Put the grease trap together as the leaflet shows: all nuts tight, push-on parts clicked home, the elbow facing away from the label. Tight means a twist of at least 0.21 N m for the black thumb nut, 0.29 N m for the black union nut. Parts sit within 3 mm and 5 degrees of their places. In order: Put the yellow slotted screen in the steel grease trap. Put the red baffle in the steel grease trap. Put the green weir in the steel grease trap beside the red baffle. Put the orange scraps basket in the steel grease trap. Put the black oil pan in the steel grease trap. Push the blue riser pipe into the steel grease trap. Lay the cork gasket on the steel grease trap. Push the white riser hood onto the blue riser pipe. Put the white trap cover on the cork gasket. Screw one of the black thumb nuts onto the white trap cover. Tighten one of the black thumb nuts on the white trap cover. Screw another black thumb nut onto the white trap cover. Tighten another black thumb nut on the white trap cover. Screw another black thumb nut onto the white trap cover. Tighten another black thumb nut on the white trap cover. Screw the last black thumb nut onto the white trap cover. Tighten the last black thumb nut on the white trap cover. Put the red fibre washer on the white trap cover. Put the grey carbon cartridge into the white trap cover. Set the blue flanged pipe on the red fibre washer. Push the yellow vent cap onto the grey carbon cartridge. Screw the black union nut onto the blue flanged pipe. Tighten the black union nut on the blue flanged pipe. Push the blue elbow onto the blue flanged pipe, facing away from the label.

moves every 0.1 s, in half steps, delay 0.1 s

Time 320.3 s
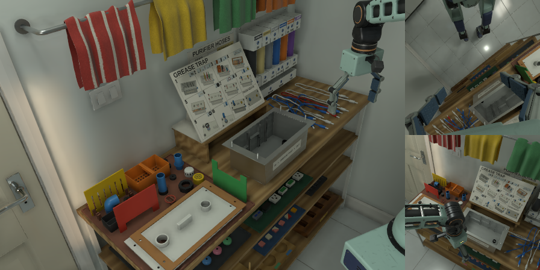C535 R606641480500600500407500462138e614548395

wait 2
B503502500
B510507500
B519514500
B529521500
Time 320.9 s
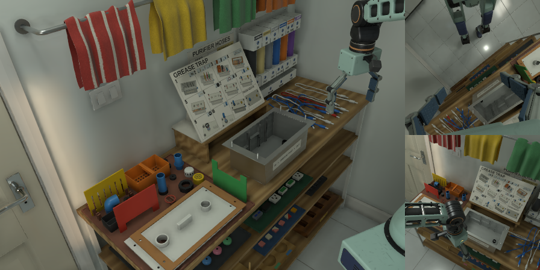C535 R604641481500600500407500462138e612548396

B537527500
B542530500
B545532500
B547534500
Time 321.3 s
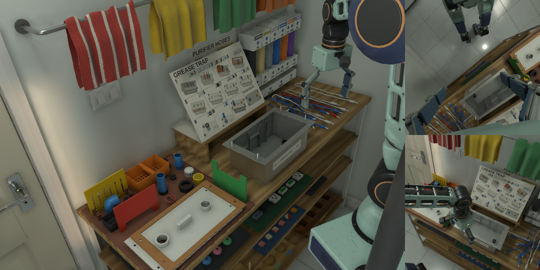C535 R586641492500600500408500462138e597548406

B547534499
B543531499
B538527500
B531523500
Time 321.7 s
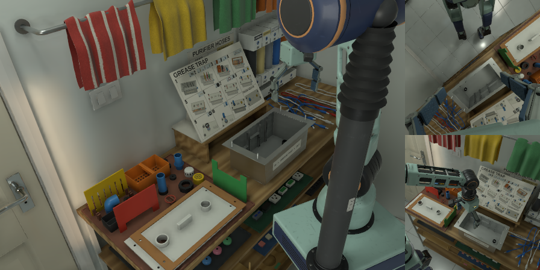C535 R566641505500600500407500462138e576548419

B523516500
B513509500
hold
hold
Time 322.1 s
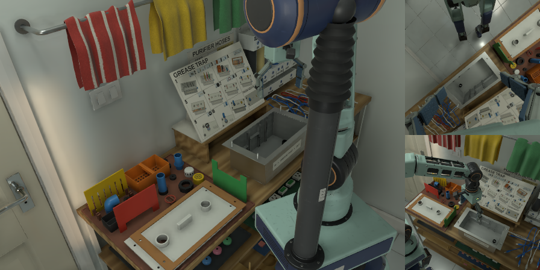C535 R557641511500600500407500462138e565548426

hold
hold
hold
hold
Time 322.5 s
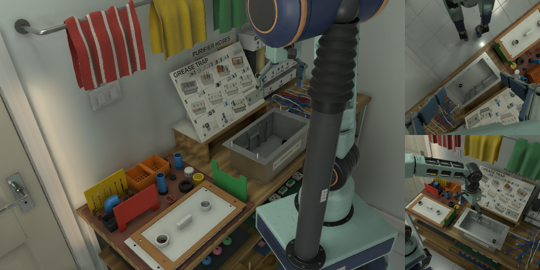C535 R558641510500600500407500462138e565548425

hold
R483484497500504500460
R463472494500508500460
R434488490502514502460
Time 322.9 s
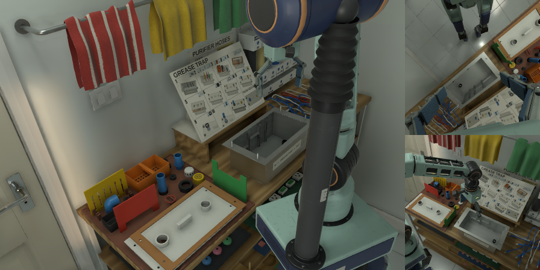C535 R555638510500600500407500464134e565548425

R411516486502520502460
R398530483500522502460
R400532483500522502460
R398532483501522504460
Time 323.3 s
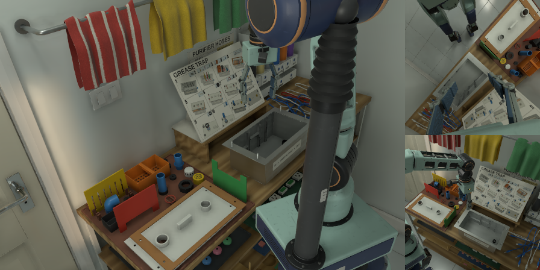C535 R536642507499600501402499478080e563548425

R400532483503522504460
R398532483503522504466
R398532483501522504500
R398532483501522504500
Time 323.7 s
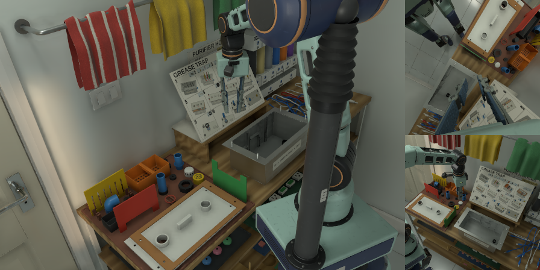C535 R514649503498600502400498495024e555550427

R400532483503522504500e442516503
R400532483503522504500
R398532483501522504500
R401532485501522504500
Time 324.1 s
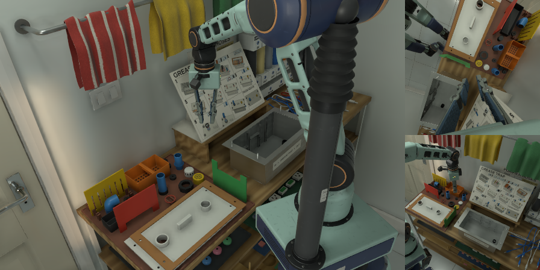C535 R492656500497600504401497512025e541554429

R402532483501522506500
R400532483501522506500
R401532485503522504500
R400532483503522504500
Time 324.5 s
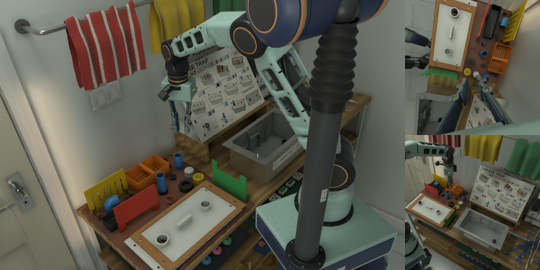C535 R470663497496600505404494529025e528560430

R400532483501522506500
R400532483501520506500
R401532485501520504500
R398532481501522504500e437560496
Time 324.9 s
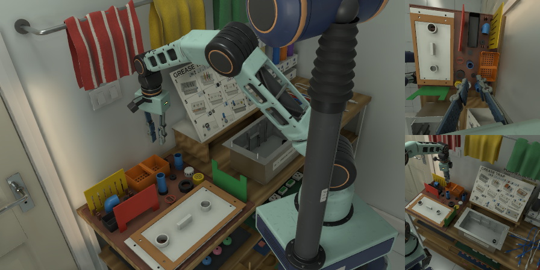C535 R449670493494600506410492544025e514570430

R400532483501522506500e439564495
R400532483501522506500
R401532485501522506500
R403536485501522506500
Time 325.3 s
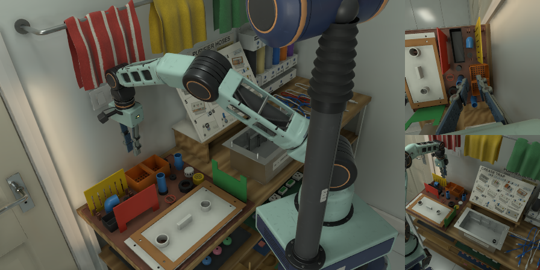C535 R427677489493600507419490558025e500585431

R407540486501520506500
R430548491501514504500
R457554497501510504500
R480544499
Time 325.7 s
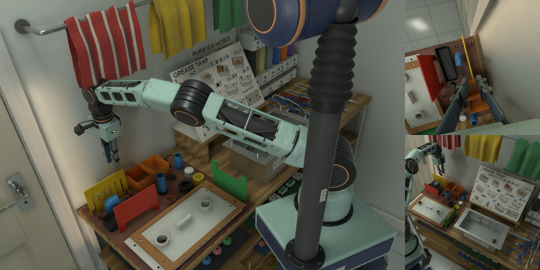C535 R409687487493599508428489568025e490604435

R494528501
R500516502
R500510500
hold
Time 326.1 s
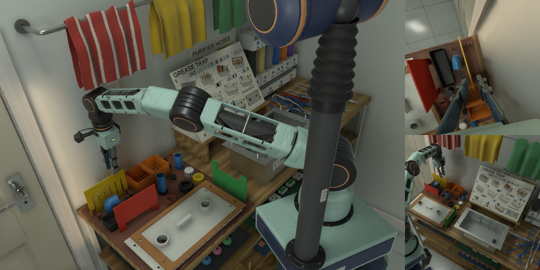C535 R408693487491599509429488569024e488609436

hold
hold
R500508498
R501518496
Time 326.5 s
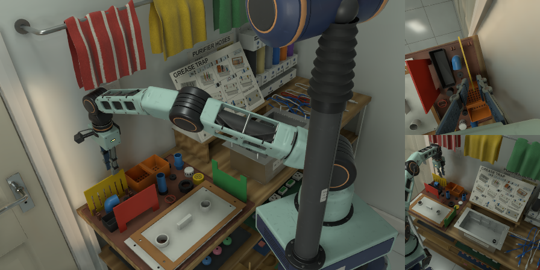C535 R408693486491599509429488569025e488609436

R501526496
R502528498
R500524500
R500520500
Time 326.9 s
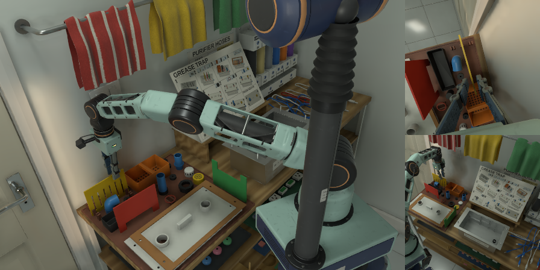C535 R408698486491599509429488569025e488610435

R500512500
R500508500
hold
hold
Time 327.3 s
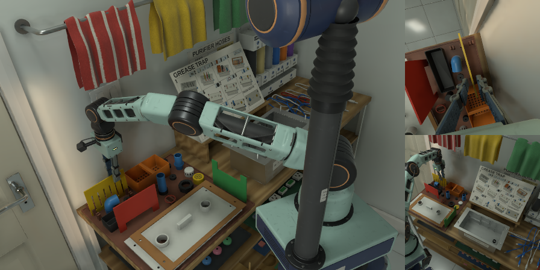C535 R408701486491599509429488569025e487611435

R500500500500500500476
hold
hold
hold
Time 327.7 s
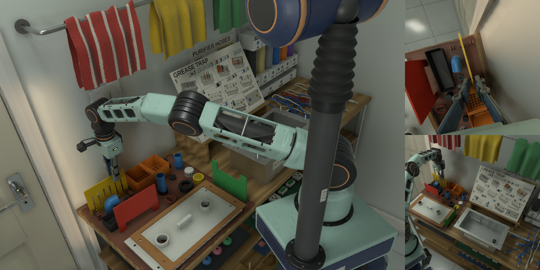C535 R408701486491599509429488569011e487611435

hold
hold
hold
hold
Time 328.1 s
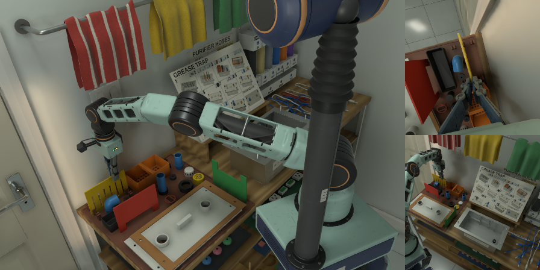C535 R409701485492599507429489569003e487612435

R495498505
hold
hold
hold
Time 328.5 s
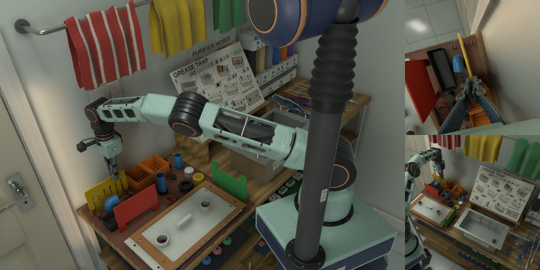C535 R409701485493599507429490570003e487613436

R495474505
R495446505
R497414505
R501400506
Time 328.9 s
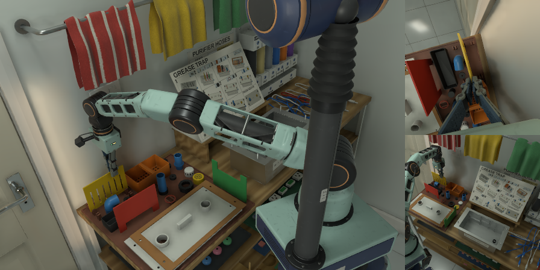C535 R409694485493600507429490570003e488611436

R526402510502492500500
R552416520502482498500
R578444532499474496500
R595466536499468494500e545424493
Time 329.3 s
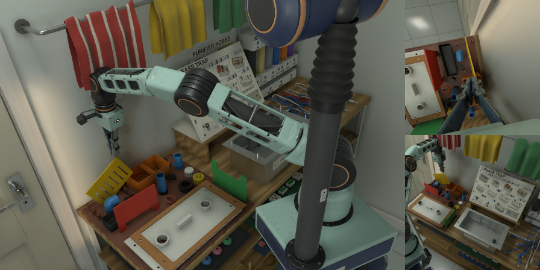C535 R416674489491599508423488563000e493597434

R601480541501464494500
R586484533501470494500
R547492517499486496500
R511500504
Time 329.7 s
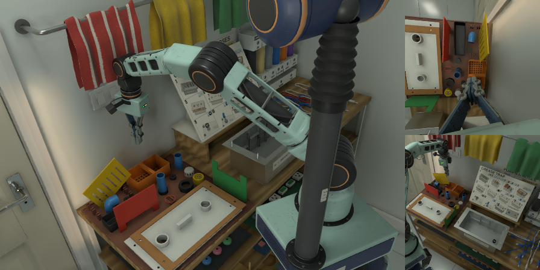C535 R435670496492599507411490544000e503581434

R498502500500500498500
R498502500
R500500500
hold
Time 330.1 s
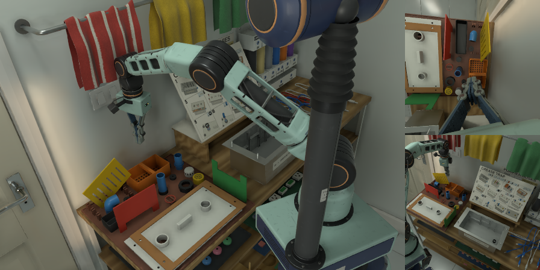C535 R435670496493600507410491543000e504581434

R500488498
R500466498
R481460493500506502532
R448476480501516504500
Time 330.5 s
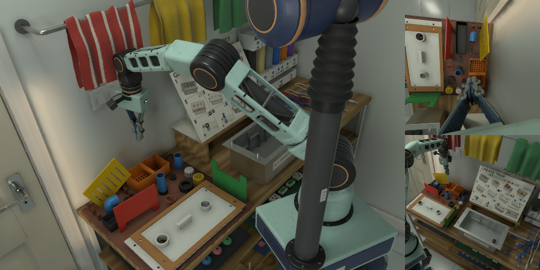C535 R435666496493600507411490544000e505580434

R422500470501524504500
R416522467501526504500
R418534468501526504500
R420540470501524504500
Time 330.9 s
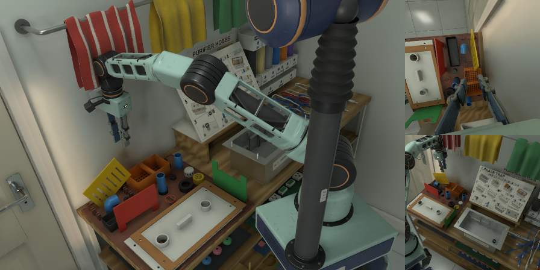C535 R419667490492599508420488559032e498588434

R434546476501520506500
R457550484501514504500
R478544491
R491536497498502502500
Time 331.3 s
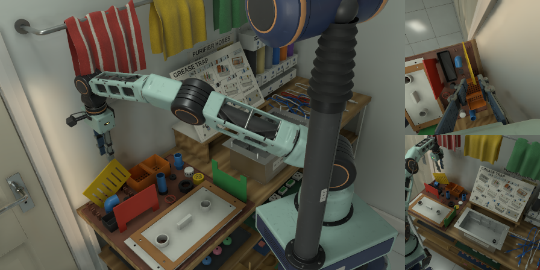C535 R407677485491599510429487569032e490603435

R498524500
R500512502500500502500
R498504500
hold
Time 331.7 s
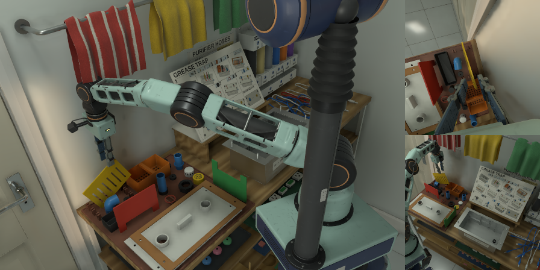C535 R406681485490599510429486569032e489605435

R500502500
hold
hold
R498512500
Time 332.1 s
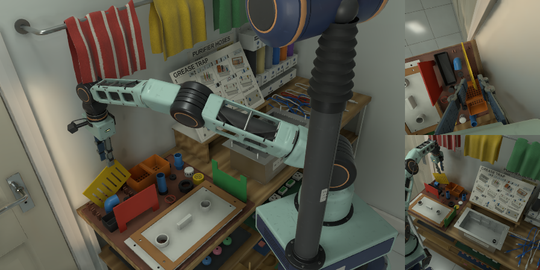C535 R406682485490599510429486569032e489605435

R496524501
R494532503
R494530503
R498528502
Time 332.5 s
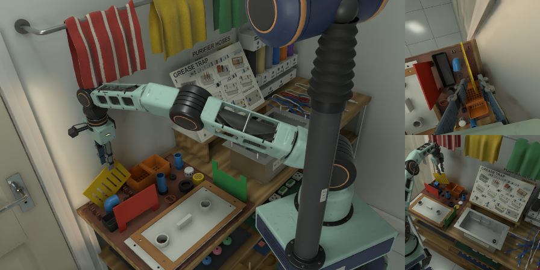C535 R405687485490599510429486569032e489608436

R498522502
R498514502
R498508500
hold
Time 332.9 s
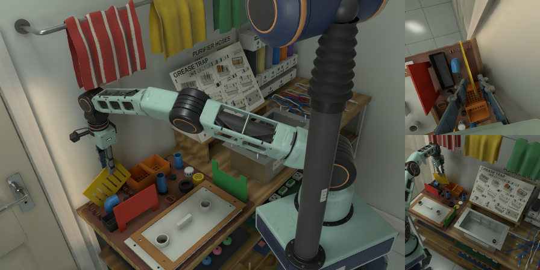C535 R405691486490599510429486569032e488610436

R500500500
R500500500500500500468
hold
R500500500
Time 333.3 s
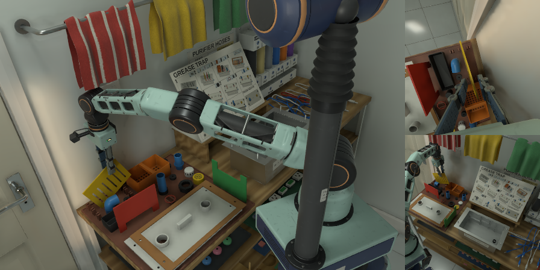C535 R405691486490599510429486569028e488610436

hold
hold
hold
hold
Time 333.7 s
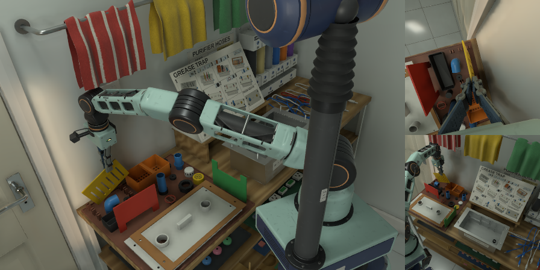C535 R405691486490599510429486569003e488611436

hold
hold
hold
R500476500
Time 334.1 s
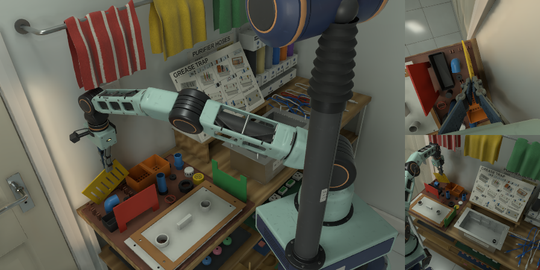C535 R405691486490599510429486569003e488611436

R502450502
R514422502500496500500
R529410504497492496500
R552410508497484494500
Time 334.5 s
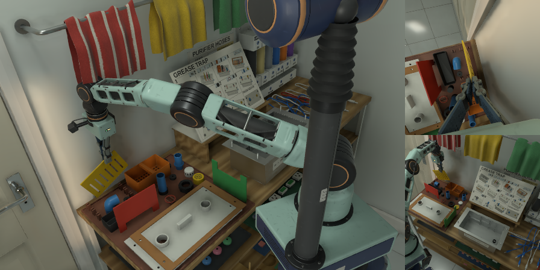C535 R407679486490599509428486568003e490606436

R573424515496478490500
R590440516495472491500e541424488
R600456521494470489500
R607472522492468487500
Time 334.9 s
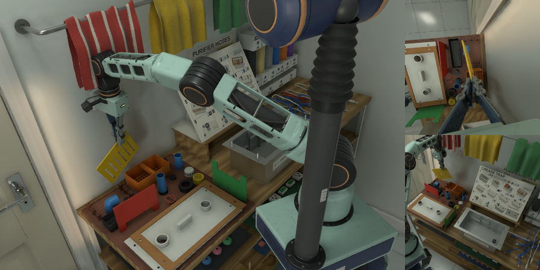C535 R423664489494600505416492554003e497590434

R607480524492466487500
R608488528492466489500
R608492528492466489500
R606494530490466489500
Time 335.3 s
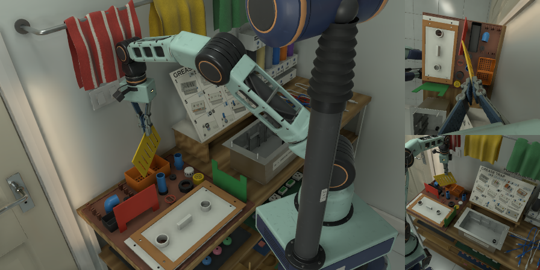C535 R446660494500600499405501531003e508577435

R606494532491466491500
R605494534489466492500
R605494536489466492500
R605494538489466492500
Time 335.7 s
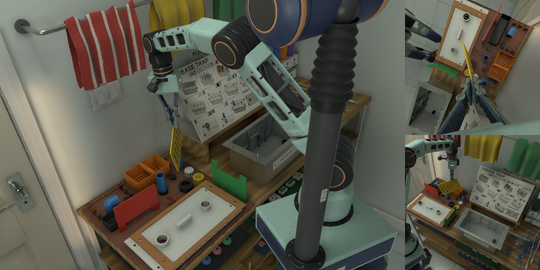C535 R469658501507599493400508505003e518569439

R603492539489466494500
R600492541487468494500e524494527
R602494545487466494500e521500529
R598496545487466494500
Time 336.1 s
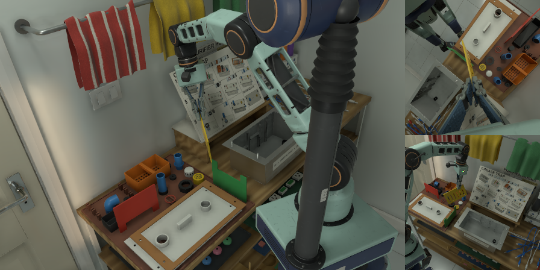C535 R491657509514598487403511480003e525566445

R600494547487466496500
R597492550485468496500
R597492554485468496500
R596494556485468496500
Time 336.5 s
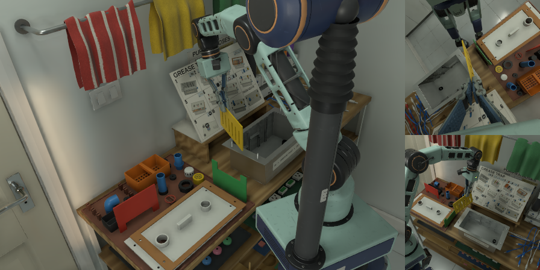C535 R513656520520596480411509455003e530567453

R594494556483468497500
R590500559484468499500
R586512559484470499500
R563532543488476500500
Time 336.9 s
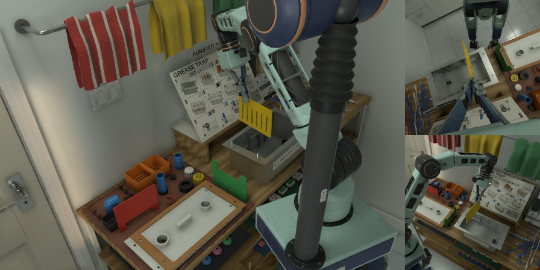C535 R533655532526593474425503434003e536573465

R537548527494486499500
R516544512500494498500
R505532503
R500518500
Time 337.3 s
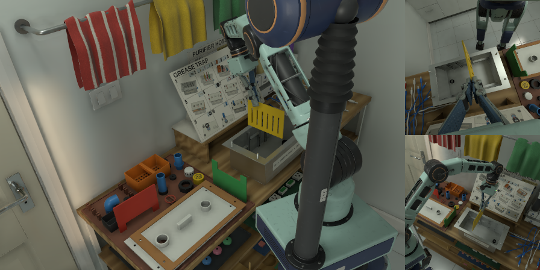C535 R541664537529592472431500427003e537579473

R498508500500500500500
hold
R500500500
hold
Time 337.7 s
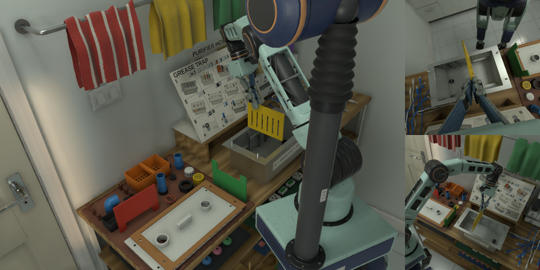C535 R541666537529592473431500427003e537579473

hold
R505500493507498507500
R508502489512498514500
R506508489510500513500
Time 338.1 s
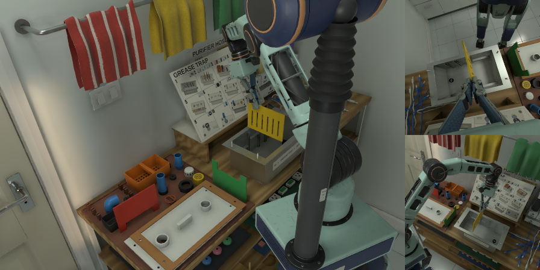C535 R541666537526593476432500427003e538577471

R503516493e500488488
R505516495500500502500e495496493
R509510493500500500500e499498494
R504510497495500495500e493514509
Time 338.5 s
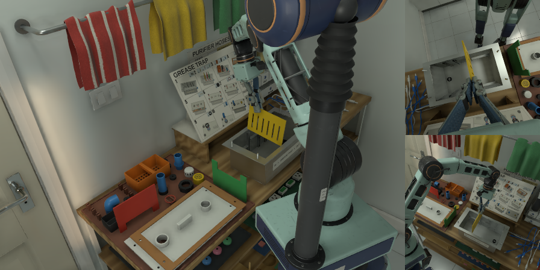C535 R543669535522595479432500427003e539573468

R495520505490500489500
R491532509488500488500
R493540507490500489500
R497546505
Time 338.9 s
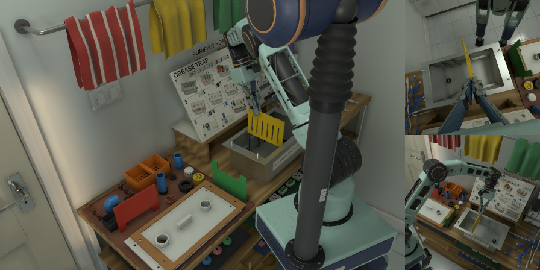C535 R541674537527593474432499427003e537578472

R498554502497500496500
R498564502
R500568500
R500566500
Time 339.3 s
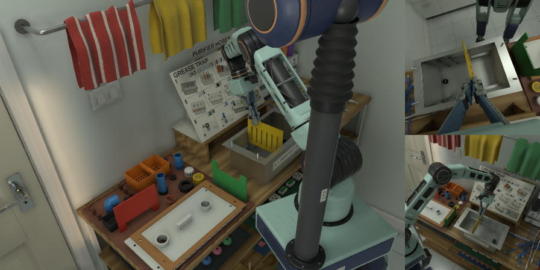C535 R541686537529592472432500427003e534585477

R500560500
R500548500
R500538500
R500526500
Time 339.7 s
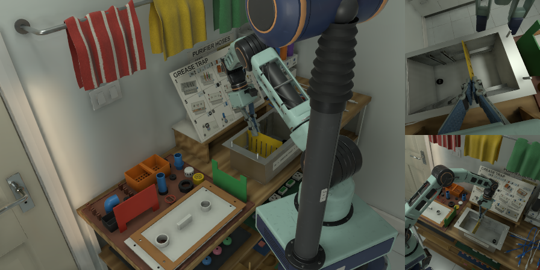C535 R541698537529592472432500427003e533591480

R500518500
R500512500
R500508500
R500508500
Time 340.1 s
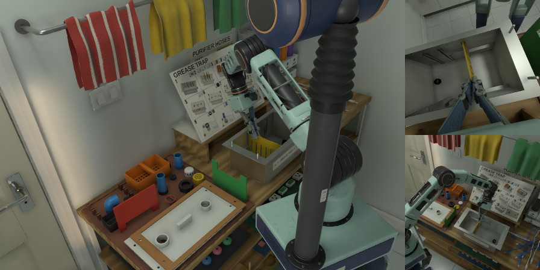C535 R541702537529592473432500427003e532593481

hold
hold
R500508500500500500512
hold
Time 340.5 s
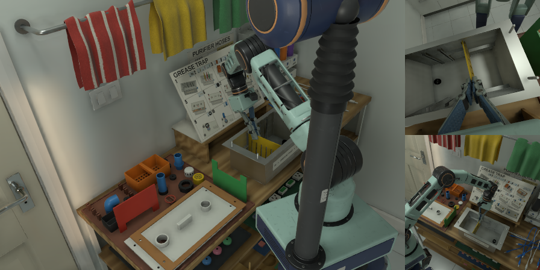C535 R541702537529592473432500427003e532593481

hold
hold
hold
hold
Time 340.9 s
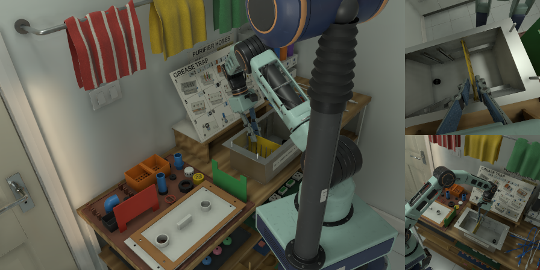C535 R541703537529592473432500427018e532593482

hold
hold
R500472500
R498444498
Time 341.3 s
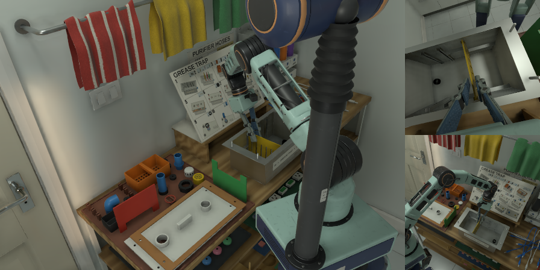C535 R541702537529592472432500427018e532593482

R489422492500496502500
R475416480499490504506
R450432463497482509500e493452453
R429458446496474511500
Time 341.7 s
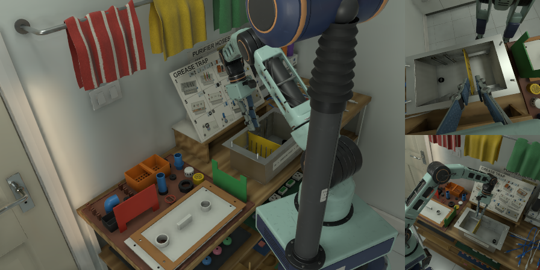C535 R537686534528593474436498424023e534584476

R417482438496470513500
R415496436496468515500
R415500436498468514500
R413502437498468514500
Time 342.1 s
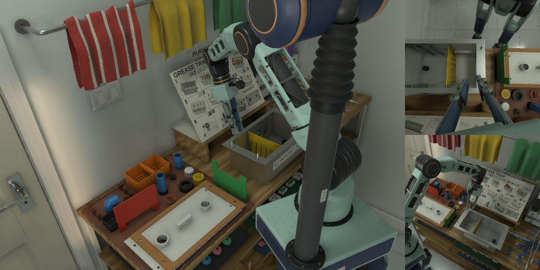C535 R519682521524595478455491411024e531575465

R413502437498468514500
R415502436498468512500
R415500438498468512500
R413500437498468514500
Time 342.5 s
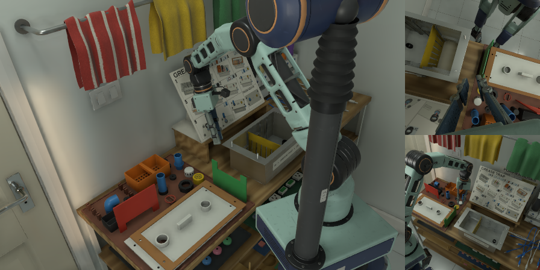C535 R500682507519597483479487403024e529571457

R415500438500468512500
R415502438502468512500e481492469
R415502436500468512500e479496469
R415502436500468512500
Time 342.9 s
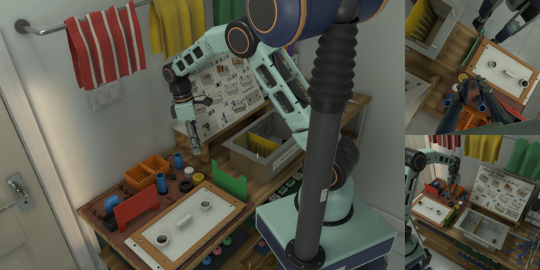C535 R482683494514598488505487401024e526569450

R413500437502468512500
R415500438504468512500
R415502436504468510500
R415502436504466510500
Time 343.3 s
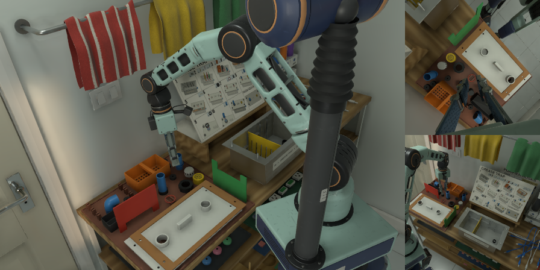C535 R463683480509599492530490405024e521569444

R415502436504466510500
R417500438504468510500
R413504437504468510500
R416510440505468509500
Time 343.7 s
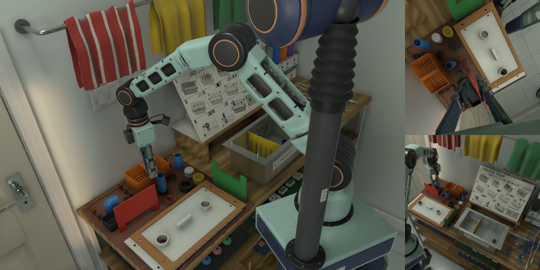C535 R444683466504600497553495415024e515572440

R438526453505476507500
R461540470503484506500
R480540487500492502500
R493530497
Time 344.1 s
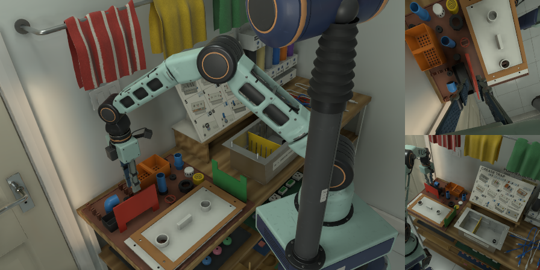C535 R432689457500600500566500425024e508578437

R500516500500500502500
R502510502
hold
hold
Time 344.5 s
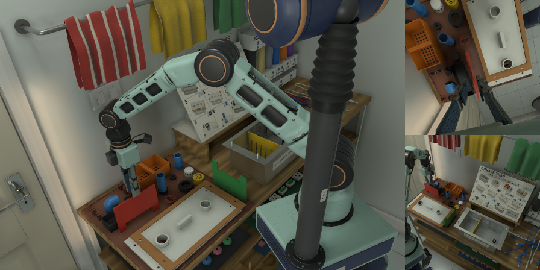C535 R432693457500600500567500425024e506580437

hold
R500510498
R501522496
R500528498
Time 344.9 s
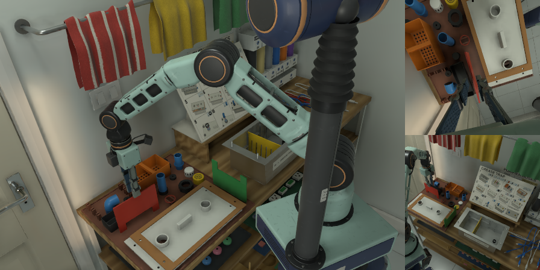C535 R432694457500600500567500425024e506580437

R500528500
R500524500
R500520500
R500512500
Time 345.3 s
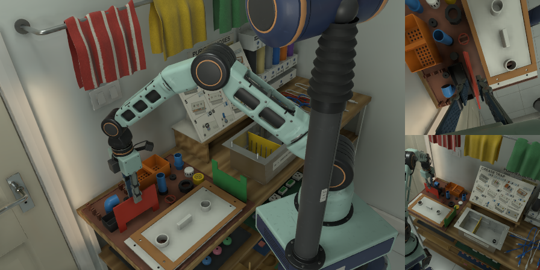C535 R432700457500600500566500425024e504582438

R502508500e495502493
hold
hold
hold
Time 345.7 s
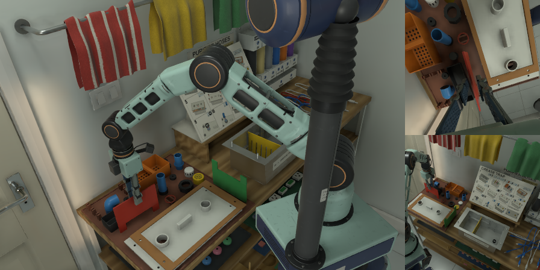C535 R432701457500600500566500425024e503583437

R500500500500500500476
hold
hold
hold
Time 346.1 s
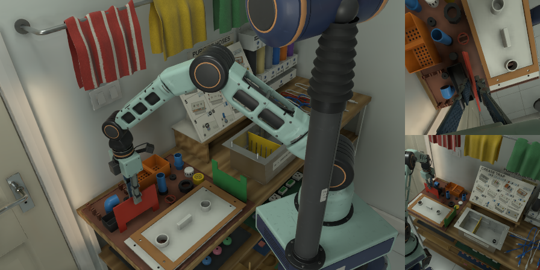C535 R432701457500600500566500425010e503583437

hold
hold
hold
hold
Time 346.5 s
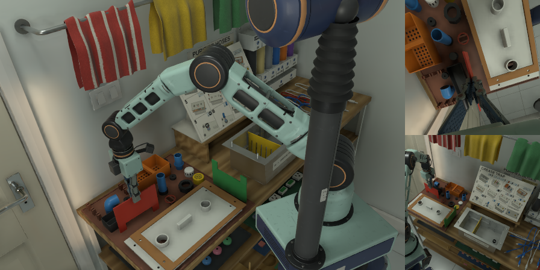C535 R432701457500600500566500425003e503583437

hold
hold
hold
R500476500
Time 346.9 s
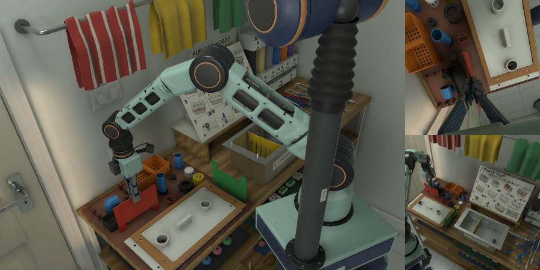C535 R432701457500600500566500425003e503583437

R500448500
R502418502500502500500
R509404507500504500500
R530406522500510500500
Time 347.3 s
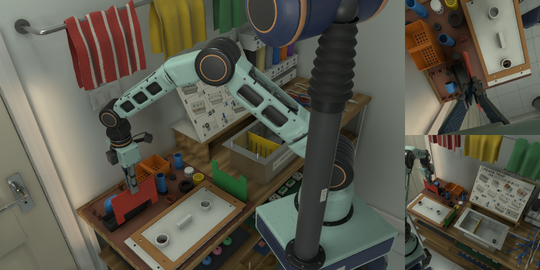C535 R432689457499600500566501425003e507578436

R552420536500516498500
R570440548498522498500
R582456556500528498500
R588472559500530498500
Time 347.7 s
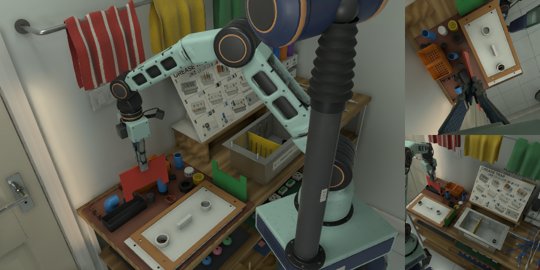C535 R445673465499600500555500417003e518568436

R588482559500530498500
R590488561500528498500
R590488561500530500500
R591486563500530500500
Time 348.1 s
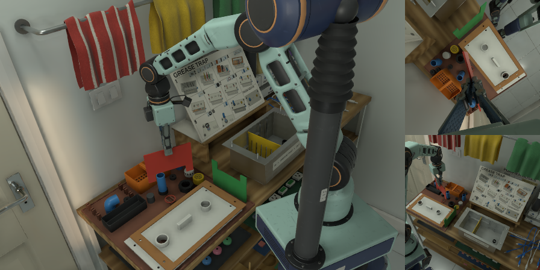C535 R464669478500600500535500406003e530560437

R590488561500530498500
R590488561500530498500
R588488561500528498500
R591486563500530498500e526490500
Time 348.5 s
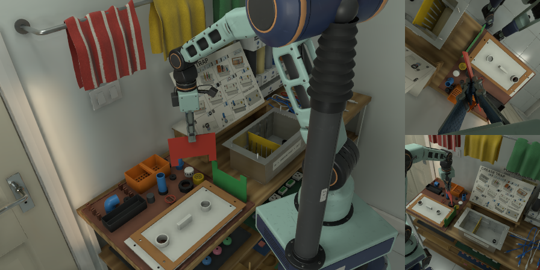C535 R484666491499600500513500401003e540556438

R590488561500530498500
R590488559502530500500
R590488561502530500500
R590486561500530498500
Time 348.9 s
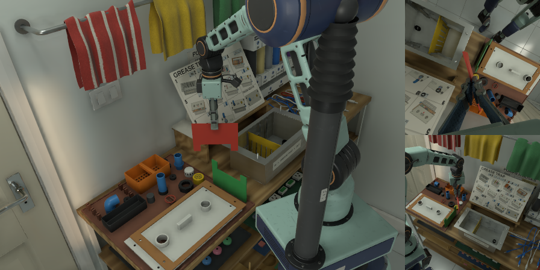C535 R504664505499600500490500400003e546554438

R588488561500530498500
R591488563500530498500
R590488561502528500500
R590488561502530500500
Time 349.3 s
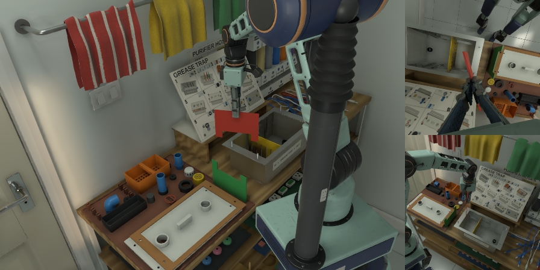C535 R523661518500600499468499405003e550554442

R590488561500530500500
R590488561500530498500
R588488561502528498500
R590490561502530498500
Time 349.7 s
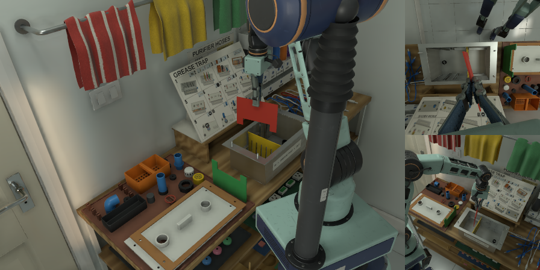C535 R543658531500600499448499415003e553556449

R586496557500528500500
R568516546500522500500e502522540
R545534531502516500500
R521536517
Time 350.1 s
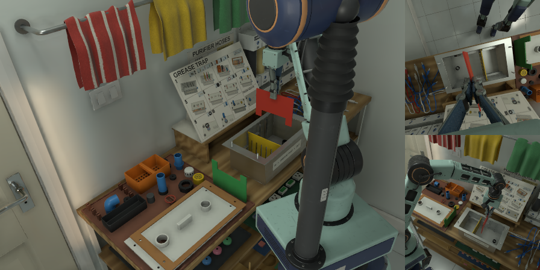C535 R560660542500600499433499426003e555561458

R507528505
R500518500
R498510498
hold
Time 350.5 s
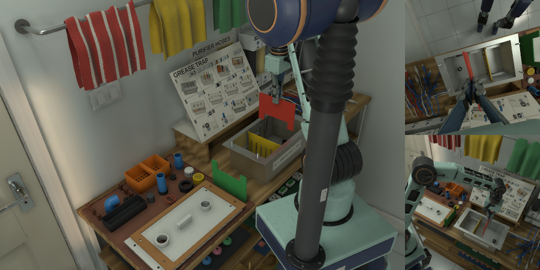C535 R561665543500600500431500427003e555563462

hold
hold
R505506493507500507500
R508514489512500514500
R509516491510500513500
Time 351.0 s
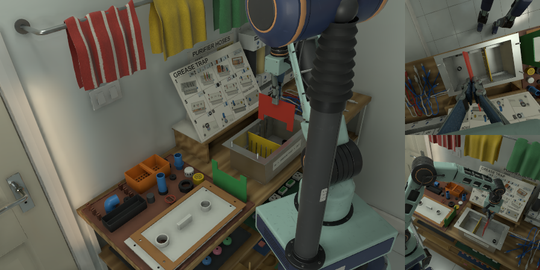C535 R561666543498600502431500427003e556562460

R505518495
R505516495
R509510491
R504510497497500496500
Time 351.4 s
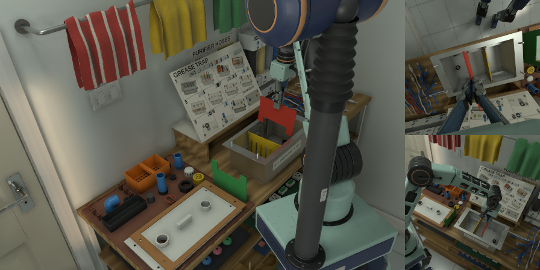C535 R563670541493600506431500427003e559560459

R495516507493500491500
R489528510488500488500
R491534507490500489500
R495542505
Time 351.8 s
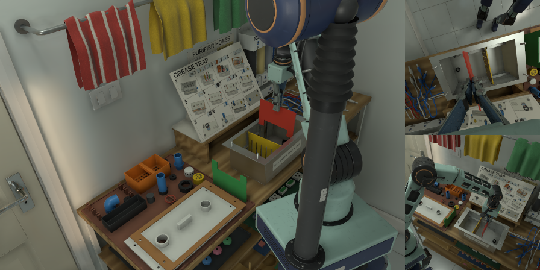C535 R562673542497600502431500427003e556563463

R496554503498500498500
R498562502
R498566500
R498564500
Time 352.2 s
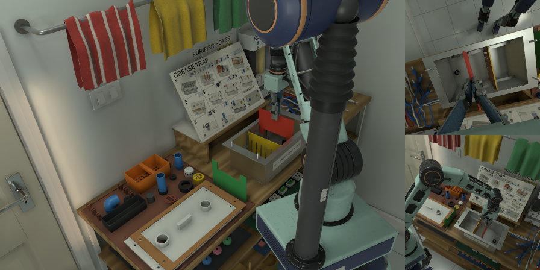C535 R561685543500600500431500427003e553568469

R498560500
R500550498
R500538498
R498526498
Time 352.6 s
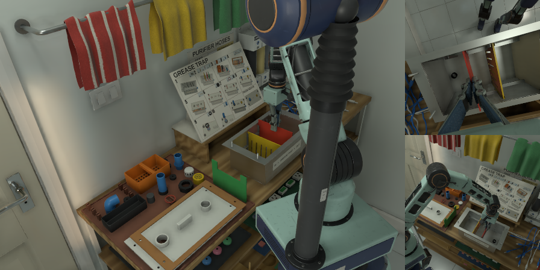C535 R561698543500600500431500427003e553573474

R498518498e493512507
R498512498e493508505
R498508498
hold
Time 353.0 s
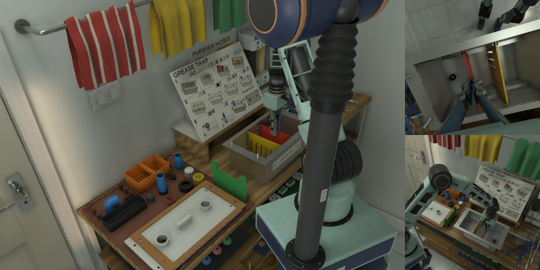C535 R561702543500600500431500427003e552576476

hold
R498506498500500500512
hold
hold
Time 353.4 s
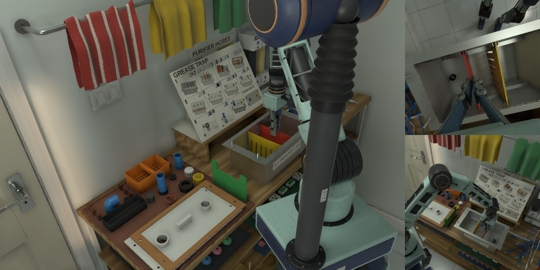C535 R561702543500600500431500427009e552576476

hold
hold
hold
hold
R500476500
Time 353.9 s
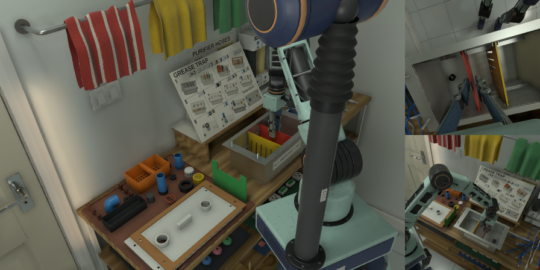C535 R561703543500600500431500427018e552576476

R498450498500500500506
R488432486
R472434466
R453458447
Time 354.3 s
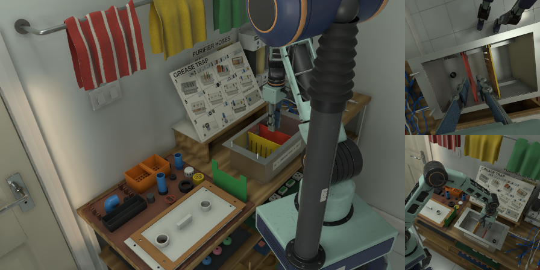C535 R559692541500600500431500427024e552571471

R439486431
R433502423
R433504423
R433504423498502500500
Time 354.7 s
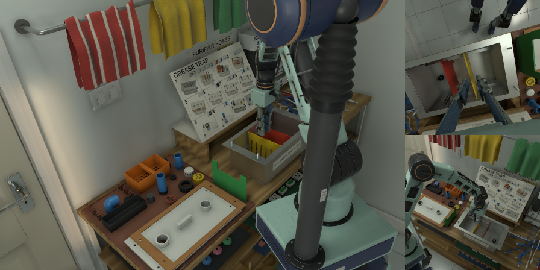C535 R546689526500600501431501427024e549563459

R433504423
R434504425
R433504423
R435504423e483488454
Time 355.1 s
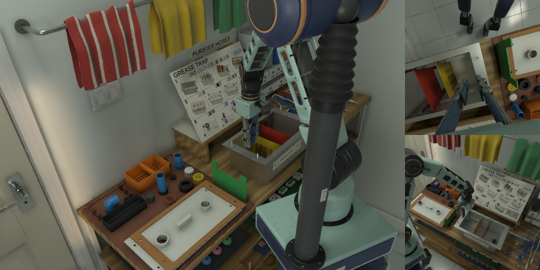C535 R532689510500600500431500428024e545559449

R433504423
R433508423
R438514429500502502500
R451530445
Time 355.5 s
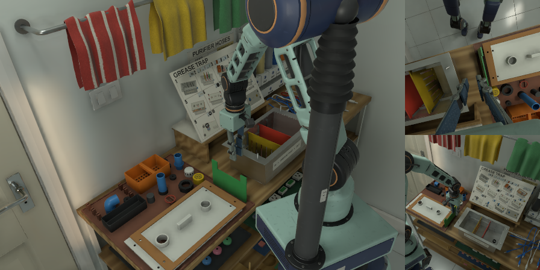C535 R517691493500600500430500428024e542556439

R470540466
R485540484
R495530495
R502518500
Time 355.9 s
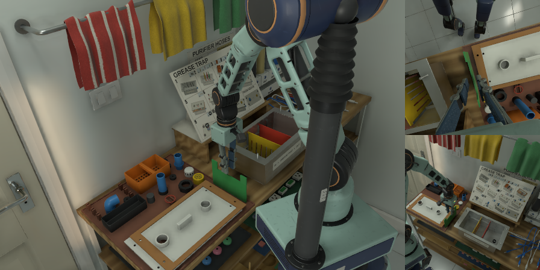C535 R511699486500600500430500429024e537558439

R500508502
hold
R500500500
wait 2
R500510500
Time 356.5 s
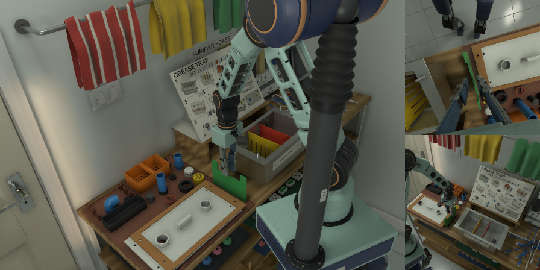C535 R512700486500600500430500429024e536559441

R500520500
R500526500
R500526500
R500524500
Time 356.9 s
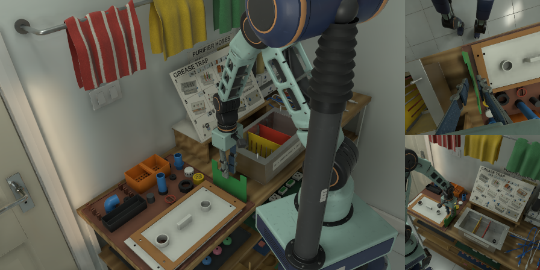C535 R512704486500600500430500429024e534561443

R498518500
R500512500
R500508500
hold
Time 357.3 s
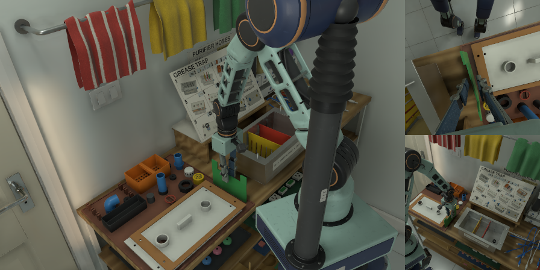C535 R511708486500600500430500429024e532563445

hold
R500500500500500500476
hold
hold
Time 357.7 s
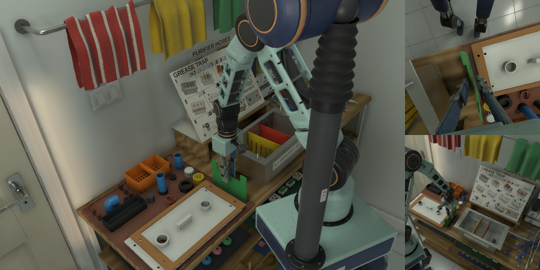C535 R511709486500600500430500429023e532563446

hold
hold
hold
hold
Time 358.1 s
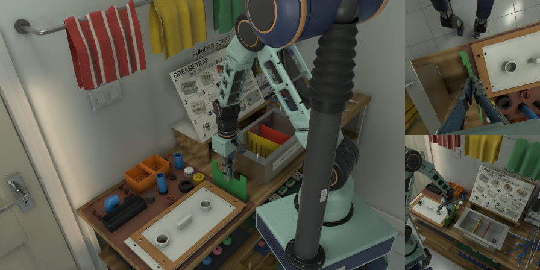C535 R511709486500600500430500429003e532563446

hold
R500474500
R500448500
R502418500
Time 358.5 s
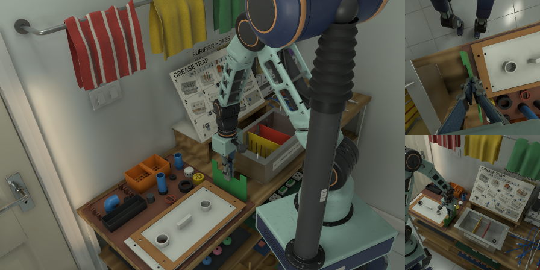C535 R511707486500600500430500429003e533562445

R502400502
R507392507
R515392516
R530404534
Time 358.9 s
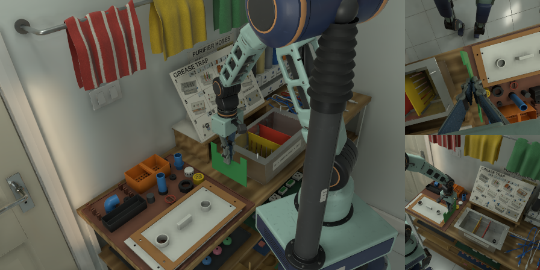C535 R512687487499600501430500429003e544554434

R544418552
R557440568
R567456577500498498500
R571472582
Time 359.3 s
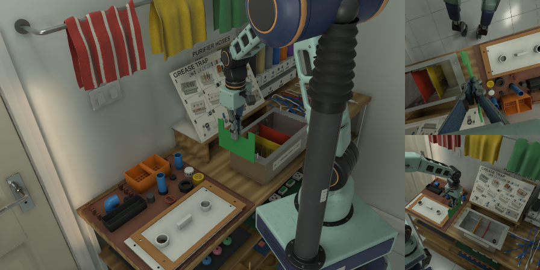C535 R521669497499600500430499428003e553551431

R574482584e485512537
R574490586
R574496584
R574500584
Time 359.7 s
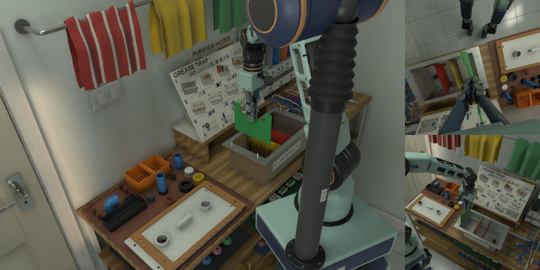C535 R537664515499600499431499428003e552553439

R574500586
R574500586
R574498586
R574500584502498500500
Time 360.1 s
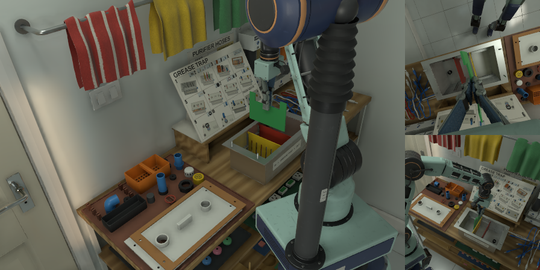C535 R553664533500600499431499428003e551559453

R571506580
R554526562
R537542543
R515540520
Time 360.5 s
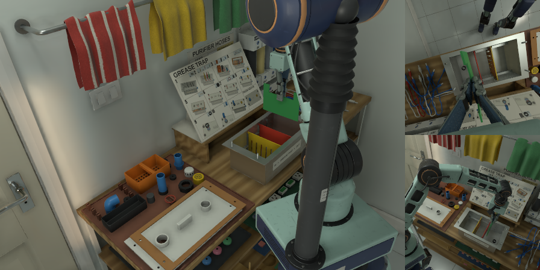C535 R568666550499600499431499427003e554568468

R505528505
R500516500
R500510500
hold
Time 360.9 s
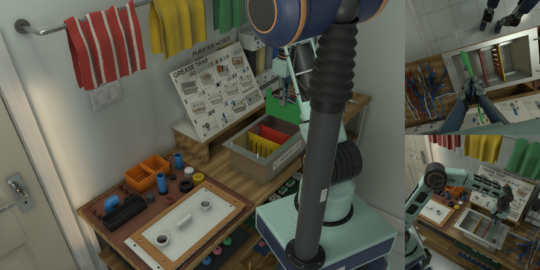C535 R570673552500600500431500427003e555571472

hold
hold
R503502495507500507500
R505508495514500514500
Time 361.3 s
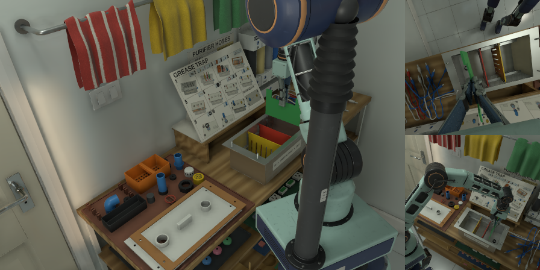C535 R570674552500600500431500427003e555571472

R507514495512500512500
R506518497
R505516495
R507510491e494502501
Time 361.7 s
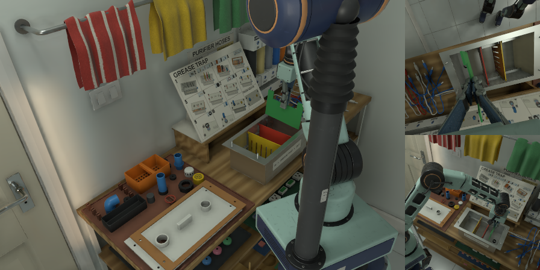C535 R571676551493599508431500427003e559568469

R503510495495500497500
R494516503491500491500
R493528507488500488500
R495534507493500491500
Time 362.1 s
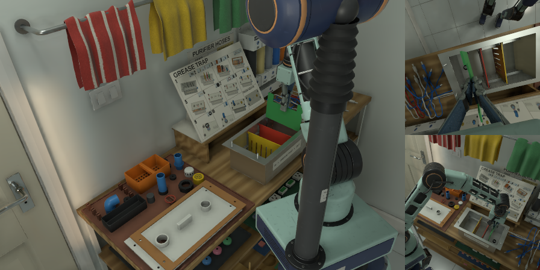C535 R571679551495600504432500427003e556570471

R497544505497500494500
R496552503
R496562501
R500564500500500500500
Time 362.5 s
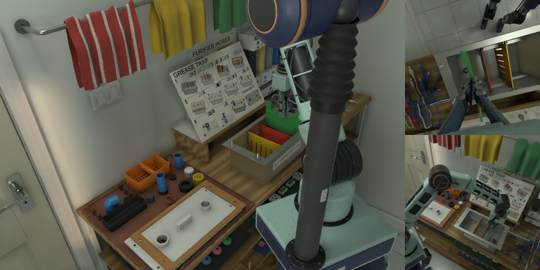C535 R570689552500600500431500427003e553576477

R500564500
R500562500
R500550500500500500500
R500536500
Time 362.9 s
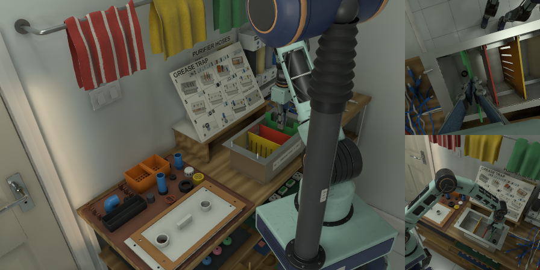C535 R570703552500600500431500427003e553582482

R500526500
R500518500
R500512500
R500508500
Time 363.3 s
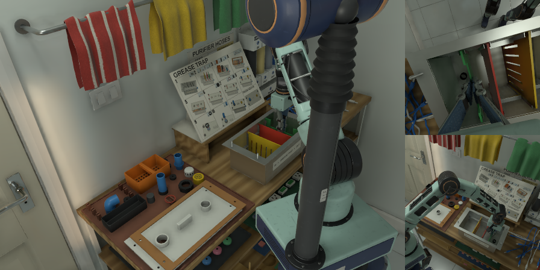C535 R570709552500600500431500427003e553585484

hold
hold
R498506500500500500512
hold
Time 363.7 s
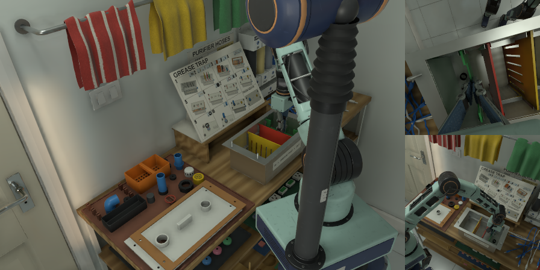C535 R570709552500600500431500427003e554585485

hold
hold
hold
hold
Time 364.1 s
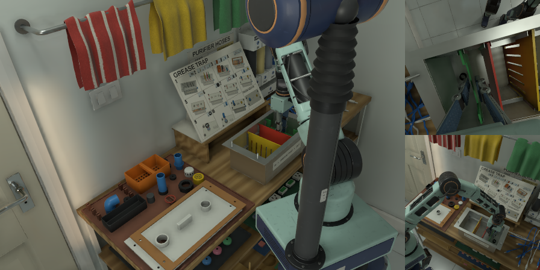C535 R570710552500600500431500427018e554586485

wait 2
R502472500
R502442500e493474479
R500416500
R493406497498500500516
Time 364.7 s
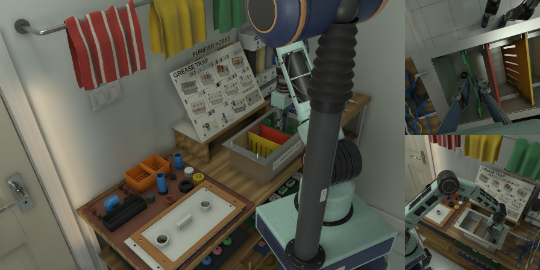C535 R570704552500600501431500427018e553583482

R480402487
R461414474
R437442461
R418468454
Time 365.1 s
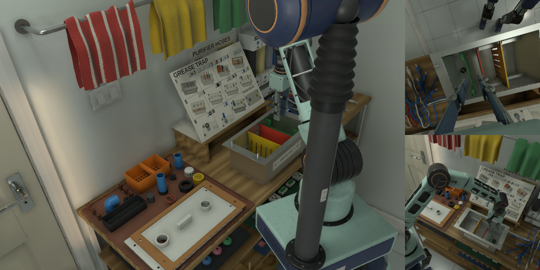C535 R566684549499600500431500427034e552573473

R407488450
R405500452
R404508454e460490464
R404512456500502500500
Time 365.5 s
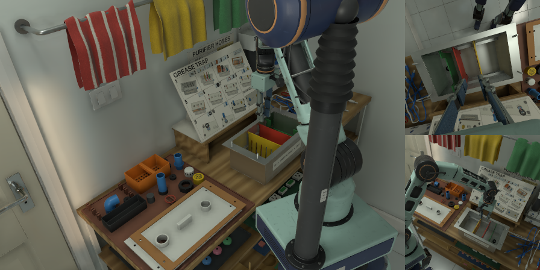C535 R547680539500600500431500427034e545567463

R402512459
R402510459
R401510463
R399512463
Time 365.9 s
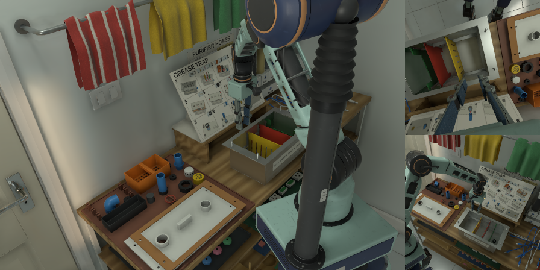C535 R526682530500600501431501428034e537566456

R397512465
R398512469
R398512471e453522485
R398512471
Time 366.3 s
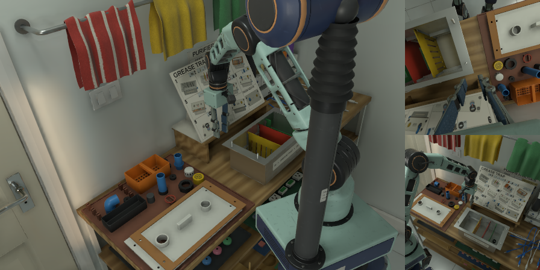C535 R504685523500600500431501428034e529568452

R399510473
R397510476
R395512478
R398512480
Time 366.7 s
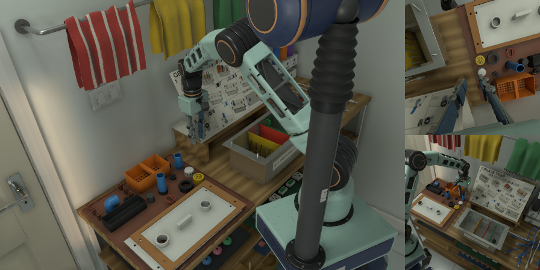C535 R481687517500600500431500428034e518574450

R396510482
R396510482
R394512482e449560500
R395516486
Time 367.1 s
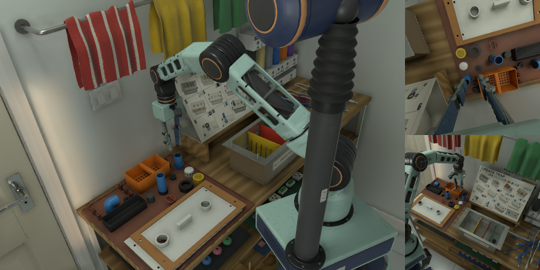C535 R459689513501600500431500428034e508584450

R399530487
R409544490500502502500
R436556494
R465558497
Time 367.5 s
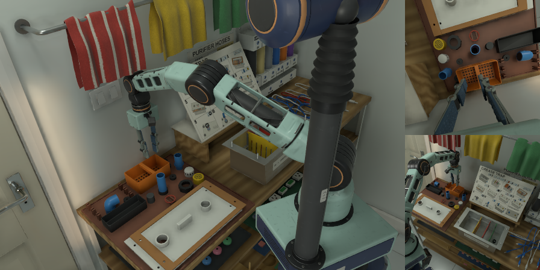C535 R437696510501600500430500428034e498602452

R486548500
R496532501
R500518502
R500510502
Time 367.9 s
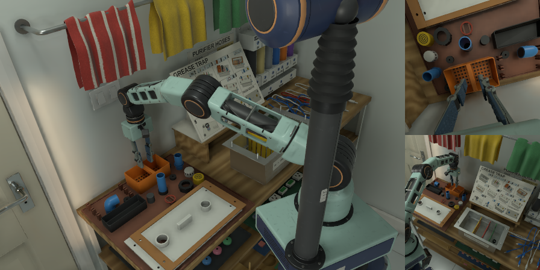C535 R432706510500600500430500429034e495611454

hold
hold
hold
R500512502
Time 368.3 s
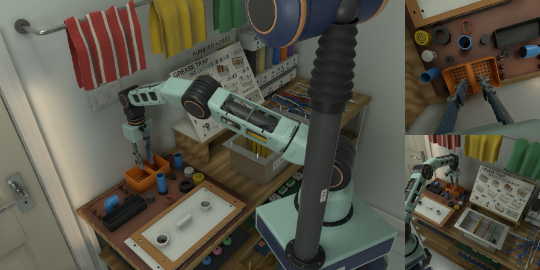C535 R432707510500600500430500429034e495611455

R502524502
R502528502
R500524502
R500522500
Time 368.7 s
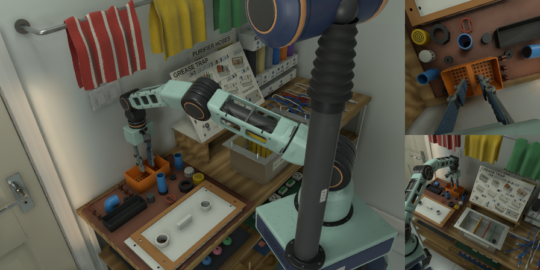C535 R433711510500600500430500429034e495613455

R500518500
R498512500
R498506500
hold
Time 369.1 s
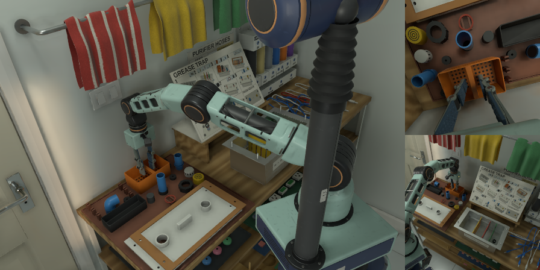C535 R432715510500600500430500429034e494615456

R500500500500500500466
R500500500
hold
hold
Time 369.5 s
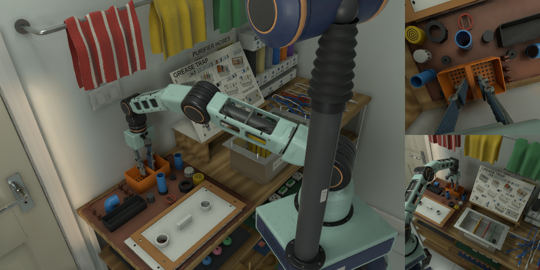C535 R432715510500600500430500429025e494615456

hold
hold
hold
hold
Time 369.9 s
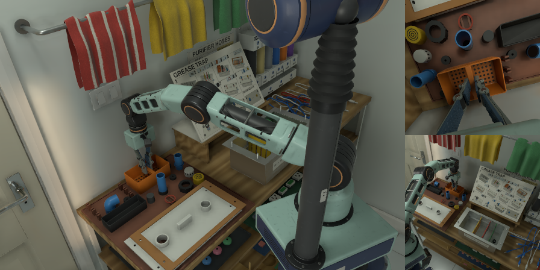C535 R432715510500600500430500429013e494615456

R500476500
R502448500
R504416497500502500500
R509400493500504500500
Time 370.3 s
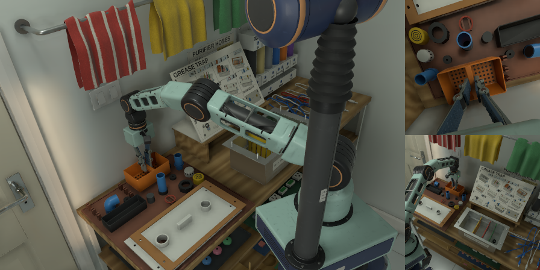C535 R432710511500600500430500429013e495612455

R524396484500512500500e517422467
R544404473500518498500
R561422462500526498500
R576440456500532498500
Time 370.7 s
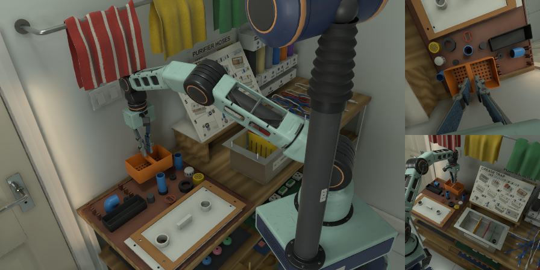C535 R438689507499600500424500434014e499595448

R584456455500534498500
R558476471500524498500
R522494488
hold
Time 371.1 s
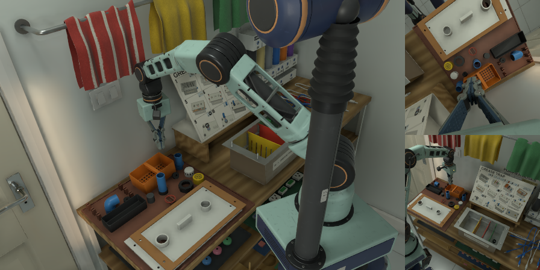C535 R453679498499600501412500452000e508577438

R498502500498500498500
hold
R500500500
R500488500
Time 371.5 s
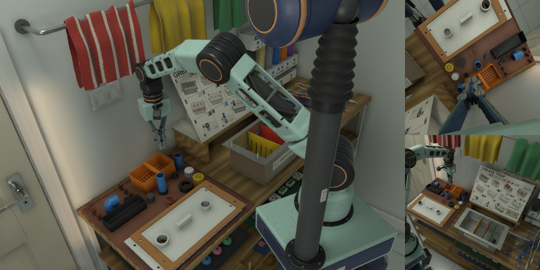C535 R453679498500600500412500453000e508577438

R498466500500498500536
R485478508502492498500
R465516522505480495500
R452554528505474493500
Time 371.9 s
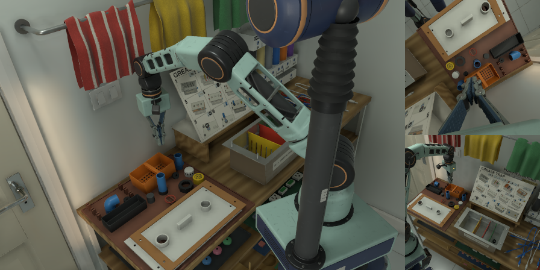C535 R452675499500600501413500451005e509577438

R452570528505474493500
R457578525503474495500
R461582524503476495500
R469576519504482497500
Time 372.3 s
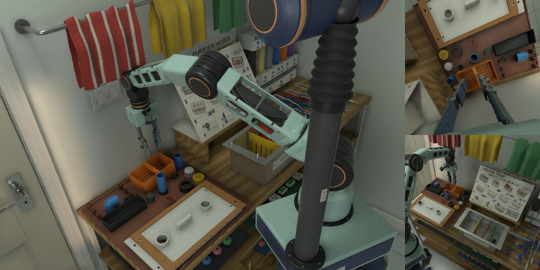C535 R442688505505600504424506435036e499592445

R479566511502488500500
R489548506502494502500
R496534503
R498522500
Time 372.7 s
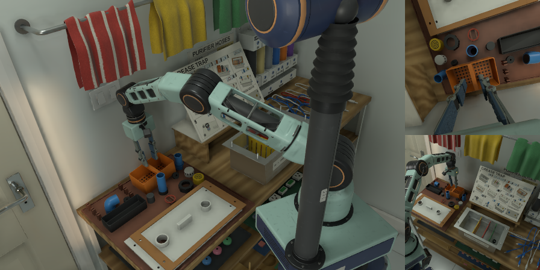C535 R437702508507600506431509428036e495604449

R500514500
R500506500500500500500
hold
hold
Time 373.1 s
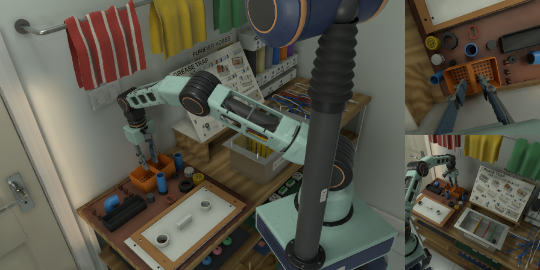C535 R437706508506600506431509428036e495605449

R500502500
R498510502500500498500
R499520504
R501526504500500498500
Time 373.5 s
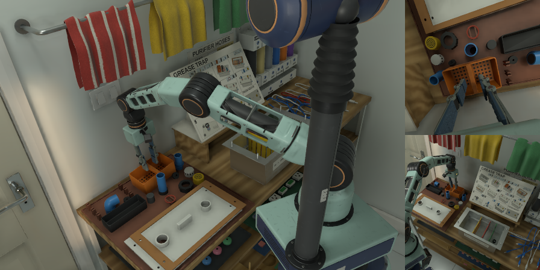C535 R437707508507600506431509428036e494606449

R502524502
R502520502
R500518502
R500512500
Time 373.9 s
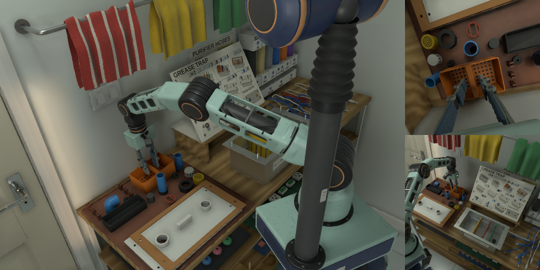C535 R437712509508600506431510428036e493610450

R500508500
hold
hold
R500500500500500500464
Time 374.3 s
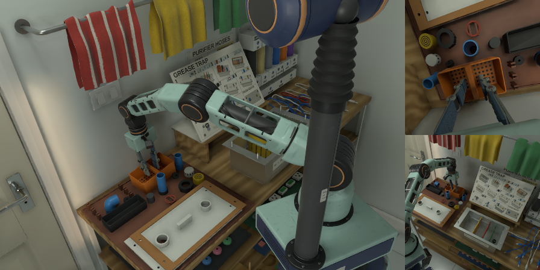C535 R437714509508600506431510428036e493611451

hold
hold
hold
hold
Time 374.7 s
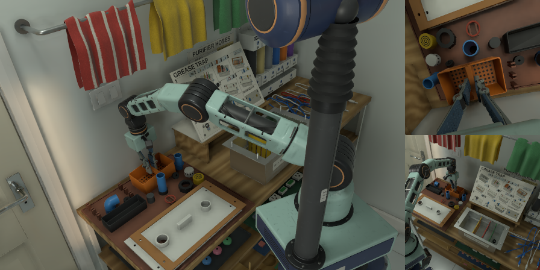C535 R437714509508600506431510428014e493611451

hold
hold
hold
R500472500
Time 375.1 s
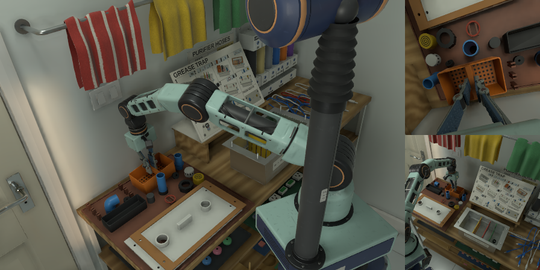C535 R437714509508600506431510428013e493611451

R500442500
R500412500e510460486
R504396499
R516392498500506500500
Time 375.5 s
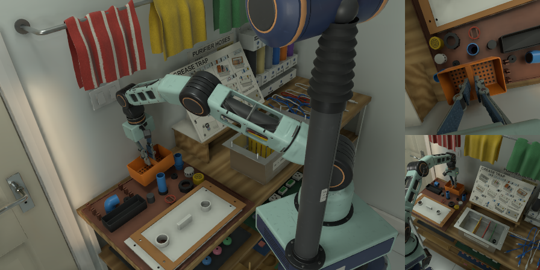C535 R437700509507600506431509428013e495605449

R534402497502516500500
R558432495500526502500
R578462492501534504500
R588480492501538504500
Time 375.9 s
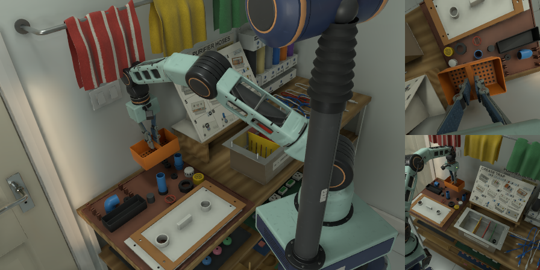C535 R446683508506600506422509438013e501591445

R588484492500538502500
R588484496500538502500
R587484497500538502500e535456478
R587484499498538502500e533462481
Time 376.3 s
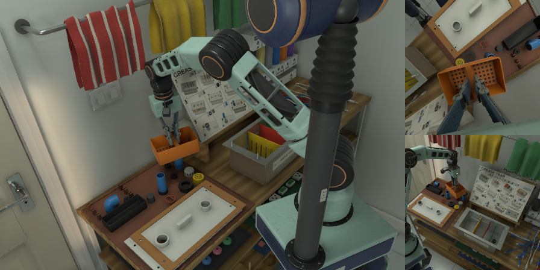C535 R466679506505600505407506463013e510576439

R587484501498538502500
R585484503500538502500
R588484505500538500500
R588484507500536500500
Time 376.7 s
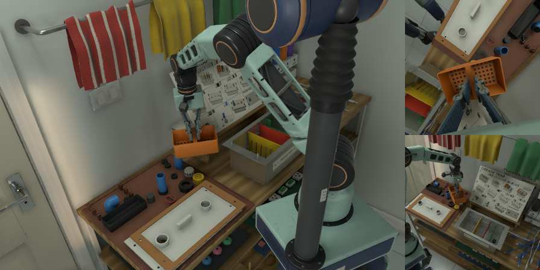C535 R485676506503600504400504491013e519567435

R586486509498538502500
R587486511498538502500
R587484513498538502500
R586484517500538500500
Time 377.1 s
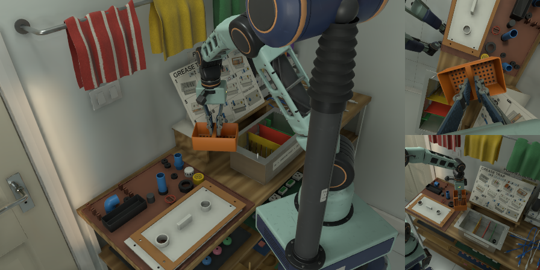C535 R503673508502600502402502520013e527561434

R584484519500538500500
R584486521498538502500e517494507
R583486526498538502500e514496512
R582492530498538500500e511500521
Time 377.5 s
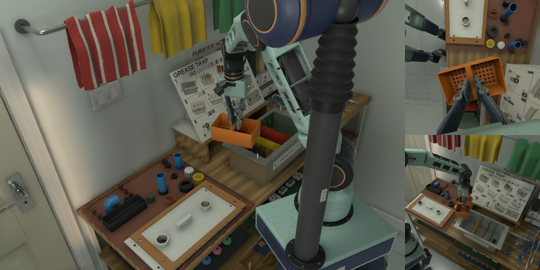C535 R522670512501600501412500547013e534558435

R578502532500536500500e506506527
R563524529500528500500e495514531
R542542520500518500500
R520542509500510500500
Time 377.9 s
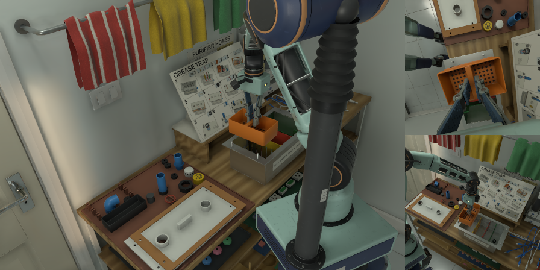C535 R537672518500600500425500567013e535559440

R505530503
R500516500
R500508500
hold
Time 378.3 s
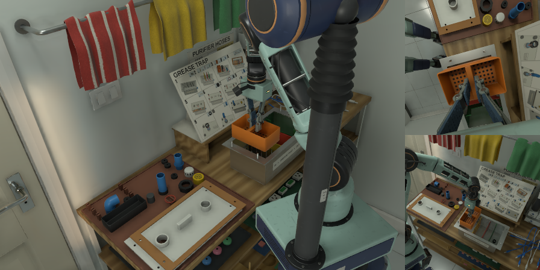C535 R539678519500600500427500569013e533562445

hold
R498500498
hold
hold
hold
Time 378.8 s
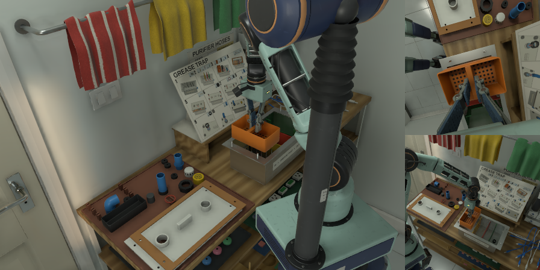C535 R538679519500600500427500569013e533562445

R502510500
R502520500498500500500
R500524500
R500520500
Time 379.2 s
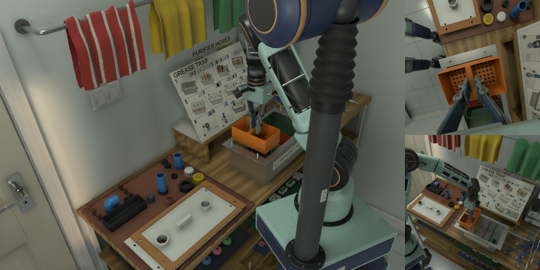C535 R539681519500600499427500569013e532563446

R500520500
R500522500
R500532500
R502540500
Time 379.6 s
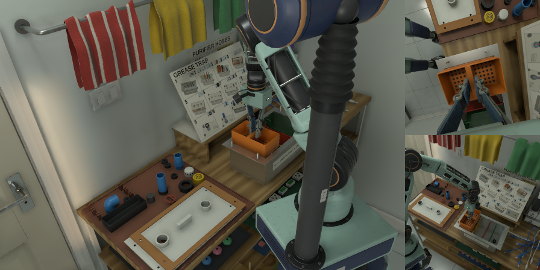C535 R539686519500600499427501569013e531565449

R500546500
R500544500
R500540500
R500530500
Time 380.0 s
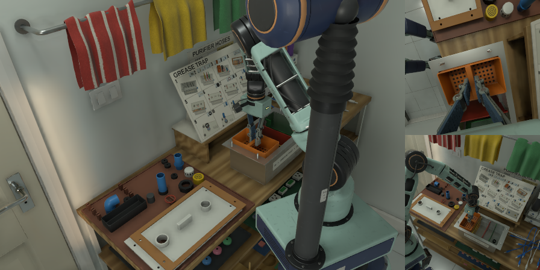C535 R539696519500600499427501569013e529569453

R500524500
R500518500
R500510500
R500502498
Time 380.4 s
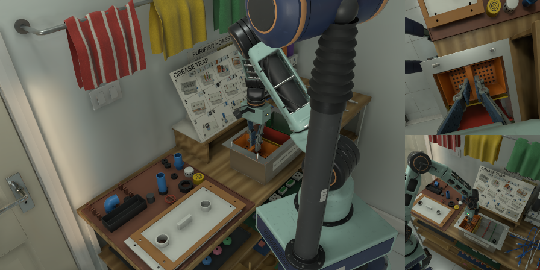C535 R539701519500600499427500569013e528571456

hold
hold
R500502500500500500515
hold
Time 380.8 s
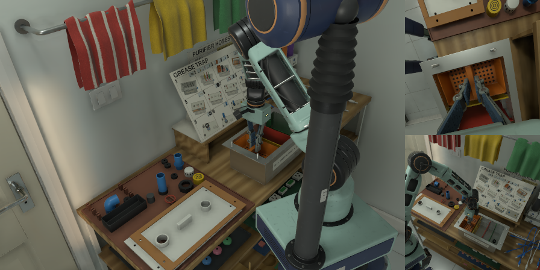C535 R539702519500600499427501569013e527572457

hold
hold
hold
hold
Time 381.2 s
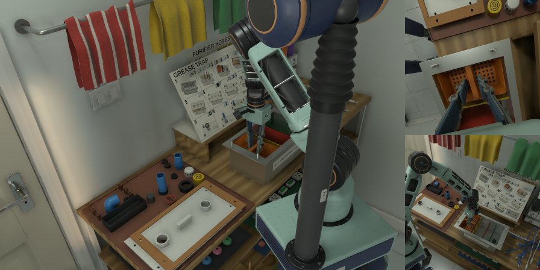C535 R539702519500600499427501569028e527572457

R500474500e499488482
R497446496500500500480e505476467
R481430483e508466450
R463432467
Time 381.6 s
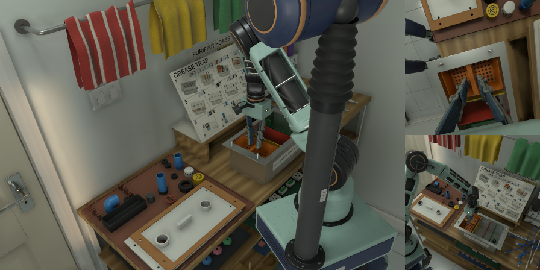C535 R538694518500600499427500569022e528569453

R441460448
R425490437
R417508434
R413512437500500500500
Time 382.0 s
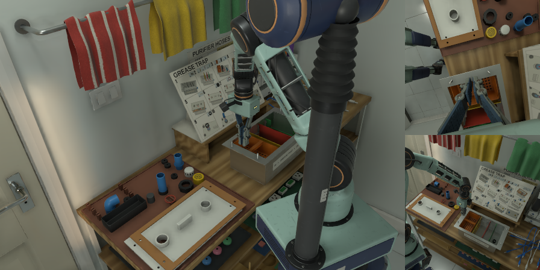C535 R524687507500600499427500569006e528563440

R414514439
R414514441e471508458
R410514445
R409512447500502500500
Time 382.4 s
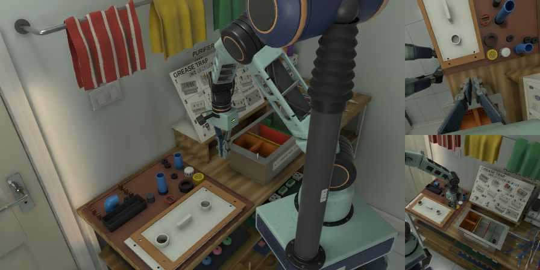C535 R506690494500600499427501569006e523563430

R407512450
R405512450
R406512454
R404514454
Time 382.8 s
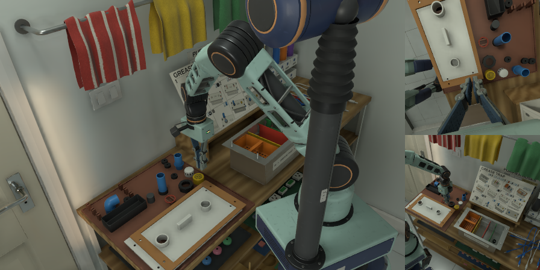C535 R485693484501600500428501569006e515567423

R402514457e459532472
R403512460500500502500e459536472
R403512464
R403512464
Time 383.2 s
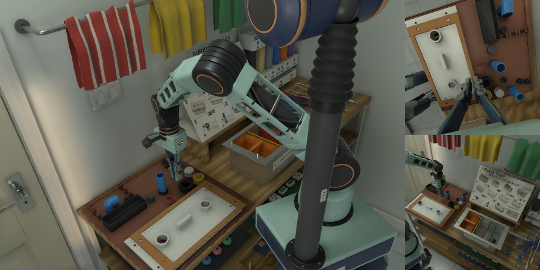C535 R464696475501600500428501569006e507574417

R400512467
R398514469
R398514469
R399514473
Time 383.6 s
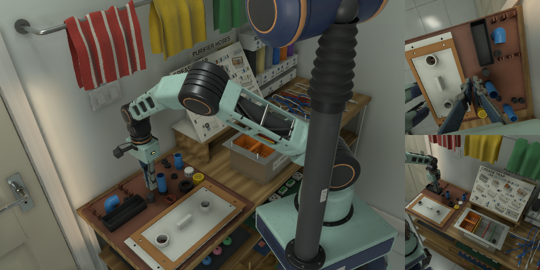C535 R442699468501600500428501569006e498584414

R401518475
R408528480e462574506
R433544488
R463556494
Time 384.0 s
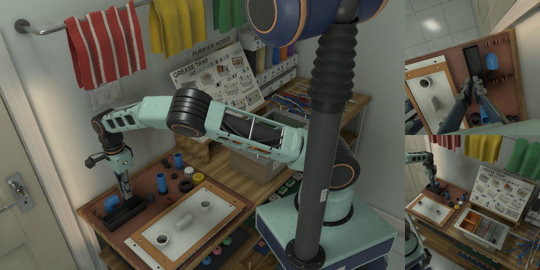C535 R422704463501600500428501569006e489599416

R486546498
R496530501
R500518502
R500510502
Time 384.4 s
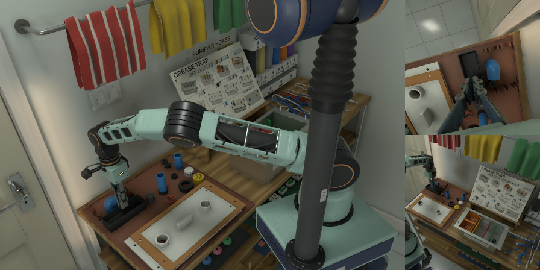C535 R419713462500600499428501569006e486608417

hold
hold
hold
R498508502
R496518503502502500500
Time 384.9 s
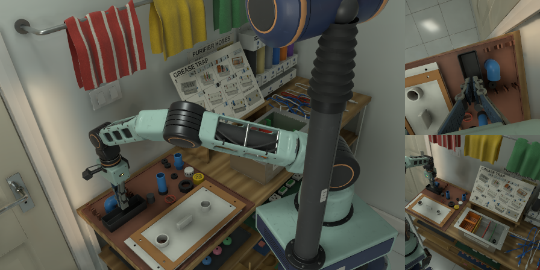C535 R419713462500600499428500569006e486608417

R496532503
R498538500500500500500
R500536500
R500532500
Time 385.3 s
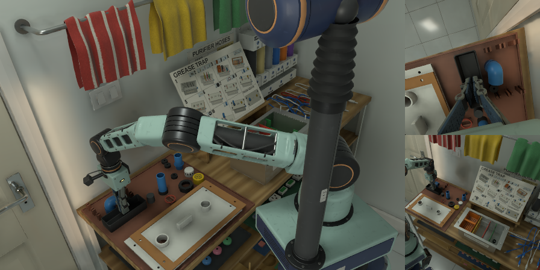C535 R418720463500600500429500570006e484612418

R500520500
R500510500500500500512
hold
hold
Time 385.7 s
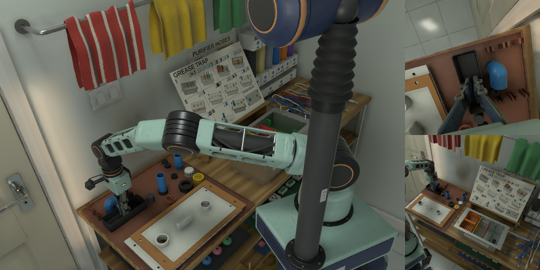C535 R418724462500600500428500570012e484615419

hold
hold
hold
R500476500
R500448500
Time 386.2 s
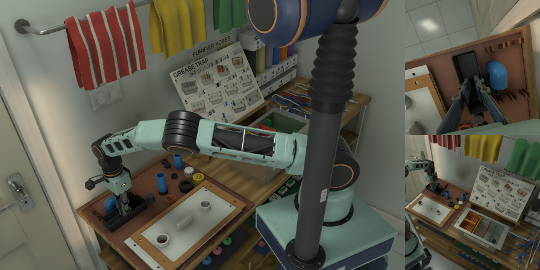C535 R418724462500600500428500570017e484615419

R500418500
R507402503500498500500
R529406516500490500500
R558426532500482500500e532430495
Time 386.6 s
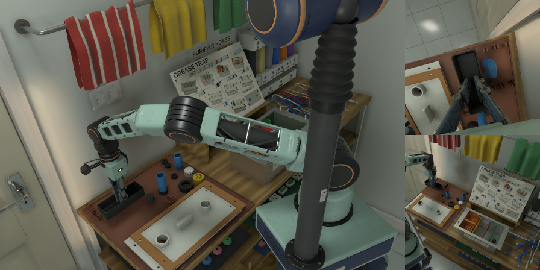C535 R419706463499600500427500569017e487605417

R580452544500474500500
R591472551500470498500
R597480554500468498500
R598480556500468498500
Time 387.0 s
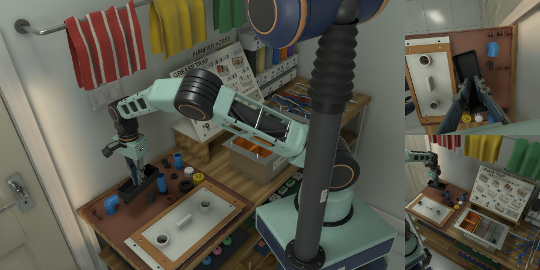C535 R437696473499600500415499553017e495590418

R597480554500468498500
R595482552500468498500
R597480554500468498500e539458528
R597480554500468498500
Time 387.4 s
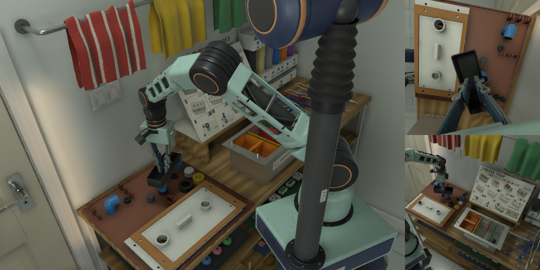C535 R458692484499600500405499531017e504578424

R595480554500468498500
R598480556500468498500
R597480554500468498500
R597480552502468498500
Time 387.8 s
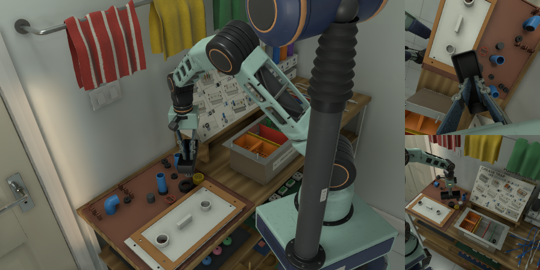C535 R479688496499600500400499507017e514569432

R595480552502468498500
R595480554500468498500
R595482554500468498500e539488528
R597482554500468498500e539490526
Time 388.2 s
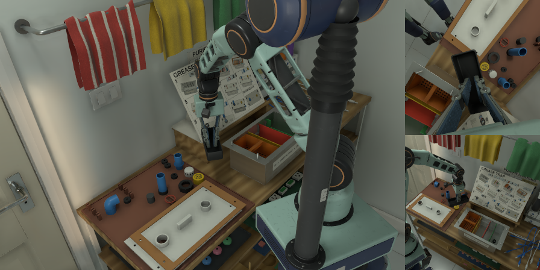C535 R500684507500600500402500483017e525564439

R597480552500468500500e539490528
R597480554500468500500e539490530
R597480554500468498500
R593480552500468498500
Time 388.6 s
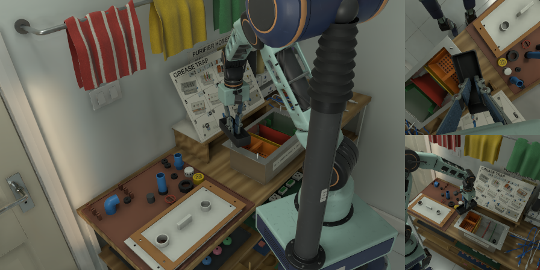C535 R521679518499600500409499459017e534562445

R595482552500468500500
R597484554502468500500
R597494552502468498500
R589508549500470498500
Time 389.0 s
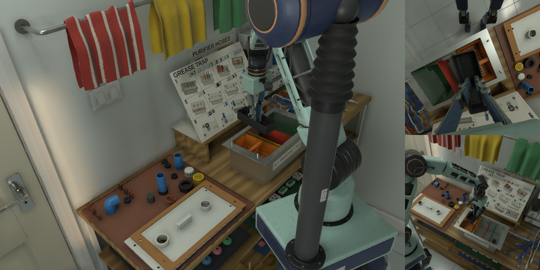C535 R542676530499600500421499438017e543561453

R567534538500478498500
R540554522502486500500
R515548508502494500500
R504532501
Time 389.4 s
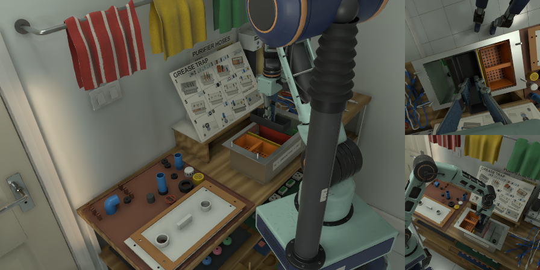C535 R555684536500600499431499427017e548566462

R500516500
R498510500e490504502
hold
R500500500
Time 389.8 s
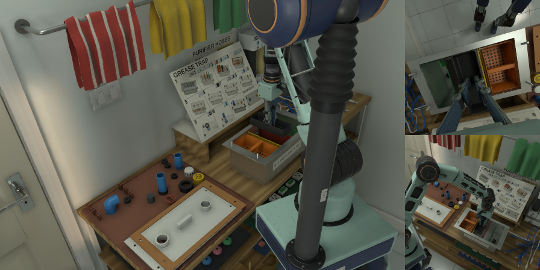C535 R555687536500600500431500427017e547567465

hold
hold
hold
R500514500
R500528500502500502500
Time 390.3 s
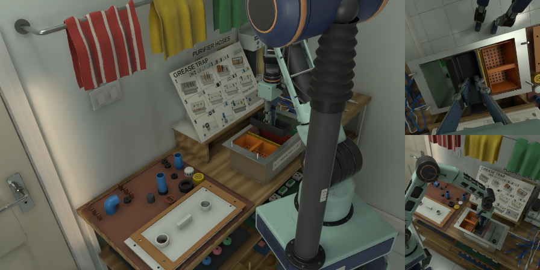C535 R555687536500600500431500427017e546567465

R500530500
R502522500
R500520500
R500522500
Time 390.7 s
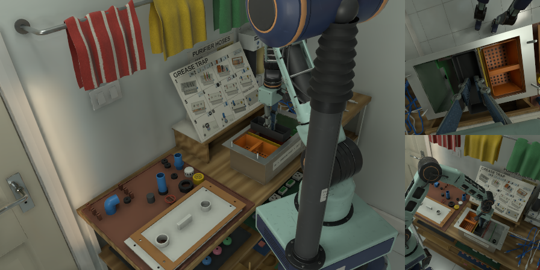C535 R555693536499600501431500428017e546569467

R500528500
R500534500
R500534500
R500528500
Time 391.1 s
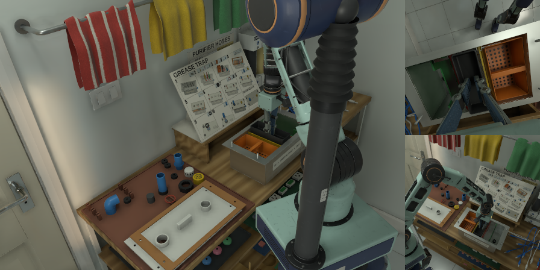C535 R555699536499600501431500428017e546572470

R500524500
R500518500
R500510500
hold
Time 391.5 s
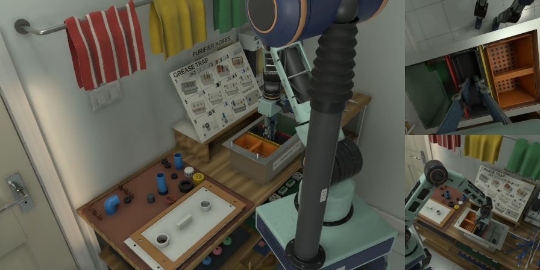C535 R555704537499600501431500427016e546574472

hold
hold
R500504500500500500491
hold
hold
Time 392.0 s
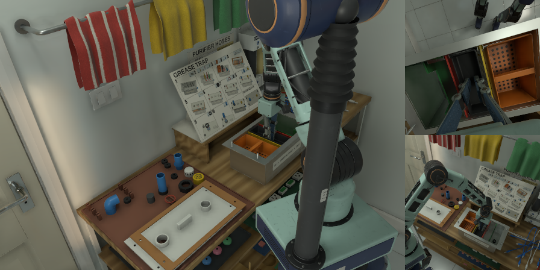C535 R555705537499600501431500427016e546574472

R502500500500500500497
hold
hold
hold
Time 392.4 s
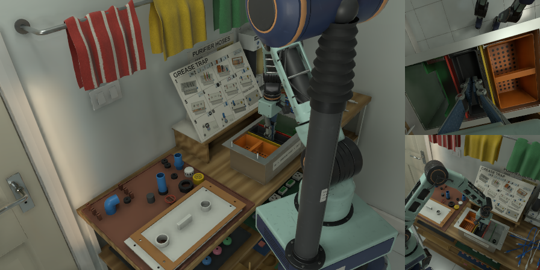C535 R555705537499600501431500427005e546574473

R500474500
R498446498
R491420495
R480412491498500500540e497464452
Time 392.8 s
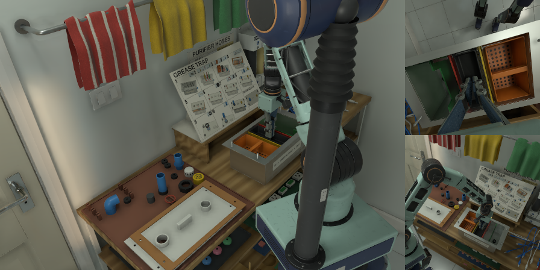C535 R555697536499600501431500427005e546572470

R455426481498500500540e486470450
R426452469498500500540
R411478461500500498535
R404494458
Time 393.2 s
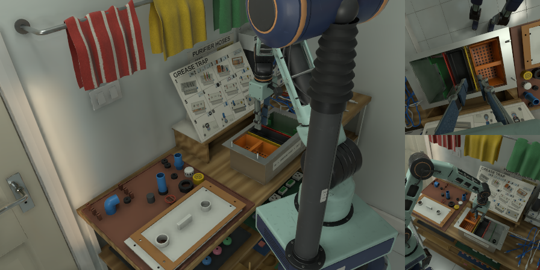C535 R543683532499600501431500428038e544565459

R402502459
R402502459498500500500
R402504459
R403504460e464506475
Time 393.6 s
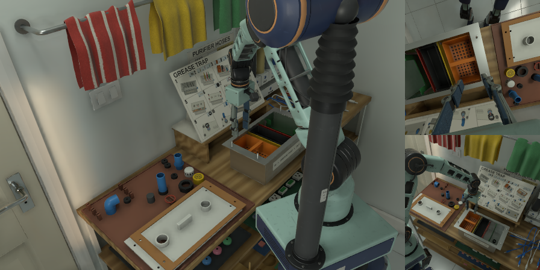C535 R522683523500600501431501428052e538563452

R405504460e462508476
R404502458e464508475
R404502458
R404504458
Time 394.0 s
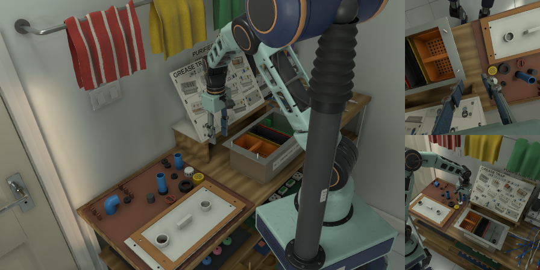C535 R501684514500600501431500428052e529565446

R405504460
R405502460
R402502459
R404504458500502500500
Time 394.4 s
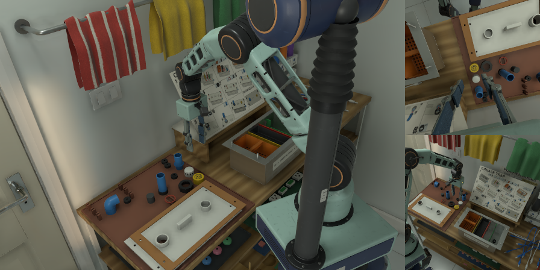C535 R481685505500600500431500428052e522568442

R404506458
R402508459e455532483
R409520462e453538485
R418534464e454542491
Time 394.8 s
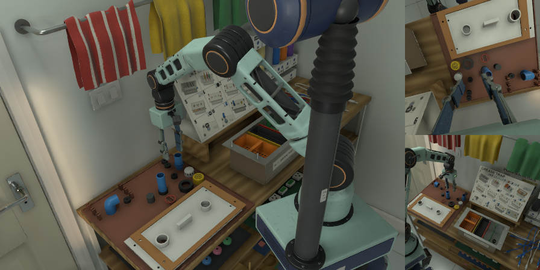C535 R460686496501600500430501428052e512574439

R439550475e461542498
R468556487e472534504
R487548496e483524507
R498530500e491512505
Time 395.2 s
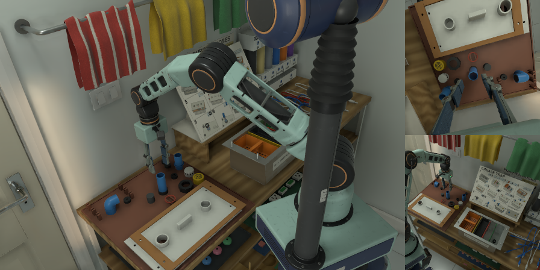C535 R449697492501600500430501428052e503583438

R500518500e496506503
R500510500e498502502
Re500500502
hold
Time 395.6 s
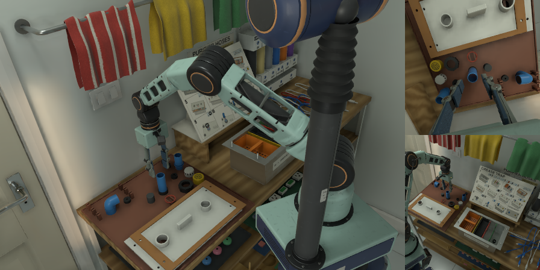C535 R448700492500600500430500428052e502585439

R502500500
hold
R500502500
R502510498
R503518495
R501528496
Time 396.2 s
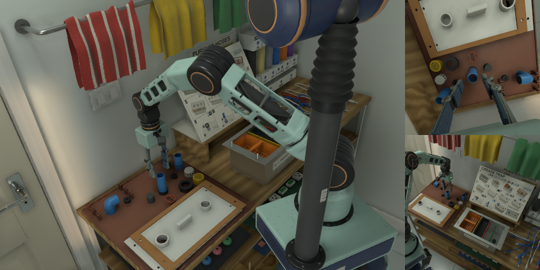C535 R449701492500600500430500428052e502585439

R500532498
R500530500
R500524500
R500516500
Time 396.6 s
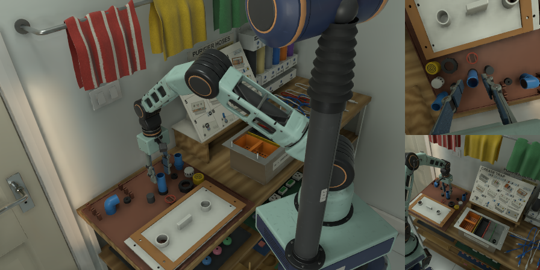C535 R449707491500600500430500428052e500588440

R498508500
hold
hold
R502500502500500500460
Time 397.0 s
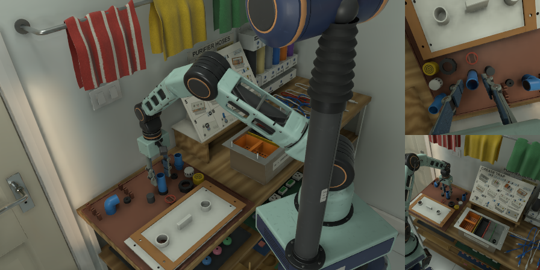C535 R449710491500600500430500428052e500589440

R502500502498500500460
R500500500498500500460
R500500500500500500460
hold
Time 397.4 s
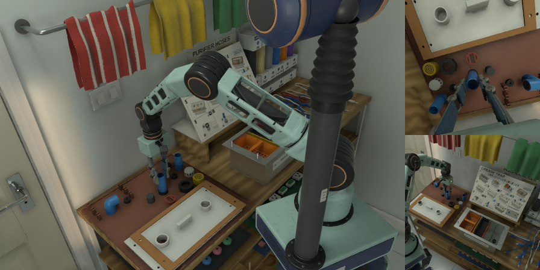C535 R449710491500600499430500428031e500589441

R500500500
hold
hold
R500476500
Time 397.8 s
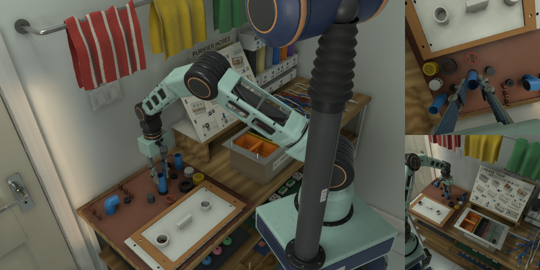C535 R449710491500600500430500428031e500589441

R502450502
R511422504500504500500
R522406511500508500500e532454483
R540406522500514500500e538450486
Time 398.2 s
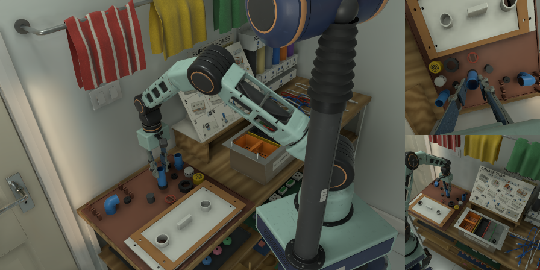C535 R450700492500600500430500429031e503584439

R560418531500520498500e542452496
R575430541500526498500e545456501
R584446546498530498500e543464503
R589458549498532500500e540470508
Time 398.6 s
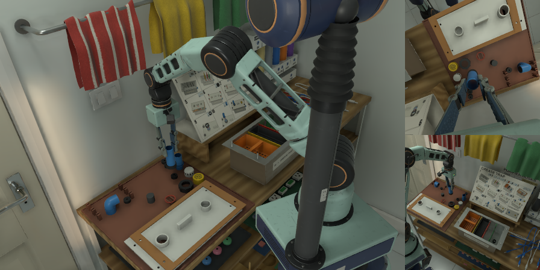C535 R462682498500600500420500440031e513573437

R595466552500534500500
R597474552500534498500
R595478552500534498500
R595480552500534498500
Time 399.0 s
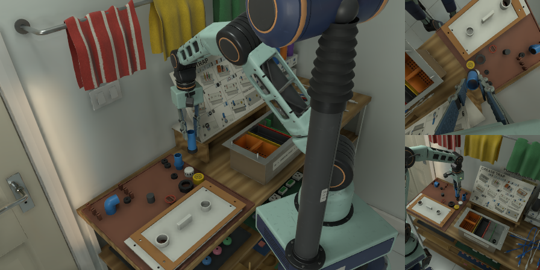C535 R482674508499600500408499461031e521567439

R595480552500534498500
R595480552500534500500
R597480552500534500500
R597482552500534500500e518500522
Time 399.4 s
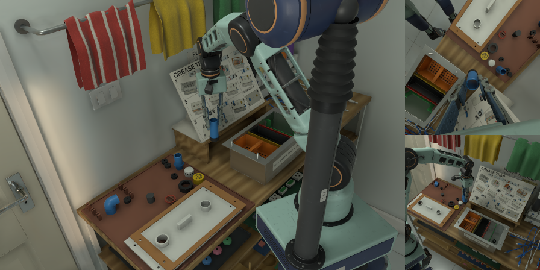C535 R503669520500600499401499486031e528564443

R597480554502534498500
R597480554502534498500
R597480552500534498500
R597482550500534500500
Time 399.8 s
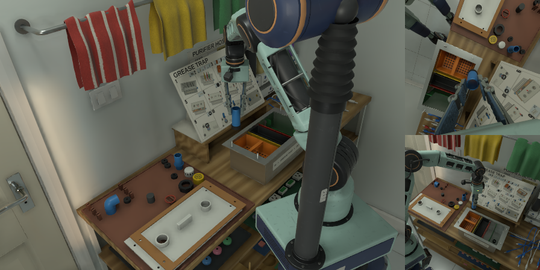C535 R524665531500600500401500512031e532564449

R595482552502534500500
R595482554502534500500
R595484554500534500500e516524550
R597490554500534500500
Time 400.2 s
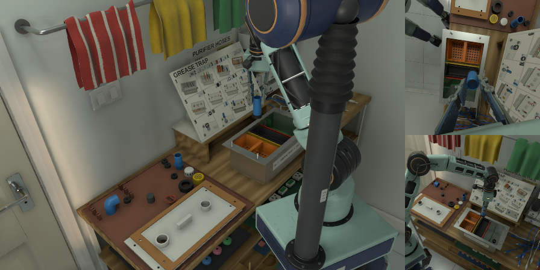C535 R545661542499600500407500537031e538567458

R597500552500534498500
R595520550502532498500
R586542547502530500500
R562568535502522500500
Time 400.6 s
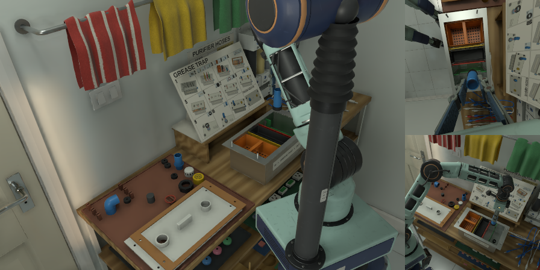C535 R566662553500600499419500559031e543574471

R540592522502514500500
R516606510e493542533
R503608504502502500500
R498598500
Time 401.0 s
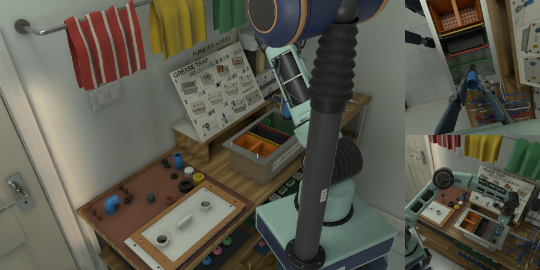C535 R576680559499600499427500569031e546584481

R498578500
R500554498
R498532498
R498516500
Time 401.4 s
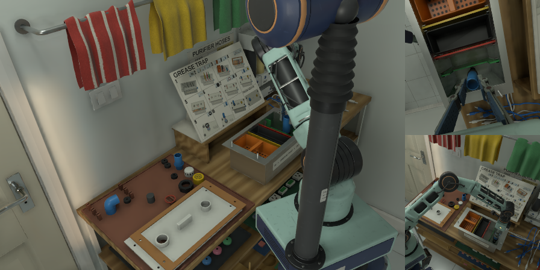C535 R576698559500600500428500569031e545590486

R500510500
hold
hold
hold
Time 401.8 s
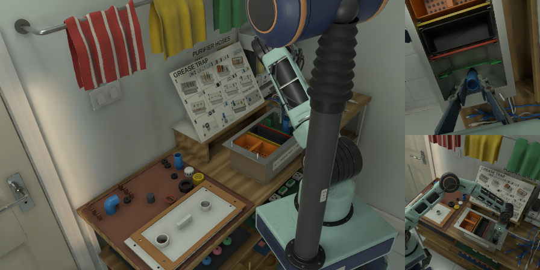C535 R576700559500600500427500569031e545591486

R500516498
R498530498
R498532498
R498522498
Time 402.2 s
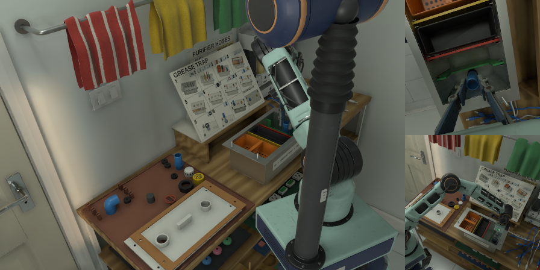C535 R576704558500600500427500569031e545593487

R500516500
R500516500
R500518500
R500518500
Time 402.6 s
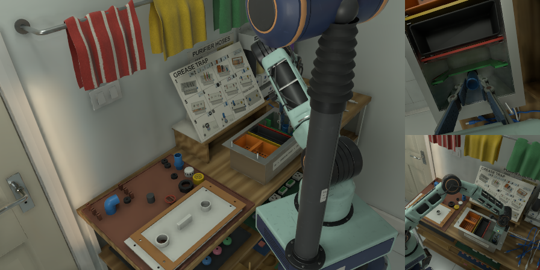C535 R576708558500600500427500569031e545595488

R500516500
R500516500
R500514500
hold
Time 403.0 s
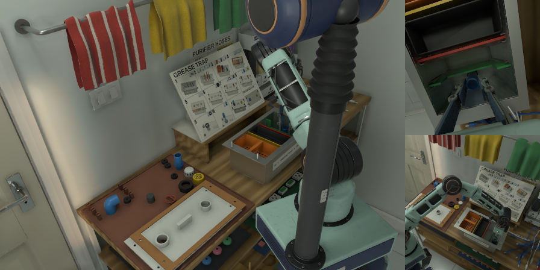C535 R576710558500600500427500569031e545596489

hold
R500518500
R500522500
R500526500
R500528500
hold
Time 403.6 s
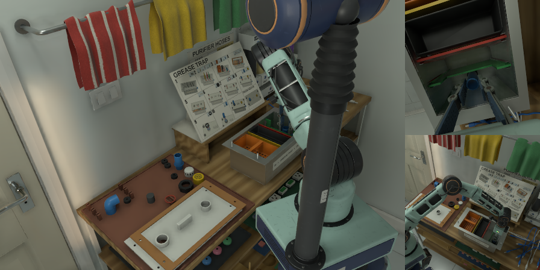C535 R576710558500600500427500569031e545596489

hold
hold
R500518500e492510503
R500508500
R500504500
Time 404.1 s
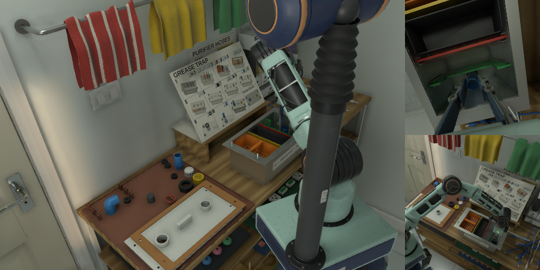C535 R576710558500600500427499569031e545597489

R500500500
R500498500
R500496500
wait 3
R500498500500500500515
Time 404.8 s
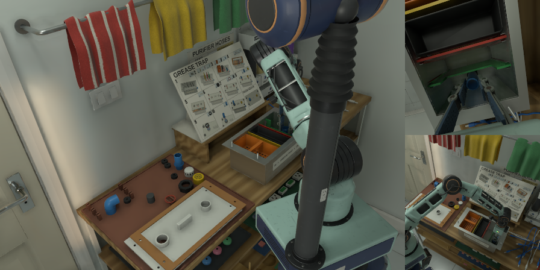C535 R576710558500600500427500569031e544596489

hold
R500500500
hold
hold
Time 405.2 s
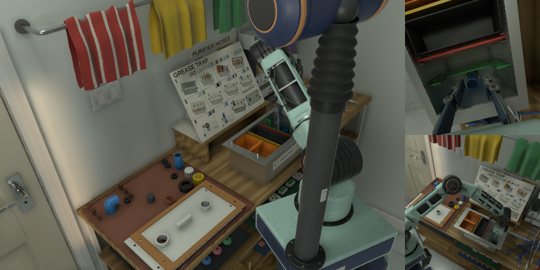C535 R576710558500600500427499569046e544596489

hold
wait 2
R500474500
R500444500
R500416498
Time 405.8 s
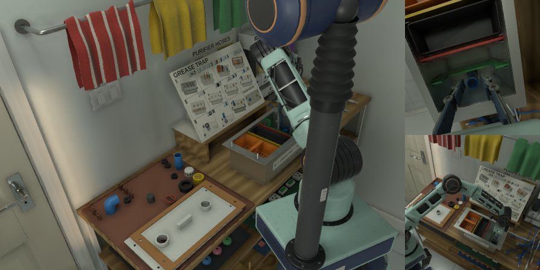C535 R576706559500600500427500569046e544595488

R497404496498500500486
R489402483
R478412465
R462436441e470444436
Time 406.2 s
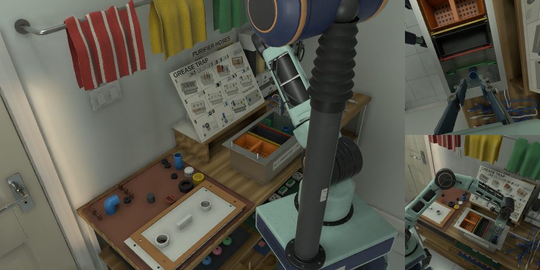C535 R574687556499600500427500569032e545585482

R450464423
R442490414
R441502410
R441508410
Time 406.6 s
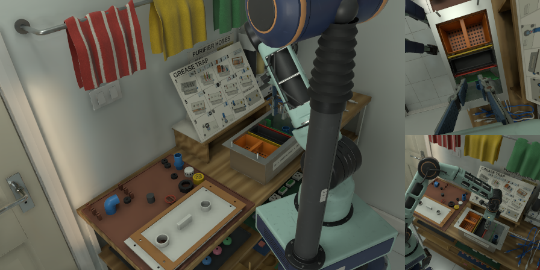C535 R563680539499600500427499569032e538573467

R442510412
R442510412
R442508414e489472429
R442508414e491474431
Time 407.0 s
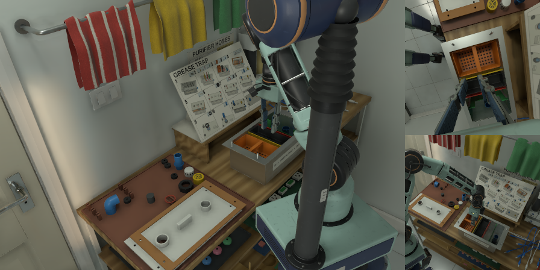C535 R550682520500600501427499569032e535564450

R440508412498502500500
R439508410
R441508410
R441510410
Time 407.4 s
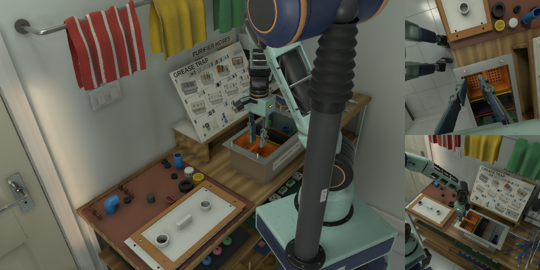C535 R537683501500600500428500569032e535558435

R442508412
R442508412
R442508412
R441510410e513492453
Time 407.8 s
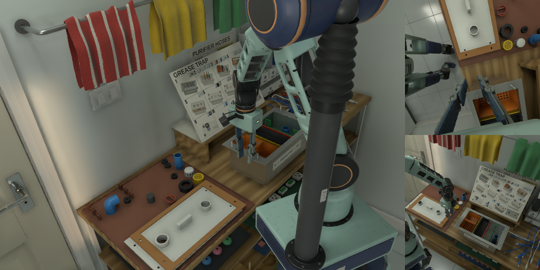C535 R525685482500600500428500570032e539554422

R442508412
R442508412
R442512414
R442518412
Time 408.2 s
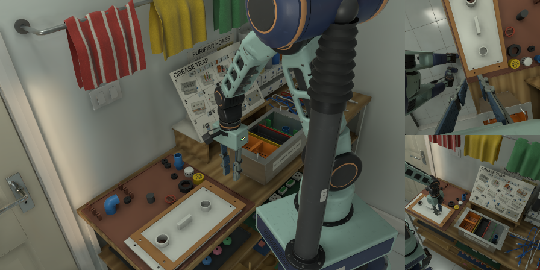C535 R512687463500600500428500570032e542552413

R442524414
R445536418
R450550423
R455566434
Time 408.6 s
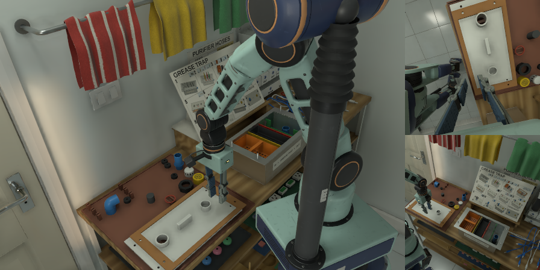C535 R500694445500600500428500570032e537554405

R463578447
R477578469e429542497
R490570487
R497550496
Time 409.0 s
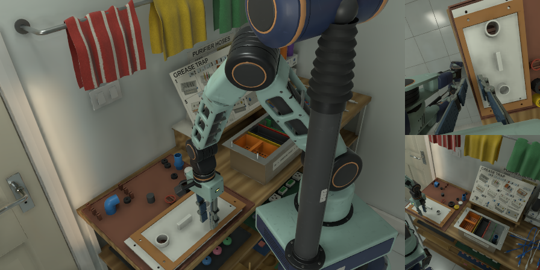C535 R493710435501600500428500570032e522563400

R500532500
R500516500
R498510500
hold
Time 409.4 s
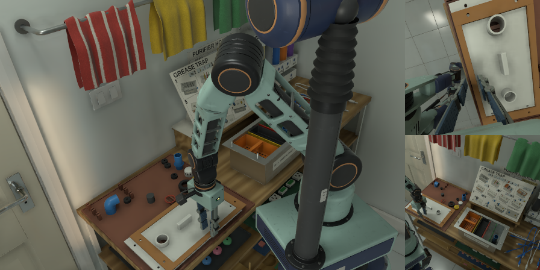C535 R493717435500600500428500570032e515567403

hold
hold
hold
R500510502
R502520502500502500500
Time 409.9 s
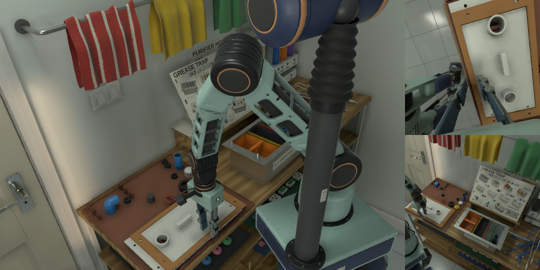C535 R493717435500600500428500570032e515567404

R500522502
R500520500
R500516500
R500510500
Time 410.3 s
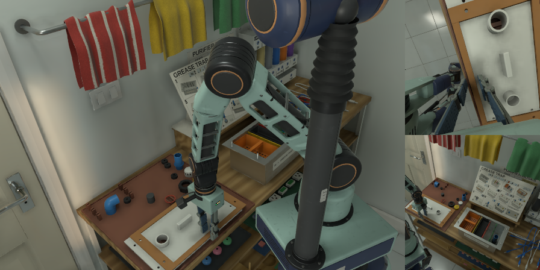C535 R493721435500600500429500570032e511570407

hold
hold
hold
R502504498498500498468
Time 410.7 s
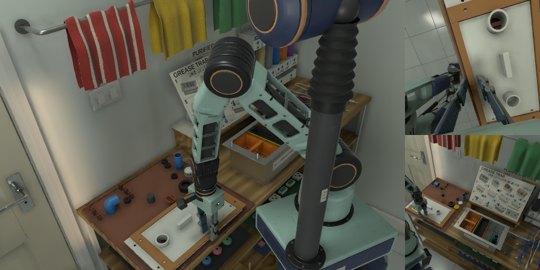C535 R493721435499600501429499570031e511570407

hold
hold
R502504500
hold
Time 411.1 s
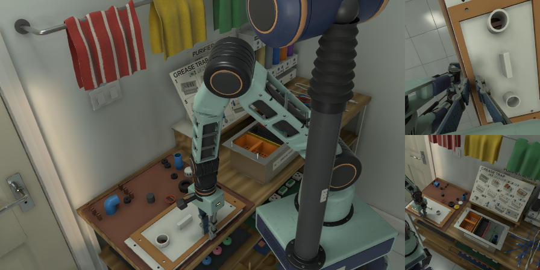C535 R493722435500600500429500570016e511570407

hold
hold
hold
Re500498512
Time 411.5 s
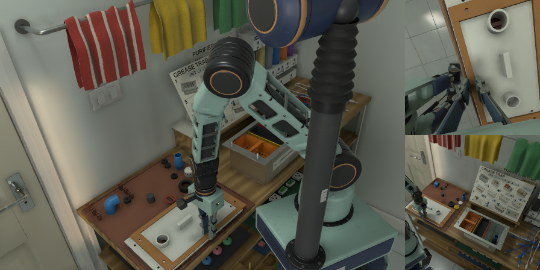C535 R493722435500600500429500570016e511570407

Re505494534
Re507490547
Re508492549
R502504502e507494547
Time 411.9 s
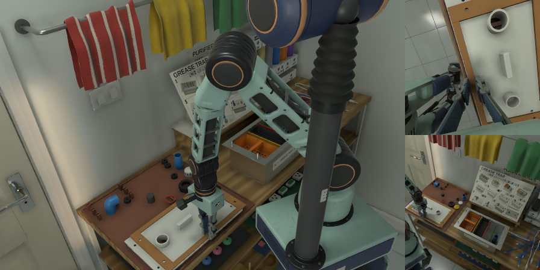C535 R493722435500600500429500570016e512569412

Re509496543
R502504502500500500500e508498541
Re506498540
Re504500536
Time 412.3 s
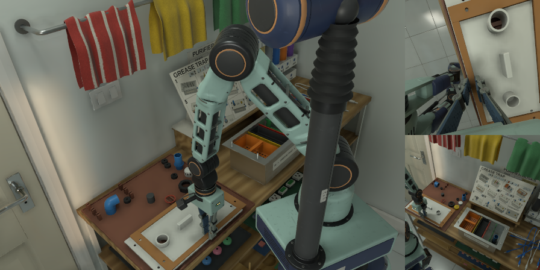C535 R493721435500600500429499570016e515568420

Re505500532
Re505502532
Re505502532
R502490502
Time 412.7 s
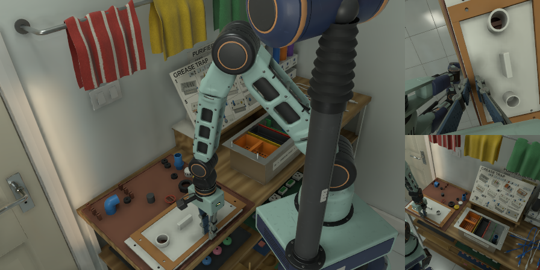C535 R493721435500600500429499570016e516567426

R502468502
R500436502e560458495
R503410504
R512400512
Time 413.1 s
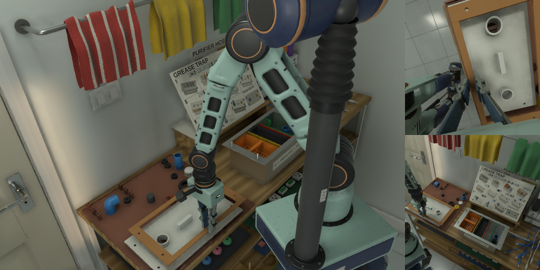C535 R493712435499600500429499570016e524562427

R526398526
R541410544
R554426558
R563446567
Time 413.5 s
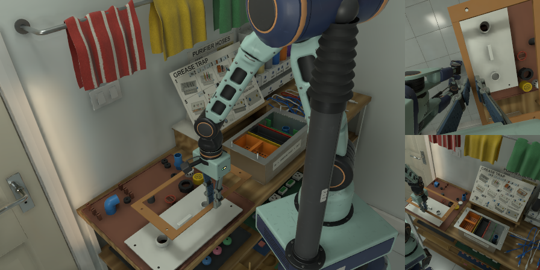C535 R499691442499600500429499570016e546551423

R569458576
R573470582
R576480583
R576486583502498498500
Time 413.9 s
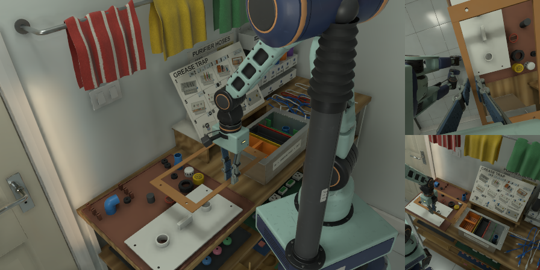C535 R514683458499600499429500570016e560548421

R573488582
R576490583
R574492584
R576492583
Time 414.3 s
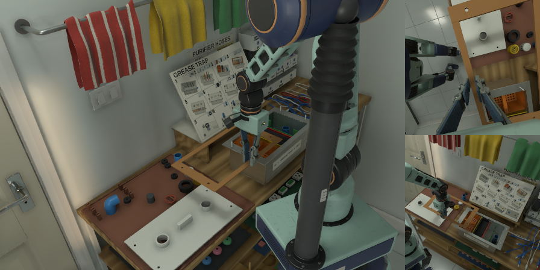C535 R531680476499600499428500569016e564548423

R576490583
R574490584
R574492584502500498500
R576492583
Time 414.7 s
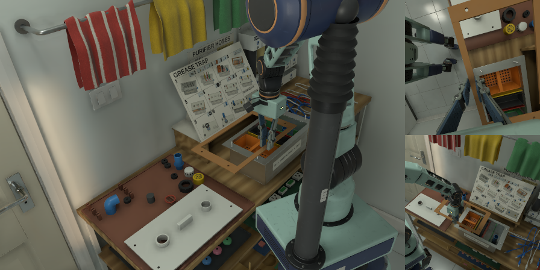C535 R547678494499600499428500569016e563549429

R575490581
R575490581e504516554
R573494582
R564508571
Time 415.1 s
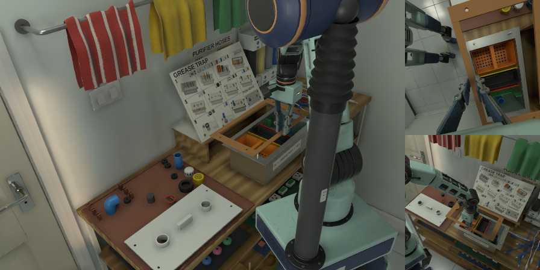C535 R563676511499600499428500569016e562552441

R547528553
R527538532
R510534513
R502524502502498500500
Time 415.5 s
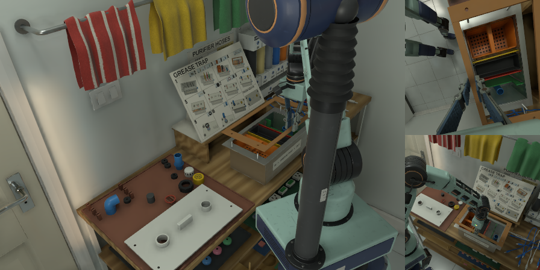C535 R572682522500600499428500569016e562557453

R500514498
hold
hold
hold
R498512498502500502500
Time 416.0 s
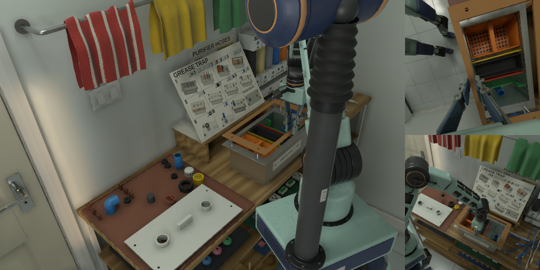C535 R572685521500600500427500569016e562558455

R497522496504500501500
R498520498
R498514500
R500514500
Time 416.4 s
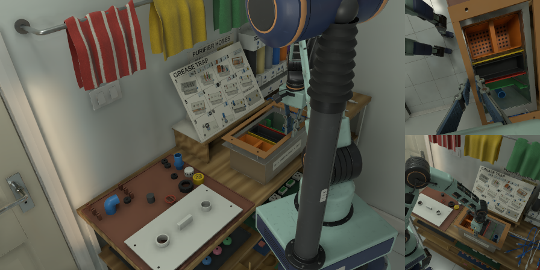C535 R572688521499600502427498569016e562559456

R500514500500500502500
R500516500
R500518500
R500518500
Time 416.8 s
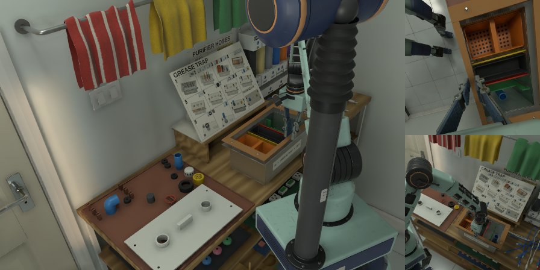C535 R572691521499600502427498569016e562560458

R500516500
R500512500
R500510500
hold
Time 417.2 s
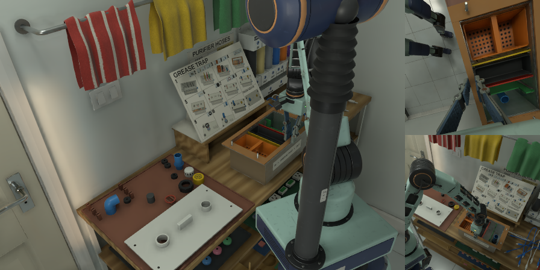C535 R572695521499600501427498569016e562561460

hold
R500508500500500500514
hold
hold
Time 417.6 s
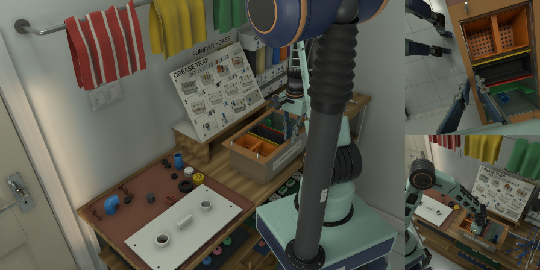C535 R572695521499600501427498569016e562561460

hold
R500498500
hold
hold
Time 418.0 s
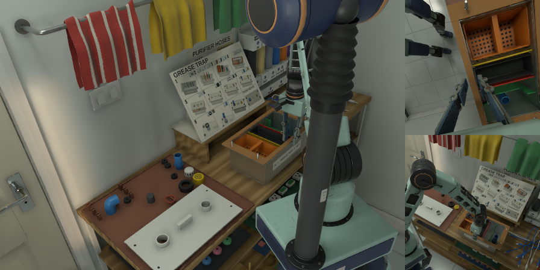C535 R572696521499600501427498569030e562562461

R498472500500502500500
R490446500500504500528
R455444497500514500500
R418460495500524500500
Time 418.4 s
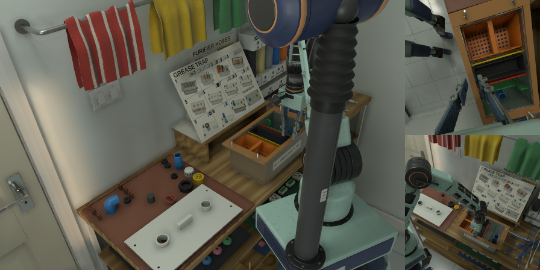C535 R570688521498600502429498571032e562559457

R396478494498530498500
R390492493498534500500
R392500493500534500500
R392498495500534500500
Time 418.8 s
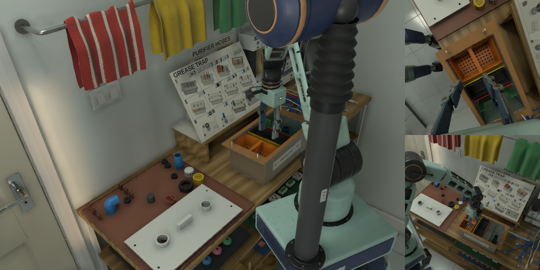C535 R548684520499600501447498585058e554558451

R390498493498534502500
R388498493498534502500
R390498493500534502500
R392498493500534500500
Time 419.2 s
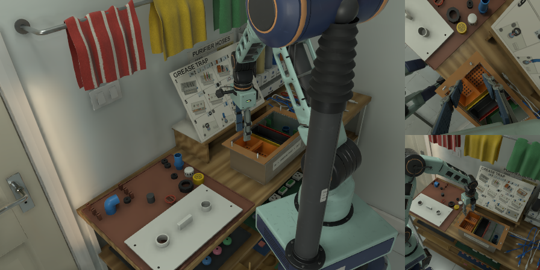C535 R524684519500600501471499596058e543560450

R390502493500534500500
R390506495500534502500
R392512495500534502500
R394522492500532502500
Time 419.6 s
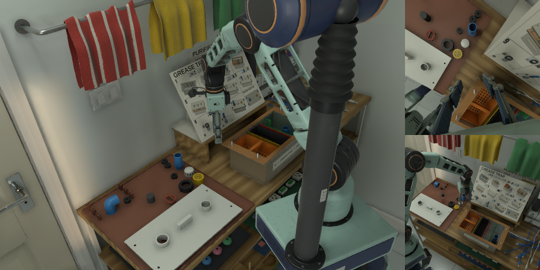C535 R500684517500600501496499600058e531565449

R396538492500530502500
R406554494500528502500
R429572497500524502500
R449588498500516502500
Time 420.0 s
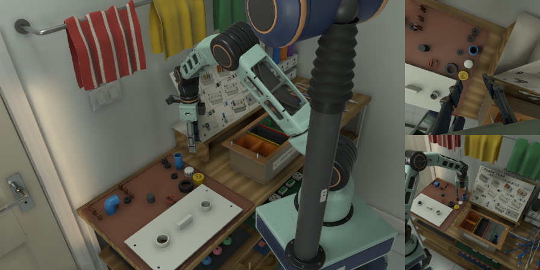C535 R479694516500600500518500598058e517576450

R472588500500508502500
R488578500
R498554502
R502532502
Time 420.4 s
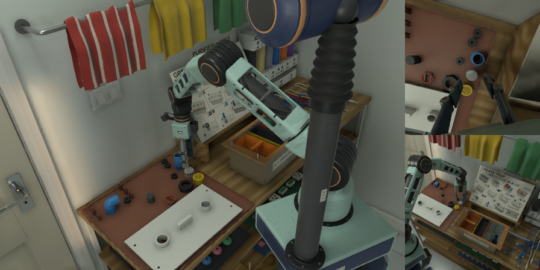C535 R473711516500600500524500597058e508587455

R502518500
R500510500
hold
hold
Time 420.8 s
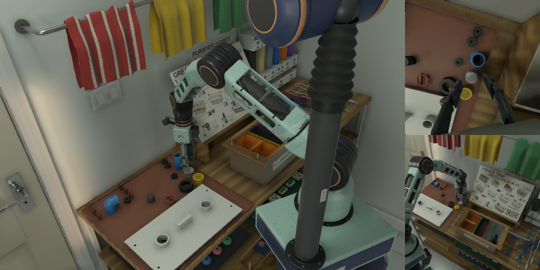C535 R473715516500600500524500597058e508590456

hold
R498510498
R495520497
R495528497
R498530498
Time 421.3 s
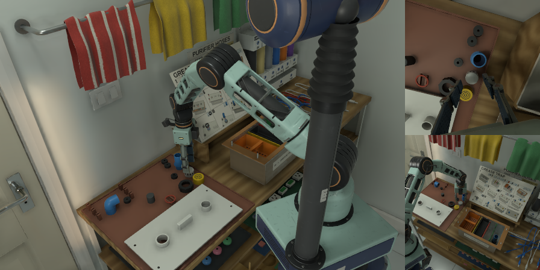C535 R473717515500600500524500597058e507591457

R500528500
R500522500
R500514500
R500508500
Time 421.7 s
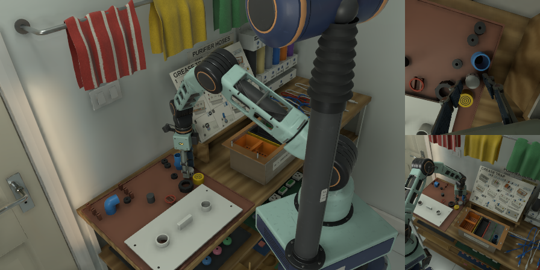C535 R473723515500600500524500597058e505594458

hold
hold
R500500500500502500460
R500500500500502500460
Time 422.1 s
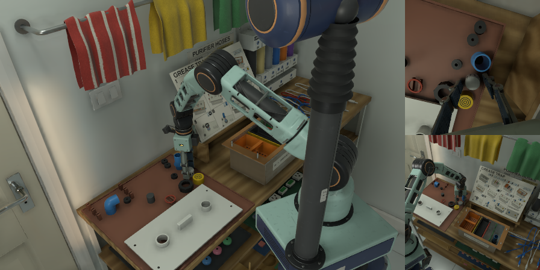C535 R473724515500600500524500597058e505595458

R500500500500500500460
R500500500500500500460
R500500500500500500490
R500500500500500500490
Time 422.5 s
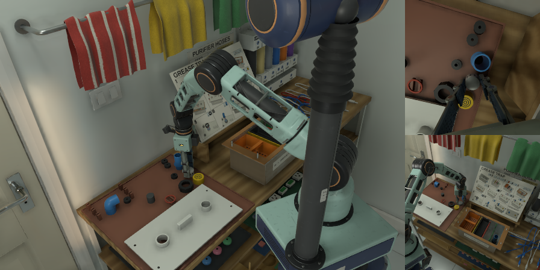C535 R473724515500600500525500597039e505595458

R500500500500500500490
hold
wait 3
R502476500
R502448500
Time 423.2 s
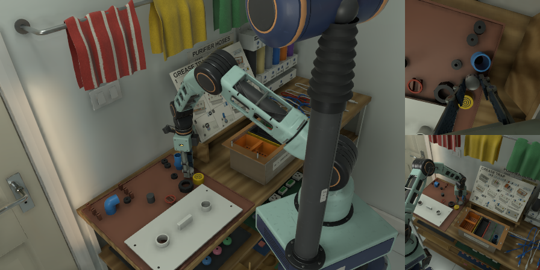C535 R473723515500600500525500597038e505595458

R500420500
R502406500500498498500
R514398502500494498500
R533402505500490500500
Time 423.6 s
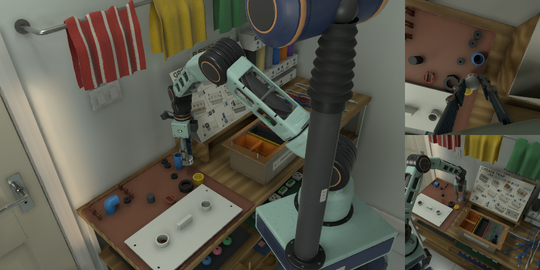C535 R473706515500600501523499597038e509586454

R556414508498484500500
R575428513498478498500
R588448517498474498500
R594464520500470498500
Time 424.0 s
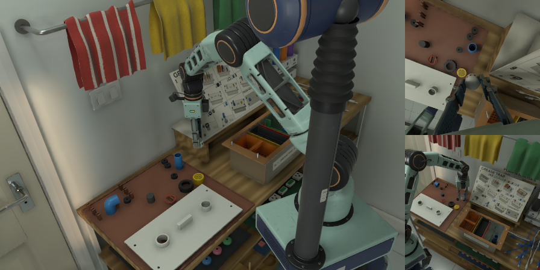C535 R486688517499600500510500600038e520573450

R601476523500468498500
R601482525500468500500
R604490528500468500500
R602496531500466498500
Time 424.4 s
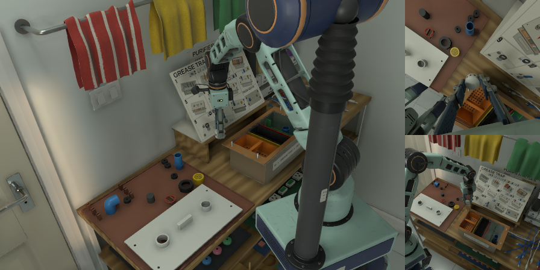C535 R508683522499600501486499599038e532566452

R603498535500466498500
R599496537500468498500
R599496539500468498500
R598498543500466498500
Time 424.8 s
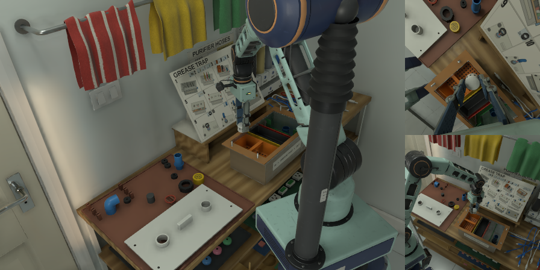C535 R530682530500600500462500592038e542564456

R596498548500466500500
R595498550500466500500
R593498552500468498500
R590498557502468498500
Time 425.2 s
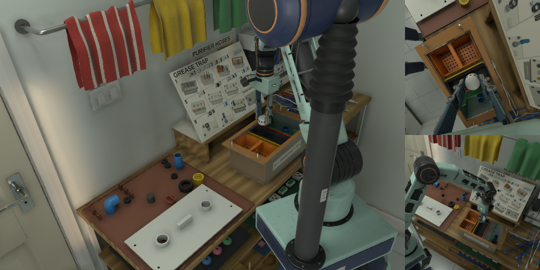C535 R551682540500600500440500580038e551565464

R585498562502468500500
R585502564500468500500
R576524561500470500500
R561546553502474500500
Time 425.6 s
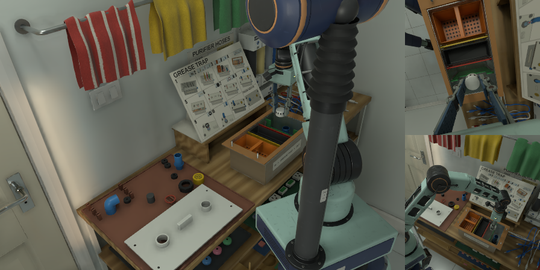C535 R570682553500600499422500563038e560572474

R535562533502484500500
R512566512
R500552502
R498534498
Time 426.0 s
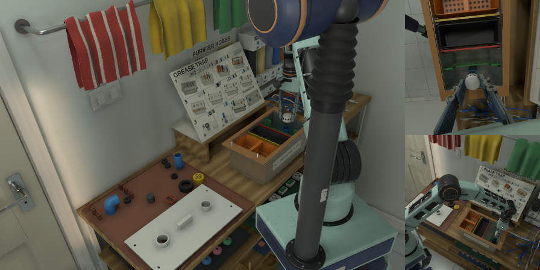C535 R576695559500600499417500555038e565581483

R498518500
R498508500
R500504500
hold
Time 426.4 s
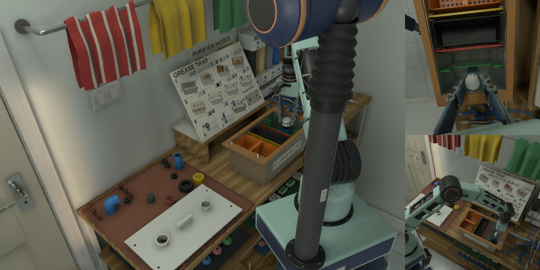C535 R576699559500600500417500555038e565583485

hold
hold
R498510498
R497518496
R498522498
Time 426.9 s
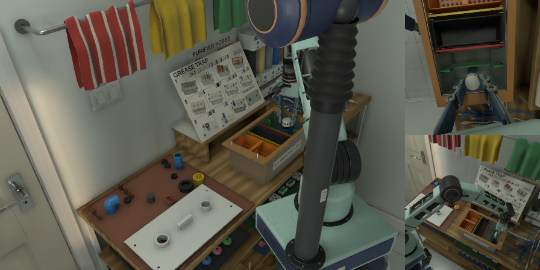C535 R576699559500600500417500555038e565583485

R500518500500500502500
R500516500
R500516500
R500516500
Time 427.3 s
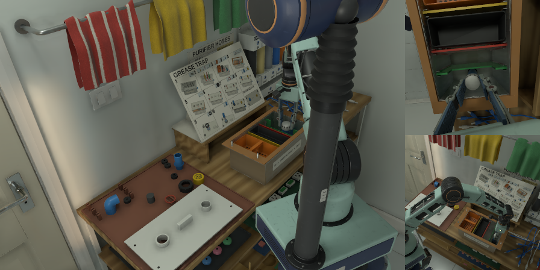C535 R576704558499600500417499555038e565585486

R500516500
R502512500
hold
hold
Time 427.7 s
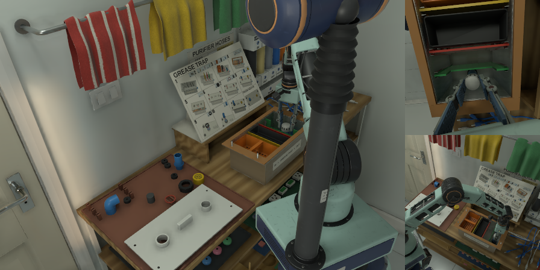C535 R576705558499600500417499555038e565586487

R500516500
R500520500
R502524500
R502528500
hold
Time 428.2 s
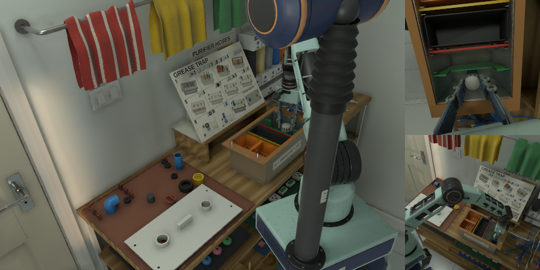C535 R576705558499600500417499555038e565586487

hold
hold
R502516500
R502508500
R502502500
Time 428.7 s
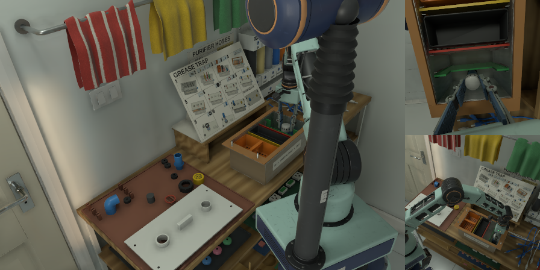C535 R576705558499600500417499555038e565586487

R502498500
hold
R502496502
hold
hold
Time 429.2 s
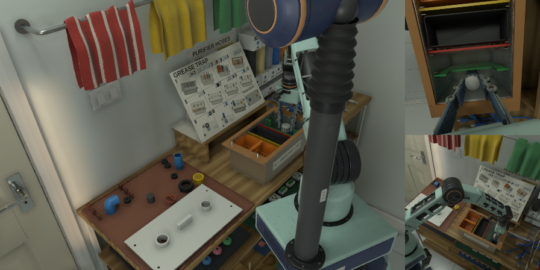C535 R576705558499600500417499555038e565585487

hold
R502496500500500498513
R502498500
R500498502500500500500
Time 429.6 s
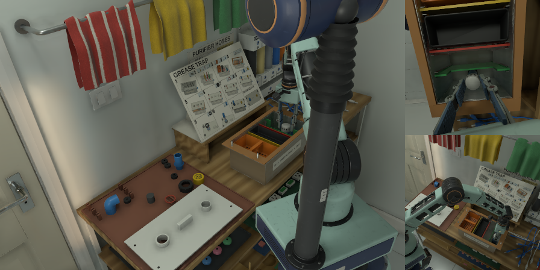C535 R576705558500600500417500555045e565585487

hold
hold
hold
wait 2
R500474500
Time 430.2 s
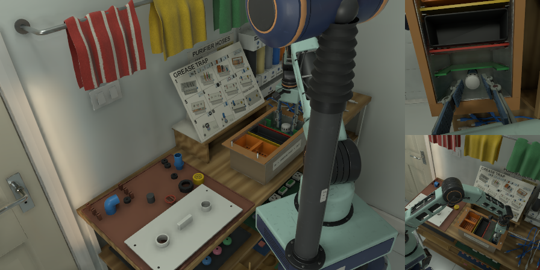C535 R576705559499600500417499555052e565586487

R500444498
R497416496
R493404493500502500496
R476406475500504500500
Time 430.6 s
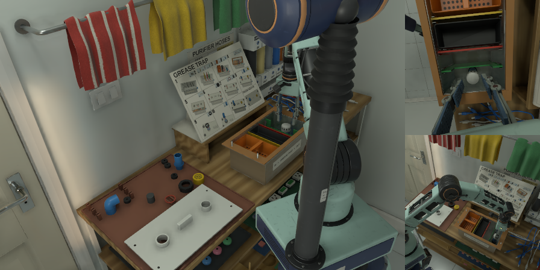C535 R576694558499600500417499555052e565580483

R458422454498508500492
R442442438498510500500
R432462430498512498495
R427476422500514498500
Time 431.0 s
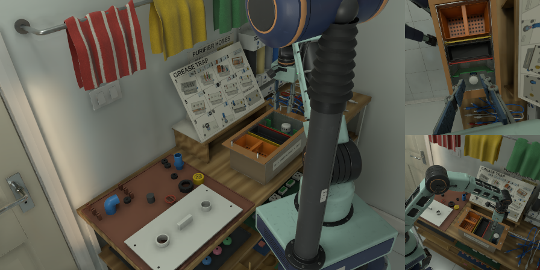C535 R568677550499600500420499559043e561569471

R429486424500514500496
R437492433498512500500
R449498445498508500500
R469500468498504500500
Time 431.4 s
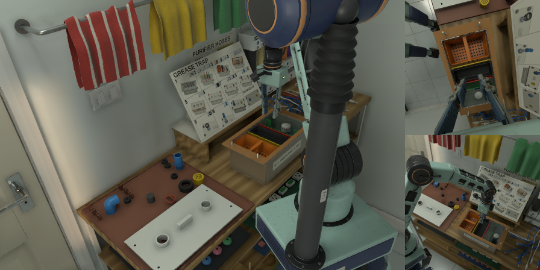C535 R553673534500600501426499567034e556560457

R490500489498502500500
hold
hold
hold
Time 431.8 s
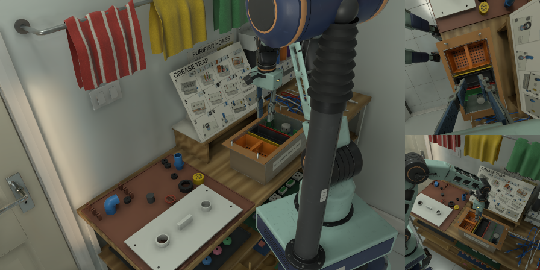C535 R549673530500600500427500569034e555559454

hold
hold
R488484486
R471472470
R451486447
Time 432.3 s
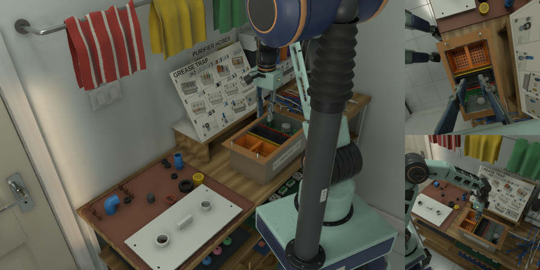C535 R548672529500600500427500569034e555558453

R436514429
R427530422
R427532420
R429532422
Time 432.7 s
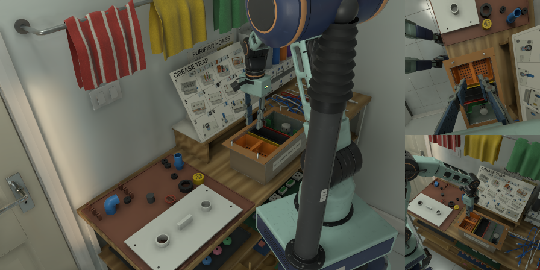C535 R535673515500600500427500569034e554554444

R429532422
R429530424
R427530422
R427532420
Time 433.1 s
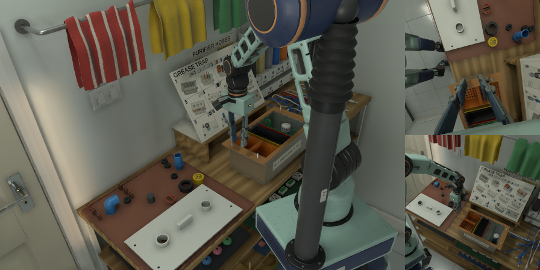C535 R520680498500600500427500569034e550553438

R429532422498502502500
R429532422
R427532420
R427532420
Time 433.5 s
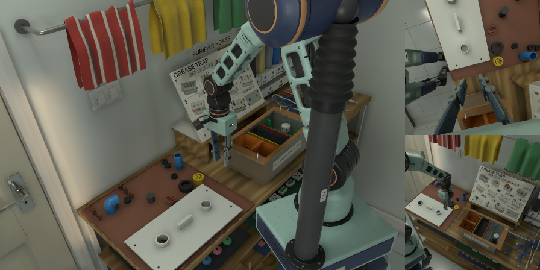C535 R504687481500600500428500569034e544554435

R429532422
R427532422
R427532420
R429534422
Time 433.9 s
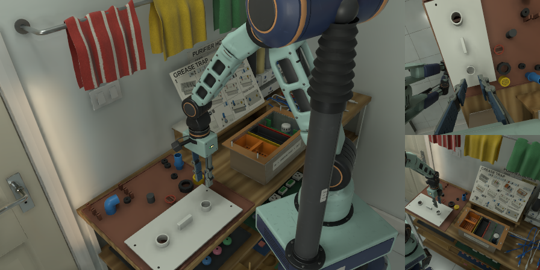C535 R488694464500600500428500569034e535557432

R434538427
R449546445
R466554463
R485546482
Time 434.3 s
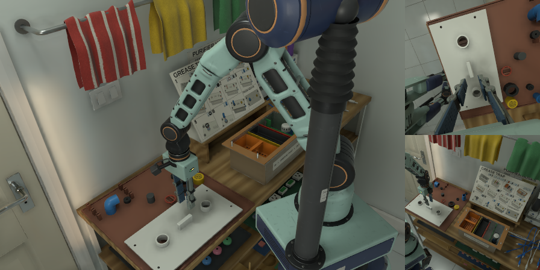C535 R474703449500600500428500569034e523563428

R495530495
R500516502
R500510502
hold
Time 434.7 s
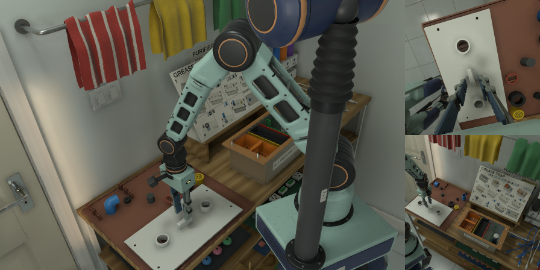C535 R472710447500600500428500569034e517567429

hold
hold
R504510497500502500500
R505520493
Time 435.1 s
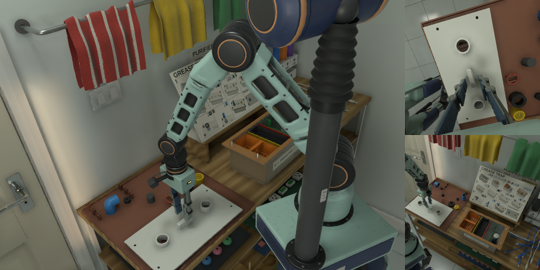C535 R472711447500600500428500569034e517567429

R503530493
R500532498
R500530500
R500522500
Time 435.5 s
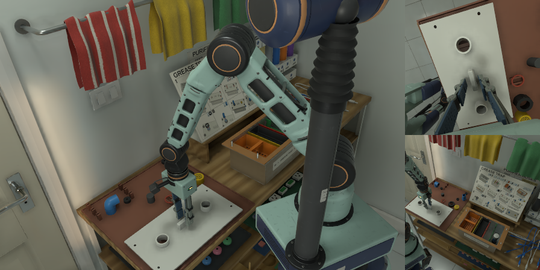C535 R473717446500600500429500570034e513570430

R500514500
R500508502
hold
hold
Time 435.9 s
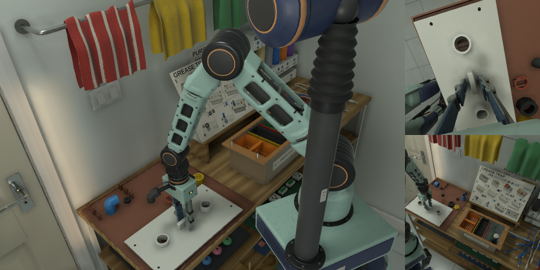C535 R473720446500600500429500570034e511572431

R500500498500500500466
hold
R500500500
hold
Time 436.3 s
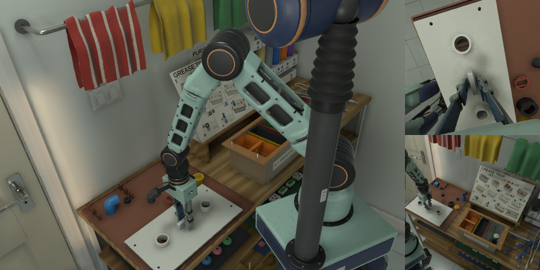C535 R473720446500600500429500570020e511572430

hold
hold
hold
hold
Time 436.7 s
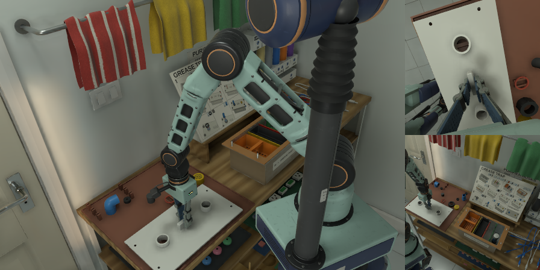C535 R473720446500600500429500570013e511572430

R500476500
R502448500
R503418504
R507400509
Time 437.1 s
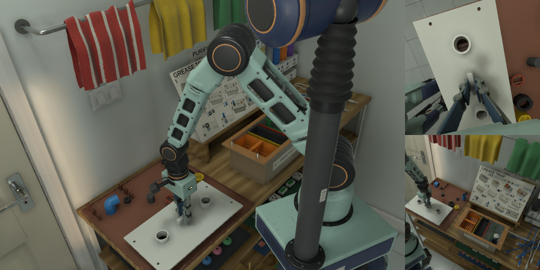C535 R473713446500600500429500570013e514569429

R518396522
R532406534
R546420549
R556434562
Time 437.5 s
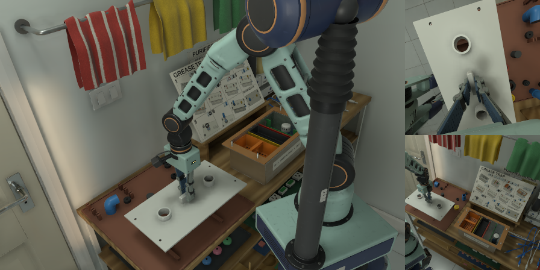C535 R478693451499600500428500570013e530558426

R562448571
R564460573
R566470575
R571474578502500498500
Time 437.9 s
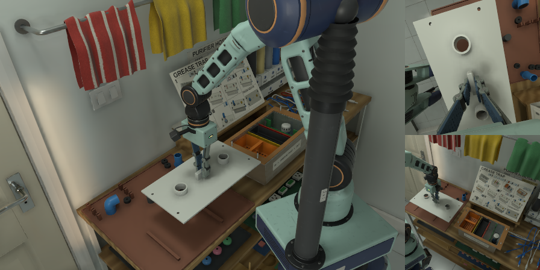C535 R491682467499600499428500570013e543553428

R571478580
R569482578
R569484578
R571486578
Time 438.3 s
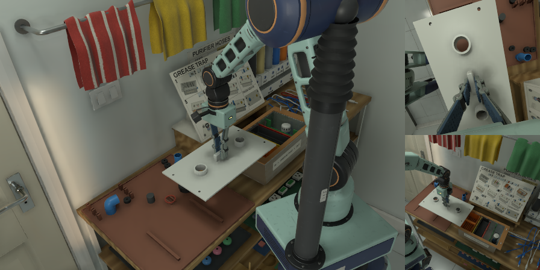C535 R507678484500600499428500570013e549552431

R573486578
R571484578502500500500
R571484578
R569484580
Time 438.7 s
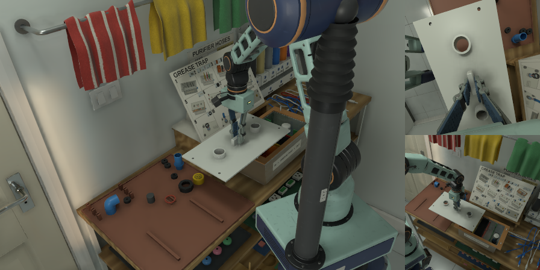C535 R522675501499600500428500569013e552552436

R571482580
R571484578
R571484576502498500500
R571484580
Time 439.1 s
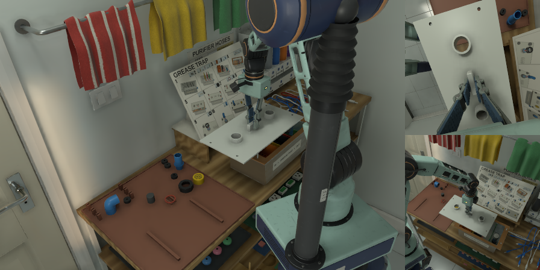C535 R538673518499600500428500569013e553555444

R571492580
R569502576
R551524555
R530542534502500498500
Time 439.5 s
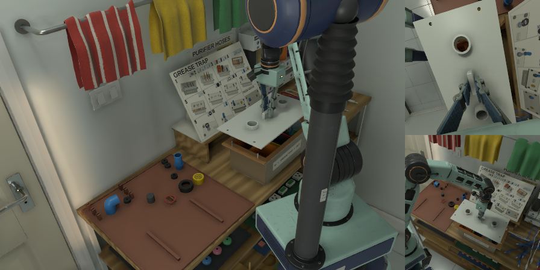C535 R553672534499600500427500568013e554560455

R512540514
R503528504
R500514498
R500506498
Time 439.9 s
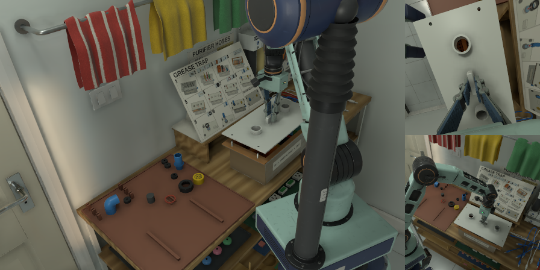C535 R556681537500600500427500568013e554564462

hold
R500498500
hold
hold
R497512496
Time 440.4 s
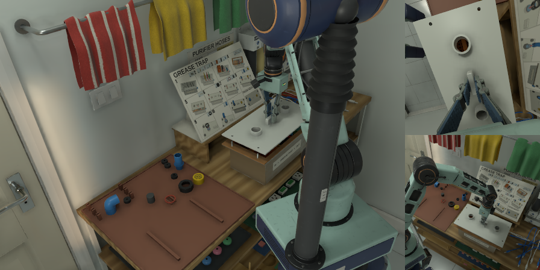C535 R556681537500600500427500568013e554564463

R497526494500500502500
R497524494
R500510500
R498504500
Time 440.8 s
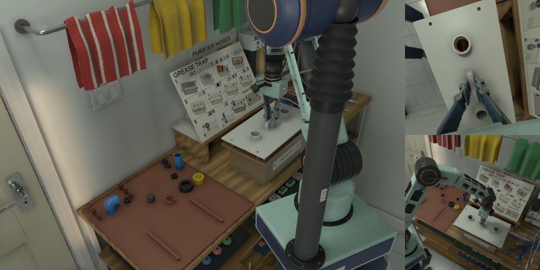C535 R555686536499600500427499568013e554565464

R498504500
R500504498
R503502495
R502504498
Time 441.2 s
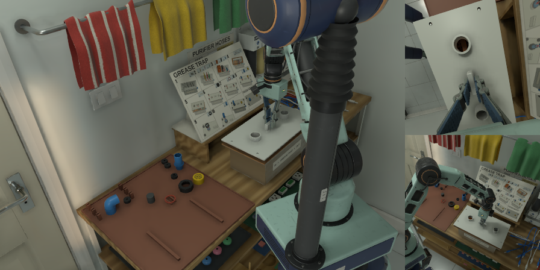C535 R555687537499600500427499569013e553566465

R500506500
R498510500
R498510500
R500512498
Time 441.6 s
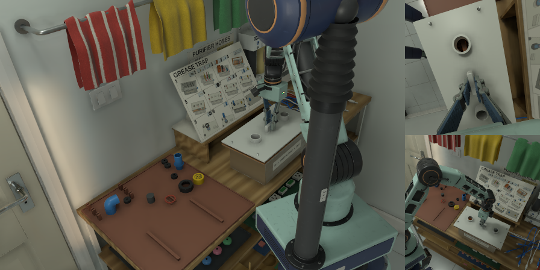C535 R555689537499600500427499569013e553566466

R500510498
R500504500
hold
hold
R500506500500500500516
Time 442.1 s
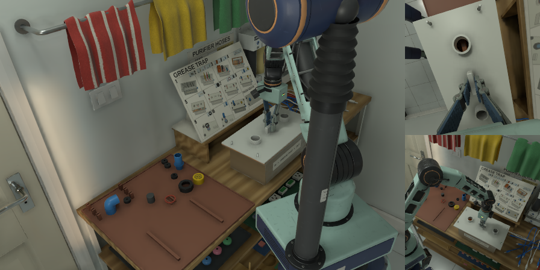C535 R555691536499600500427499569013e553567467

hold
hold
hold
hold
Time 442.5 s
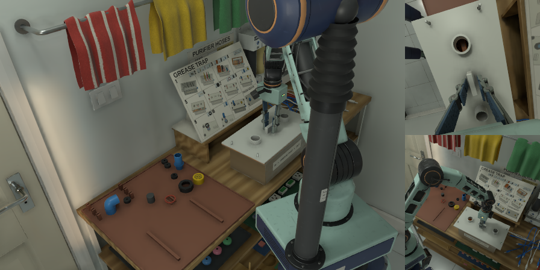C535 R555692537499600500427499569030e553568467

hold
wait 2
R500470500
R499442496500498500500
R494428487502490498500
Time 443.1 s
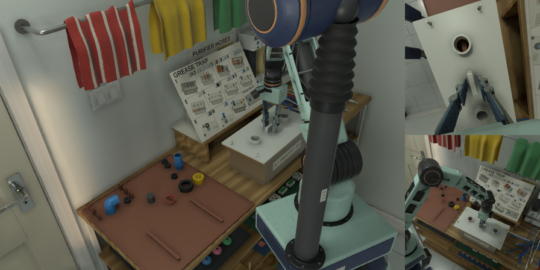C535 R555690536499600500427499569029e553567466

R488434476503478495513
R482458464505470495500
R479482459505466495500
R477502457505464493500
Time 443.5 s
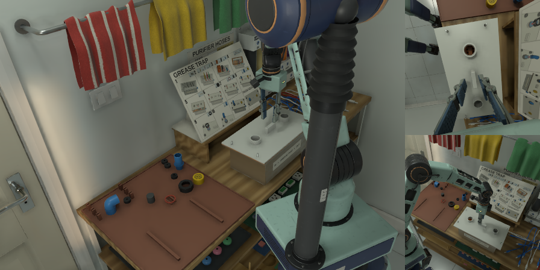C535 R553676532501600503418499558042e555559455

R475508459505462491500
R475510459505462491500
R473512460505464491500
R473512460503464491500
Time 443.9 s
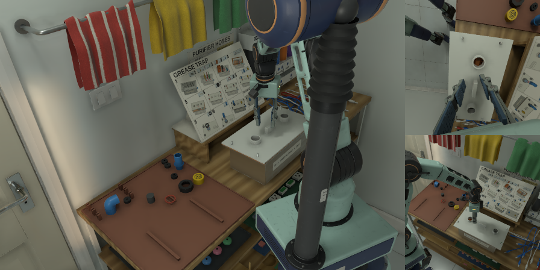C535 R548677522506599508405502533042e555555447

R471514460502464490500
R472512462502464490500
R470512462502464490500
R468512464502462490500
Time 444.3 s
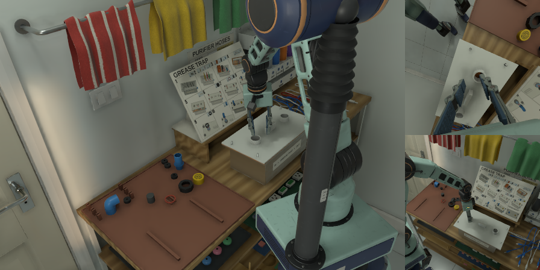C535 R542680514510599513401509506043e554553441

R466514465502464490500
R465512467502464490500
R465512467502464488500
R463512469502464486500
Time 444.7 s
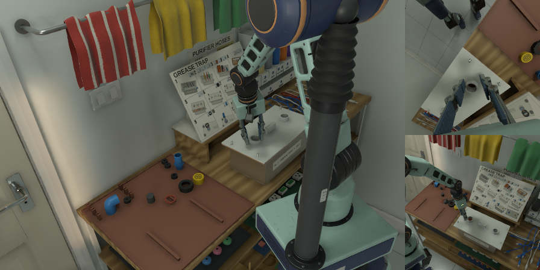C535 R534683506514597519404517479042e552553437

R463512471502466486500
R461512472500466486500
R460514474500464486500
R456514478500464486500
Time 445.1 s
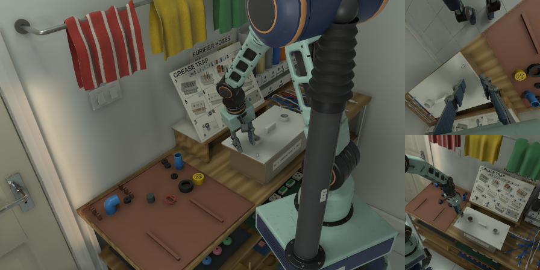C535 R526685500518595524415528455042e548553435

R456512478500466486500
R455512481500466484500
R455512485500466484500
R454512489498466484500
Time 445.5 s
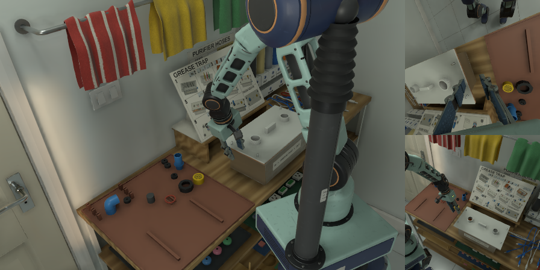C535 R517688495522593529434536434042e541555435

R454512489498466484500
R450512494497466482500
R451512496497466482500
R451512499497468482500
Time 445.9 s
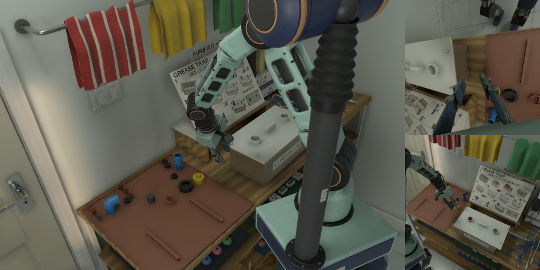C535 R507691493526591534458542420043e533559436

R451512499497468482500
R452514503497466480500
R452514505497468480500
R453512507497468480500
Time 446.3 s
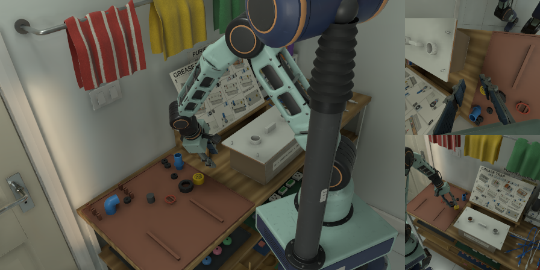C535 R496694493530588538485544411043e524565438

R451512510497468480500
R453512513497468480500
R453512513497468478500
R453512513495470479500
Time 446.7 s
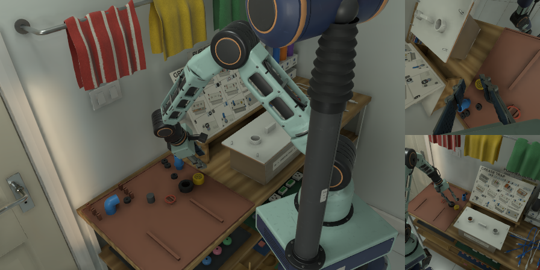C535 R486696496533584543514541410043e516572441

R454512517495470479500
R457512521495470479500
R456512519494470477500
R457514521494470477500
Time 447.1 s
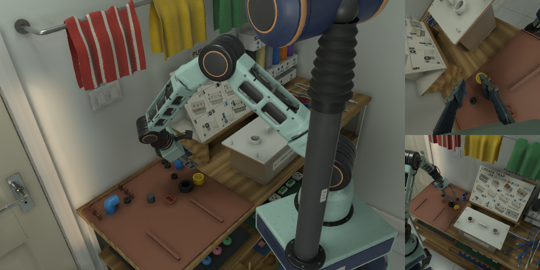C535 R476699499537580547540532414042e508580444

R457516521494470477500
R457518523494472477500
R457520525494472477500
R459530525494472477500
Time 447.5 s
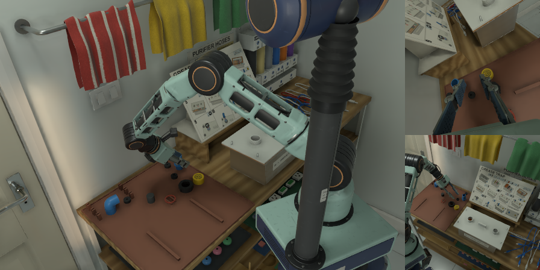C535 R466702504540576552563518424043e501591446

R459540525494472477500
R467552519495478481500
R478560514496486486500
R489550508497492494500
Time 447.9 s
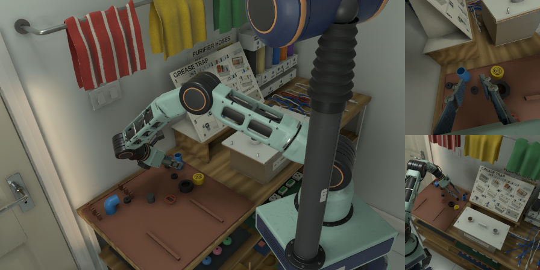C535 R458711509543571556578502437043e494606449

R496532503500496500500
R500516500
R500510498
hold
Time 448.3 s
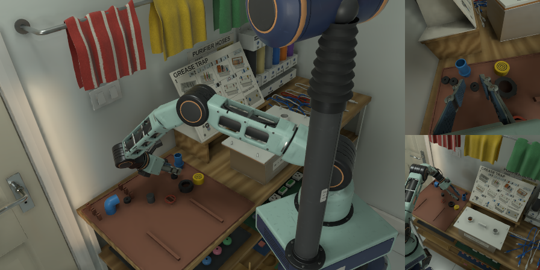C535 R457719510543570556580500440043e492614449

hold
hold
R500504500500508500500
R498508500500516500500
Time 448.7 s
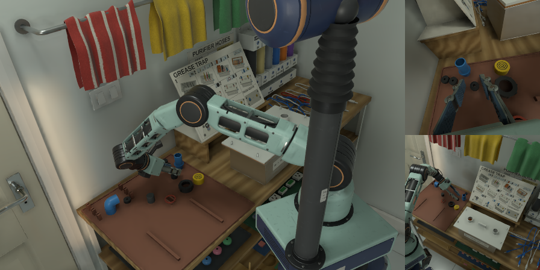C535 R457719510543571556580500439043e492614449

R498510498498520500500
R498508498500522500500
R498508498500520500500
R498510498500518500500
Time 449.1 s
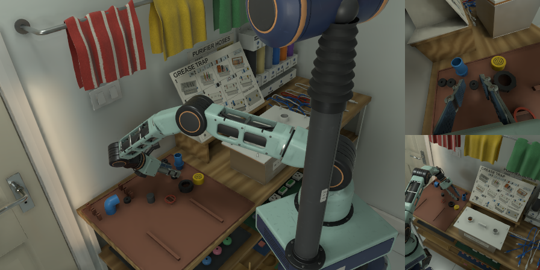C535 R456721510551571549569500428042e490622451

R498512500502512500500
R500518502
R500516502
R500510500
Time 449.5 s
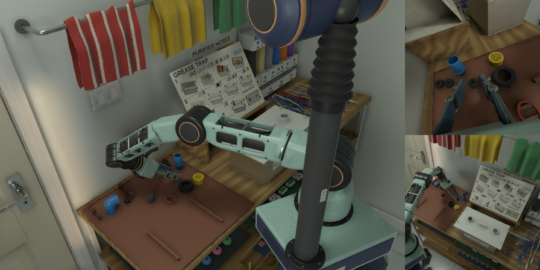C535 R456724510555570545564500423043e489631451

R498506500
hold
hold
hold
R500500500500500500460
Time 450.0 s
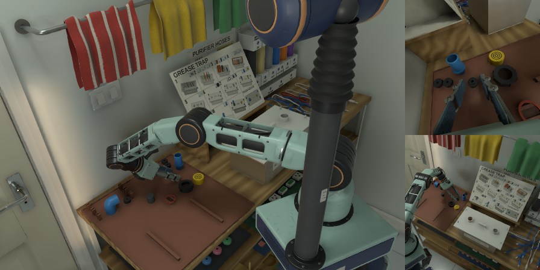C535 R456725510555570546564500423042e489632451

R500500500500500500460
R500500500500500500460
hold
hold
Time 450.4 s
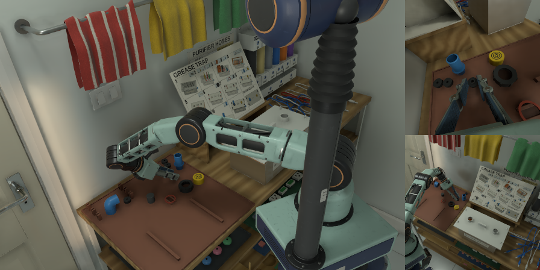C535 R456725510555570546564500423026e489632451

hold
hold
hold
R500480500
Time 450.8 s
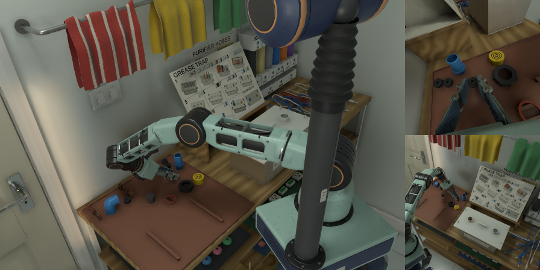C535 R456725510555570546564500423025e489632451

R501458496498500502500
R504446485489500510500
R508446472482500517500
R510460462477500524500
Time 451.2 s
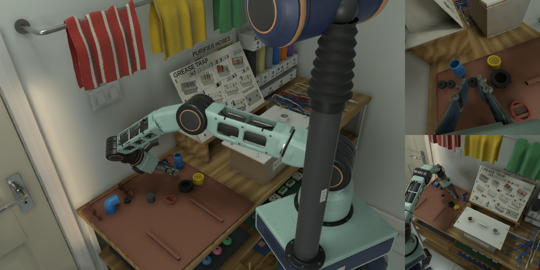C535 R456717508551575543565500424025e491622452

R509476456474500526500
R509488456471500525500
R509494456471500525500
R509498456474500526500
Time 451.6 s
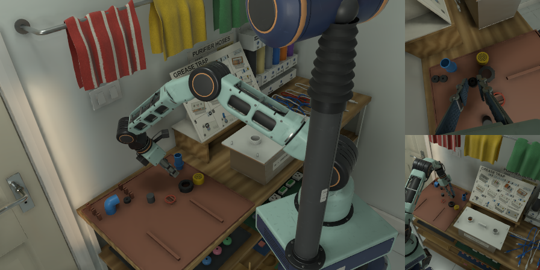C535 R458712498535590528566498424025e501600456

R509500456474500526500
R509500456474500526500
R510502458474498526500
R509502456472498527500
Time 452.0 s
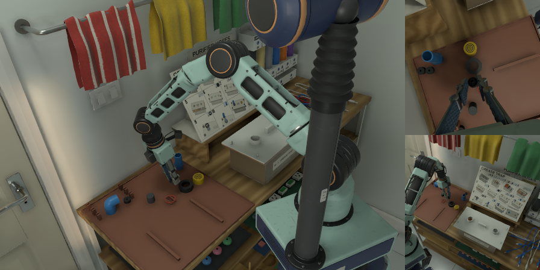C535 R460711489515598511566498425026e513588461

R509502456472500527500
R510502458474500526500
R509502456474498526500
R509504456474498526500
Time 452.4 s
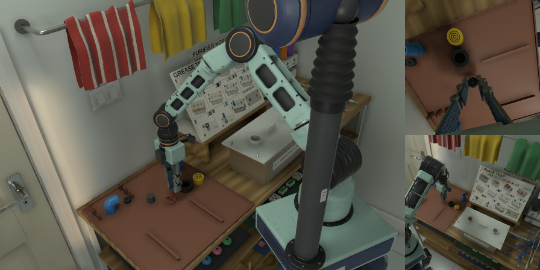C535 R462712479495600492567498426025e526582469

R509504456474498526500
R509502456474498528500
R509502456474498528500
R509504456472500529500
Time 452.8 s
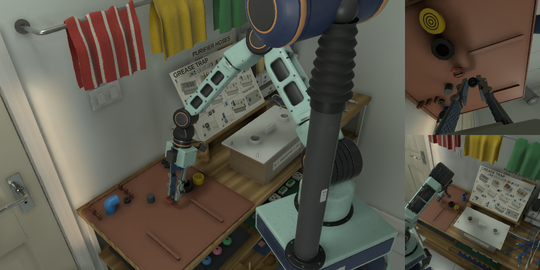C535 R464712470475594475569499427025e541583479

R509506456472500529500
R509508456474498528500
R508512458476498526500
R507526465479500523500
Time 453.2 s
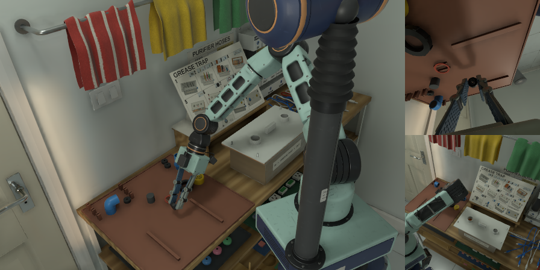C535 R466713460457580458570499428025e558595491

R506538473483500519500
R501536484
R501528494
R500518500
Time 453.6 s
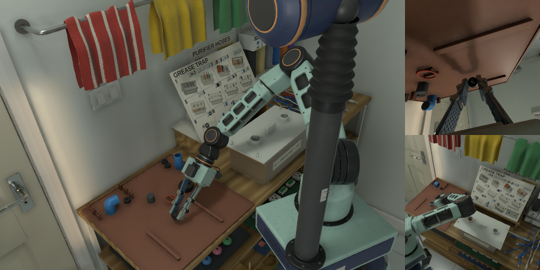C535 R466720455449571451570500428025e569613500

R500512502
hold
hold
hold
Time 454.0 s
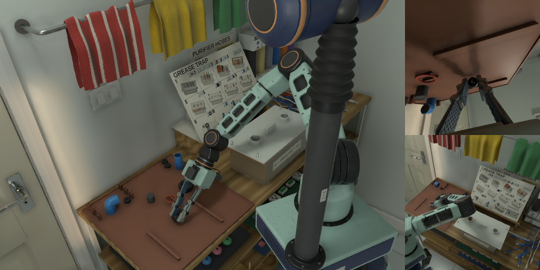C535 R466722455449571451570500428025e568614500

R502506500
R500512500
R500512500
R500508500
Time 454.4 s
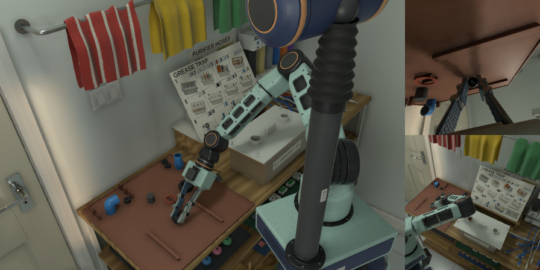C535 R466723455449571451569500428025e567615501

R500506500
R500506498
hold
hold
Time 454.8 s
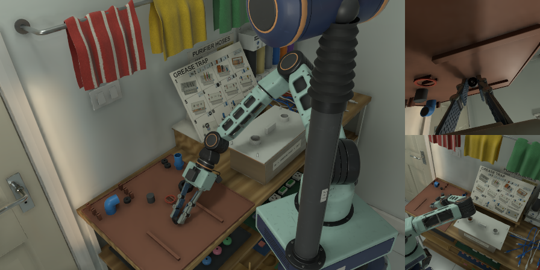C535 R467724455449571451569500428025e567616501

R500502500
R500500500500498500519
hold
R500500500500500500500
hold
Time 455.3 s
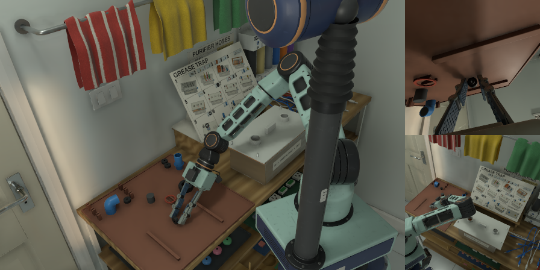C535 R467724455449571450570500429036e568617501

hold
hold
R498496498507500493500
R498492498514500486500
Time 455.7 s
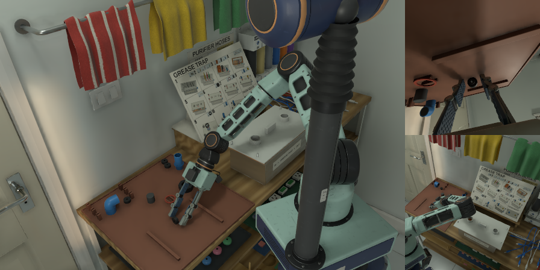C535 R467724455450571451570500428044e567617501

R495488497521500479500
R497488496525500476500
R495486497526500474500
R495488497526502474500
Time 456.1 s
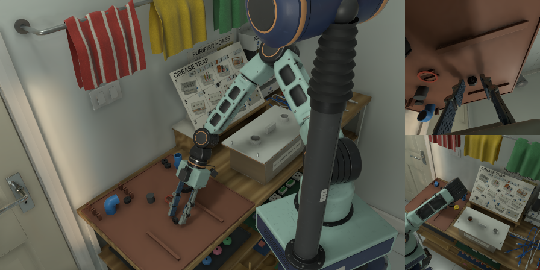C535 R466722455462585463570500428044e552598492

R493490495526502474500
R493494495526500474500
R493494495526500472500
R493496495528500471500
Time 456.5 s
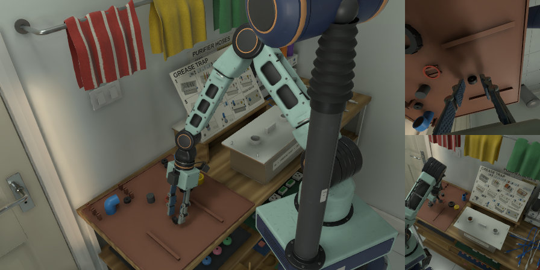C535 R465720454480596480569500428044e531581471

R493496495528500473500
R493498495528500473500
R495500497528500471500
R495502495528500471500
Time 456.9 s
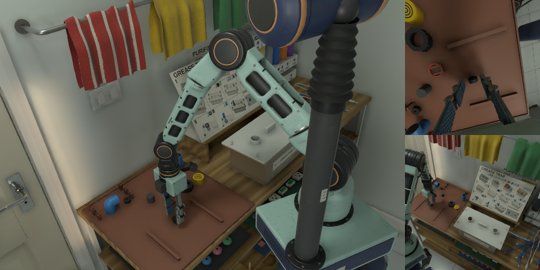C535 R464719453500600500569500428044e515577450

R495502495526500474500
R495502495526500474500
R495504497526500474500
R495504495528500473500
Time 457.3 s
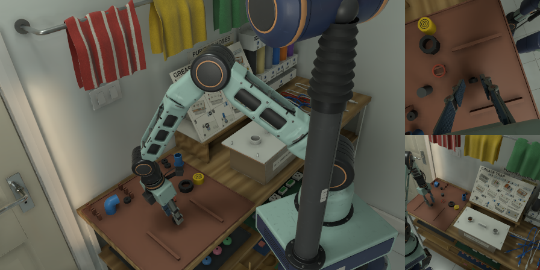C535 R462720451520596518569499428044e503582435

R495504495528500473500
R495506495526500474500
R495506497526500474500
R495506497526502474500
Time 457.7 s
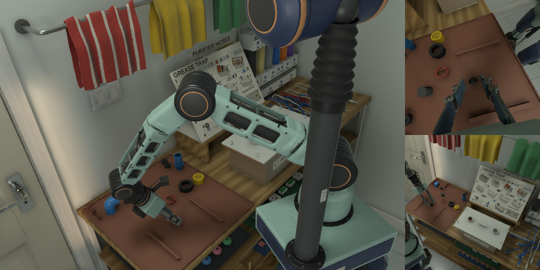C535 R461721451539585536569500427044e493593423

R495504495523500476500
R497504496519500481500
R500502498511500490500
hold
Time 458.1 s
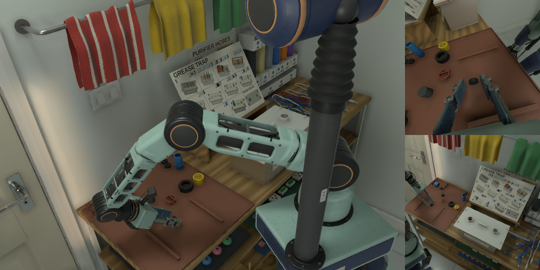C535 R461722450552571548568500427044e486607415

hold
hold
hold
R502512500
R502520498500498500500
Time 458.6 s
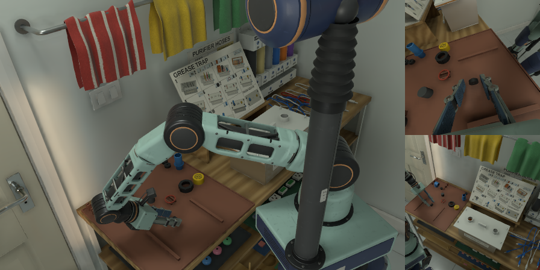C535 R461721450552571548568500427044e485608415

R502518498
R500508498
hold
hold
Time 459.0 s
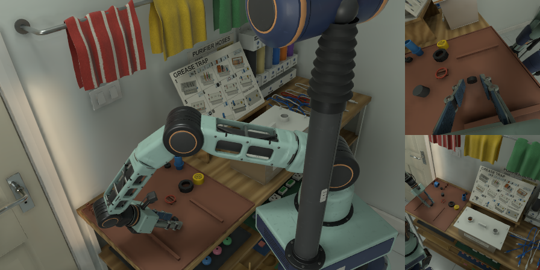C535 R461725449551571549569500428044e485611414

R500500500500500500460
R500500502500500500460
R500500502500500500460
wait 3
R500500500500500500462
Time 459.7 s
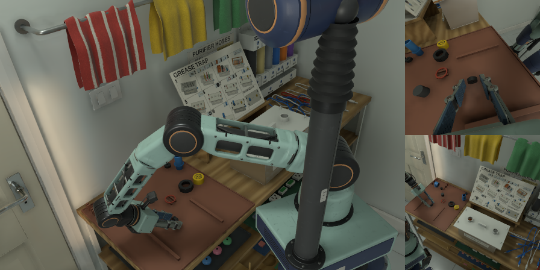C535 R461725450551571549569500428038e485611415

hold
hold
hold
hold
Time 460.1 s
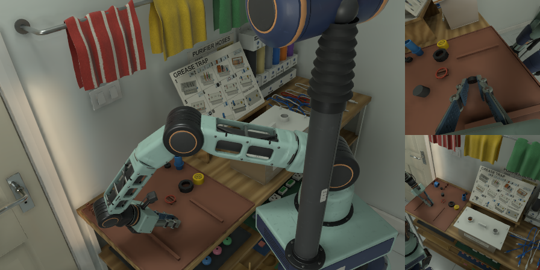C535 R461725450551571549569500428025e485611415

hold
R500496500493500507500
R502492502486500514500
R503490504481500519500
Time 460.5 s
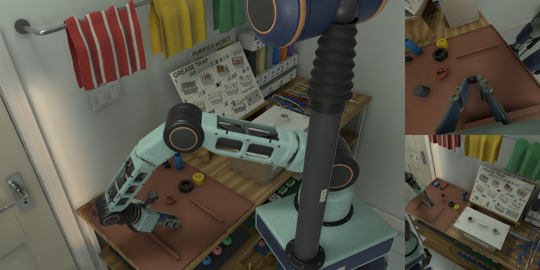C535 R461724450549574546569500428025e485609415

R503492504475500524500
R503492504474500526500
R505490503474500526500
R505492503474500526500
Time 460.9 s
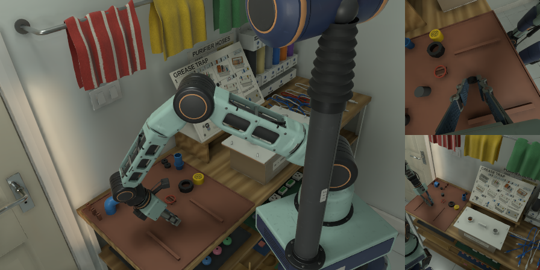C535 R462722450534588533569500428025e492594423

R503494504474502526500
R505494503471500525500
R505496505472500527500
R505496505474500526500
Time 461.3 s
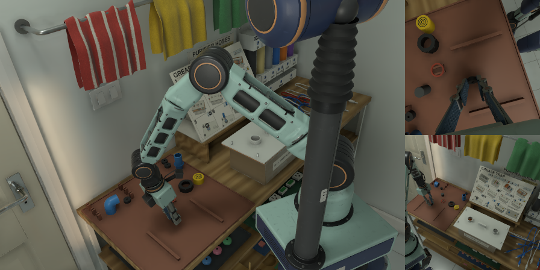C535 R462721451515598514569500428025e502583435

R505498503474500526500
R505498503474500526500
R505500505474500526500
R505502505472500527500
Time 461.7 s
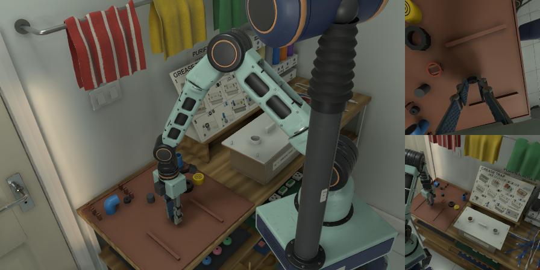C535 R463720452495600496569501428025e514577449

R505504505472500527500
R505504505472500527500
R505504503472500527500
R505504503474500526500
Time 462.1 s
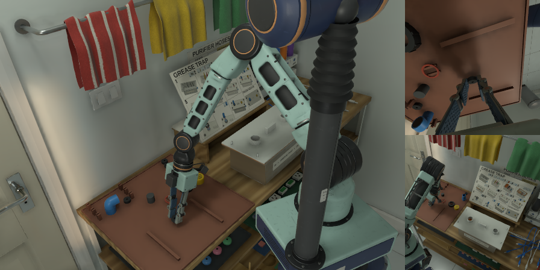C535 R464721453475594477569500427025e529581470

R505506503474500526500
R504508501472498527500
R505508503472498527500
R503508504475500524500
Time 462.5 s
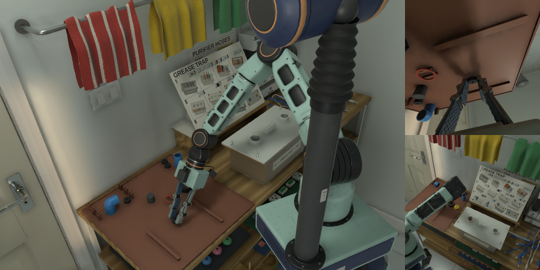C535 R465722454458582460569500428025e550597491

R502510502481502521500
R500510500
R500508500497500505500
R500508500
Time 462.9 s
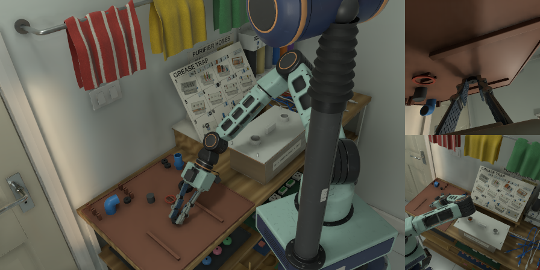C535 R465723454449571452569500427025e566616501

hold
R500504500
R500504498
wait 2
R500502498
R500500498500500498519
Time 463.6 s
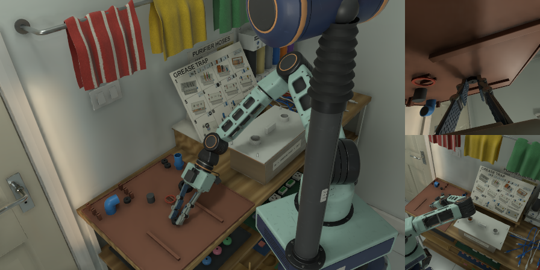C535 R465724454448570451569500427025e567617501

hold
hold
hold
hold
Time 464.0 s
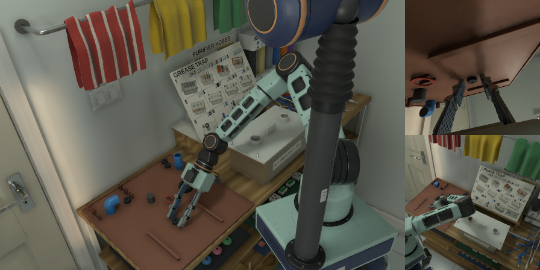C535 R465724454449571451569500427044e566617501

hold
R500500500502500500500
R500494500507498495500
R500488500512498488500
R500488500517496481500
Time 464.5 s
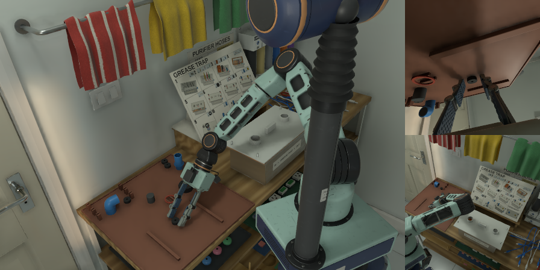C535 R465723454451574453569500428044e564614500

R500490500521494479500
R498488498523494476500
R498488498525494476500
R496490499525494478500
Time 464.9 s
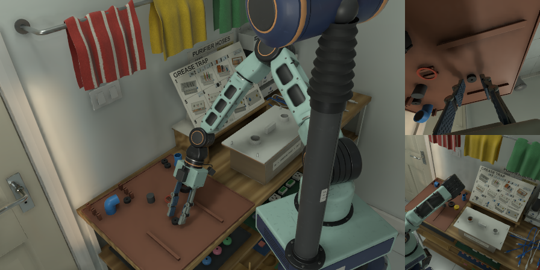C535 R465721454466587464572500431044e548596490

R496490499527494478500
R495490497527494476500
R495490497527494478500
R497492496527496478500e432466401
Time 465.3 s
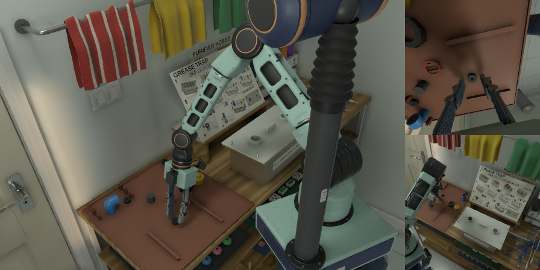C535 R464719453483596480575500434044e530582471

R495492497527496478500e437476405
R495494497524496482500e450488423
R498496498518496485500
R500500500511496490500
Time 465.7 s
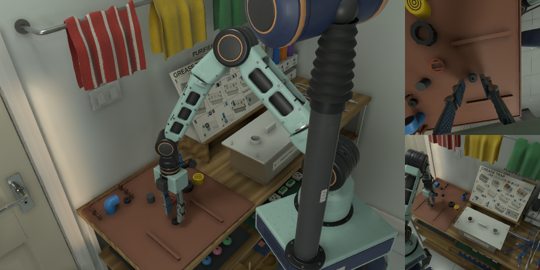C535 R464718453497600497577500436044e518576453

R500504500
hold
hold
hold
R499510496
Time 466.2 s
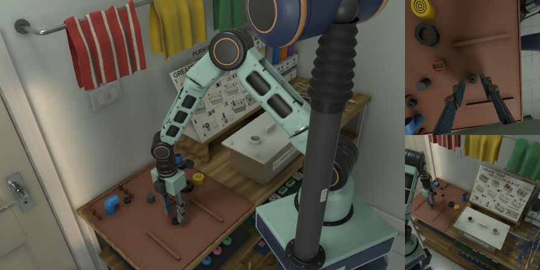C535 R464718453500600500578500437044e515577449

R499520494
R497526496
R498524500
R500518500
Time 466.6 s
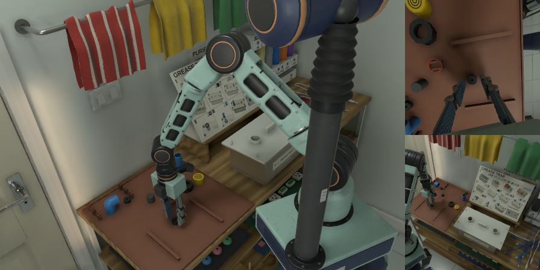C535 R464722452501600500578500437044e513579449

R500512500
hold
hold
R502500500500500500460
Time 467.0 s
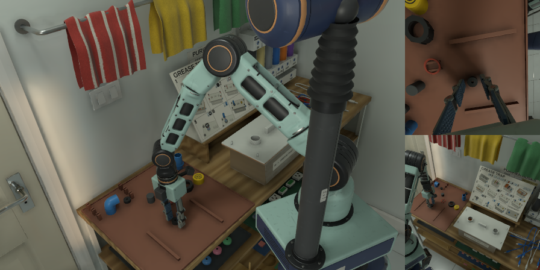C535 R463725452500600500578500437044e511581450

R502500500500500500460
R500500500500500500460
R500500500500500500465
hold
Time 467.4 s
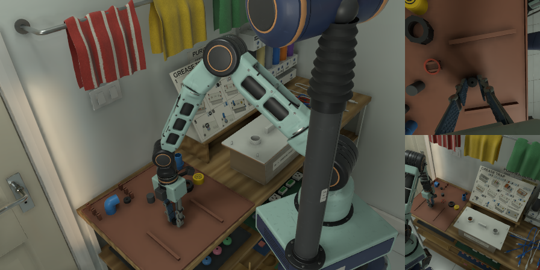C535 R464725452500600500578500437027e511581450

R500500500
hold
hold
R500476500
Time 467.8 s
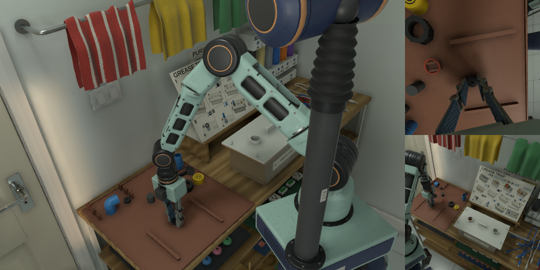C535 R464725452500600500578500437026e511581450

R507452503500498500500
R529434516500490500500
R552430532500482500500
R569434542500478500500
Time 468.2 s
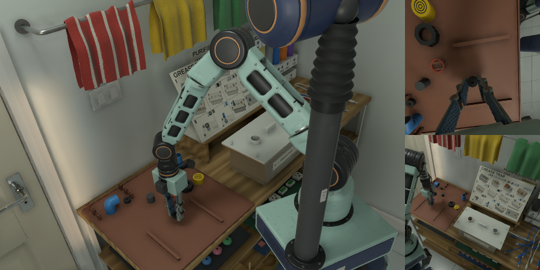C535 R466716453500600500580500440026e517574449

R578442549500474498500
R581448550498472498500
R583448552498472498500
R585448550500472498500
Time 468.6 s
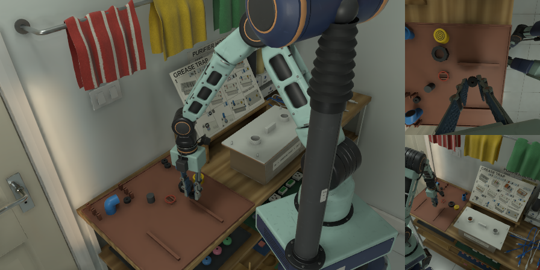C535 R482703463499600500590501456026e536564452

R583448550500472498500
R583448550500472498500
R583448550500472498500
R581450550500472498500
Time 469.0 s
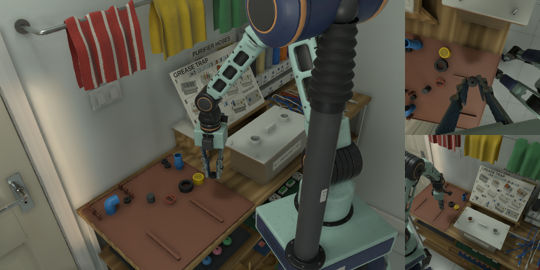C535 R500691474499600500597501476026e554556448

R583448550500472498500
R583450550500472498500
R583448550500472498500
R583448550500472498500
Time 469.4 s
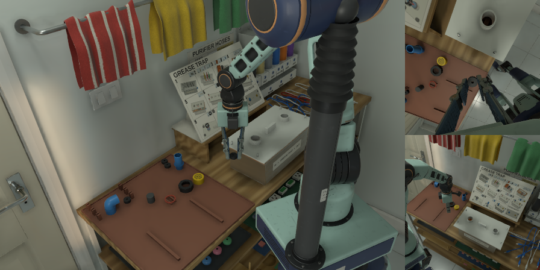C535 R518680485499600500600501497026e566551439

R580456548500472498500
R567482542500476498500
R552510532500482498500
R527526518502490498500
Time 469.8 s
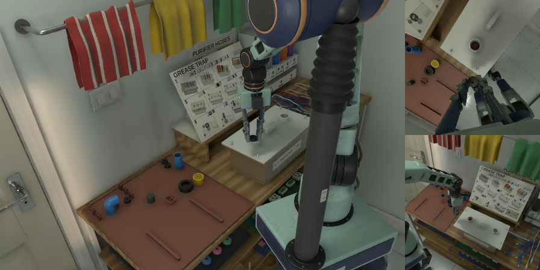C535 R535671495499600500599501516026e570549433

R507526505
R500518498
R500510500
hold
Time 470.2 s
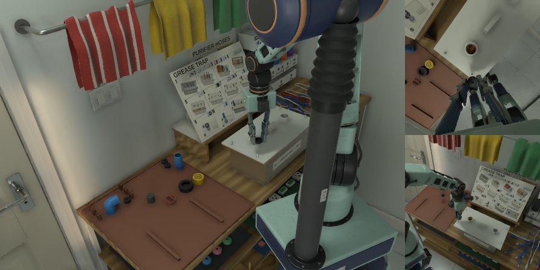C535 R538676497500600500598500520026e571550437

hold
hold
R498526498
R497552496498500502500
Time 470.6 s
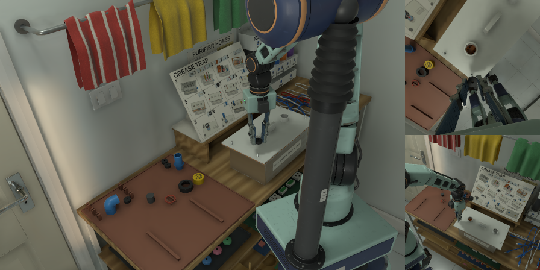C535 R538677497500600500598500520026e571551437

R498552498
R498534500
R500518498
R500512500
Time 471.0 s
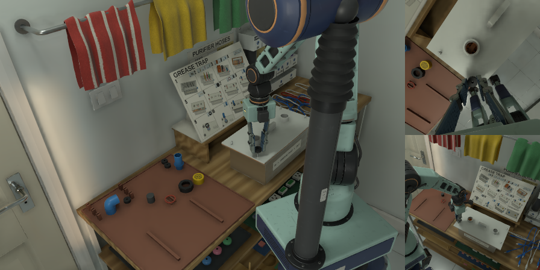C535 R538686497499600499598501520026e572553445

R500512500
R500514500
R500514500
R500512500
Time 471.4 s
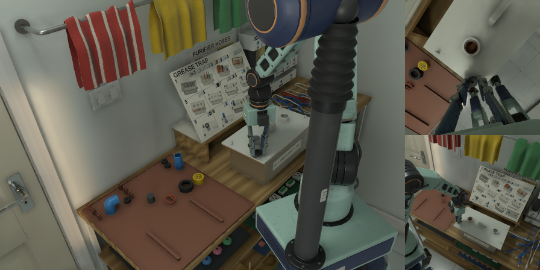C535 R538689496499600500598501520026e572554448

R500508500
hold
hold
R500508500500544500500
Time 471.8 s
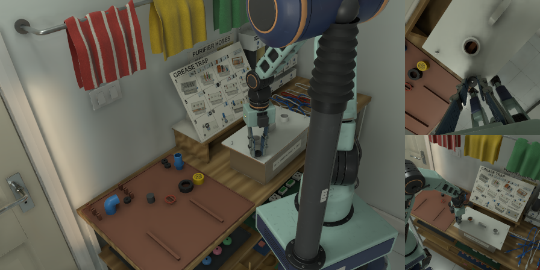C535 R538690496499600500598501520026e572554449

R500508500500586500500
R500508500498602500500
R500508500498608500500
R500508500500608500500
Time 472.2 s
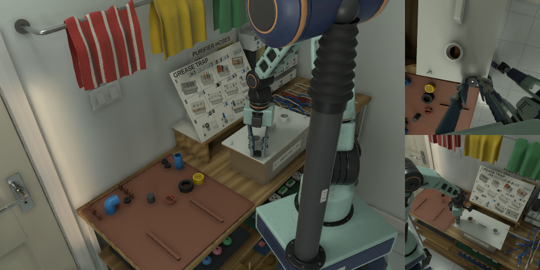C535 R538690496499600500592501461025e569554447

R498508500500604498500
R498508500498606500500
R498506500498608500500
R498506500500608500500
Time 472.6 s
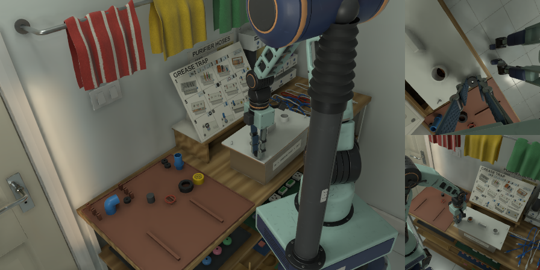C535 R538690496499600500537500407025e566554446

R498506500500606500500
R498506500498606500500
R498506500498606500500
R498506500498608500500
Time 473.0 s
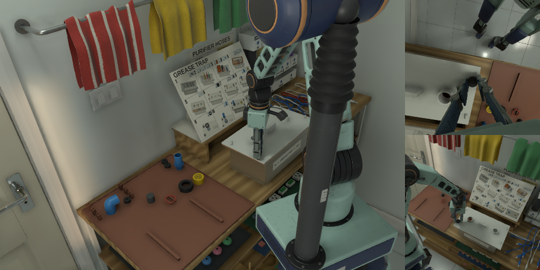C535 R538690496499600500461499408025e562553445

R498506500498606500500
R498506500498606500500
R498506500498604500500
R498506500498608500500
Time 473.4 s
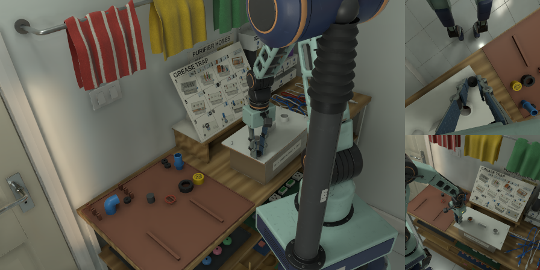C535 R538690496499600500407499463025e559553443

R498506500498606500500
R498506500498604500500
R498506500498606500500
R498506500498606500500
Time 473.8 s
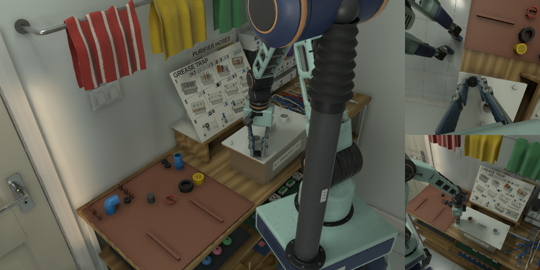C535 R538690496500600500408500539025e556553442

R498506500498608500500
R498506500500606500500
R498506500500606500500e475504494
R498506500498606500500
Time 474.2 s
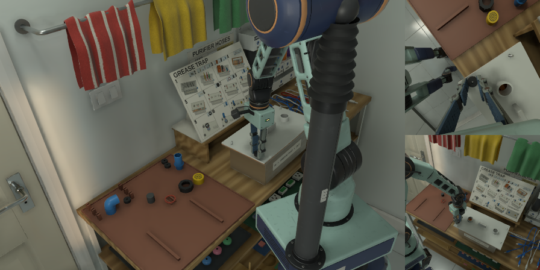C535 R538690496499600500463500593025e553554441

R498504500500608500500
R498504500500604500500
R498504500498606500500
R498504500498606500500
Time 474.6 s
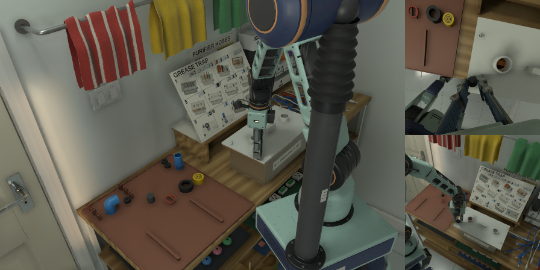C535 R538690497499600500539500592025e548554439

R498504500498608500500
R498504498498606500500
R498504498498598500500e465510493
R498504498498562500500
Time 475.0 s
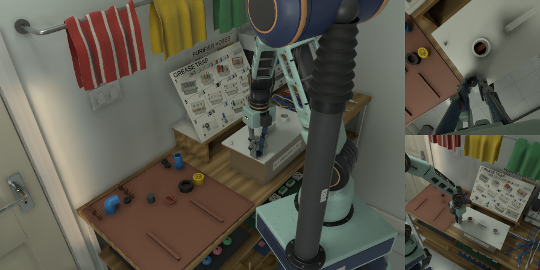C535 R538690497499600500593501537025e543555438

hold
R498504498498504500500
hold
R498504498498500500512
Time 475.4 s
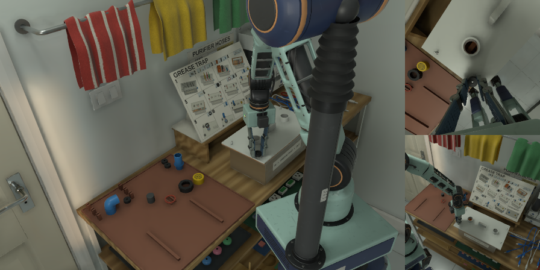C535 R538690497500600500598500520025e540556437

hold
hold
hold
hold
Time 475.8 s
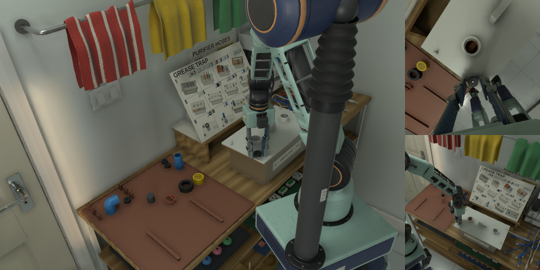C535 R538691496500600500598500520037e539556437

hold
R500500500500494500500e491504495
R500500500500456500500e498502498
R498500500500414502500
R500500502500394502500
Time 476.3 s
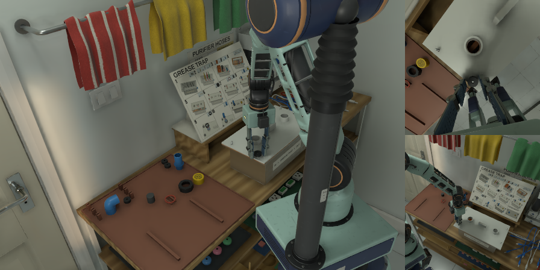C535 R538691496500600499595501533037e539557437

R502500500502390500500
R500500498502390500500
R500500500500390502500
R500500502500390502500
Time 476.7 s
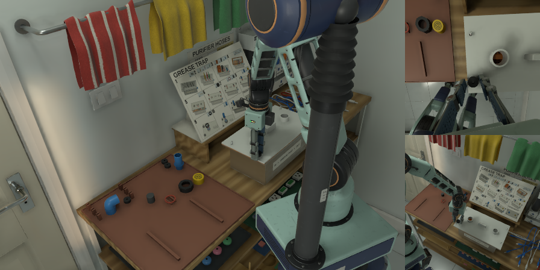C535 R538691496500600500542500591037e545555439

R500500500500392500500
R500500498500392500500
R500500500500392502500
R500500502500392502500
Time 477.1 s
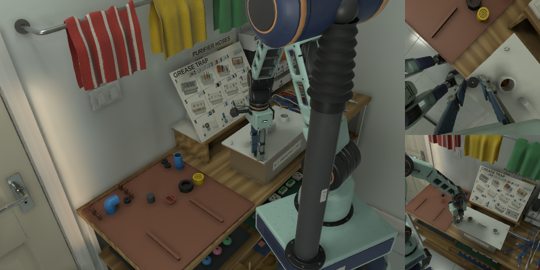C535 R538691496499600499462500592037e550554440

R500500500500392500500
R500500500502392500500
R500500500502390500500
R502500500500390500500
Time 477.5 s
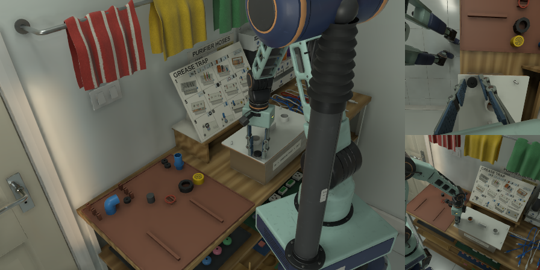C535 R538691496499600499407500535037e554554442

R500500500500392500500
R500500500500390502500
R500500500500390502500
R500500500500392500500
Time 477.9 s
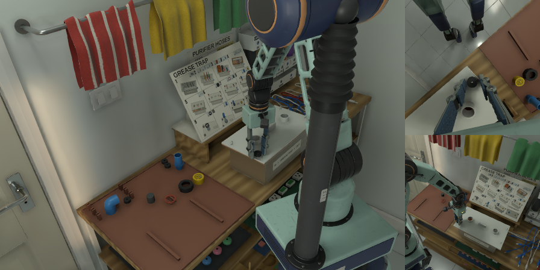C535 R538691496499600499411499455037e557554443

R500500500500394500500
R500500500500390500500
R500500502500390500500
R500500500502390500500
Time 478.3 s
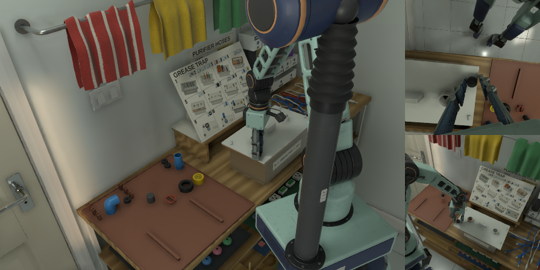C535 R538691496499600499471499404037e560554445

R500500500500392502500
R500500500500390502500
R500502500500392500500
R500502500502390500500
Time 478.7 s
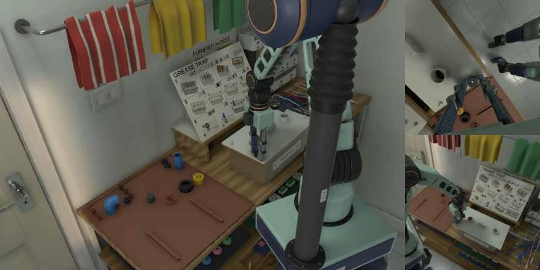C535 R538691496499600499550500414037e564554446

R500500500500392500500
R502500500500392500500
R500500500500392502500
R500500500500390502500
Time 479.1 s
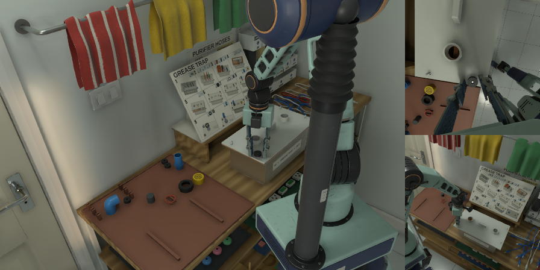C535 R538691496500600500598500478037e568554447

R500500500500398500500e530506513
R500500500500438500500
R502502500500476500500e517504507
hold
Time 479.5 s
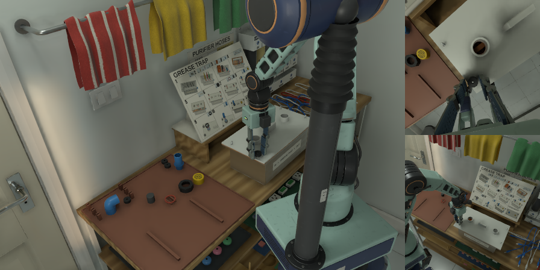C535 R538691496499600499590501545037e573555449

R500500500
hold
R500500500500502500463
hold
hold
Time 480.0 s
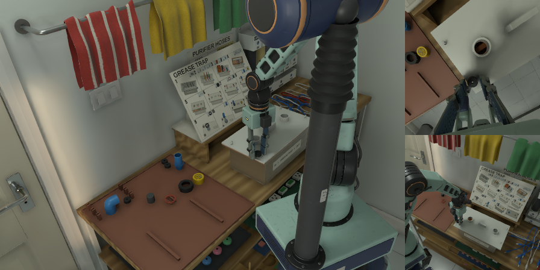C535 R538691496499600499589501546037e574555450

hold
hold
hold
hold
hold
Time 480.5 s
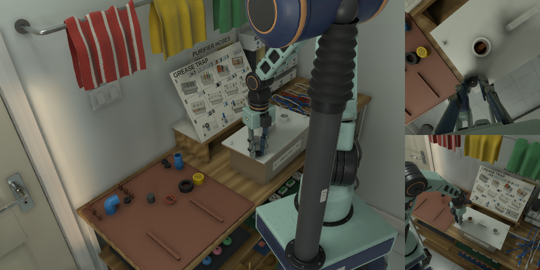C535 R538691496499600499589501546027e574555450

hold
hold
R500500500500524500500
R500500500500568500500
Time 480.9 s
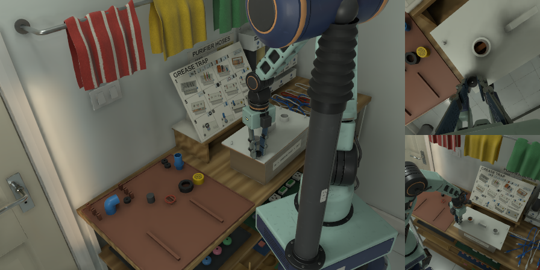C535 R538691496499600499589501546026e574555450

R498500500500598500500
R500500500500608500500
R500500500500610500500
R500500500500612500500
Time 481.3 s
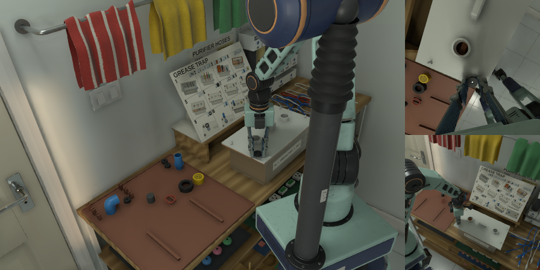C535 R538691496499600500599501484026e570555448

R500498500500608500500
R500498500500608500500
R500498500498608500500
R500498500498608500500
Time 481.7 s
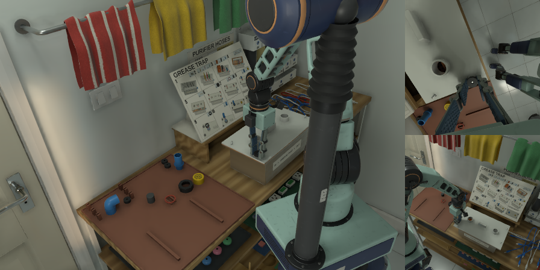C535 R538691496499600500554500416026e566554446

R500498500500610498500
R500498500498610498500
R500498500498610500500
R500498498498608500500
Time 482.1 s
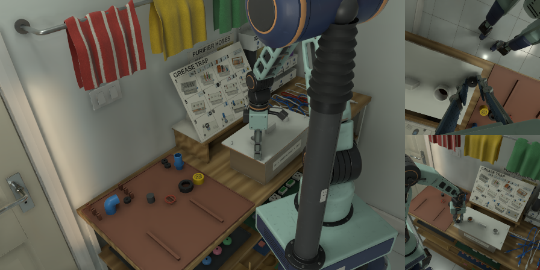C535 R538691496499600500475500403026e562554445

R500498498498610500500
R500498498498608500500
R500498498498608500500
R500498498498610500500
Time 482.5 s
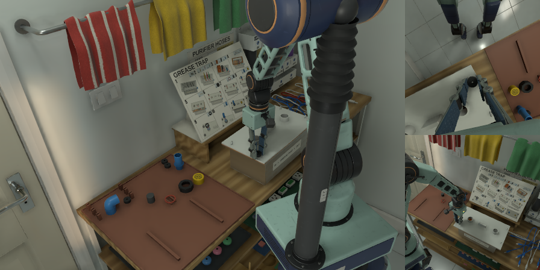C535 R538691497500600500412500452026e559554444

R500498498498610500500
R500498498498610502500
R498498498498610502500
R498498498498610500500
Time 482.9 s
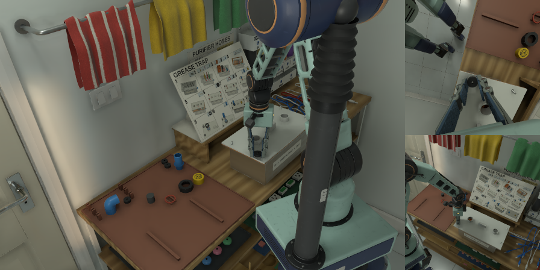C535 R538691497500600500405500532026e556554443

R498498498498610500500
R498498498500610500500
R498498498500610500500
R498498498498610500500
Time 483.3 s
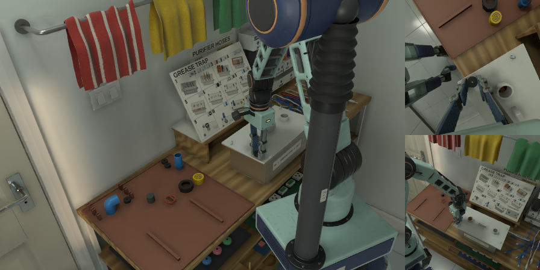C535 R538691497499600500459500591026e552554442

R498498498498610500500
R496498499498608500500
R496498499498610500500
R496498499498610500500
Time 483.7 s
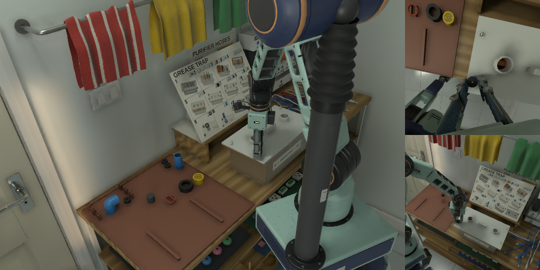C535 R538692496499600500539500592026e548555440

R496498499498608500500
R498498498498610500500e464508489
R498496498498586500500e460510488
R498496500498542500500
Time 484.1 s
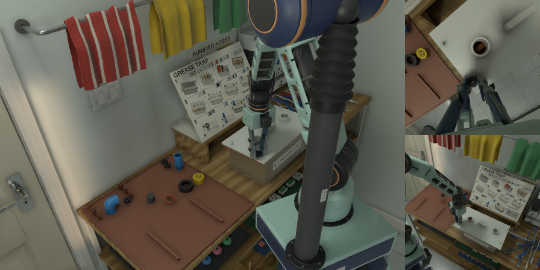C535 R538692496500600500594500534026e542556438

hold
hold
R498496500500498502511
hold
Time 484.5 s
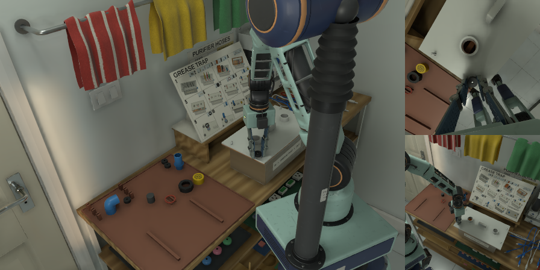C535 R538692496500600500599500515026e539557437

hold
hold
R500502500500492500500
R500502498500454500500
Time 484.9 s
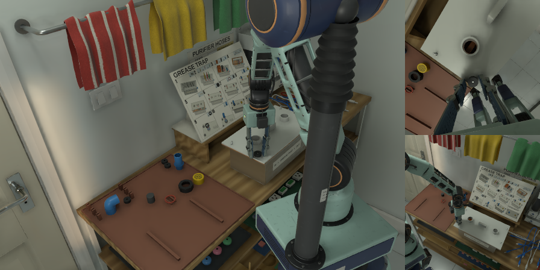C535 R538691496499600500599501516037e540556437

R500500498500414500500
R502498500500394500500
R502500502500392500500
R500500502500388500500
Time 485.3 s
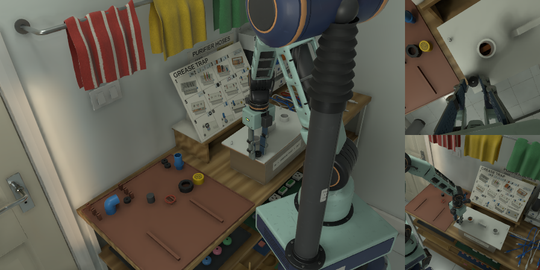C535 R538691496499600500577501564037e543555438

R500500500500390502500
R500500500502390502500
R500500500502392502500
R500500500500390500500
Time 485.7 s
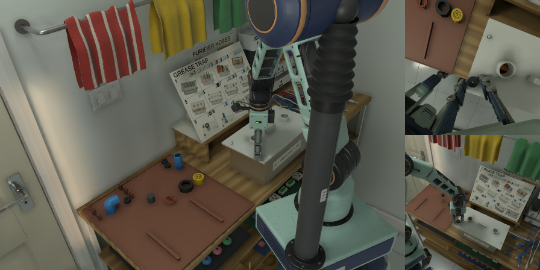C535 R538691496499600500505500600037e549554440

R500500500500392500500
R500500500500390500500
R500500500500390500500
R500500500500392500500
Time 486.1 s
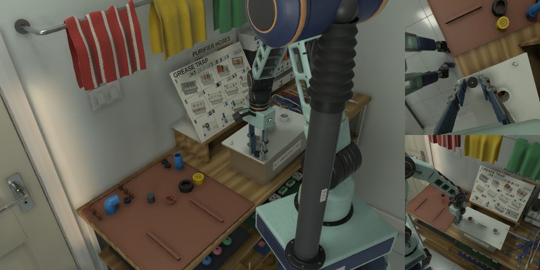C535 R538691496499600499430500571037e553554442

R500500500500390502500
R500500500500390502500
R500500500500390500500
R500500500500390500500
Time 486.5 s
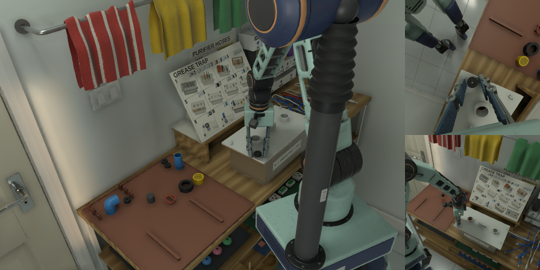C535 R538691496499600499400499497037e556554443

R500500500500392502500
R502498502500390502500
R500498500502390500500
R500500500502390500500
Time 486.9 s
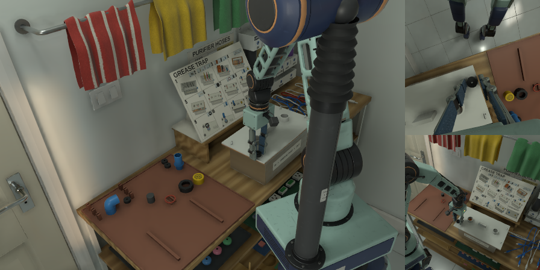C535 R538691496499600499434499425037e560554445

R500502500500390500500
R500500500500390500500
R500500500500392500500
R500500500500390500500
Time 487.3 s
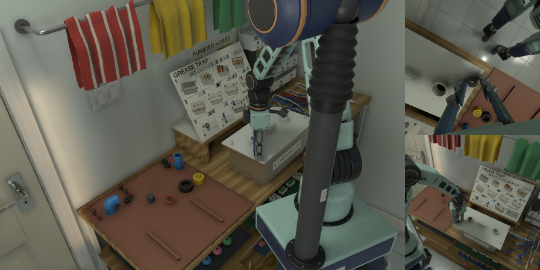C535 R538691496500600499511499401037e563554446

R500500500500392502500
R500500500500390502500
R502500500500390500500
R500500500500390500500
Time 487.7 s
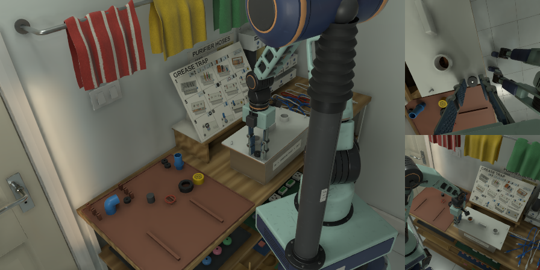C535 R538691496499600499580500441037e567554447

R500500500500390500500
R500500500500390502500
R500502500500400502500
R500502500500436500500
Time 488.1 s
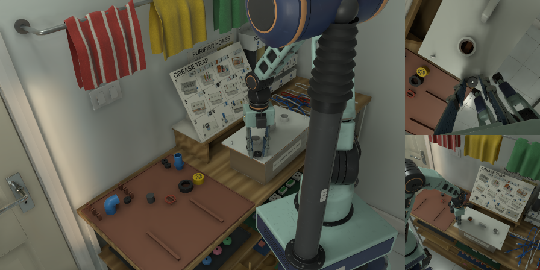C535 R538691496499600499598501519037e571555449

Re513504506
hold
hold
hold
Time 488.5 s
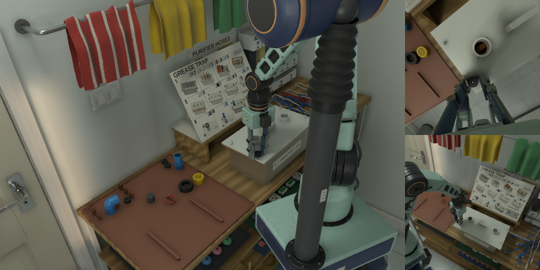C535 R538691496500600499589501546037e574556450

R500500500500500500463
hold
hold
hold
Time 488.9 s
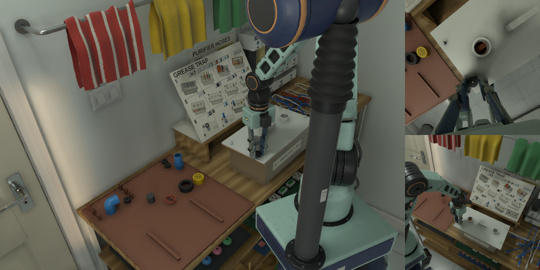C535 R538691496500600499589501546027e574555450

hold
hold
R500500500500524500500
R500500500500568500500
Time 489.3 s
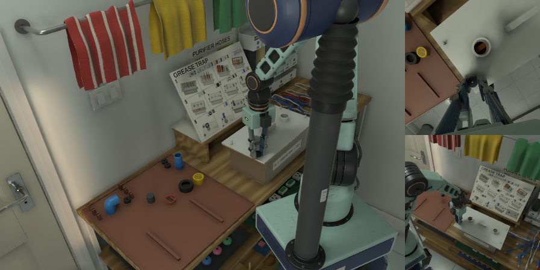C535 R538691496500600499590501544026e574555450

R500500500500600500500
R500500500500610500500
R500500500500610500500
R500500500500610500500
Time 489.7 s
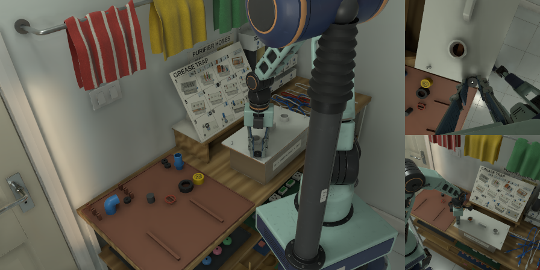C535 R538691496499600499596501474026e570555449

R500500500500610500500
R500500500500610500500
R500500500500610500500
R500500500498608500500
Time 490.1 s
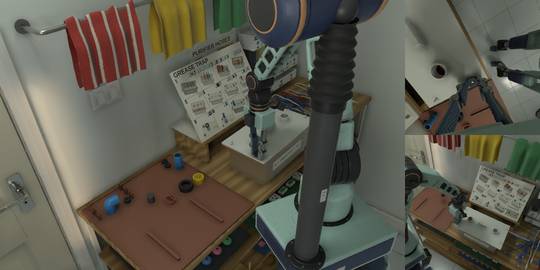C535 R538691496499600500545500411026e566554447

R500500500498608500500
R500498500498610498500
R500498500498612498500
R500498498498610500500
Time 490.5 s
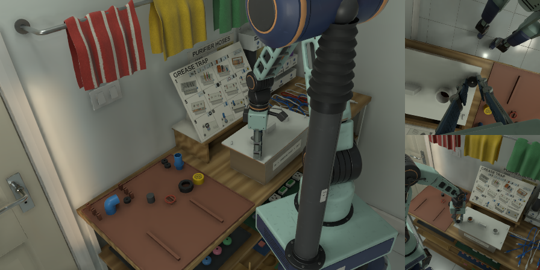C535 R538691496500600500466500406026e562554445

R500498498498608500500
R500498498498612500500
R500498498498612500500
R500498498498608500500
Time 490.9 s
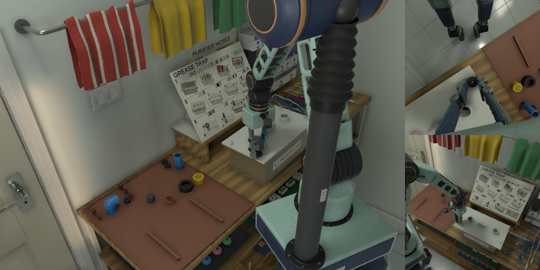C535 R538691497500600499408500462026e559554444

R500498498498608500500
R498498498500610500500
R498498498500610500500
R498498498500610500500
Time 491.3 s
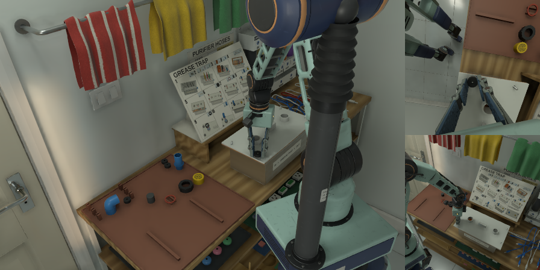C535 R538692497499600499409500542026e556554443

R498498498498610500500
R498498498498608500500
R498498498498608500500
R498498498498608500500
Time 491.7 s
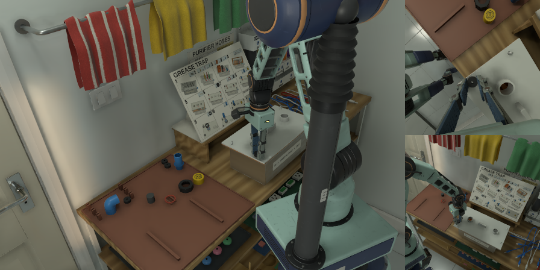C535 R538692497499600500468500595026e552554442

R498498498498610500500
R498498498498610500500
R498498498498610500500
R498498498498610500500
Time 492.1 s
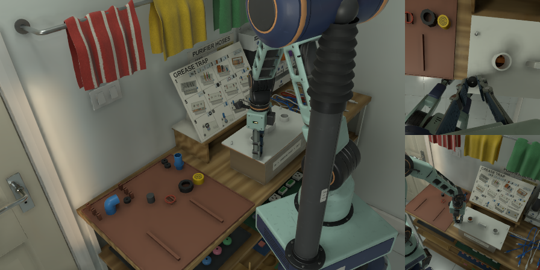C535 R538692496499600500548500588026e548555440

R498498498498610500500
R498498498498610500500e462508490
R498498498498586500500e458510488
R498498498498540500500
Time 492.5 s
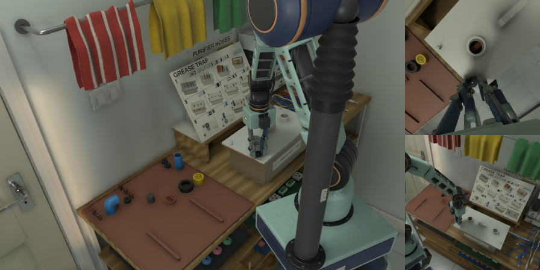C535 R538692496500600500597500526026e542556438

hold
hold
R498498498498498500511
hold
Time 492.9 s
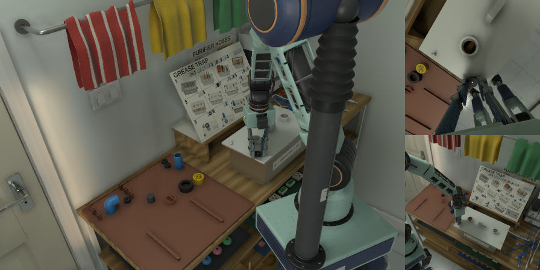C535 R538692496500600500599500516026e539557437

hold
hold
R500500502500492500500
R500500500500454500500
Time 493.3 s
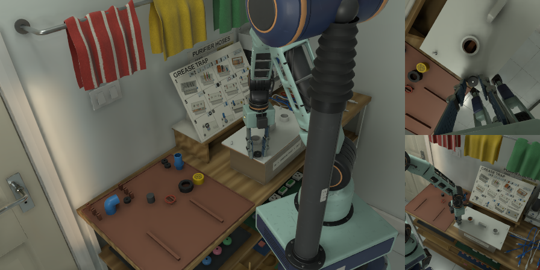C535 R538691496500600499599501517037e539557437

R500500500502414502500
R502500500502394502500
R502498500500390500500
R500500500500392500500
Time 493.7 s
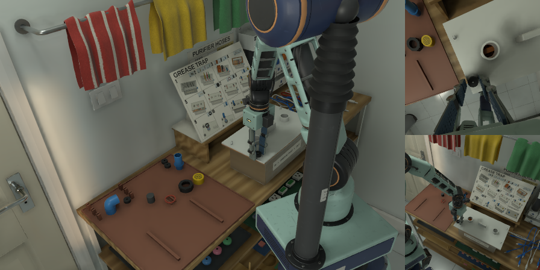C535 R538691496499600500569501572037e543555438

R498500500500390502500
R500500500500388502500
R502500500500390500500
R500500500502390500500
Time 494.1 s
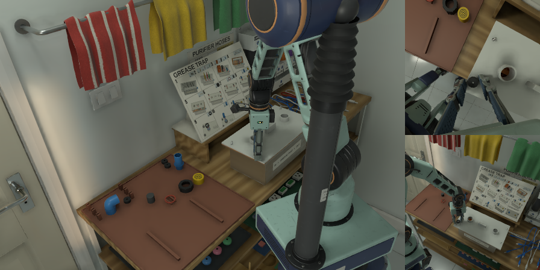C535 R538691496499600499494501600037e548554440

R500498502502390502500
R500500500500392500500
R500500500500392500500
R500500500500390500500
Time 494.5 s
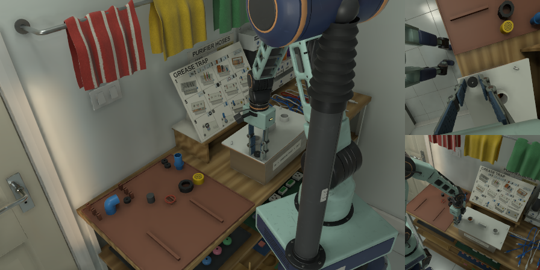C535 R538691496499600499423500564037e553554442

R502500500500390500500
R500500500500390500500
R498500502500390502500
R500500500500390502500
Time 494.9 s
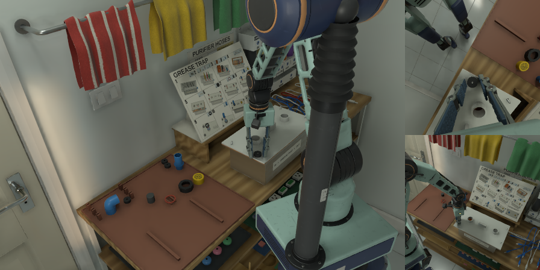C535 R538691496500600499401499487037e556554443

R500500500500390500500
R500500500500392500500
R500500500500390500500
R502500500500388502500
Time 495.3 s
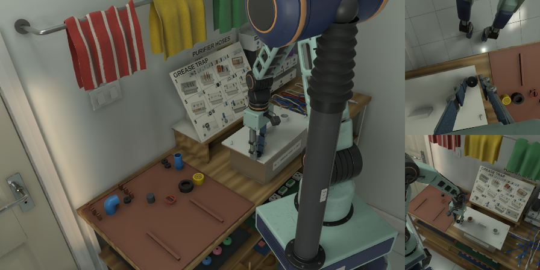C535 R538691496499600499443499418037e559554445

R500500500500390502500
R500500500502390500500
R500500500502390500500
R500500500500390500500
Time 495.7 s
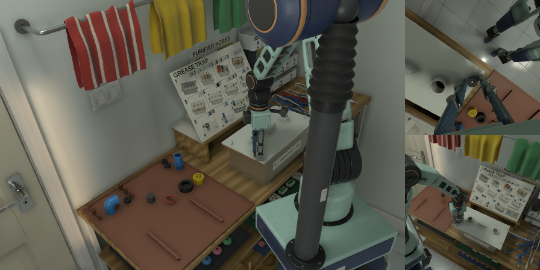C535 R538691496500600500522500402037e563554446

R500500500500390500500
R500500500500390500500
R500500500500390502500
R500500500500390502500
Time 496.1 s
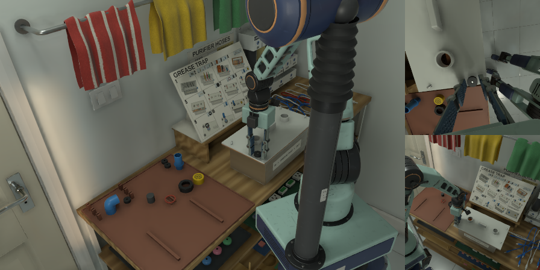C535 R538691496500600499587500450037e567554447

R502500500500390500500
R500500500500390500500
R500502500500400500500
R500502500500436500500e526506510
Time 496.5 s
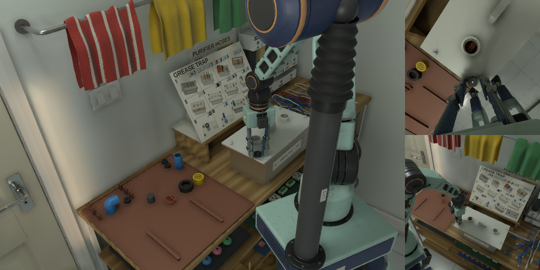C535 R538691496499600499596501529037e571555449

R500502500500476502500
hold
hold
hold
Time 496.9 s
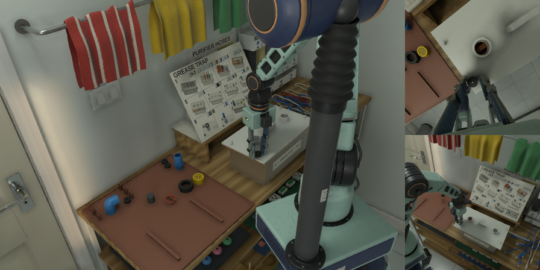C535 R538691496499600500588501547037e575556451

R500500500500502500463
hold
hold
hold
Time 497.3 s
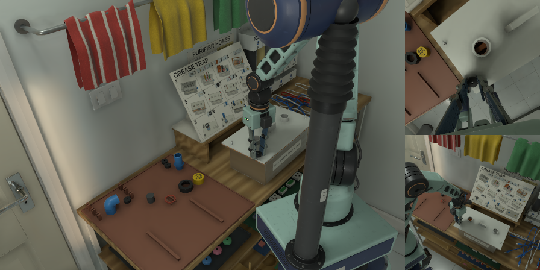C535 R538691496499600500589501546027e575556451

hold
hold
R500500500500524500500
R500500500500568498500
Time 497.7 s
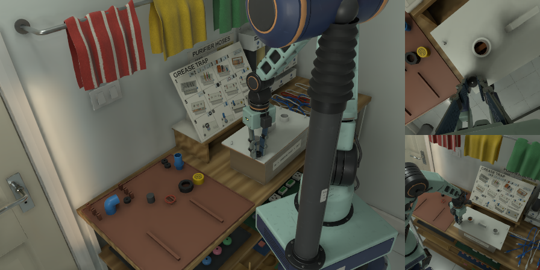C535 R538692496499600499590501544026e575556451

R500498500500598498500
R500498500500608498500
R500498500500608498500
R500498500500610498500
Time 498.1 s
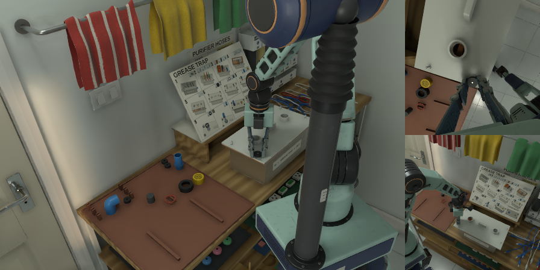C535 R538692496499600499597501474026e571555449

R500498500500612498500
R500498500500612498500
R500498500500610498500
R500498500498610500500
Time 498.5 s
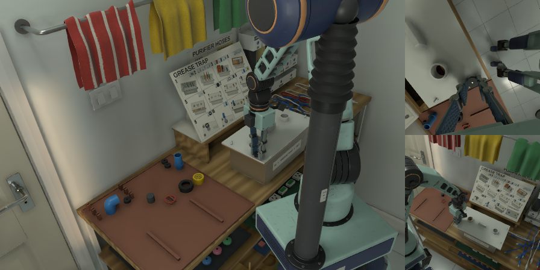C535 R538692496499600500546500411026e566554447

R500498500498608500500
R500498500498610498500
R500498500498610498500
R500498498498610500500
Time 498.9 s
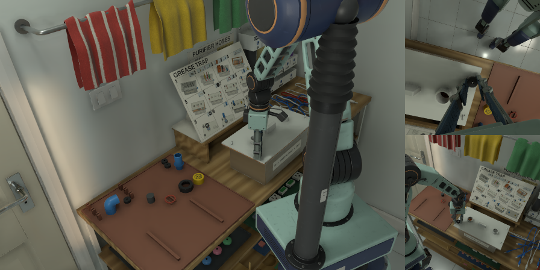C535 R538692496499600500466500406025e563554446

R500498498498608500500
R498498498498610500500
R498498498498610500500
R498498498498610500500
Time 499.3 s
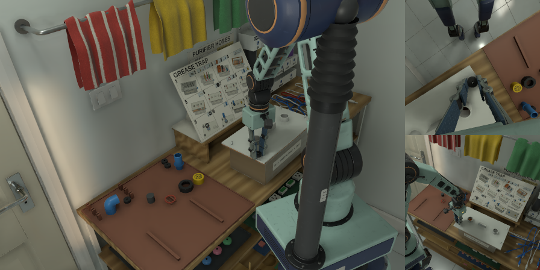C535 R538692496500600500408500461025e559554444

R498498498498608500500
R498498498498610500500
R498496498498612500500
R498496498500610500500
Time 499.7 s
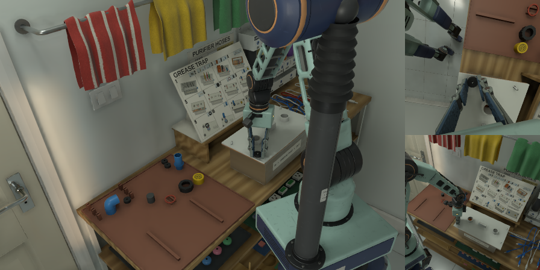C535 R538692496500600499409500542025e556554443

R498496498500608500500
R498496498500612500500
R498496498500612500500
R498496498498612500500
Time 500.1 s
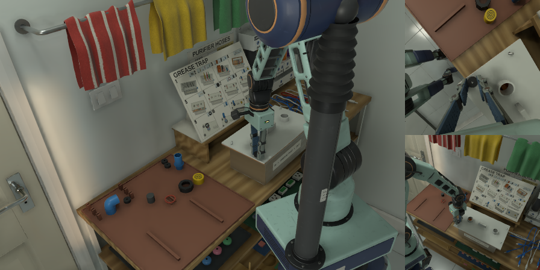C535 R538692496499600500469500595025e552554442

R498496498498610500500
R498496498498610500500
R498496498498610500500
R498496498498612500500
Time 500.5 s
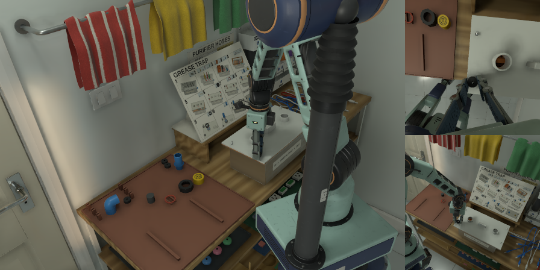C535 R538692496499600500549501587025e548555440

R498496498498610500500
R498496498498610500500
R499496496498586500500e466508487
R497496496498544500500
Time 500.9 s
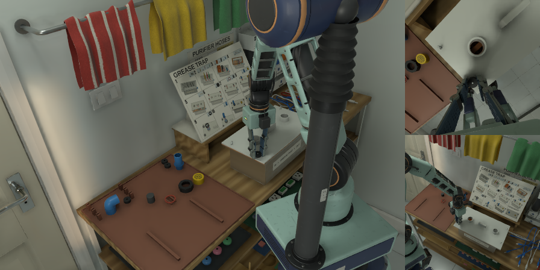C535 R538692497499600500596501527025e543556439

hold
hold
R497496496500504500513
hold
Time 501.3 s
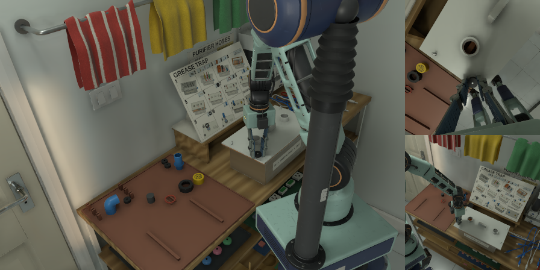C535 R538692497499600500599501517025e540556438

hold
hold
hold
hold
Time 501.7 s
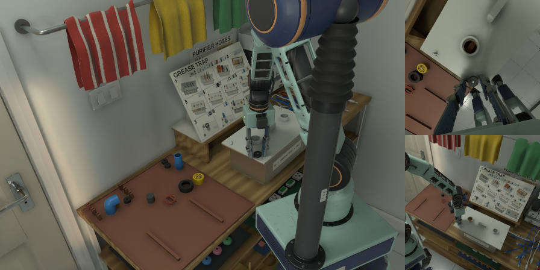C535 R538691496499600500599501515038e540556437

R500500500500468500500e494502501
R500500500500438500500
R500500500500426500500
R502500500500424500500
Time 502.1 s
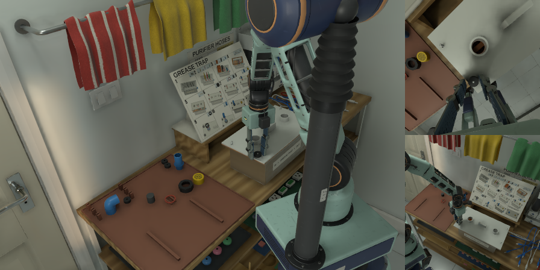C535 R538691496499600500590501543038e540556437

R500500502500424500500
R500496500500430500500
R500472500500456500500
R496450499500482502506
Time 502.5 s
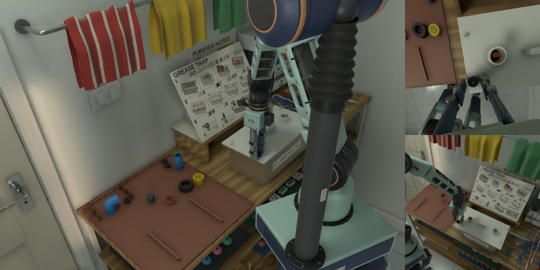C535 R538691496500600499555501583038e544555439

R465450495500486502500
R434462490500476500500
R413488487500468498500
R403508487500464500500
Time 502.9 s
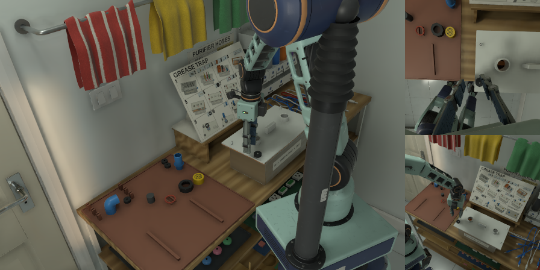C535 R528681495499600500542501591044e548552433

R405518486500464500500
R403518487500464500500
R405518486500464500500
R405518486500464502500
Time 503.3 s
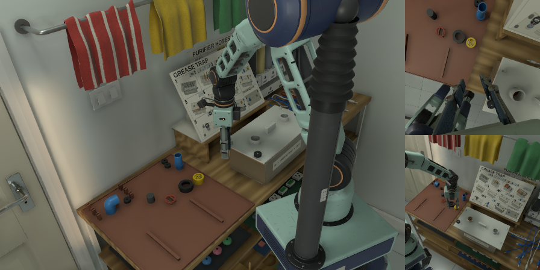C535 R507685492500600500516500599044e539556434

R405516488500464502500
R405516486500462502500
R405518486500464502500
R407518486500464502500
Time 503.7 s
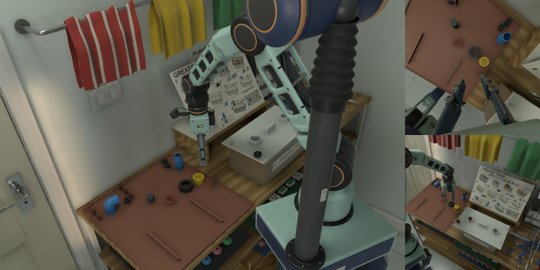C535 R487688489500600499488501599044e528561436

R405516486500462502500
R405516488500464502500
R405516488500464502500
R405518486500464502500
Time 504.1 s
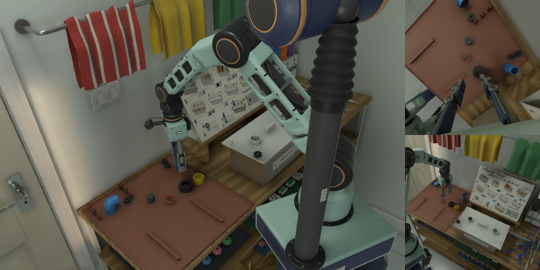C535 R466692487500600499461501592044e518569438

R405518486502464502500
R407518486502464502500
R405516486500464502500
R403518487500464502500
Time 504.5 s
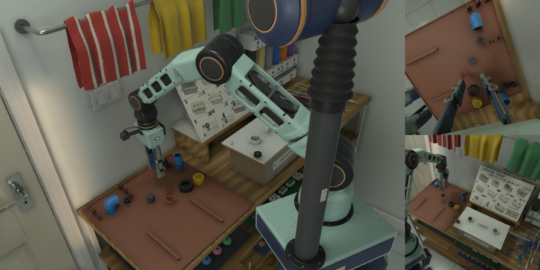C535 R445696484500600500437500578044e508579440

R403518487500462502500
R405522486500464502500
R413538489500466502500
R428556491500472502500
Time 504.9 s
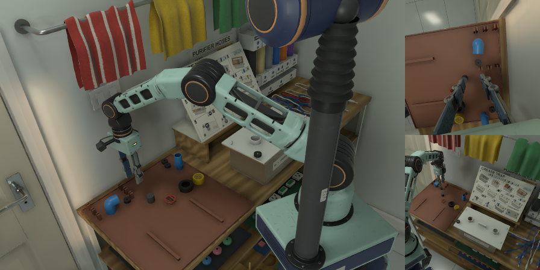C535 R425700481500600500419501558044e497594443

R457568495500484502500
R484568499
R498552500
R500532502500500502500
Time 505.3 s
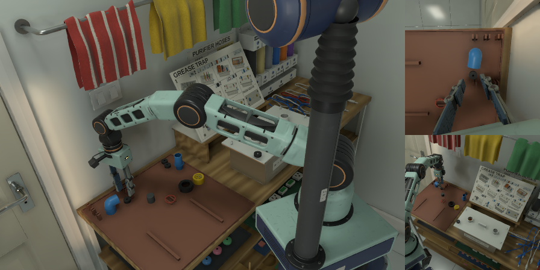C535 R417715480501600499413501549044e490611445

R500516502
R500510500
hold
hold
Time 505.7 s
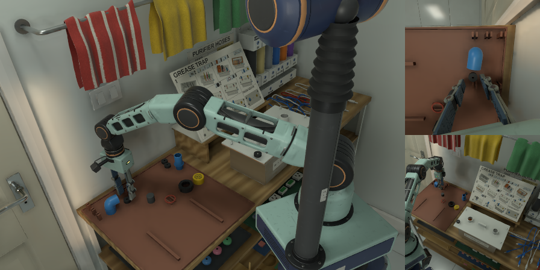C535 R417718480500600500413500549044e490614445

hold
R498504500500514500500
R498510498500526500500
R498512498500532500500
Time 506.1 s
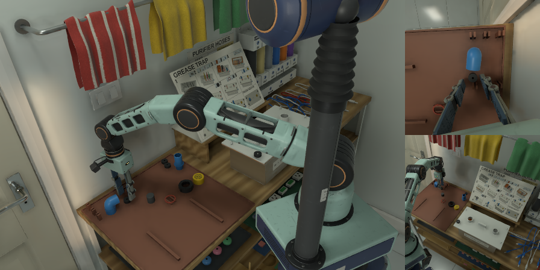C535 R417719480500600500417500555044e490614445

R496512499500530500500
R498516498500520500500
R500522500
R500520500
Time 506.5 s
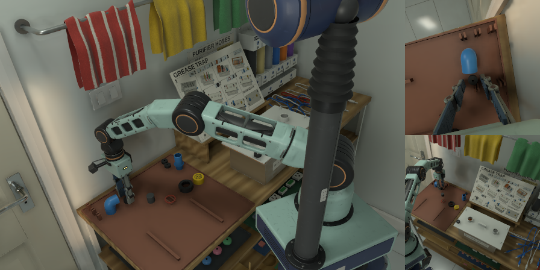C535 R416722480500600500428500569044e489617444

R500512500
R500504500
hold
R500500500500500500460
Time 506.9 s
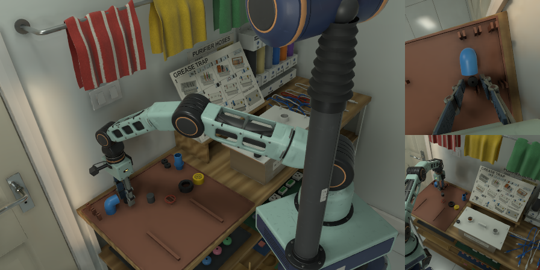C535 R416724480500600500428500569044e488619444

R500500500500500500460
R500500500500500500460
hold
hold
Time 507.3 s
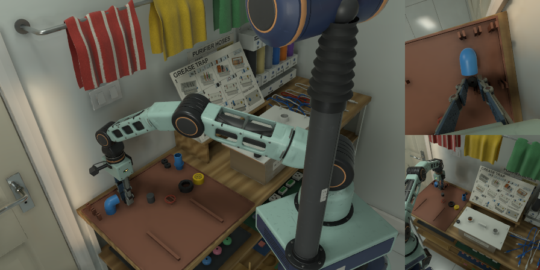C535 R416724480500600500428500569027e488619444

hold
hold
hold
R500478500
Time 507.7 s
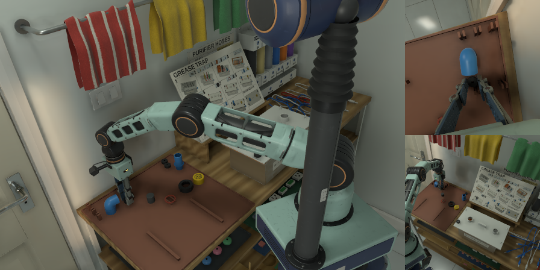C535 R416724480500600500428500569027e488619444

R500450500
R500420500
R505406503500498500500
R525408514500490500500
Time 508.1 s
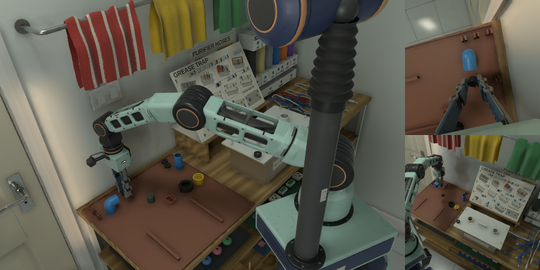C535 R416712480499600500427500569027e490612444

R547424529500482498500
R570448544500474498500
R583470554500468498500
R590480557500464498500
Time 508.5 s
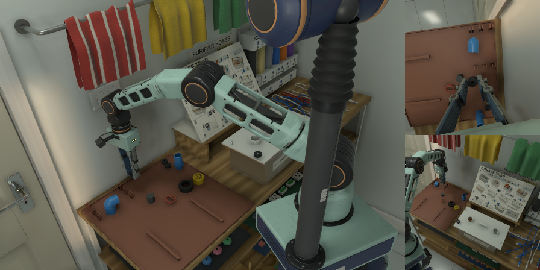C535 R428698487499600500418499557027e497596445

R590480557498464498500
R590482557500464498500
R592482557500464498500
R590480555500464500500
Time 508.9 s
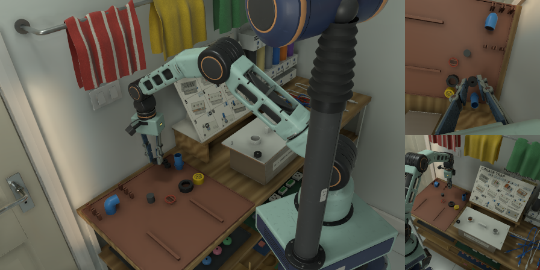C535 R447694499500600500405500532027e509584451

R588480557500464498500
R590482557500464498500
R590482555500464498500
R590480555500464498500
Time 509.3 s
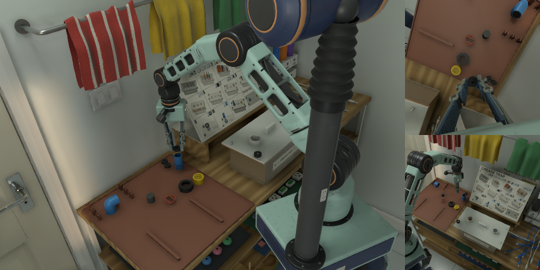C535 R467689511500600500400500505027e520577457

R590480557500466498500
R590482557498466498500
R588482557500464500500
R590482557500464500500
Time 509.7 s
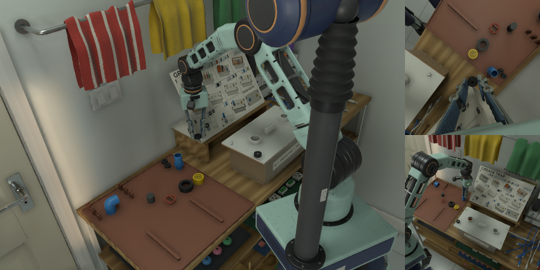C535 R487685524500600500402500479027e532572462

R590480555500464498500
R590480557500464498500
R588482555500466500500
R590482557500464500500
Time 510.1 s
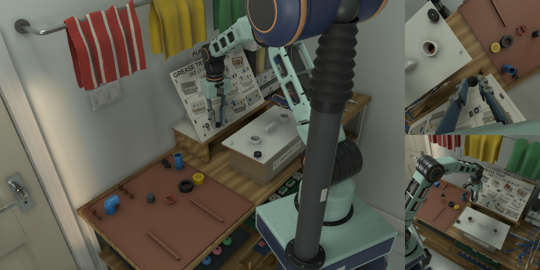C535 R506681536500600500412500453027e543571467

R590482557500464498500
R590482555500464498500
R590482557500464500500
R590480557500464500500
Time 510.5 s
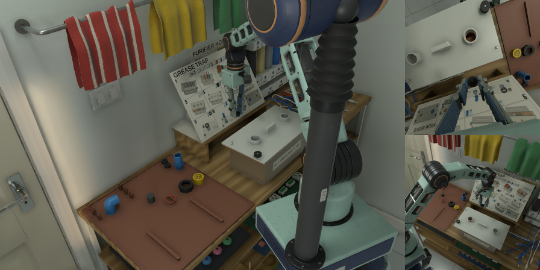C535 R526677548500600500428500431027e553571472

R590480557500464500500
R590482557502464498500
R588482555502466500500
R590482555500464500500
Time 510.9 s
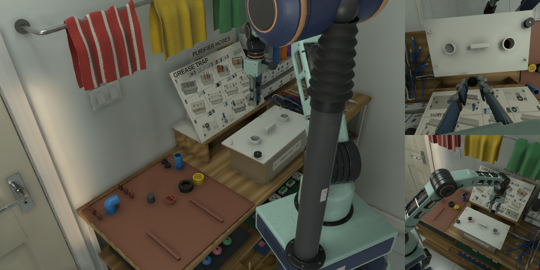C535 R545673560500600500449500414027e563575478

R590482557500464500500
R590484557500464498500
R583490554502466498500
R570510544502472500500
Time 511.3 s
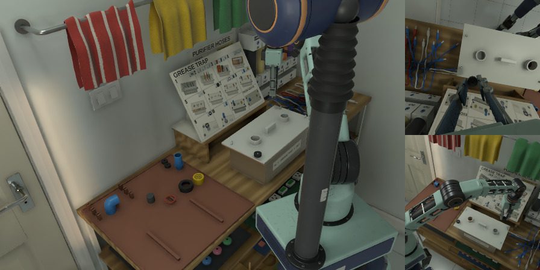C535 R565669572500600499474499404027e572583485

R547530531500474500500
R523526515500448498500
R505510505502414498500
R500498500502400500500
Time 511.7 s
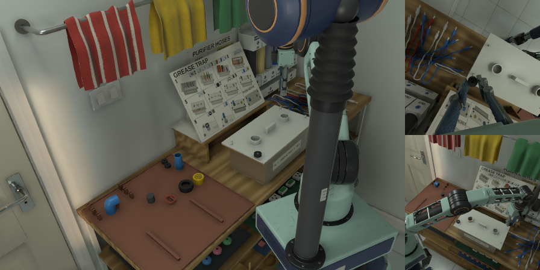C535 R573673578501600499508499400027e578592491

R500498498500396500500
R500500500498394500500
R500500500498396500500
R500500500498396500500
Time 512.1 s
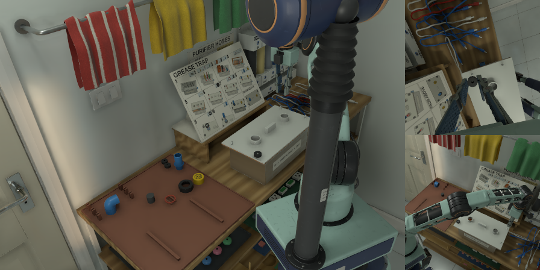C535 R573673577501600500576500434027e581592490

R500502500500402500500
R500512500500438500500
R500520500
R500518500
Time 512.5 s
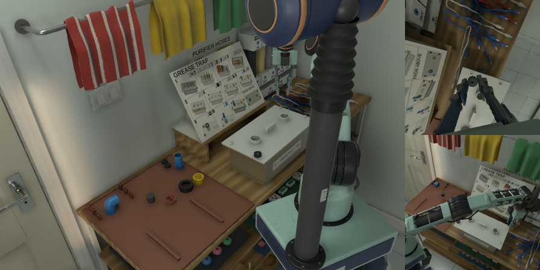C535 R574675577500600500599500485027e584593490

R500510500500500500500
hold
hold
hold
R496526501500500502500
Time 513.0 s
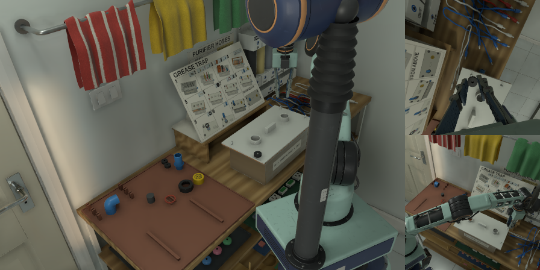C535 R573677577500600500599500486027e584593491

R494548501501500504500
R496550499
R498532500
R500518500
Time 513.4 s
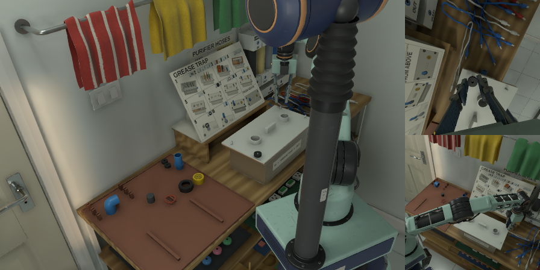C535 R573684577499600500599501486027e585596492

R500514500
R500512500
R500512500
R500514500
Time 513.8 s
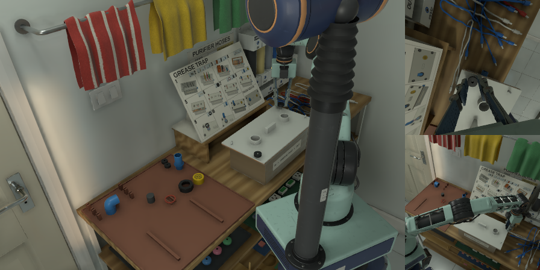C535 R573688577499600500599501486027e585597492

R500516500
hold
hold
R500504500498546500500
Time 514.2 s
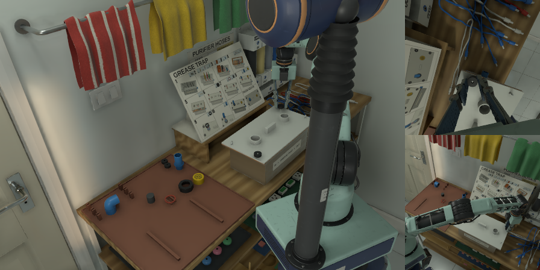C535 R573690577499600501599501486027e585597493

R500504500498592500500
R500504498500610500500
R500504498500612500500
R498504500498612500500
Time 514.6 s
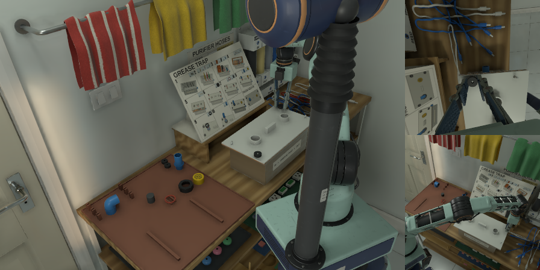C535 R573690577499600501578501437027e583596493

R498504500498612500500
R498504500498612500500
R498504500498612500500
R498504500498612500500
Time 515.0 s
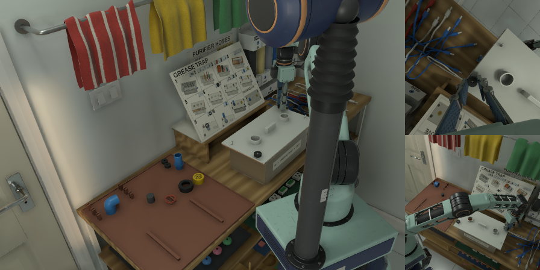C535 R573690577499600500506500400027e578596493

R498504500498612500500
R498504500498610502500
R498504500498610502500
R498504502498612502500
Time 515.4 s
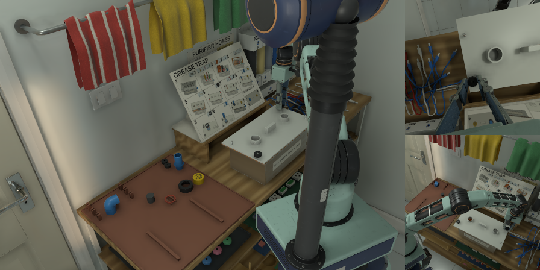C535 R573690577499600501431500428027e574595493

R498504502496612503500
R498504502498612502500
R498502502498612502500
R498502502498612502500
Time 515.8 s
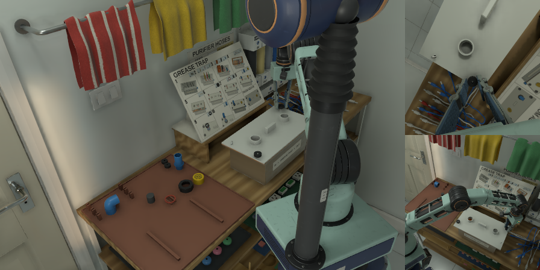C535 R573690577499600500400499503027e569595493

R498502502500610502500
R498502502500612500500
R500502502500612500500
R500502502500612500500
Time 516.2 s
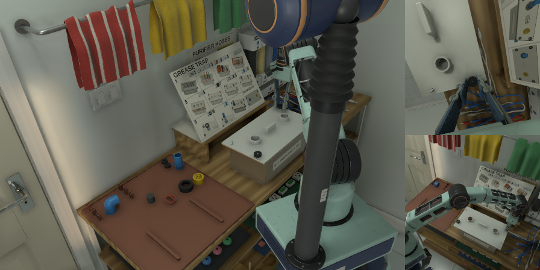C535 R573690577498600500435499576027e565596493

R500502500498610500500
R500502500498610500500
R500502500498612500500
R500502500498610500500
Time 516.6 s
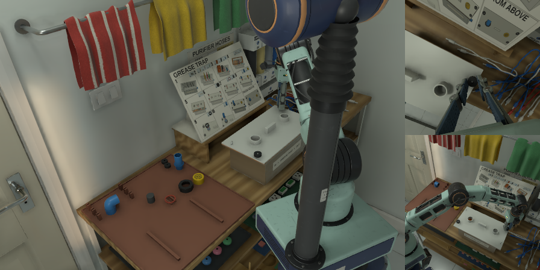C535 R573690577498600500512500599027e561597493

R500502500498610500500
R498502500498610500500
R498502500496610501500
R498502500496612503500
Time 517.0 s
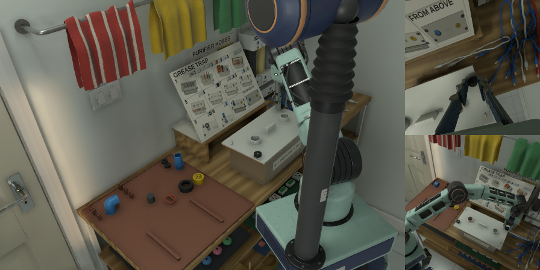C535 R573690577499600501581500558027e556598493

R498502498498604502500
R498502498498564502500
R498502498498522502500
hold
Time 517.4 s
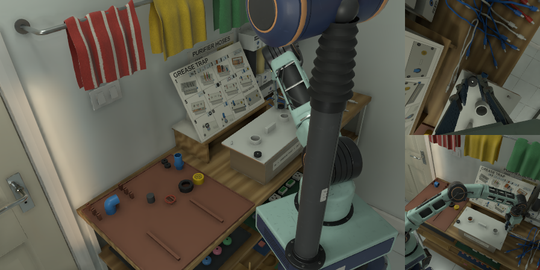C535 R573690577499600500600501493027e554600494

hold
R498502498500498502510
hold
R498500500
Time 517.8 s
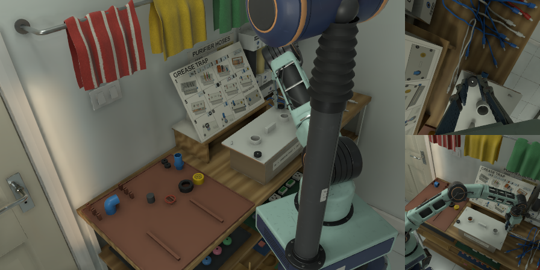C535 R573690577499600501600501491029e553600494

hold
hold
hold
R500500500500494500500
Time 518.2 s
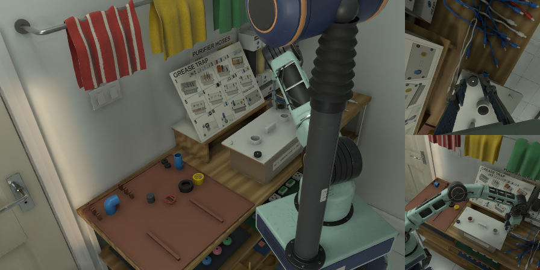C535 R572690577498600501600502492037e554600494

R500500498500456500500
R500500500500416500500
R502500500502398500500
R500500500502396500500
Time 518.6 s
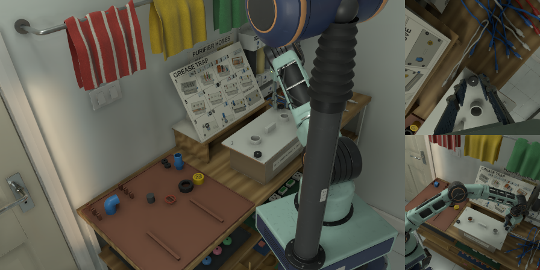C535 R572690577498600500597502524037e555600494

R500500500500396500500
R500500500500394500500
R502500500502394500500
R500498500502394500500
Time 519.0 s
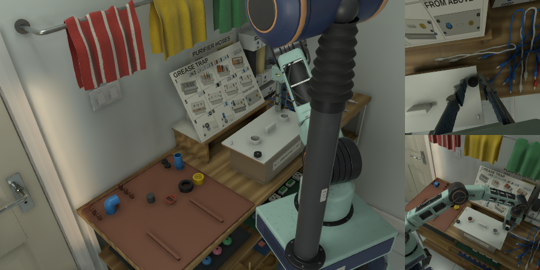C535 R573691577498600500552501586037e559598493

R500500500500394500500
R500502500500394500500
R500500500502392500500
R500498500502394502500
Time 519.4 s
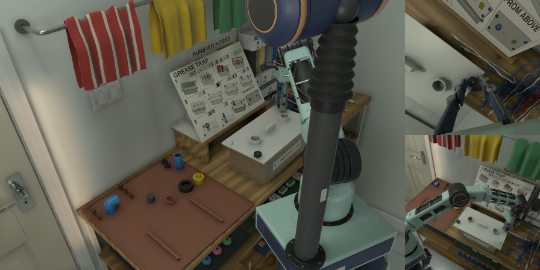C535 R573691577499600500475500597037e563597493

R500500500500396500500
R500502500500394500500
R500500500500396500500
R502498500502396500500
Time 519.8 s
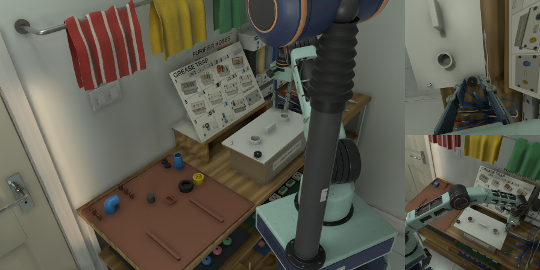C535 R572691577498600500413499549037e568596493

R502500500502394500500
R500500500500394500500
R500500500500396500500
R500502500500394500500
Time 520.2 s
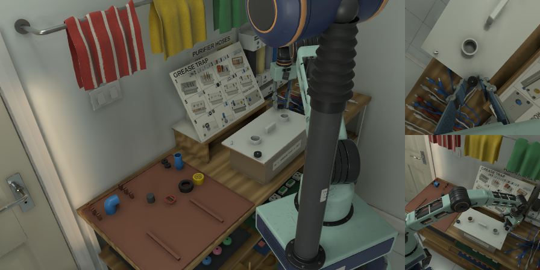C535 R573690577499600500404499472037e572595493

R500500500502394500500
R500500500502394500500
R500500500500394500500
R500502500500394500500
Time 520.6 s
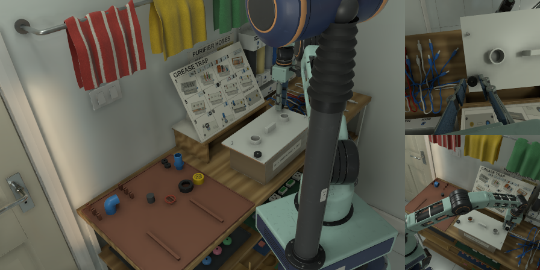C535 R573690577499600500453500412037e576595493

R500502500500394500500
R500500500502394500500
R500498500502394500500
R500498500502394500500
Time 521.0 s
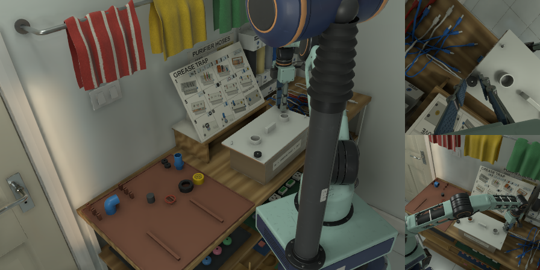C535 R572690577499600500530500404037e580596493

R500500500500394500500
R500502500500394500500
R500502500500394500500
R500500500500402500500
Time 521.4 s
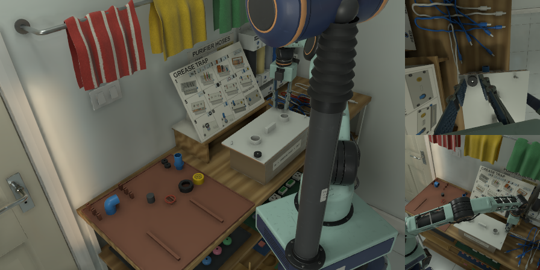C535 R572690577499600500589501455037e584597493

R500500500500438502500
hold
hold
hold
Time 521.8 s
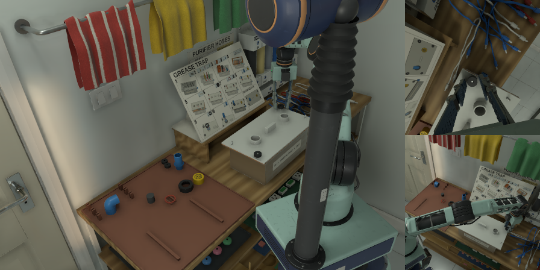C535 R573690577498600500600502501037e587598493

R500500500500500500463
R500500500
hold
hold
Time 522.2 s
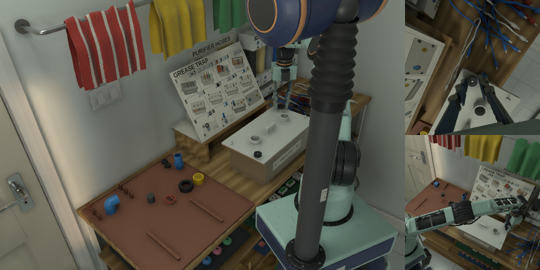C535 R573690577498600500600502500028e587598493

hold
hold
R500500500500524500500
R500500500500566500500
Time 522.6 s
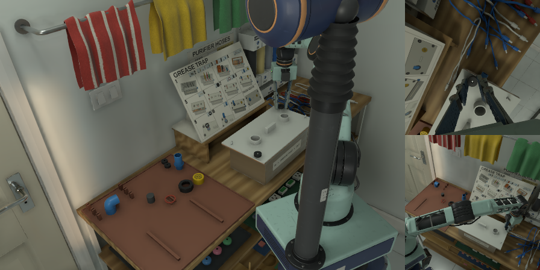C535 R573690577498600500600502498027e587598493

R500500500500596498500
R500500500500606498500
R500500500498606500500
R500500500498604500500
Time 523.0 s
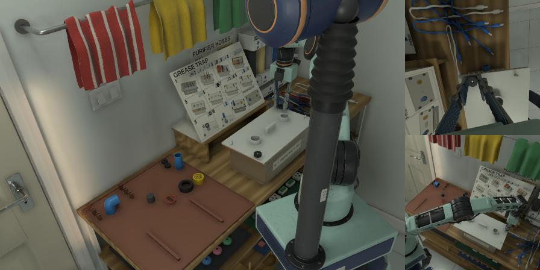C535 R572690577498600501575502434027e584597493

R500500500498604498500
R500500500498606498500
R500500500498606500500
R500500500498606500500
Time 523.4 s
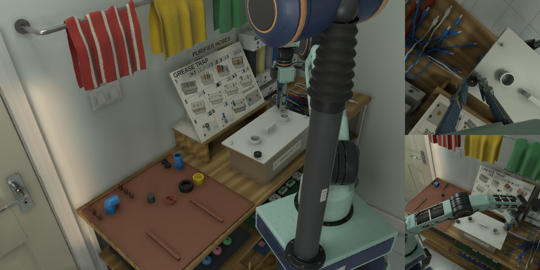C535 R572691577498600501506501400027e579595493

R500500500496606501500
R500500500496606501500
R500498500496606501500
R500498498498606500500
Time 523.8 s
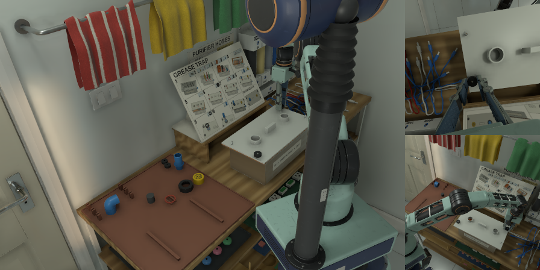C535 R573691577499600501433500426027e575595493

R500498498498606502500
R500498498498606502500
R500498498498606502500
R500498498498606502500
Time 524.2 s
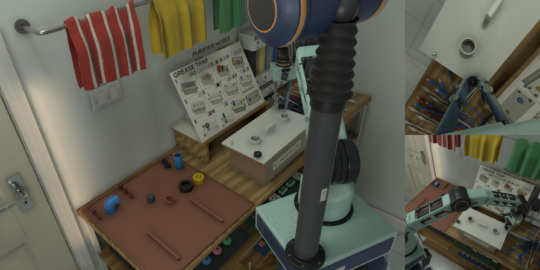C535 R573691577499600500400499496027e570595493

R498498498498608502500
R498498498498608502500
R498498498498606502500
R498498498498606502500
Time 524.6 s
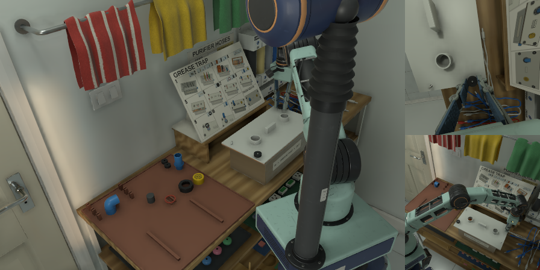C535 R573691577499600500428499569027e566596493

R498498498500604500500
R496498499500604500500
R496498499498606500500
R496498499498606500500
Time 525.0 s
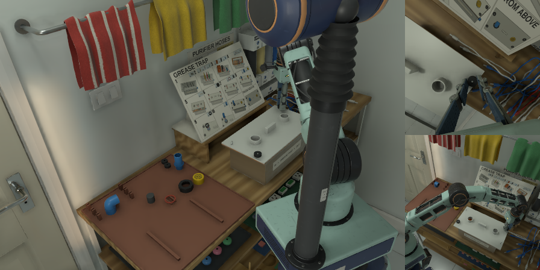C535 R573691577499600500499500600027e562597493

R496498499498604500500
R496498499498606500500
R496498501498606502500
R496498501498604502500
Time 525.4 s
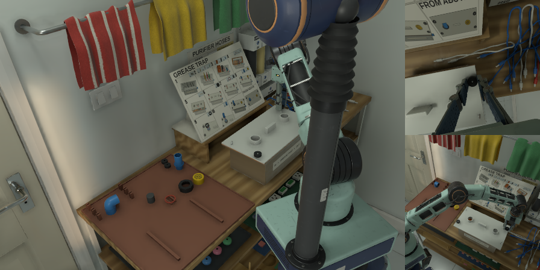C535 R573691577499600501571500571027e558598493

R496498501498604502500
R496498501498606502500
R496496501498582502500
R496496501500540502500
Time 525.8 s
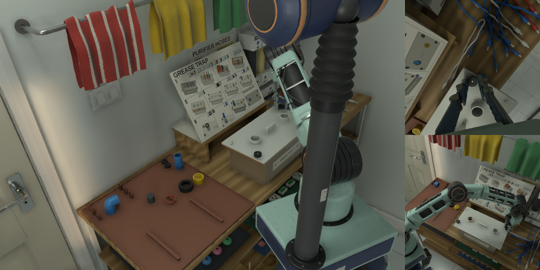C535 R573691577499600500600501501027e554600494

hold
R498496500500500502500
hold
hold
R498496500500498502510
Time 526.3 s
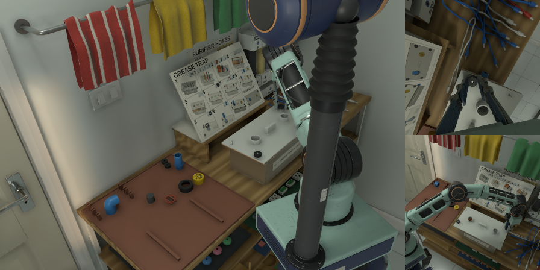C535 R573691577499600500600501491027e554600494

hold
hold
hold
R502502500500476500500
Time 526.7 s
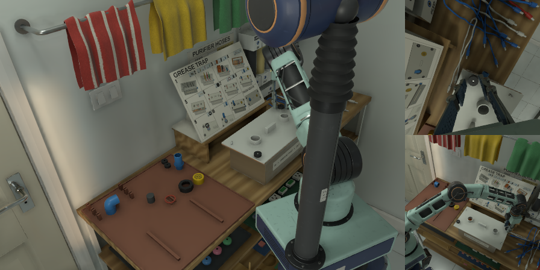C535 R572690577499600500600501492037e554600494

R500502500500434500500
R500500500500404500500
R500500500502394500500
R500500500502394500500
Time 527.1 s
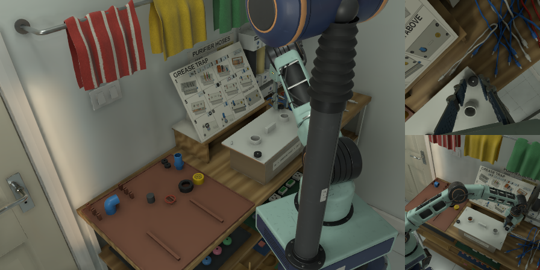C535 R573690577499600500590501543037e556599494

R500500500502396500500
R500500500500396500500e512498500
R502500500500394500500
R500500500500394500500
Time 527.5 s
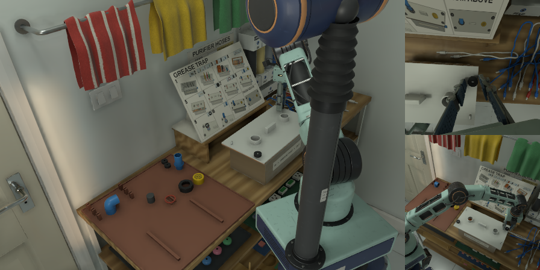C535 R573691577499600500533500594037e559598493

R500498500502392500500
R500500500502394500500
R500500500500394500500
R500500500500394500500
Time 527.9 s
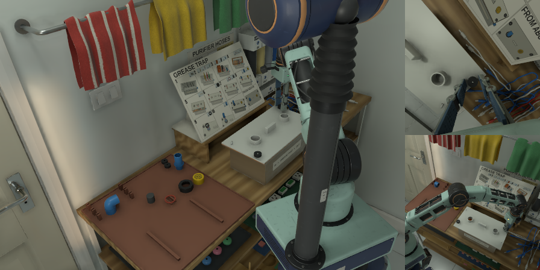C535 R572690577499600500455499589037e563596493

R500500500500394500500
R500500500500394500500
R502500500500396500500
R500500500500394502500
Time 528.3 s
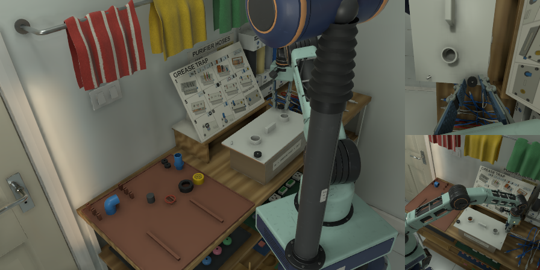C535 R572690577499600500405499531037e567596493

R500500500502394502500
R500502500502394500500
R500500500502394500500
R500500500500392500500
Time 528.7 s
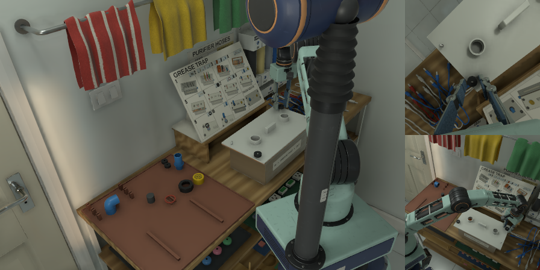C535 R572690577498600500412499453037e572595493

R502500500500394500500
R500500500500396500500
R500500500502396500500
R500500500502394500500
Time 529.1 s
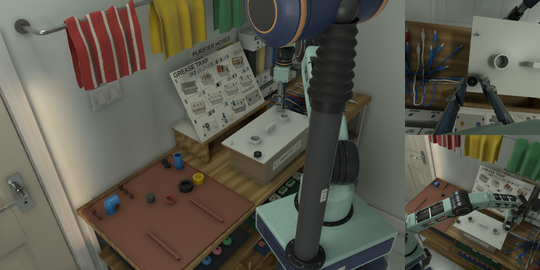C535 R572690577498600500471499404037e576596493

R500500500502394500500
R500502500500394500500
R500500500500394500500
R500500502502394500500
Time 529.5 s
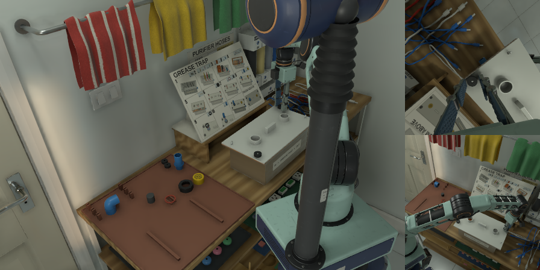C535 R572691577499600500548500413037e580596493

R500500500502394500500
R500500500502394500500
R500500500500396500500
R500502500500418500500
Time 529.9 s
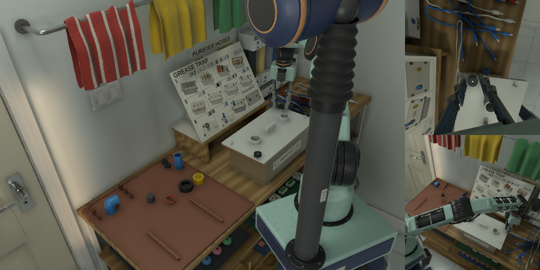C535 R572690577499600501596501473037e584597493

R500502500500460500500
R500500500500490500500
hold
R500500500
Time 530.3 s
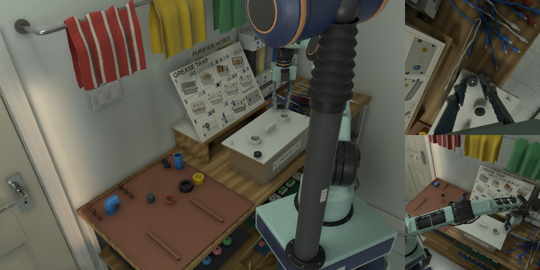C535 R572691577499600500600501501037e586598493

R500500500500502500463
hold
hold
hold
hold
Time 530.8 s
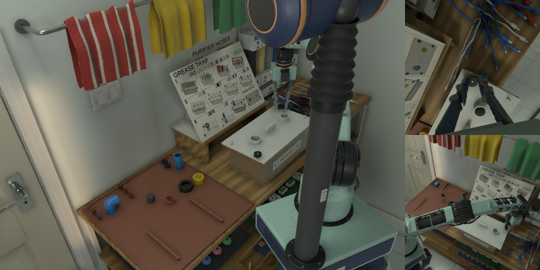C535 R573691577499600500600501501027e586598493

hold
R500500500500506500500
R500500500500544500500
R500500500500584500500
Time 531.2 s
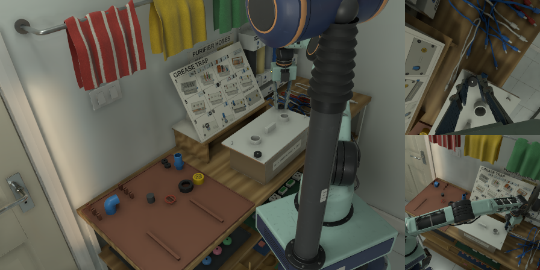C535 R573691577499600500600501499026e586598493

R500500500500602500500
R500500500500606500500
R500500500500606500500
R500498500498606500500
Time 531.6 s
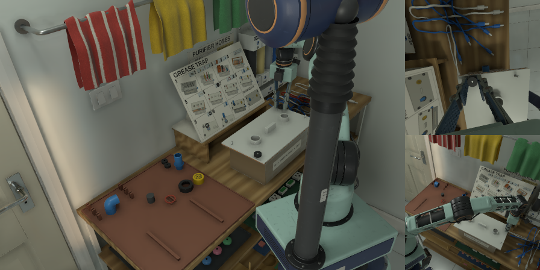C535 R573691577499600500576501435026e582597493

R500498500498604500500
R500498500500606500500
R500498500498606500500
R500498500498604500500
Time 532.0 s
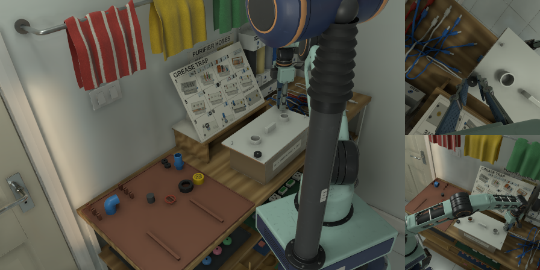C535 R573691577499600500506500400026e578596493

R500498500498608500500
R500498500498608500500
R500498500498606500500
R500498498498606500500
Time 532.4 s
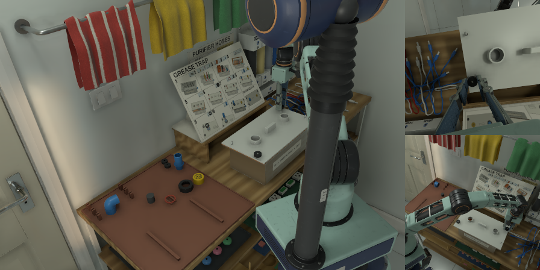C535 R573691577499600501433500425026e574595493

R500498498498606502500
R500498498498608502500
R498498498498606502500
R498498498498606502500
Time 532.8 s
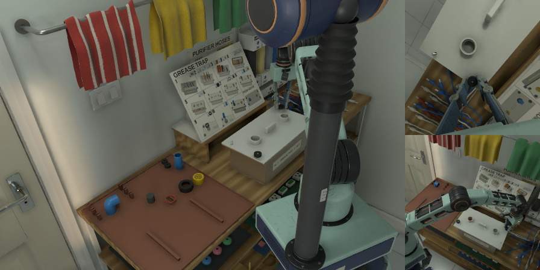C535 R573691577499600500400499495026e570595493

R498498498498604502500
R498498498498606502500
R498498498498606500500
R498498498500606500500
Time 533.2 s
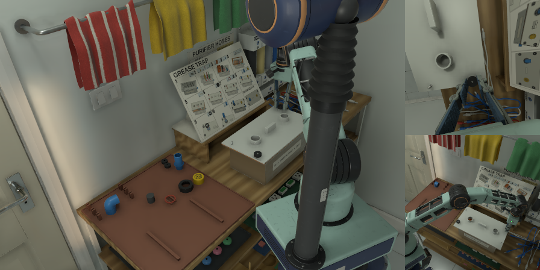C535 R573691577498600500427499568026e566596493

R498496498500606500500
R498496498498608500500
R498496498498606500500
R498496498498604500500
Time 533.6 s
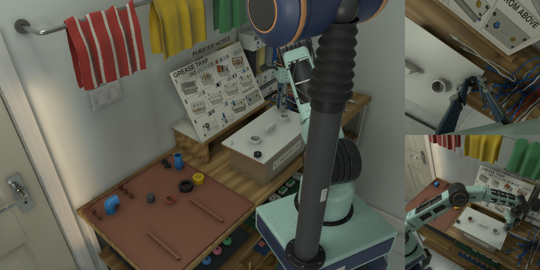C535 R573691577499600501498499600026e562597493

R498496498498606500500
R498496498498606502500
R498496500498606502500
R498496500498606502500
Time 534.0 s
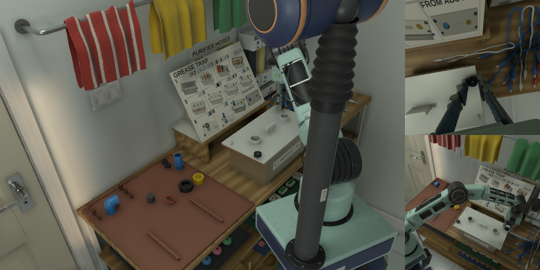C535 R573691577499600501570500572026e557598493

R496496501498606502500
R498496500498598502500
R498496500498562502500
hold
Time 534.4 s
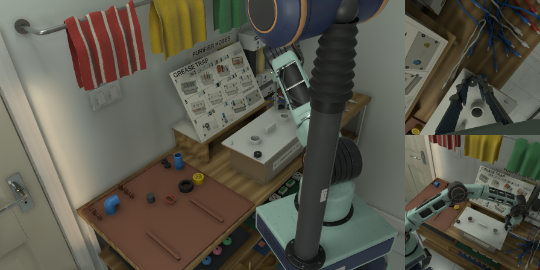C535 R573691577499600500600501502026e554600494

R498496500500504502500
hold
hold
R498496500500498502511
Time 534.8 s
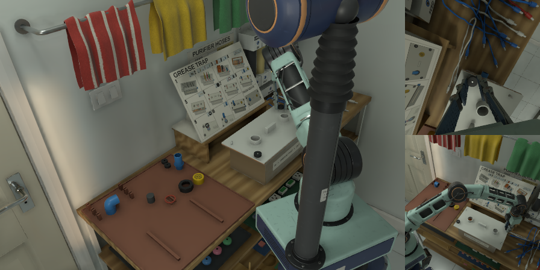C535 R573691577499600500600501492026e554601494

hold
hold
hold
R502502500500492500500
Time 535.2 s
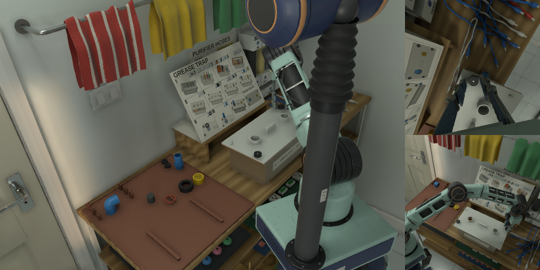C535 R572690577498600500600502492037e554601494

R502500498500456500500
R502500500502416500500
R500500500502398500500
R500500500500394500500
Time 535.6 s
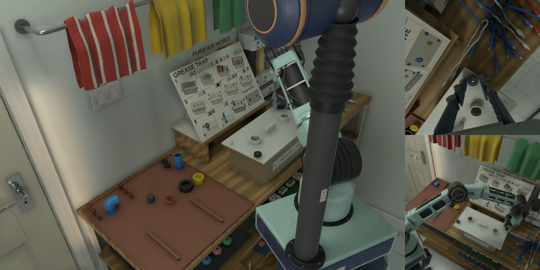C535 R573691577498600500597502524037e555600494

R500500500500394500500
R500500500502392500500
R500500500502394500500
R500500500502394500500
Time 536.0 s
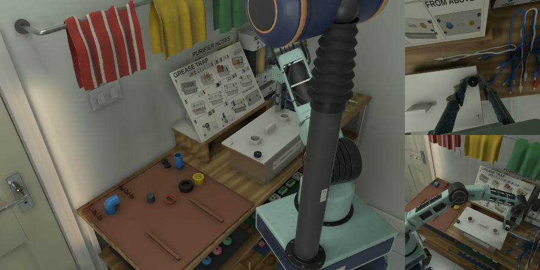C535 R573691577498600500551501586037e559598493

R502500500500394500500
R500500500500396500500
R500500500500394500500
R500500500502394500500
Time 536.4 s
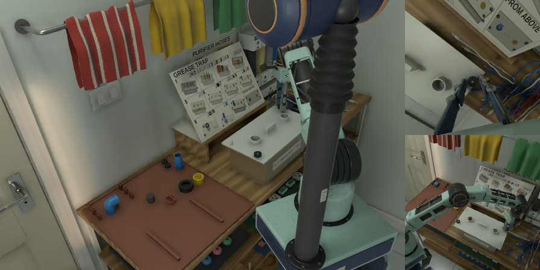C535 R573691577499600500474500596037e563597493

R500500500502392500500
R500500500500394500500
R500500500500394500500
R500500500500396500500
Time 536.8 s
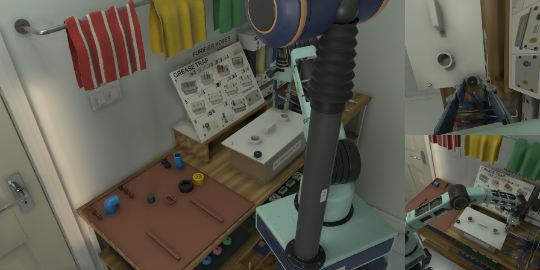C535 R572691577499600500412499548037e568596493

R502500500500394500500
R500500500500396500500
R500500500500394500500
R500500500502394500500
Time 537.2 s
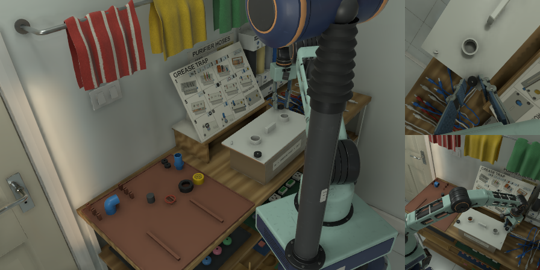C535 R573691577499600500404499472037e572596493

R500502500502394500500
R500500500500396500500
R500500500500396500500
R502500500500394500500
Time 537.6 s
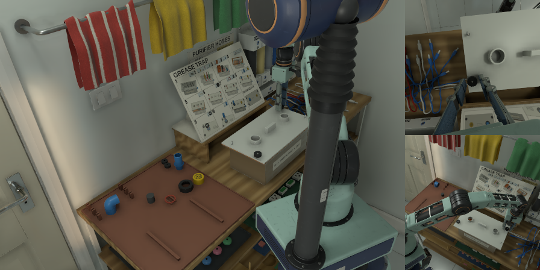C535 R572691577499600500453499412037e576596493

R500500500500394500500
R500500500502396500500
R500500500502394500500
R500500500500394500500
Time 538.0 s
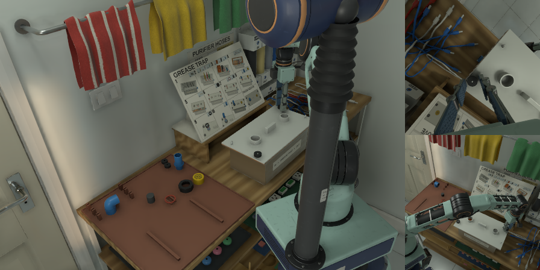C535 R572691577499600500530500405037e580596493

R500500500500394500500
R500500500500394502500
R500500500500396502500
R500502500502402500500
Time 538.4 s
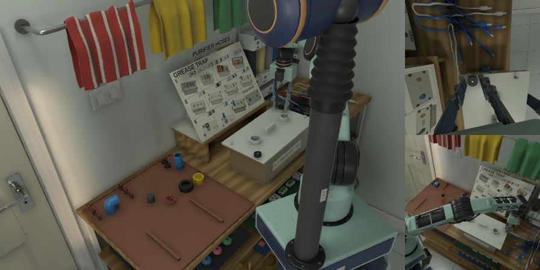C535 R572690577499600500589501455037e584597493

R500502500502438500500
R500500500500478500500
hold
hold
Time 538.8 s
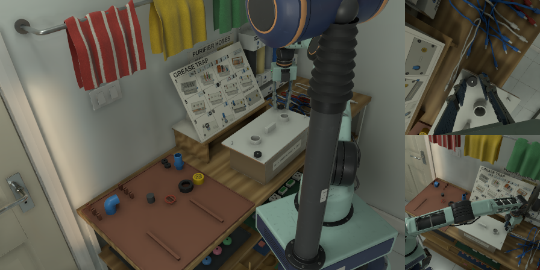C535 R573691577499600500600501501037e587598493

R500500500500502500463
hold
hold
hold
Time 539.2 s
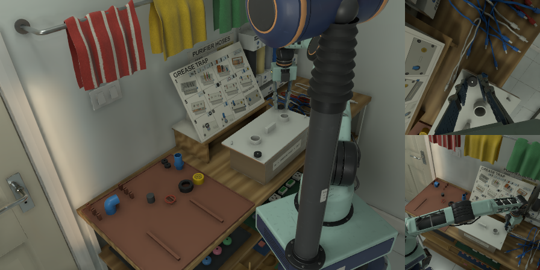C535 R573691577499600500600501501027e587599493

hold
hold
R500500500500506500500
R500500500500544500500
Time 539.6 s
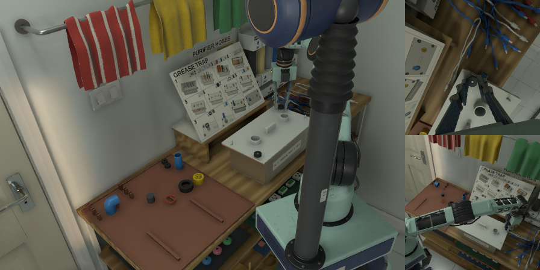C535 R573691577499600500600501501026e587599493

R500500500500584500500
R500498500500602500500
R500498500498606500500
R500498500498608500500
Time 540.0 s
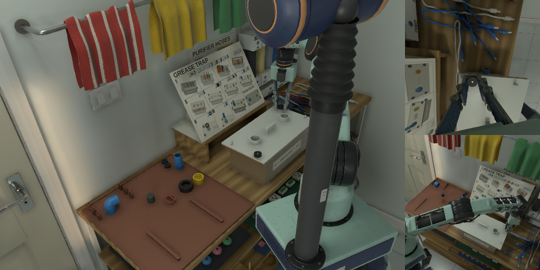C535 R573691577499600500587501451025e584597493

R500498500498606500500
R500498500498604498500
R500498500498606498500
R500498500498606500500
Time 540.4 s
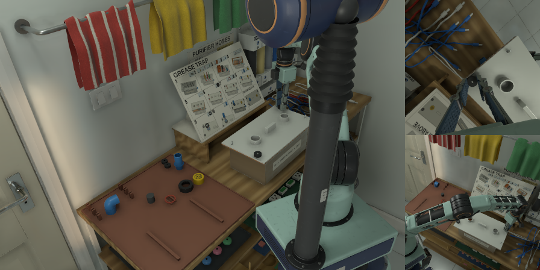C535 R573691577498600500526501403025e580596493

R500498500498604500500
R500498500498606500500
R500498500498606500500
R500498500498606500500
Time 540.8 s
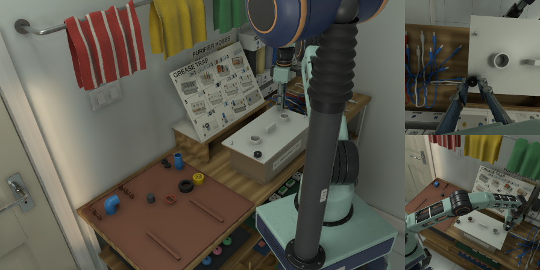C535 R573691577499600500449500414025e576595493

R500498500498606500500
R498498498498608500500
R498498498500606500500
R498498498500606500500
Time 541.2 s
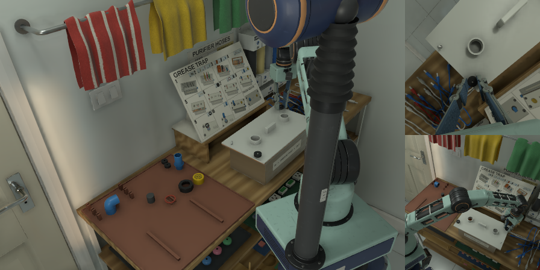C535 R573691577499600500403499477025e571596493

R498498498498606500500
R498498500498604502500
R498498500500604500500
R498496500500606500500
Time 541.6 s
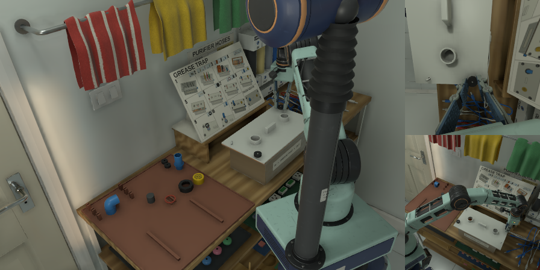C535 R573691577498600500415499553025e567596493

R498496500498606500500
R498496498498606500500
R498496498498606500500
R498496498498608500500
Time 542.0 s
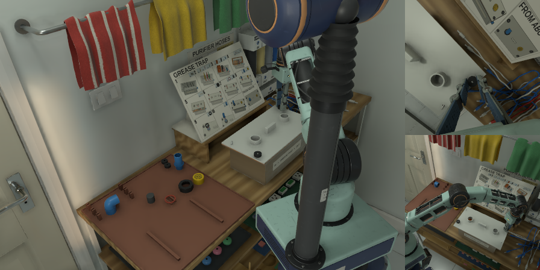C535 R573691577498600500478499597025e563597493

R498496498498606500500
R498496498498606500500
R498496498498606500500
R498496498498606500500
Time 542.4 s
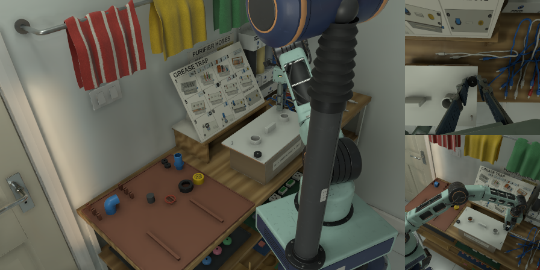C535 R573691577499600501555500584025e559598493

R498496498498604500500
R498496498498606502500
R498496498498600502500
R498496498498564502500
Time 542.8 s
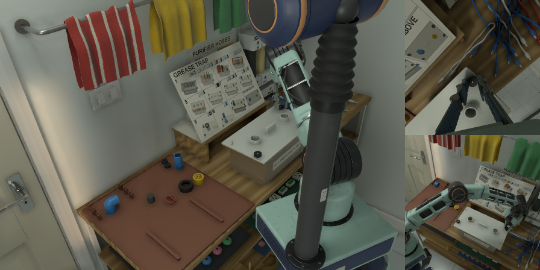C535 R573691577499600501598501520025e555600493

hold
hold
R498496498500502500500
hold
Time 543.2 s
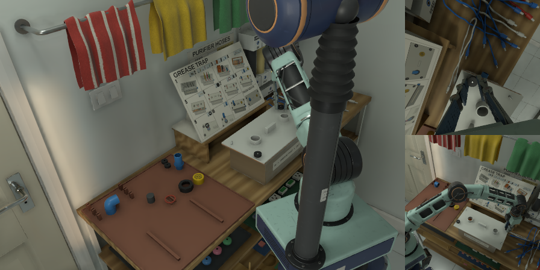C535 R573691577499600500600501493025e554601494

hold
R498496498500500502512
hold
hold
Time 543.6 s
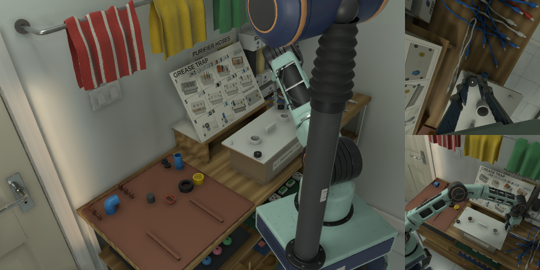C535 R573691577499600501600501492028e554600494

hold
R502502500498494498500
R502500500500460498500
R500500500500422500500
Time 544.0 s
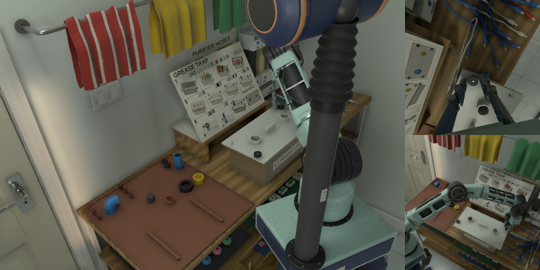C535 R572691577499600500600501493037e554600494

R500500500500404502500
R500500500502404500500
R500500500502402500500e508492499
R500500500500402500500
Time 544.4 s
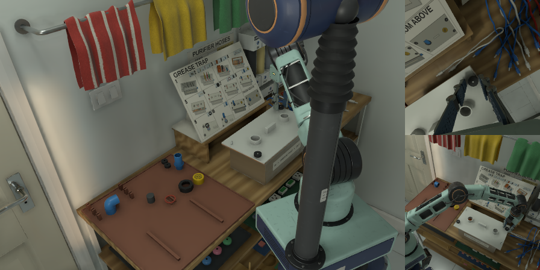C535 R573691577499600500584501555037e557599493

R502502500500404500500
R502500500502410500500
R500498500502442500500
R498500500
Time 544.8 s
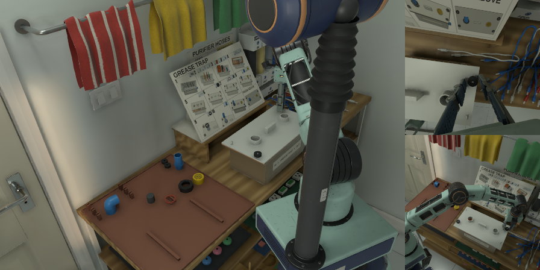C535 R573691577499600500528500596037e560597493

hold
hold
R500500500500500500463
hold
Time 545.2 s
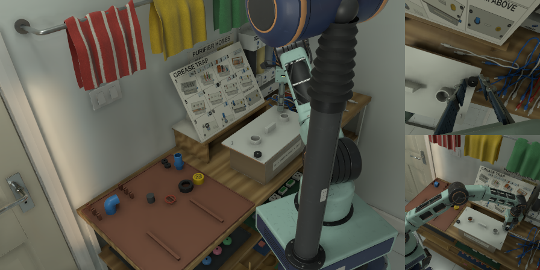C535 R572691577499600500519500598037e560597493

hold
hold
hold
hold
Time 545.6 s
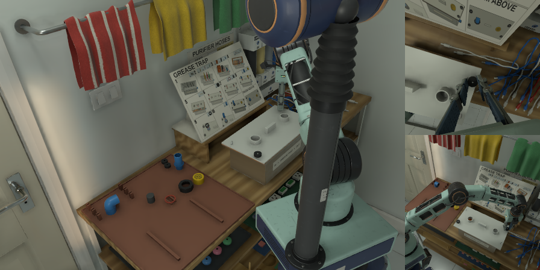C535 R572691577499600501519500598026e560597493

R500500498498508502500
R500500498498540502500
R500500498498578500500
R500500498498596500500
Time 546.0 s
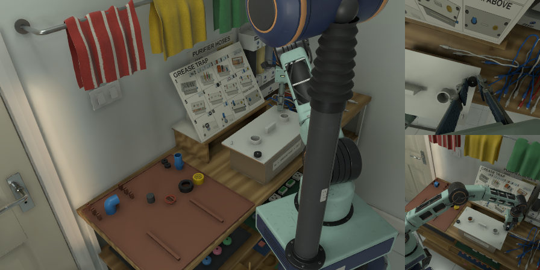C535 R572691577498600501530500595026e560597493

R500500498498600500500
R500500498498598500500
R500500498498586500500
R498500498498558500500
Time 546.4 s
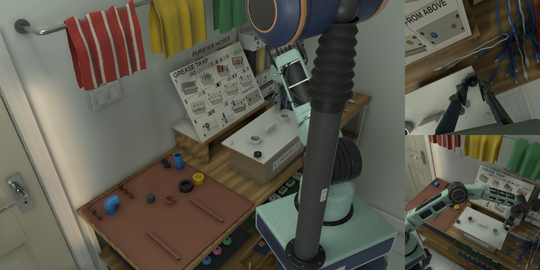C535 R573691577499600501584501554027e556599493

R498500498498532502500
hold
R498500498500504500500
hold
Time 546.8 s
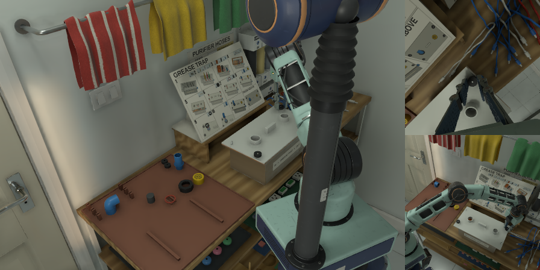C535 R573691577498600500596502528026e555600494

hold
R498500498500518500500
R498500498500536500500
R496500501500530500500
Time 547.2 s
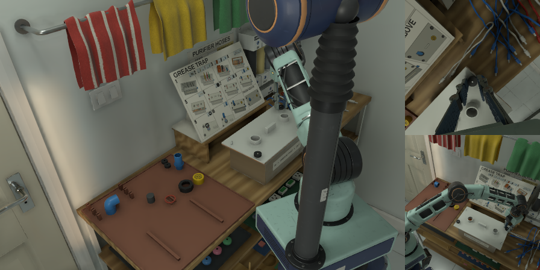C535 R573691577499600500597501523026e555600494

R496500501498516500500
hold
R498500498500506502500
hold
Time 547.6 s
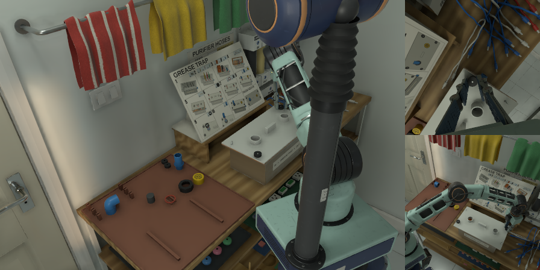C535 R573691577499600500600501510025e554601494

hold
R498500498500504502513
hold
hold
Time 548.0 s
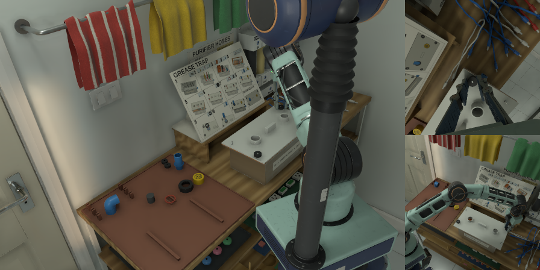C535 R573691577499600500600501508027e554600494

R500498502
hold
hold
hold
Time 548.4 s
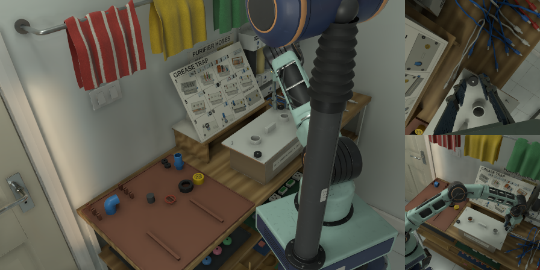C535 R572691577498600501600502507038e554600494

R500500500500460500500
R500500500500420498500
R500500500502406500500
R500500500502404500500
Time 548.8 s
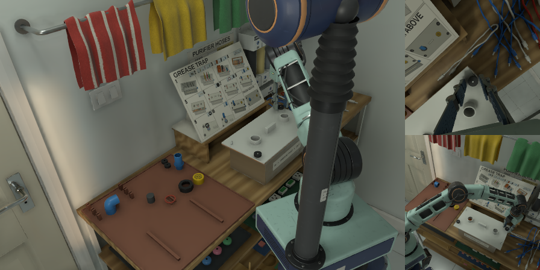C535 R572691577499600500590501544038e556600494

R502500500500402500500
R500500500500404500500
R500500500502406500500
R500498500502406500500
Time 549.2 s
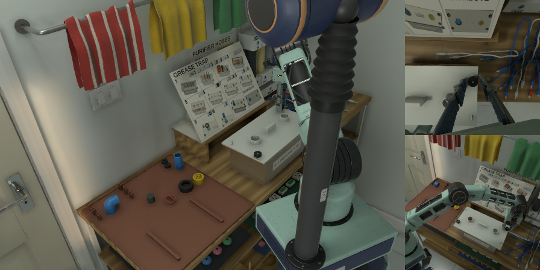C535 R573691577498600500539500592038e559598493

R500500500500404500500
R500496502500412500500
R500474500500442500500
R497450494500478500506
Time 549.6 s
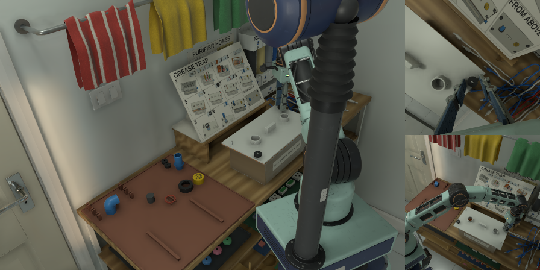C535 R573690577499600500474500596038e563597493

R476438477500486502500
R455442456500480502500
R436466441502472500500
R427492432502468500500
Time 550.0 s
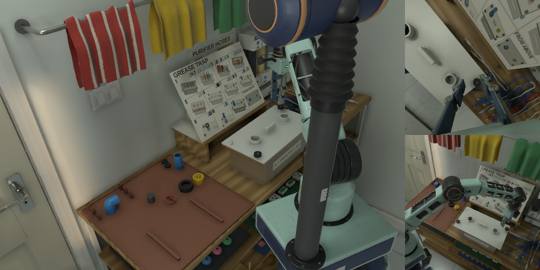C535 R566678571498600501460498591044e561587487

R421506431500466500500
R421508431500466502500
R421508431500466502500
R419508432502464500500
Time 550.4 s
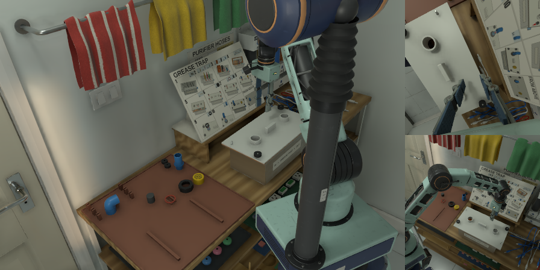C535 R549679556497600502437496578044e554574476

R417508436502464500500
R415508436500464500500
R415508438500466500500
R414508441502466502500
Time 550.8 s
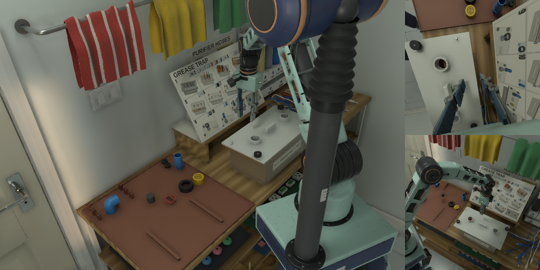C535 R530681542497600503419496558044e549568466

R412508443502466502500
R410508445502464500500
R409508449502464500500
R406508454502466500500
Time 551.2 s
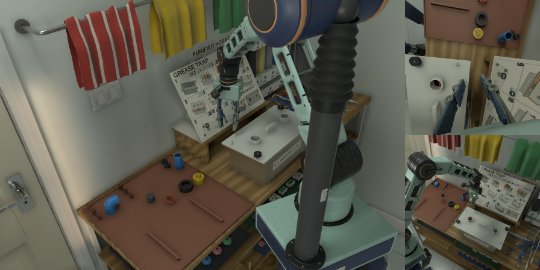C535 R511683530496600504406494534044e545565460

R404508458502466500500
R401508463502466500500
R398510469502464502500
R400510479504464501500
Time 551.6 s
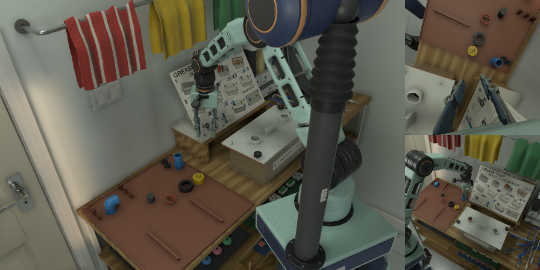C535 R489684521495600505401495509044e537566457

R397512492504466499500
R397514502504466499500
R398522520504466501500
R406530535504466501500
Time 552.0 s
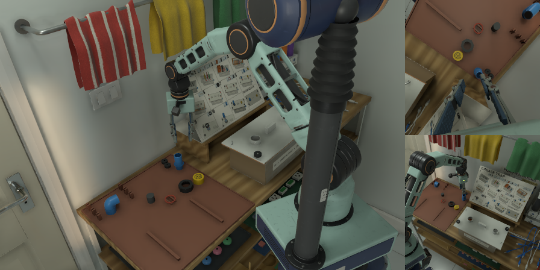C535 R467687520494600506402495482044e527574460

R418544545504468499500
R429558552504470499500
R449574548502476502500
R466584544502482502500
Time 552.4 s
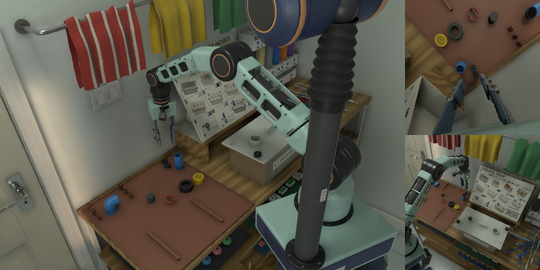C535 R450698530494600506408497460044e516593469

R480582529
R492572513503496504500
R499552504
R500532502502500502500
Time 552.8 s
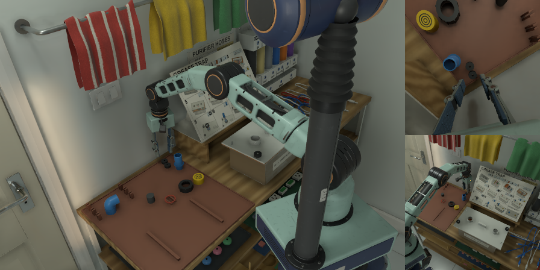C535 R447714535493600506411497454044e511610475

R500516502
R500510500
hold
hold
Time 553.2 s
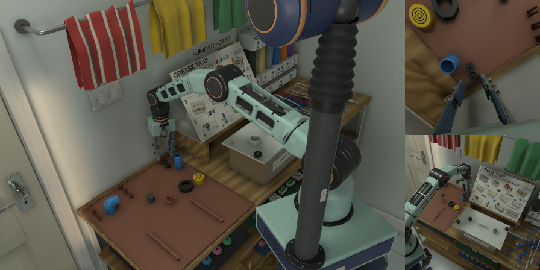C535 R447718535492599507411497454044e511612475

hold
R498510498500498500500
R495522497500496500500
R495528497
R498524500
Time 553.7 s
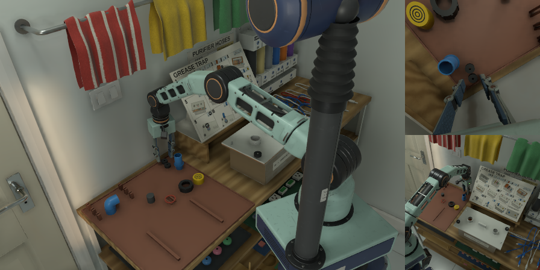C535 R446720535492599507412497453044e510613476

R500518500
R500510500
R500504500
R500502500
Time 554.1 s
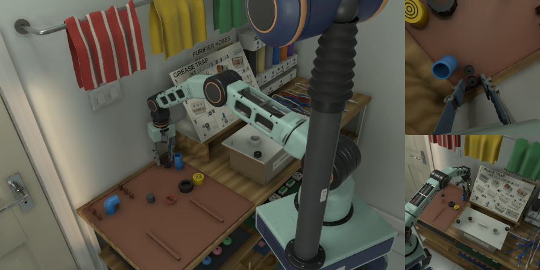C535 R446724535492599507412497452044e510616476

R500502500500500500460
R500500500500500500460
R500500500500500500460
R500500500500500500463
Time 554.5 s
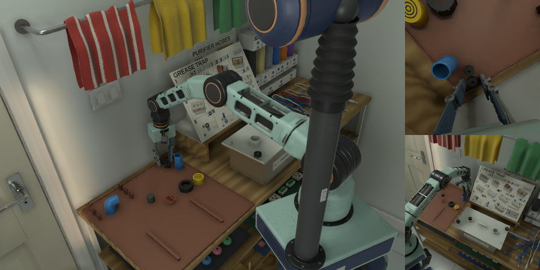C535 R446724535492599507412497452037e510616476

hold
hold
hold
hold
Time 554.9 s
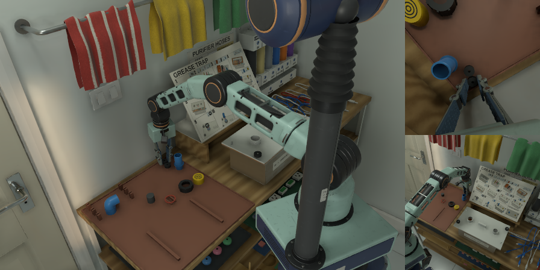C535 R446724535492599507412497452026e510616476

R500478500
R502452500
R508424497500496500500
R517412493500492498500
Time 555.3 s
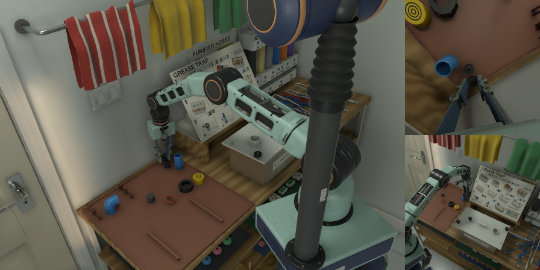C535 R446719535492599507412497452026e510613475

R534408487500488498500
R551414478500482498500
R567424473500476498500
R576434470497470496500
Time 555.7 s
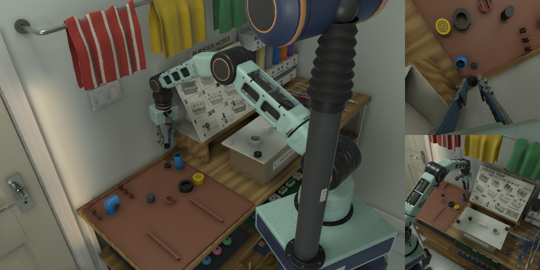C535 R453701532492599508417497444026e517595472

R580444469497468496500
R586450470497468496500
R588454470500468498500
R593458471500466498500
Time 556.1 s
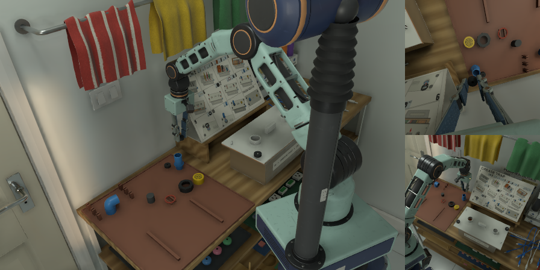C535 R470688525491599506432498427026e532576467

R593458473499466496500
R594458477497466496500
R594460481498464498500
R595460485498466498500
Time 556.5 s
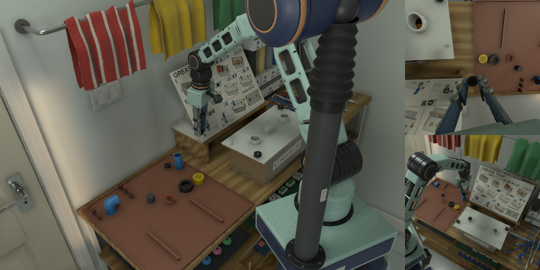C535 R490678519491599505452500412026e547564459

R596460491500466498500
R592466496500466498500
R575494502500472498500
R554518506500474500500
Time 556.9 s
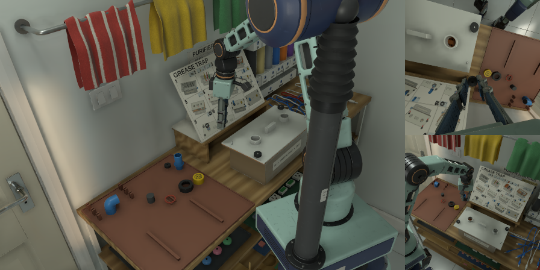C535 R510670516490599503476500403026e560556451

R527520506502450498500
R509508503508422497500
R500500502510408498500
R500500500510404498500
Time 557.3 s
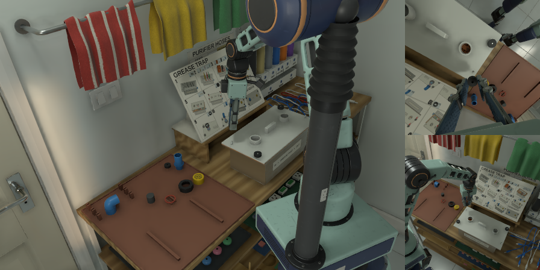C535 R517672517490600501514503401026e564557453

R500500500510404498500
R500500500510404498500
R500500500508406499500
R500500500508404499500
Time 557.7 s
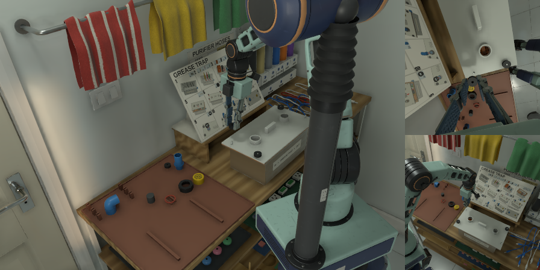C535 R517672517490600502576509436026e567557454

R500500502510404498500
R500500500510406498500
R500500500510404498500
R500502500508412499500
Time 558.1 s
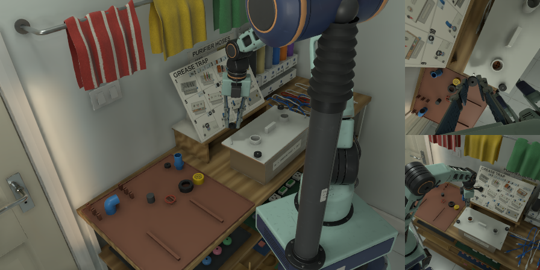C535 R517672517490599502599510503026e572558457

R500510500504446499500
R500520500502480500500
R500518500
R500510500
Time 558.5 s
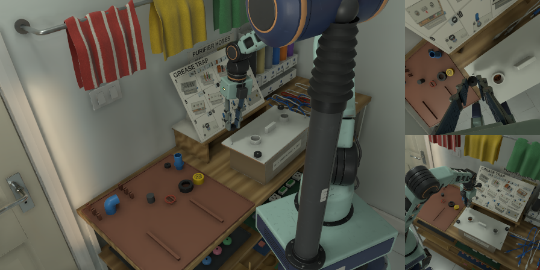C535 R517674517490599502589508544026e575560460

hold
R500502500
hold
hold
R498514498499500494500
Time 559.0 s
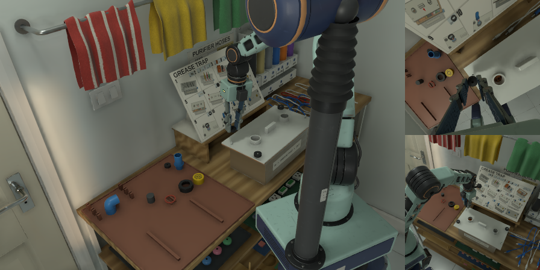C535 R517676517490599502589508544026e575560460

R495528497496500490500
R493534497496500488500
R493532497498500488500
R496528499501500492500
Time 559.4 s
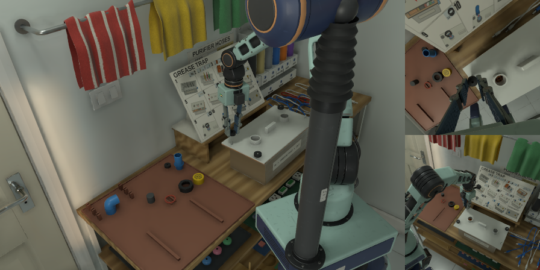C535 R517681517496600499590504544026e571563464

R500526500
R502520500
R500514500
R500512500
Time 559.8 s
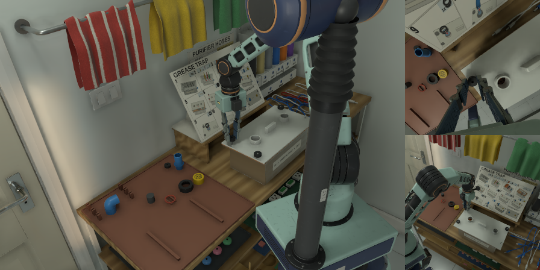C535 R516686517500600500590501544026e569565468

R500512500
R500514500
R500514500
R500510498
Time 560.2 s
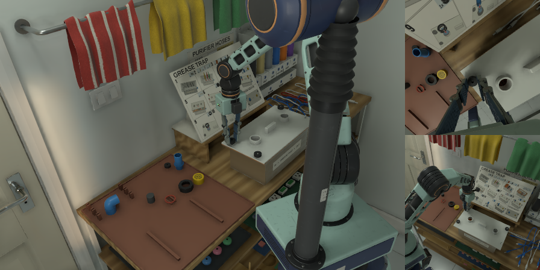C535 R516689517499600500590501544026e568567469

R500506498
hold
hold
R500506498498546500500
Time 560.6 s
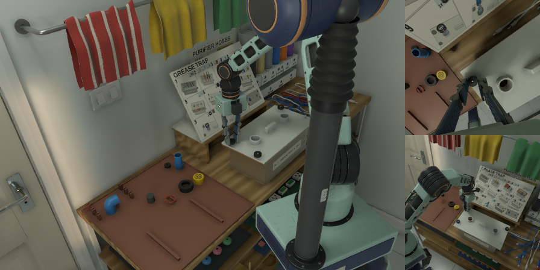C535 R516690517499600500590501544025e568567469

R500506498498590500500
R500506498498608500500
R500506498498610500500
R500506498498610498500
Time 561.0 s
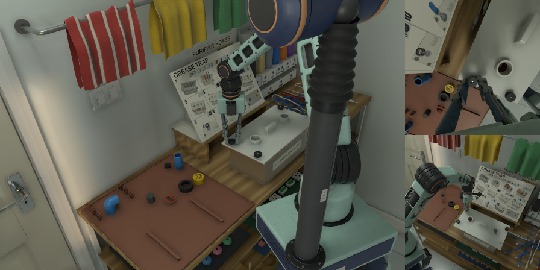C535 R516690517499600500599501483025e564565467

R500506498498612498500
R500506498500612498500
R500504498500610498500
R500504498498612500500
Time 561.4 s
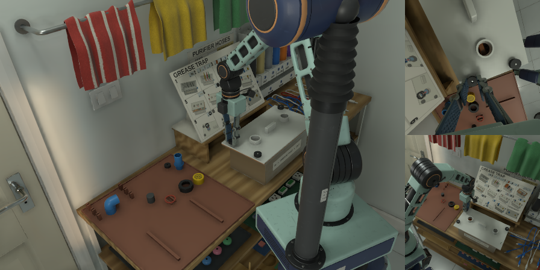C535 R516690517499600500555500416025e558564464

R500504498498612500500
R500504498498612498500
R500504498498612498500
R499504496498610500500
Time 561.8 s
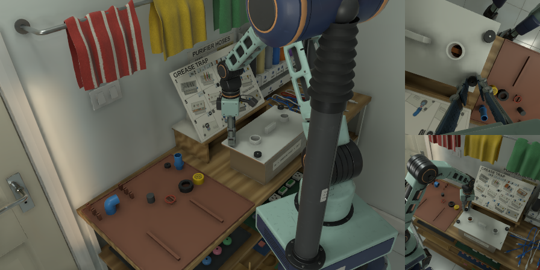C535 R516690517499600500475500403025e553563460

R499504496498610500500
R497504496498610498500
R497504496498610498500
R497504496498610500500
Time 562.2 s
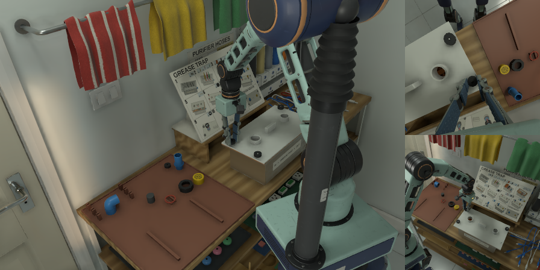C535 R516690517500600500412500452025e547563458

R499504496498610500500
R497504496498612500500
R497504496498610500500
R497504496498612500500
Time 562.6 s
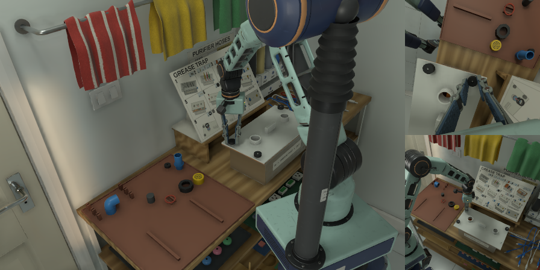C535 R516690517500600500405500531025e542563455

R497504496498610500500
R497504496498612500500e467508483
R497502496498612500500
R497502496498612500500
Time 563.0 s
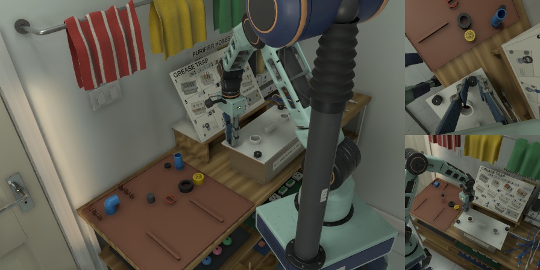C535 R516690517500600500457500591025e536564452

R497502496500612500500
R497502496500612500500
R497502496498608500500
R497502496498608500500
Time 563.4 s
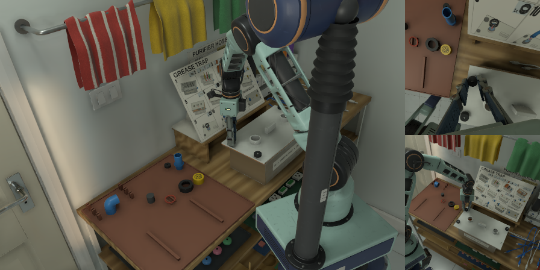C535 R516690517499600500538500592025e529566449

R497502496498610500500
R497502496498610500500
R497502496498602500500e457524482
R497502496498566500500
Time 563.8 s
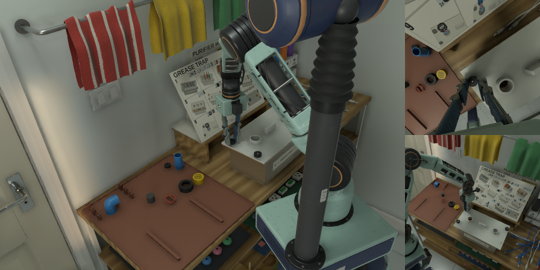C535 R516690517499600500593501536025e522569446

hold
R497502496498504500500
hold
R497502496498500500512
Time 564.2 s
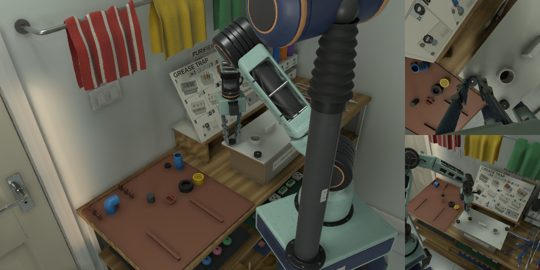C535 R516690517500600500598500518025e518571444

hold
hold
hold
hold
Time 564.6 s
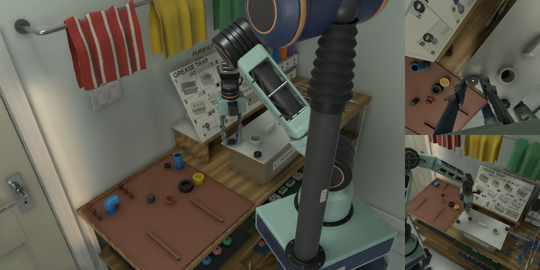C535 R516690517500600499598501518037e518571444

hold
R498500500500492500500
R498500500500454500500
R500500500500412502500
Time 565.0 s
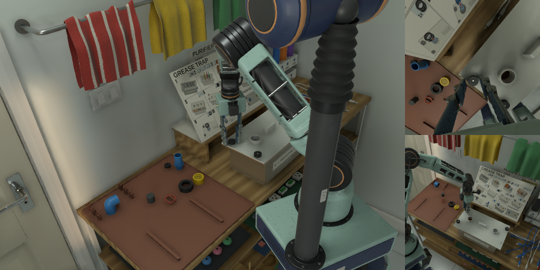C535 R516690517500600499597501524037e518571444

R500500500500392502500
R500500502502388502500
R500500500502388500500
R500500500500388500500
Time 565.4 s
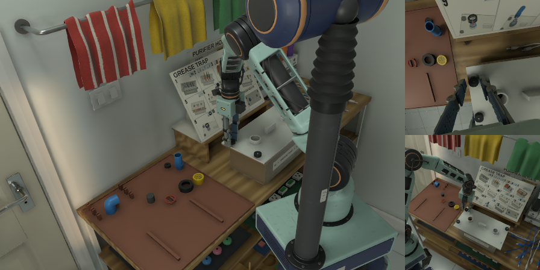C535 R516690517499600500551501586037e525568447

R500498500500388500500
R500500502500388502500
R500500500500388502500
R500500500500388502500
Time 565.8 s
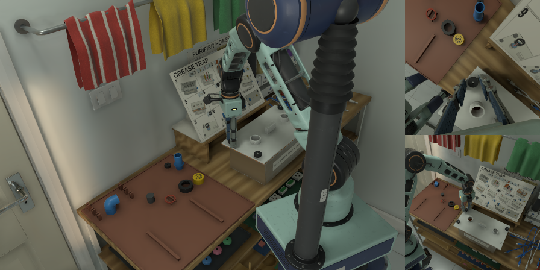C535 R516690517499600499470500595037e532565450

R500500498500388500500
R500500500500390500500
R500500502500390502500
R502500500500388502500
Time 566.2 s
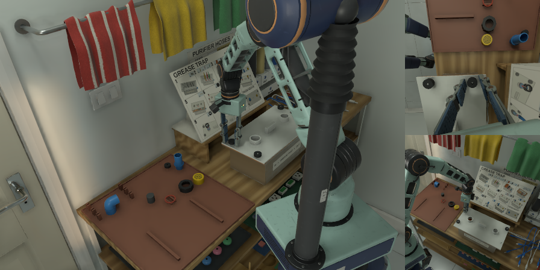C535 R516690517499600499409500541037e538564453

R502500500500390500500
R500500500500388500500
R500500500500388500500
R500500500500390502500
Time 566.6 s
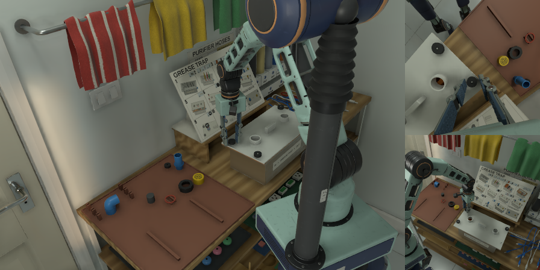C535 R516690517500600499408499460037e544563457

R500500500500388502500
R500500500500388500500
R500500500500390500500
R500500500500390500500
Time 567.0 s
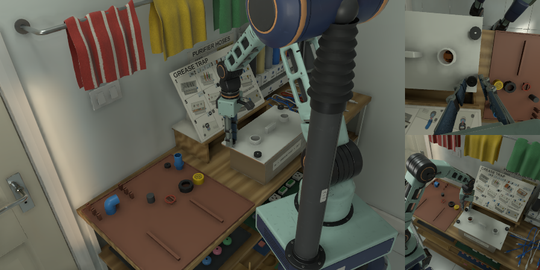C535 R516690517500600499469499405037e550563459

R502500500500390502500
R500500500500390502500
R500502500500388500500
R500502500500388500500
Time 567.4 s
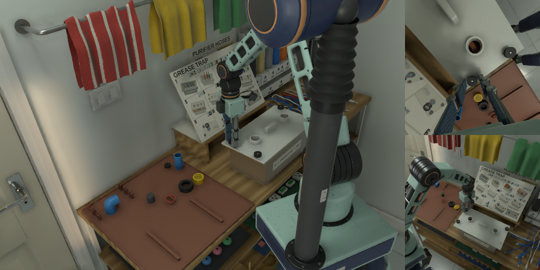C535 R516690517499600499549500413037e556564462

R500500500500388502500
R500500500500390502500e522504511
R500500500500390500500
R500500500500390500500
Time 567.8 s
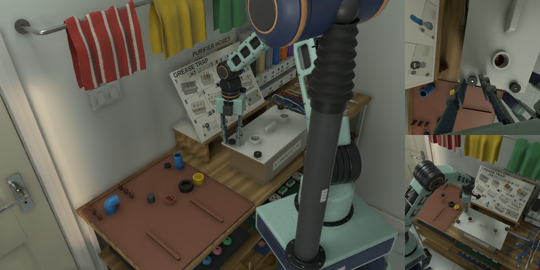C535 R516690517499600499598500478037e561565465

R500500500500388502500
R500500500500396502500
R500502500500436500500
R500502500500478500500
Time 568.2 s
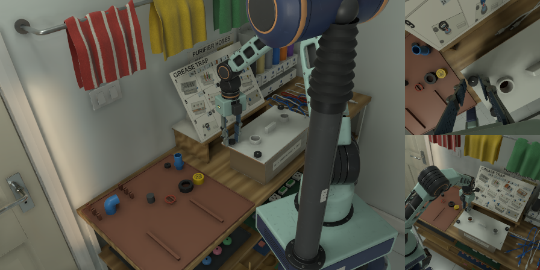C535 R516690517499600499585501553037e567567469

hold
hold
R500500502500500500463
hold
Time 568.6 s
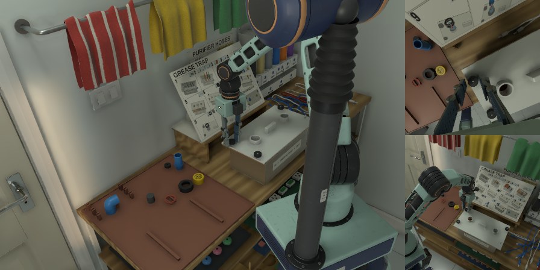C535 R516690517499600499583501556037e568567469

R500500500
hold
hold
hold
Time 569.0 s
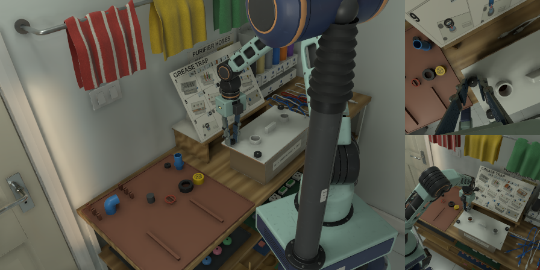C535 R516690517499600499583501556027e568567470

R500500498500508500500
R500500498500546500500
R500500498500588500500
R498500498500608500500
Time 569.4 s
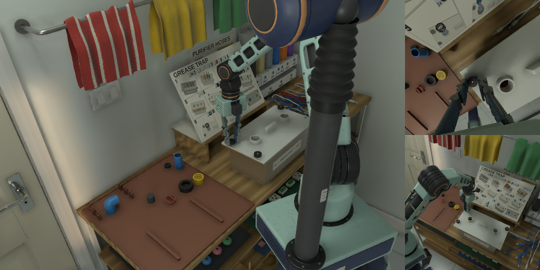C535 R516690517499600499594501535027e567567469

R498500498500612500500
R498500498500614500500
R498500498500612500500
R498500498498612500500
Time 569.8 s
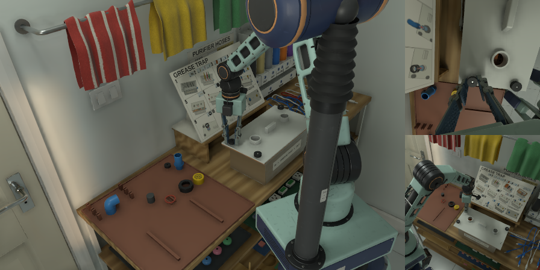C535 R516691517499600500589501454027e561565465

R498498498498612500500
R498498498500614498500
R498498498500612498500
R498498498498612500500
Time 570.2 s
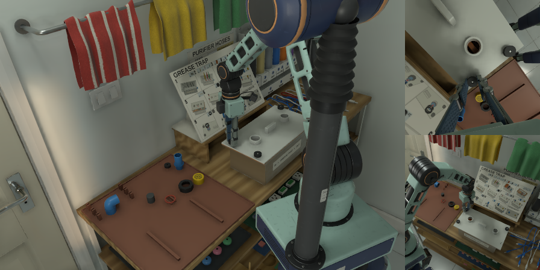C535 R516691517500600500526500403027e555564462

R498498498498612500500
R498498498498612500500
R498498498498612500500
R498498498498612500500
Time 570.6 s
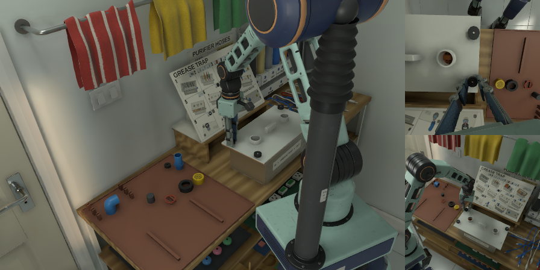C535 R516691517500600500445500416027e549563459

R498498498498610500500
R498498498498612500500
R498498498498612500500
R498498498498612500500
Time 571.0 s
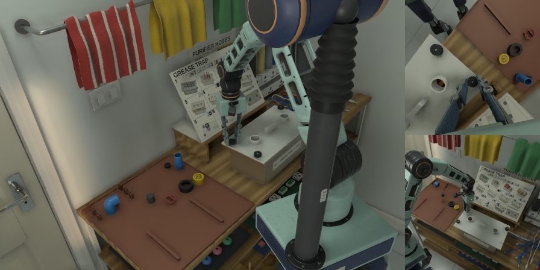C535 R516691517500600500401500484027e544563456

R498498498498612500500
R498498498500610500500
R498498498500612500500e467504481
R497498496498612500500
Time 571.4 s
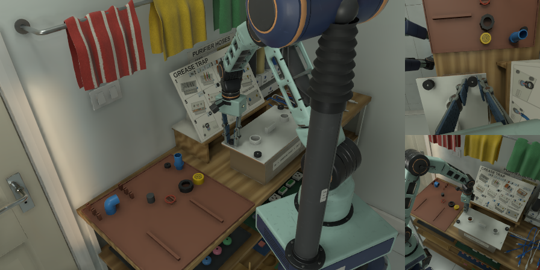C535 R516691517499600499422500563027e538564454

R497498496498612500500
R497498496498612500500
R497496496498610498500
R497496496498612498500
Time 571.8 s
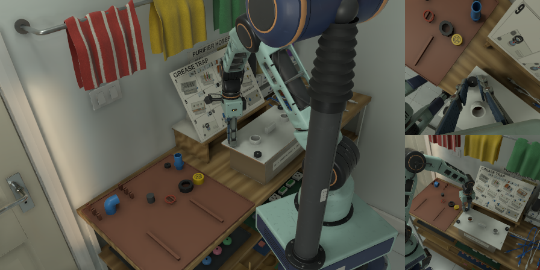C535 R516691517499600500495500600027e532565450

R497496496498610500500
R497496496498612500500
R495496497498612500500
R495496497498612500500
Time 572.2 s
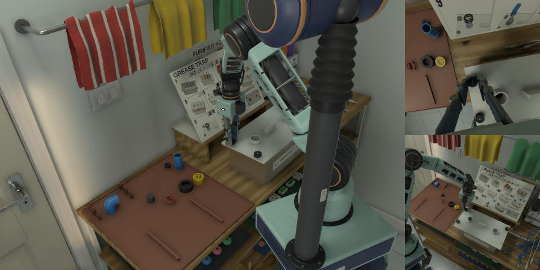C535 R516691517499600500571500571027e525568447

R495496497498604500500
R495496497498566500500
R495496497498524500500
hold
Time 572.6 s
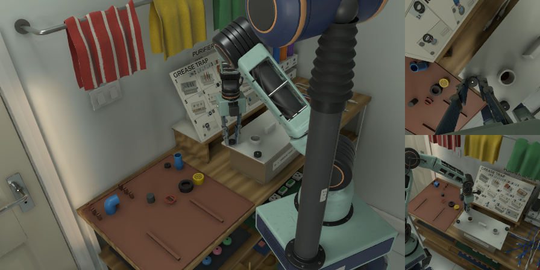C535 R516691517500600500598500518027e518571444

hold
R495496497498498500510
hold
hold
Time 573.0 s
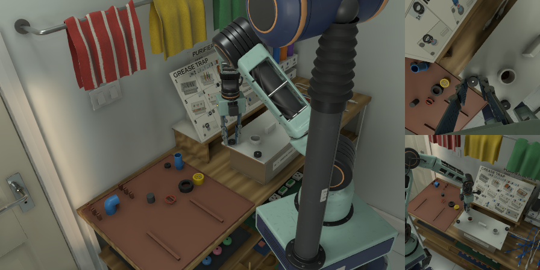C535 R516690517499600500598501518035e518571444

hold
R502500500500476500500
R502500500500432500500
R502500500500400502500
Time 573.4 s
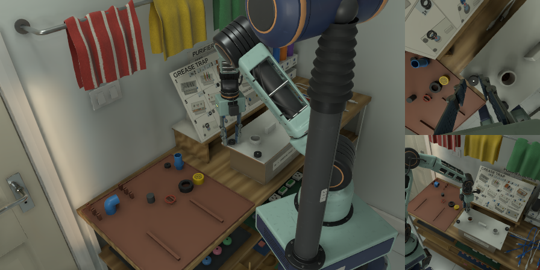C535 R516690517500600500595500531037e519571444

R500500502500388502500
R500500500500388500500
R500500500500390500500
R500500500500390502500
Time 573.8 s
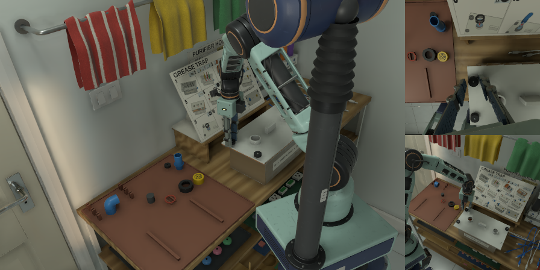C535 R516690517500600499541501591037e526567448

R500500500500390502500
R500500500500388502500
R500500500500388502500
R502500502500390500500
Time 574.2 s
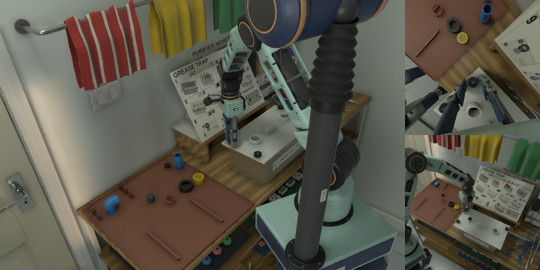C535 R516690517499600499460501592037e533565451

R500500500502388500500
R498498500500388502500
R500498500500390502500
R502500500500390500500
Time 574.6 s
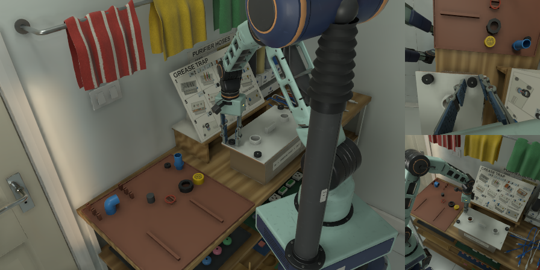C535 R516690517499600499405499532037e539564454

R502502500500388500500
R500500500500388500500
R500500500500390502500
R500500500500388502500
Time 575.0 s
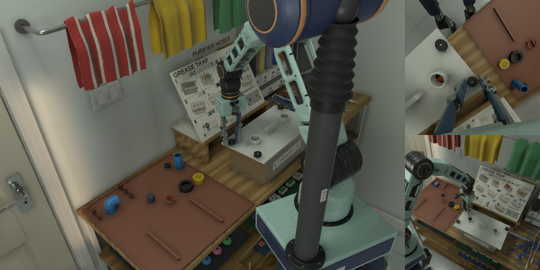C535 R516690517500600499413499451037e545563457

R500500500500388500500
R500500500500388500500
R500500500500390500500e520500511
R500500500500390502500
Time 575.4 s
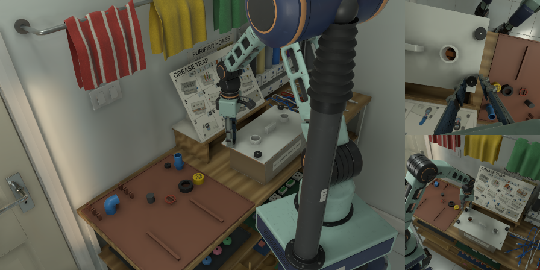C535 R516690517500600499479499402037e551563460

R500500500500388502500
R502500500500390500500
R500500500500390500500
R500502500500390500500
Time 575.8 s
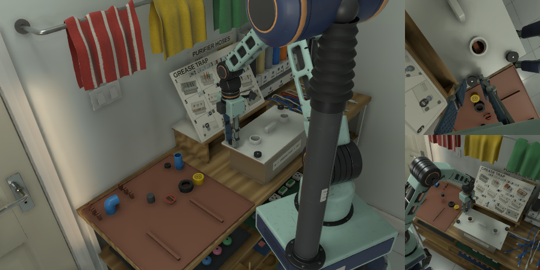C535 R516690517500600499558499419037e556564463

R500502502500390502500
R500500500500388502500
R500500500500388500500
R500500500500390500500
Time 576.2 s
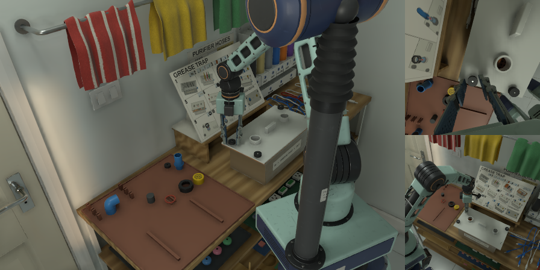C535 R516690517499600499599500490037e562565466

R500500500500390502500
R500500500500412502500
R500502500500458500500
hold
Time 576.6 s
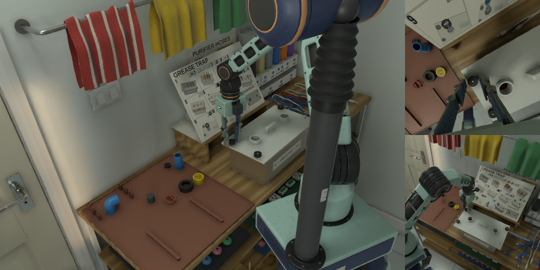C535 R516690517499600499583501555037e568567470

hold
R502500500500502500463
hold
R500500500
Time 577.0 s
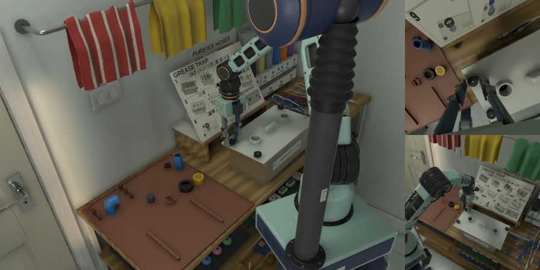C535 R516691517500600499583501556031e569568470

hold
hold
hold
R498500500500508500500
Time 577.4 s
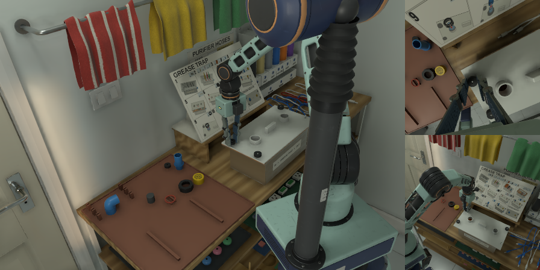C535 R516691517500600499583501556025e568568470

R498500498500546500500
R498500498500588500500
R498500498500608500500
R498498498500610500500
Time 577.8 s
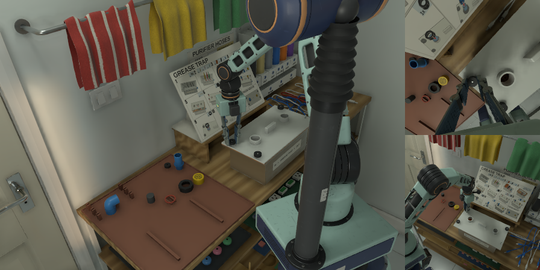C535 R516691517500600499599501515025e566566469

R498498498500612500500
R498498498500614500500
R498498498500612500500
R498498498500612500500
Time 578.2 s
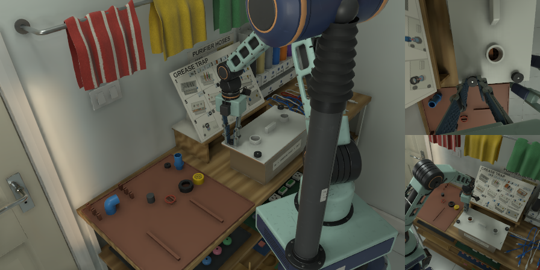C535 R516691517499600499577500437025e560564465

R498498498500612500500
R498498498500610500500
R498498498498612500500e467498481
R498498498498612500500
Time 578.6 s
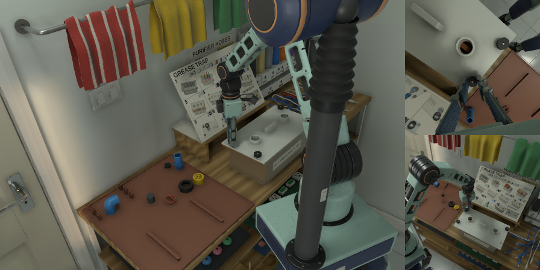C535 R516691517499600500506500400025e554563462

R498498498498614498500
R498498498498610498500
R498498498498612498500
R497498496498614500500
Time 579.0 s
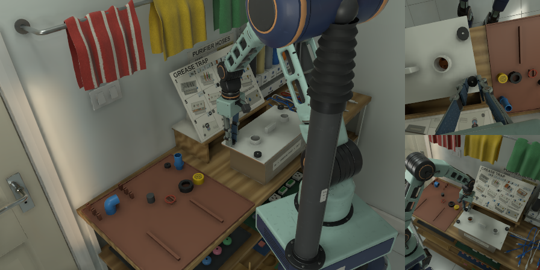C535 R516691517499600499429499429025e547563458

R497498496498612500500
R497498496498612500500
R497498496498612500500
R497496496498612500500
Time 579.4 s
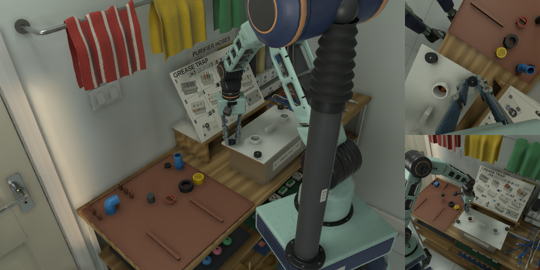C535 R516691517499600499400499505025e542563455

R497496496498610500500
R497496496498614500500
R495496497498612500500
R495496497498610500500
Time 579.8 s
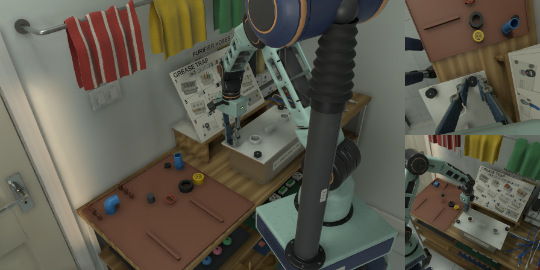C535 R516691517499600499437500578025e536564453

R495496497498612498500
R495496497498612498500
R495496497498612498500
R495496497498612500500
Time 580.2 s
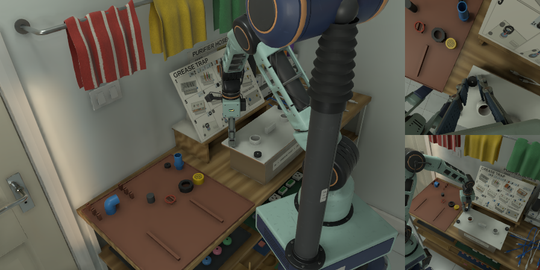C535 R516691517499600500516500599025e530566450

R495496497498612500500
R495496497498612500500
R495496497498612500500e456520480
R495496497498604500500
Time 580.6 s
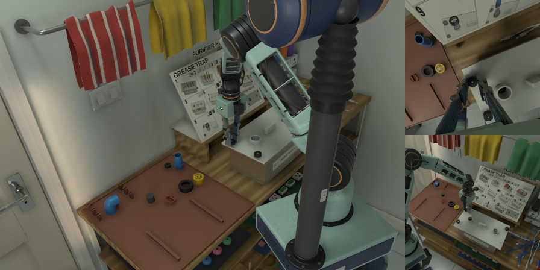C535 R516691517499600500584501554025e523569446

R495496497498564500500
R495496497498524500500
hold
hold
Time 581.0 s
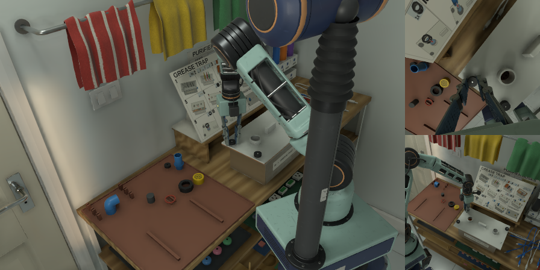C535 R516691517499600500599501517025e517572444

R495496497498498500512
hold
hold
hold
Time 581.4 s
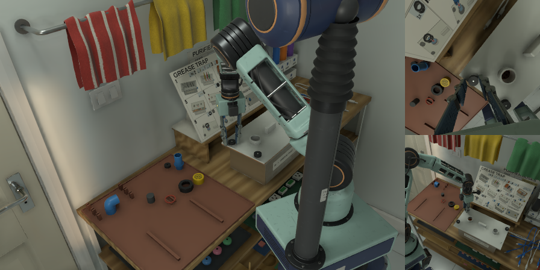C535 R516691517499600500598501518037e517572444

R502500502500492500500
R500500500500454500500
R500500500500412500500
R502500502500392500500
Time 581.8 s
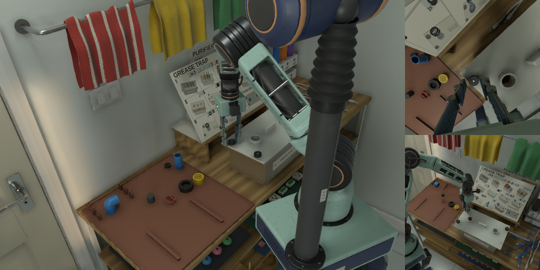C535 R516691517499600499592501540037e518571444

R502500502500390502500
R500500500500388502500
R500498500502388502500
R500500500502388500500
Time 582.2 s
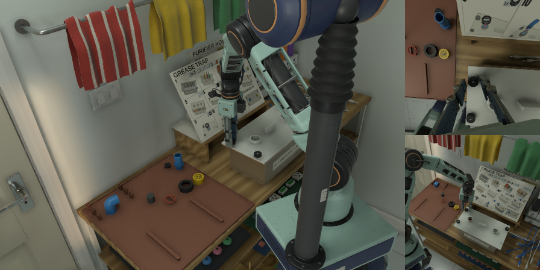C535 R516691517499600499532501595037e526567448

R500500500500388500500
R500500500500390500500
R500498500500388502500
R502500500500388502500
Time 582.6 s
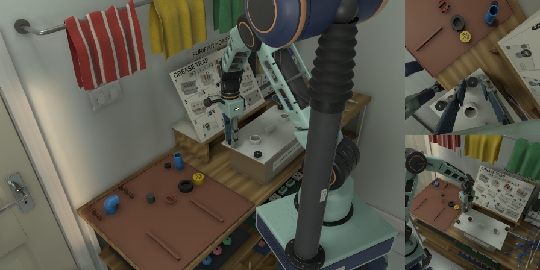C535 R516691517499600500450500587037e533565451

R500500500500390500500
R500500500500390500500
R500500500500388500500
R502500500500388500500
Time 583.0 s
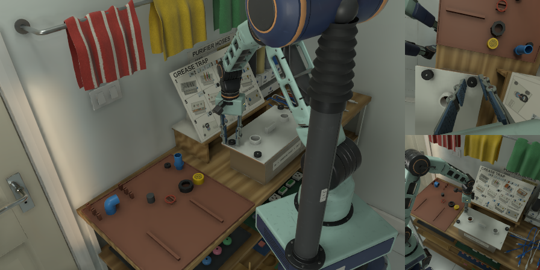C535 R516691517499600499402500521037e539564454

R500500500500390502500
R500500500500390502500
R500500500500390500500
R500500500500390500500
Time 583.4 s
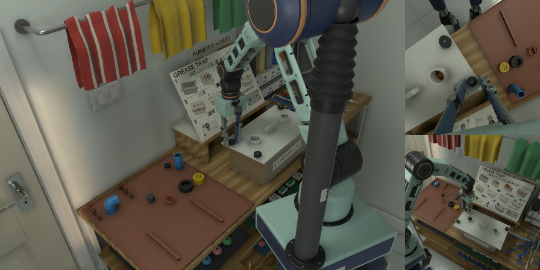C535 R516691517499600499419499442037e545563457

R500500500500388500500
R500500502500390500500
R500500500500388502500
R500500500500388502500
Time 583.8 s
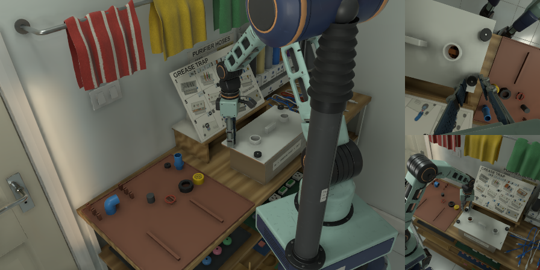C535 R516690517500600499489499401037e551563460

R502500500500390500500
R500500500500388500500
R500502500500388500500
R500502500500388500500
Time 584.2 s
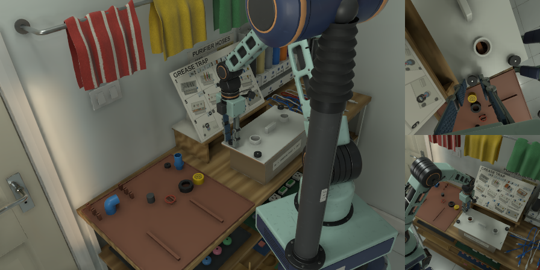C535 R516690517500600499566500425037e557564463

R500500500500390502500
R500500500500390502500
R502500500500388500500
R500500500500390500500
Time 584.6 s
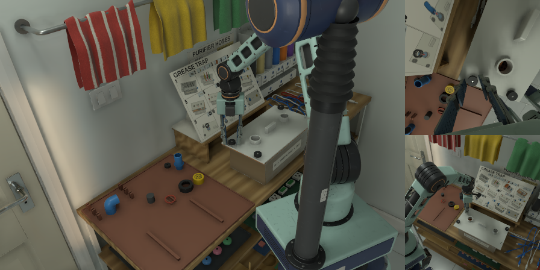C535 R516691517499600499600501499037e563565467

R500500500500396502500e524510512
R500502500500434502500
hold
hold
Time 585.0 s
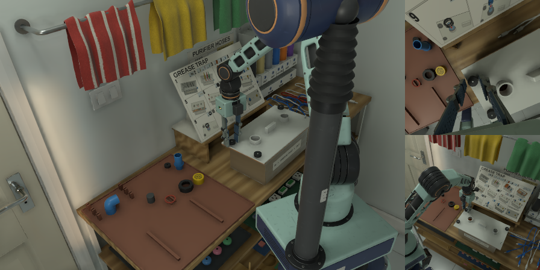C535 R516691517499600499583501556037e568567469

hold
R500500500500500500463
hold
hold
hold
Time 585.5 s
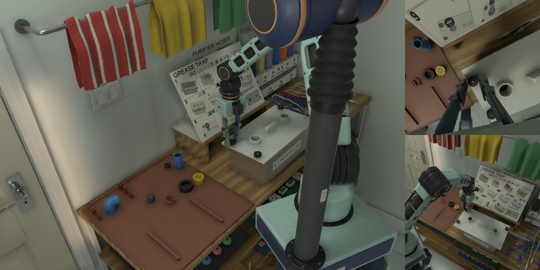C535 R516691517499600500583501556028e568567470

hold
hold
R498500500500524500500
R498500500500568500500
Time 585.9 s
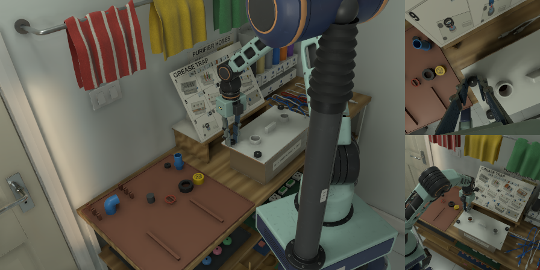C535 R516691517499600500583501556027e568567469

R498500498500596500500
R498500498500604500500
R498498498498608500500
R498498500498608500500
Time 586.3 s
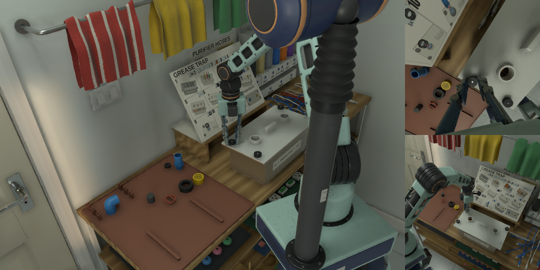C535 R516691517499600500600501498027e563565467

R498498498500606500500
R498498498500606498500
R498498498500608498500
R498498498500608498500
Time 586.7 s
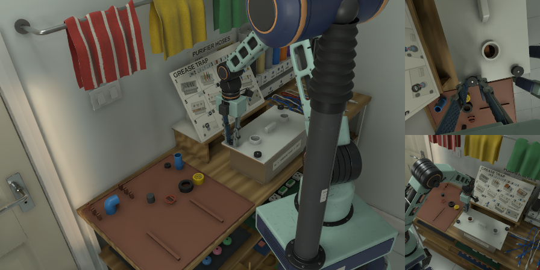C535 R516691517499600499568500426027e557564464

R498498498498606498500
R498498498498608500500
R498498498498606500500
R498498498498608500500
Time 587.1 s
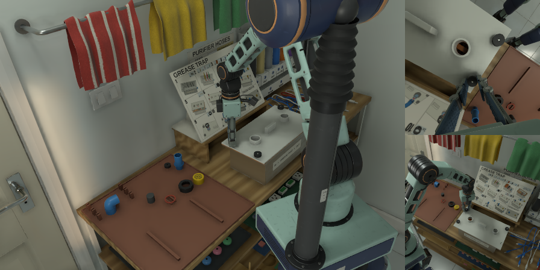C535 R516691517499600500494500400027e552563461

R498498498498606500500
R498498498498604500500
R497498496498606500500
R497498496498608500500
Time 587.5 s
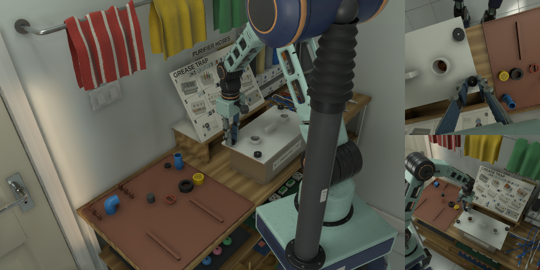C535 R516691517500600500424500435027e547563458

R497498496498608500500
R497498496498608500500
R497496496498606500500
R497496496498606500500
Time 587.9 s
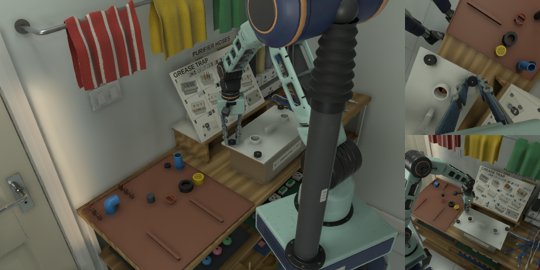C535 R516691517500600500400500510027e541564455

R497496496498606500500e469504485
R497496496498606500500
R495496497500608500500
R495496497500606500500
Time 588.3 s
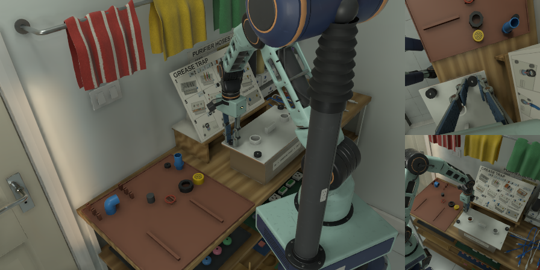C535 R516691517499600499438500578027e535565452

R495496497498608500500
R495496497498606500500
R495496497498606500500
R495496497498608500500
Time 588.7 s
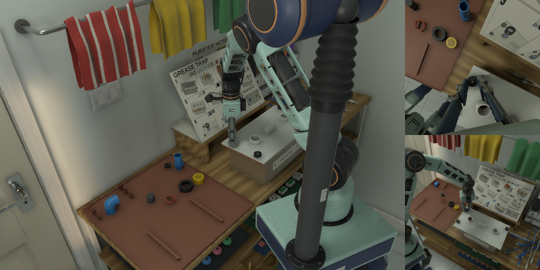C535 R516691517499600500512500599027e529566449

R495496497498606500500
R495496497498598500500
R497496496498580500500
R499496494500546498500
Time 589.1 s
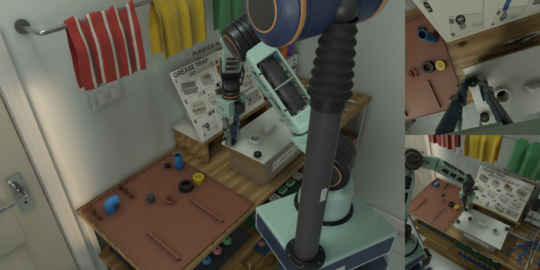C535 R516691517499600499578501563027e523569447

R497498494500518498500
R497498494498508500500
hold
hold
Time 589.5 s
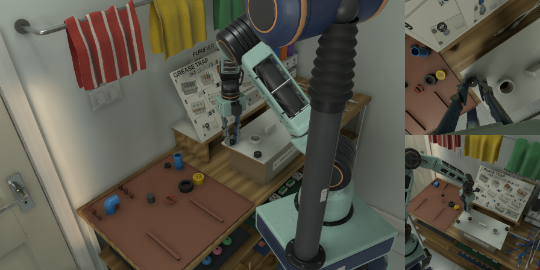C535 R516691517500600500589500546025e520570445

R497498494498502500513
hold
hold
hold
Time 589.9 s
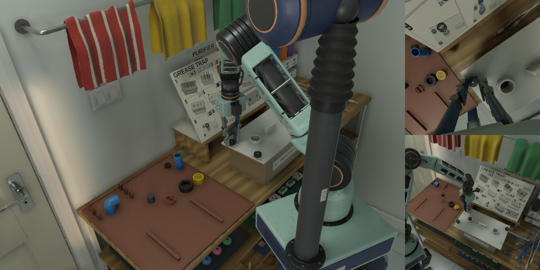C535 R516691517500600500589500545031e520570445

hold
hold
hold
hold
R500500500500456500500
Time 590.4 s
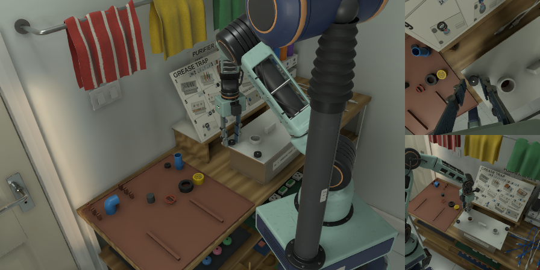C535 R516691517500600499590501544038e520570445

R500500500500412502500
R502498500500396502500
R502500500500392500500
R500500500500392500500
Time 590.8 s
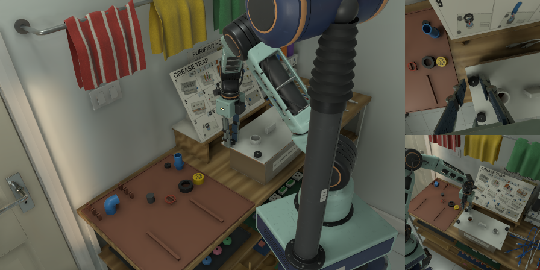C535 R516691517499600499556501583038e525568447

R498500500500394502500
R500500502500394502500
R502500500500394502500
R500498500500394502500
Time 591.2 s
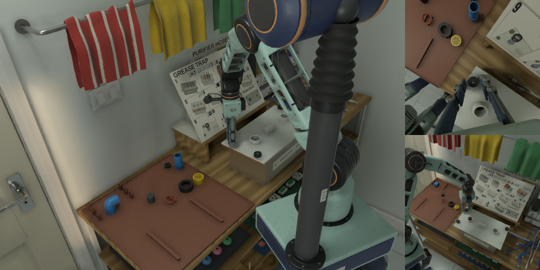C535 R516691517499600499479501598038e532565451

R500500500500394500500
R500500500502394500500
R500500500500394502500
R500500500500396502500
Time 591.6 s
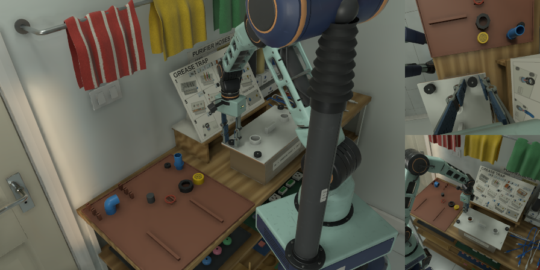C535 R516691517500600499415500553038e538564453

R500496502500400500500
R500476500500438500500
R495454497500476500506
R475454480500486500500
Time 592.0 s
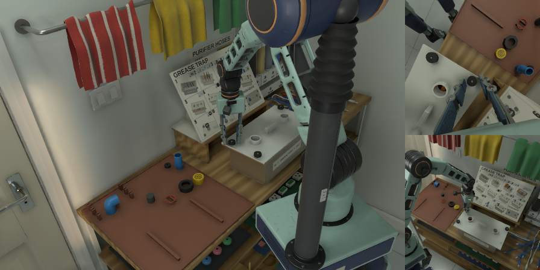C535 R516689517499600499400499490038e543563455

R448470466500476500500
R426496465500470500500
R415516475500466500500
R411526490500464498500
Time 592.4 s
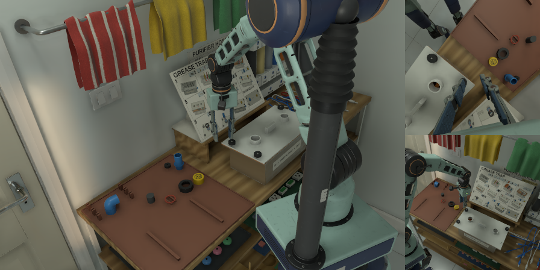C535 R506682511499600499403499474044e543560450

R411526502500466500500
R410526510500466502500e449540524
R414526519500466502500
R415526525500466500500
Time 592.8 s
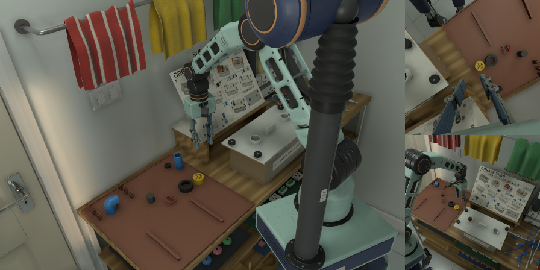C535 R487688511500600499413499450044e532568455

R416526531502466500500
R416526535502464502500
R419526539502466502500
R422526545500466502500
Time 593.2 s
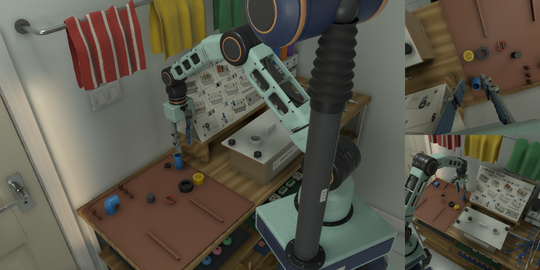C535 R468693517501600499430500429044e522581463

R424534544500466502500
R439552538502474502500
R456572527502480502500
R478576516
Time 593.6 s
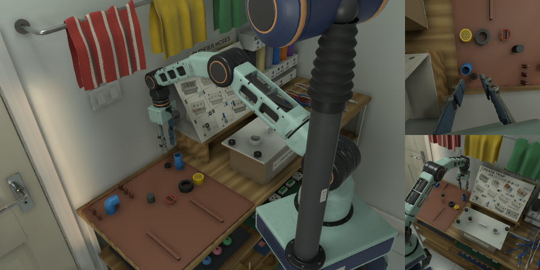C535 R453701526501600499448500414044e513600471

R493568507502496502500
R500550502
R500530500
R500518500
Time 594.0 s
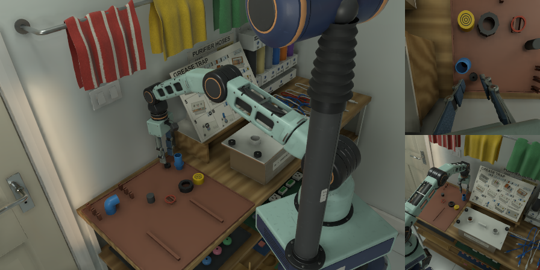C535 R450716528501600500453500412044e509612474

R500510500
hold
hold
hold
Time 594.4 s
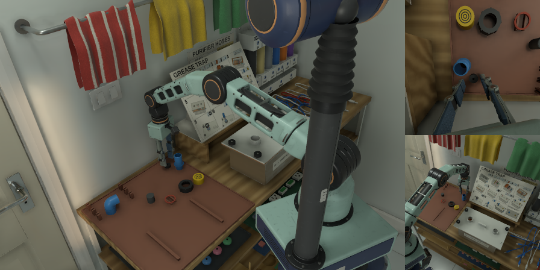C535 R450718528500600500453500412044e509613474

hold
R498508498500512500500
R495518497500522500500
R495524497500516500500
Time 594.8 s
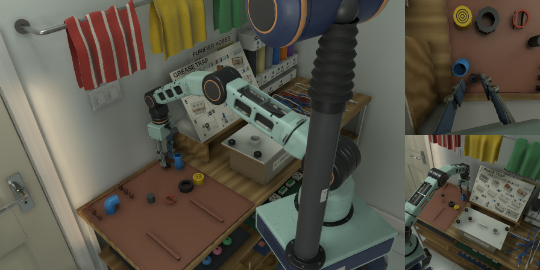C535 R450719528500600500447500415044e509613474

R498524498
R500518500
R500510502
R500504502
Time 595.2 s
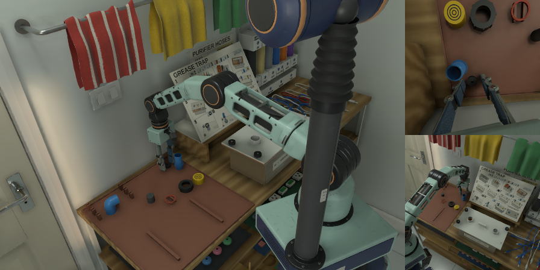C535 R449724528500600500444500417044e508616474

hold
hold
R500500500500500500460
R500500500500500500460
R500500500500500500460
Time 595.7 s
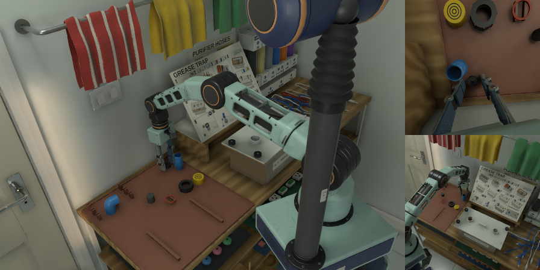C535 R449724528500600500444500417043e508616474

R500500500500500500465
hold
hold
hold
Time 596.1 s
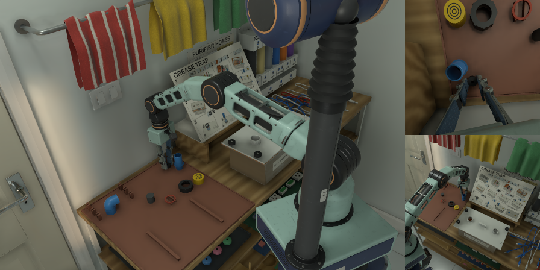C535 R449724528500600500444500417026e508616474

hold
hold
hold
R500476500
R500448500
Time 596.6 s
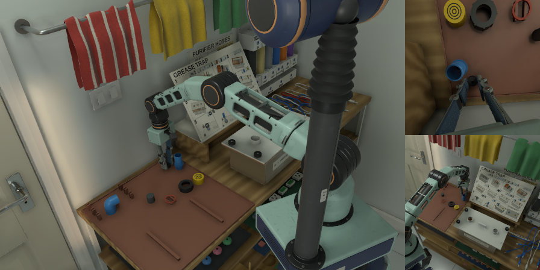C535 R449724528500600500444500417026e508616474

R500416500
R503400495
R514394486498494500500
R530404473498486498500
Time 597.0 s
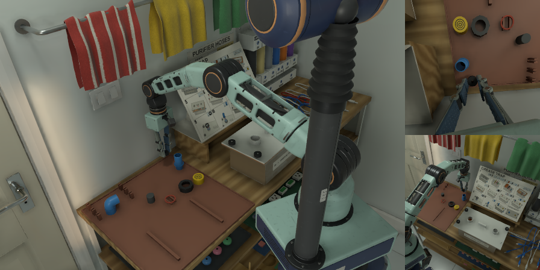C535 R450705528500600501444500417026e510606472

R556422467500478498500
R580442465500470498500
R602460476498464500500
R608474489498462498500
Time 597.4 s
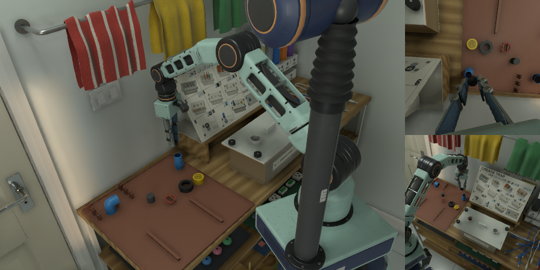C535 R463690521500600501461501408026e520585466

R609482501498462498500
R611482509498462498500
R612482517498462498500
R608482520498462498500
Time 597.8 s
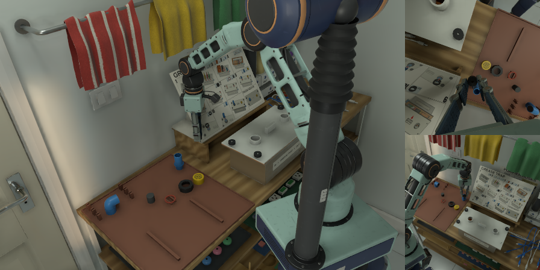C535 R487685521499600501488500401026e537571464

R611482523500462498500
R607482526500462498500
R606482530500462498500
R606482532498462498500
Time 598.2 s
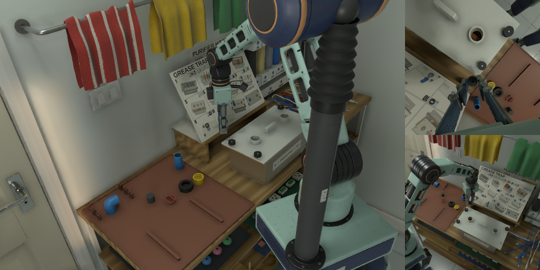C535 R511681526500600500517501402026e551565463

R608482534500462498500
R606482532500462498500
R607482534500460498500
R603482537500462500500
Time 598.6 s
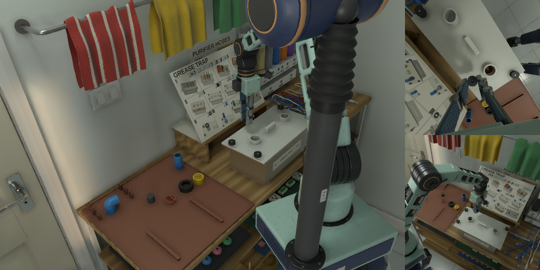C535 R534677533500600500545500411026e563563463

R603482541500462500500
R605482538500462498500
R605482540500462498500
R603482541500462498500
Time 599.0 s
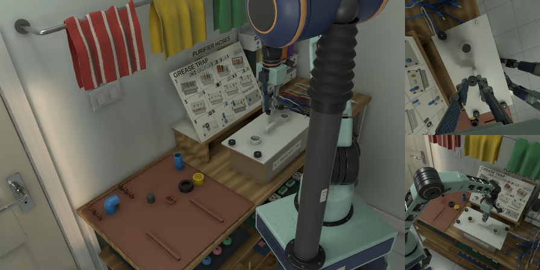C535 R557673541500600500568500427026e573563464

R603482541500462500500
R601482541500462500500
R604484543500460500500
R598490541502462498500
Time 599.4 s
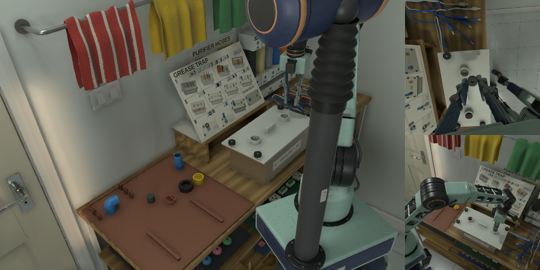C535 R579669550499600500586500450026e584567468

R580512534502470498500
R554532522500480500500
R526536512500490500500
R507528505
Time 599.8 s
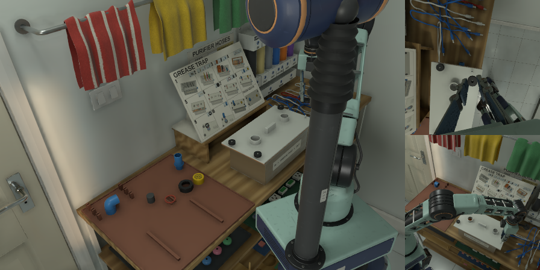C535 R595673556499600499595500468026e592574473

R500518500502500498500
R500510500
hold
hold
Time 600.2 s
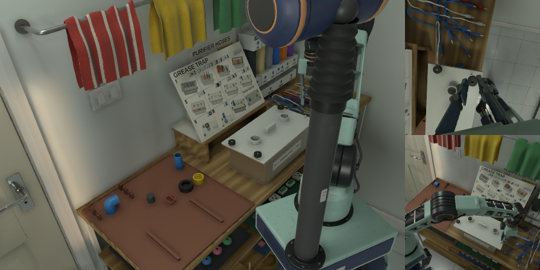C535 R595676557500600500595500468026e593575474

hold
R496528501
R492552499
R494550501
R498532500500500502500
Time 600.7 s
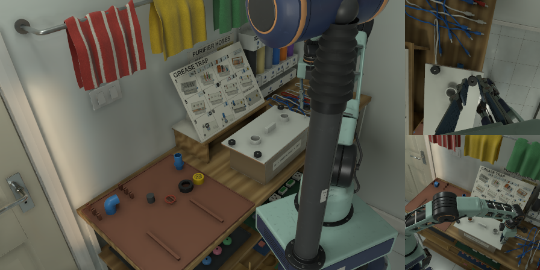C535 R594682556500600500595500468026e593577476

R500520498
R500514500
R500512500
R500512500
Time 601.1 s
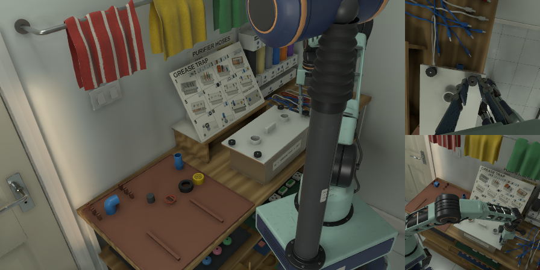C535 R594687557499600500595501468026e594578477

R500516500
R500516500
hold
hold
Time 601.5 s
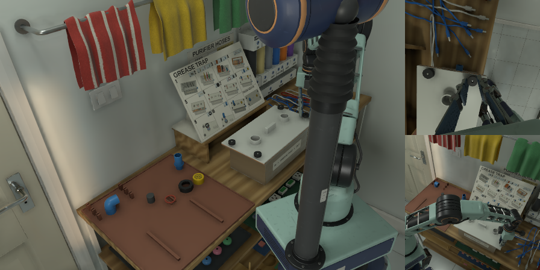C535 R594690557500600500595501468026e594579478

R498506498500544500500
R498506498500588500500
R498506498498606500500
R498506498498610500500
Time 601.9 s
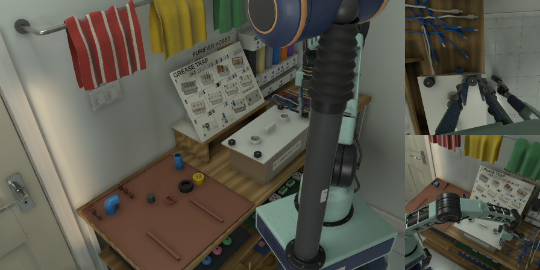C535 R594690557500600501580501441026e592579478

R498506498500610500500
R498506498500610500500e463498508
R500506498498610500500
R498506498498610500500
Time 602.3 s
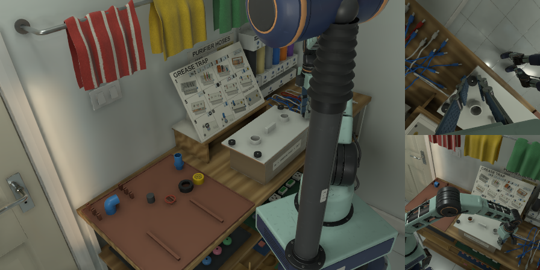C535 R594690557500600500513500401025e585578480

R498506498498610500500
R498506498498608500500
R498506498498606500500
R497504496498608500500
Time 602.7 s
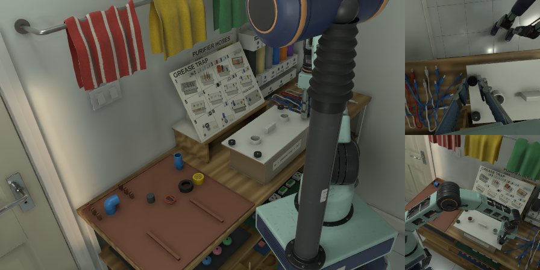C535 R594690557500600500437500423025e579578481

R497504496498610500500
R497504496498608500500
R497504496498608500500
R497504496498610500500
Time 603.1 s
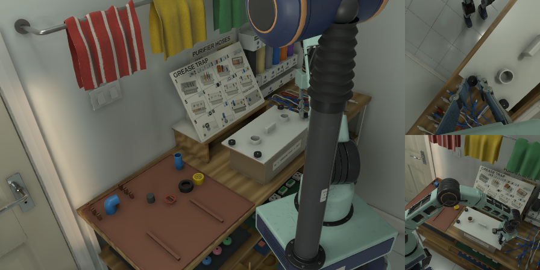C535 R594690557500600500400500491025e572579482

R495504497498608500500
R495504497500606502500
R495504497500608502500e465512508
R495504497498610500500
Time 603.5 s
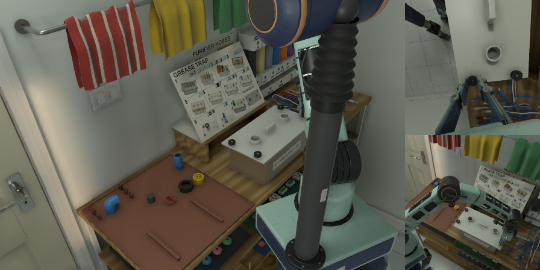C535 R595690557500600500424500566025e567581483

R496504499498608500500
R496504499500608500500
R496504499500610500500
R496504499498608500500
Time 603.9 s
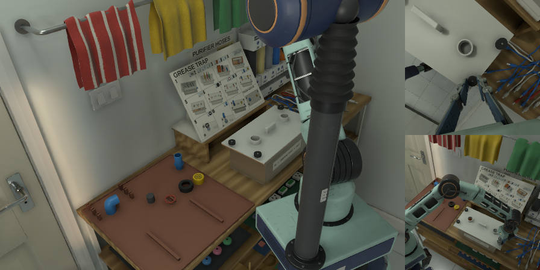C535 R595690557500600500496500600025e560584485

R496504499498608500500
R496504499500608500500
R496504499500610500500
R496504499498608500500
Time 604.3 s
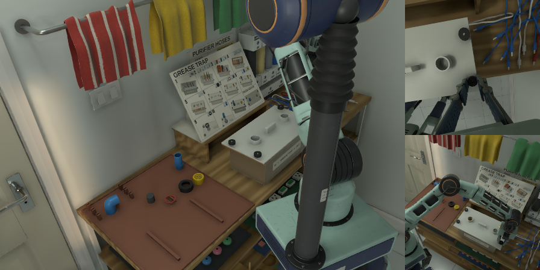C535 R595690557500600500569500573025e554587486

R496504499498606500500
R496504499498608500500e471526507
R494504499500608500500
R494504499500600500500
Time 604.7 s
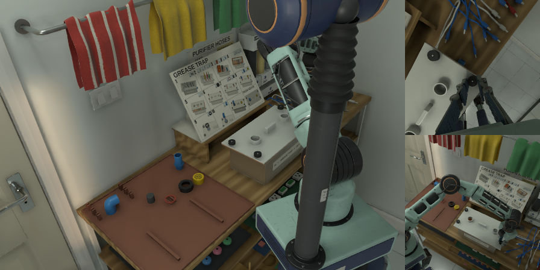C535 R595690557500600500600500501025e549591487

R496502499498564502500
hold
hold
hold
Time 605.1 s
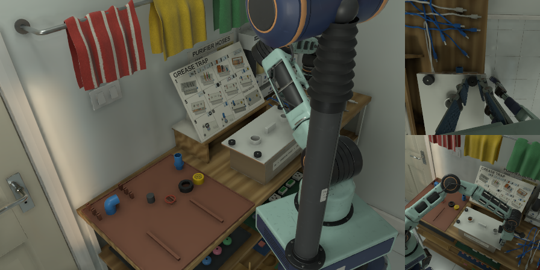C535 R595690557500600500589500454025e546594488

R494502499500500500512
hold
hold
hold
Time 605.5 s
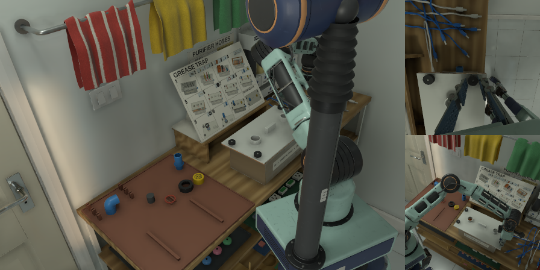C535 R594690557500600500589500454036e545594488

hold
hold
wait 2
R500500500500476500500
R500500500500432500500
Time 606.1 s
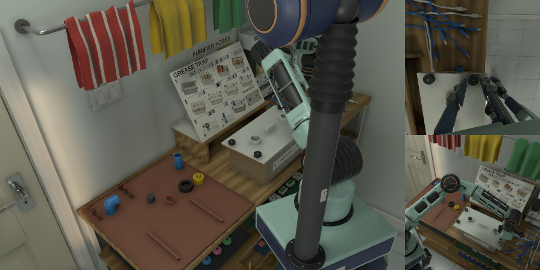C535 R594690557500600500590500456037e545594488

R502500502500402500500e520484497
R502500500500390500500
R500500500500388500500
R500498500500388502500
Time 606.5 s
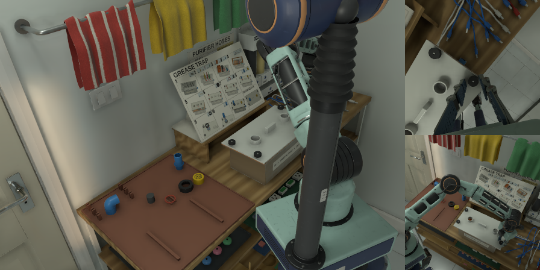C535 R594690557500600500596500526037e549591487

R502500500500390502500
R500500500500390500500
R498500500500392500500e521486495
R500500500500390500500
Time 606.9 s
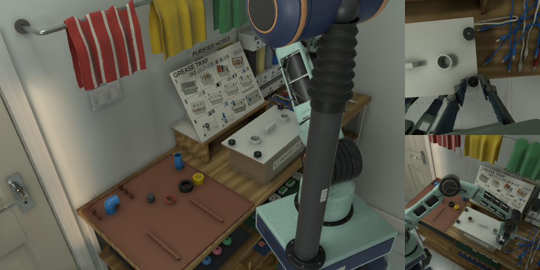C535 R594690557500600500546500589037e555586486

R502500500500390500500
R502500500500392502500
R500500500500390502500
R500500500500390500500
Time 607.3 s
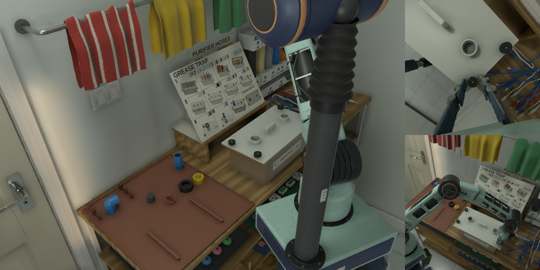C535 R594690557499600500466500594037e561583484

R500500500500390500500
R500500500500390500500
R500500500500392500500
R500500500500390500500
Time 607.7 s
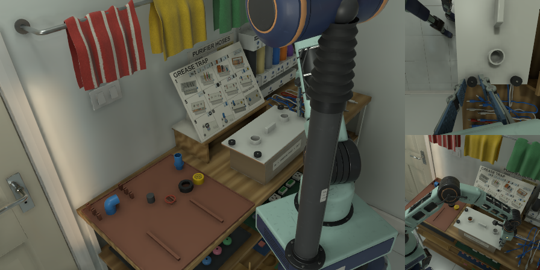C535 R594690557500600500408500538037e568581483

R500500500500390502500e524494496
R502500500500392502500
R500500500500390500500
R500500500500392500500
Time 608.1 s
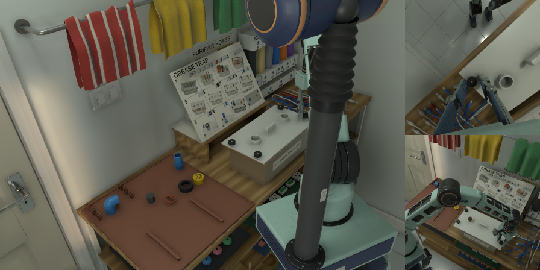C535 R594690557499600500409499458037e574579482

R500500500500390500500
R500500500500390500500
R500500500500392500500
R500500500500390500500
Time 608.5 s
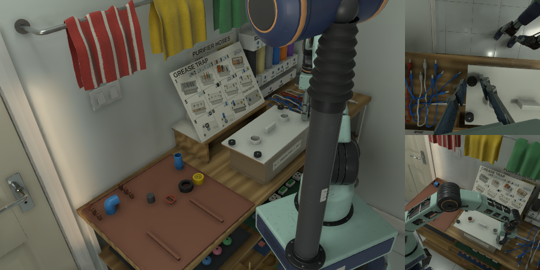C535 R594690557500600500469500405037e580578481

R500500500500390500500
R500500500500390502500
R502502500500390502500
R502500500500390500500
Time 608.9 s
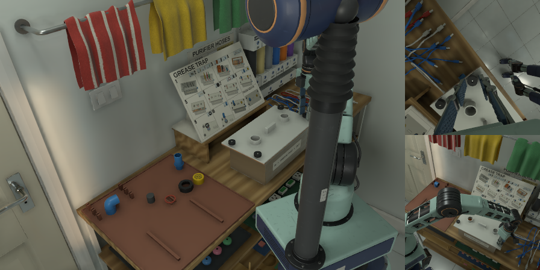C535 R594690557499600500549500413037e587578480

R500500500500390500500
R498500500500392500500
R502502500500416500500
R500502500500460500500e524508496
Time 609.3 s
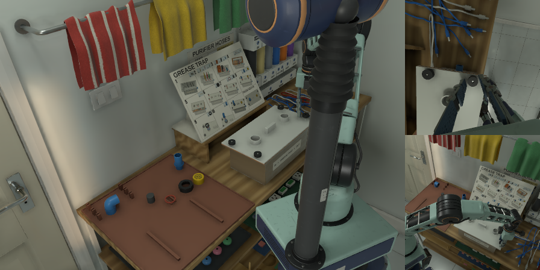C535 R594690557500600500597500475037e594580479

hold
R500500500
hold
R500500500500500500463
hold
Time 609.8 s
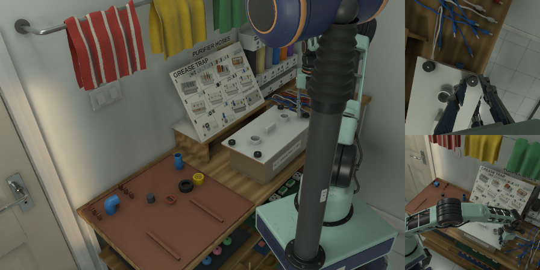C535 R594690557500600500599500484037e597581478

hold
hold
hold
hold
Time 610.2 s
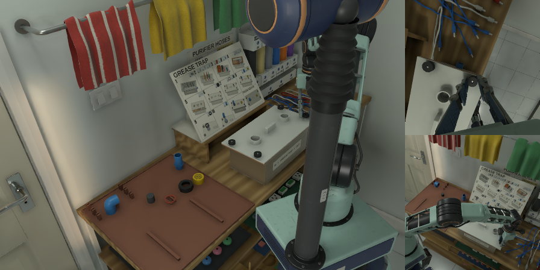C535 R594690557500600500599500485027e597581478

R500500500500524500500
R498500500500568500500
R498500500500600500500
R498500500500608500500
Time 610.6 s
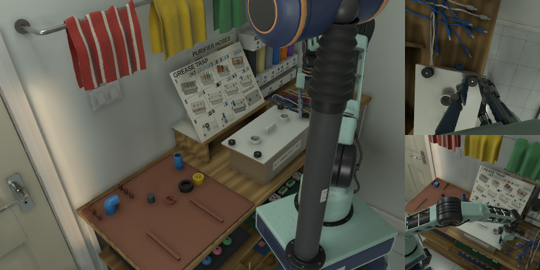C535 R594690557500600500593500462027e595580478

R498500500500610500500
R500500500500610500500
R500500500500610500500
R498500500500610500500
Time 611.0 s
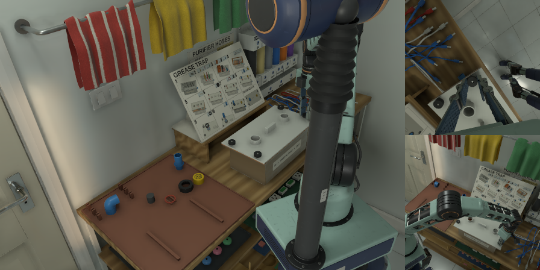C535 R594691557500600499535500406027e589579480

R498498500500610500500
R498498498500610500500
R498498498500610498500
R498498498500610498500
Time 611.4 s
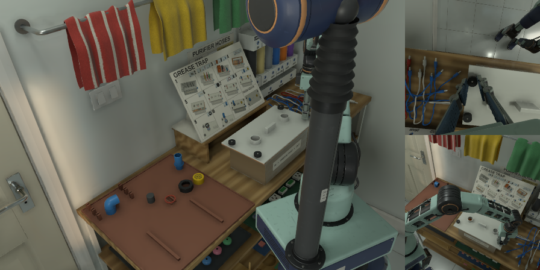C535 R594691557499600499455499411027e582579481

R498498498500610498500
R498498498500608500500
R498498498500608498500
R498498498500610498500
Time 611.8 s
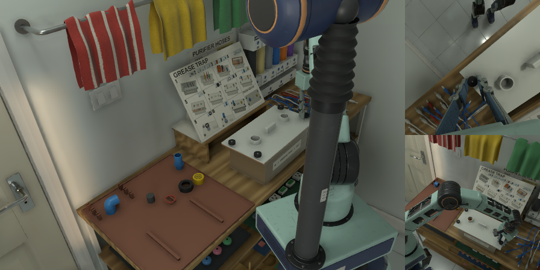C535 R594691557499600499404499473027e576579482

R498498498500610498500
R496498499500610498500
R496498499500610498500
R496498499500610498500
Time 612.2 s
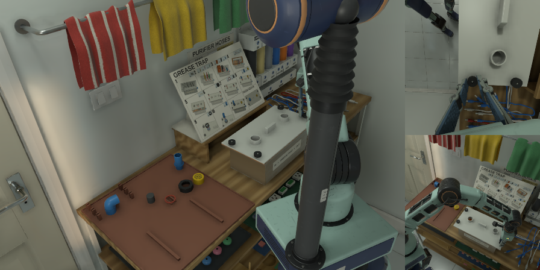C535 R595691557499600500415499552027e570580483

R496498499498610498500
R496498499498610500500e461514508
R496498499498610500500
R496498499498610498500
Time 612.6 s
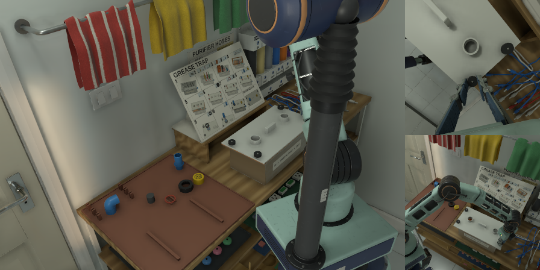C535 R595691557499600500480500598027e563582484

R494498499498610500500
R494498499498610500500
R494496499498610500500
R494496501498610500500
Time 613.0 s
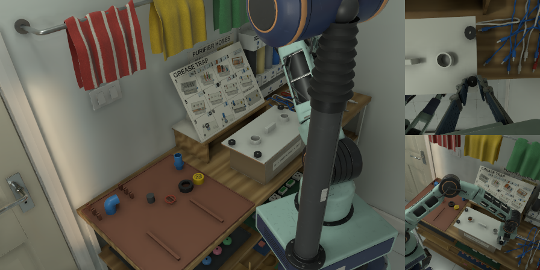C535 R595691557499600500559500581026e556585485

R494496501498610500500
R496496501498608500500
R496496501500608500500
R496496501500610500500
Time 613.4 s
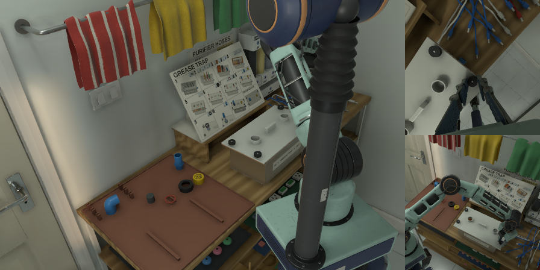C535 R595691557500600500599500511026e551590487

R496496501500584500500
R496496501500542500500
hold
hold
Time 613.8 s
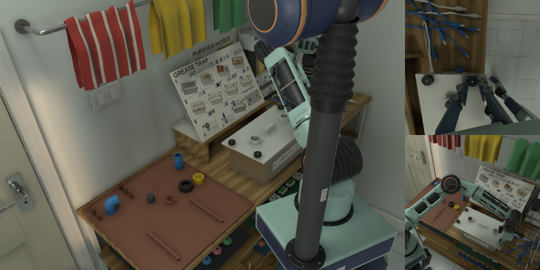C535 R595691557500600500588500453026e548593488

R496496501500498500510
hold
hold
hold
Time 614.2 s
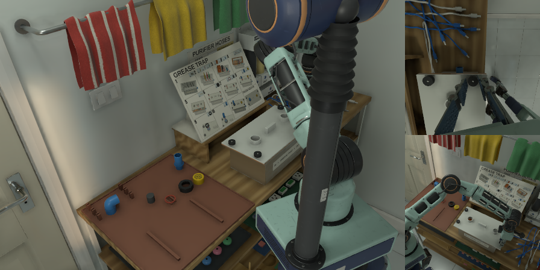C535 R594690557500600500588500453036e547593488

R502502498500492500500
R502502498500454500500e508494499
R500500500500412500500
R500500500500394500500
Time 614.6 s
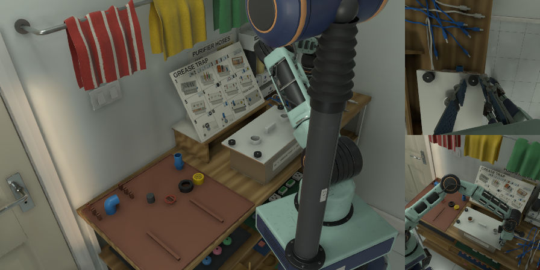C535 R594691557500600500594500467037e548592488

R500498500500388502500
R502500500500390502500
R502500502500388500500
R500500500500388500500e521486495
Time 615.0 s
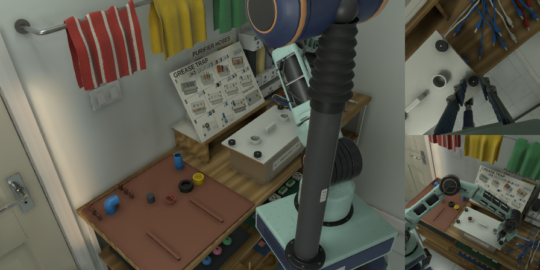C535 R594690557499600500589501546037e554587486

R500498500500390500500
R500500498500390500500
R500500500500390502500
R500500500500390502500
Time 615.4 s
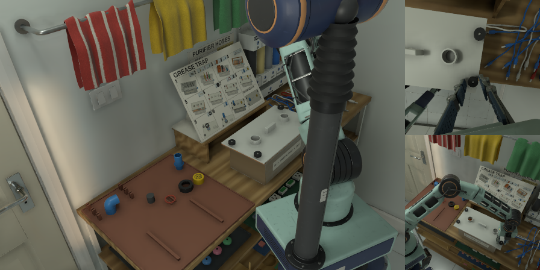C535 R594690557500600500525500597037e559584485

R500500500500392500500
R500500500500390500500
R500500500500390502500
R502498500500388502500
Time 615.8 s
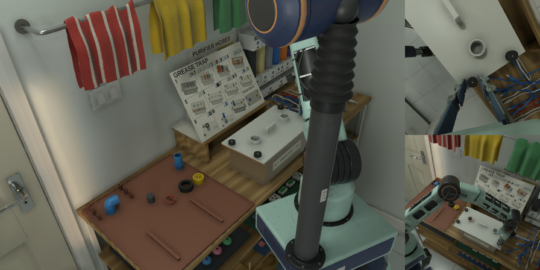C535 R594691557500600499447500584037e566581484

R502500500500390500500
R500500500500390500500
R500500500500390500500
R500500500500390500500
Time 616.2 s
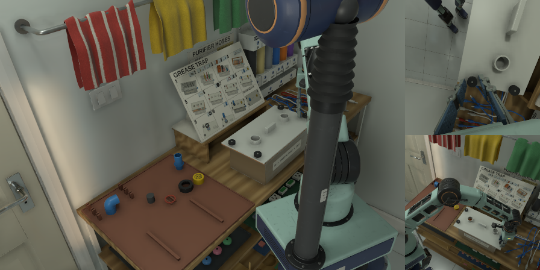C535 R594691557499600499401500517037e573580482

R500500500500390500500
R500500500500390502500
R500500500500390502500
R500500500500390500500
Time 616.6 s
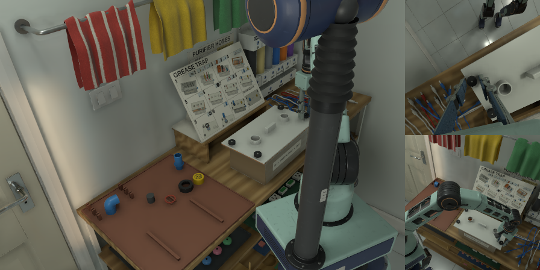C535 R594690557500600500421499439037e579579481

R500500500500390500500
R500500500500388500500
R502502500500390500500e524502496
R500502500500390500500
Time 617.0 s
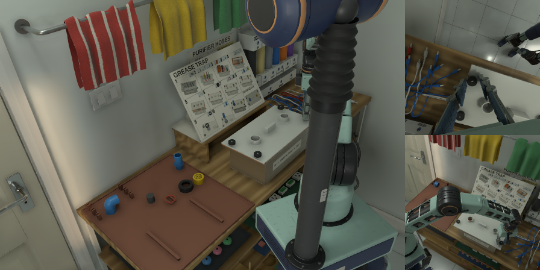C535 R594690557500600500493500400037e586579480

R498500500500388500500
R502500500500390500500
R502500500500392502500
R500500500500392502500
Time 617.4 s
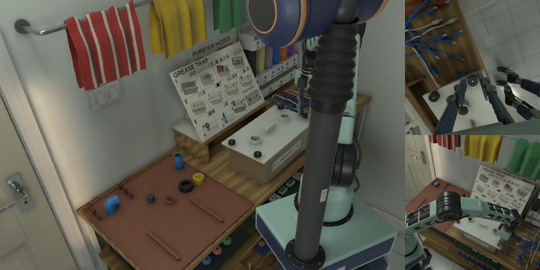C535 R594690557500600500569500428037e592579479

R500500500500396500500
R500502500500434500500e528510498
R500502500
hold
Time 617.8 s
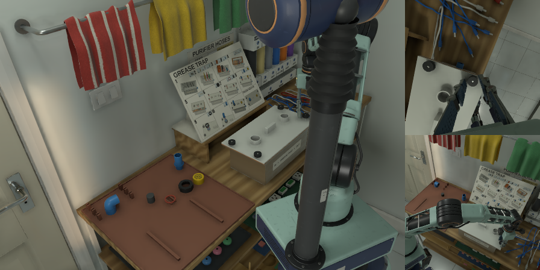C535 R594691557500600500599500488037e598581478

hold
hold
R500500500500500500463
hold
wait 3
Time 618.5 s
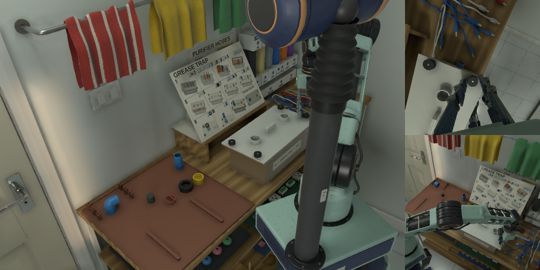C535 R594691557499600500599501489036e599581478

hold
hold
hold
hold
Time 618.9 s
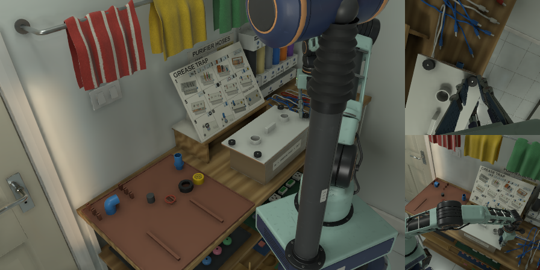C535 R594691557499600500599501489026e599581478

hold
R498500500500524500500
R498500500500568500500
R498500500500600500500
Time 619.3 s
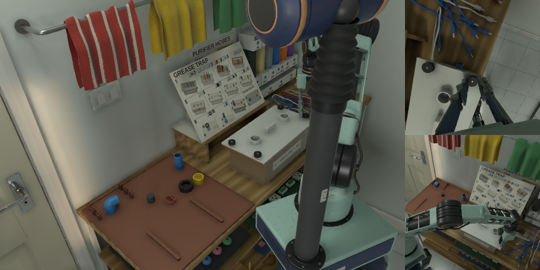C535 R594691557499600500597501476026e598581478

R498500500500610500500
R498500500500610500500
R500498500500610500500
R500498500500610500500
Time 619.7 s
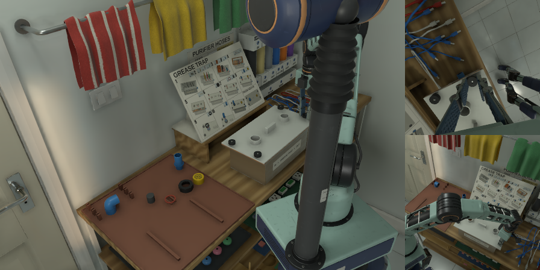C535 R594691557499600500548500413026e592580479

R500498500500610500500
R498498500500612498500
R498498500500610498500
R498498498500610500500
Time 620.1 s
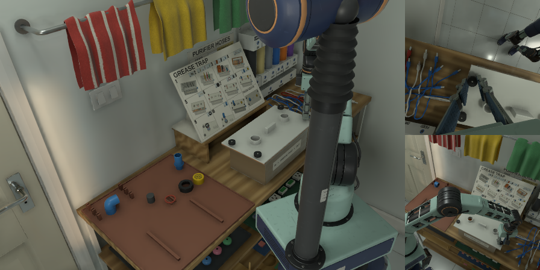C535 R594691557500600500468499405026e586579480

R500498498500610500500
R498498498500612500500
R498498498500610500500
R498498498498608500500
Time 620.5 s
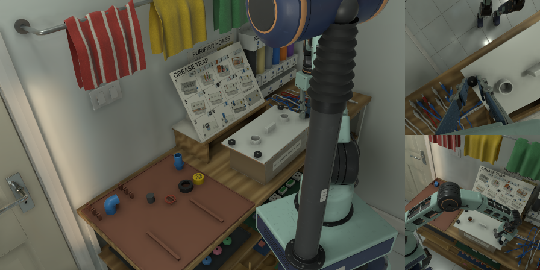C535 R594691557499600500408499460026e579579481

R498498498498610500500
R498498498500610500500
R498498498500612500500
R496498499500610500500
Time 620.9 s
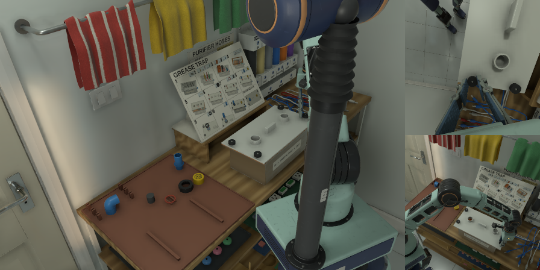C535 R595691557499600500408499540026e573580482

R496498499498610500500
R496496499498610500500
R496496499500610500500
R496496499500608500500
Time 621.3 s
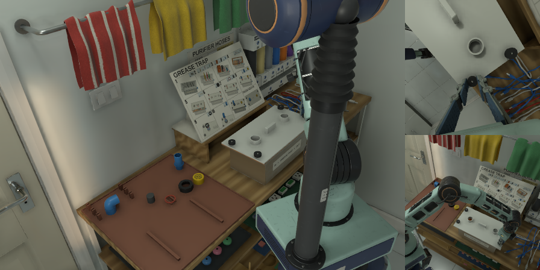C535 R595691557499600500468500595026e567581483

R496496499498610500500
R496496499498610500500
R494496499498610500500
R494496499498610500500
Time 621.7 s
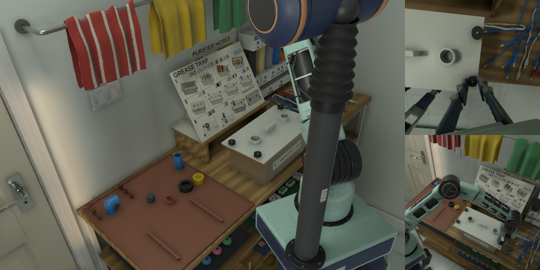C535 R595691557499600500548500588026e561584485

R494496501498610500500
R496496501500612500500
R496496501500610500500
R496496501500610500500
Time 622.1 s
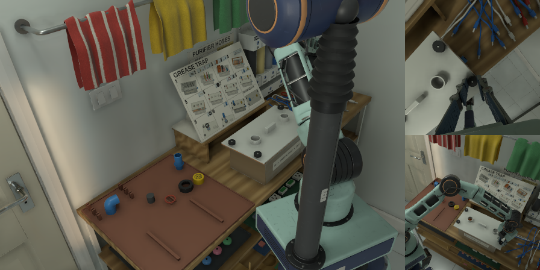C535 R595691557500600500597500523025e554587486

R494496501500610500500
R496496501500584500500
R496496501500542500500
hold
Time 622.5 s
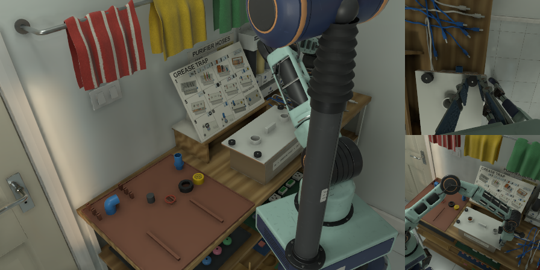C535 R595691557500600500590500457025e550591487

hold
R496496501500498500511
hold
hold
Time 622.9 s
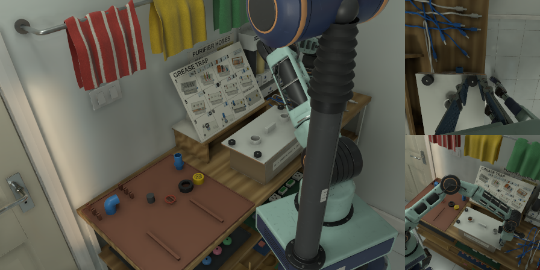C535 R594691557499600500589501455030e549591487

hold
R502502498498492500500
R502500498500454500500
R500500500500412500500
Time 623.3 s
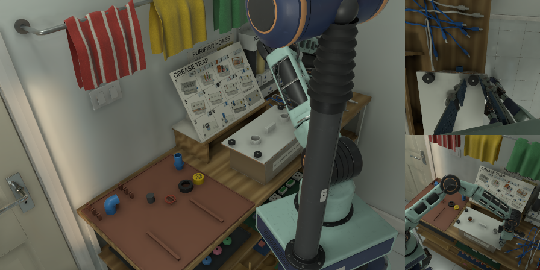C535 R594691557499600500592500461037e549591487

R500500500500392500500e520484497
R500500502500390500500
R500500500500388500500
R502500500500390502500
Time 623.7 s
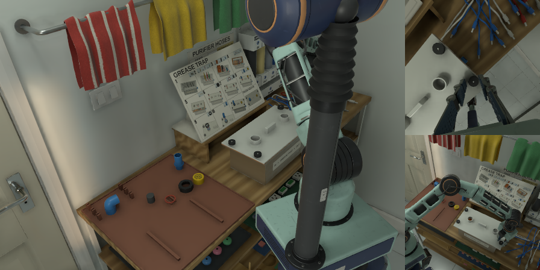C535 R594691557500600500592500538037e554588486

R502500500500390502500
R500500500500390500500
R500498500500388500500
R500500498500388500500
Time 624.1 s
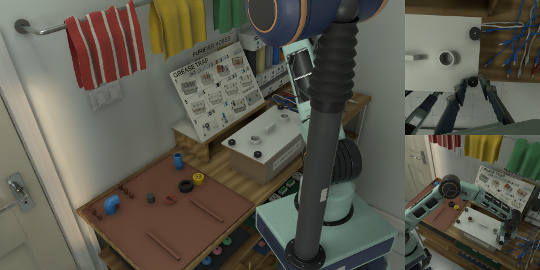C535 R594691557500600500533501594037e560584485

R502500500500390502500
R500500500500390502500
R500498500500390500500
R500500500500388500500
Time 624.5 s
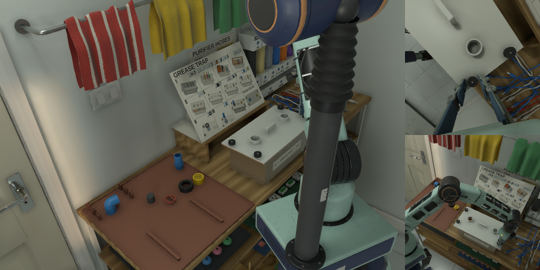C535 R594691557499600499453500588037e567581484

R500500500500390502500
R500500500500392502500
R500500500500388500500
R500500500500388500500
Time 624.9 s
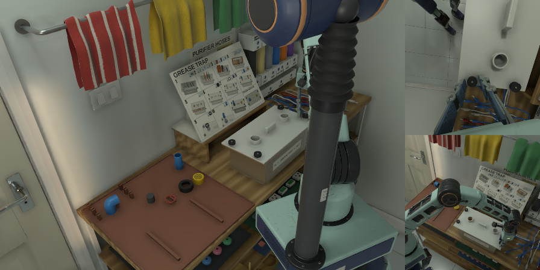C535 R594691557499600499403499525037e573579482

R500500500500390500500
R502500500500390500500
R500500500500388500500
R500500500500390502500
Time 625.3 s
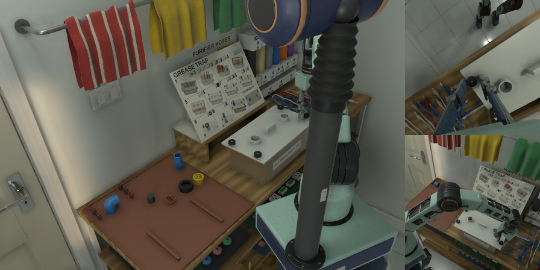C535 R594691557500600499417500444037e580579481

R500500500500390502500
R502502500500390500500
R500502500500390500500
R500500500500390500500
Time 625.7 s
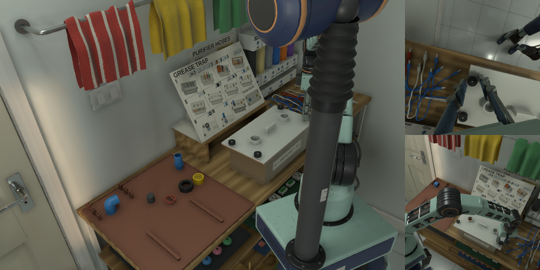C535 R594691557500600500485500401037e587579480

R502500500500390500500
R500500500500388500500
R500500500500388500500
R500500500500390500500
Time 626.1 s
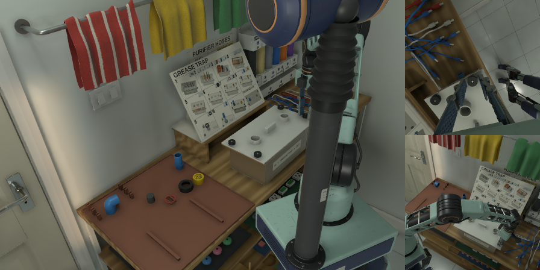C535 R594691557500600500563500423037e593580479

R500500500500390502500
R500502500498398502500
R500502500500436500500
R500500500500476500500e516506498
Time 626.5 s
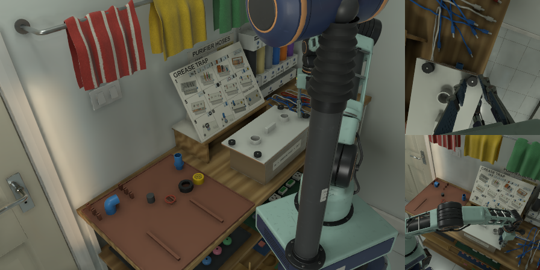C535 R594691557499600500599501488037e600582478

hold
hold
hold
R498500500500502500463
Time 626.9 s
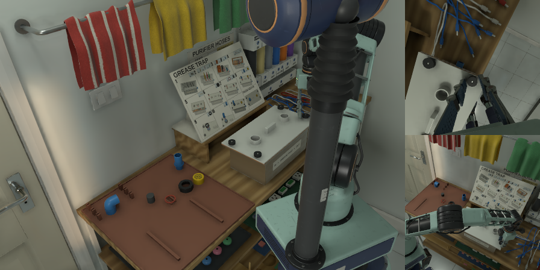C535 R594691557500600500600500493037e602583478

hold
hold
hold
hold
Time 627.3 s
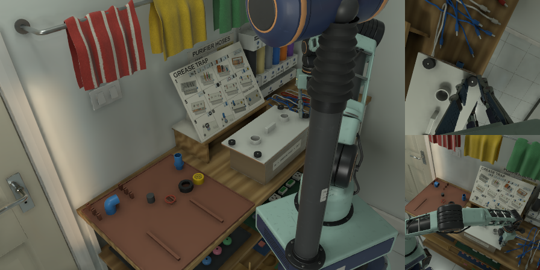C535 R594691557500600500600500492027e602583478

hold
R500500500500524500500
R500500500500568500500
R498500500500600500500
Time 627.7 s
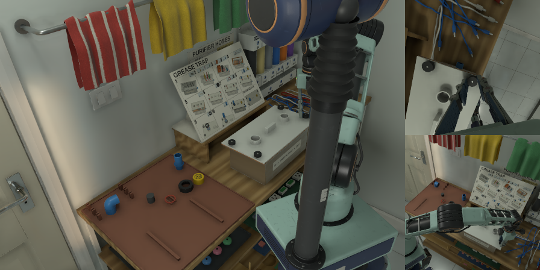C535 R594691557500600500598500478026e601582478

R498500500500610500500
R498500500500610500500
R500500500500610500500
R500500500500610500500
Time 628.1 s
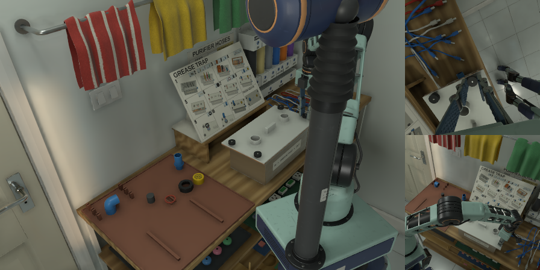C535 R594691557499600499551500414026e595580479

R500500500500608498500
R498500500500610498500
R498500498500612498500
R498498498500610498500
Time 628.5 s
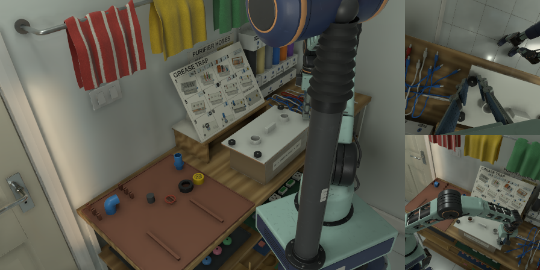C535 R594691557499600499471499404026e589579480

R498498498500610498500
R498498498500612500500
R498498498500612500500
R498498498500612498500
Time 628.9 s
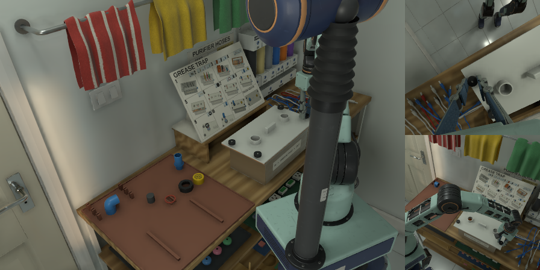C535 R594691557499600500410499457026e582579481

R498498498500610498500
R498498498500610500500
R498498498500608500500
R496498499498610500500
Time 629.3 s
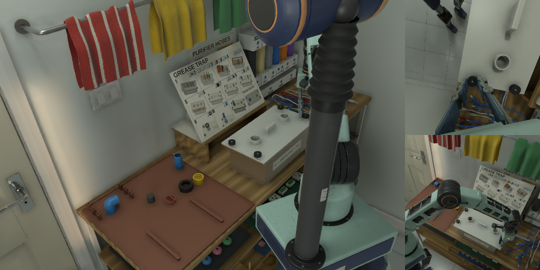C535 R595691557499600500407499538026e576579482

R496498499498610500500
R496498499498612500500
R496498499500610498500
R496498499498610498500
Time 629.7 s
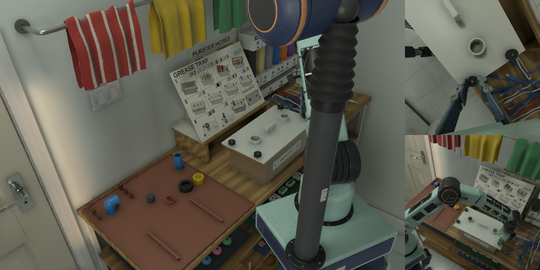C535 R595691557499600500465500594026e569580483

R496498499498610500500
R496498499498610500500
R496498499498610500500
R496498499498610500500
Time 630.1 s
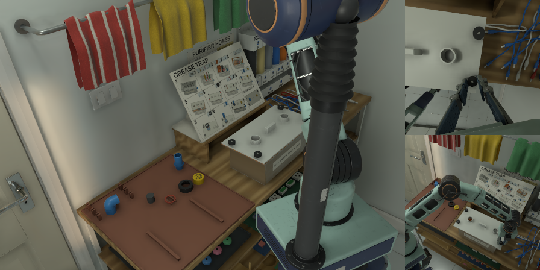C535 R595691557499600500546500589026e563582484

R496496501498610500500
R496496501498610500500
R496496501498612500500
R496498499500608500500
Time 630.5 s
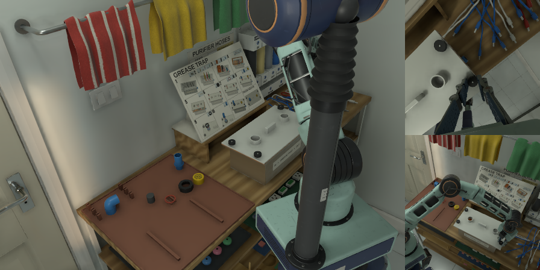C535 R595691557499600500596501527026e557586486

R495498497500604500500
R495498497500582500500
R495498497498546500500
R495498497498522500500
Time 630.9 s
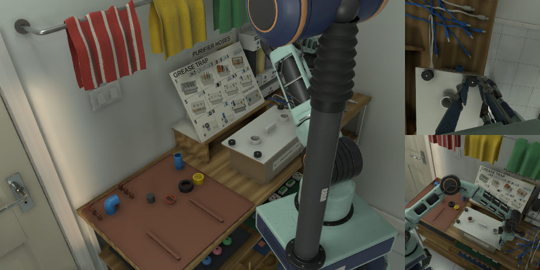C535 R595691557500600500593500464025e551589487

hold
hold
R495498497500504502513
hold
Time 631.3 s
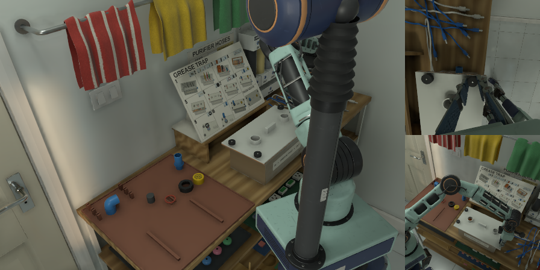C535 R595691557500600500591500459025e551590487

hold
R500500500
hold
hold
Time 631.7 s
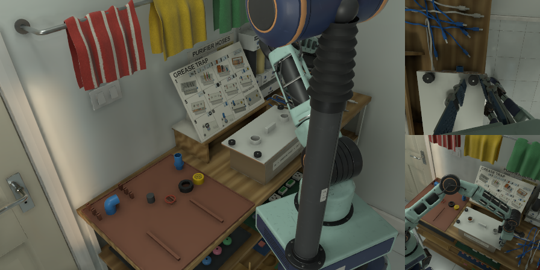C535 R594691557499600500591501457038e551589487

hold
R500502500500456500500
R500502500500412500500
R502498500500398500500
R502498500500398500500
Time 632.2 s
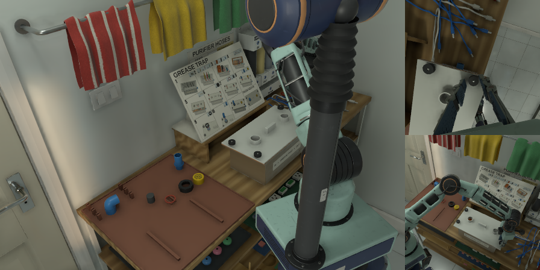C535 R594691557499600500599501488038e553588486

R500500500500398500500
R500500500500396500500
R500500502500394500500
R500500500500398500500
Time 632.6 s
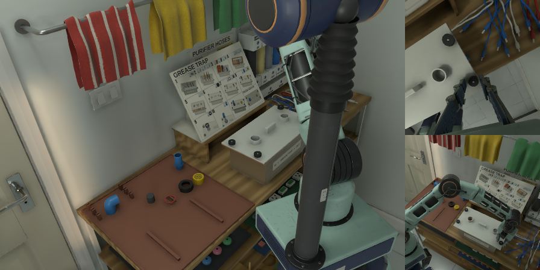C535 R594691557500600500579500561038e559584485

R500500500500398502500
R502498500500396502500
R502500500500394500500
R500496500500404500500
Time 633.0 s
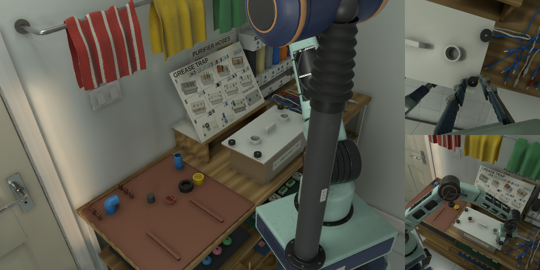C535 R594691557499600500513500599038e565582484

R498472500500440500500
R495444497500478500520
R479428479500488500500
R459426460500480500500
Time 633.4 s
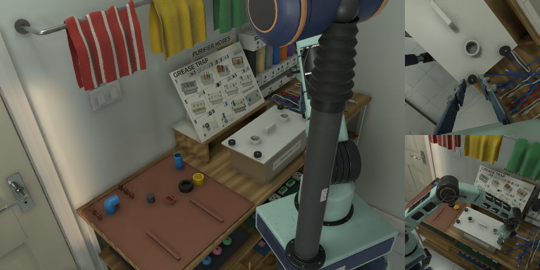C535 R594685557500600500467500594040e568578481

R441450444500470500500
R429478436498466500500
R423500433498464500500
R423510435498464500500
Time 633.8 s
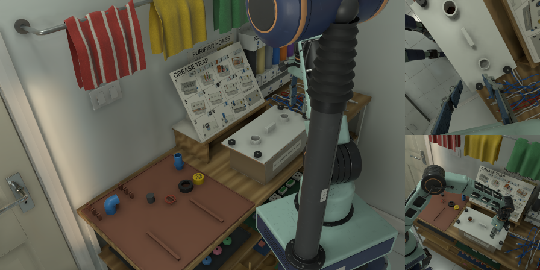C535 R582674546500600500448500586058e564566468

R421512435498462500500
R419512438498462500500
R418512440498462500500
R416514440498462500500
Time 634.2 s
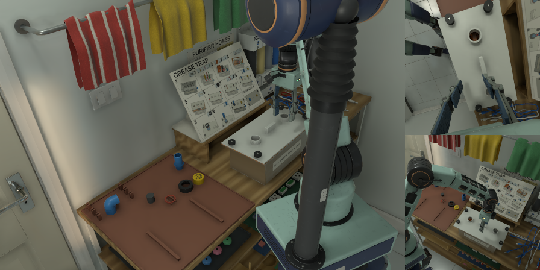C535 R565676532500600500426500568058e560559457

R414514441500462502500
R414512443500464502500
R417512446498464500500
R415514448498462500500
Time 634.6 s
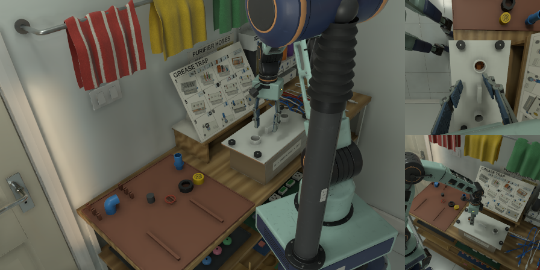C535 R546679519500600500410499544058e557556449

R413514449498464500500
R411512451500464500500
R409512451500462500500
R410512453500462502500
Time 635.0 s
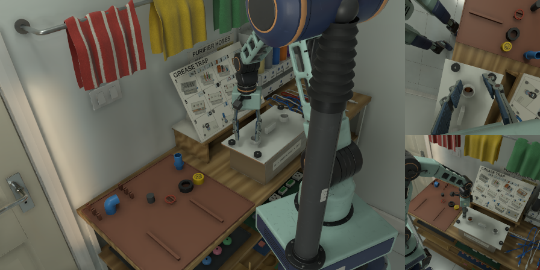C535 R527682508500600500402500518058e553555446

R408514454498462502500
R410512455498464500500
R408512458500464500500
R407514460500462502500
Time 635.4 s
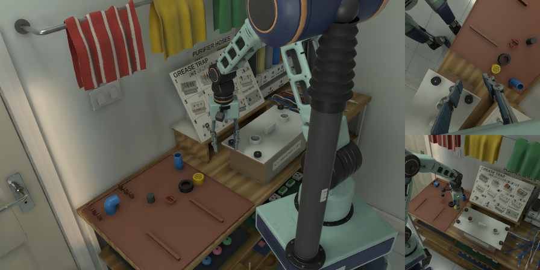C535 R507685498500600500401500489058e546557445

R407514462500462502500
R407516462500462500500
R405522462500464500500
R403528464500464502500
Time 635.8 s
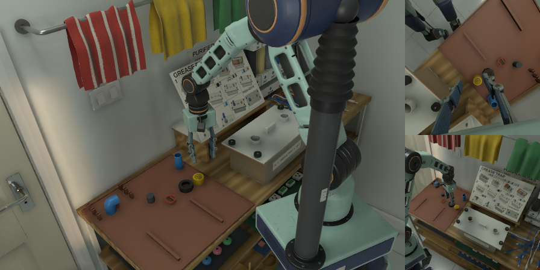C535 R487688489501600500408501461058e537560446

R406540466500464502500
R412552469500464502500
R423570474498470502500
R438582481500476502500
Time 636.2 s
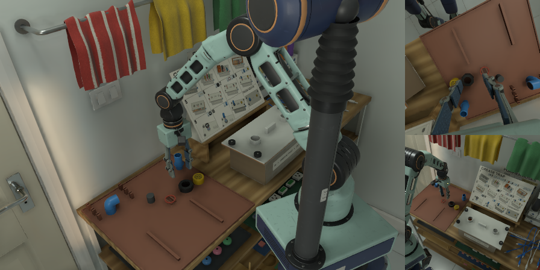C535 R467696482501600500422500438058e525569450

R460584488500484502500
R481576493
R494554499500498502500
R500530502
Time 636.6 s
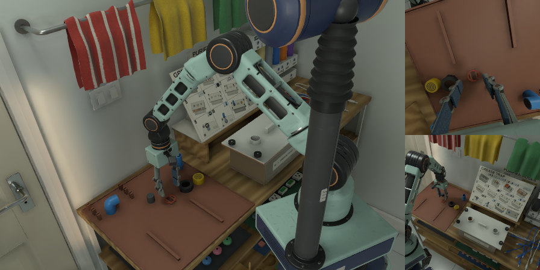C535 R457714479501600499430500428058e513581454

R500516502
R502510500
R500504500
hold
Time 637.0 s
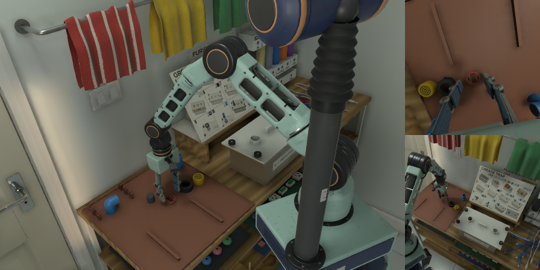C535 R457719479500600500431500428058e511584455

hold
R498512498
R497524496
R498522498
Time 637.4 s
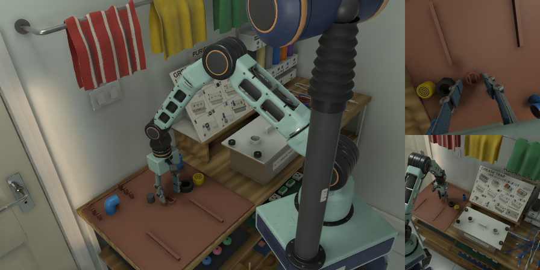C535 R457720479500600499430500428058e511585455

R500514500
R500510500
R500510500
hold
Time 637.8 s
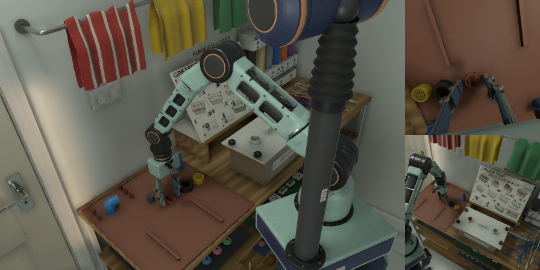C535 R457724479500600500430500428058e509587456

hold
R500500500500500500460
R500500500500500500460
R500500500500500500460
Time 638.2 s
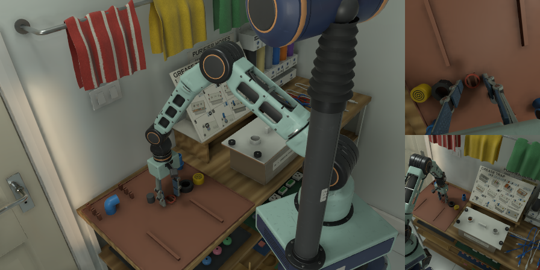C535 R456724479500600500430500428053e509587456

R502500500500500500460
R502500500500500500490
R500500500500500500490
R498500500500500500490
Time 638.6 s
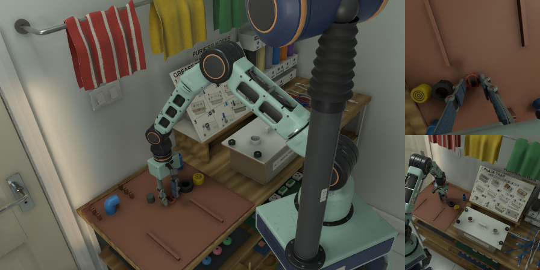C535 R457724479500600500430500428040e509587456

hold
hold
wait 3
R502478500
R506456499
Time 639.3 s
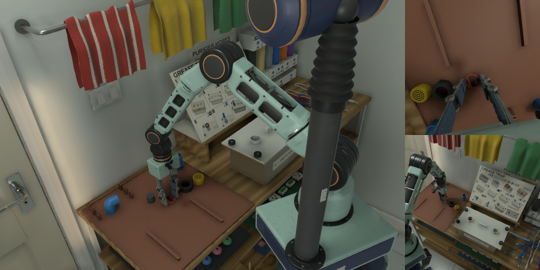C535 R456724479500600500430500428040e509587456

R525434502
R548430507
R569436514
R586448517
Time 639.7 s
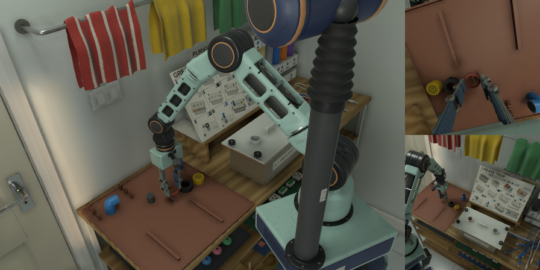C535 R462712479500600500431500428040e517577453

R592456520
R592460522
R593462526
R592462530
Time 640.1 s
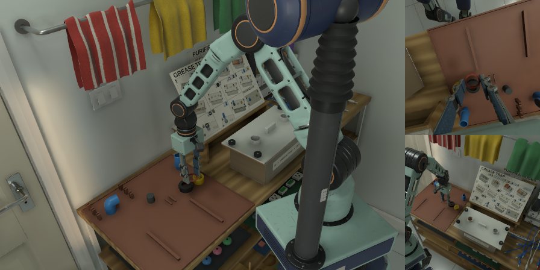C535 R481701483499600500431499428040e531566452

R590462535
R587462537
R585462539
R586462543
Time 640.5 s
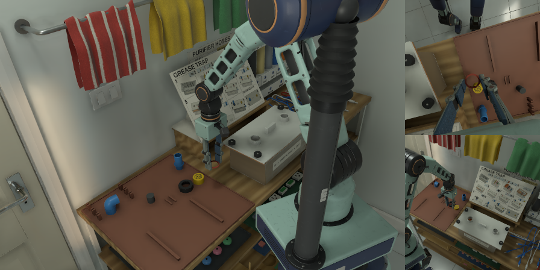C535 R501693490499600500431499428040e545559449

R582462548
R579462552
R578462559500498498500
R576462561
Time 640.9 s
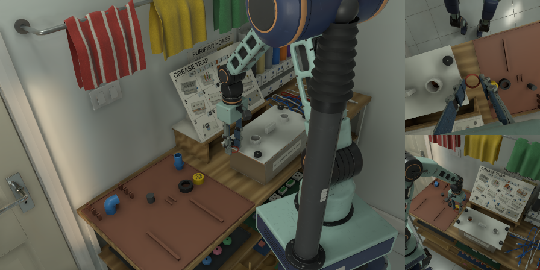C535 R518684500499600500431499428040e555555447

R571464564
R565470567
R551496557
R535522541
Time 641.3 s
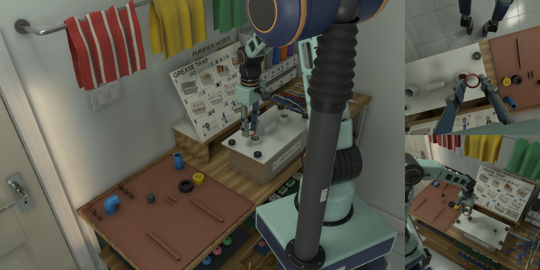C535 R534677514500600499431499427040e561555449

R518530522
R505526507
R500516498
R498510498
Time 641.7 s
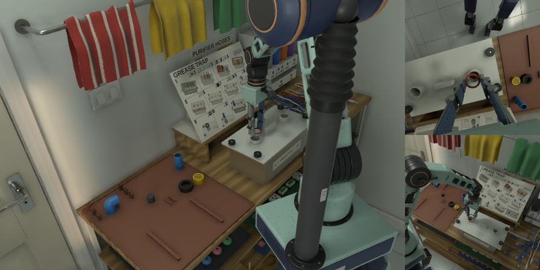C535 R539682520500600499431500427040e562558454

hold
hold
hold
R497510496
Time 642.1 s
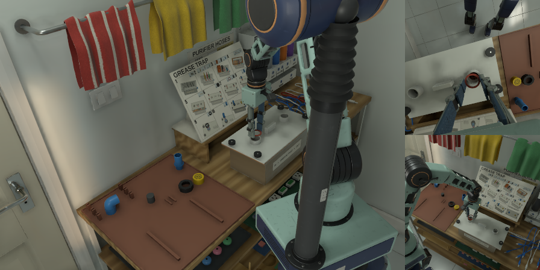C535 R539683520500600500431500427040e561558455

R495522495
R497522494
R499514496
R500510500
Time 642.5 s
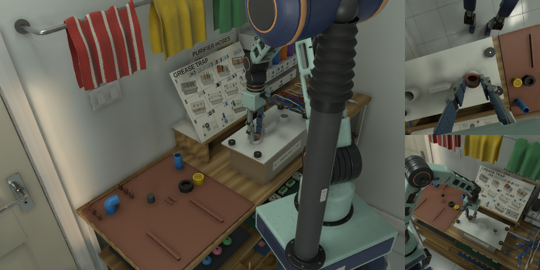C535 R538686519500600500431500427040e561559456

R500510502
hold
R500506500
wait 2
R500506500500500500512
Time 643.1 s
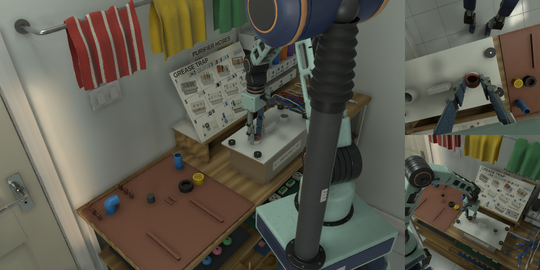C535 R538687519500600500431500427040e560559457

hold
hold
hold
hold
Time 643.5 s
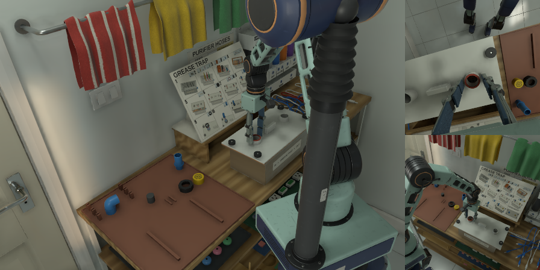C535 R538688519500600500431500427052e560559457

hold
hold
R498472498
R493446493500500500494
R467448471
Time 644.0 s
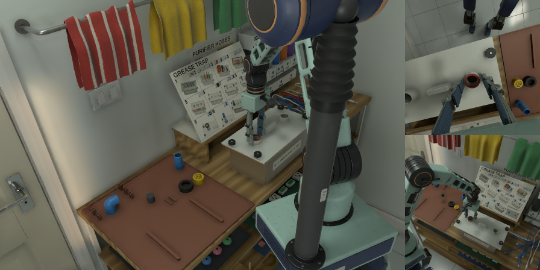C535 R538686519500600500431500427052e561559456

R437468449
R419498438
R414520439
R410528441
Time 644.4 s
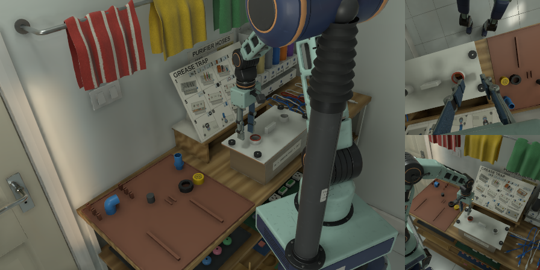C535 R527679509500600500431500427046e558555448

R409530445
R407530448
R402530453
R400528459
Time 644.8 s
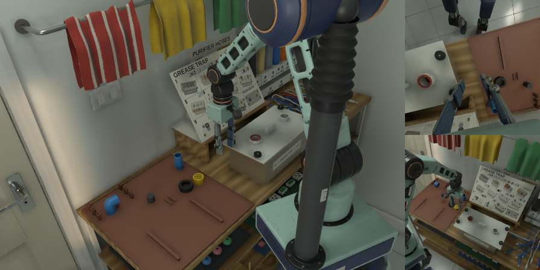C535 R507685497501600500431500427046e550557448

R401528461500502502500
R401528465
R398530467
R396530472
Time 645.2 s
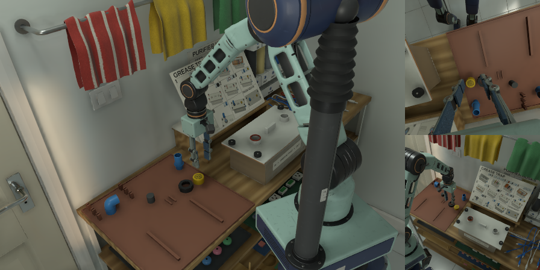C535 R485692489501600500430500428046e537562450

R395528474
R393528476
R396530480
R396532484
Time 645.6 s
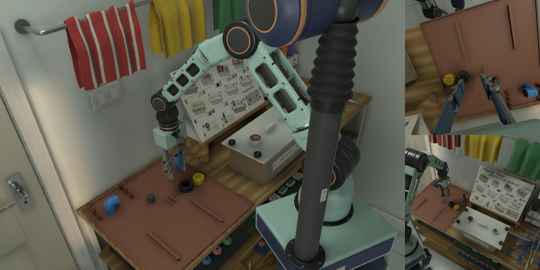C535 R462698483501600500430500428046e522572452

R401536485
R423546490
R451554496
R478546499
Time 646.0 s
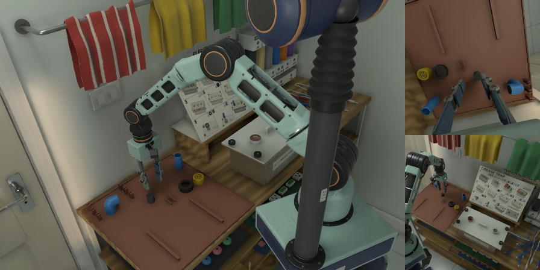C535 R442706480501600499430500428046e508586453

R494530501
R500516502
R500510502
hold
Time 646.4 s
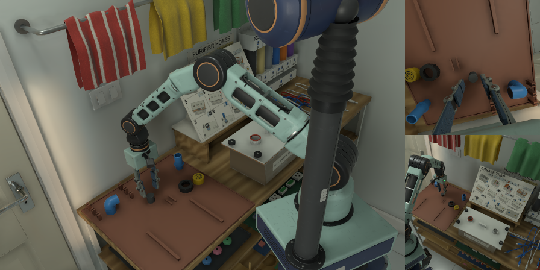C535 R439714480500600500430500428046e505592454

hold
hold
R500508498
R498518498
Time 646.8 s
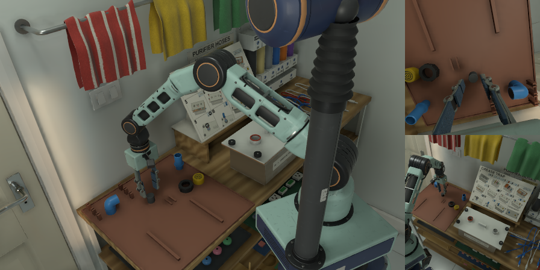C535 R439714480500600500430500428046e505592454

R498524498
R498522500
R500516500
R500510500
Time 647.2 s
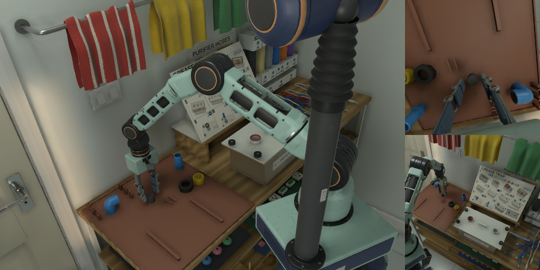C535 R439719480500600500430500428046e503594454

hold
hold
R500500500500500500460
R500500500500500500460
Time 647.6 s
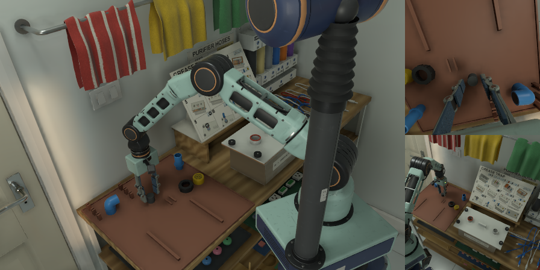C535 R439720480500600500430500428046e503595455

R500500500500500500460
R500500500500500500463
hold
hold
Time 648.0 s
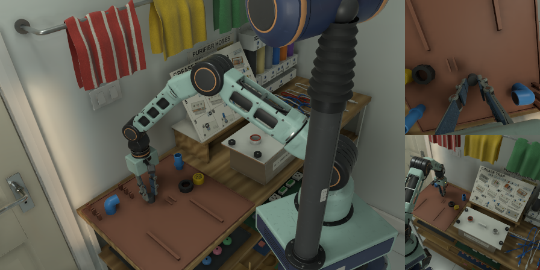C535 R439720480500600500430500428027e503595455

hold
hold
R502476500
R502448500
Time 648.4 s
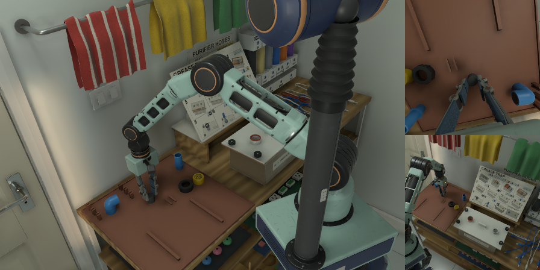C535 R439719480500600500430500428027e503595455

R511422504
R522410513
R540408524500502498500
R556416532500504498500
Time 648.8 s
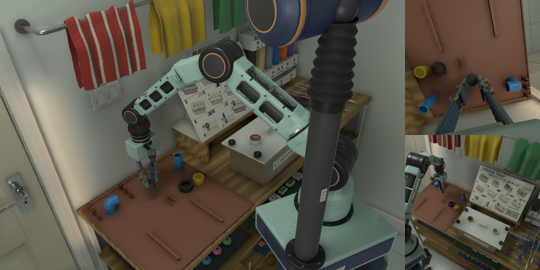C535 R442702482499600500430500428027e509585453

R571432540
R580446546498502498500
R587458549498504498500
R591466551
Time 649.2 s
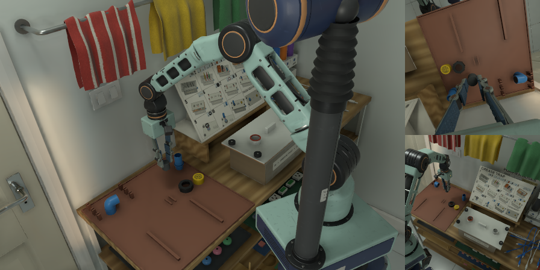C535 R458688491500600500429500430027e521573453

R593472552500504500500
R591478555
R591482555500502498500
R593484552500504498500
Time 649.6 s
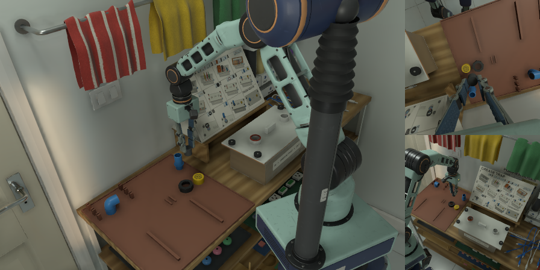C535 R478682502499600500427499431027e534566454

R593484552500504498500
R595482552500504498500
R593484552
R593484554500504498500
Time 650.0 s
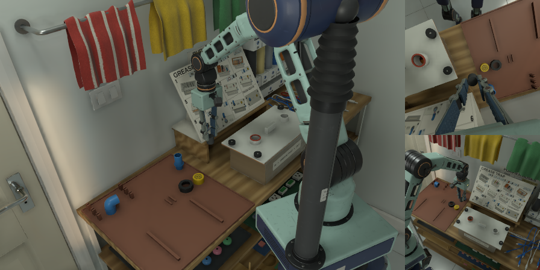C535 R498679513500600500425499434027e544562455

R593482554
R593482554500504500500
R595482554
R593484552502504500500
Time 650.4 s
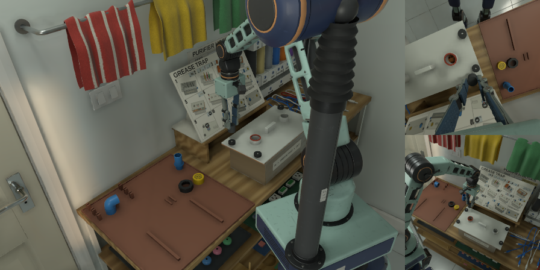C535 R519675525499600499424499435027e553561457

R593484552
R593482552500504498500
R593482554
R593484554500504500500
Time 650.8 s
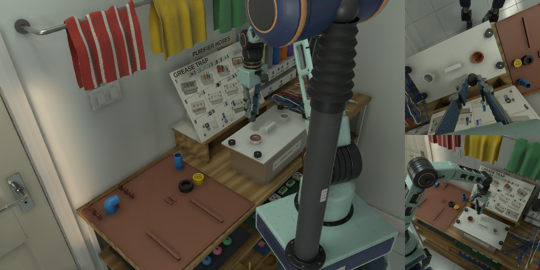C535 R539671536500600499422499437027e560561460

R593484554
R593484552502504500500
R593490554
R589500551500502498500
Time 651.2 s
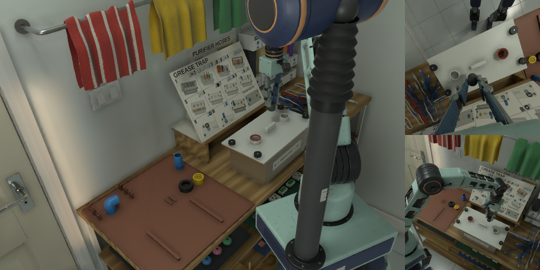C535 R560668548499600500420499439027e567564466

R569524538500502498500
R544544525
R520544511
R505530503
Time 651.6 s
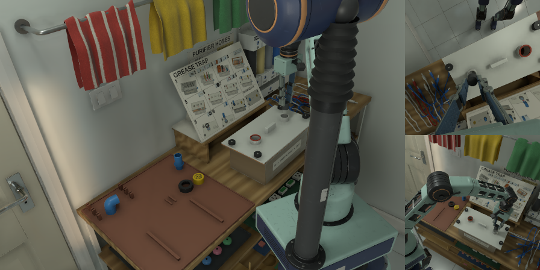C535 R573674555500600499420499440027e572570473

R498518498
R498510500
R500504500500502500500
hold
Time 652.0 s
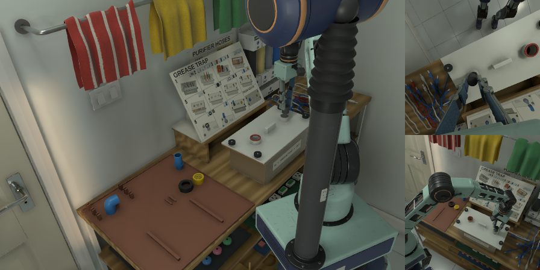C535 R573677555500600500420500440027e572571475

hold
hold
R496510501
R496520499502500502500
R496520499
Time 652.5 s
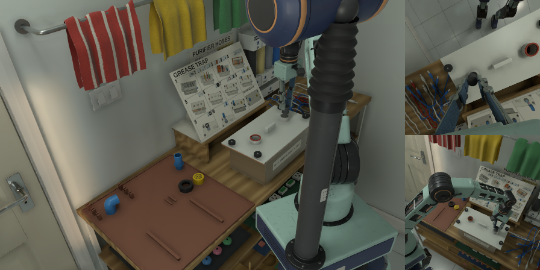C535 R573678555500600500419500441027e572572475

R500514500
R500514500
R500518500
R500520500
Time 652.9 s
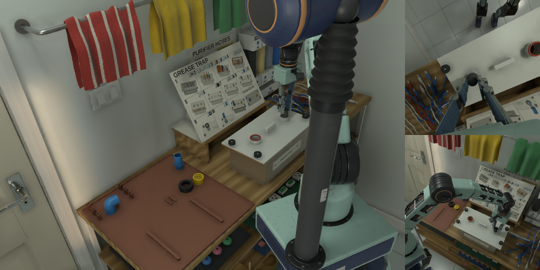C535 R572682555499600501419500441027e572572476

R500520500
R500516502
R500514500
R500508500
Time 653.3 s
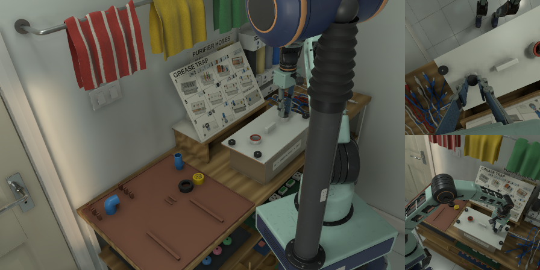C535 R572686555499600501419500441027e572574477

hold
hold
R500506500500500500513
hold
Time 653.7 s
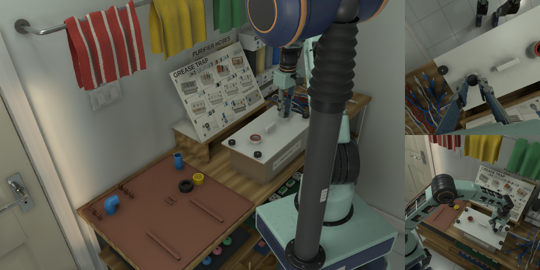C535 R572686555499600501419500441027e572574477

hold
hold
hold
hold
R500470498
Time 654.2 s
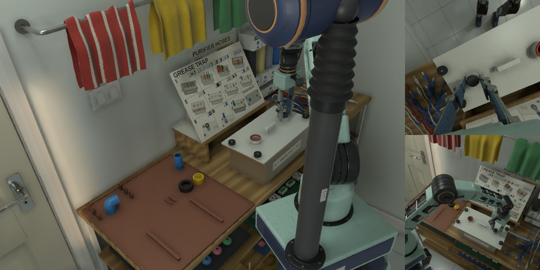C535 R572687555499600501419500441040e572574478

R493444495500500500512
R462442478
R431464460
R411488449
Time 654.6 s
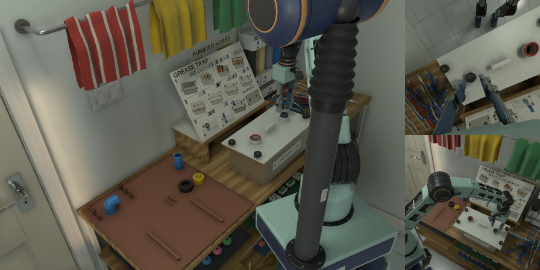C535 R569678553499600501419500441046e571570473

R407504446
R403512446
R401512449
R401512449
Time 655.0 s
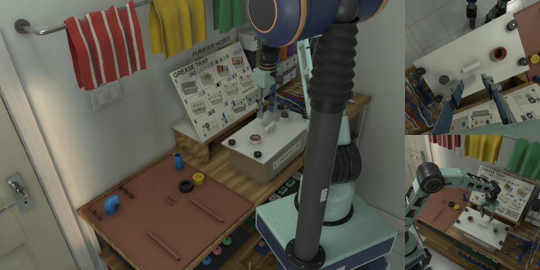C535 R549678542500600501419500441052e563564466

R399512449498500500500
R399512451
R400512455
R396510455
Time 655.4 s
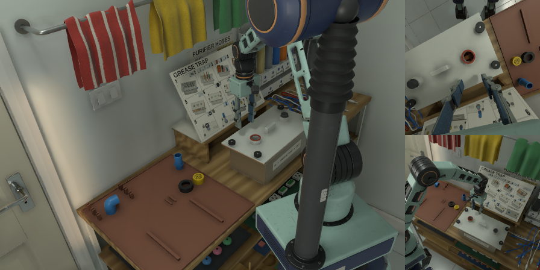C535 R527680531500600501419500441052e555563462

R397512459
R395512464
R394512468
R392512472
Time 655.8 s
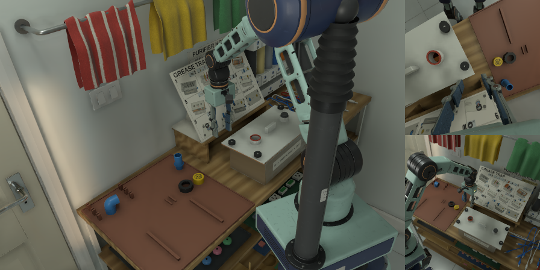C535 R504683522500600500419500441052e545565460

R389512479
R392514493
R394520506
R403536525
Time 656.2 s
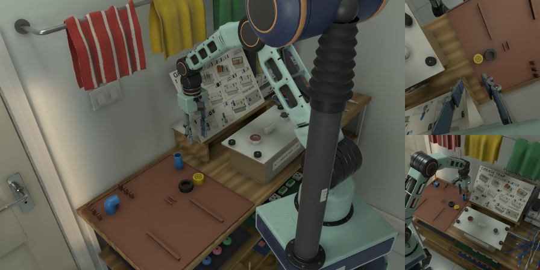C535 R481686518500600500419500441052e533572462

R419552539
R449566536500502502500
R476568526
R492552513
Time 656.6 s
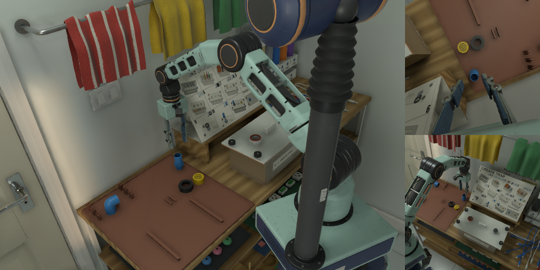C535 R463696524501600499419500441052e520588470

R499532504
R502518500
R502510502
hold
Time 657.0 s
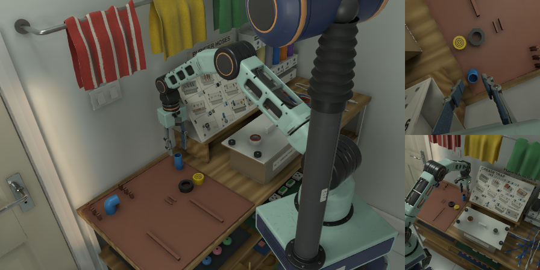C535 R462704526500600500419500442052e518593472

hold
hold
R498510498
R496520499
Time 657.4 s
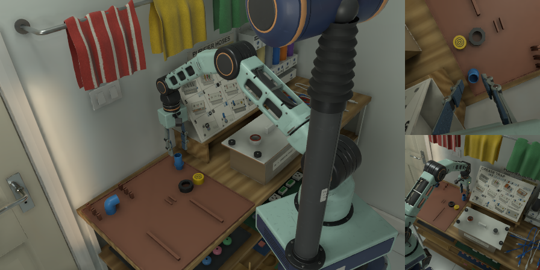C535 R462705526500600500419500442052e519593472

R496530499
R498534500
R500534500
R500526500
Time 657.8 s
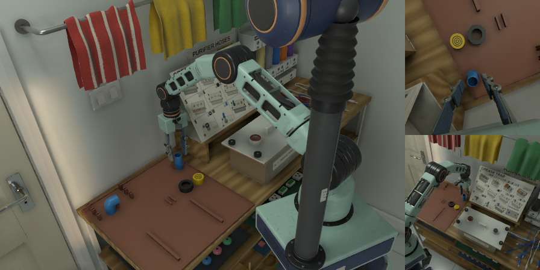C535 R462712526500600500419500442052e517597473

R500518498
R500510498
hold
hold
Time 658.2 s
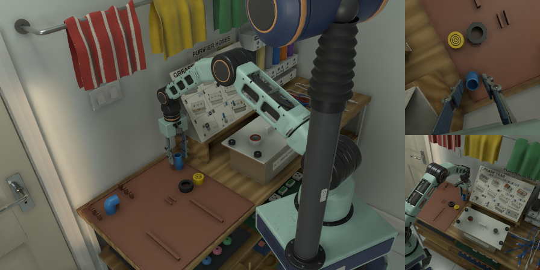C535 R462715526500600500419500442052e516599474

R500500500500500500460
R500500500500500500460
R500500500500500500460
R500500500500500500460
R500500500500500500468
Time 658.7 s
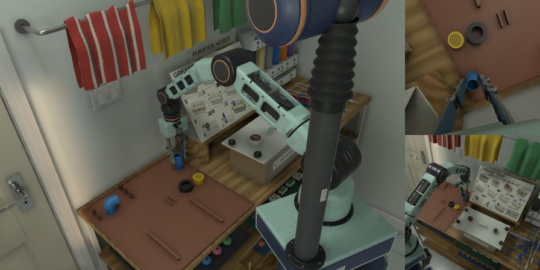C535 R462715526500600500419500442032e516599474

hold
hold
hold
hold
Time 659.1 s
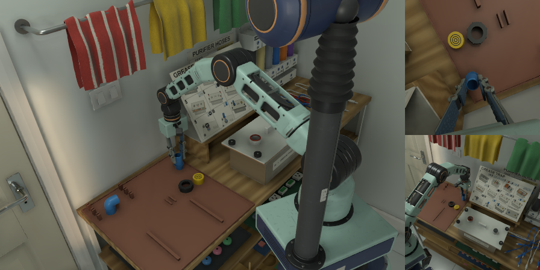C535 R462715526500600500419500442030e516599474

hold
R500476500
R502450500
R510424496
R521410495
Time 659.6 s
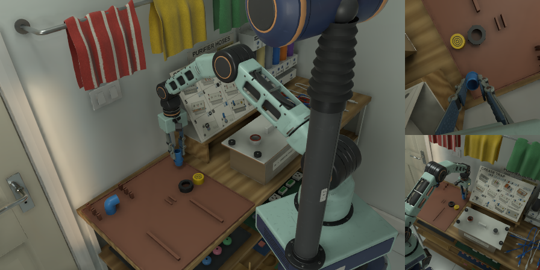C535 R462708526500600500419500442030e517596473

R539406490
R554414483
R570424481
R580436479
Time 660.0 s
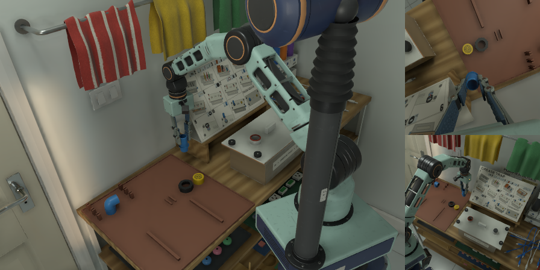C535 R471688523499600501419500442030e526581467

R588446478
R592454480
R598460481
R601466484
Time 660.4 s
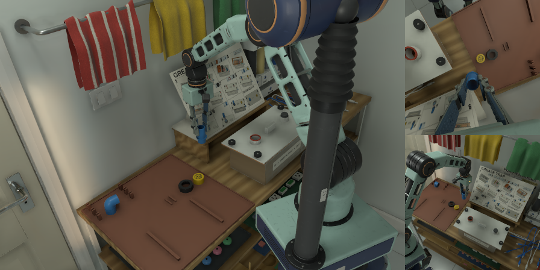C535 R490677518499600501419500442030e539567459

R603468488
R602470492
R603472496
R601474500498498498500
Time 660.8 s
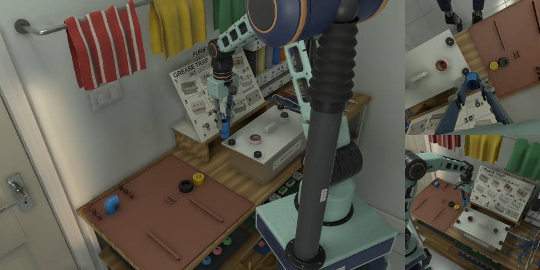C535 R513670516499600501419500442030e551558450

R601474511
R598480517
R578502518
R553526516
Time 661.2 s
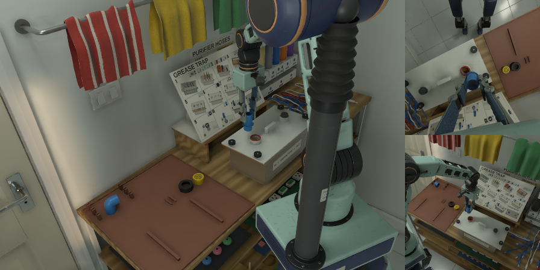C535 R534666518499600500419499441030e560554445

R526534510
R507528503
R500518500
R500510500
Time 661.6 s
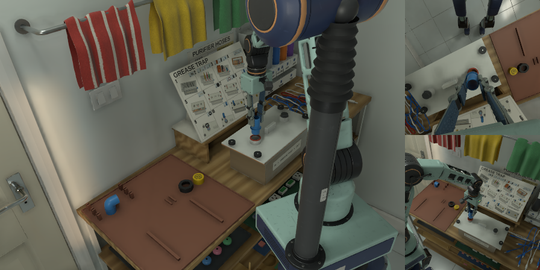C535 R539672519500600499419500441030e561555448

hold
hold
hold
R498508498
R499518494
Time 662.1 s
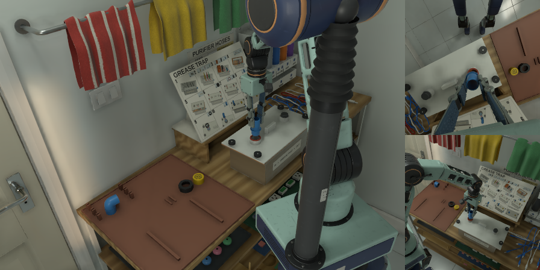C535 R539673520500600500419500441030e561555449

R499518496
R500514498502500500500
R500510500
R500510500
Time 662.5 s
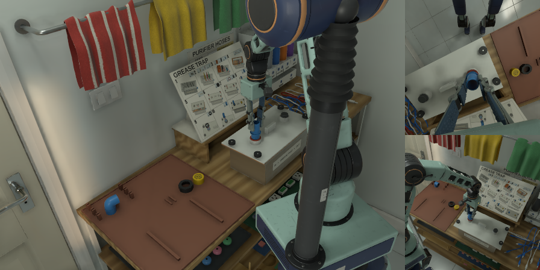C535 R539676519500600500419500441030e560556450

R498508500
R498508500
R500512500
R500518500
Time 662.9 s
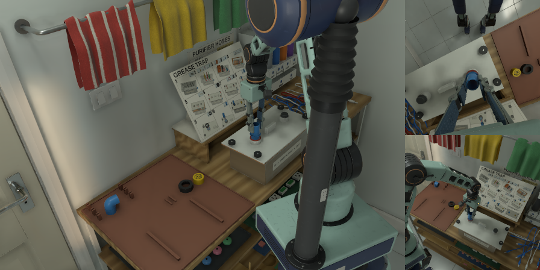C535 R538678519500600500419500441030e560556451

R500520500
R500518500
R500510500
R500506500
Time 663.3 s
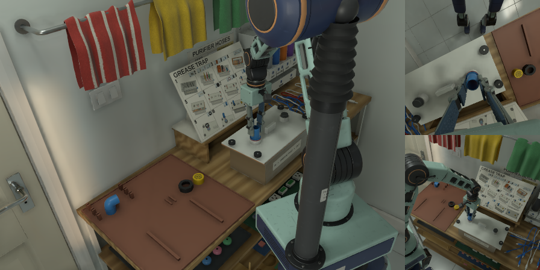C535 R538682519500600500419500441030e559557453

hold
hold
R500506500500500500518
hold
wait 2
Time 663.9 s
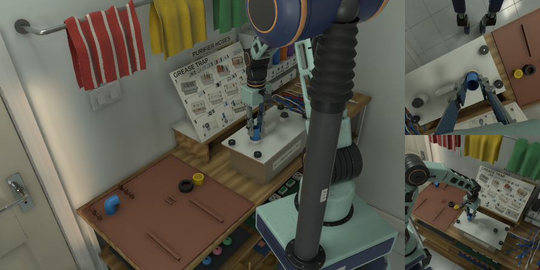C535 R538682519500600500419500441037e559557453

hold
hold
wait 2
R500472500
R498442498500502500500
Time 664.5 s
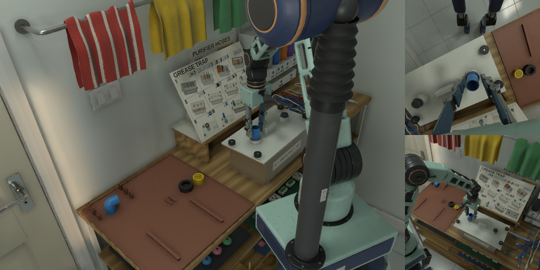C535 R538682519500600500419500441048e559557453

R487420496500508500500
R470422492500516500514
R451454487500526500500
R437494484498534500500
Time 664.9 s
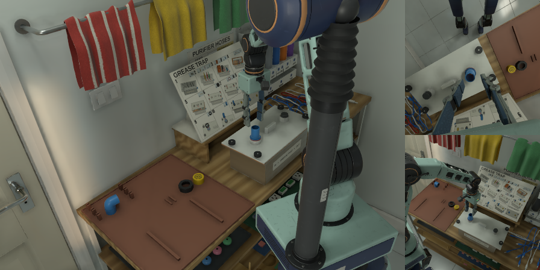C535 R535668518500600501416500446050e560554445

R430520482498536500500
R430532482500538500500
R432538482500538500500
R430542482500536500500
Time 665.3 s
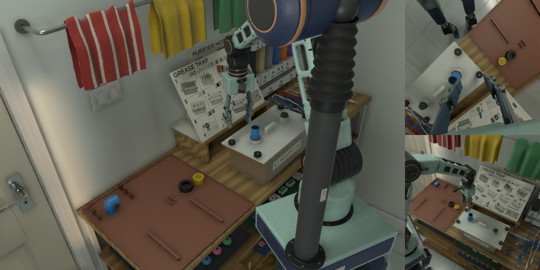C535 R521670514500600500405500470062e555555446

R430544482500536502500
R432544482500538502500
R432548482500538502500
R430554482500536502500
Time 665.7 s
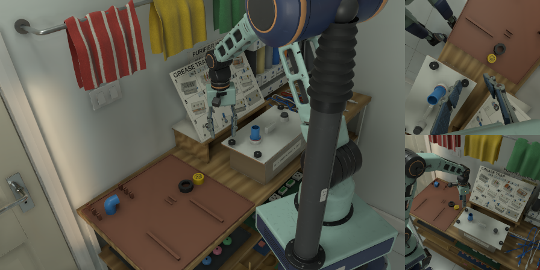C535 R506679511501600500400501498062e546559450

R430562482500536502500
R432572482500538502500
R437582484500534502500
R447590486502528500500
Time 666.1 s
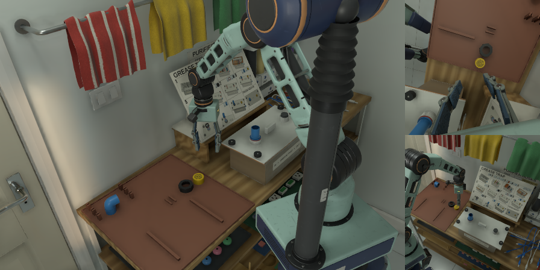C535 R491693507500600499403500526062e533566454

R466584491502518502500
R481574495500510502500
R494552499
R498532498
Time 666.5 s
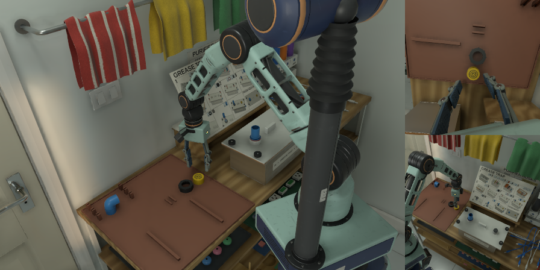C535 R483711505501600499409501541062e522577459

R500516498
R500508500
R500504502
hold
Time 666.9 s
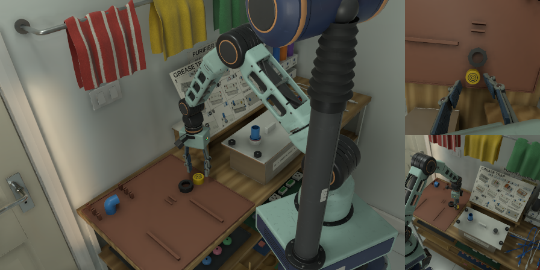C535 R483716505500600500409500541062e521580461

hold
hold
R498510498
R497520496
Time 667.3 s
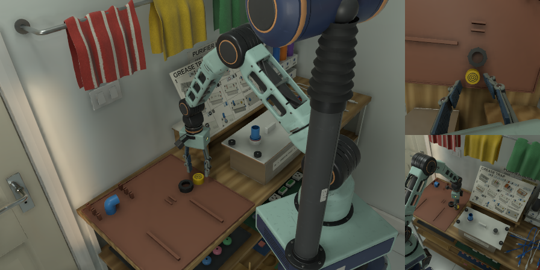C535 R483716505500600500409500541062e521580461

R497526496
R498524498
R500522500
R500518500
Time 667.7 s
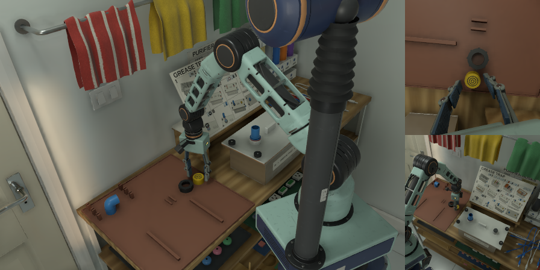C535 R482721504500600500409500541062e519583462

R500512500
R500506500
hold
hold
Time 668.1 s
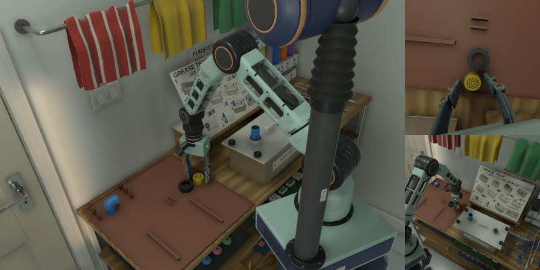C535 R482724504500600500409500541062e518584463

R500500500500500500460
R500500500500500500460
R500500500500500500460
R500500500500500500460
R500500500500500500460
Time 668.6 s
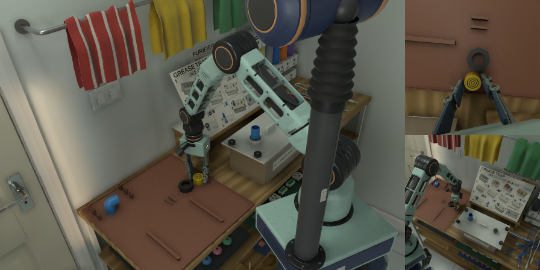C535 R482724504500600500409500541044e518584463

R500500500500500500490
R500500500500500500490
R500500500500500500490
hold
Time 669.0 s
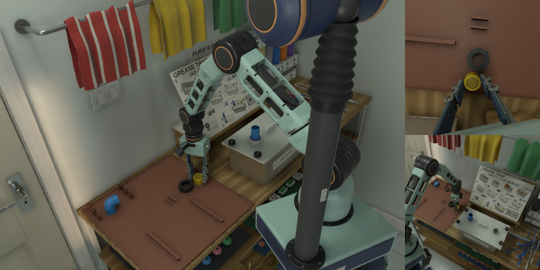C535 R482724504500600500409500541044e518584463

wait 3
R500474500
R500444500
R500416500
R500400500
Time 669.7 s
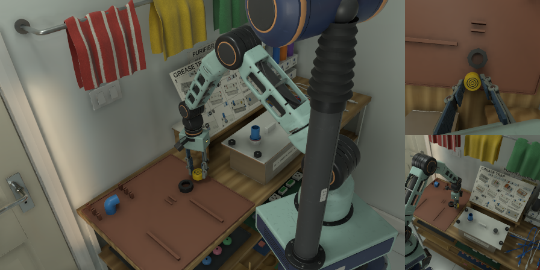C535 R482715504500600500409500541044e520581461

R502392502
R509392505
R524396512
R540406524
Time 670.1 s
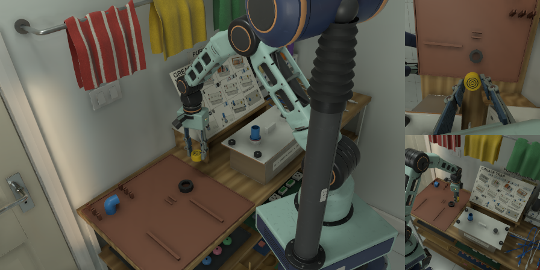C535 R484692505499600500409499540044e528569453

R560420535
R575438543
R587454549
R589466551
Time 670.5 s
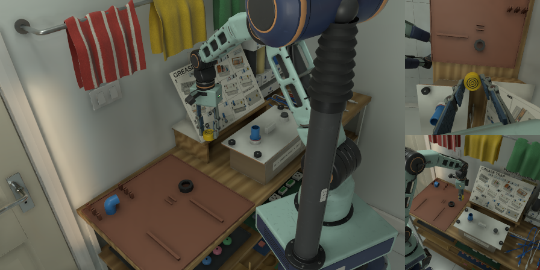C535 R498676513499600500409500540044e539561450

R593476554
R595484554
R596490556
R596492556
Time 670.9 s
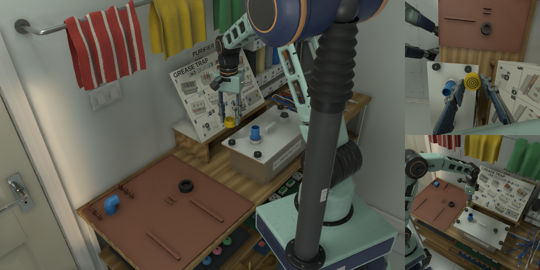C535 R518671524499600499409500540044e547560452

R595492554
R595492554
R596492556
R598492556
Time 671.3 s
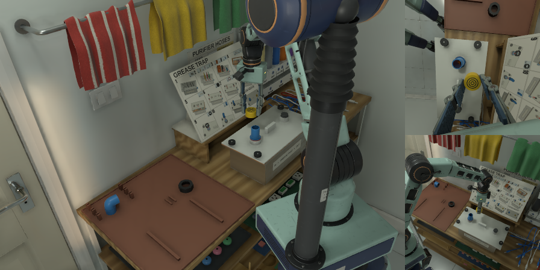C535 R539669536499600499409500540044e553561457

R595492554
R595494552
R593500554
R589510553
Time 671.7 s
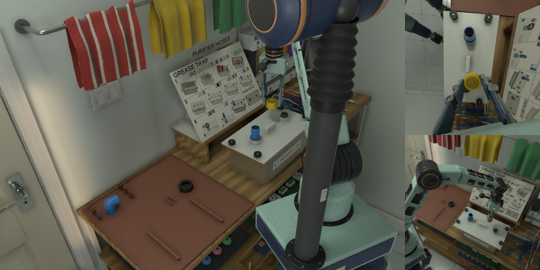C535 R560668548500600499409500540044e559565465

R567532540502498500500
R542548524
R520546509
R505532503
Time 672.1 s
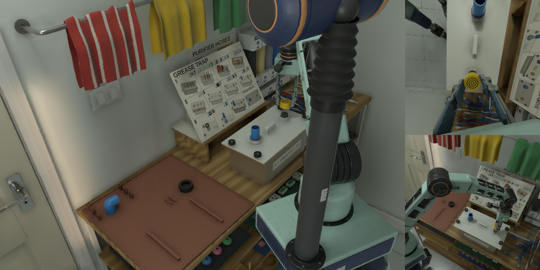C535 R573675555499600500408499540044e565571474

R498516500
R498508498
hold
hold
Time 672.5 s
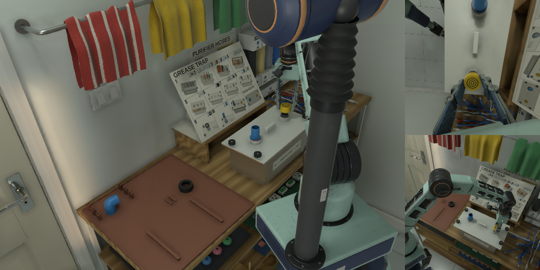C535 R573679555500600500408500540044e565572475

hold
R496512499
R493524497500500498500
R496526499
R498520498
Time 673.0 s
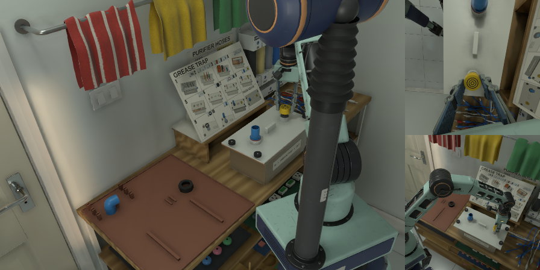C535 R572681555500600500408500540044e564573476

R500516500
R500514500
R500514500
R500514500
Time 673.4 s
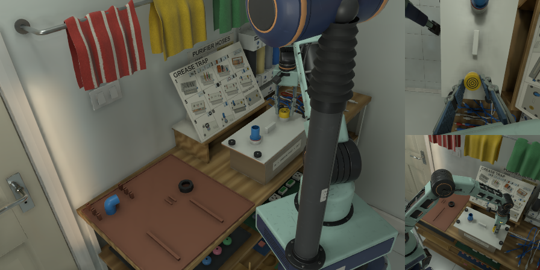C535 R572685555500600500408500540044e564574477

R500514500
R500512500
hold
hold
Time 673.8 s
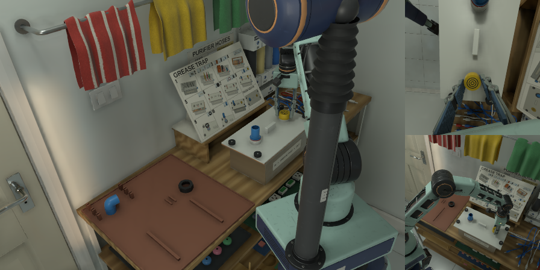C535 R572687555500600500408500540044e564575478

R500514500
R500518500
R500524500
R500528500
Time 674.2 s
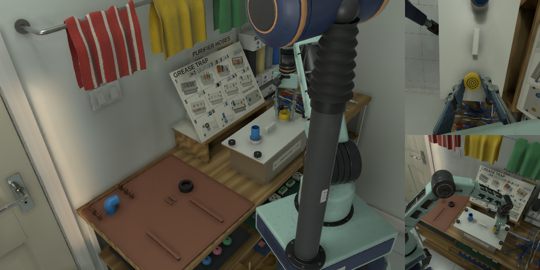C535 R572687555500600500408500540044e564575478

R500528500498500500500
hold
hold
R500518500
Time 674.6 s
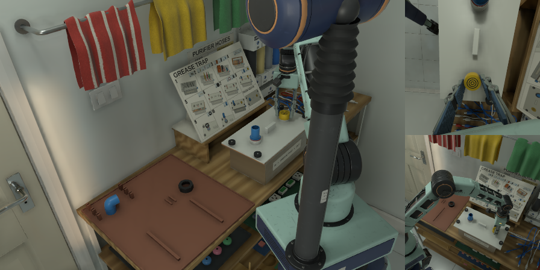C535 R572687555500600501408500540044e564575478

R500510500
R500504500
R500500500
R500498500
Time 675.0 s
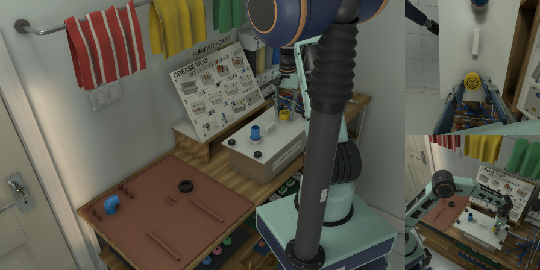C535 R572687555500600500408500540044e564575478

hold
hold
R500496500
hold
hold
R500498500500500500514
R500500500
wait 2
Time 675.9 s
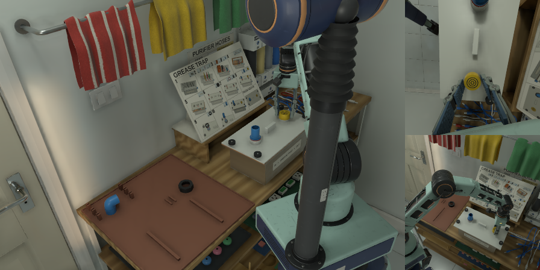C535 R572687555500600500408500540053e564575478

hold
hold
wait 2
R500474500
R498444498
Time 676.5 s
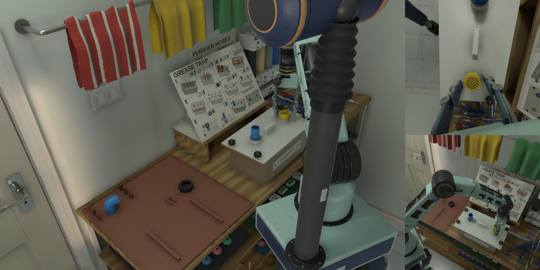C535 R572687555500600500408500540058e564575478

R493418493500496500500
R482408489500492500515
R460420476498482500500
R440438465498472500500
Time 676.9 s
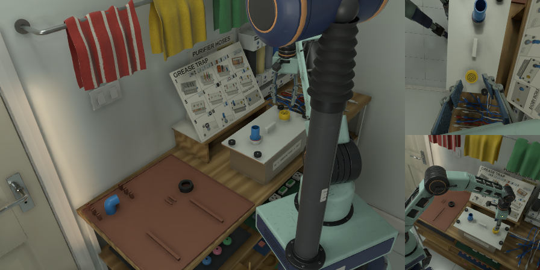C535 R569669553500600500407500535059e564569472

R426464457500468498500
R422486453500466498500
R420502452498464500500
R422512453498464500500
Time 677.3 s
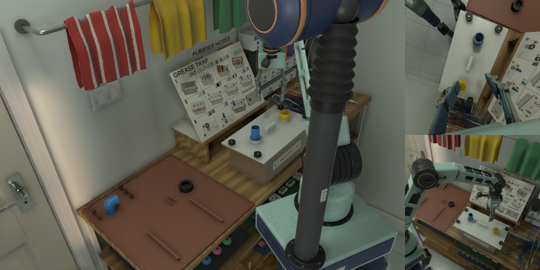C535 R553662544501600500401501511073e561562462

R420520452498464500500
R420524452498464500500
R420526454498464502500
R420526454500464502500
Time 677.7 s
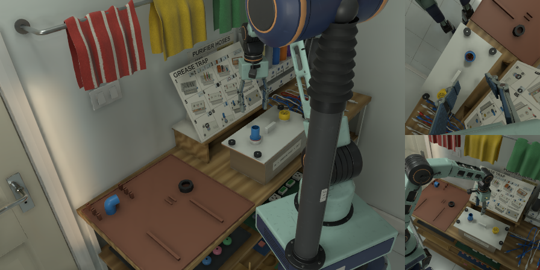C535 R536667533501600500401501484073e557560457

R420528452500464500500
R420528452500464500500
R422528453498466500500
R420528452498464500500
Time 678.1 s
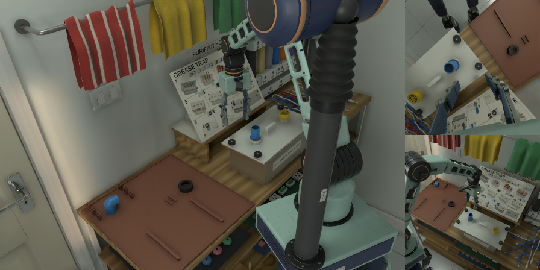C535 R518673523501600500409500458073e552559454

R420528454500464502500
R420528454500464502500
R422530451500464500500
R420534454500466500500
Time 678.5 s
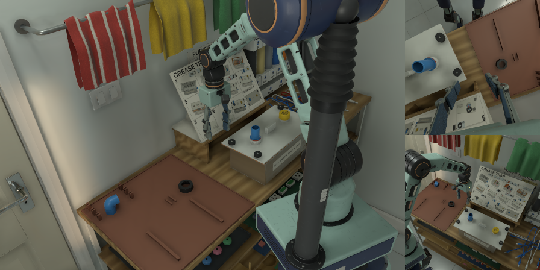C535 R501679513500600500424500435073e546561454

R420542452500464502500
R422548453500464502500
R426558455498466500500
R431566460500470500500
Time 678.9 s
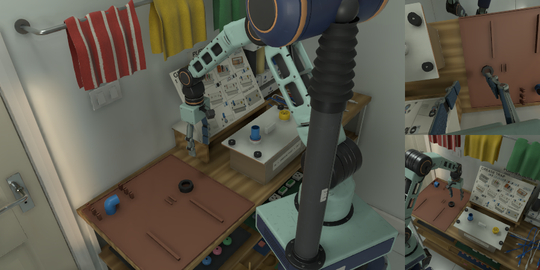C535 R484688503500600500444500417073e538565456

R440578467500474502500
R453586471500480502500
R471580484500488502500
R487570492500494502500
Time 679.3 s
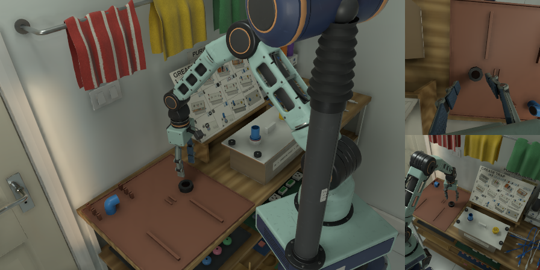C535 R472706496501600500460500409073e527574460

R496550499
R500532500
R500518500
R500510500
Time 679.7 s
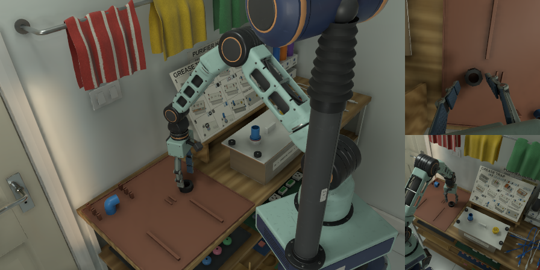C535 R471716495500600500461500408073e522581464

hold
hold
hold
R497510496
R495520495500498500500
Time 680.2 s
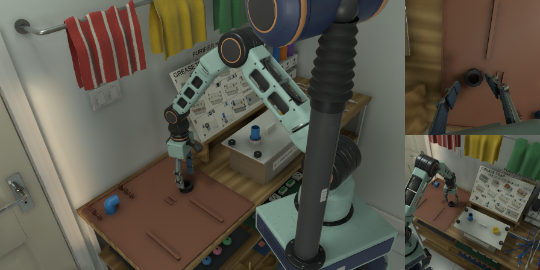C535 R471716495500600500461500408073e522581464

R497526496
R498526500
R500522500
R500518500
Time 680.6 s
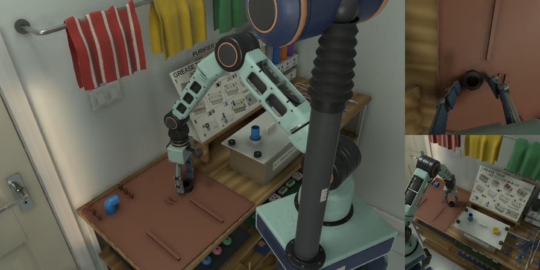C535 R470722495500600500462500408073e519585465

R500512500
R500508500
hold
R500500500
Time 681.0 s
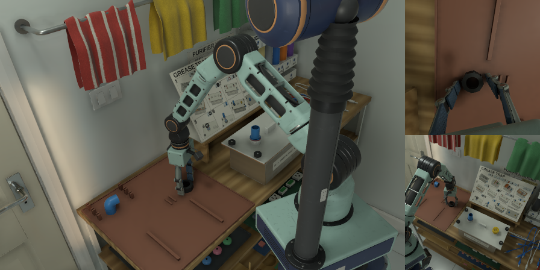C535 R470724495500600500462500408073e518586466

R500500500500500500460
R500500500500500500460
R500500500500500500460
R500500500500500500460
R500500500500500500460
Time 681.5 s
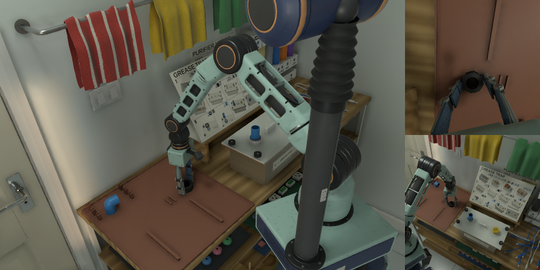C535 R470724495500600500462500408055e518586466

R500500500500500500490
R500500500500500500490
R500500500500500500490
hold
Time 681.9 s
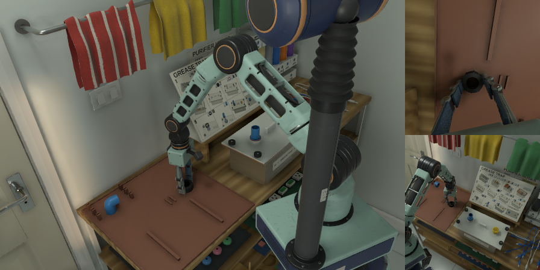C535 R470724495500600500462500408054e518586466

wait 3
R500478500
R502452502
R513428504500496500500
R528416508500490500500
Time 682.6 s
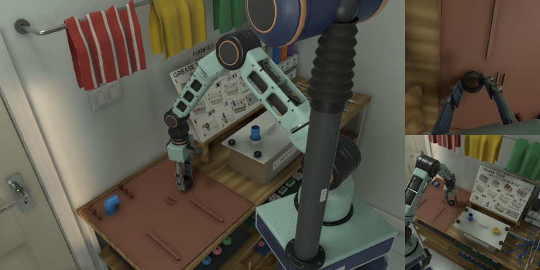C535 R471718495500600500462500407054e520583465

R545412515500484498500
R558418521498478498500
R567426526498474498500
R575434527498472498500
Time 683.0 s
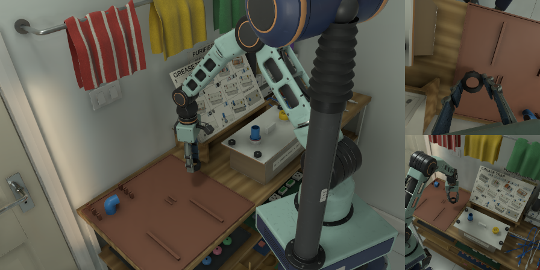C535 R481699499500600500475500403054e533571461

R579438528500472498500
R582442530500470500500
R582446530500468498500
R584446531500468498500
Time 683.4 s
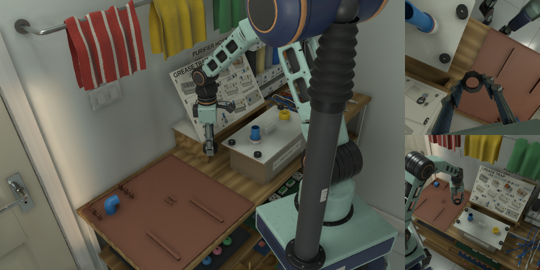C535 R498686505499600500497500400054e547562457

R584444530498468498500
R584446530498468498500
R582446532500470498500
R584448531500470498500
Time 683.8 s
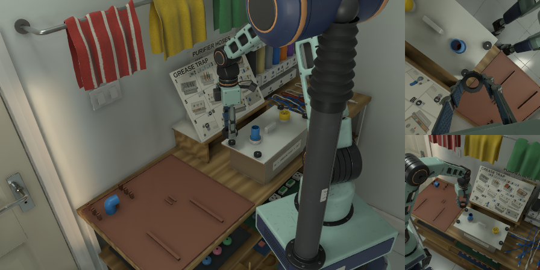C535 R516674511500600500521500402054e559557452

R588450531500468498500
R584462530500468500500
R566492524500474500500
R545522517500476498500
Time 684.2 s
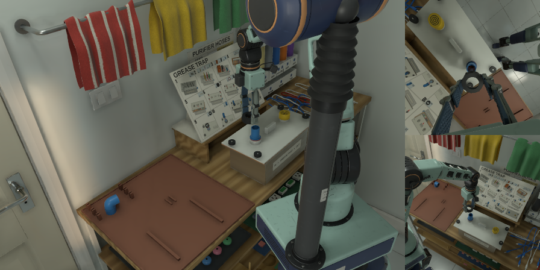C535 R535665518499600500543501410054e567554447

R522524511500454498500
R507510503500428498500
R502500500502416500500
R500500498500414500500
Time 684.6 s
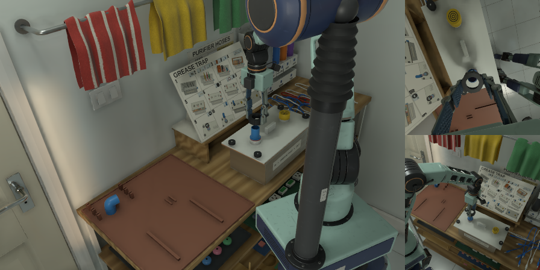C535 R539668519500600500575500434054e570555450

R500500500500412500500
R498500500500412500500
R500500500500414500500
R500502500500420500500
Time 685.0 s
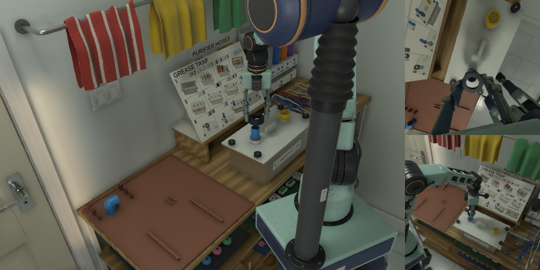C535 R539668519500600500600500494054e573555450

R500510500500450500500
R500518500500482500500
R500518500
R500510500
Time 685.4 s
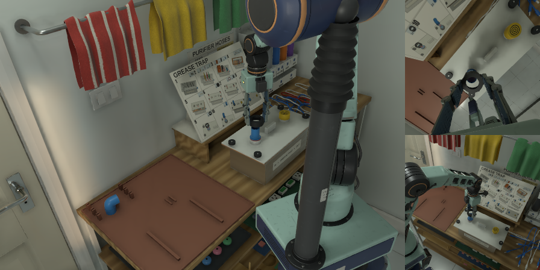C535 R539671519500600500597500525054e575556452

R500504500
R500500500
hold
hold
R498510498
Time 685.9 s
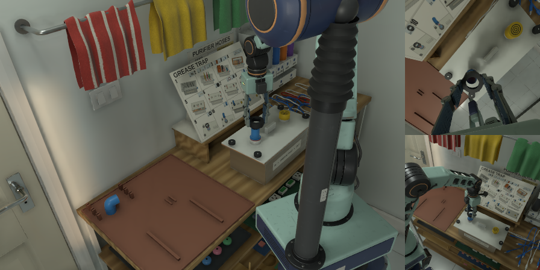C535 R539672519500600500597500524054e575556452

R495520497498500500500
R496526499
R498526500
R500524500
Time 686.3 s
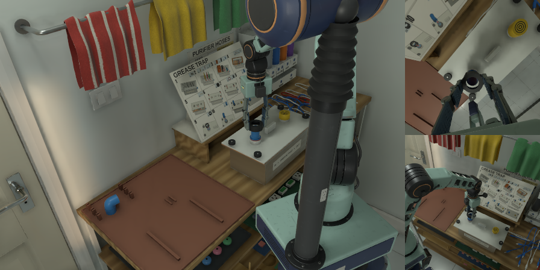C535 R538676519500600499597500524054e575557455

R500520500
R500522500
R500526498
R500528498
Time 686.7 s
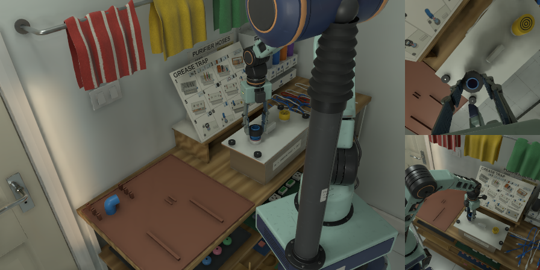C535 R538681519500600499597500524054e575559458

R500528500
R500528500
R500522500
R500512500
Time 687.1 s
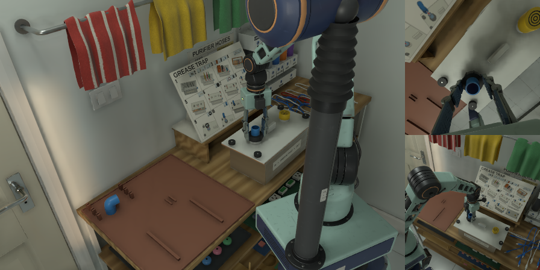C535 R538687519500600499597500524054e574561461

R500506500
hold
hold
R500506500500544500500
R500506500502590500500
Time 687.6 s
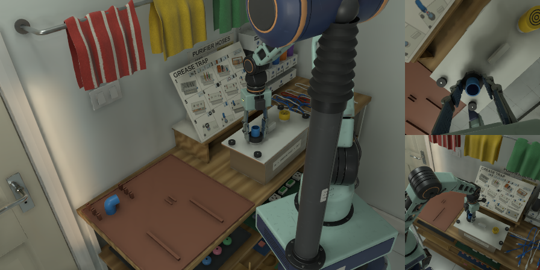C535 R538687519500600499597500524054e574561462

R500506500502610500500
R500506500500612500500
R500506500502610500500
R498504500502610500500
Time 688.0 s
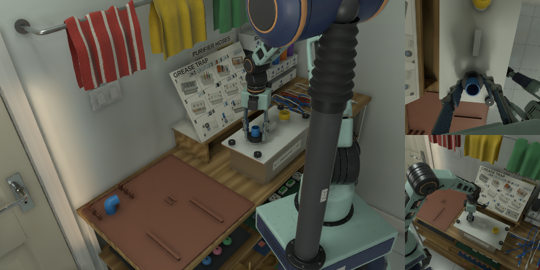C535 R538687519500600499588500453054e569560460

R498504500500612500500
R498504500500610500500
R498504500500610500500
R498504500500612500500
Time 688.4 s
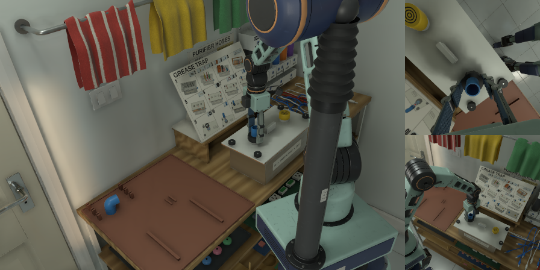C535 R538687519499600499527500404054e564559458

R498504500500610498500
R498504500500610498500
R498504500500610498500
R498504500500612498500
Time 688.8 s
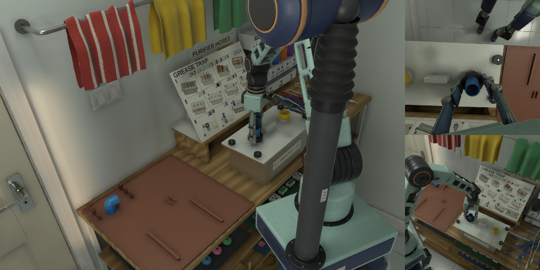C535 R538688519499600500448499415054e559559456

R498504500500612500500
R498504500498610500500
R498502500498612500500
R498502500498610500500
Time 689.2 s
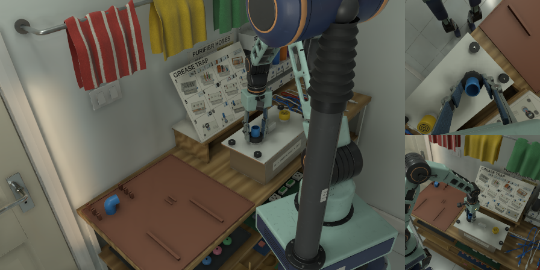C535 R538688519499600500402499481054e554559455

R498502500498612500500
R498502500498612500500
R498502500498610500500
R498502500498608500500
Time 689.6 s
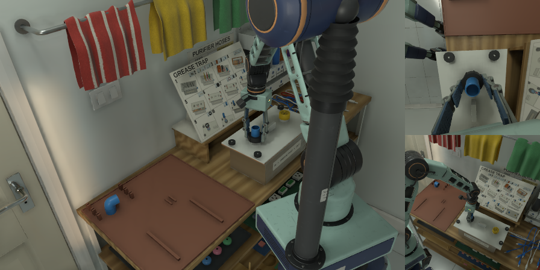C535 R538688519500600500420500559054e549560453

R498502500498612500500
R498502500498612500500
R498502500498608500500
R498502500498610502500
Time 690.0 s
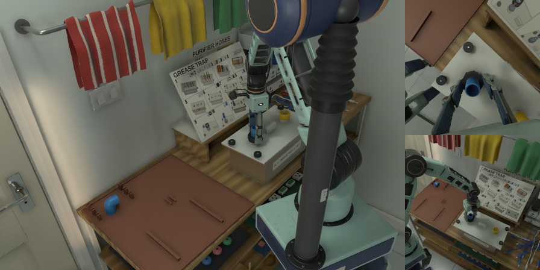C535 R538688519500600500488500599054e543561452

R498502500500608502500e462512492
R498502500500610500500
R498502498498608500500
R498502498500608500500
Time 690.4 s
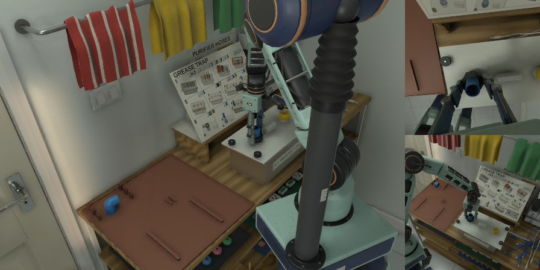C535 R539688519500600500565500576054e535563450

R498500498500610500500
R498500498498602500500
R498500498500562500500e469518495
R496500499500524500500
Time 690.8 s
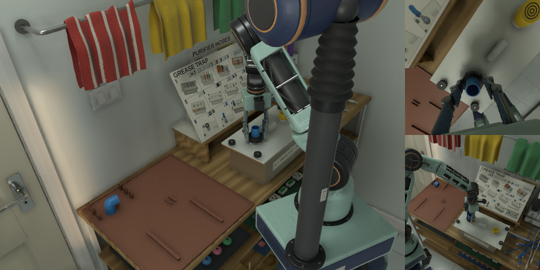C535 R539688519500600500600500507054e527567448

hold
hold
R498500498500498502514
hold
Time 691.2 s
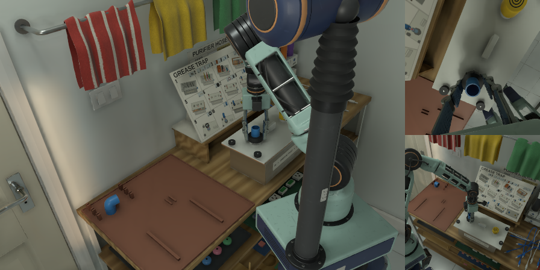C535 R539688519500600500600500496054e525568448

hold
hold
hold
R500500500
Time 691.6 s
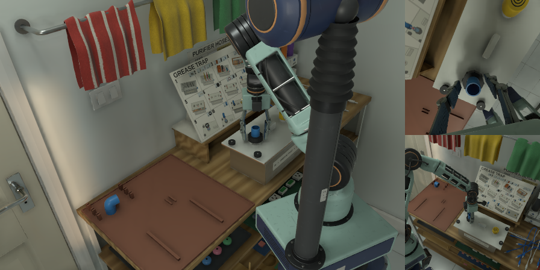C535 R538688519499600500600501497068e525568448

R500500500500492500500e486510498
R500500500500456500500e494506499
R498502500500418500500
R500500500500400500500
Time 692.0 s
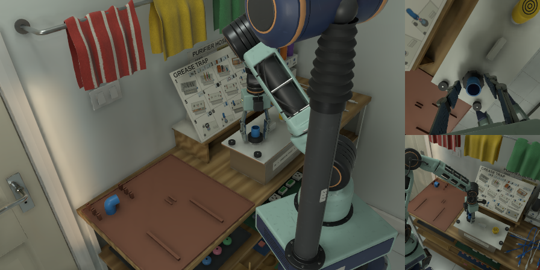C535 R538688519499600500598501519068e524569447

R502498500500396500500e546476511
R500500500500396500500
R500500502500396500500
R500500500500396500500
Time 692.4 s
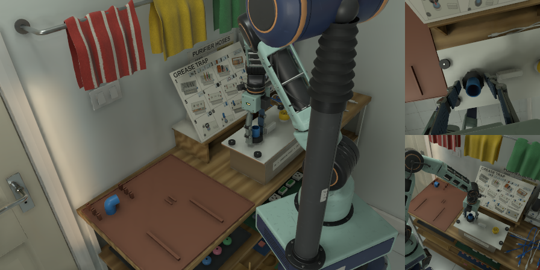C535 R538688519500600499557501582068e532564450

R500500500500396502500
R500500500500396502500
R502500500500396500500
R500498500500396500500
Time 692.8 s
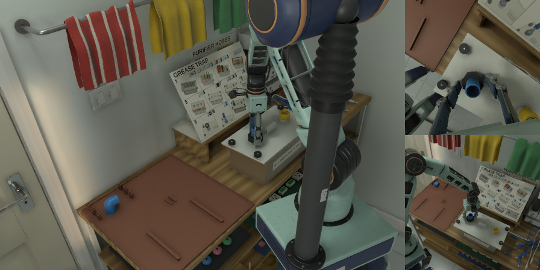C535 R538688519499600499481500598068e540562451

R500500500500396500500
R500500500500396502500
R500500500500396502500
R502500500500396500500
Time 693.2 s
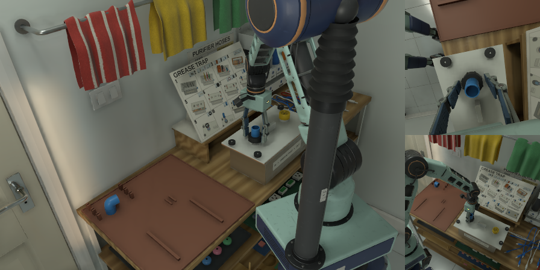C535 R538688519499600499417500556068e546560453

R500500500500396500500
R500500500500396500500
R500500500500396500500
R500500500500396500500
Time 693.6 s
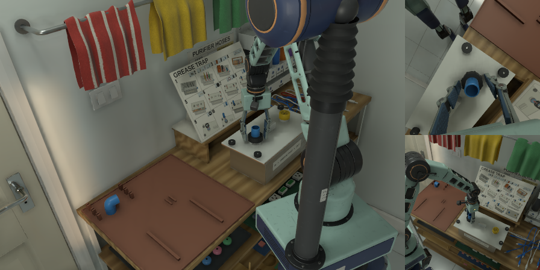C535 R538688519500600499402500481068e551560454

R500500502500396500500
R500500500500396500500
R500500500500398500500
R500500500500396500500
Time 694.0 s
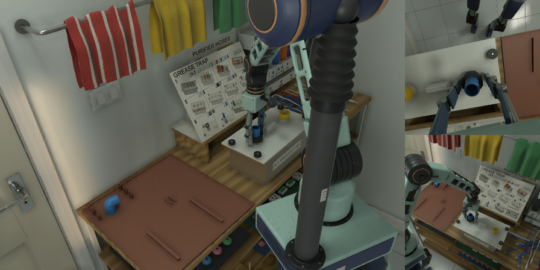C535 R538688519500600500444500417068e556559456

R500500500500396500500
R500500500498396500500
R502500500498394500500
R502500500500396500500
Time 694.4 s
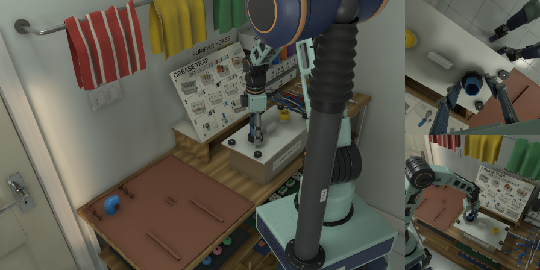C535 R538688519500600499519499402068e561559457

R500500500500398502500
R498500500500396502500
R500502500500396500500
R500502500500394500500
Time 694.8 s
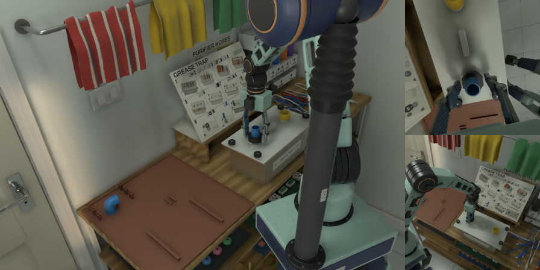C535 R538688519500600500583500444068e567560459

R500500500500404500500
R500500500500442500500
R500502500500480500500
R500502500
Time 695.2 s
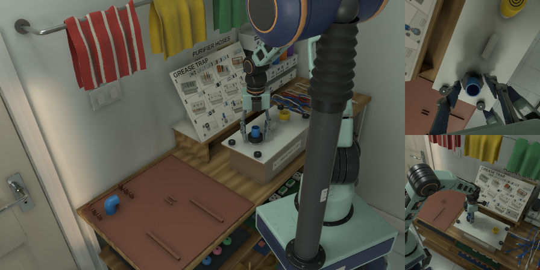C535 R538688519500600500600500497068e571561461

hold
R500500500500500500460
R500500500500500500460
R500500500500500500460
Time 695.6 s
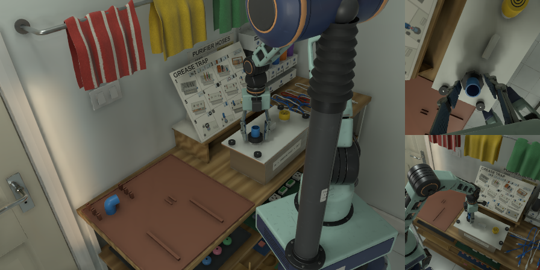C535 R538688519500600500600500497062e571561461

R500500500500500500460
R500500500500500500490
R500500500500500502490
R500500500500508502490
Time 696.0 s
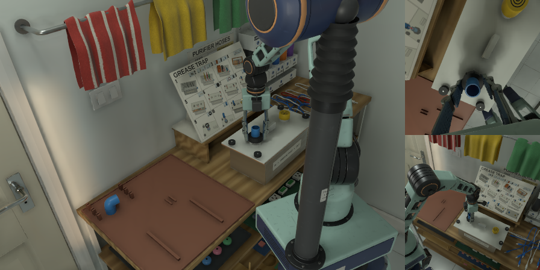C535 R538688519500600500600500497054e571561461

R500500500500544500500
R498500500500582500500
R498500500500602500500e470494488
R500500500500606500500
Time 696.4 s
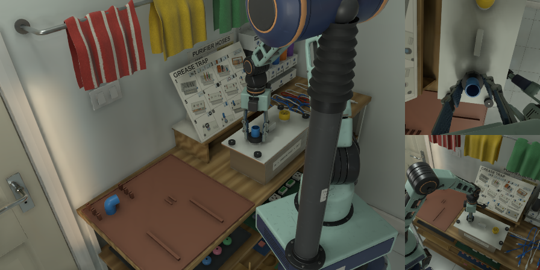C535 R538688519500600499590500457054e569560460

R500500500500604500500
R500498500500604500500
R498498500500602500500
R498498498500604500500
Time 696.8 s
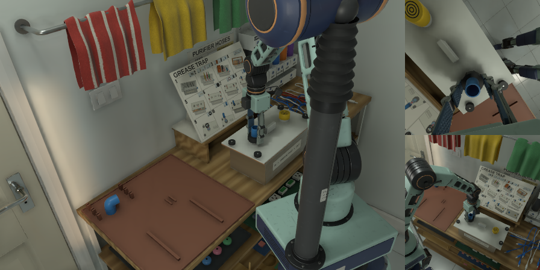C535 R538688519500600499533499406054e563560458

R498498498500606500500
R498498498500606500500
R498498498500606500500
R498498498500606500500
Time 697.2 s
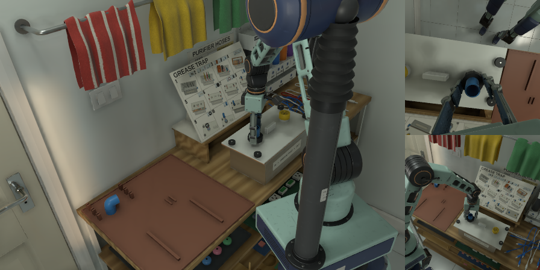C535 R538689519499600499456499410054e559559457

R498498498500604500500
R498498498500604498500
R498498498500606500500
R498498498500604500500
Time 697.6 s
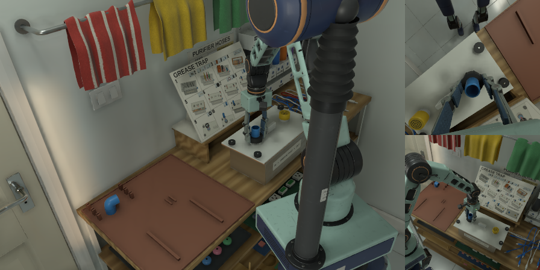C535 R538689519499600500405499467054e554560455

R498498498500604498500
R498498498500604500500
R498496498498604500500
R498496498498604500500e466506491
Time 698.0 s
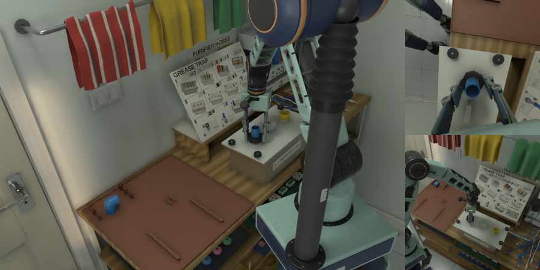C535 R539689519499600500410499544054e549560454

R498496498498604500500
R498496498498604500500
R498496498498606500500
R498496498498604500500
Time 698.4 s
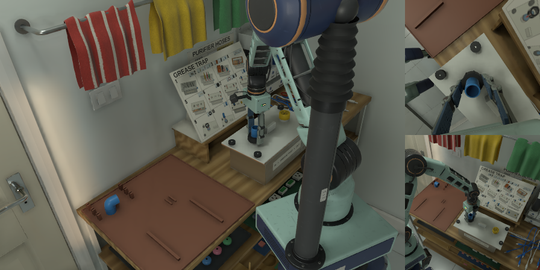C535 R539689519500600500468500595054e542561452

R498496498498604500500
R496496499498604500500
R496496499498604500500
R496496499498604500500
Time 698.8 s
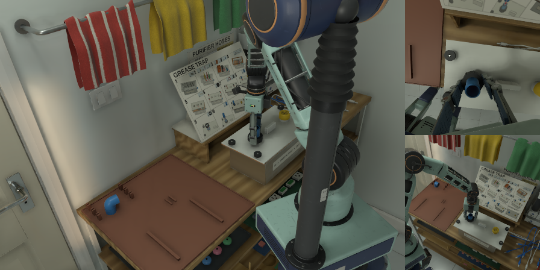C535 R539689519500600500545500589054e535563450

R496496499498604500500
R496496499498604500500
R496496499498604502500
R496496499498598502500
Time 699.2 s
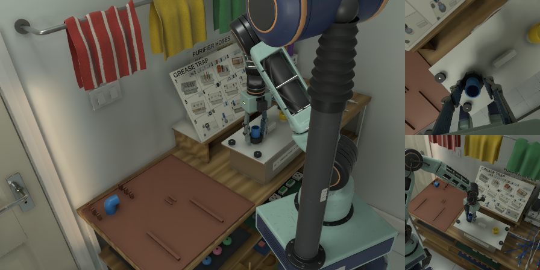C535 R539689519500600500595500532054e528567449

R496494499498560502500
R496494499498522502500
hold
hold
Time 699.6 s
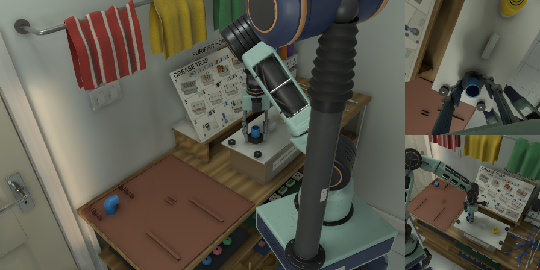C535 R539689519500600500600500495054e523569448

R496494499500498502514
hold
hold
hold
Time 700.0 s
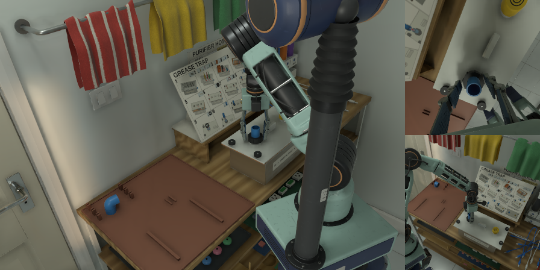C535 R538688519500600501600500495068e523569447

R502502500498492500500
R502502500498456500500
R502500500500418500500
R502500500500400500500
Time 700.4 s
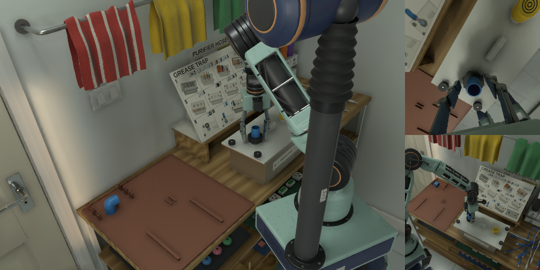C535 R538688519500600499599500517068e525568448

R500500500500396500500
R500500500500396500500
R500500500500396502500
R500498500500396502500
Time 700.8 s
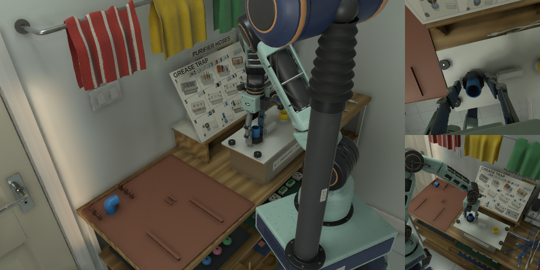C535 R538688519500600499558501582068e532564450

R502500500500396500500
R500500500500396500500
R500500500500396502500
R500498502500396502500
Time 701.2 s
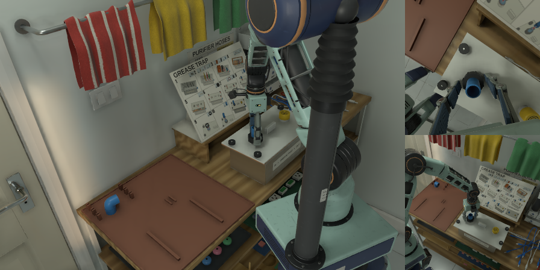C535 R538688519500600499483501599068e540562451

R502500500500396500500
R500500500500396500500
R500500500500396500500
R500500500500396500500
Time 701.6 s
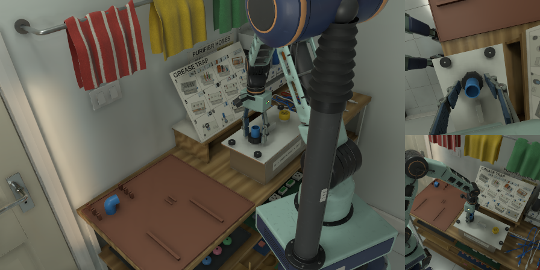C535 R538688519500600499418500558068e546560453

R500500500500396500500
R500500500500398502500
R500500500500396502500
R502500500500394500500
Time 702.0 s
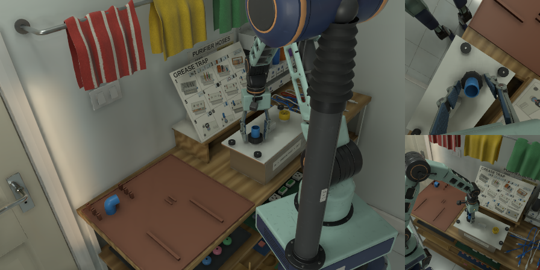C535 R538688519499600500401499483068e551560455

R500500500500396500500
R500500500500396500500
R500500500500396500500
R500500500500396500500
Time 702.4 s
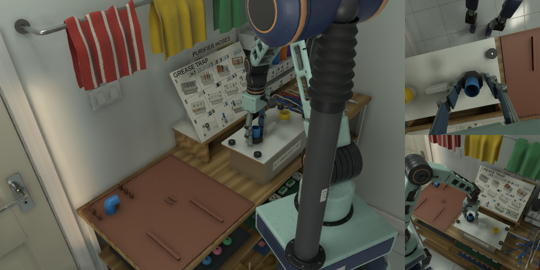C535 R538688519500600500443499418068e557559456

R500500500500398500500
R500500500500396500500
R500500500500396500500
R500500500500396500500e517502505
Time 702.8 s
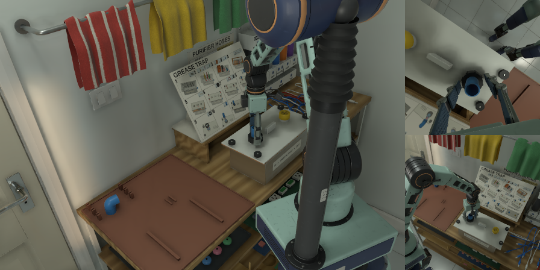C535 R538688519500600500517500402068e562559458

R500500500500396500500
R500500500500396500500
R502500500500396500500
R500500500500396500500
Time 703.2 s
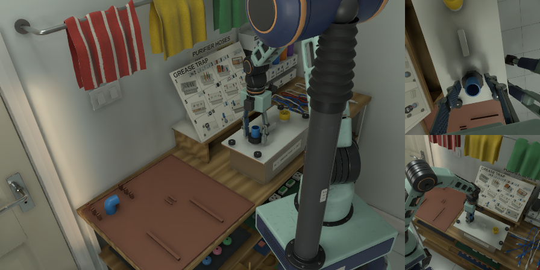C535 R538688519500600500582500442068e566560459

R500500500500404500500
R500502500500440500500
R500502500498478500500
hold
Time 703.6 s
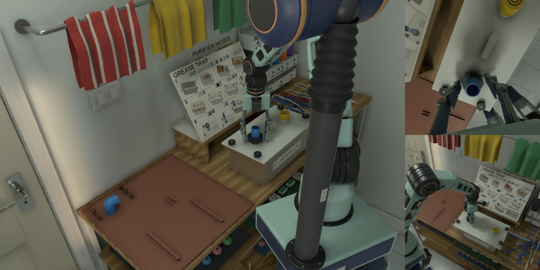C535 R538688518500600500600500495068e571561460

hold
hold
R500500500500500500460
R500500500500500500460
R500500500500500500460
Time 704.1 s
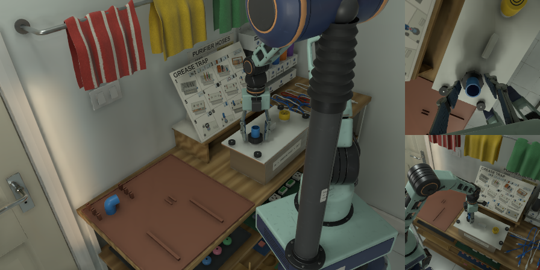C535 R538688519500600499600500495068e571561461

R500500500502500500460
R500500500500500502490
R500500500500500500490
R500500500500526500490
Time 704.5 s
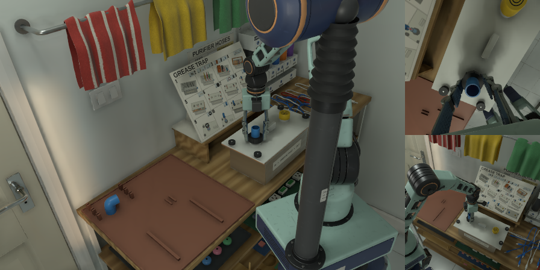C535 R538688519500600499600500495054e571561461

R500500500500570500500
R498500500500600500500
R500500500500608500500
R500500500500610500500
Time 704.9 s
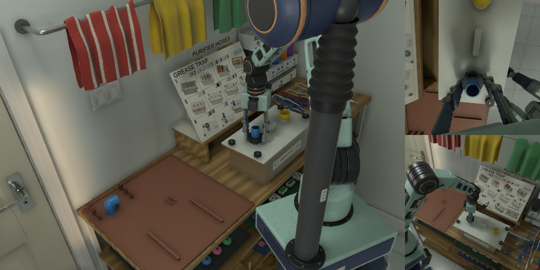C535 R538689519500600499588500453054e568560460

R500500500500610500500
R500500500500610500500
R500500500500610500500
R500500500500610498500
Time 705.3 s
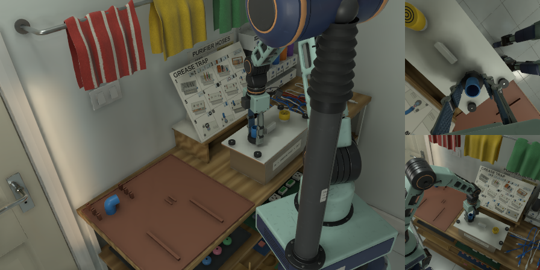C535 R538689519499600499525499403054e563560458

R498500498500612498500
R498500498500610498500
R498498498500610498500
R498498498500610498500
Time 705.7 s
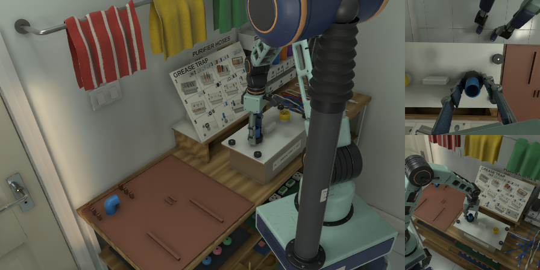C535 R538689519499600500445499416054e558559456

R498498498498608498500e468502491
R498498498498610498500
R498498498498612500500
R498498498498612500500
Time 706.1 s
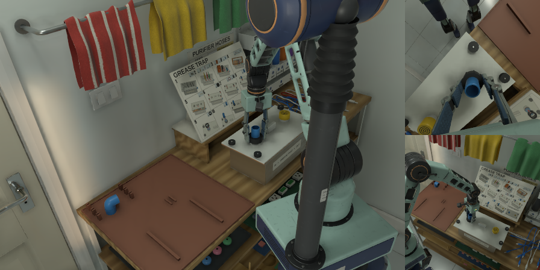C535 R538689519499600500401499484054e552560455

R498498498498608500500
R498498498498610500500
R498498498498610500500
R498498498498610500500
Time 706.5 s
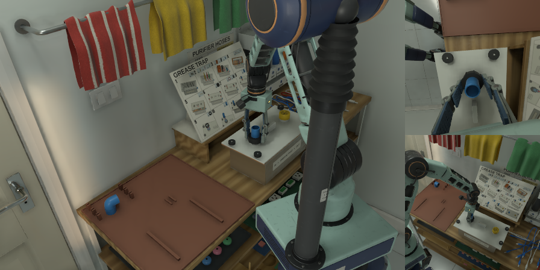C535 R539689519500600500422500562054e546561453

R496498499498610500500
R496498499498610500500
R496498499498610500500
R496496499498610500500
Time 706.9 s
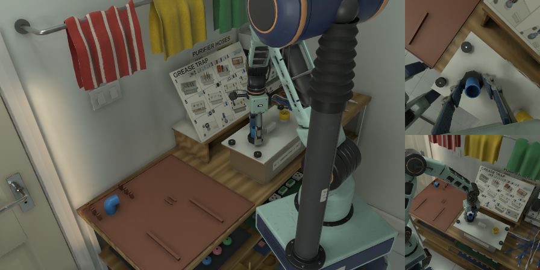C535 R539689519500600500493500600054e540562451

R496496499498612500500
R496496499498610502500e460516490
R496496499498608502500
R496496499498608500500
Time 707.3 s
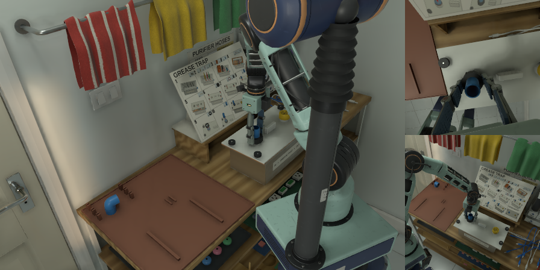C535 R539689519500600500569500573054e532565449

R496496499498604500500
R496496499500580500500
R496496499500544502500
R496496499500520502500
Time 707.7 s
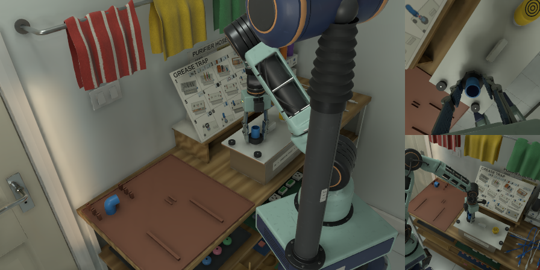C535 R539689519500600500600500509054e524569448

hold
hold
R496496499500504502514
hold
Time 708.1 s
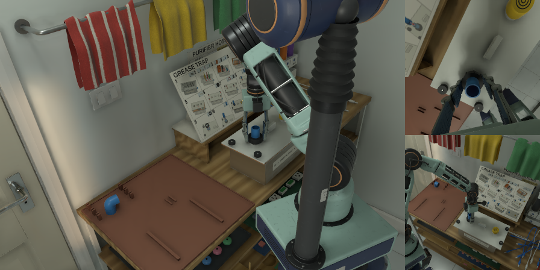C535 R539689519500600500600500502054e523569448

hold
hold
hold
hold
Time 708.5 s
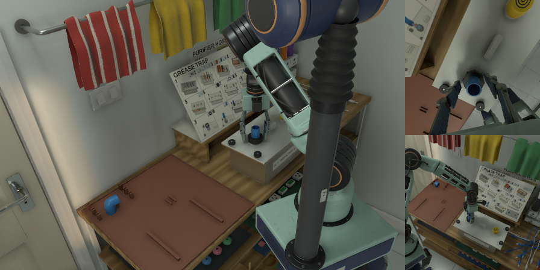C535 R538688519499600500600501501068e523569447

R502472500
R502440500
R498414498e498484462
R489408496498496498486e479496455
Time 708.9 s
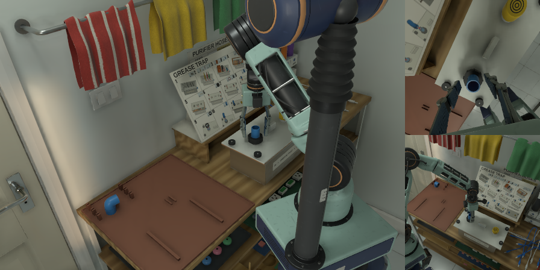C535 R538682519499600500600501501068e525566444

R459434486500482498500e481496454
R434472476500468500500e492492459
R422500470500462500500
R420514470500462500500
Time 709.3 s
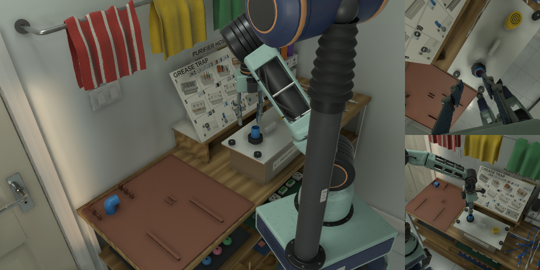C535 R530668516499600501599501513054e523564435

R418518470500462502500
R421518472502462502500
R420518470502462502500
R420518470502462502500
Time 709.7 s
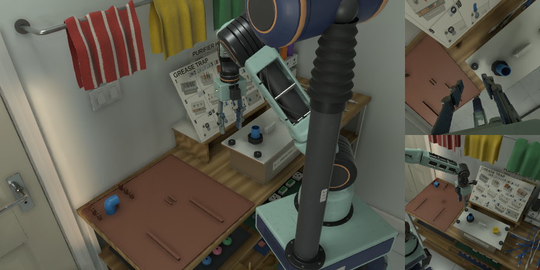C535 R513672509499600501591500541054e521564429

R420518470500462500500
R420518470500462500500
R420518470502464502500
R420518470502464502500
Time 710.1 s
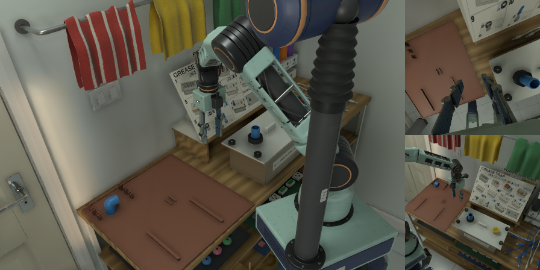C535 R496676503499600502576500565054e517566426

R420518470502462502500
R421518472502462502500
R421518472502462502500
R420518470502462502500
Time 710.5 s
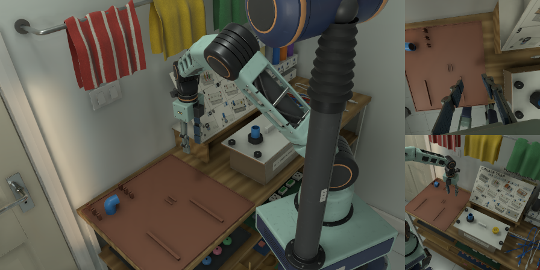C535 R478680497498600503555499583054e513569424

R420518470502462502500
R420518470502462500500
R420516470502462500500e470530490
R420518470502464502500
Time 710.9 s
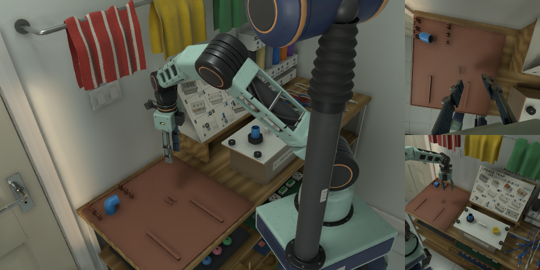C535 R461684490497600504529497596054e507574423

R422518470502464502500
R423518472502462500500
R423518472504462499500
R421518472504464501500
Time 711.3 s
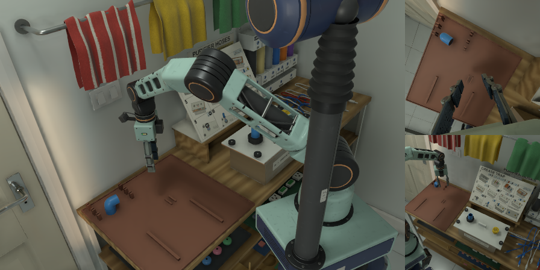C535 R444688484497600504501496600054e501582422

R420518470502464502500
R420518470502462500500
R420518470502462500500
R420518470502464502500
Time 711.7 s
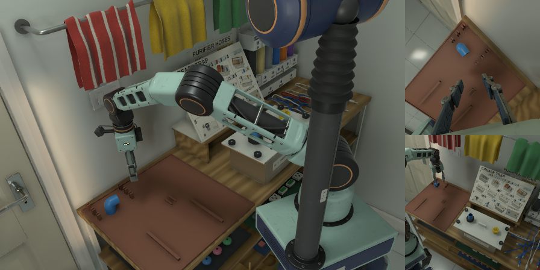C535 R427692478496600506473494596054e494591423

R421520472504464501500
R423526474504464499500
R438542477502470500500
R457552484500480502500
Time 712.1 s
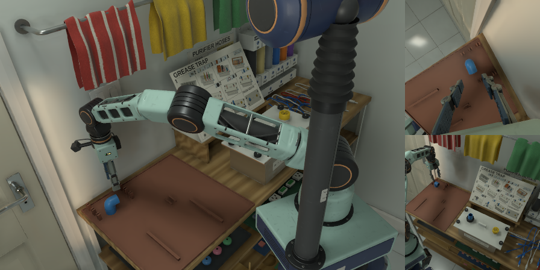C535 R409696471496600507448492585054e488605426

R479544493500490502500
R491530497
R498516500
R502510500
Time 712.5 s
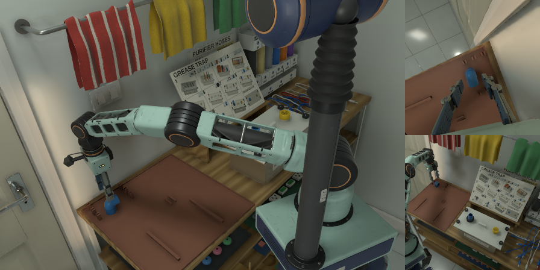C535 R404705470495600507440492579054e485615429

hold
hold
hold
hold
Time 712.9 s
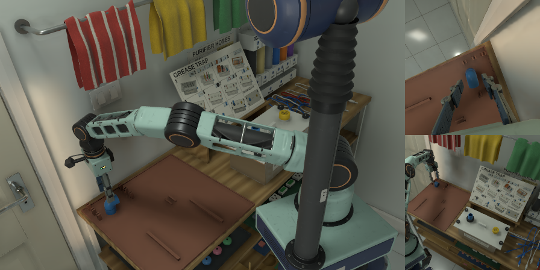C535 R404707469495600507440491580054e485615428

R498510498
R496522499
R496536499
R498544500
R500544500
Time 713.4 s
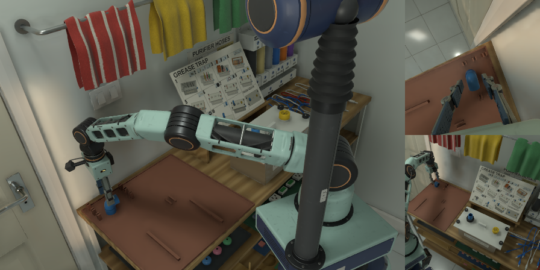C535 R403711469495600507440491579054e484619429

R500536500
R500522500
R500512500
hold
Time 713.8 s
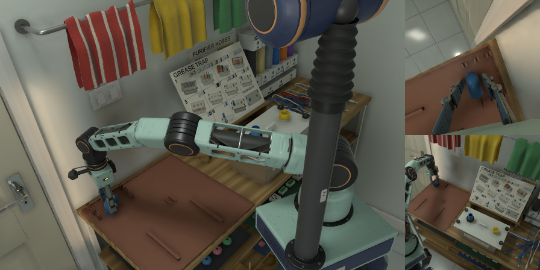C535 R403719469495600507440492580054e483623429

hold
R500498502500498500460
R500500502500498500460
R500500500500500500460
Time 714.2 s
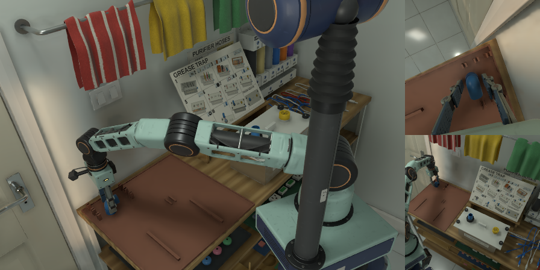C535 R403719469495600507440491579053e483623429

R500500498500500500460
R500500500500500500465
hold
hold
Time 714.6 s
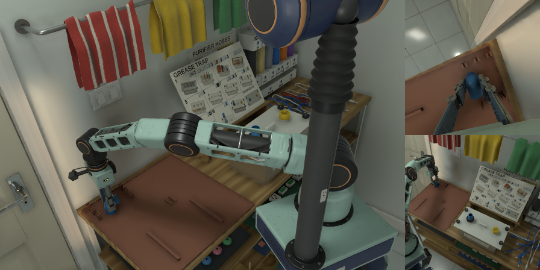C535 R403719469495600507439491579034e483623429

hold
R500476500
R507454503500498500500
R530438512500488500500
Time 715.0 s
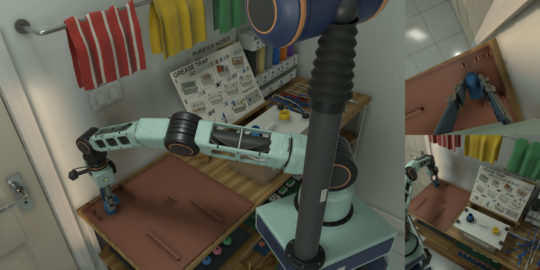C535 R403718469495600507440491579034e483622429

R560438521500478498500e524406482
R579444528500472498500
R592454532499468496500
R597462536499466494500
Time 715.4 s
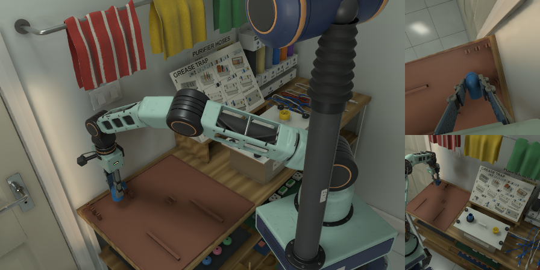C535 R414705473493600506429491570034e489603426

R597464538499466494500
R595464536499466496500
R595464536497466496500
R595464536497466496500
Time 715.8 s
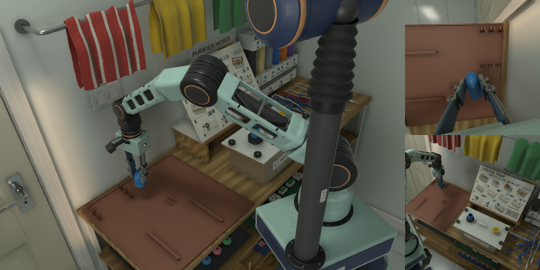C535 R435697481494600504413492549034e500585429

R593464536499466496500
R595462536500464498500
R594462534498464498500
R593464536498466498500
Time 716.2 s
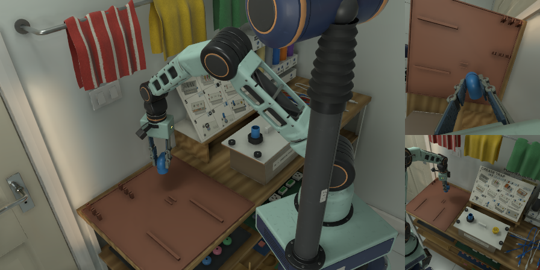C535 R455689488494600502403493525034e513572434

R593464536500466498500
R595462536500466498500
R595462536500466498500
R595464536498466498500
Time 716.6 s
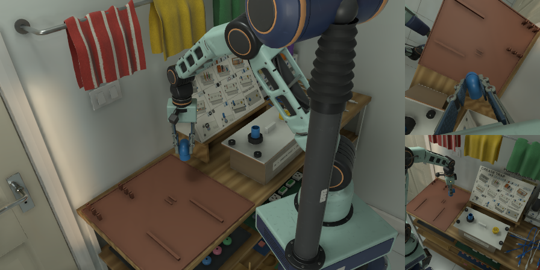C535 R476680496493600500400493499034e527563438

R592464534498466498500
R595462536500466498500
R597462536500464498500e543482501
R595464536500464498500
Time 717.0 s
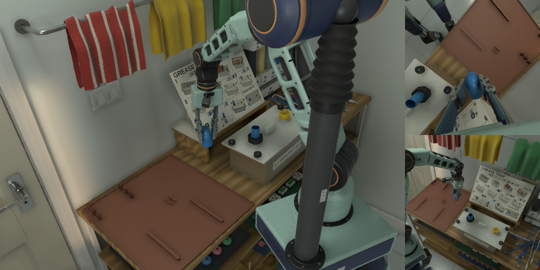C535 R496672503494600498404493473034e540557440

R592466534500466500500
R595464536500466500500
R595462536498466500500
R595464536498466500500
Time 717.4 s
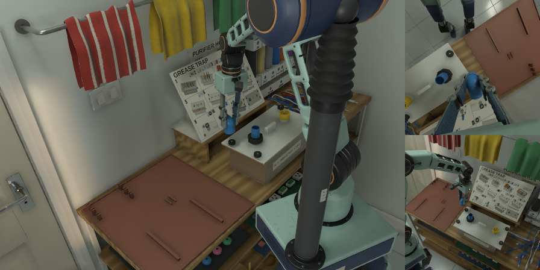C535 R517664511494600496414493449034e549554440

R590472535500466500500
R575496527500472500500
R551522518500480500500
R526530512
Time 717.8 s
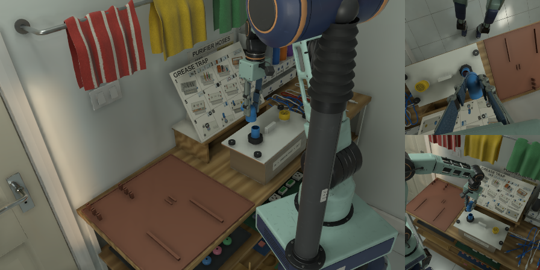C535 R536659517493600494429491430034e555554443

R507526503
R500516500
R498510500
R500504500
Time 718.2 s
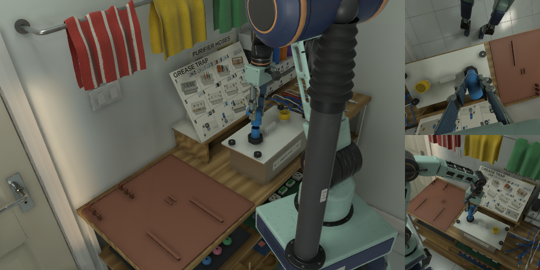C535 R539665519494600494432492427034e554555446

hold
hold
R500500500
R500502500500498500500
R498510500
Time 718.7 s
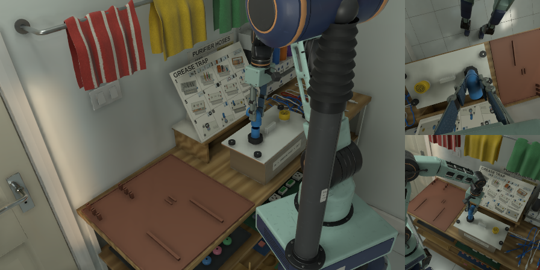C535 R539665519494600494432492427034e554555446

R498520498500498502500
R498522498
R500518500
R500516500
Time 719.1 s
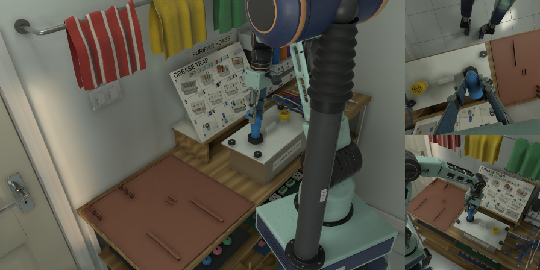C535 R539669519493600494433491426034e554556447

R498518500
R498520500
R500518500
R500510500
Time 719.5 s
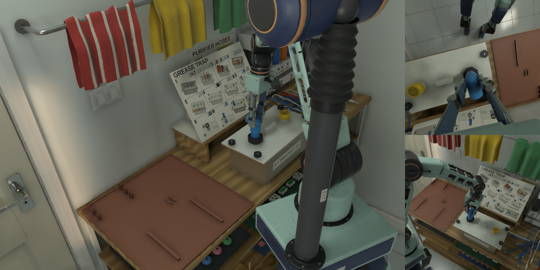C535 R539673519493600494433491426034e553557449

hold
hold
R500516500
R500522500
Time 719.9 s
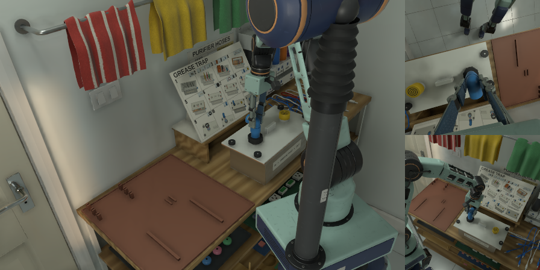C535 R539673519493600494433491426034e553557449

R500524498
R500528498
hold
hold
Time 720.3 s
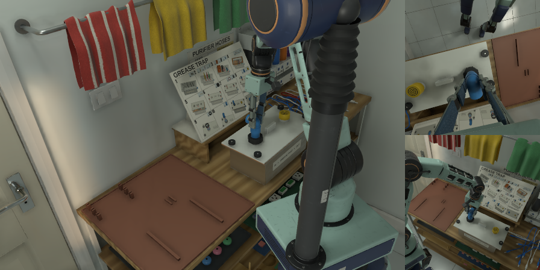C535 R539673519493600495433492426034e553557449

hold
R500518498
R500508498
R500504498
R500500498
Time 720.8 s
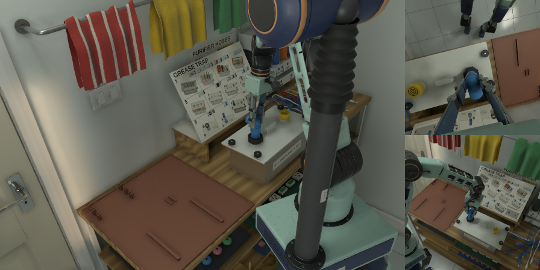C535 R539673519493600495433492426034e553556448

R500498500
hold
R500496498
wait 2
R500498498498502500516
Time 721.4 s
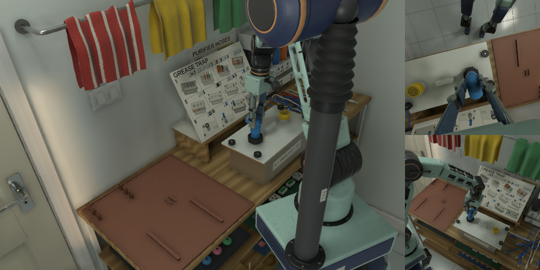C535 R539673519493600495433492426034e553556448

R500500498
hold
hold
R500500502500500500500
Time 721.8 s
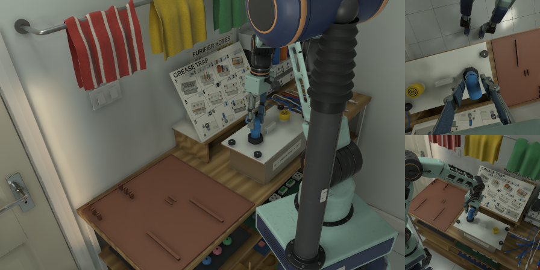C535 R539673519493600494433491426050e553556449

hold
R500500500
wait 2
R500476500
R502448500500500500540
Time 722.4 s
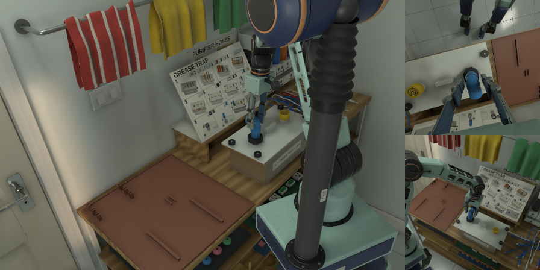C535 R539673519493600494433491426050e553557449

R504422497
R507412493
R519410481
R537418466
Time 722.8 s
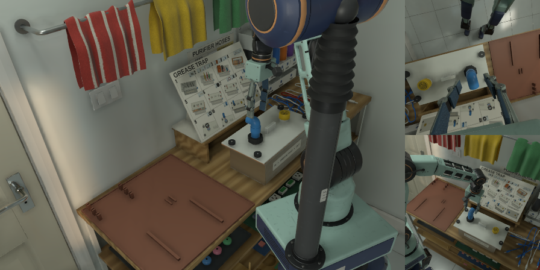C535 R540658518493600495433492426072e557553442

R553434451
R564454441
R569470435
R571482434
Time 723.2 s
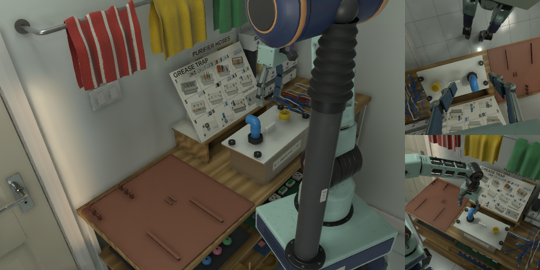C535 R550643508493600495433492426090e566549428

R564492441
R551498454
R528500473
hold
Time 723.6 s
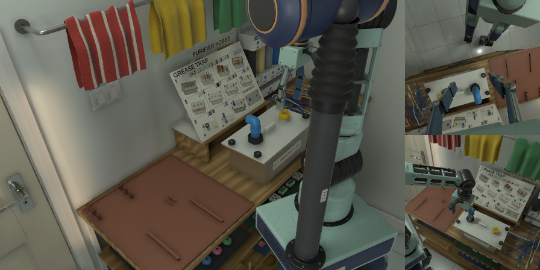C535 R563640496493600495433492426090e574547414

hold
hold
hold
hold
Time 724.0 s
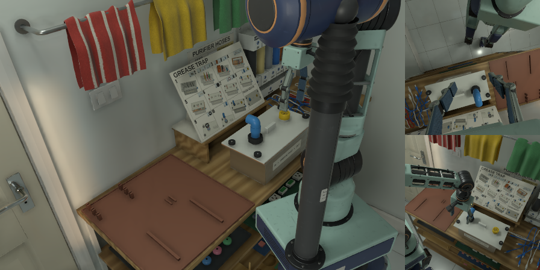C535 R564640495493600494433491426090e575547414

hold
hold
hold
hold
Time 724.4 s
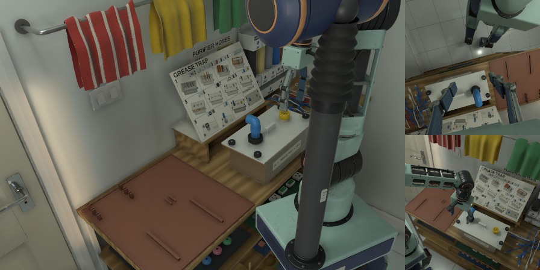C535 R564640495493600494433491426090e575547414

hold
hold
hold
hold
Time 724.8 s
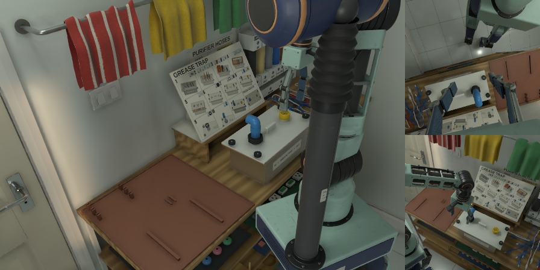C535 R564640495493600494433491426090e575547414

done
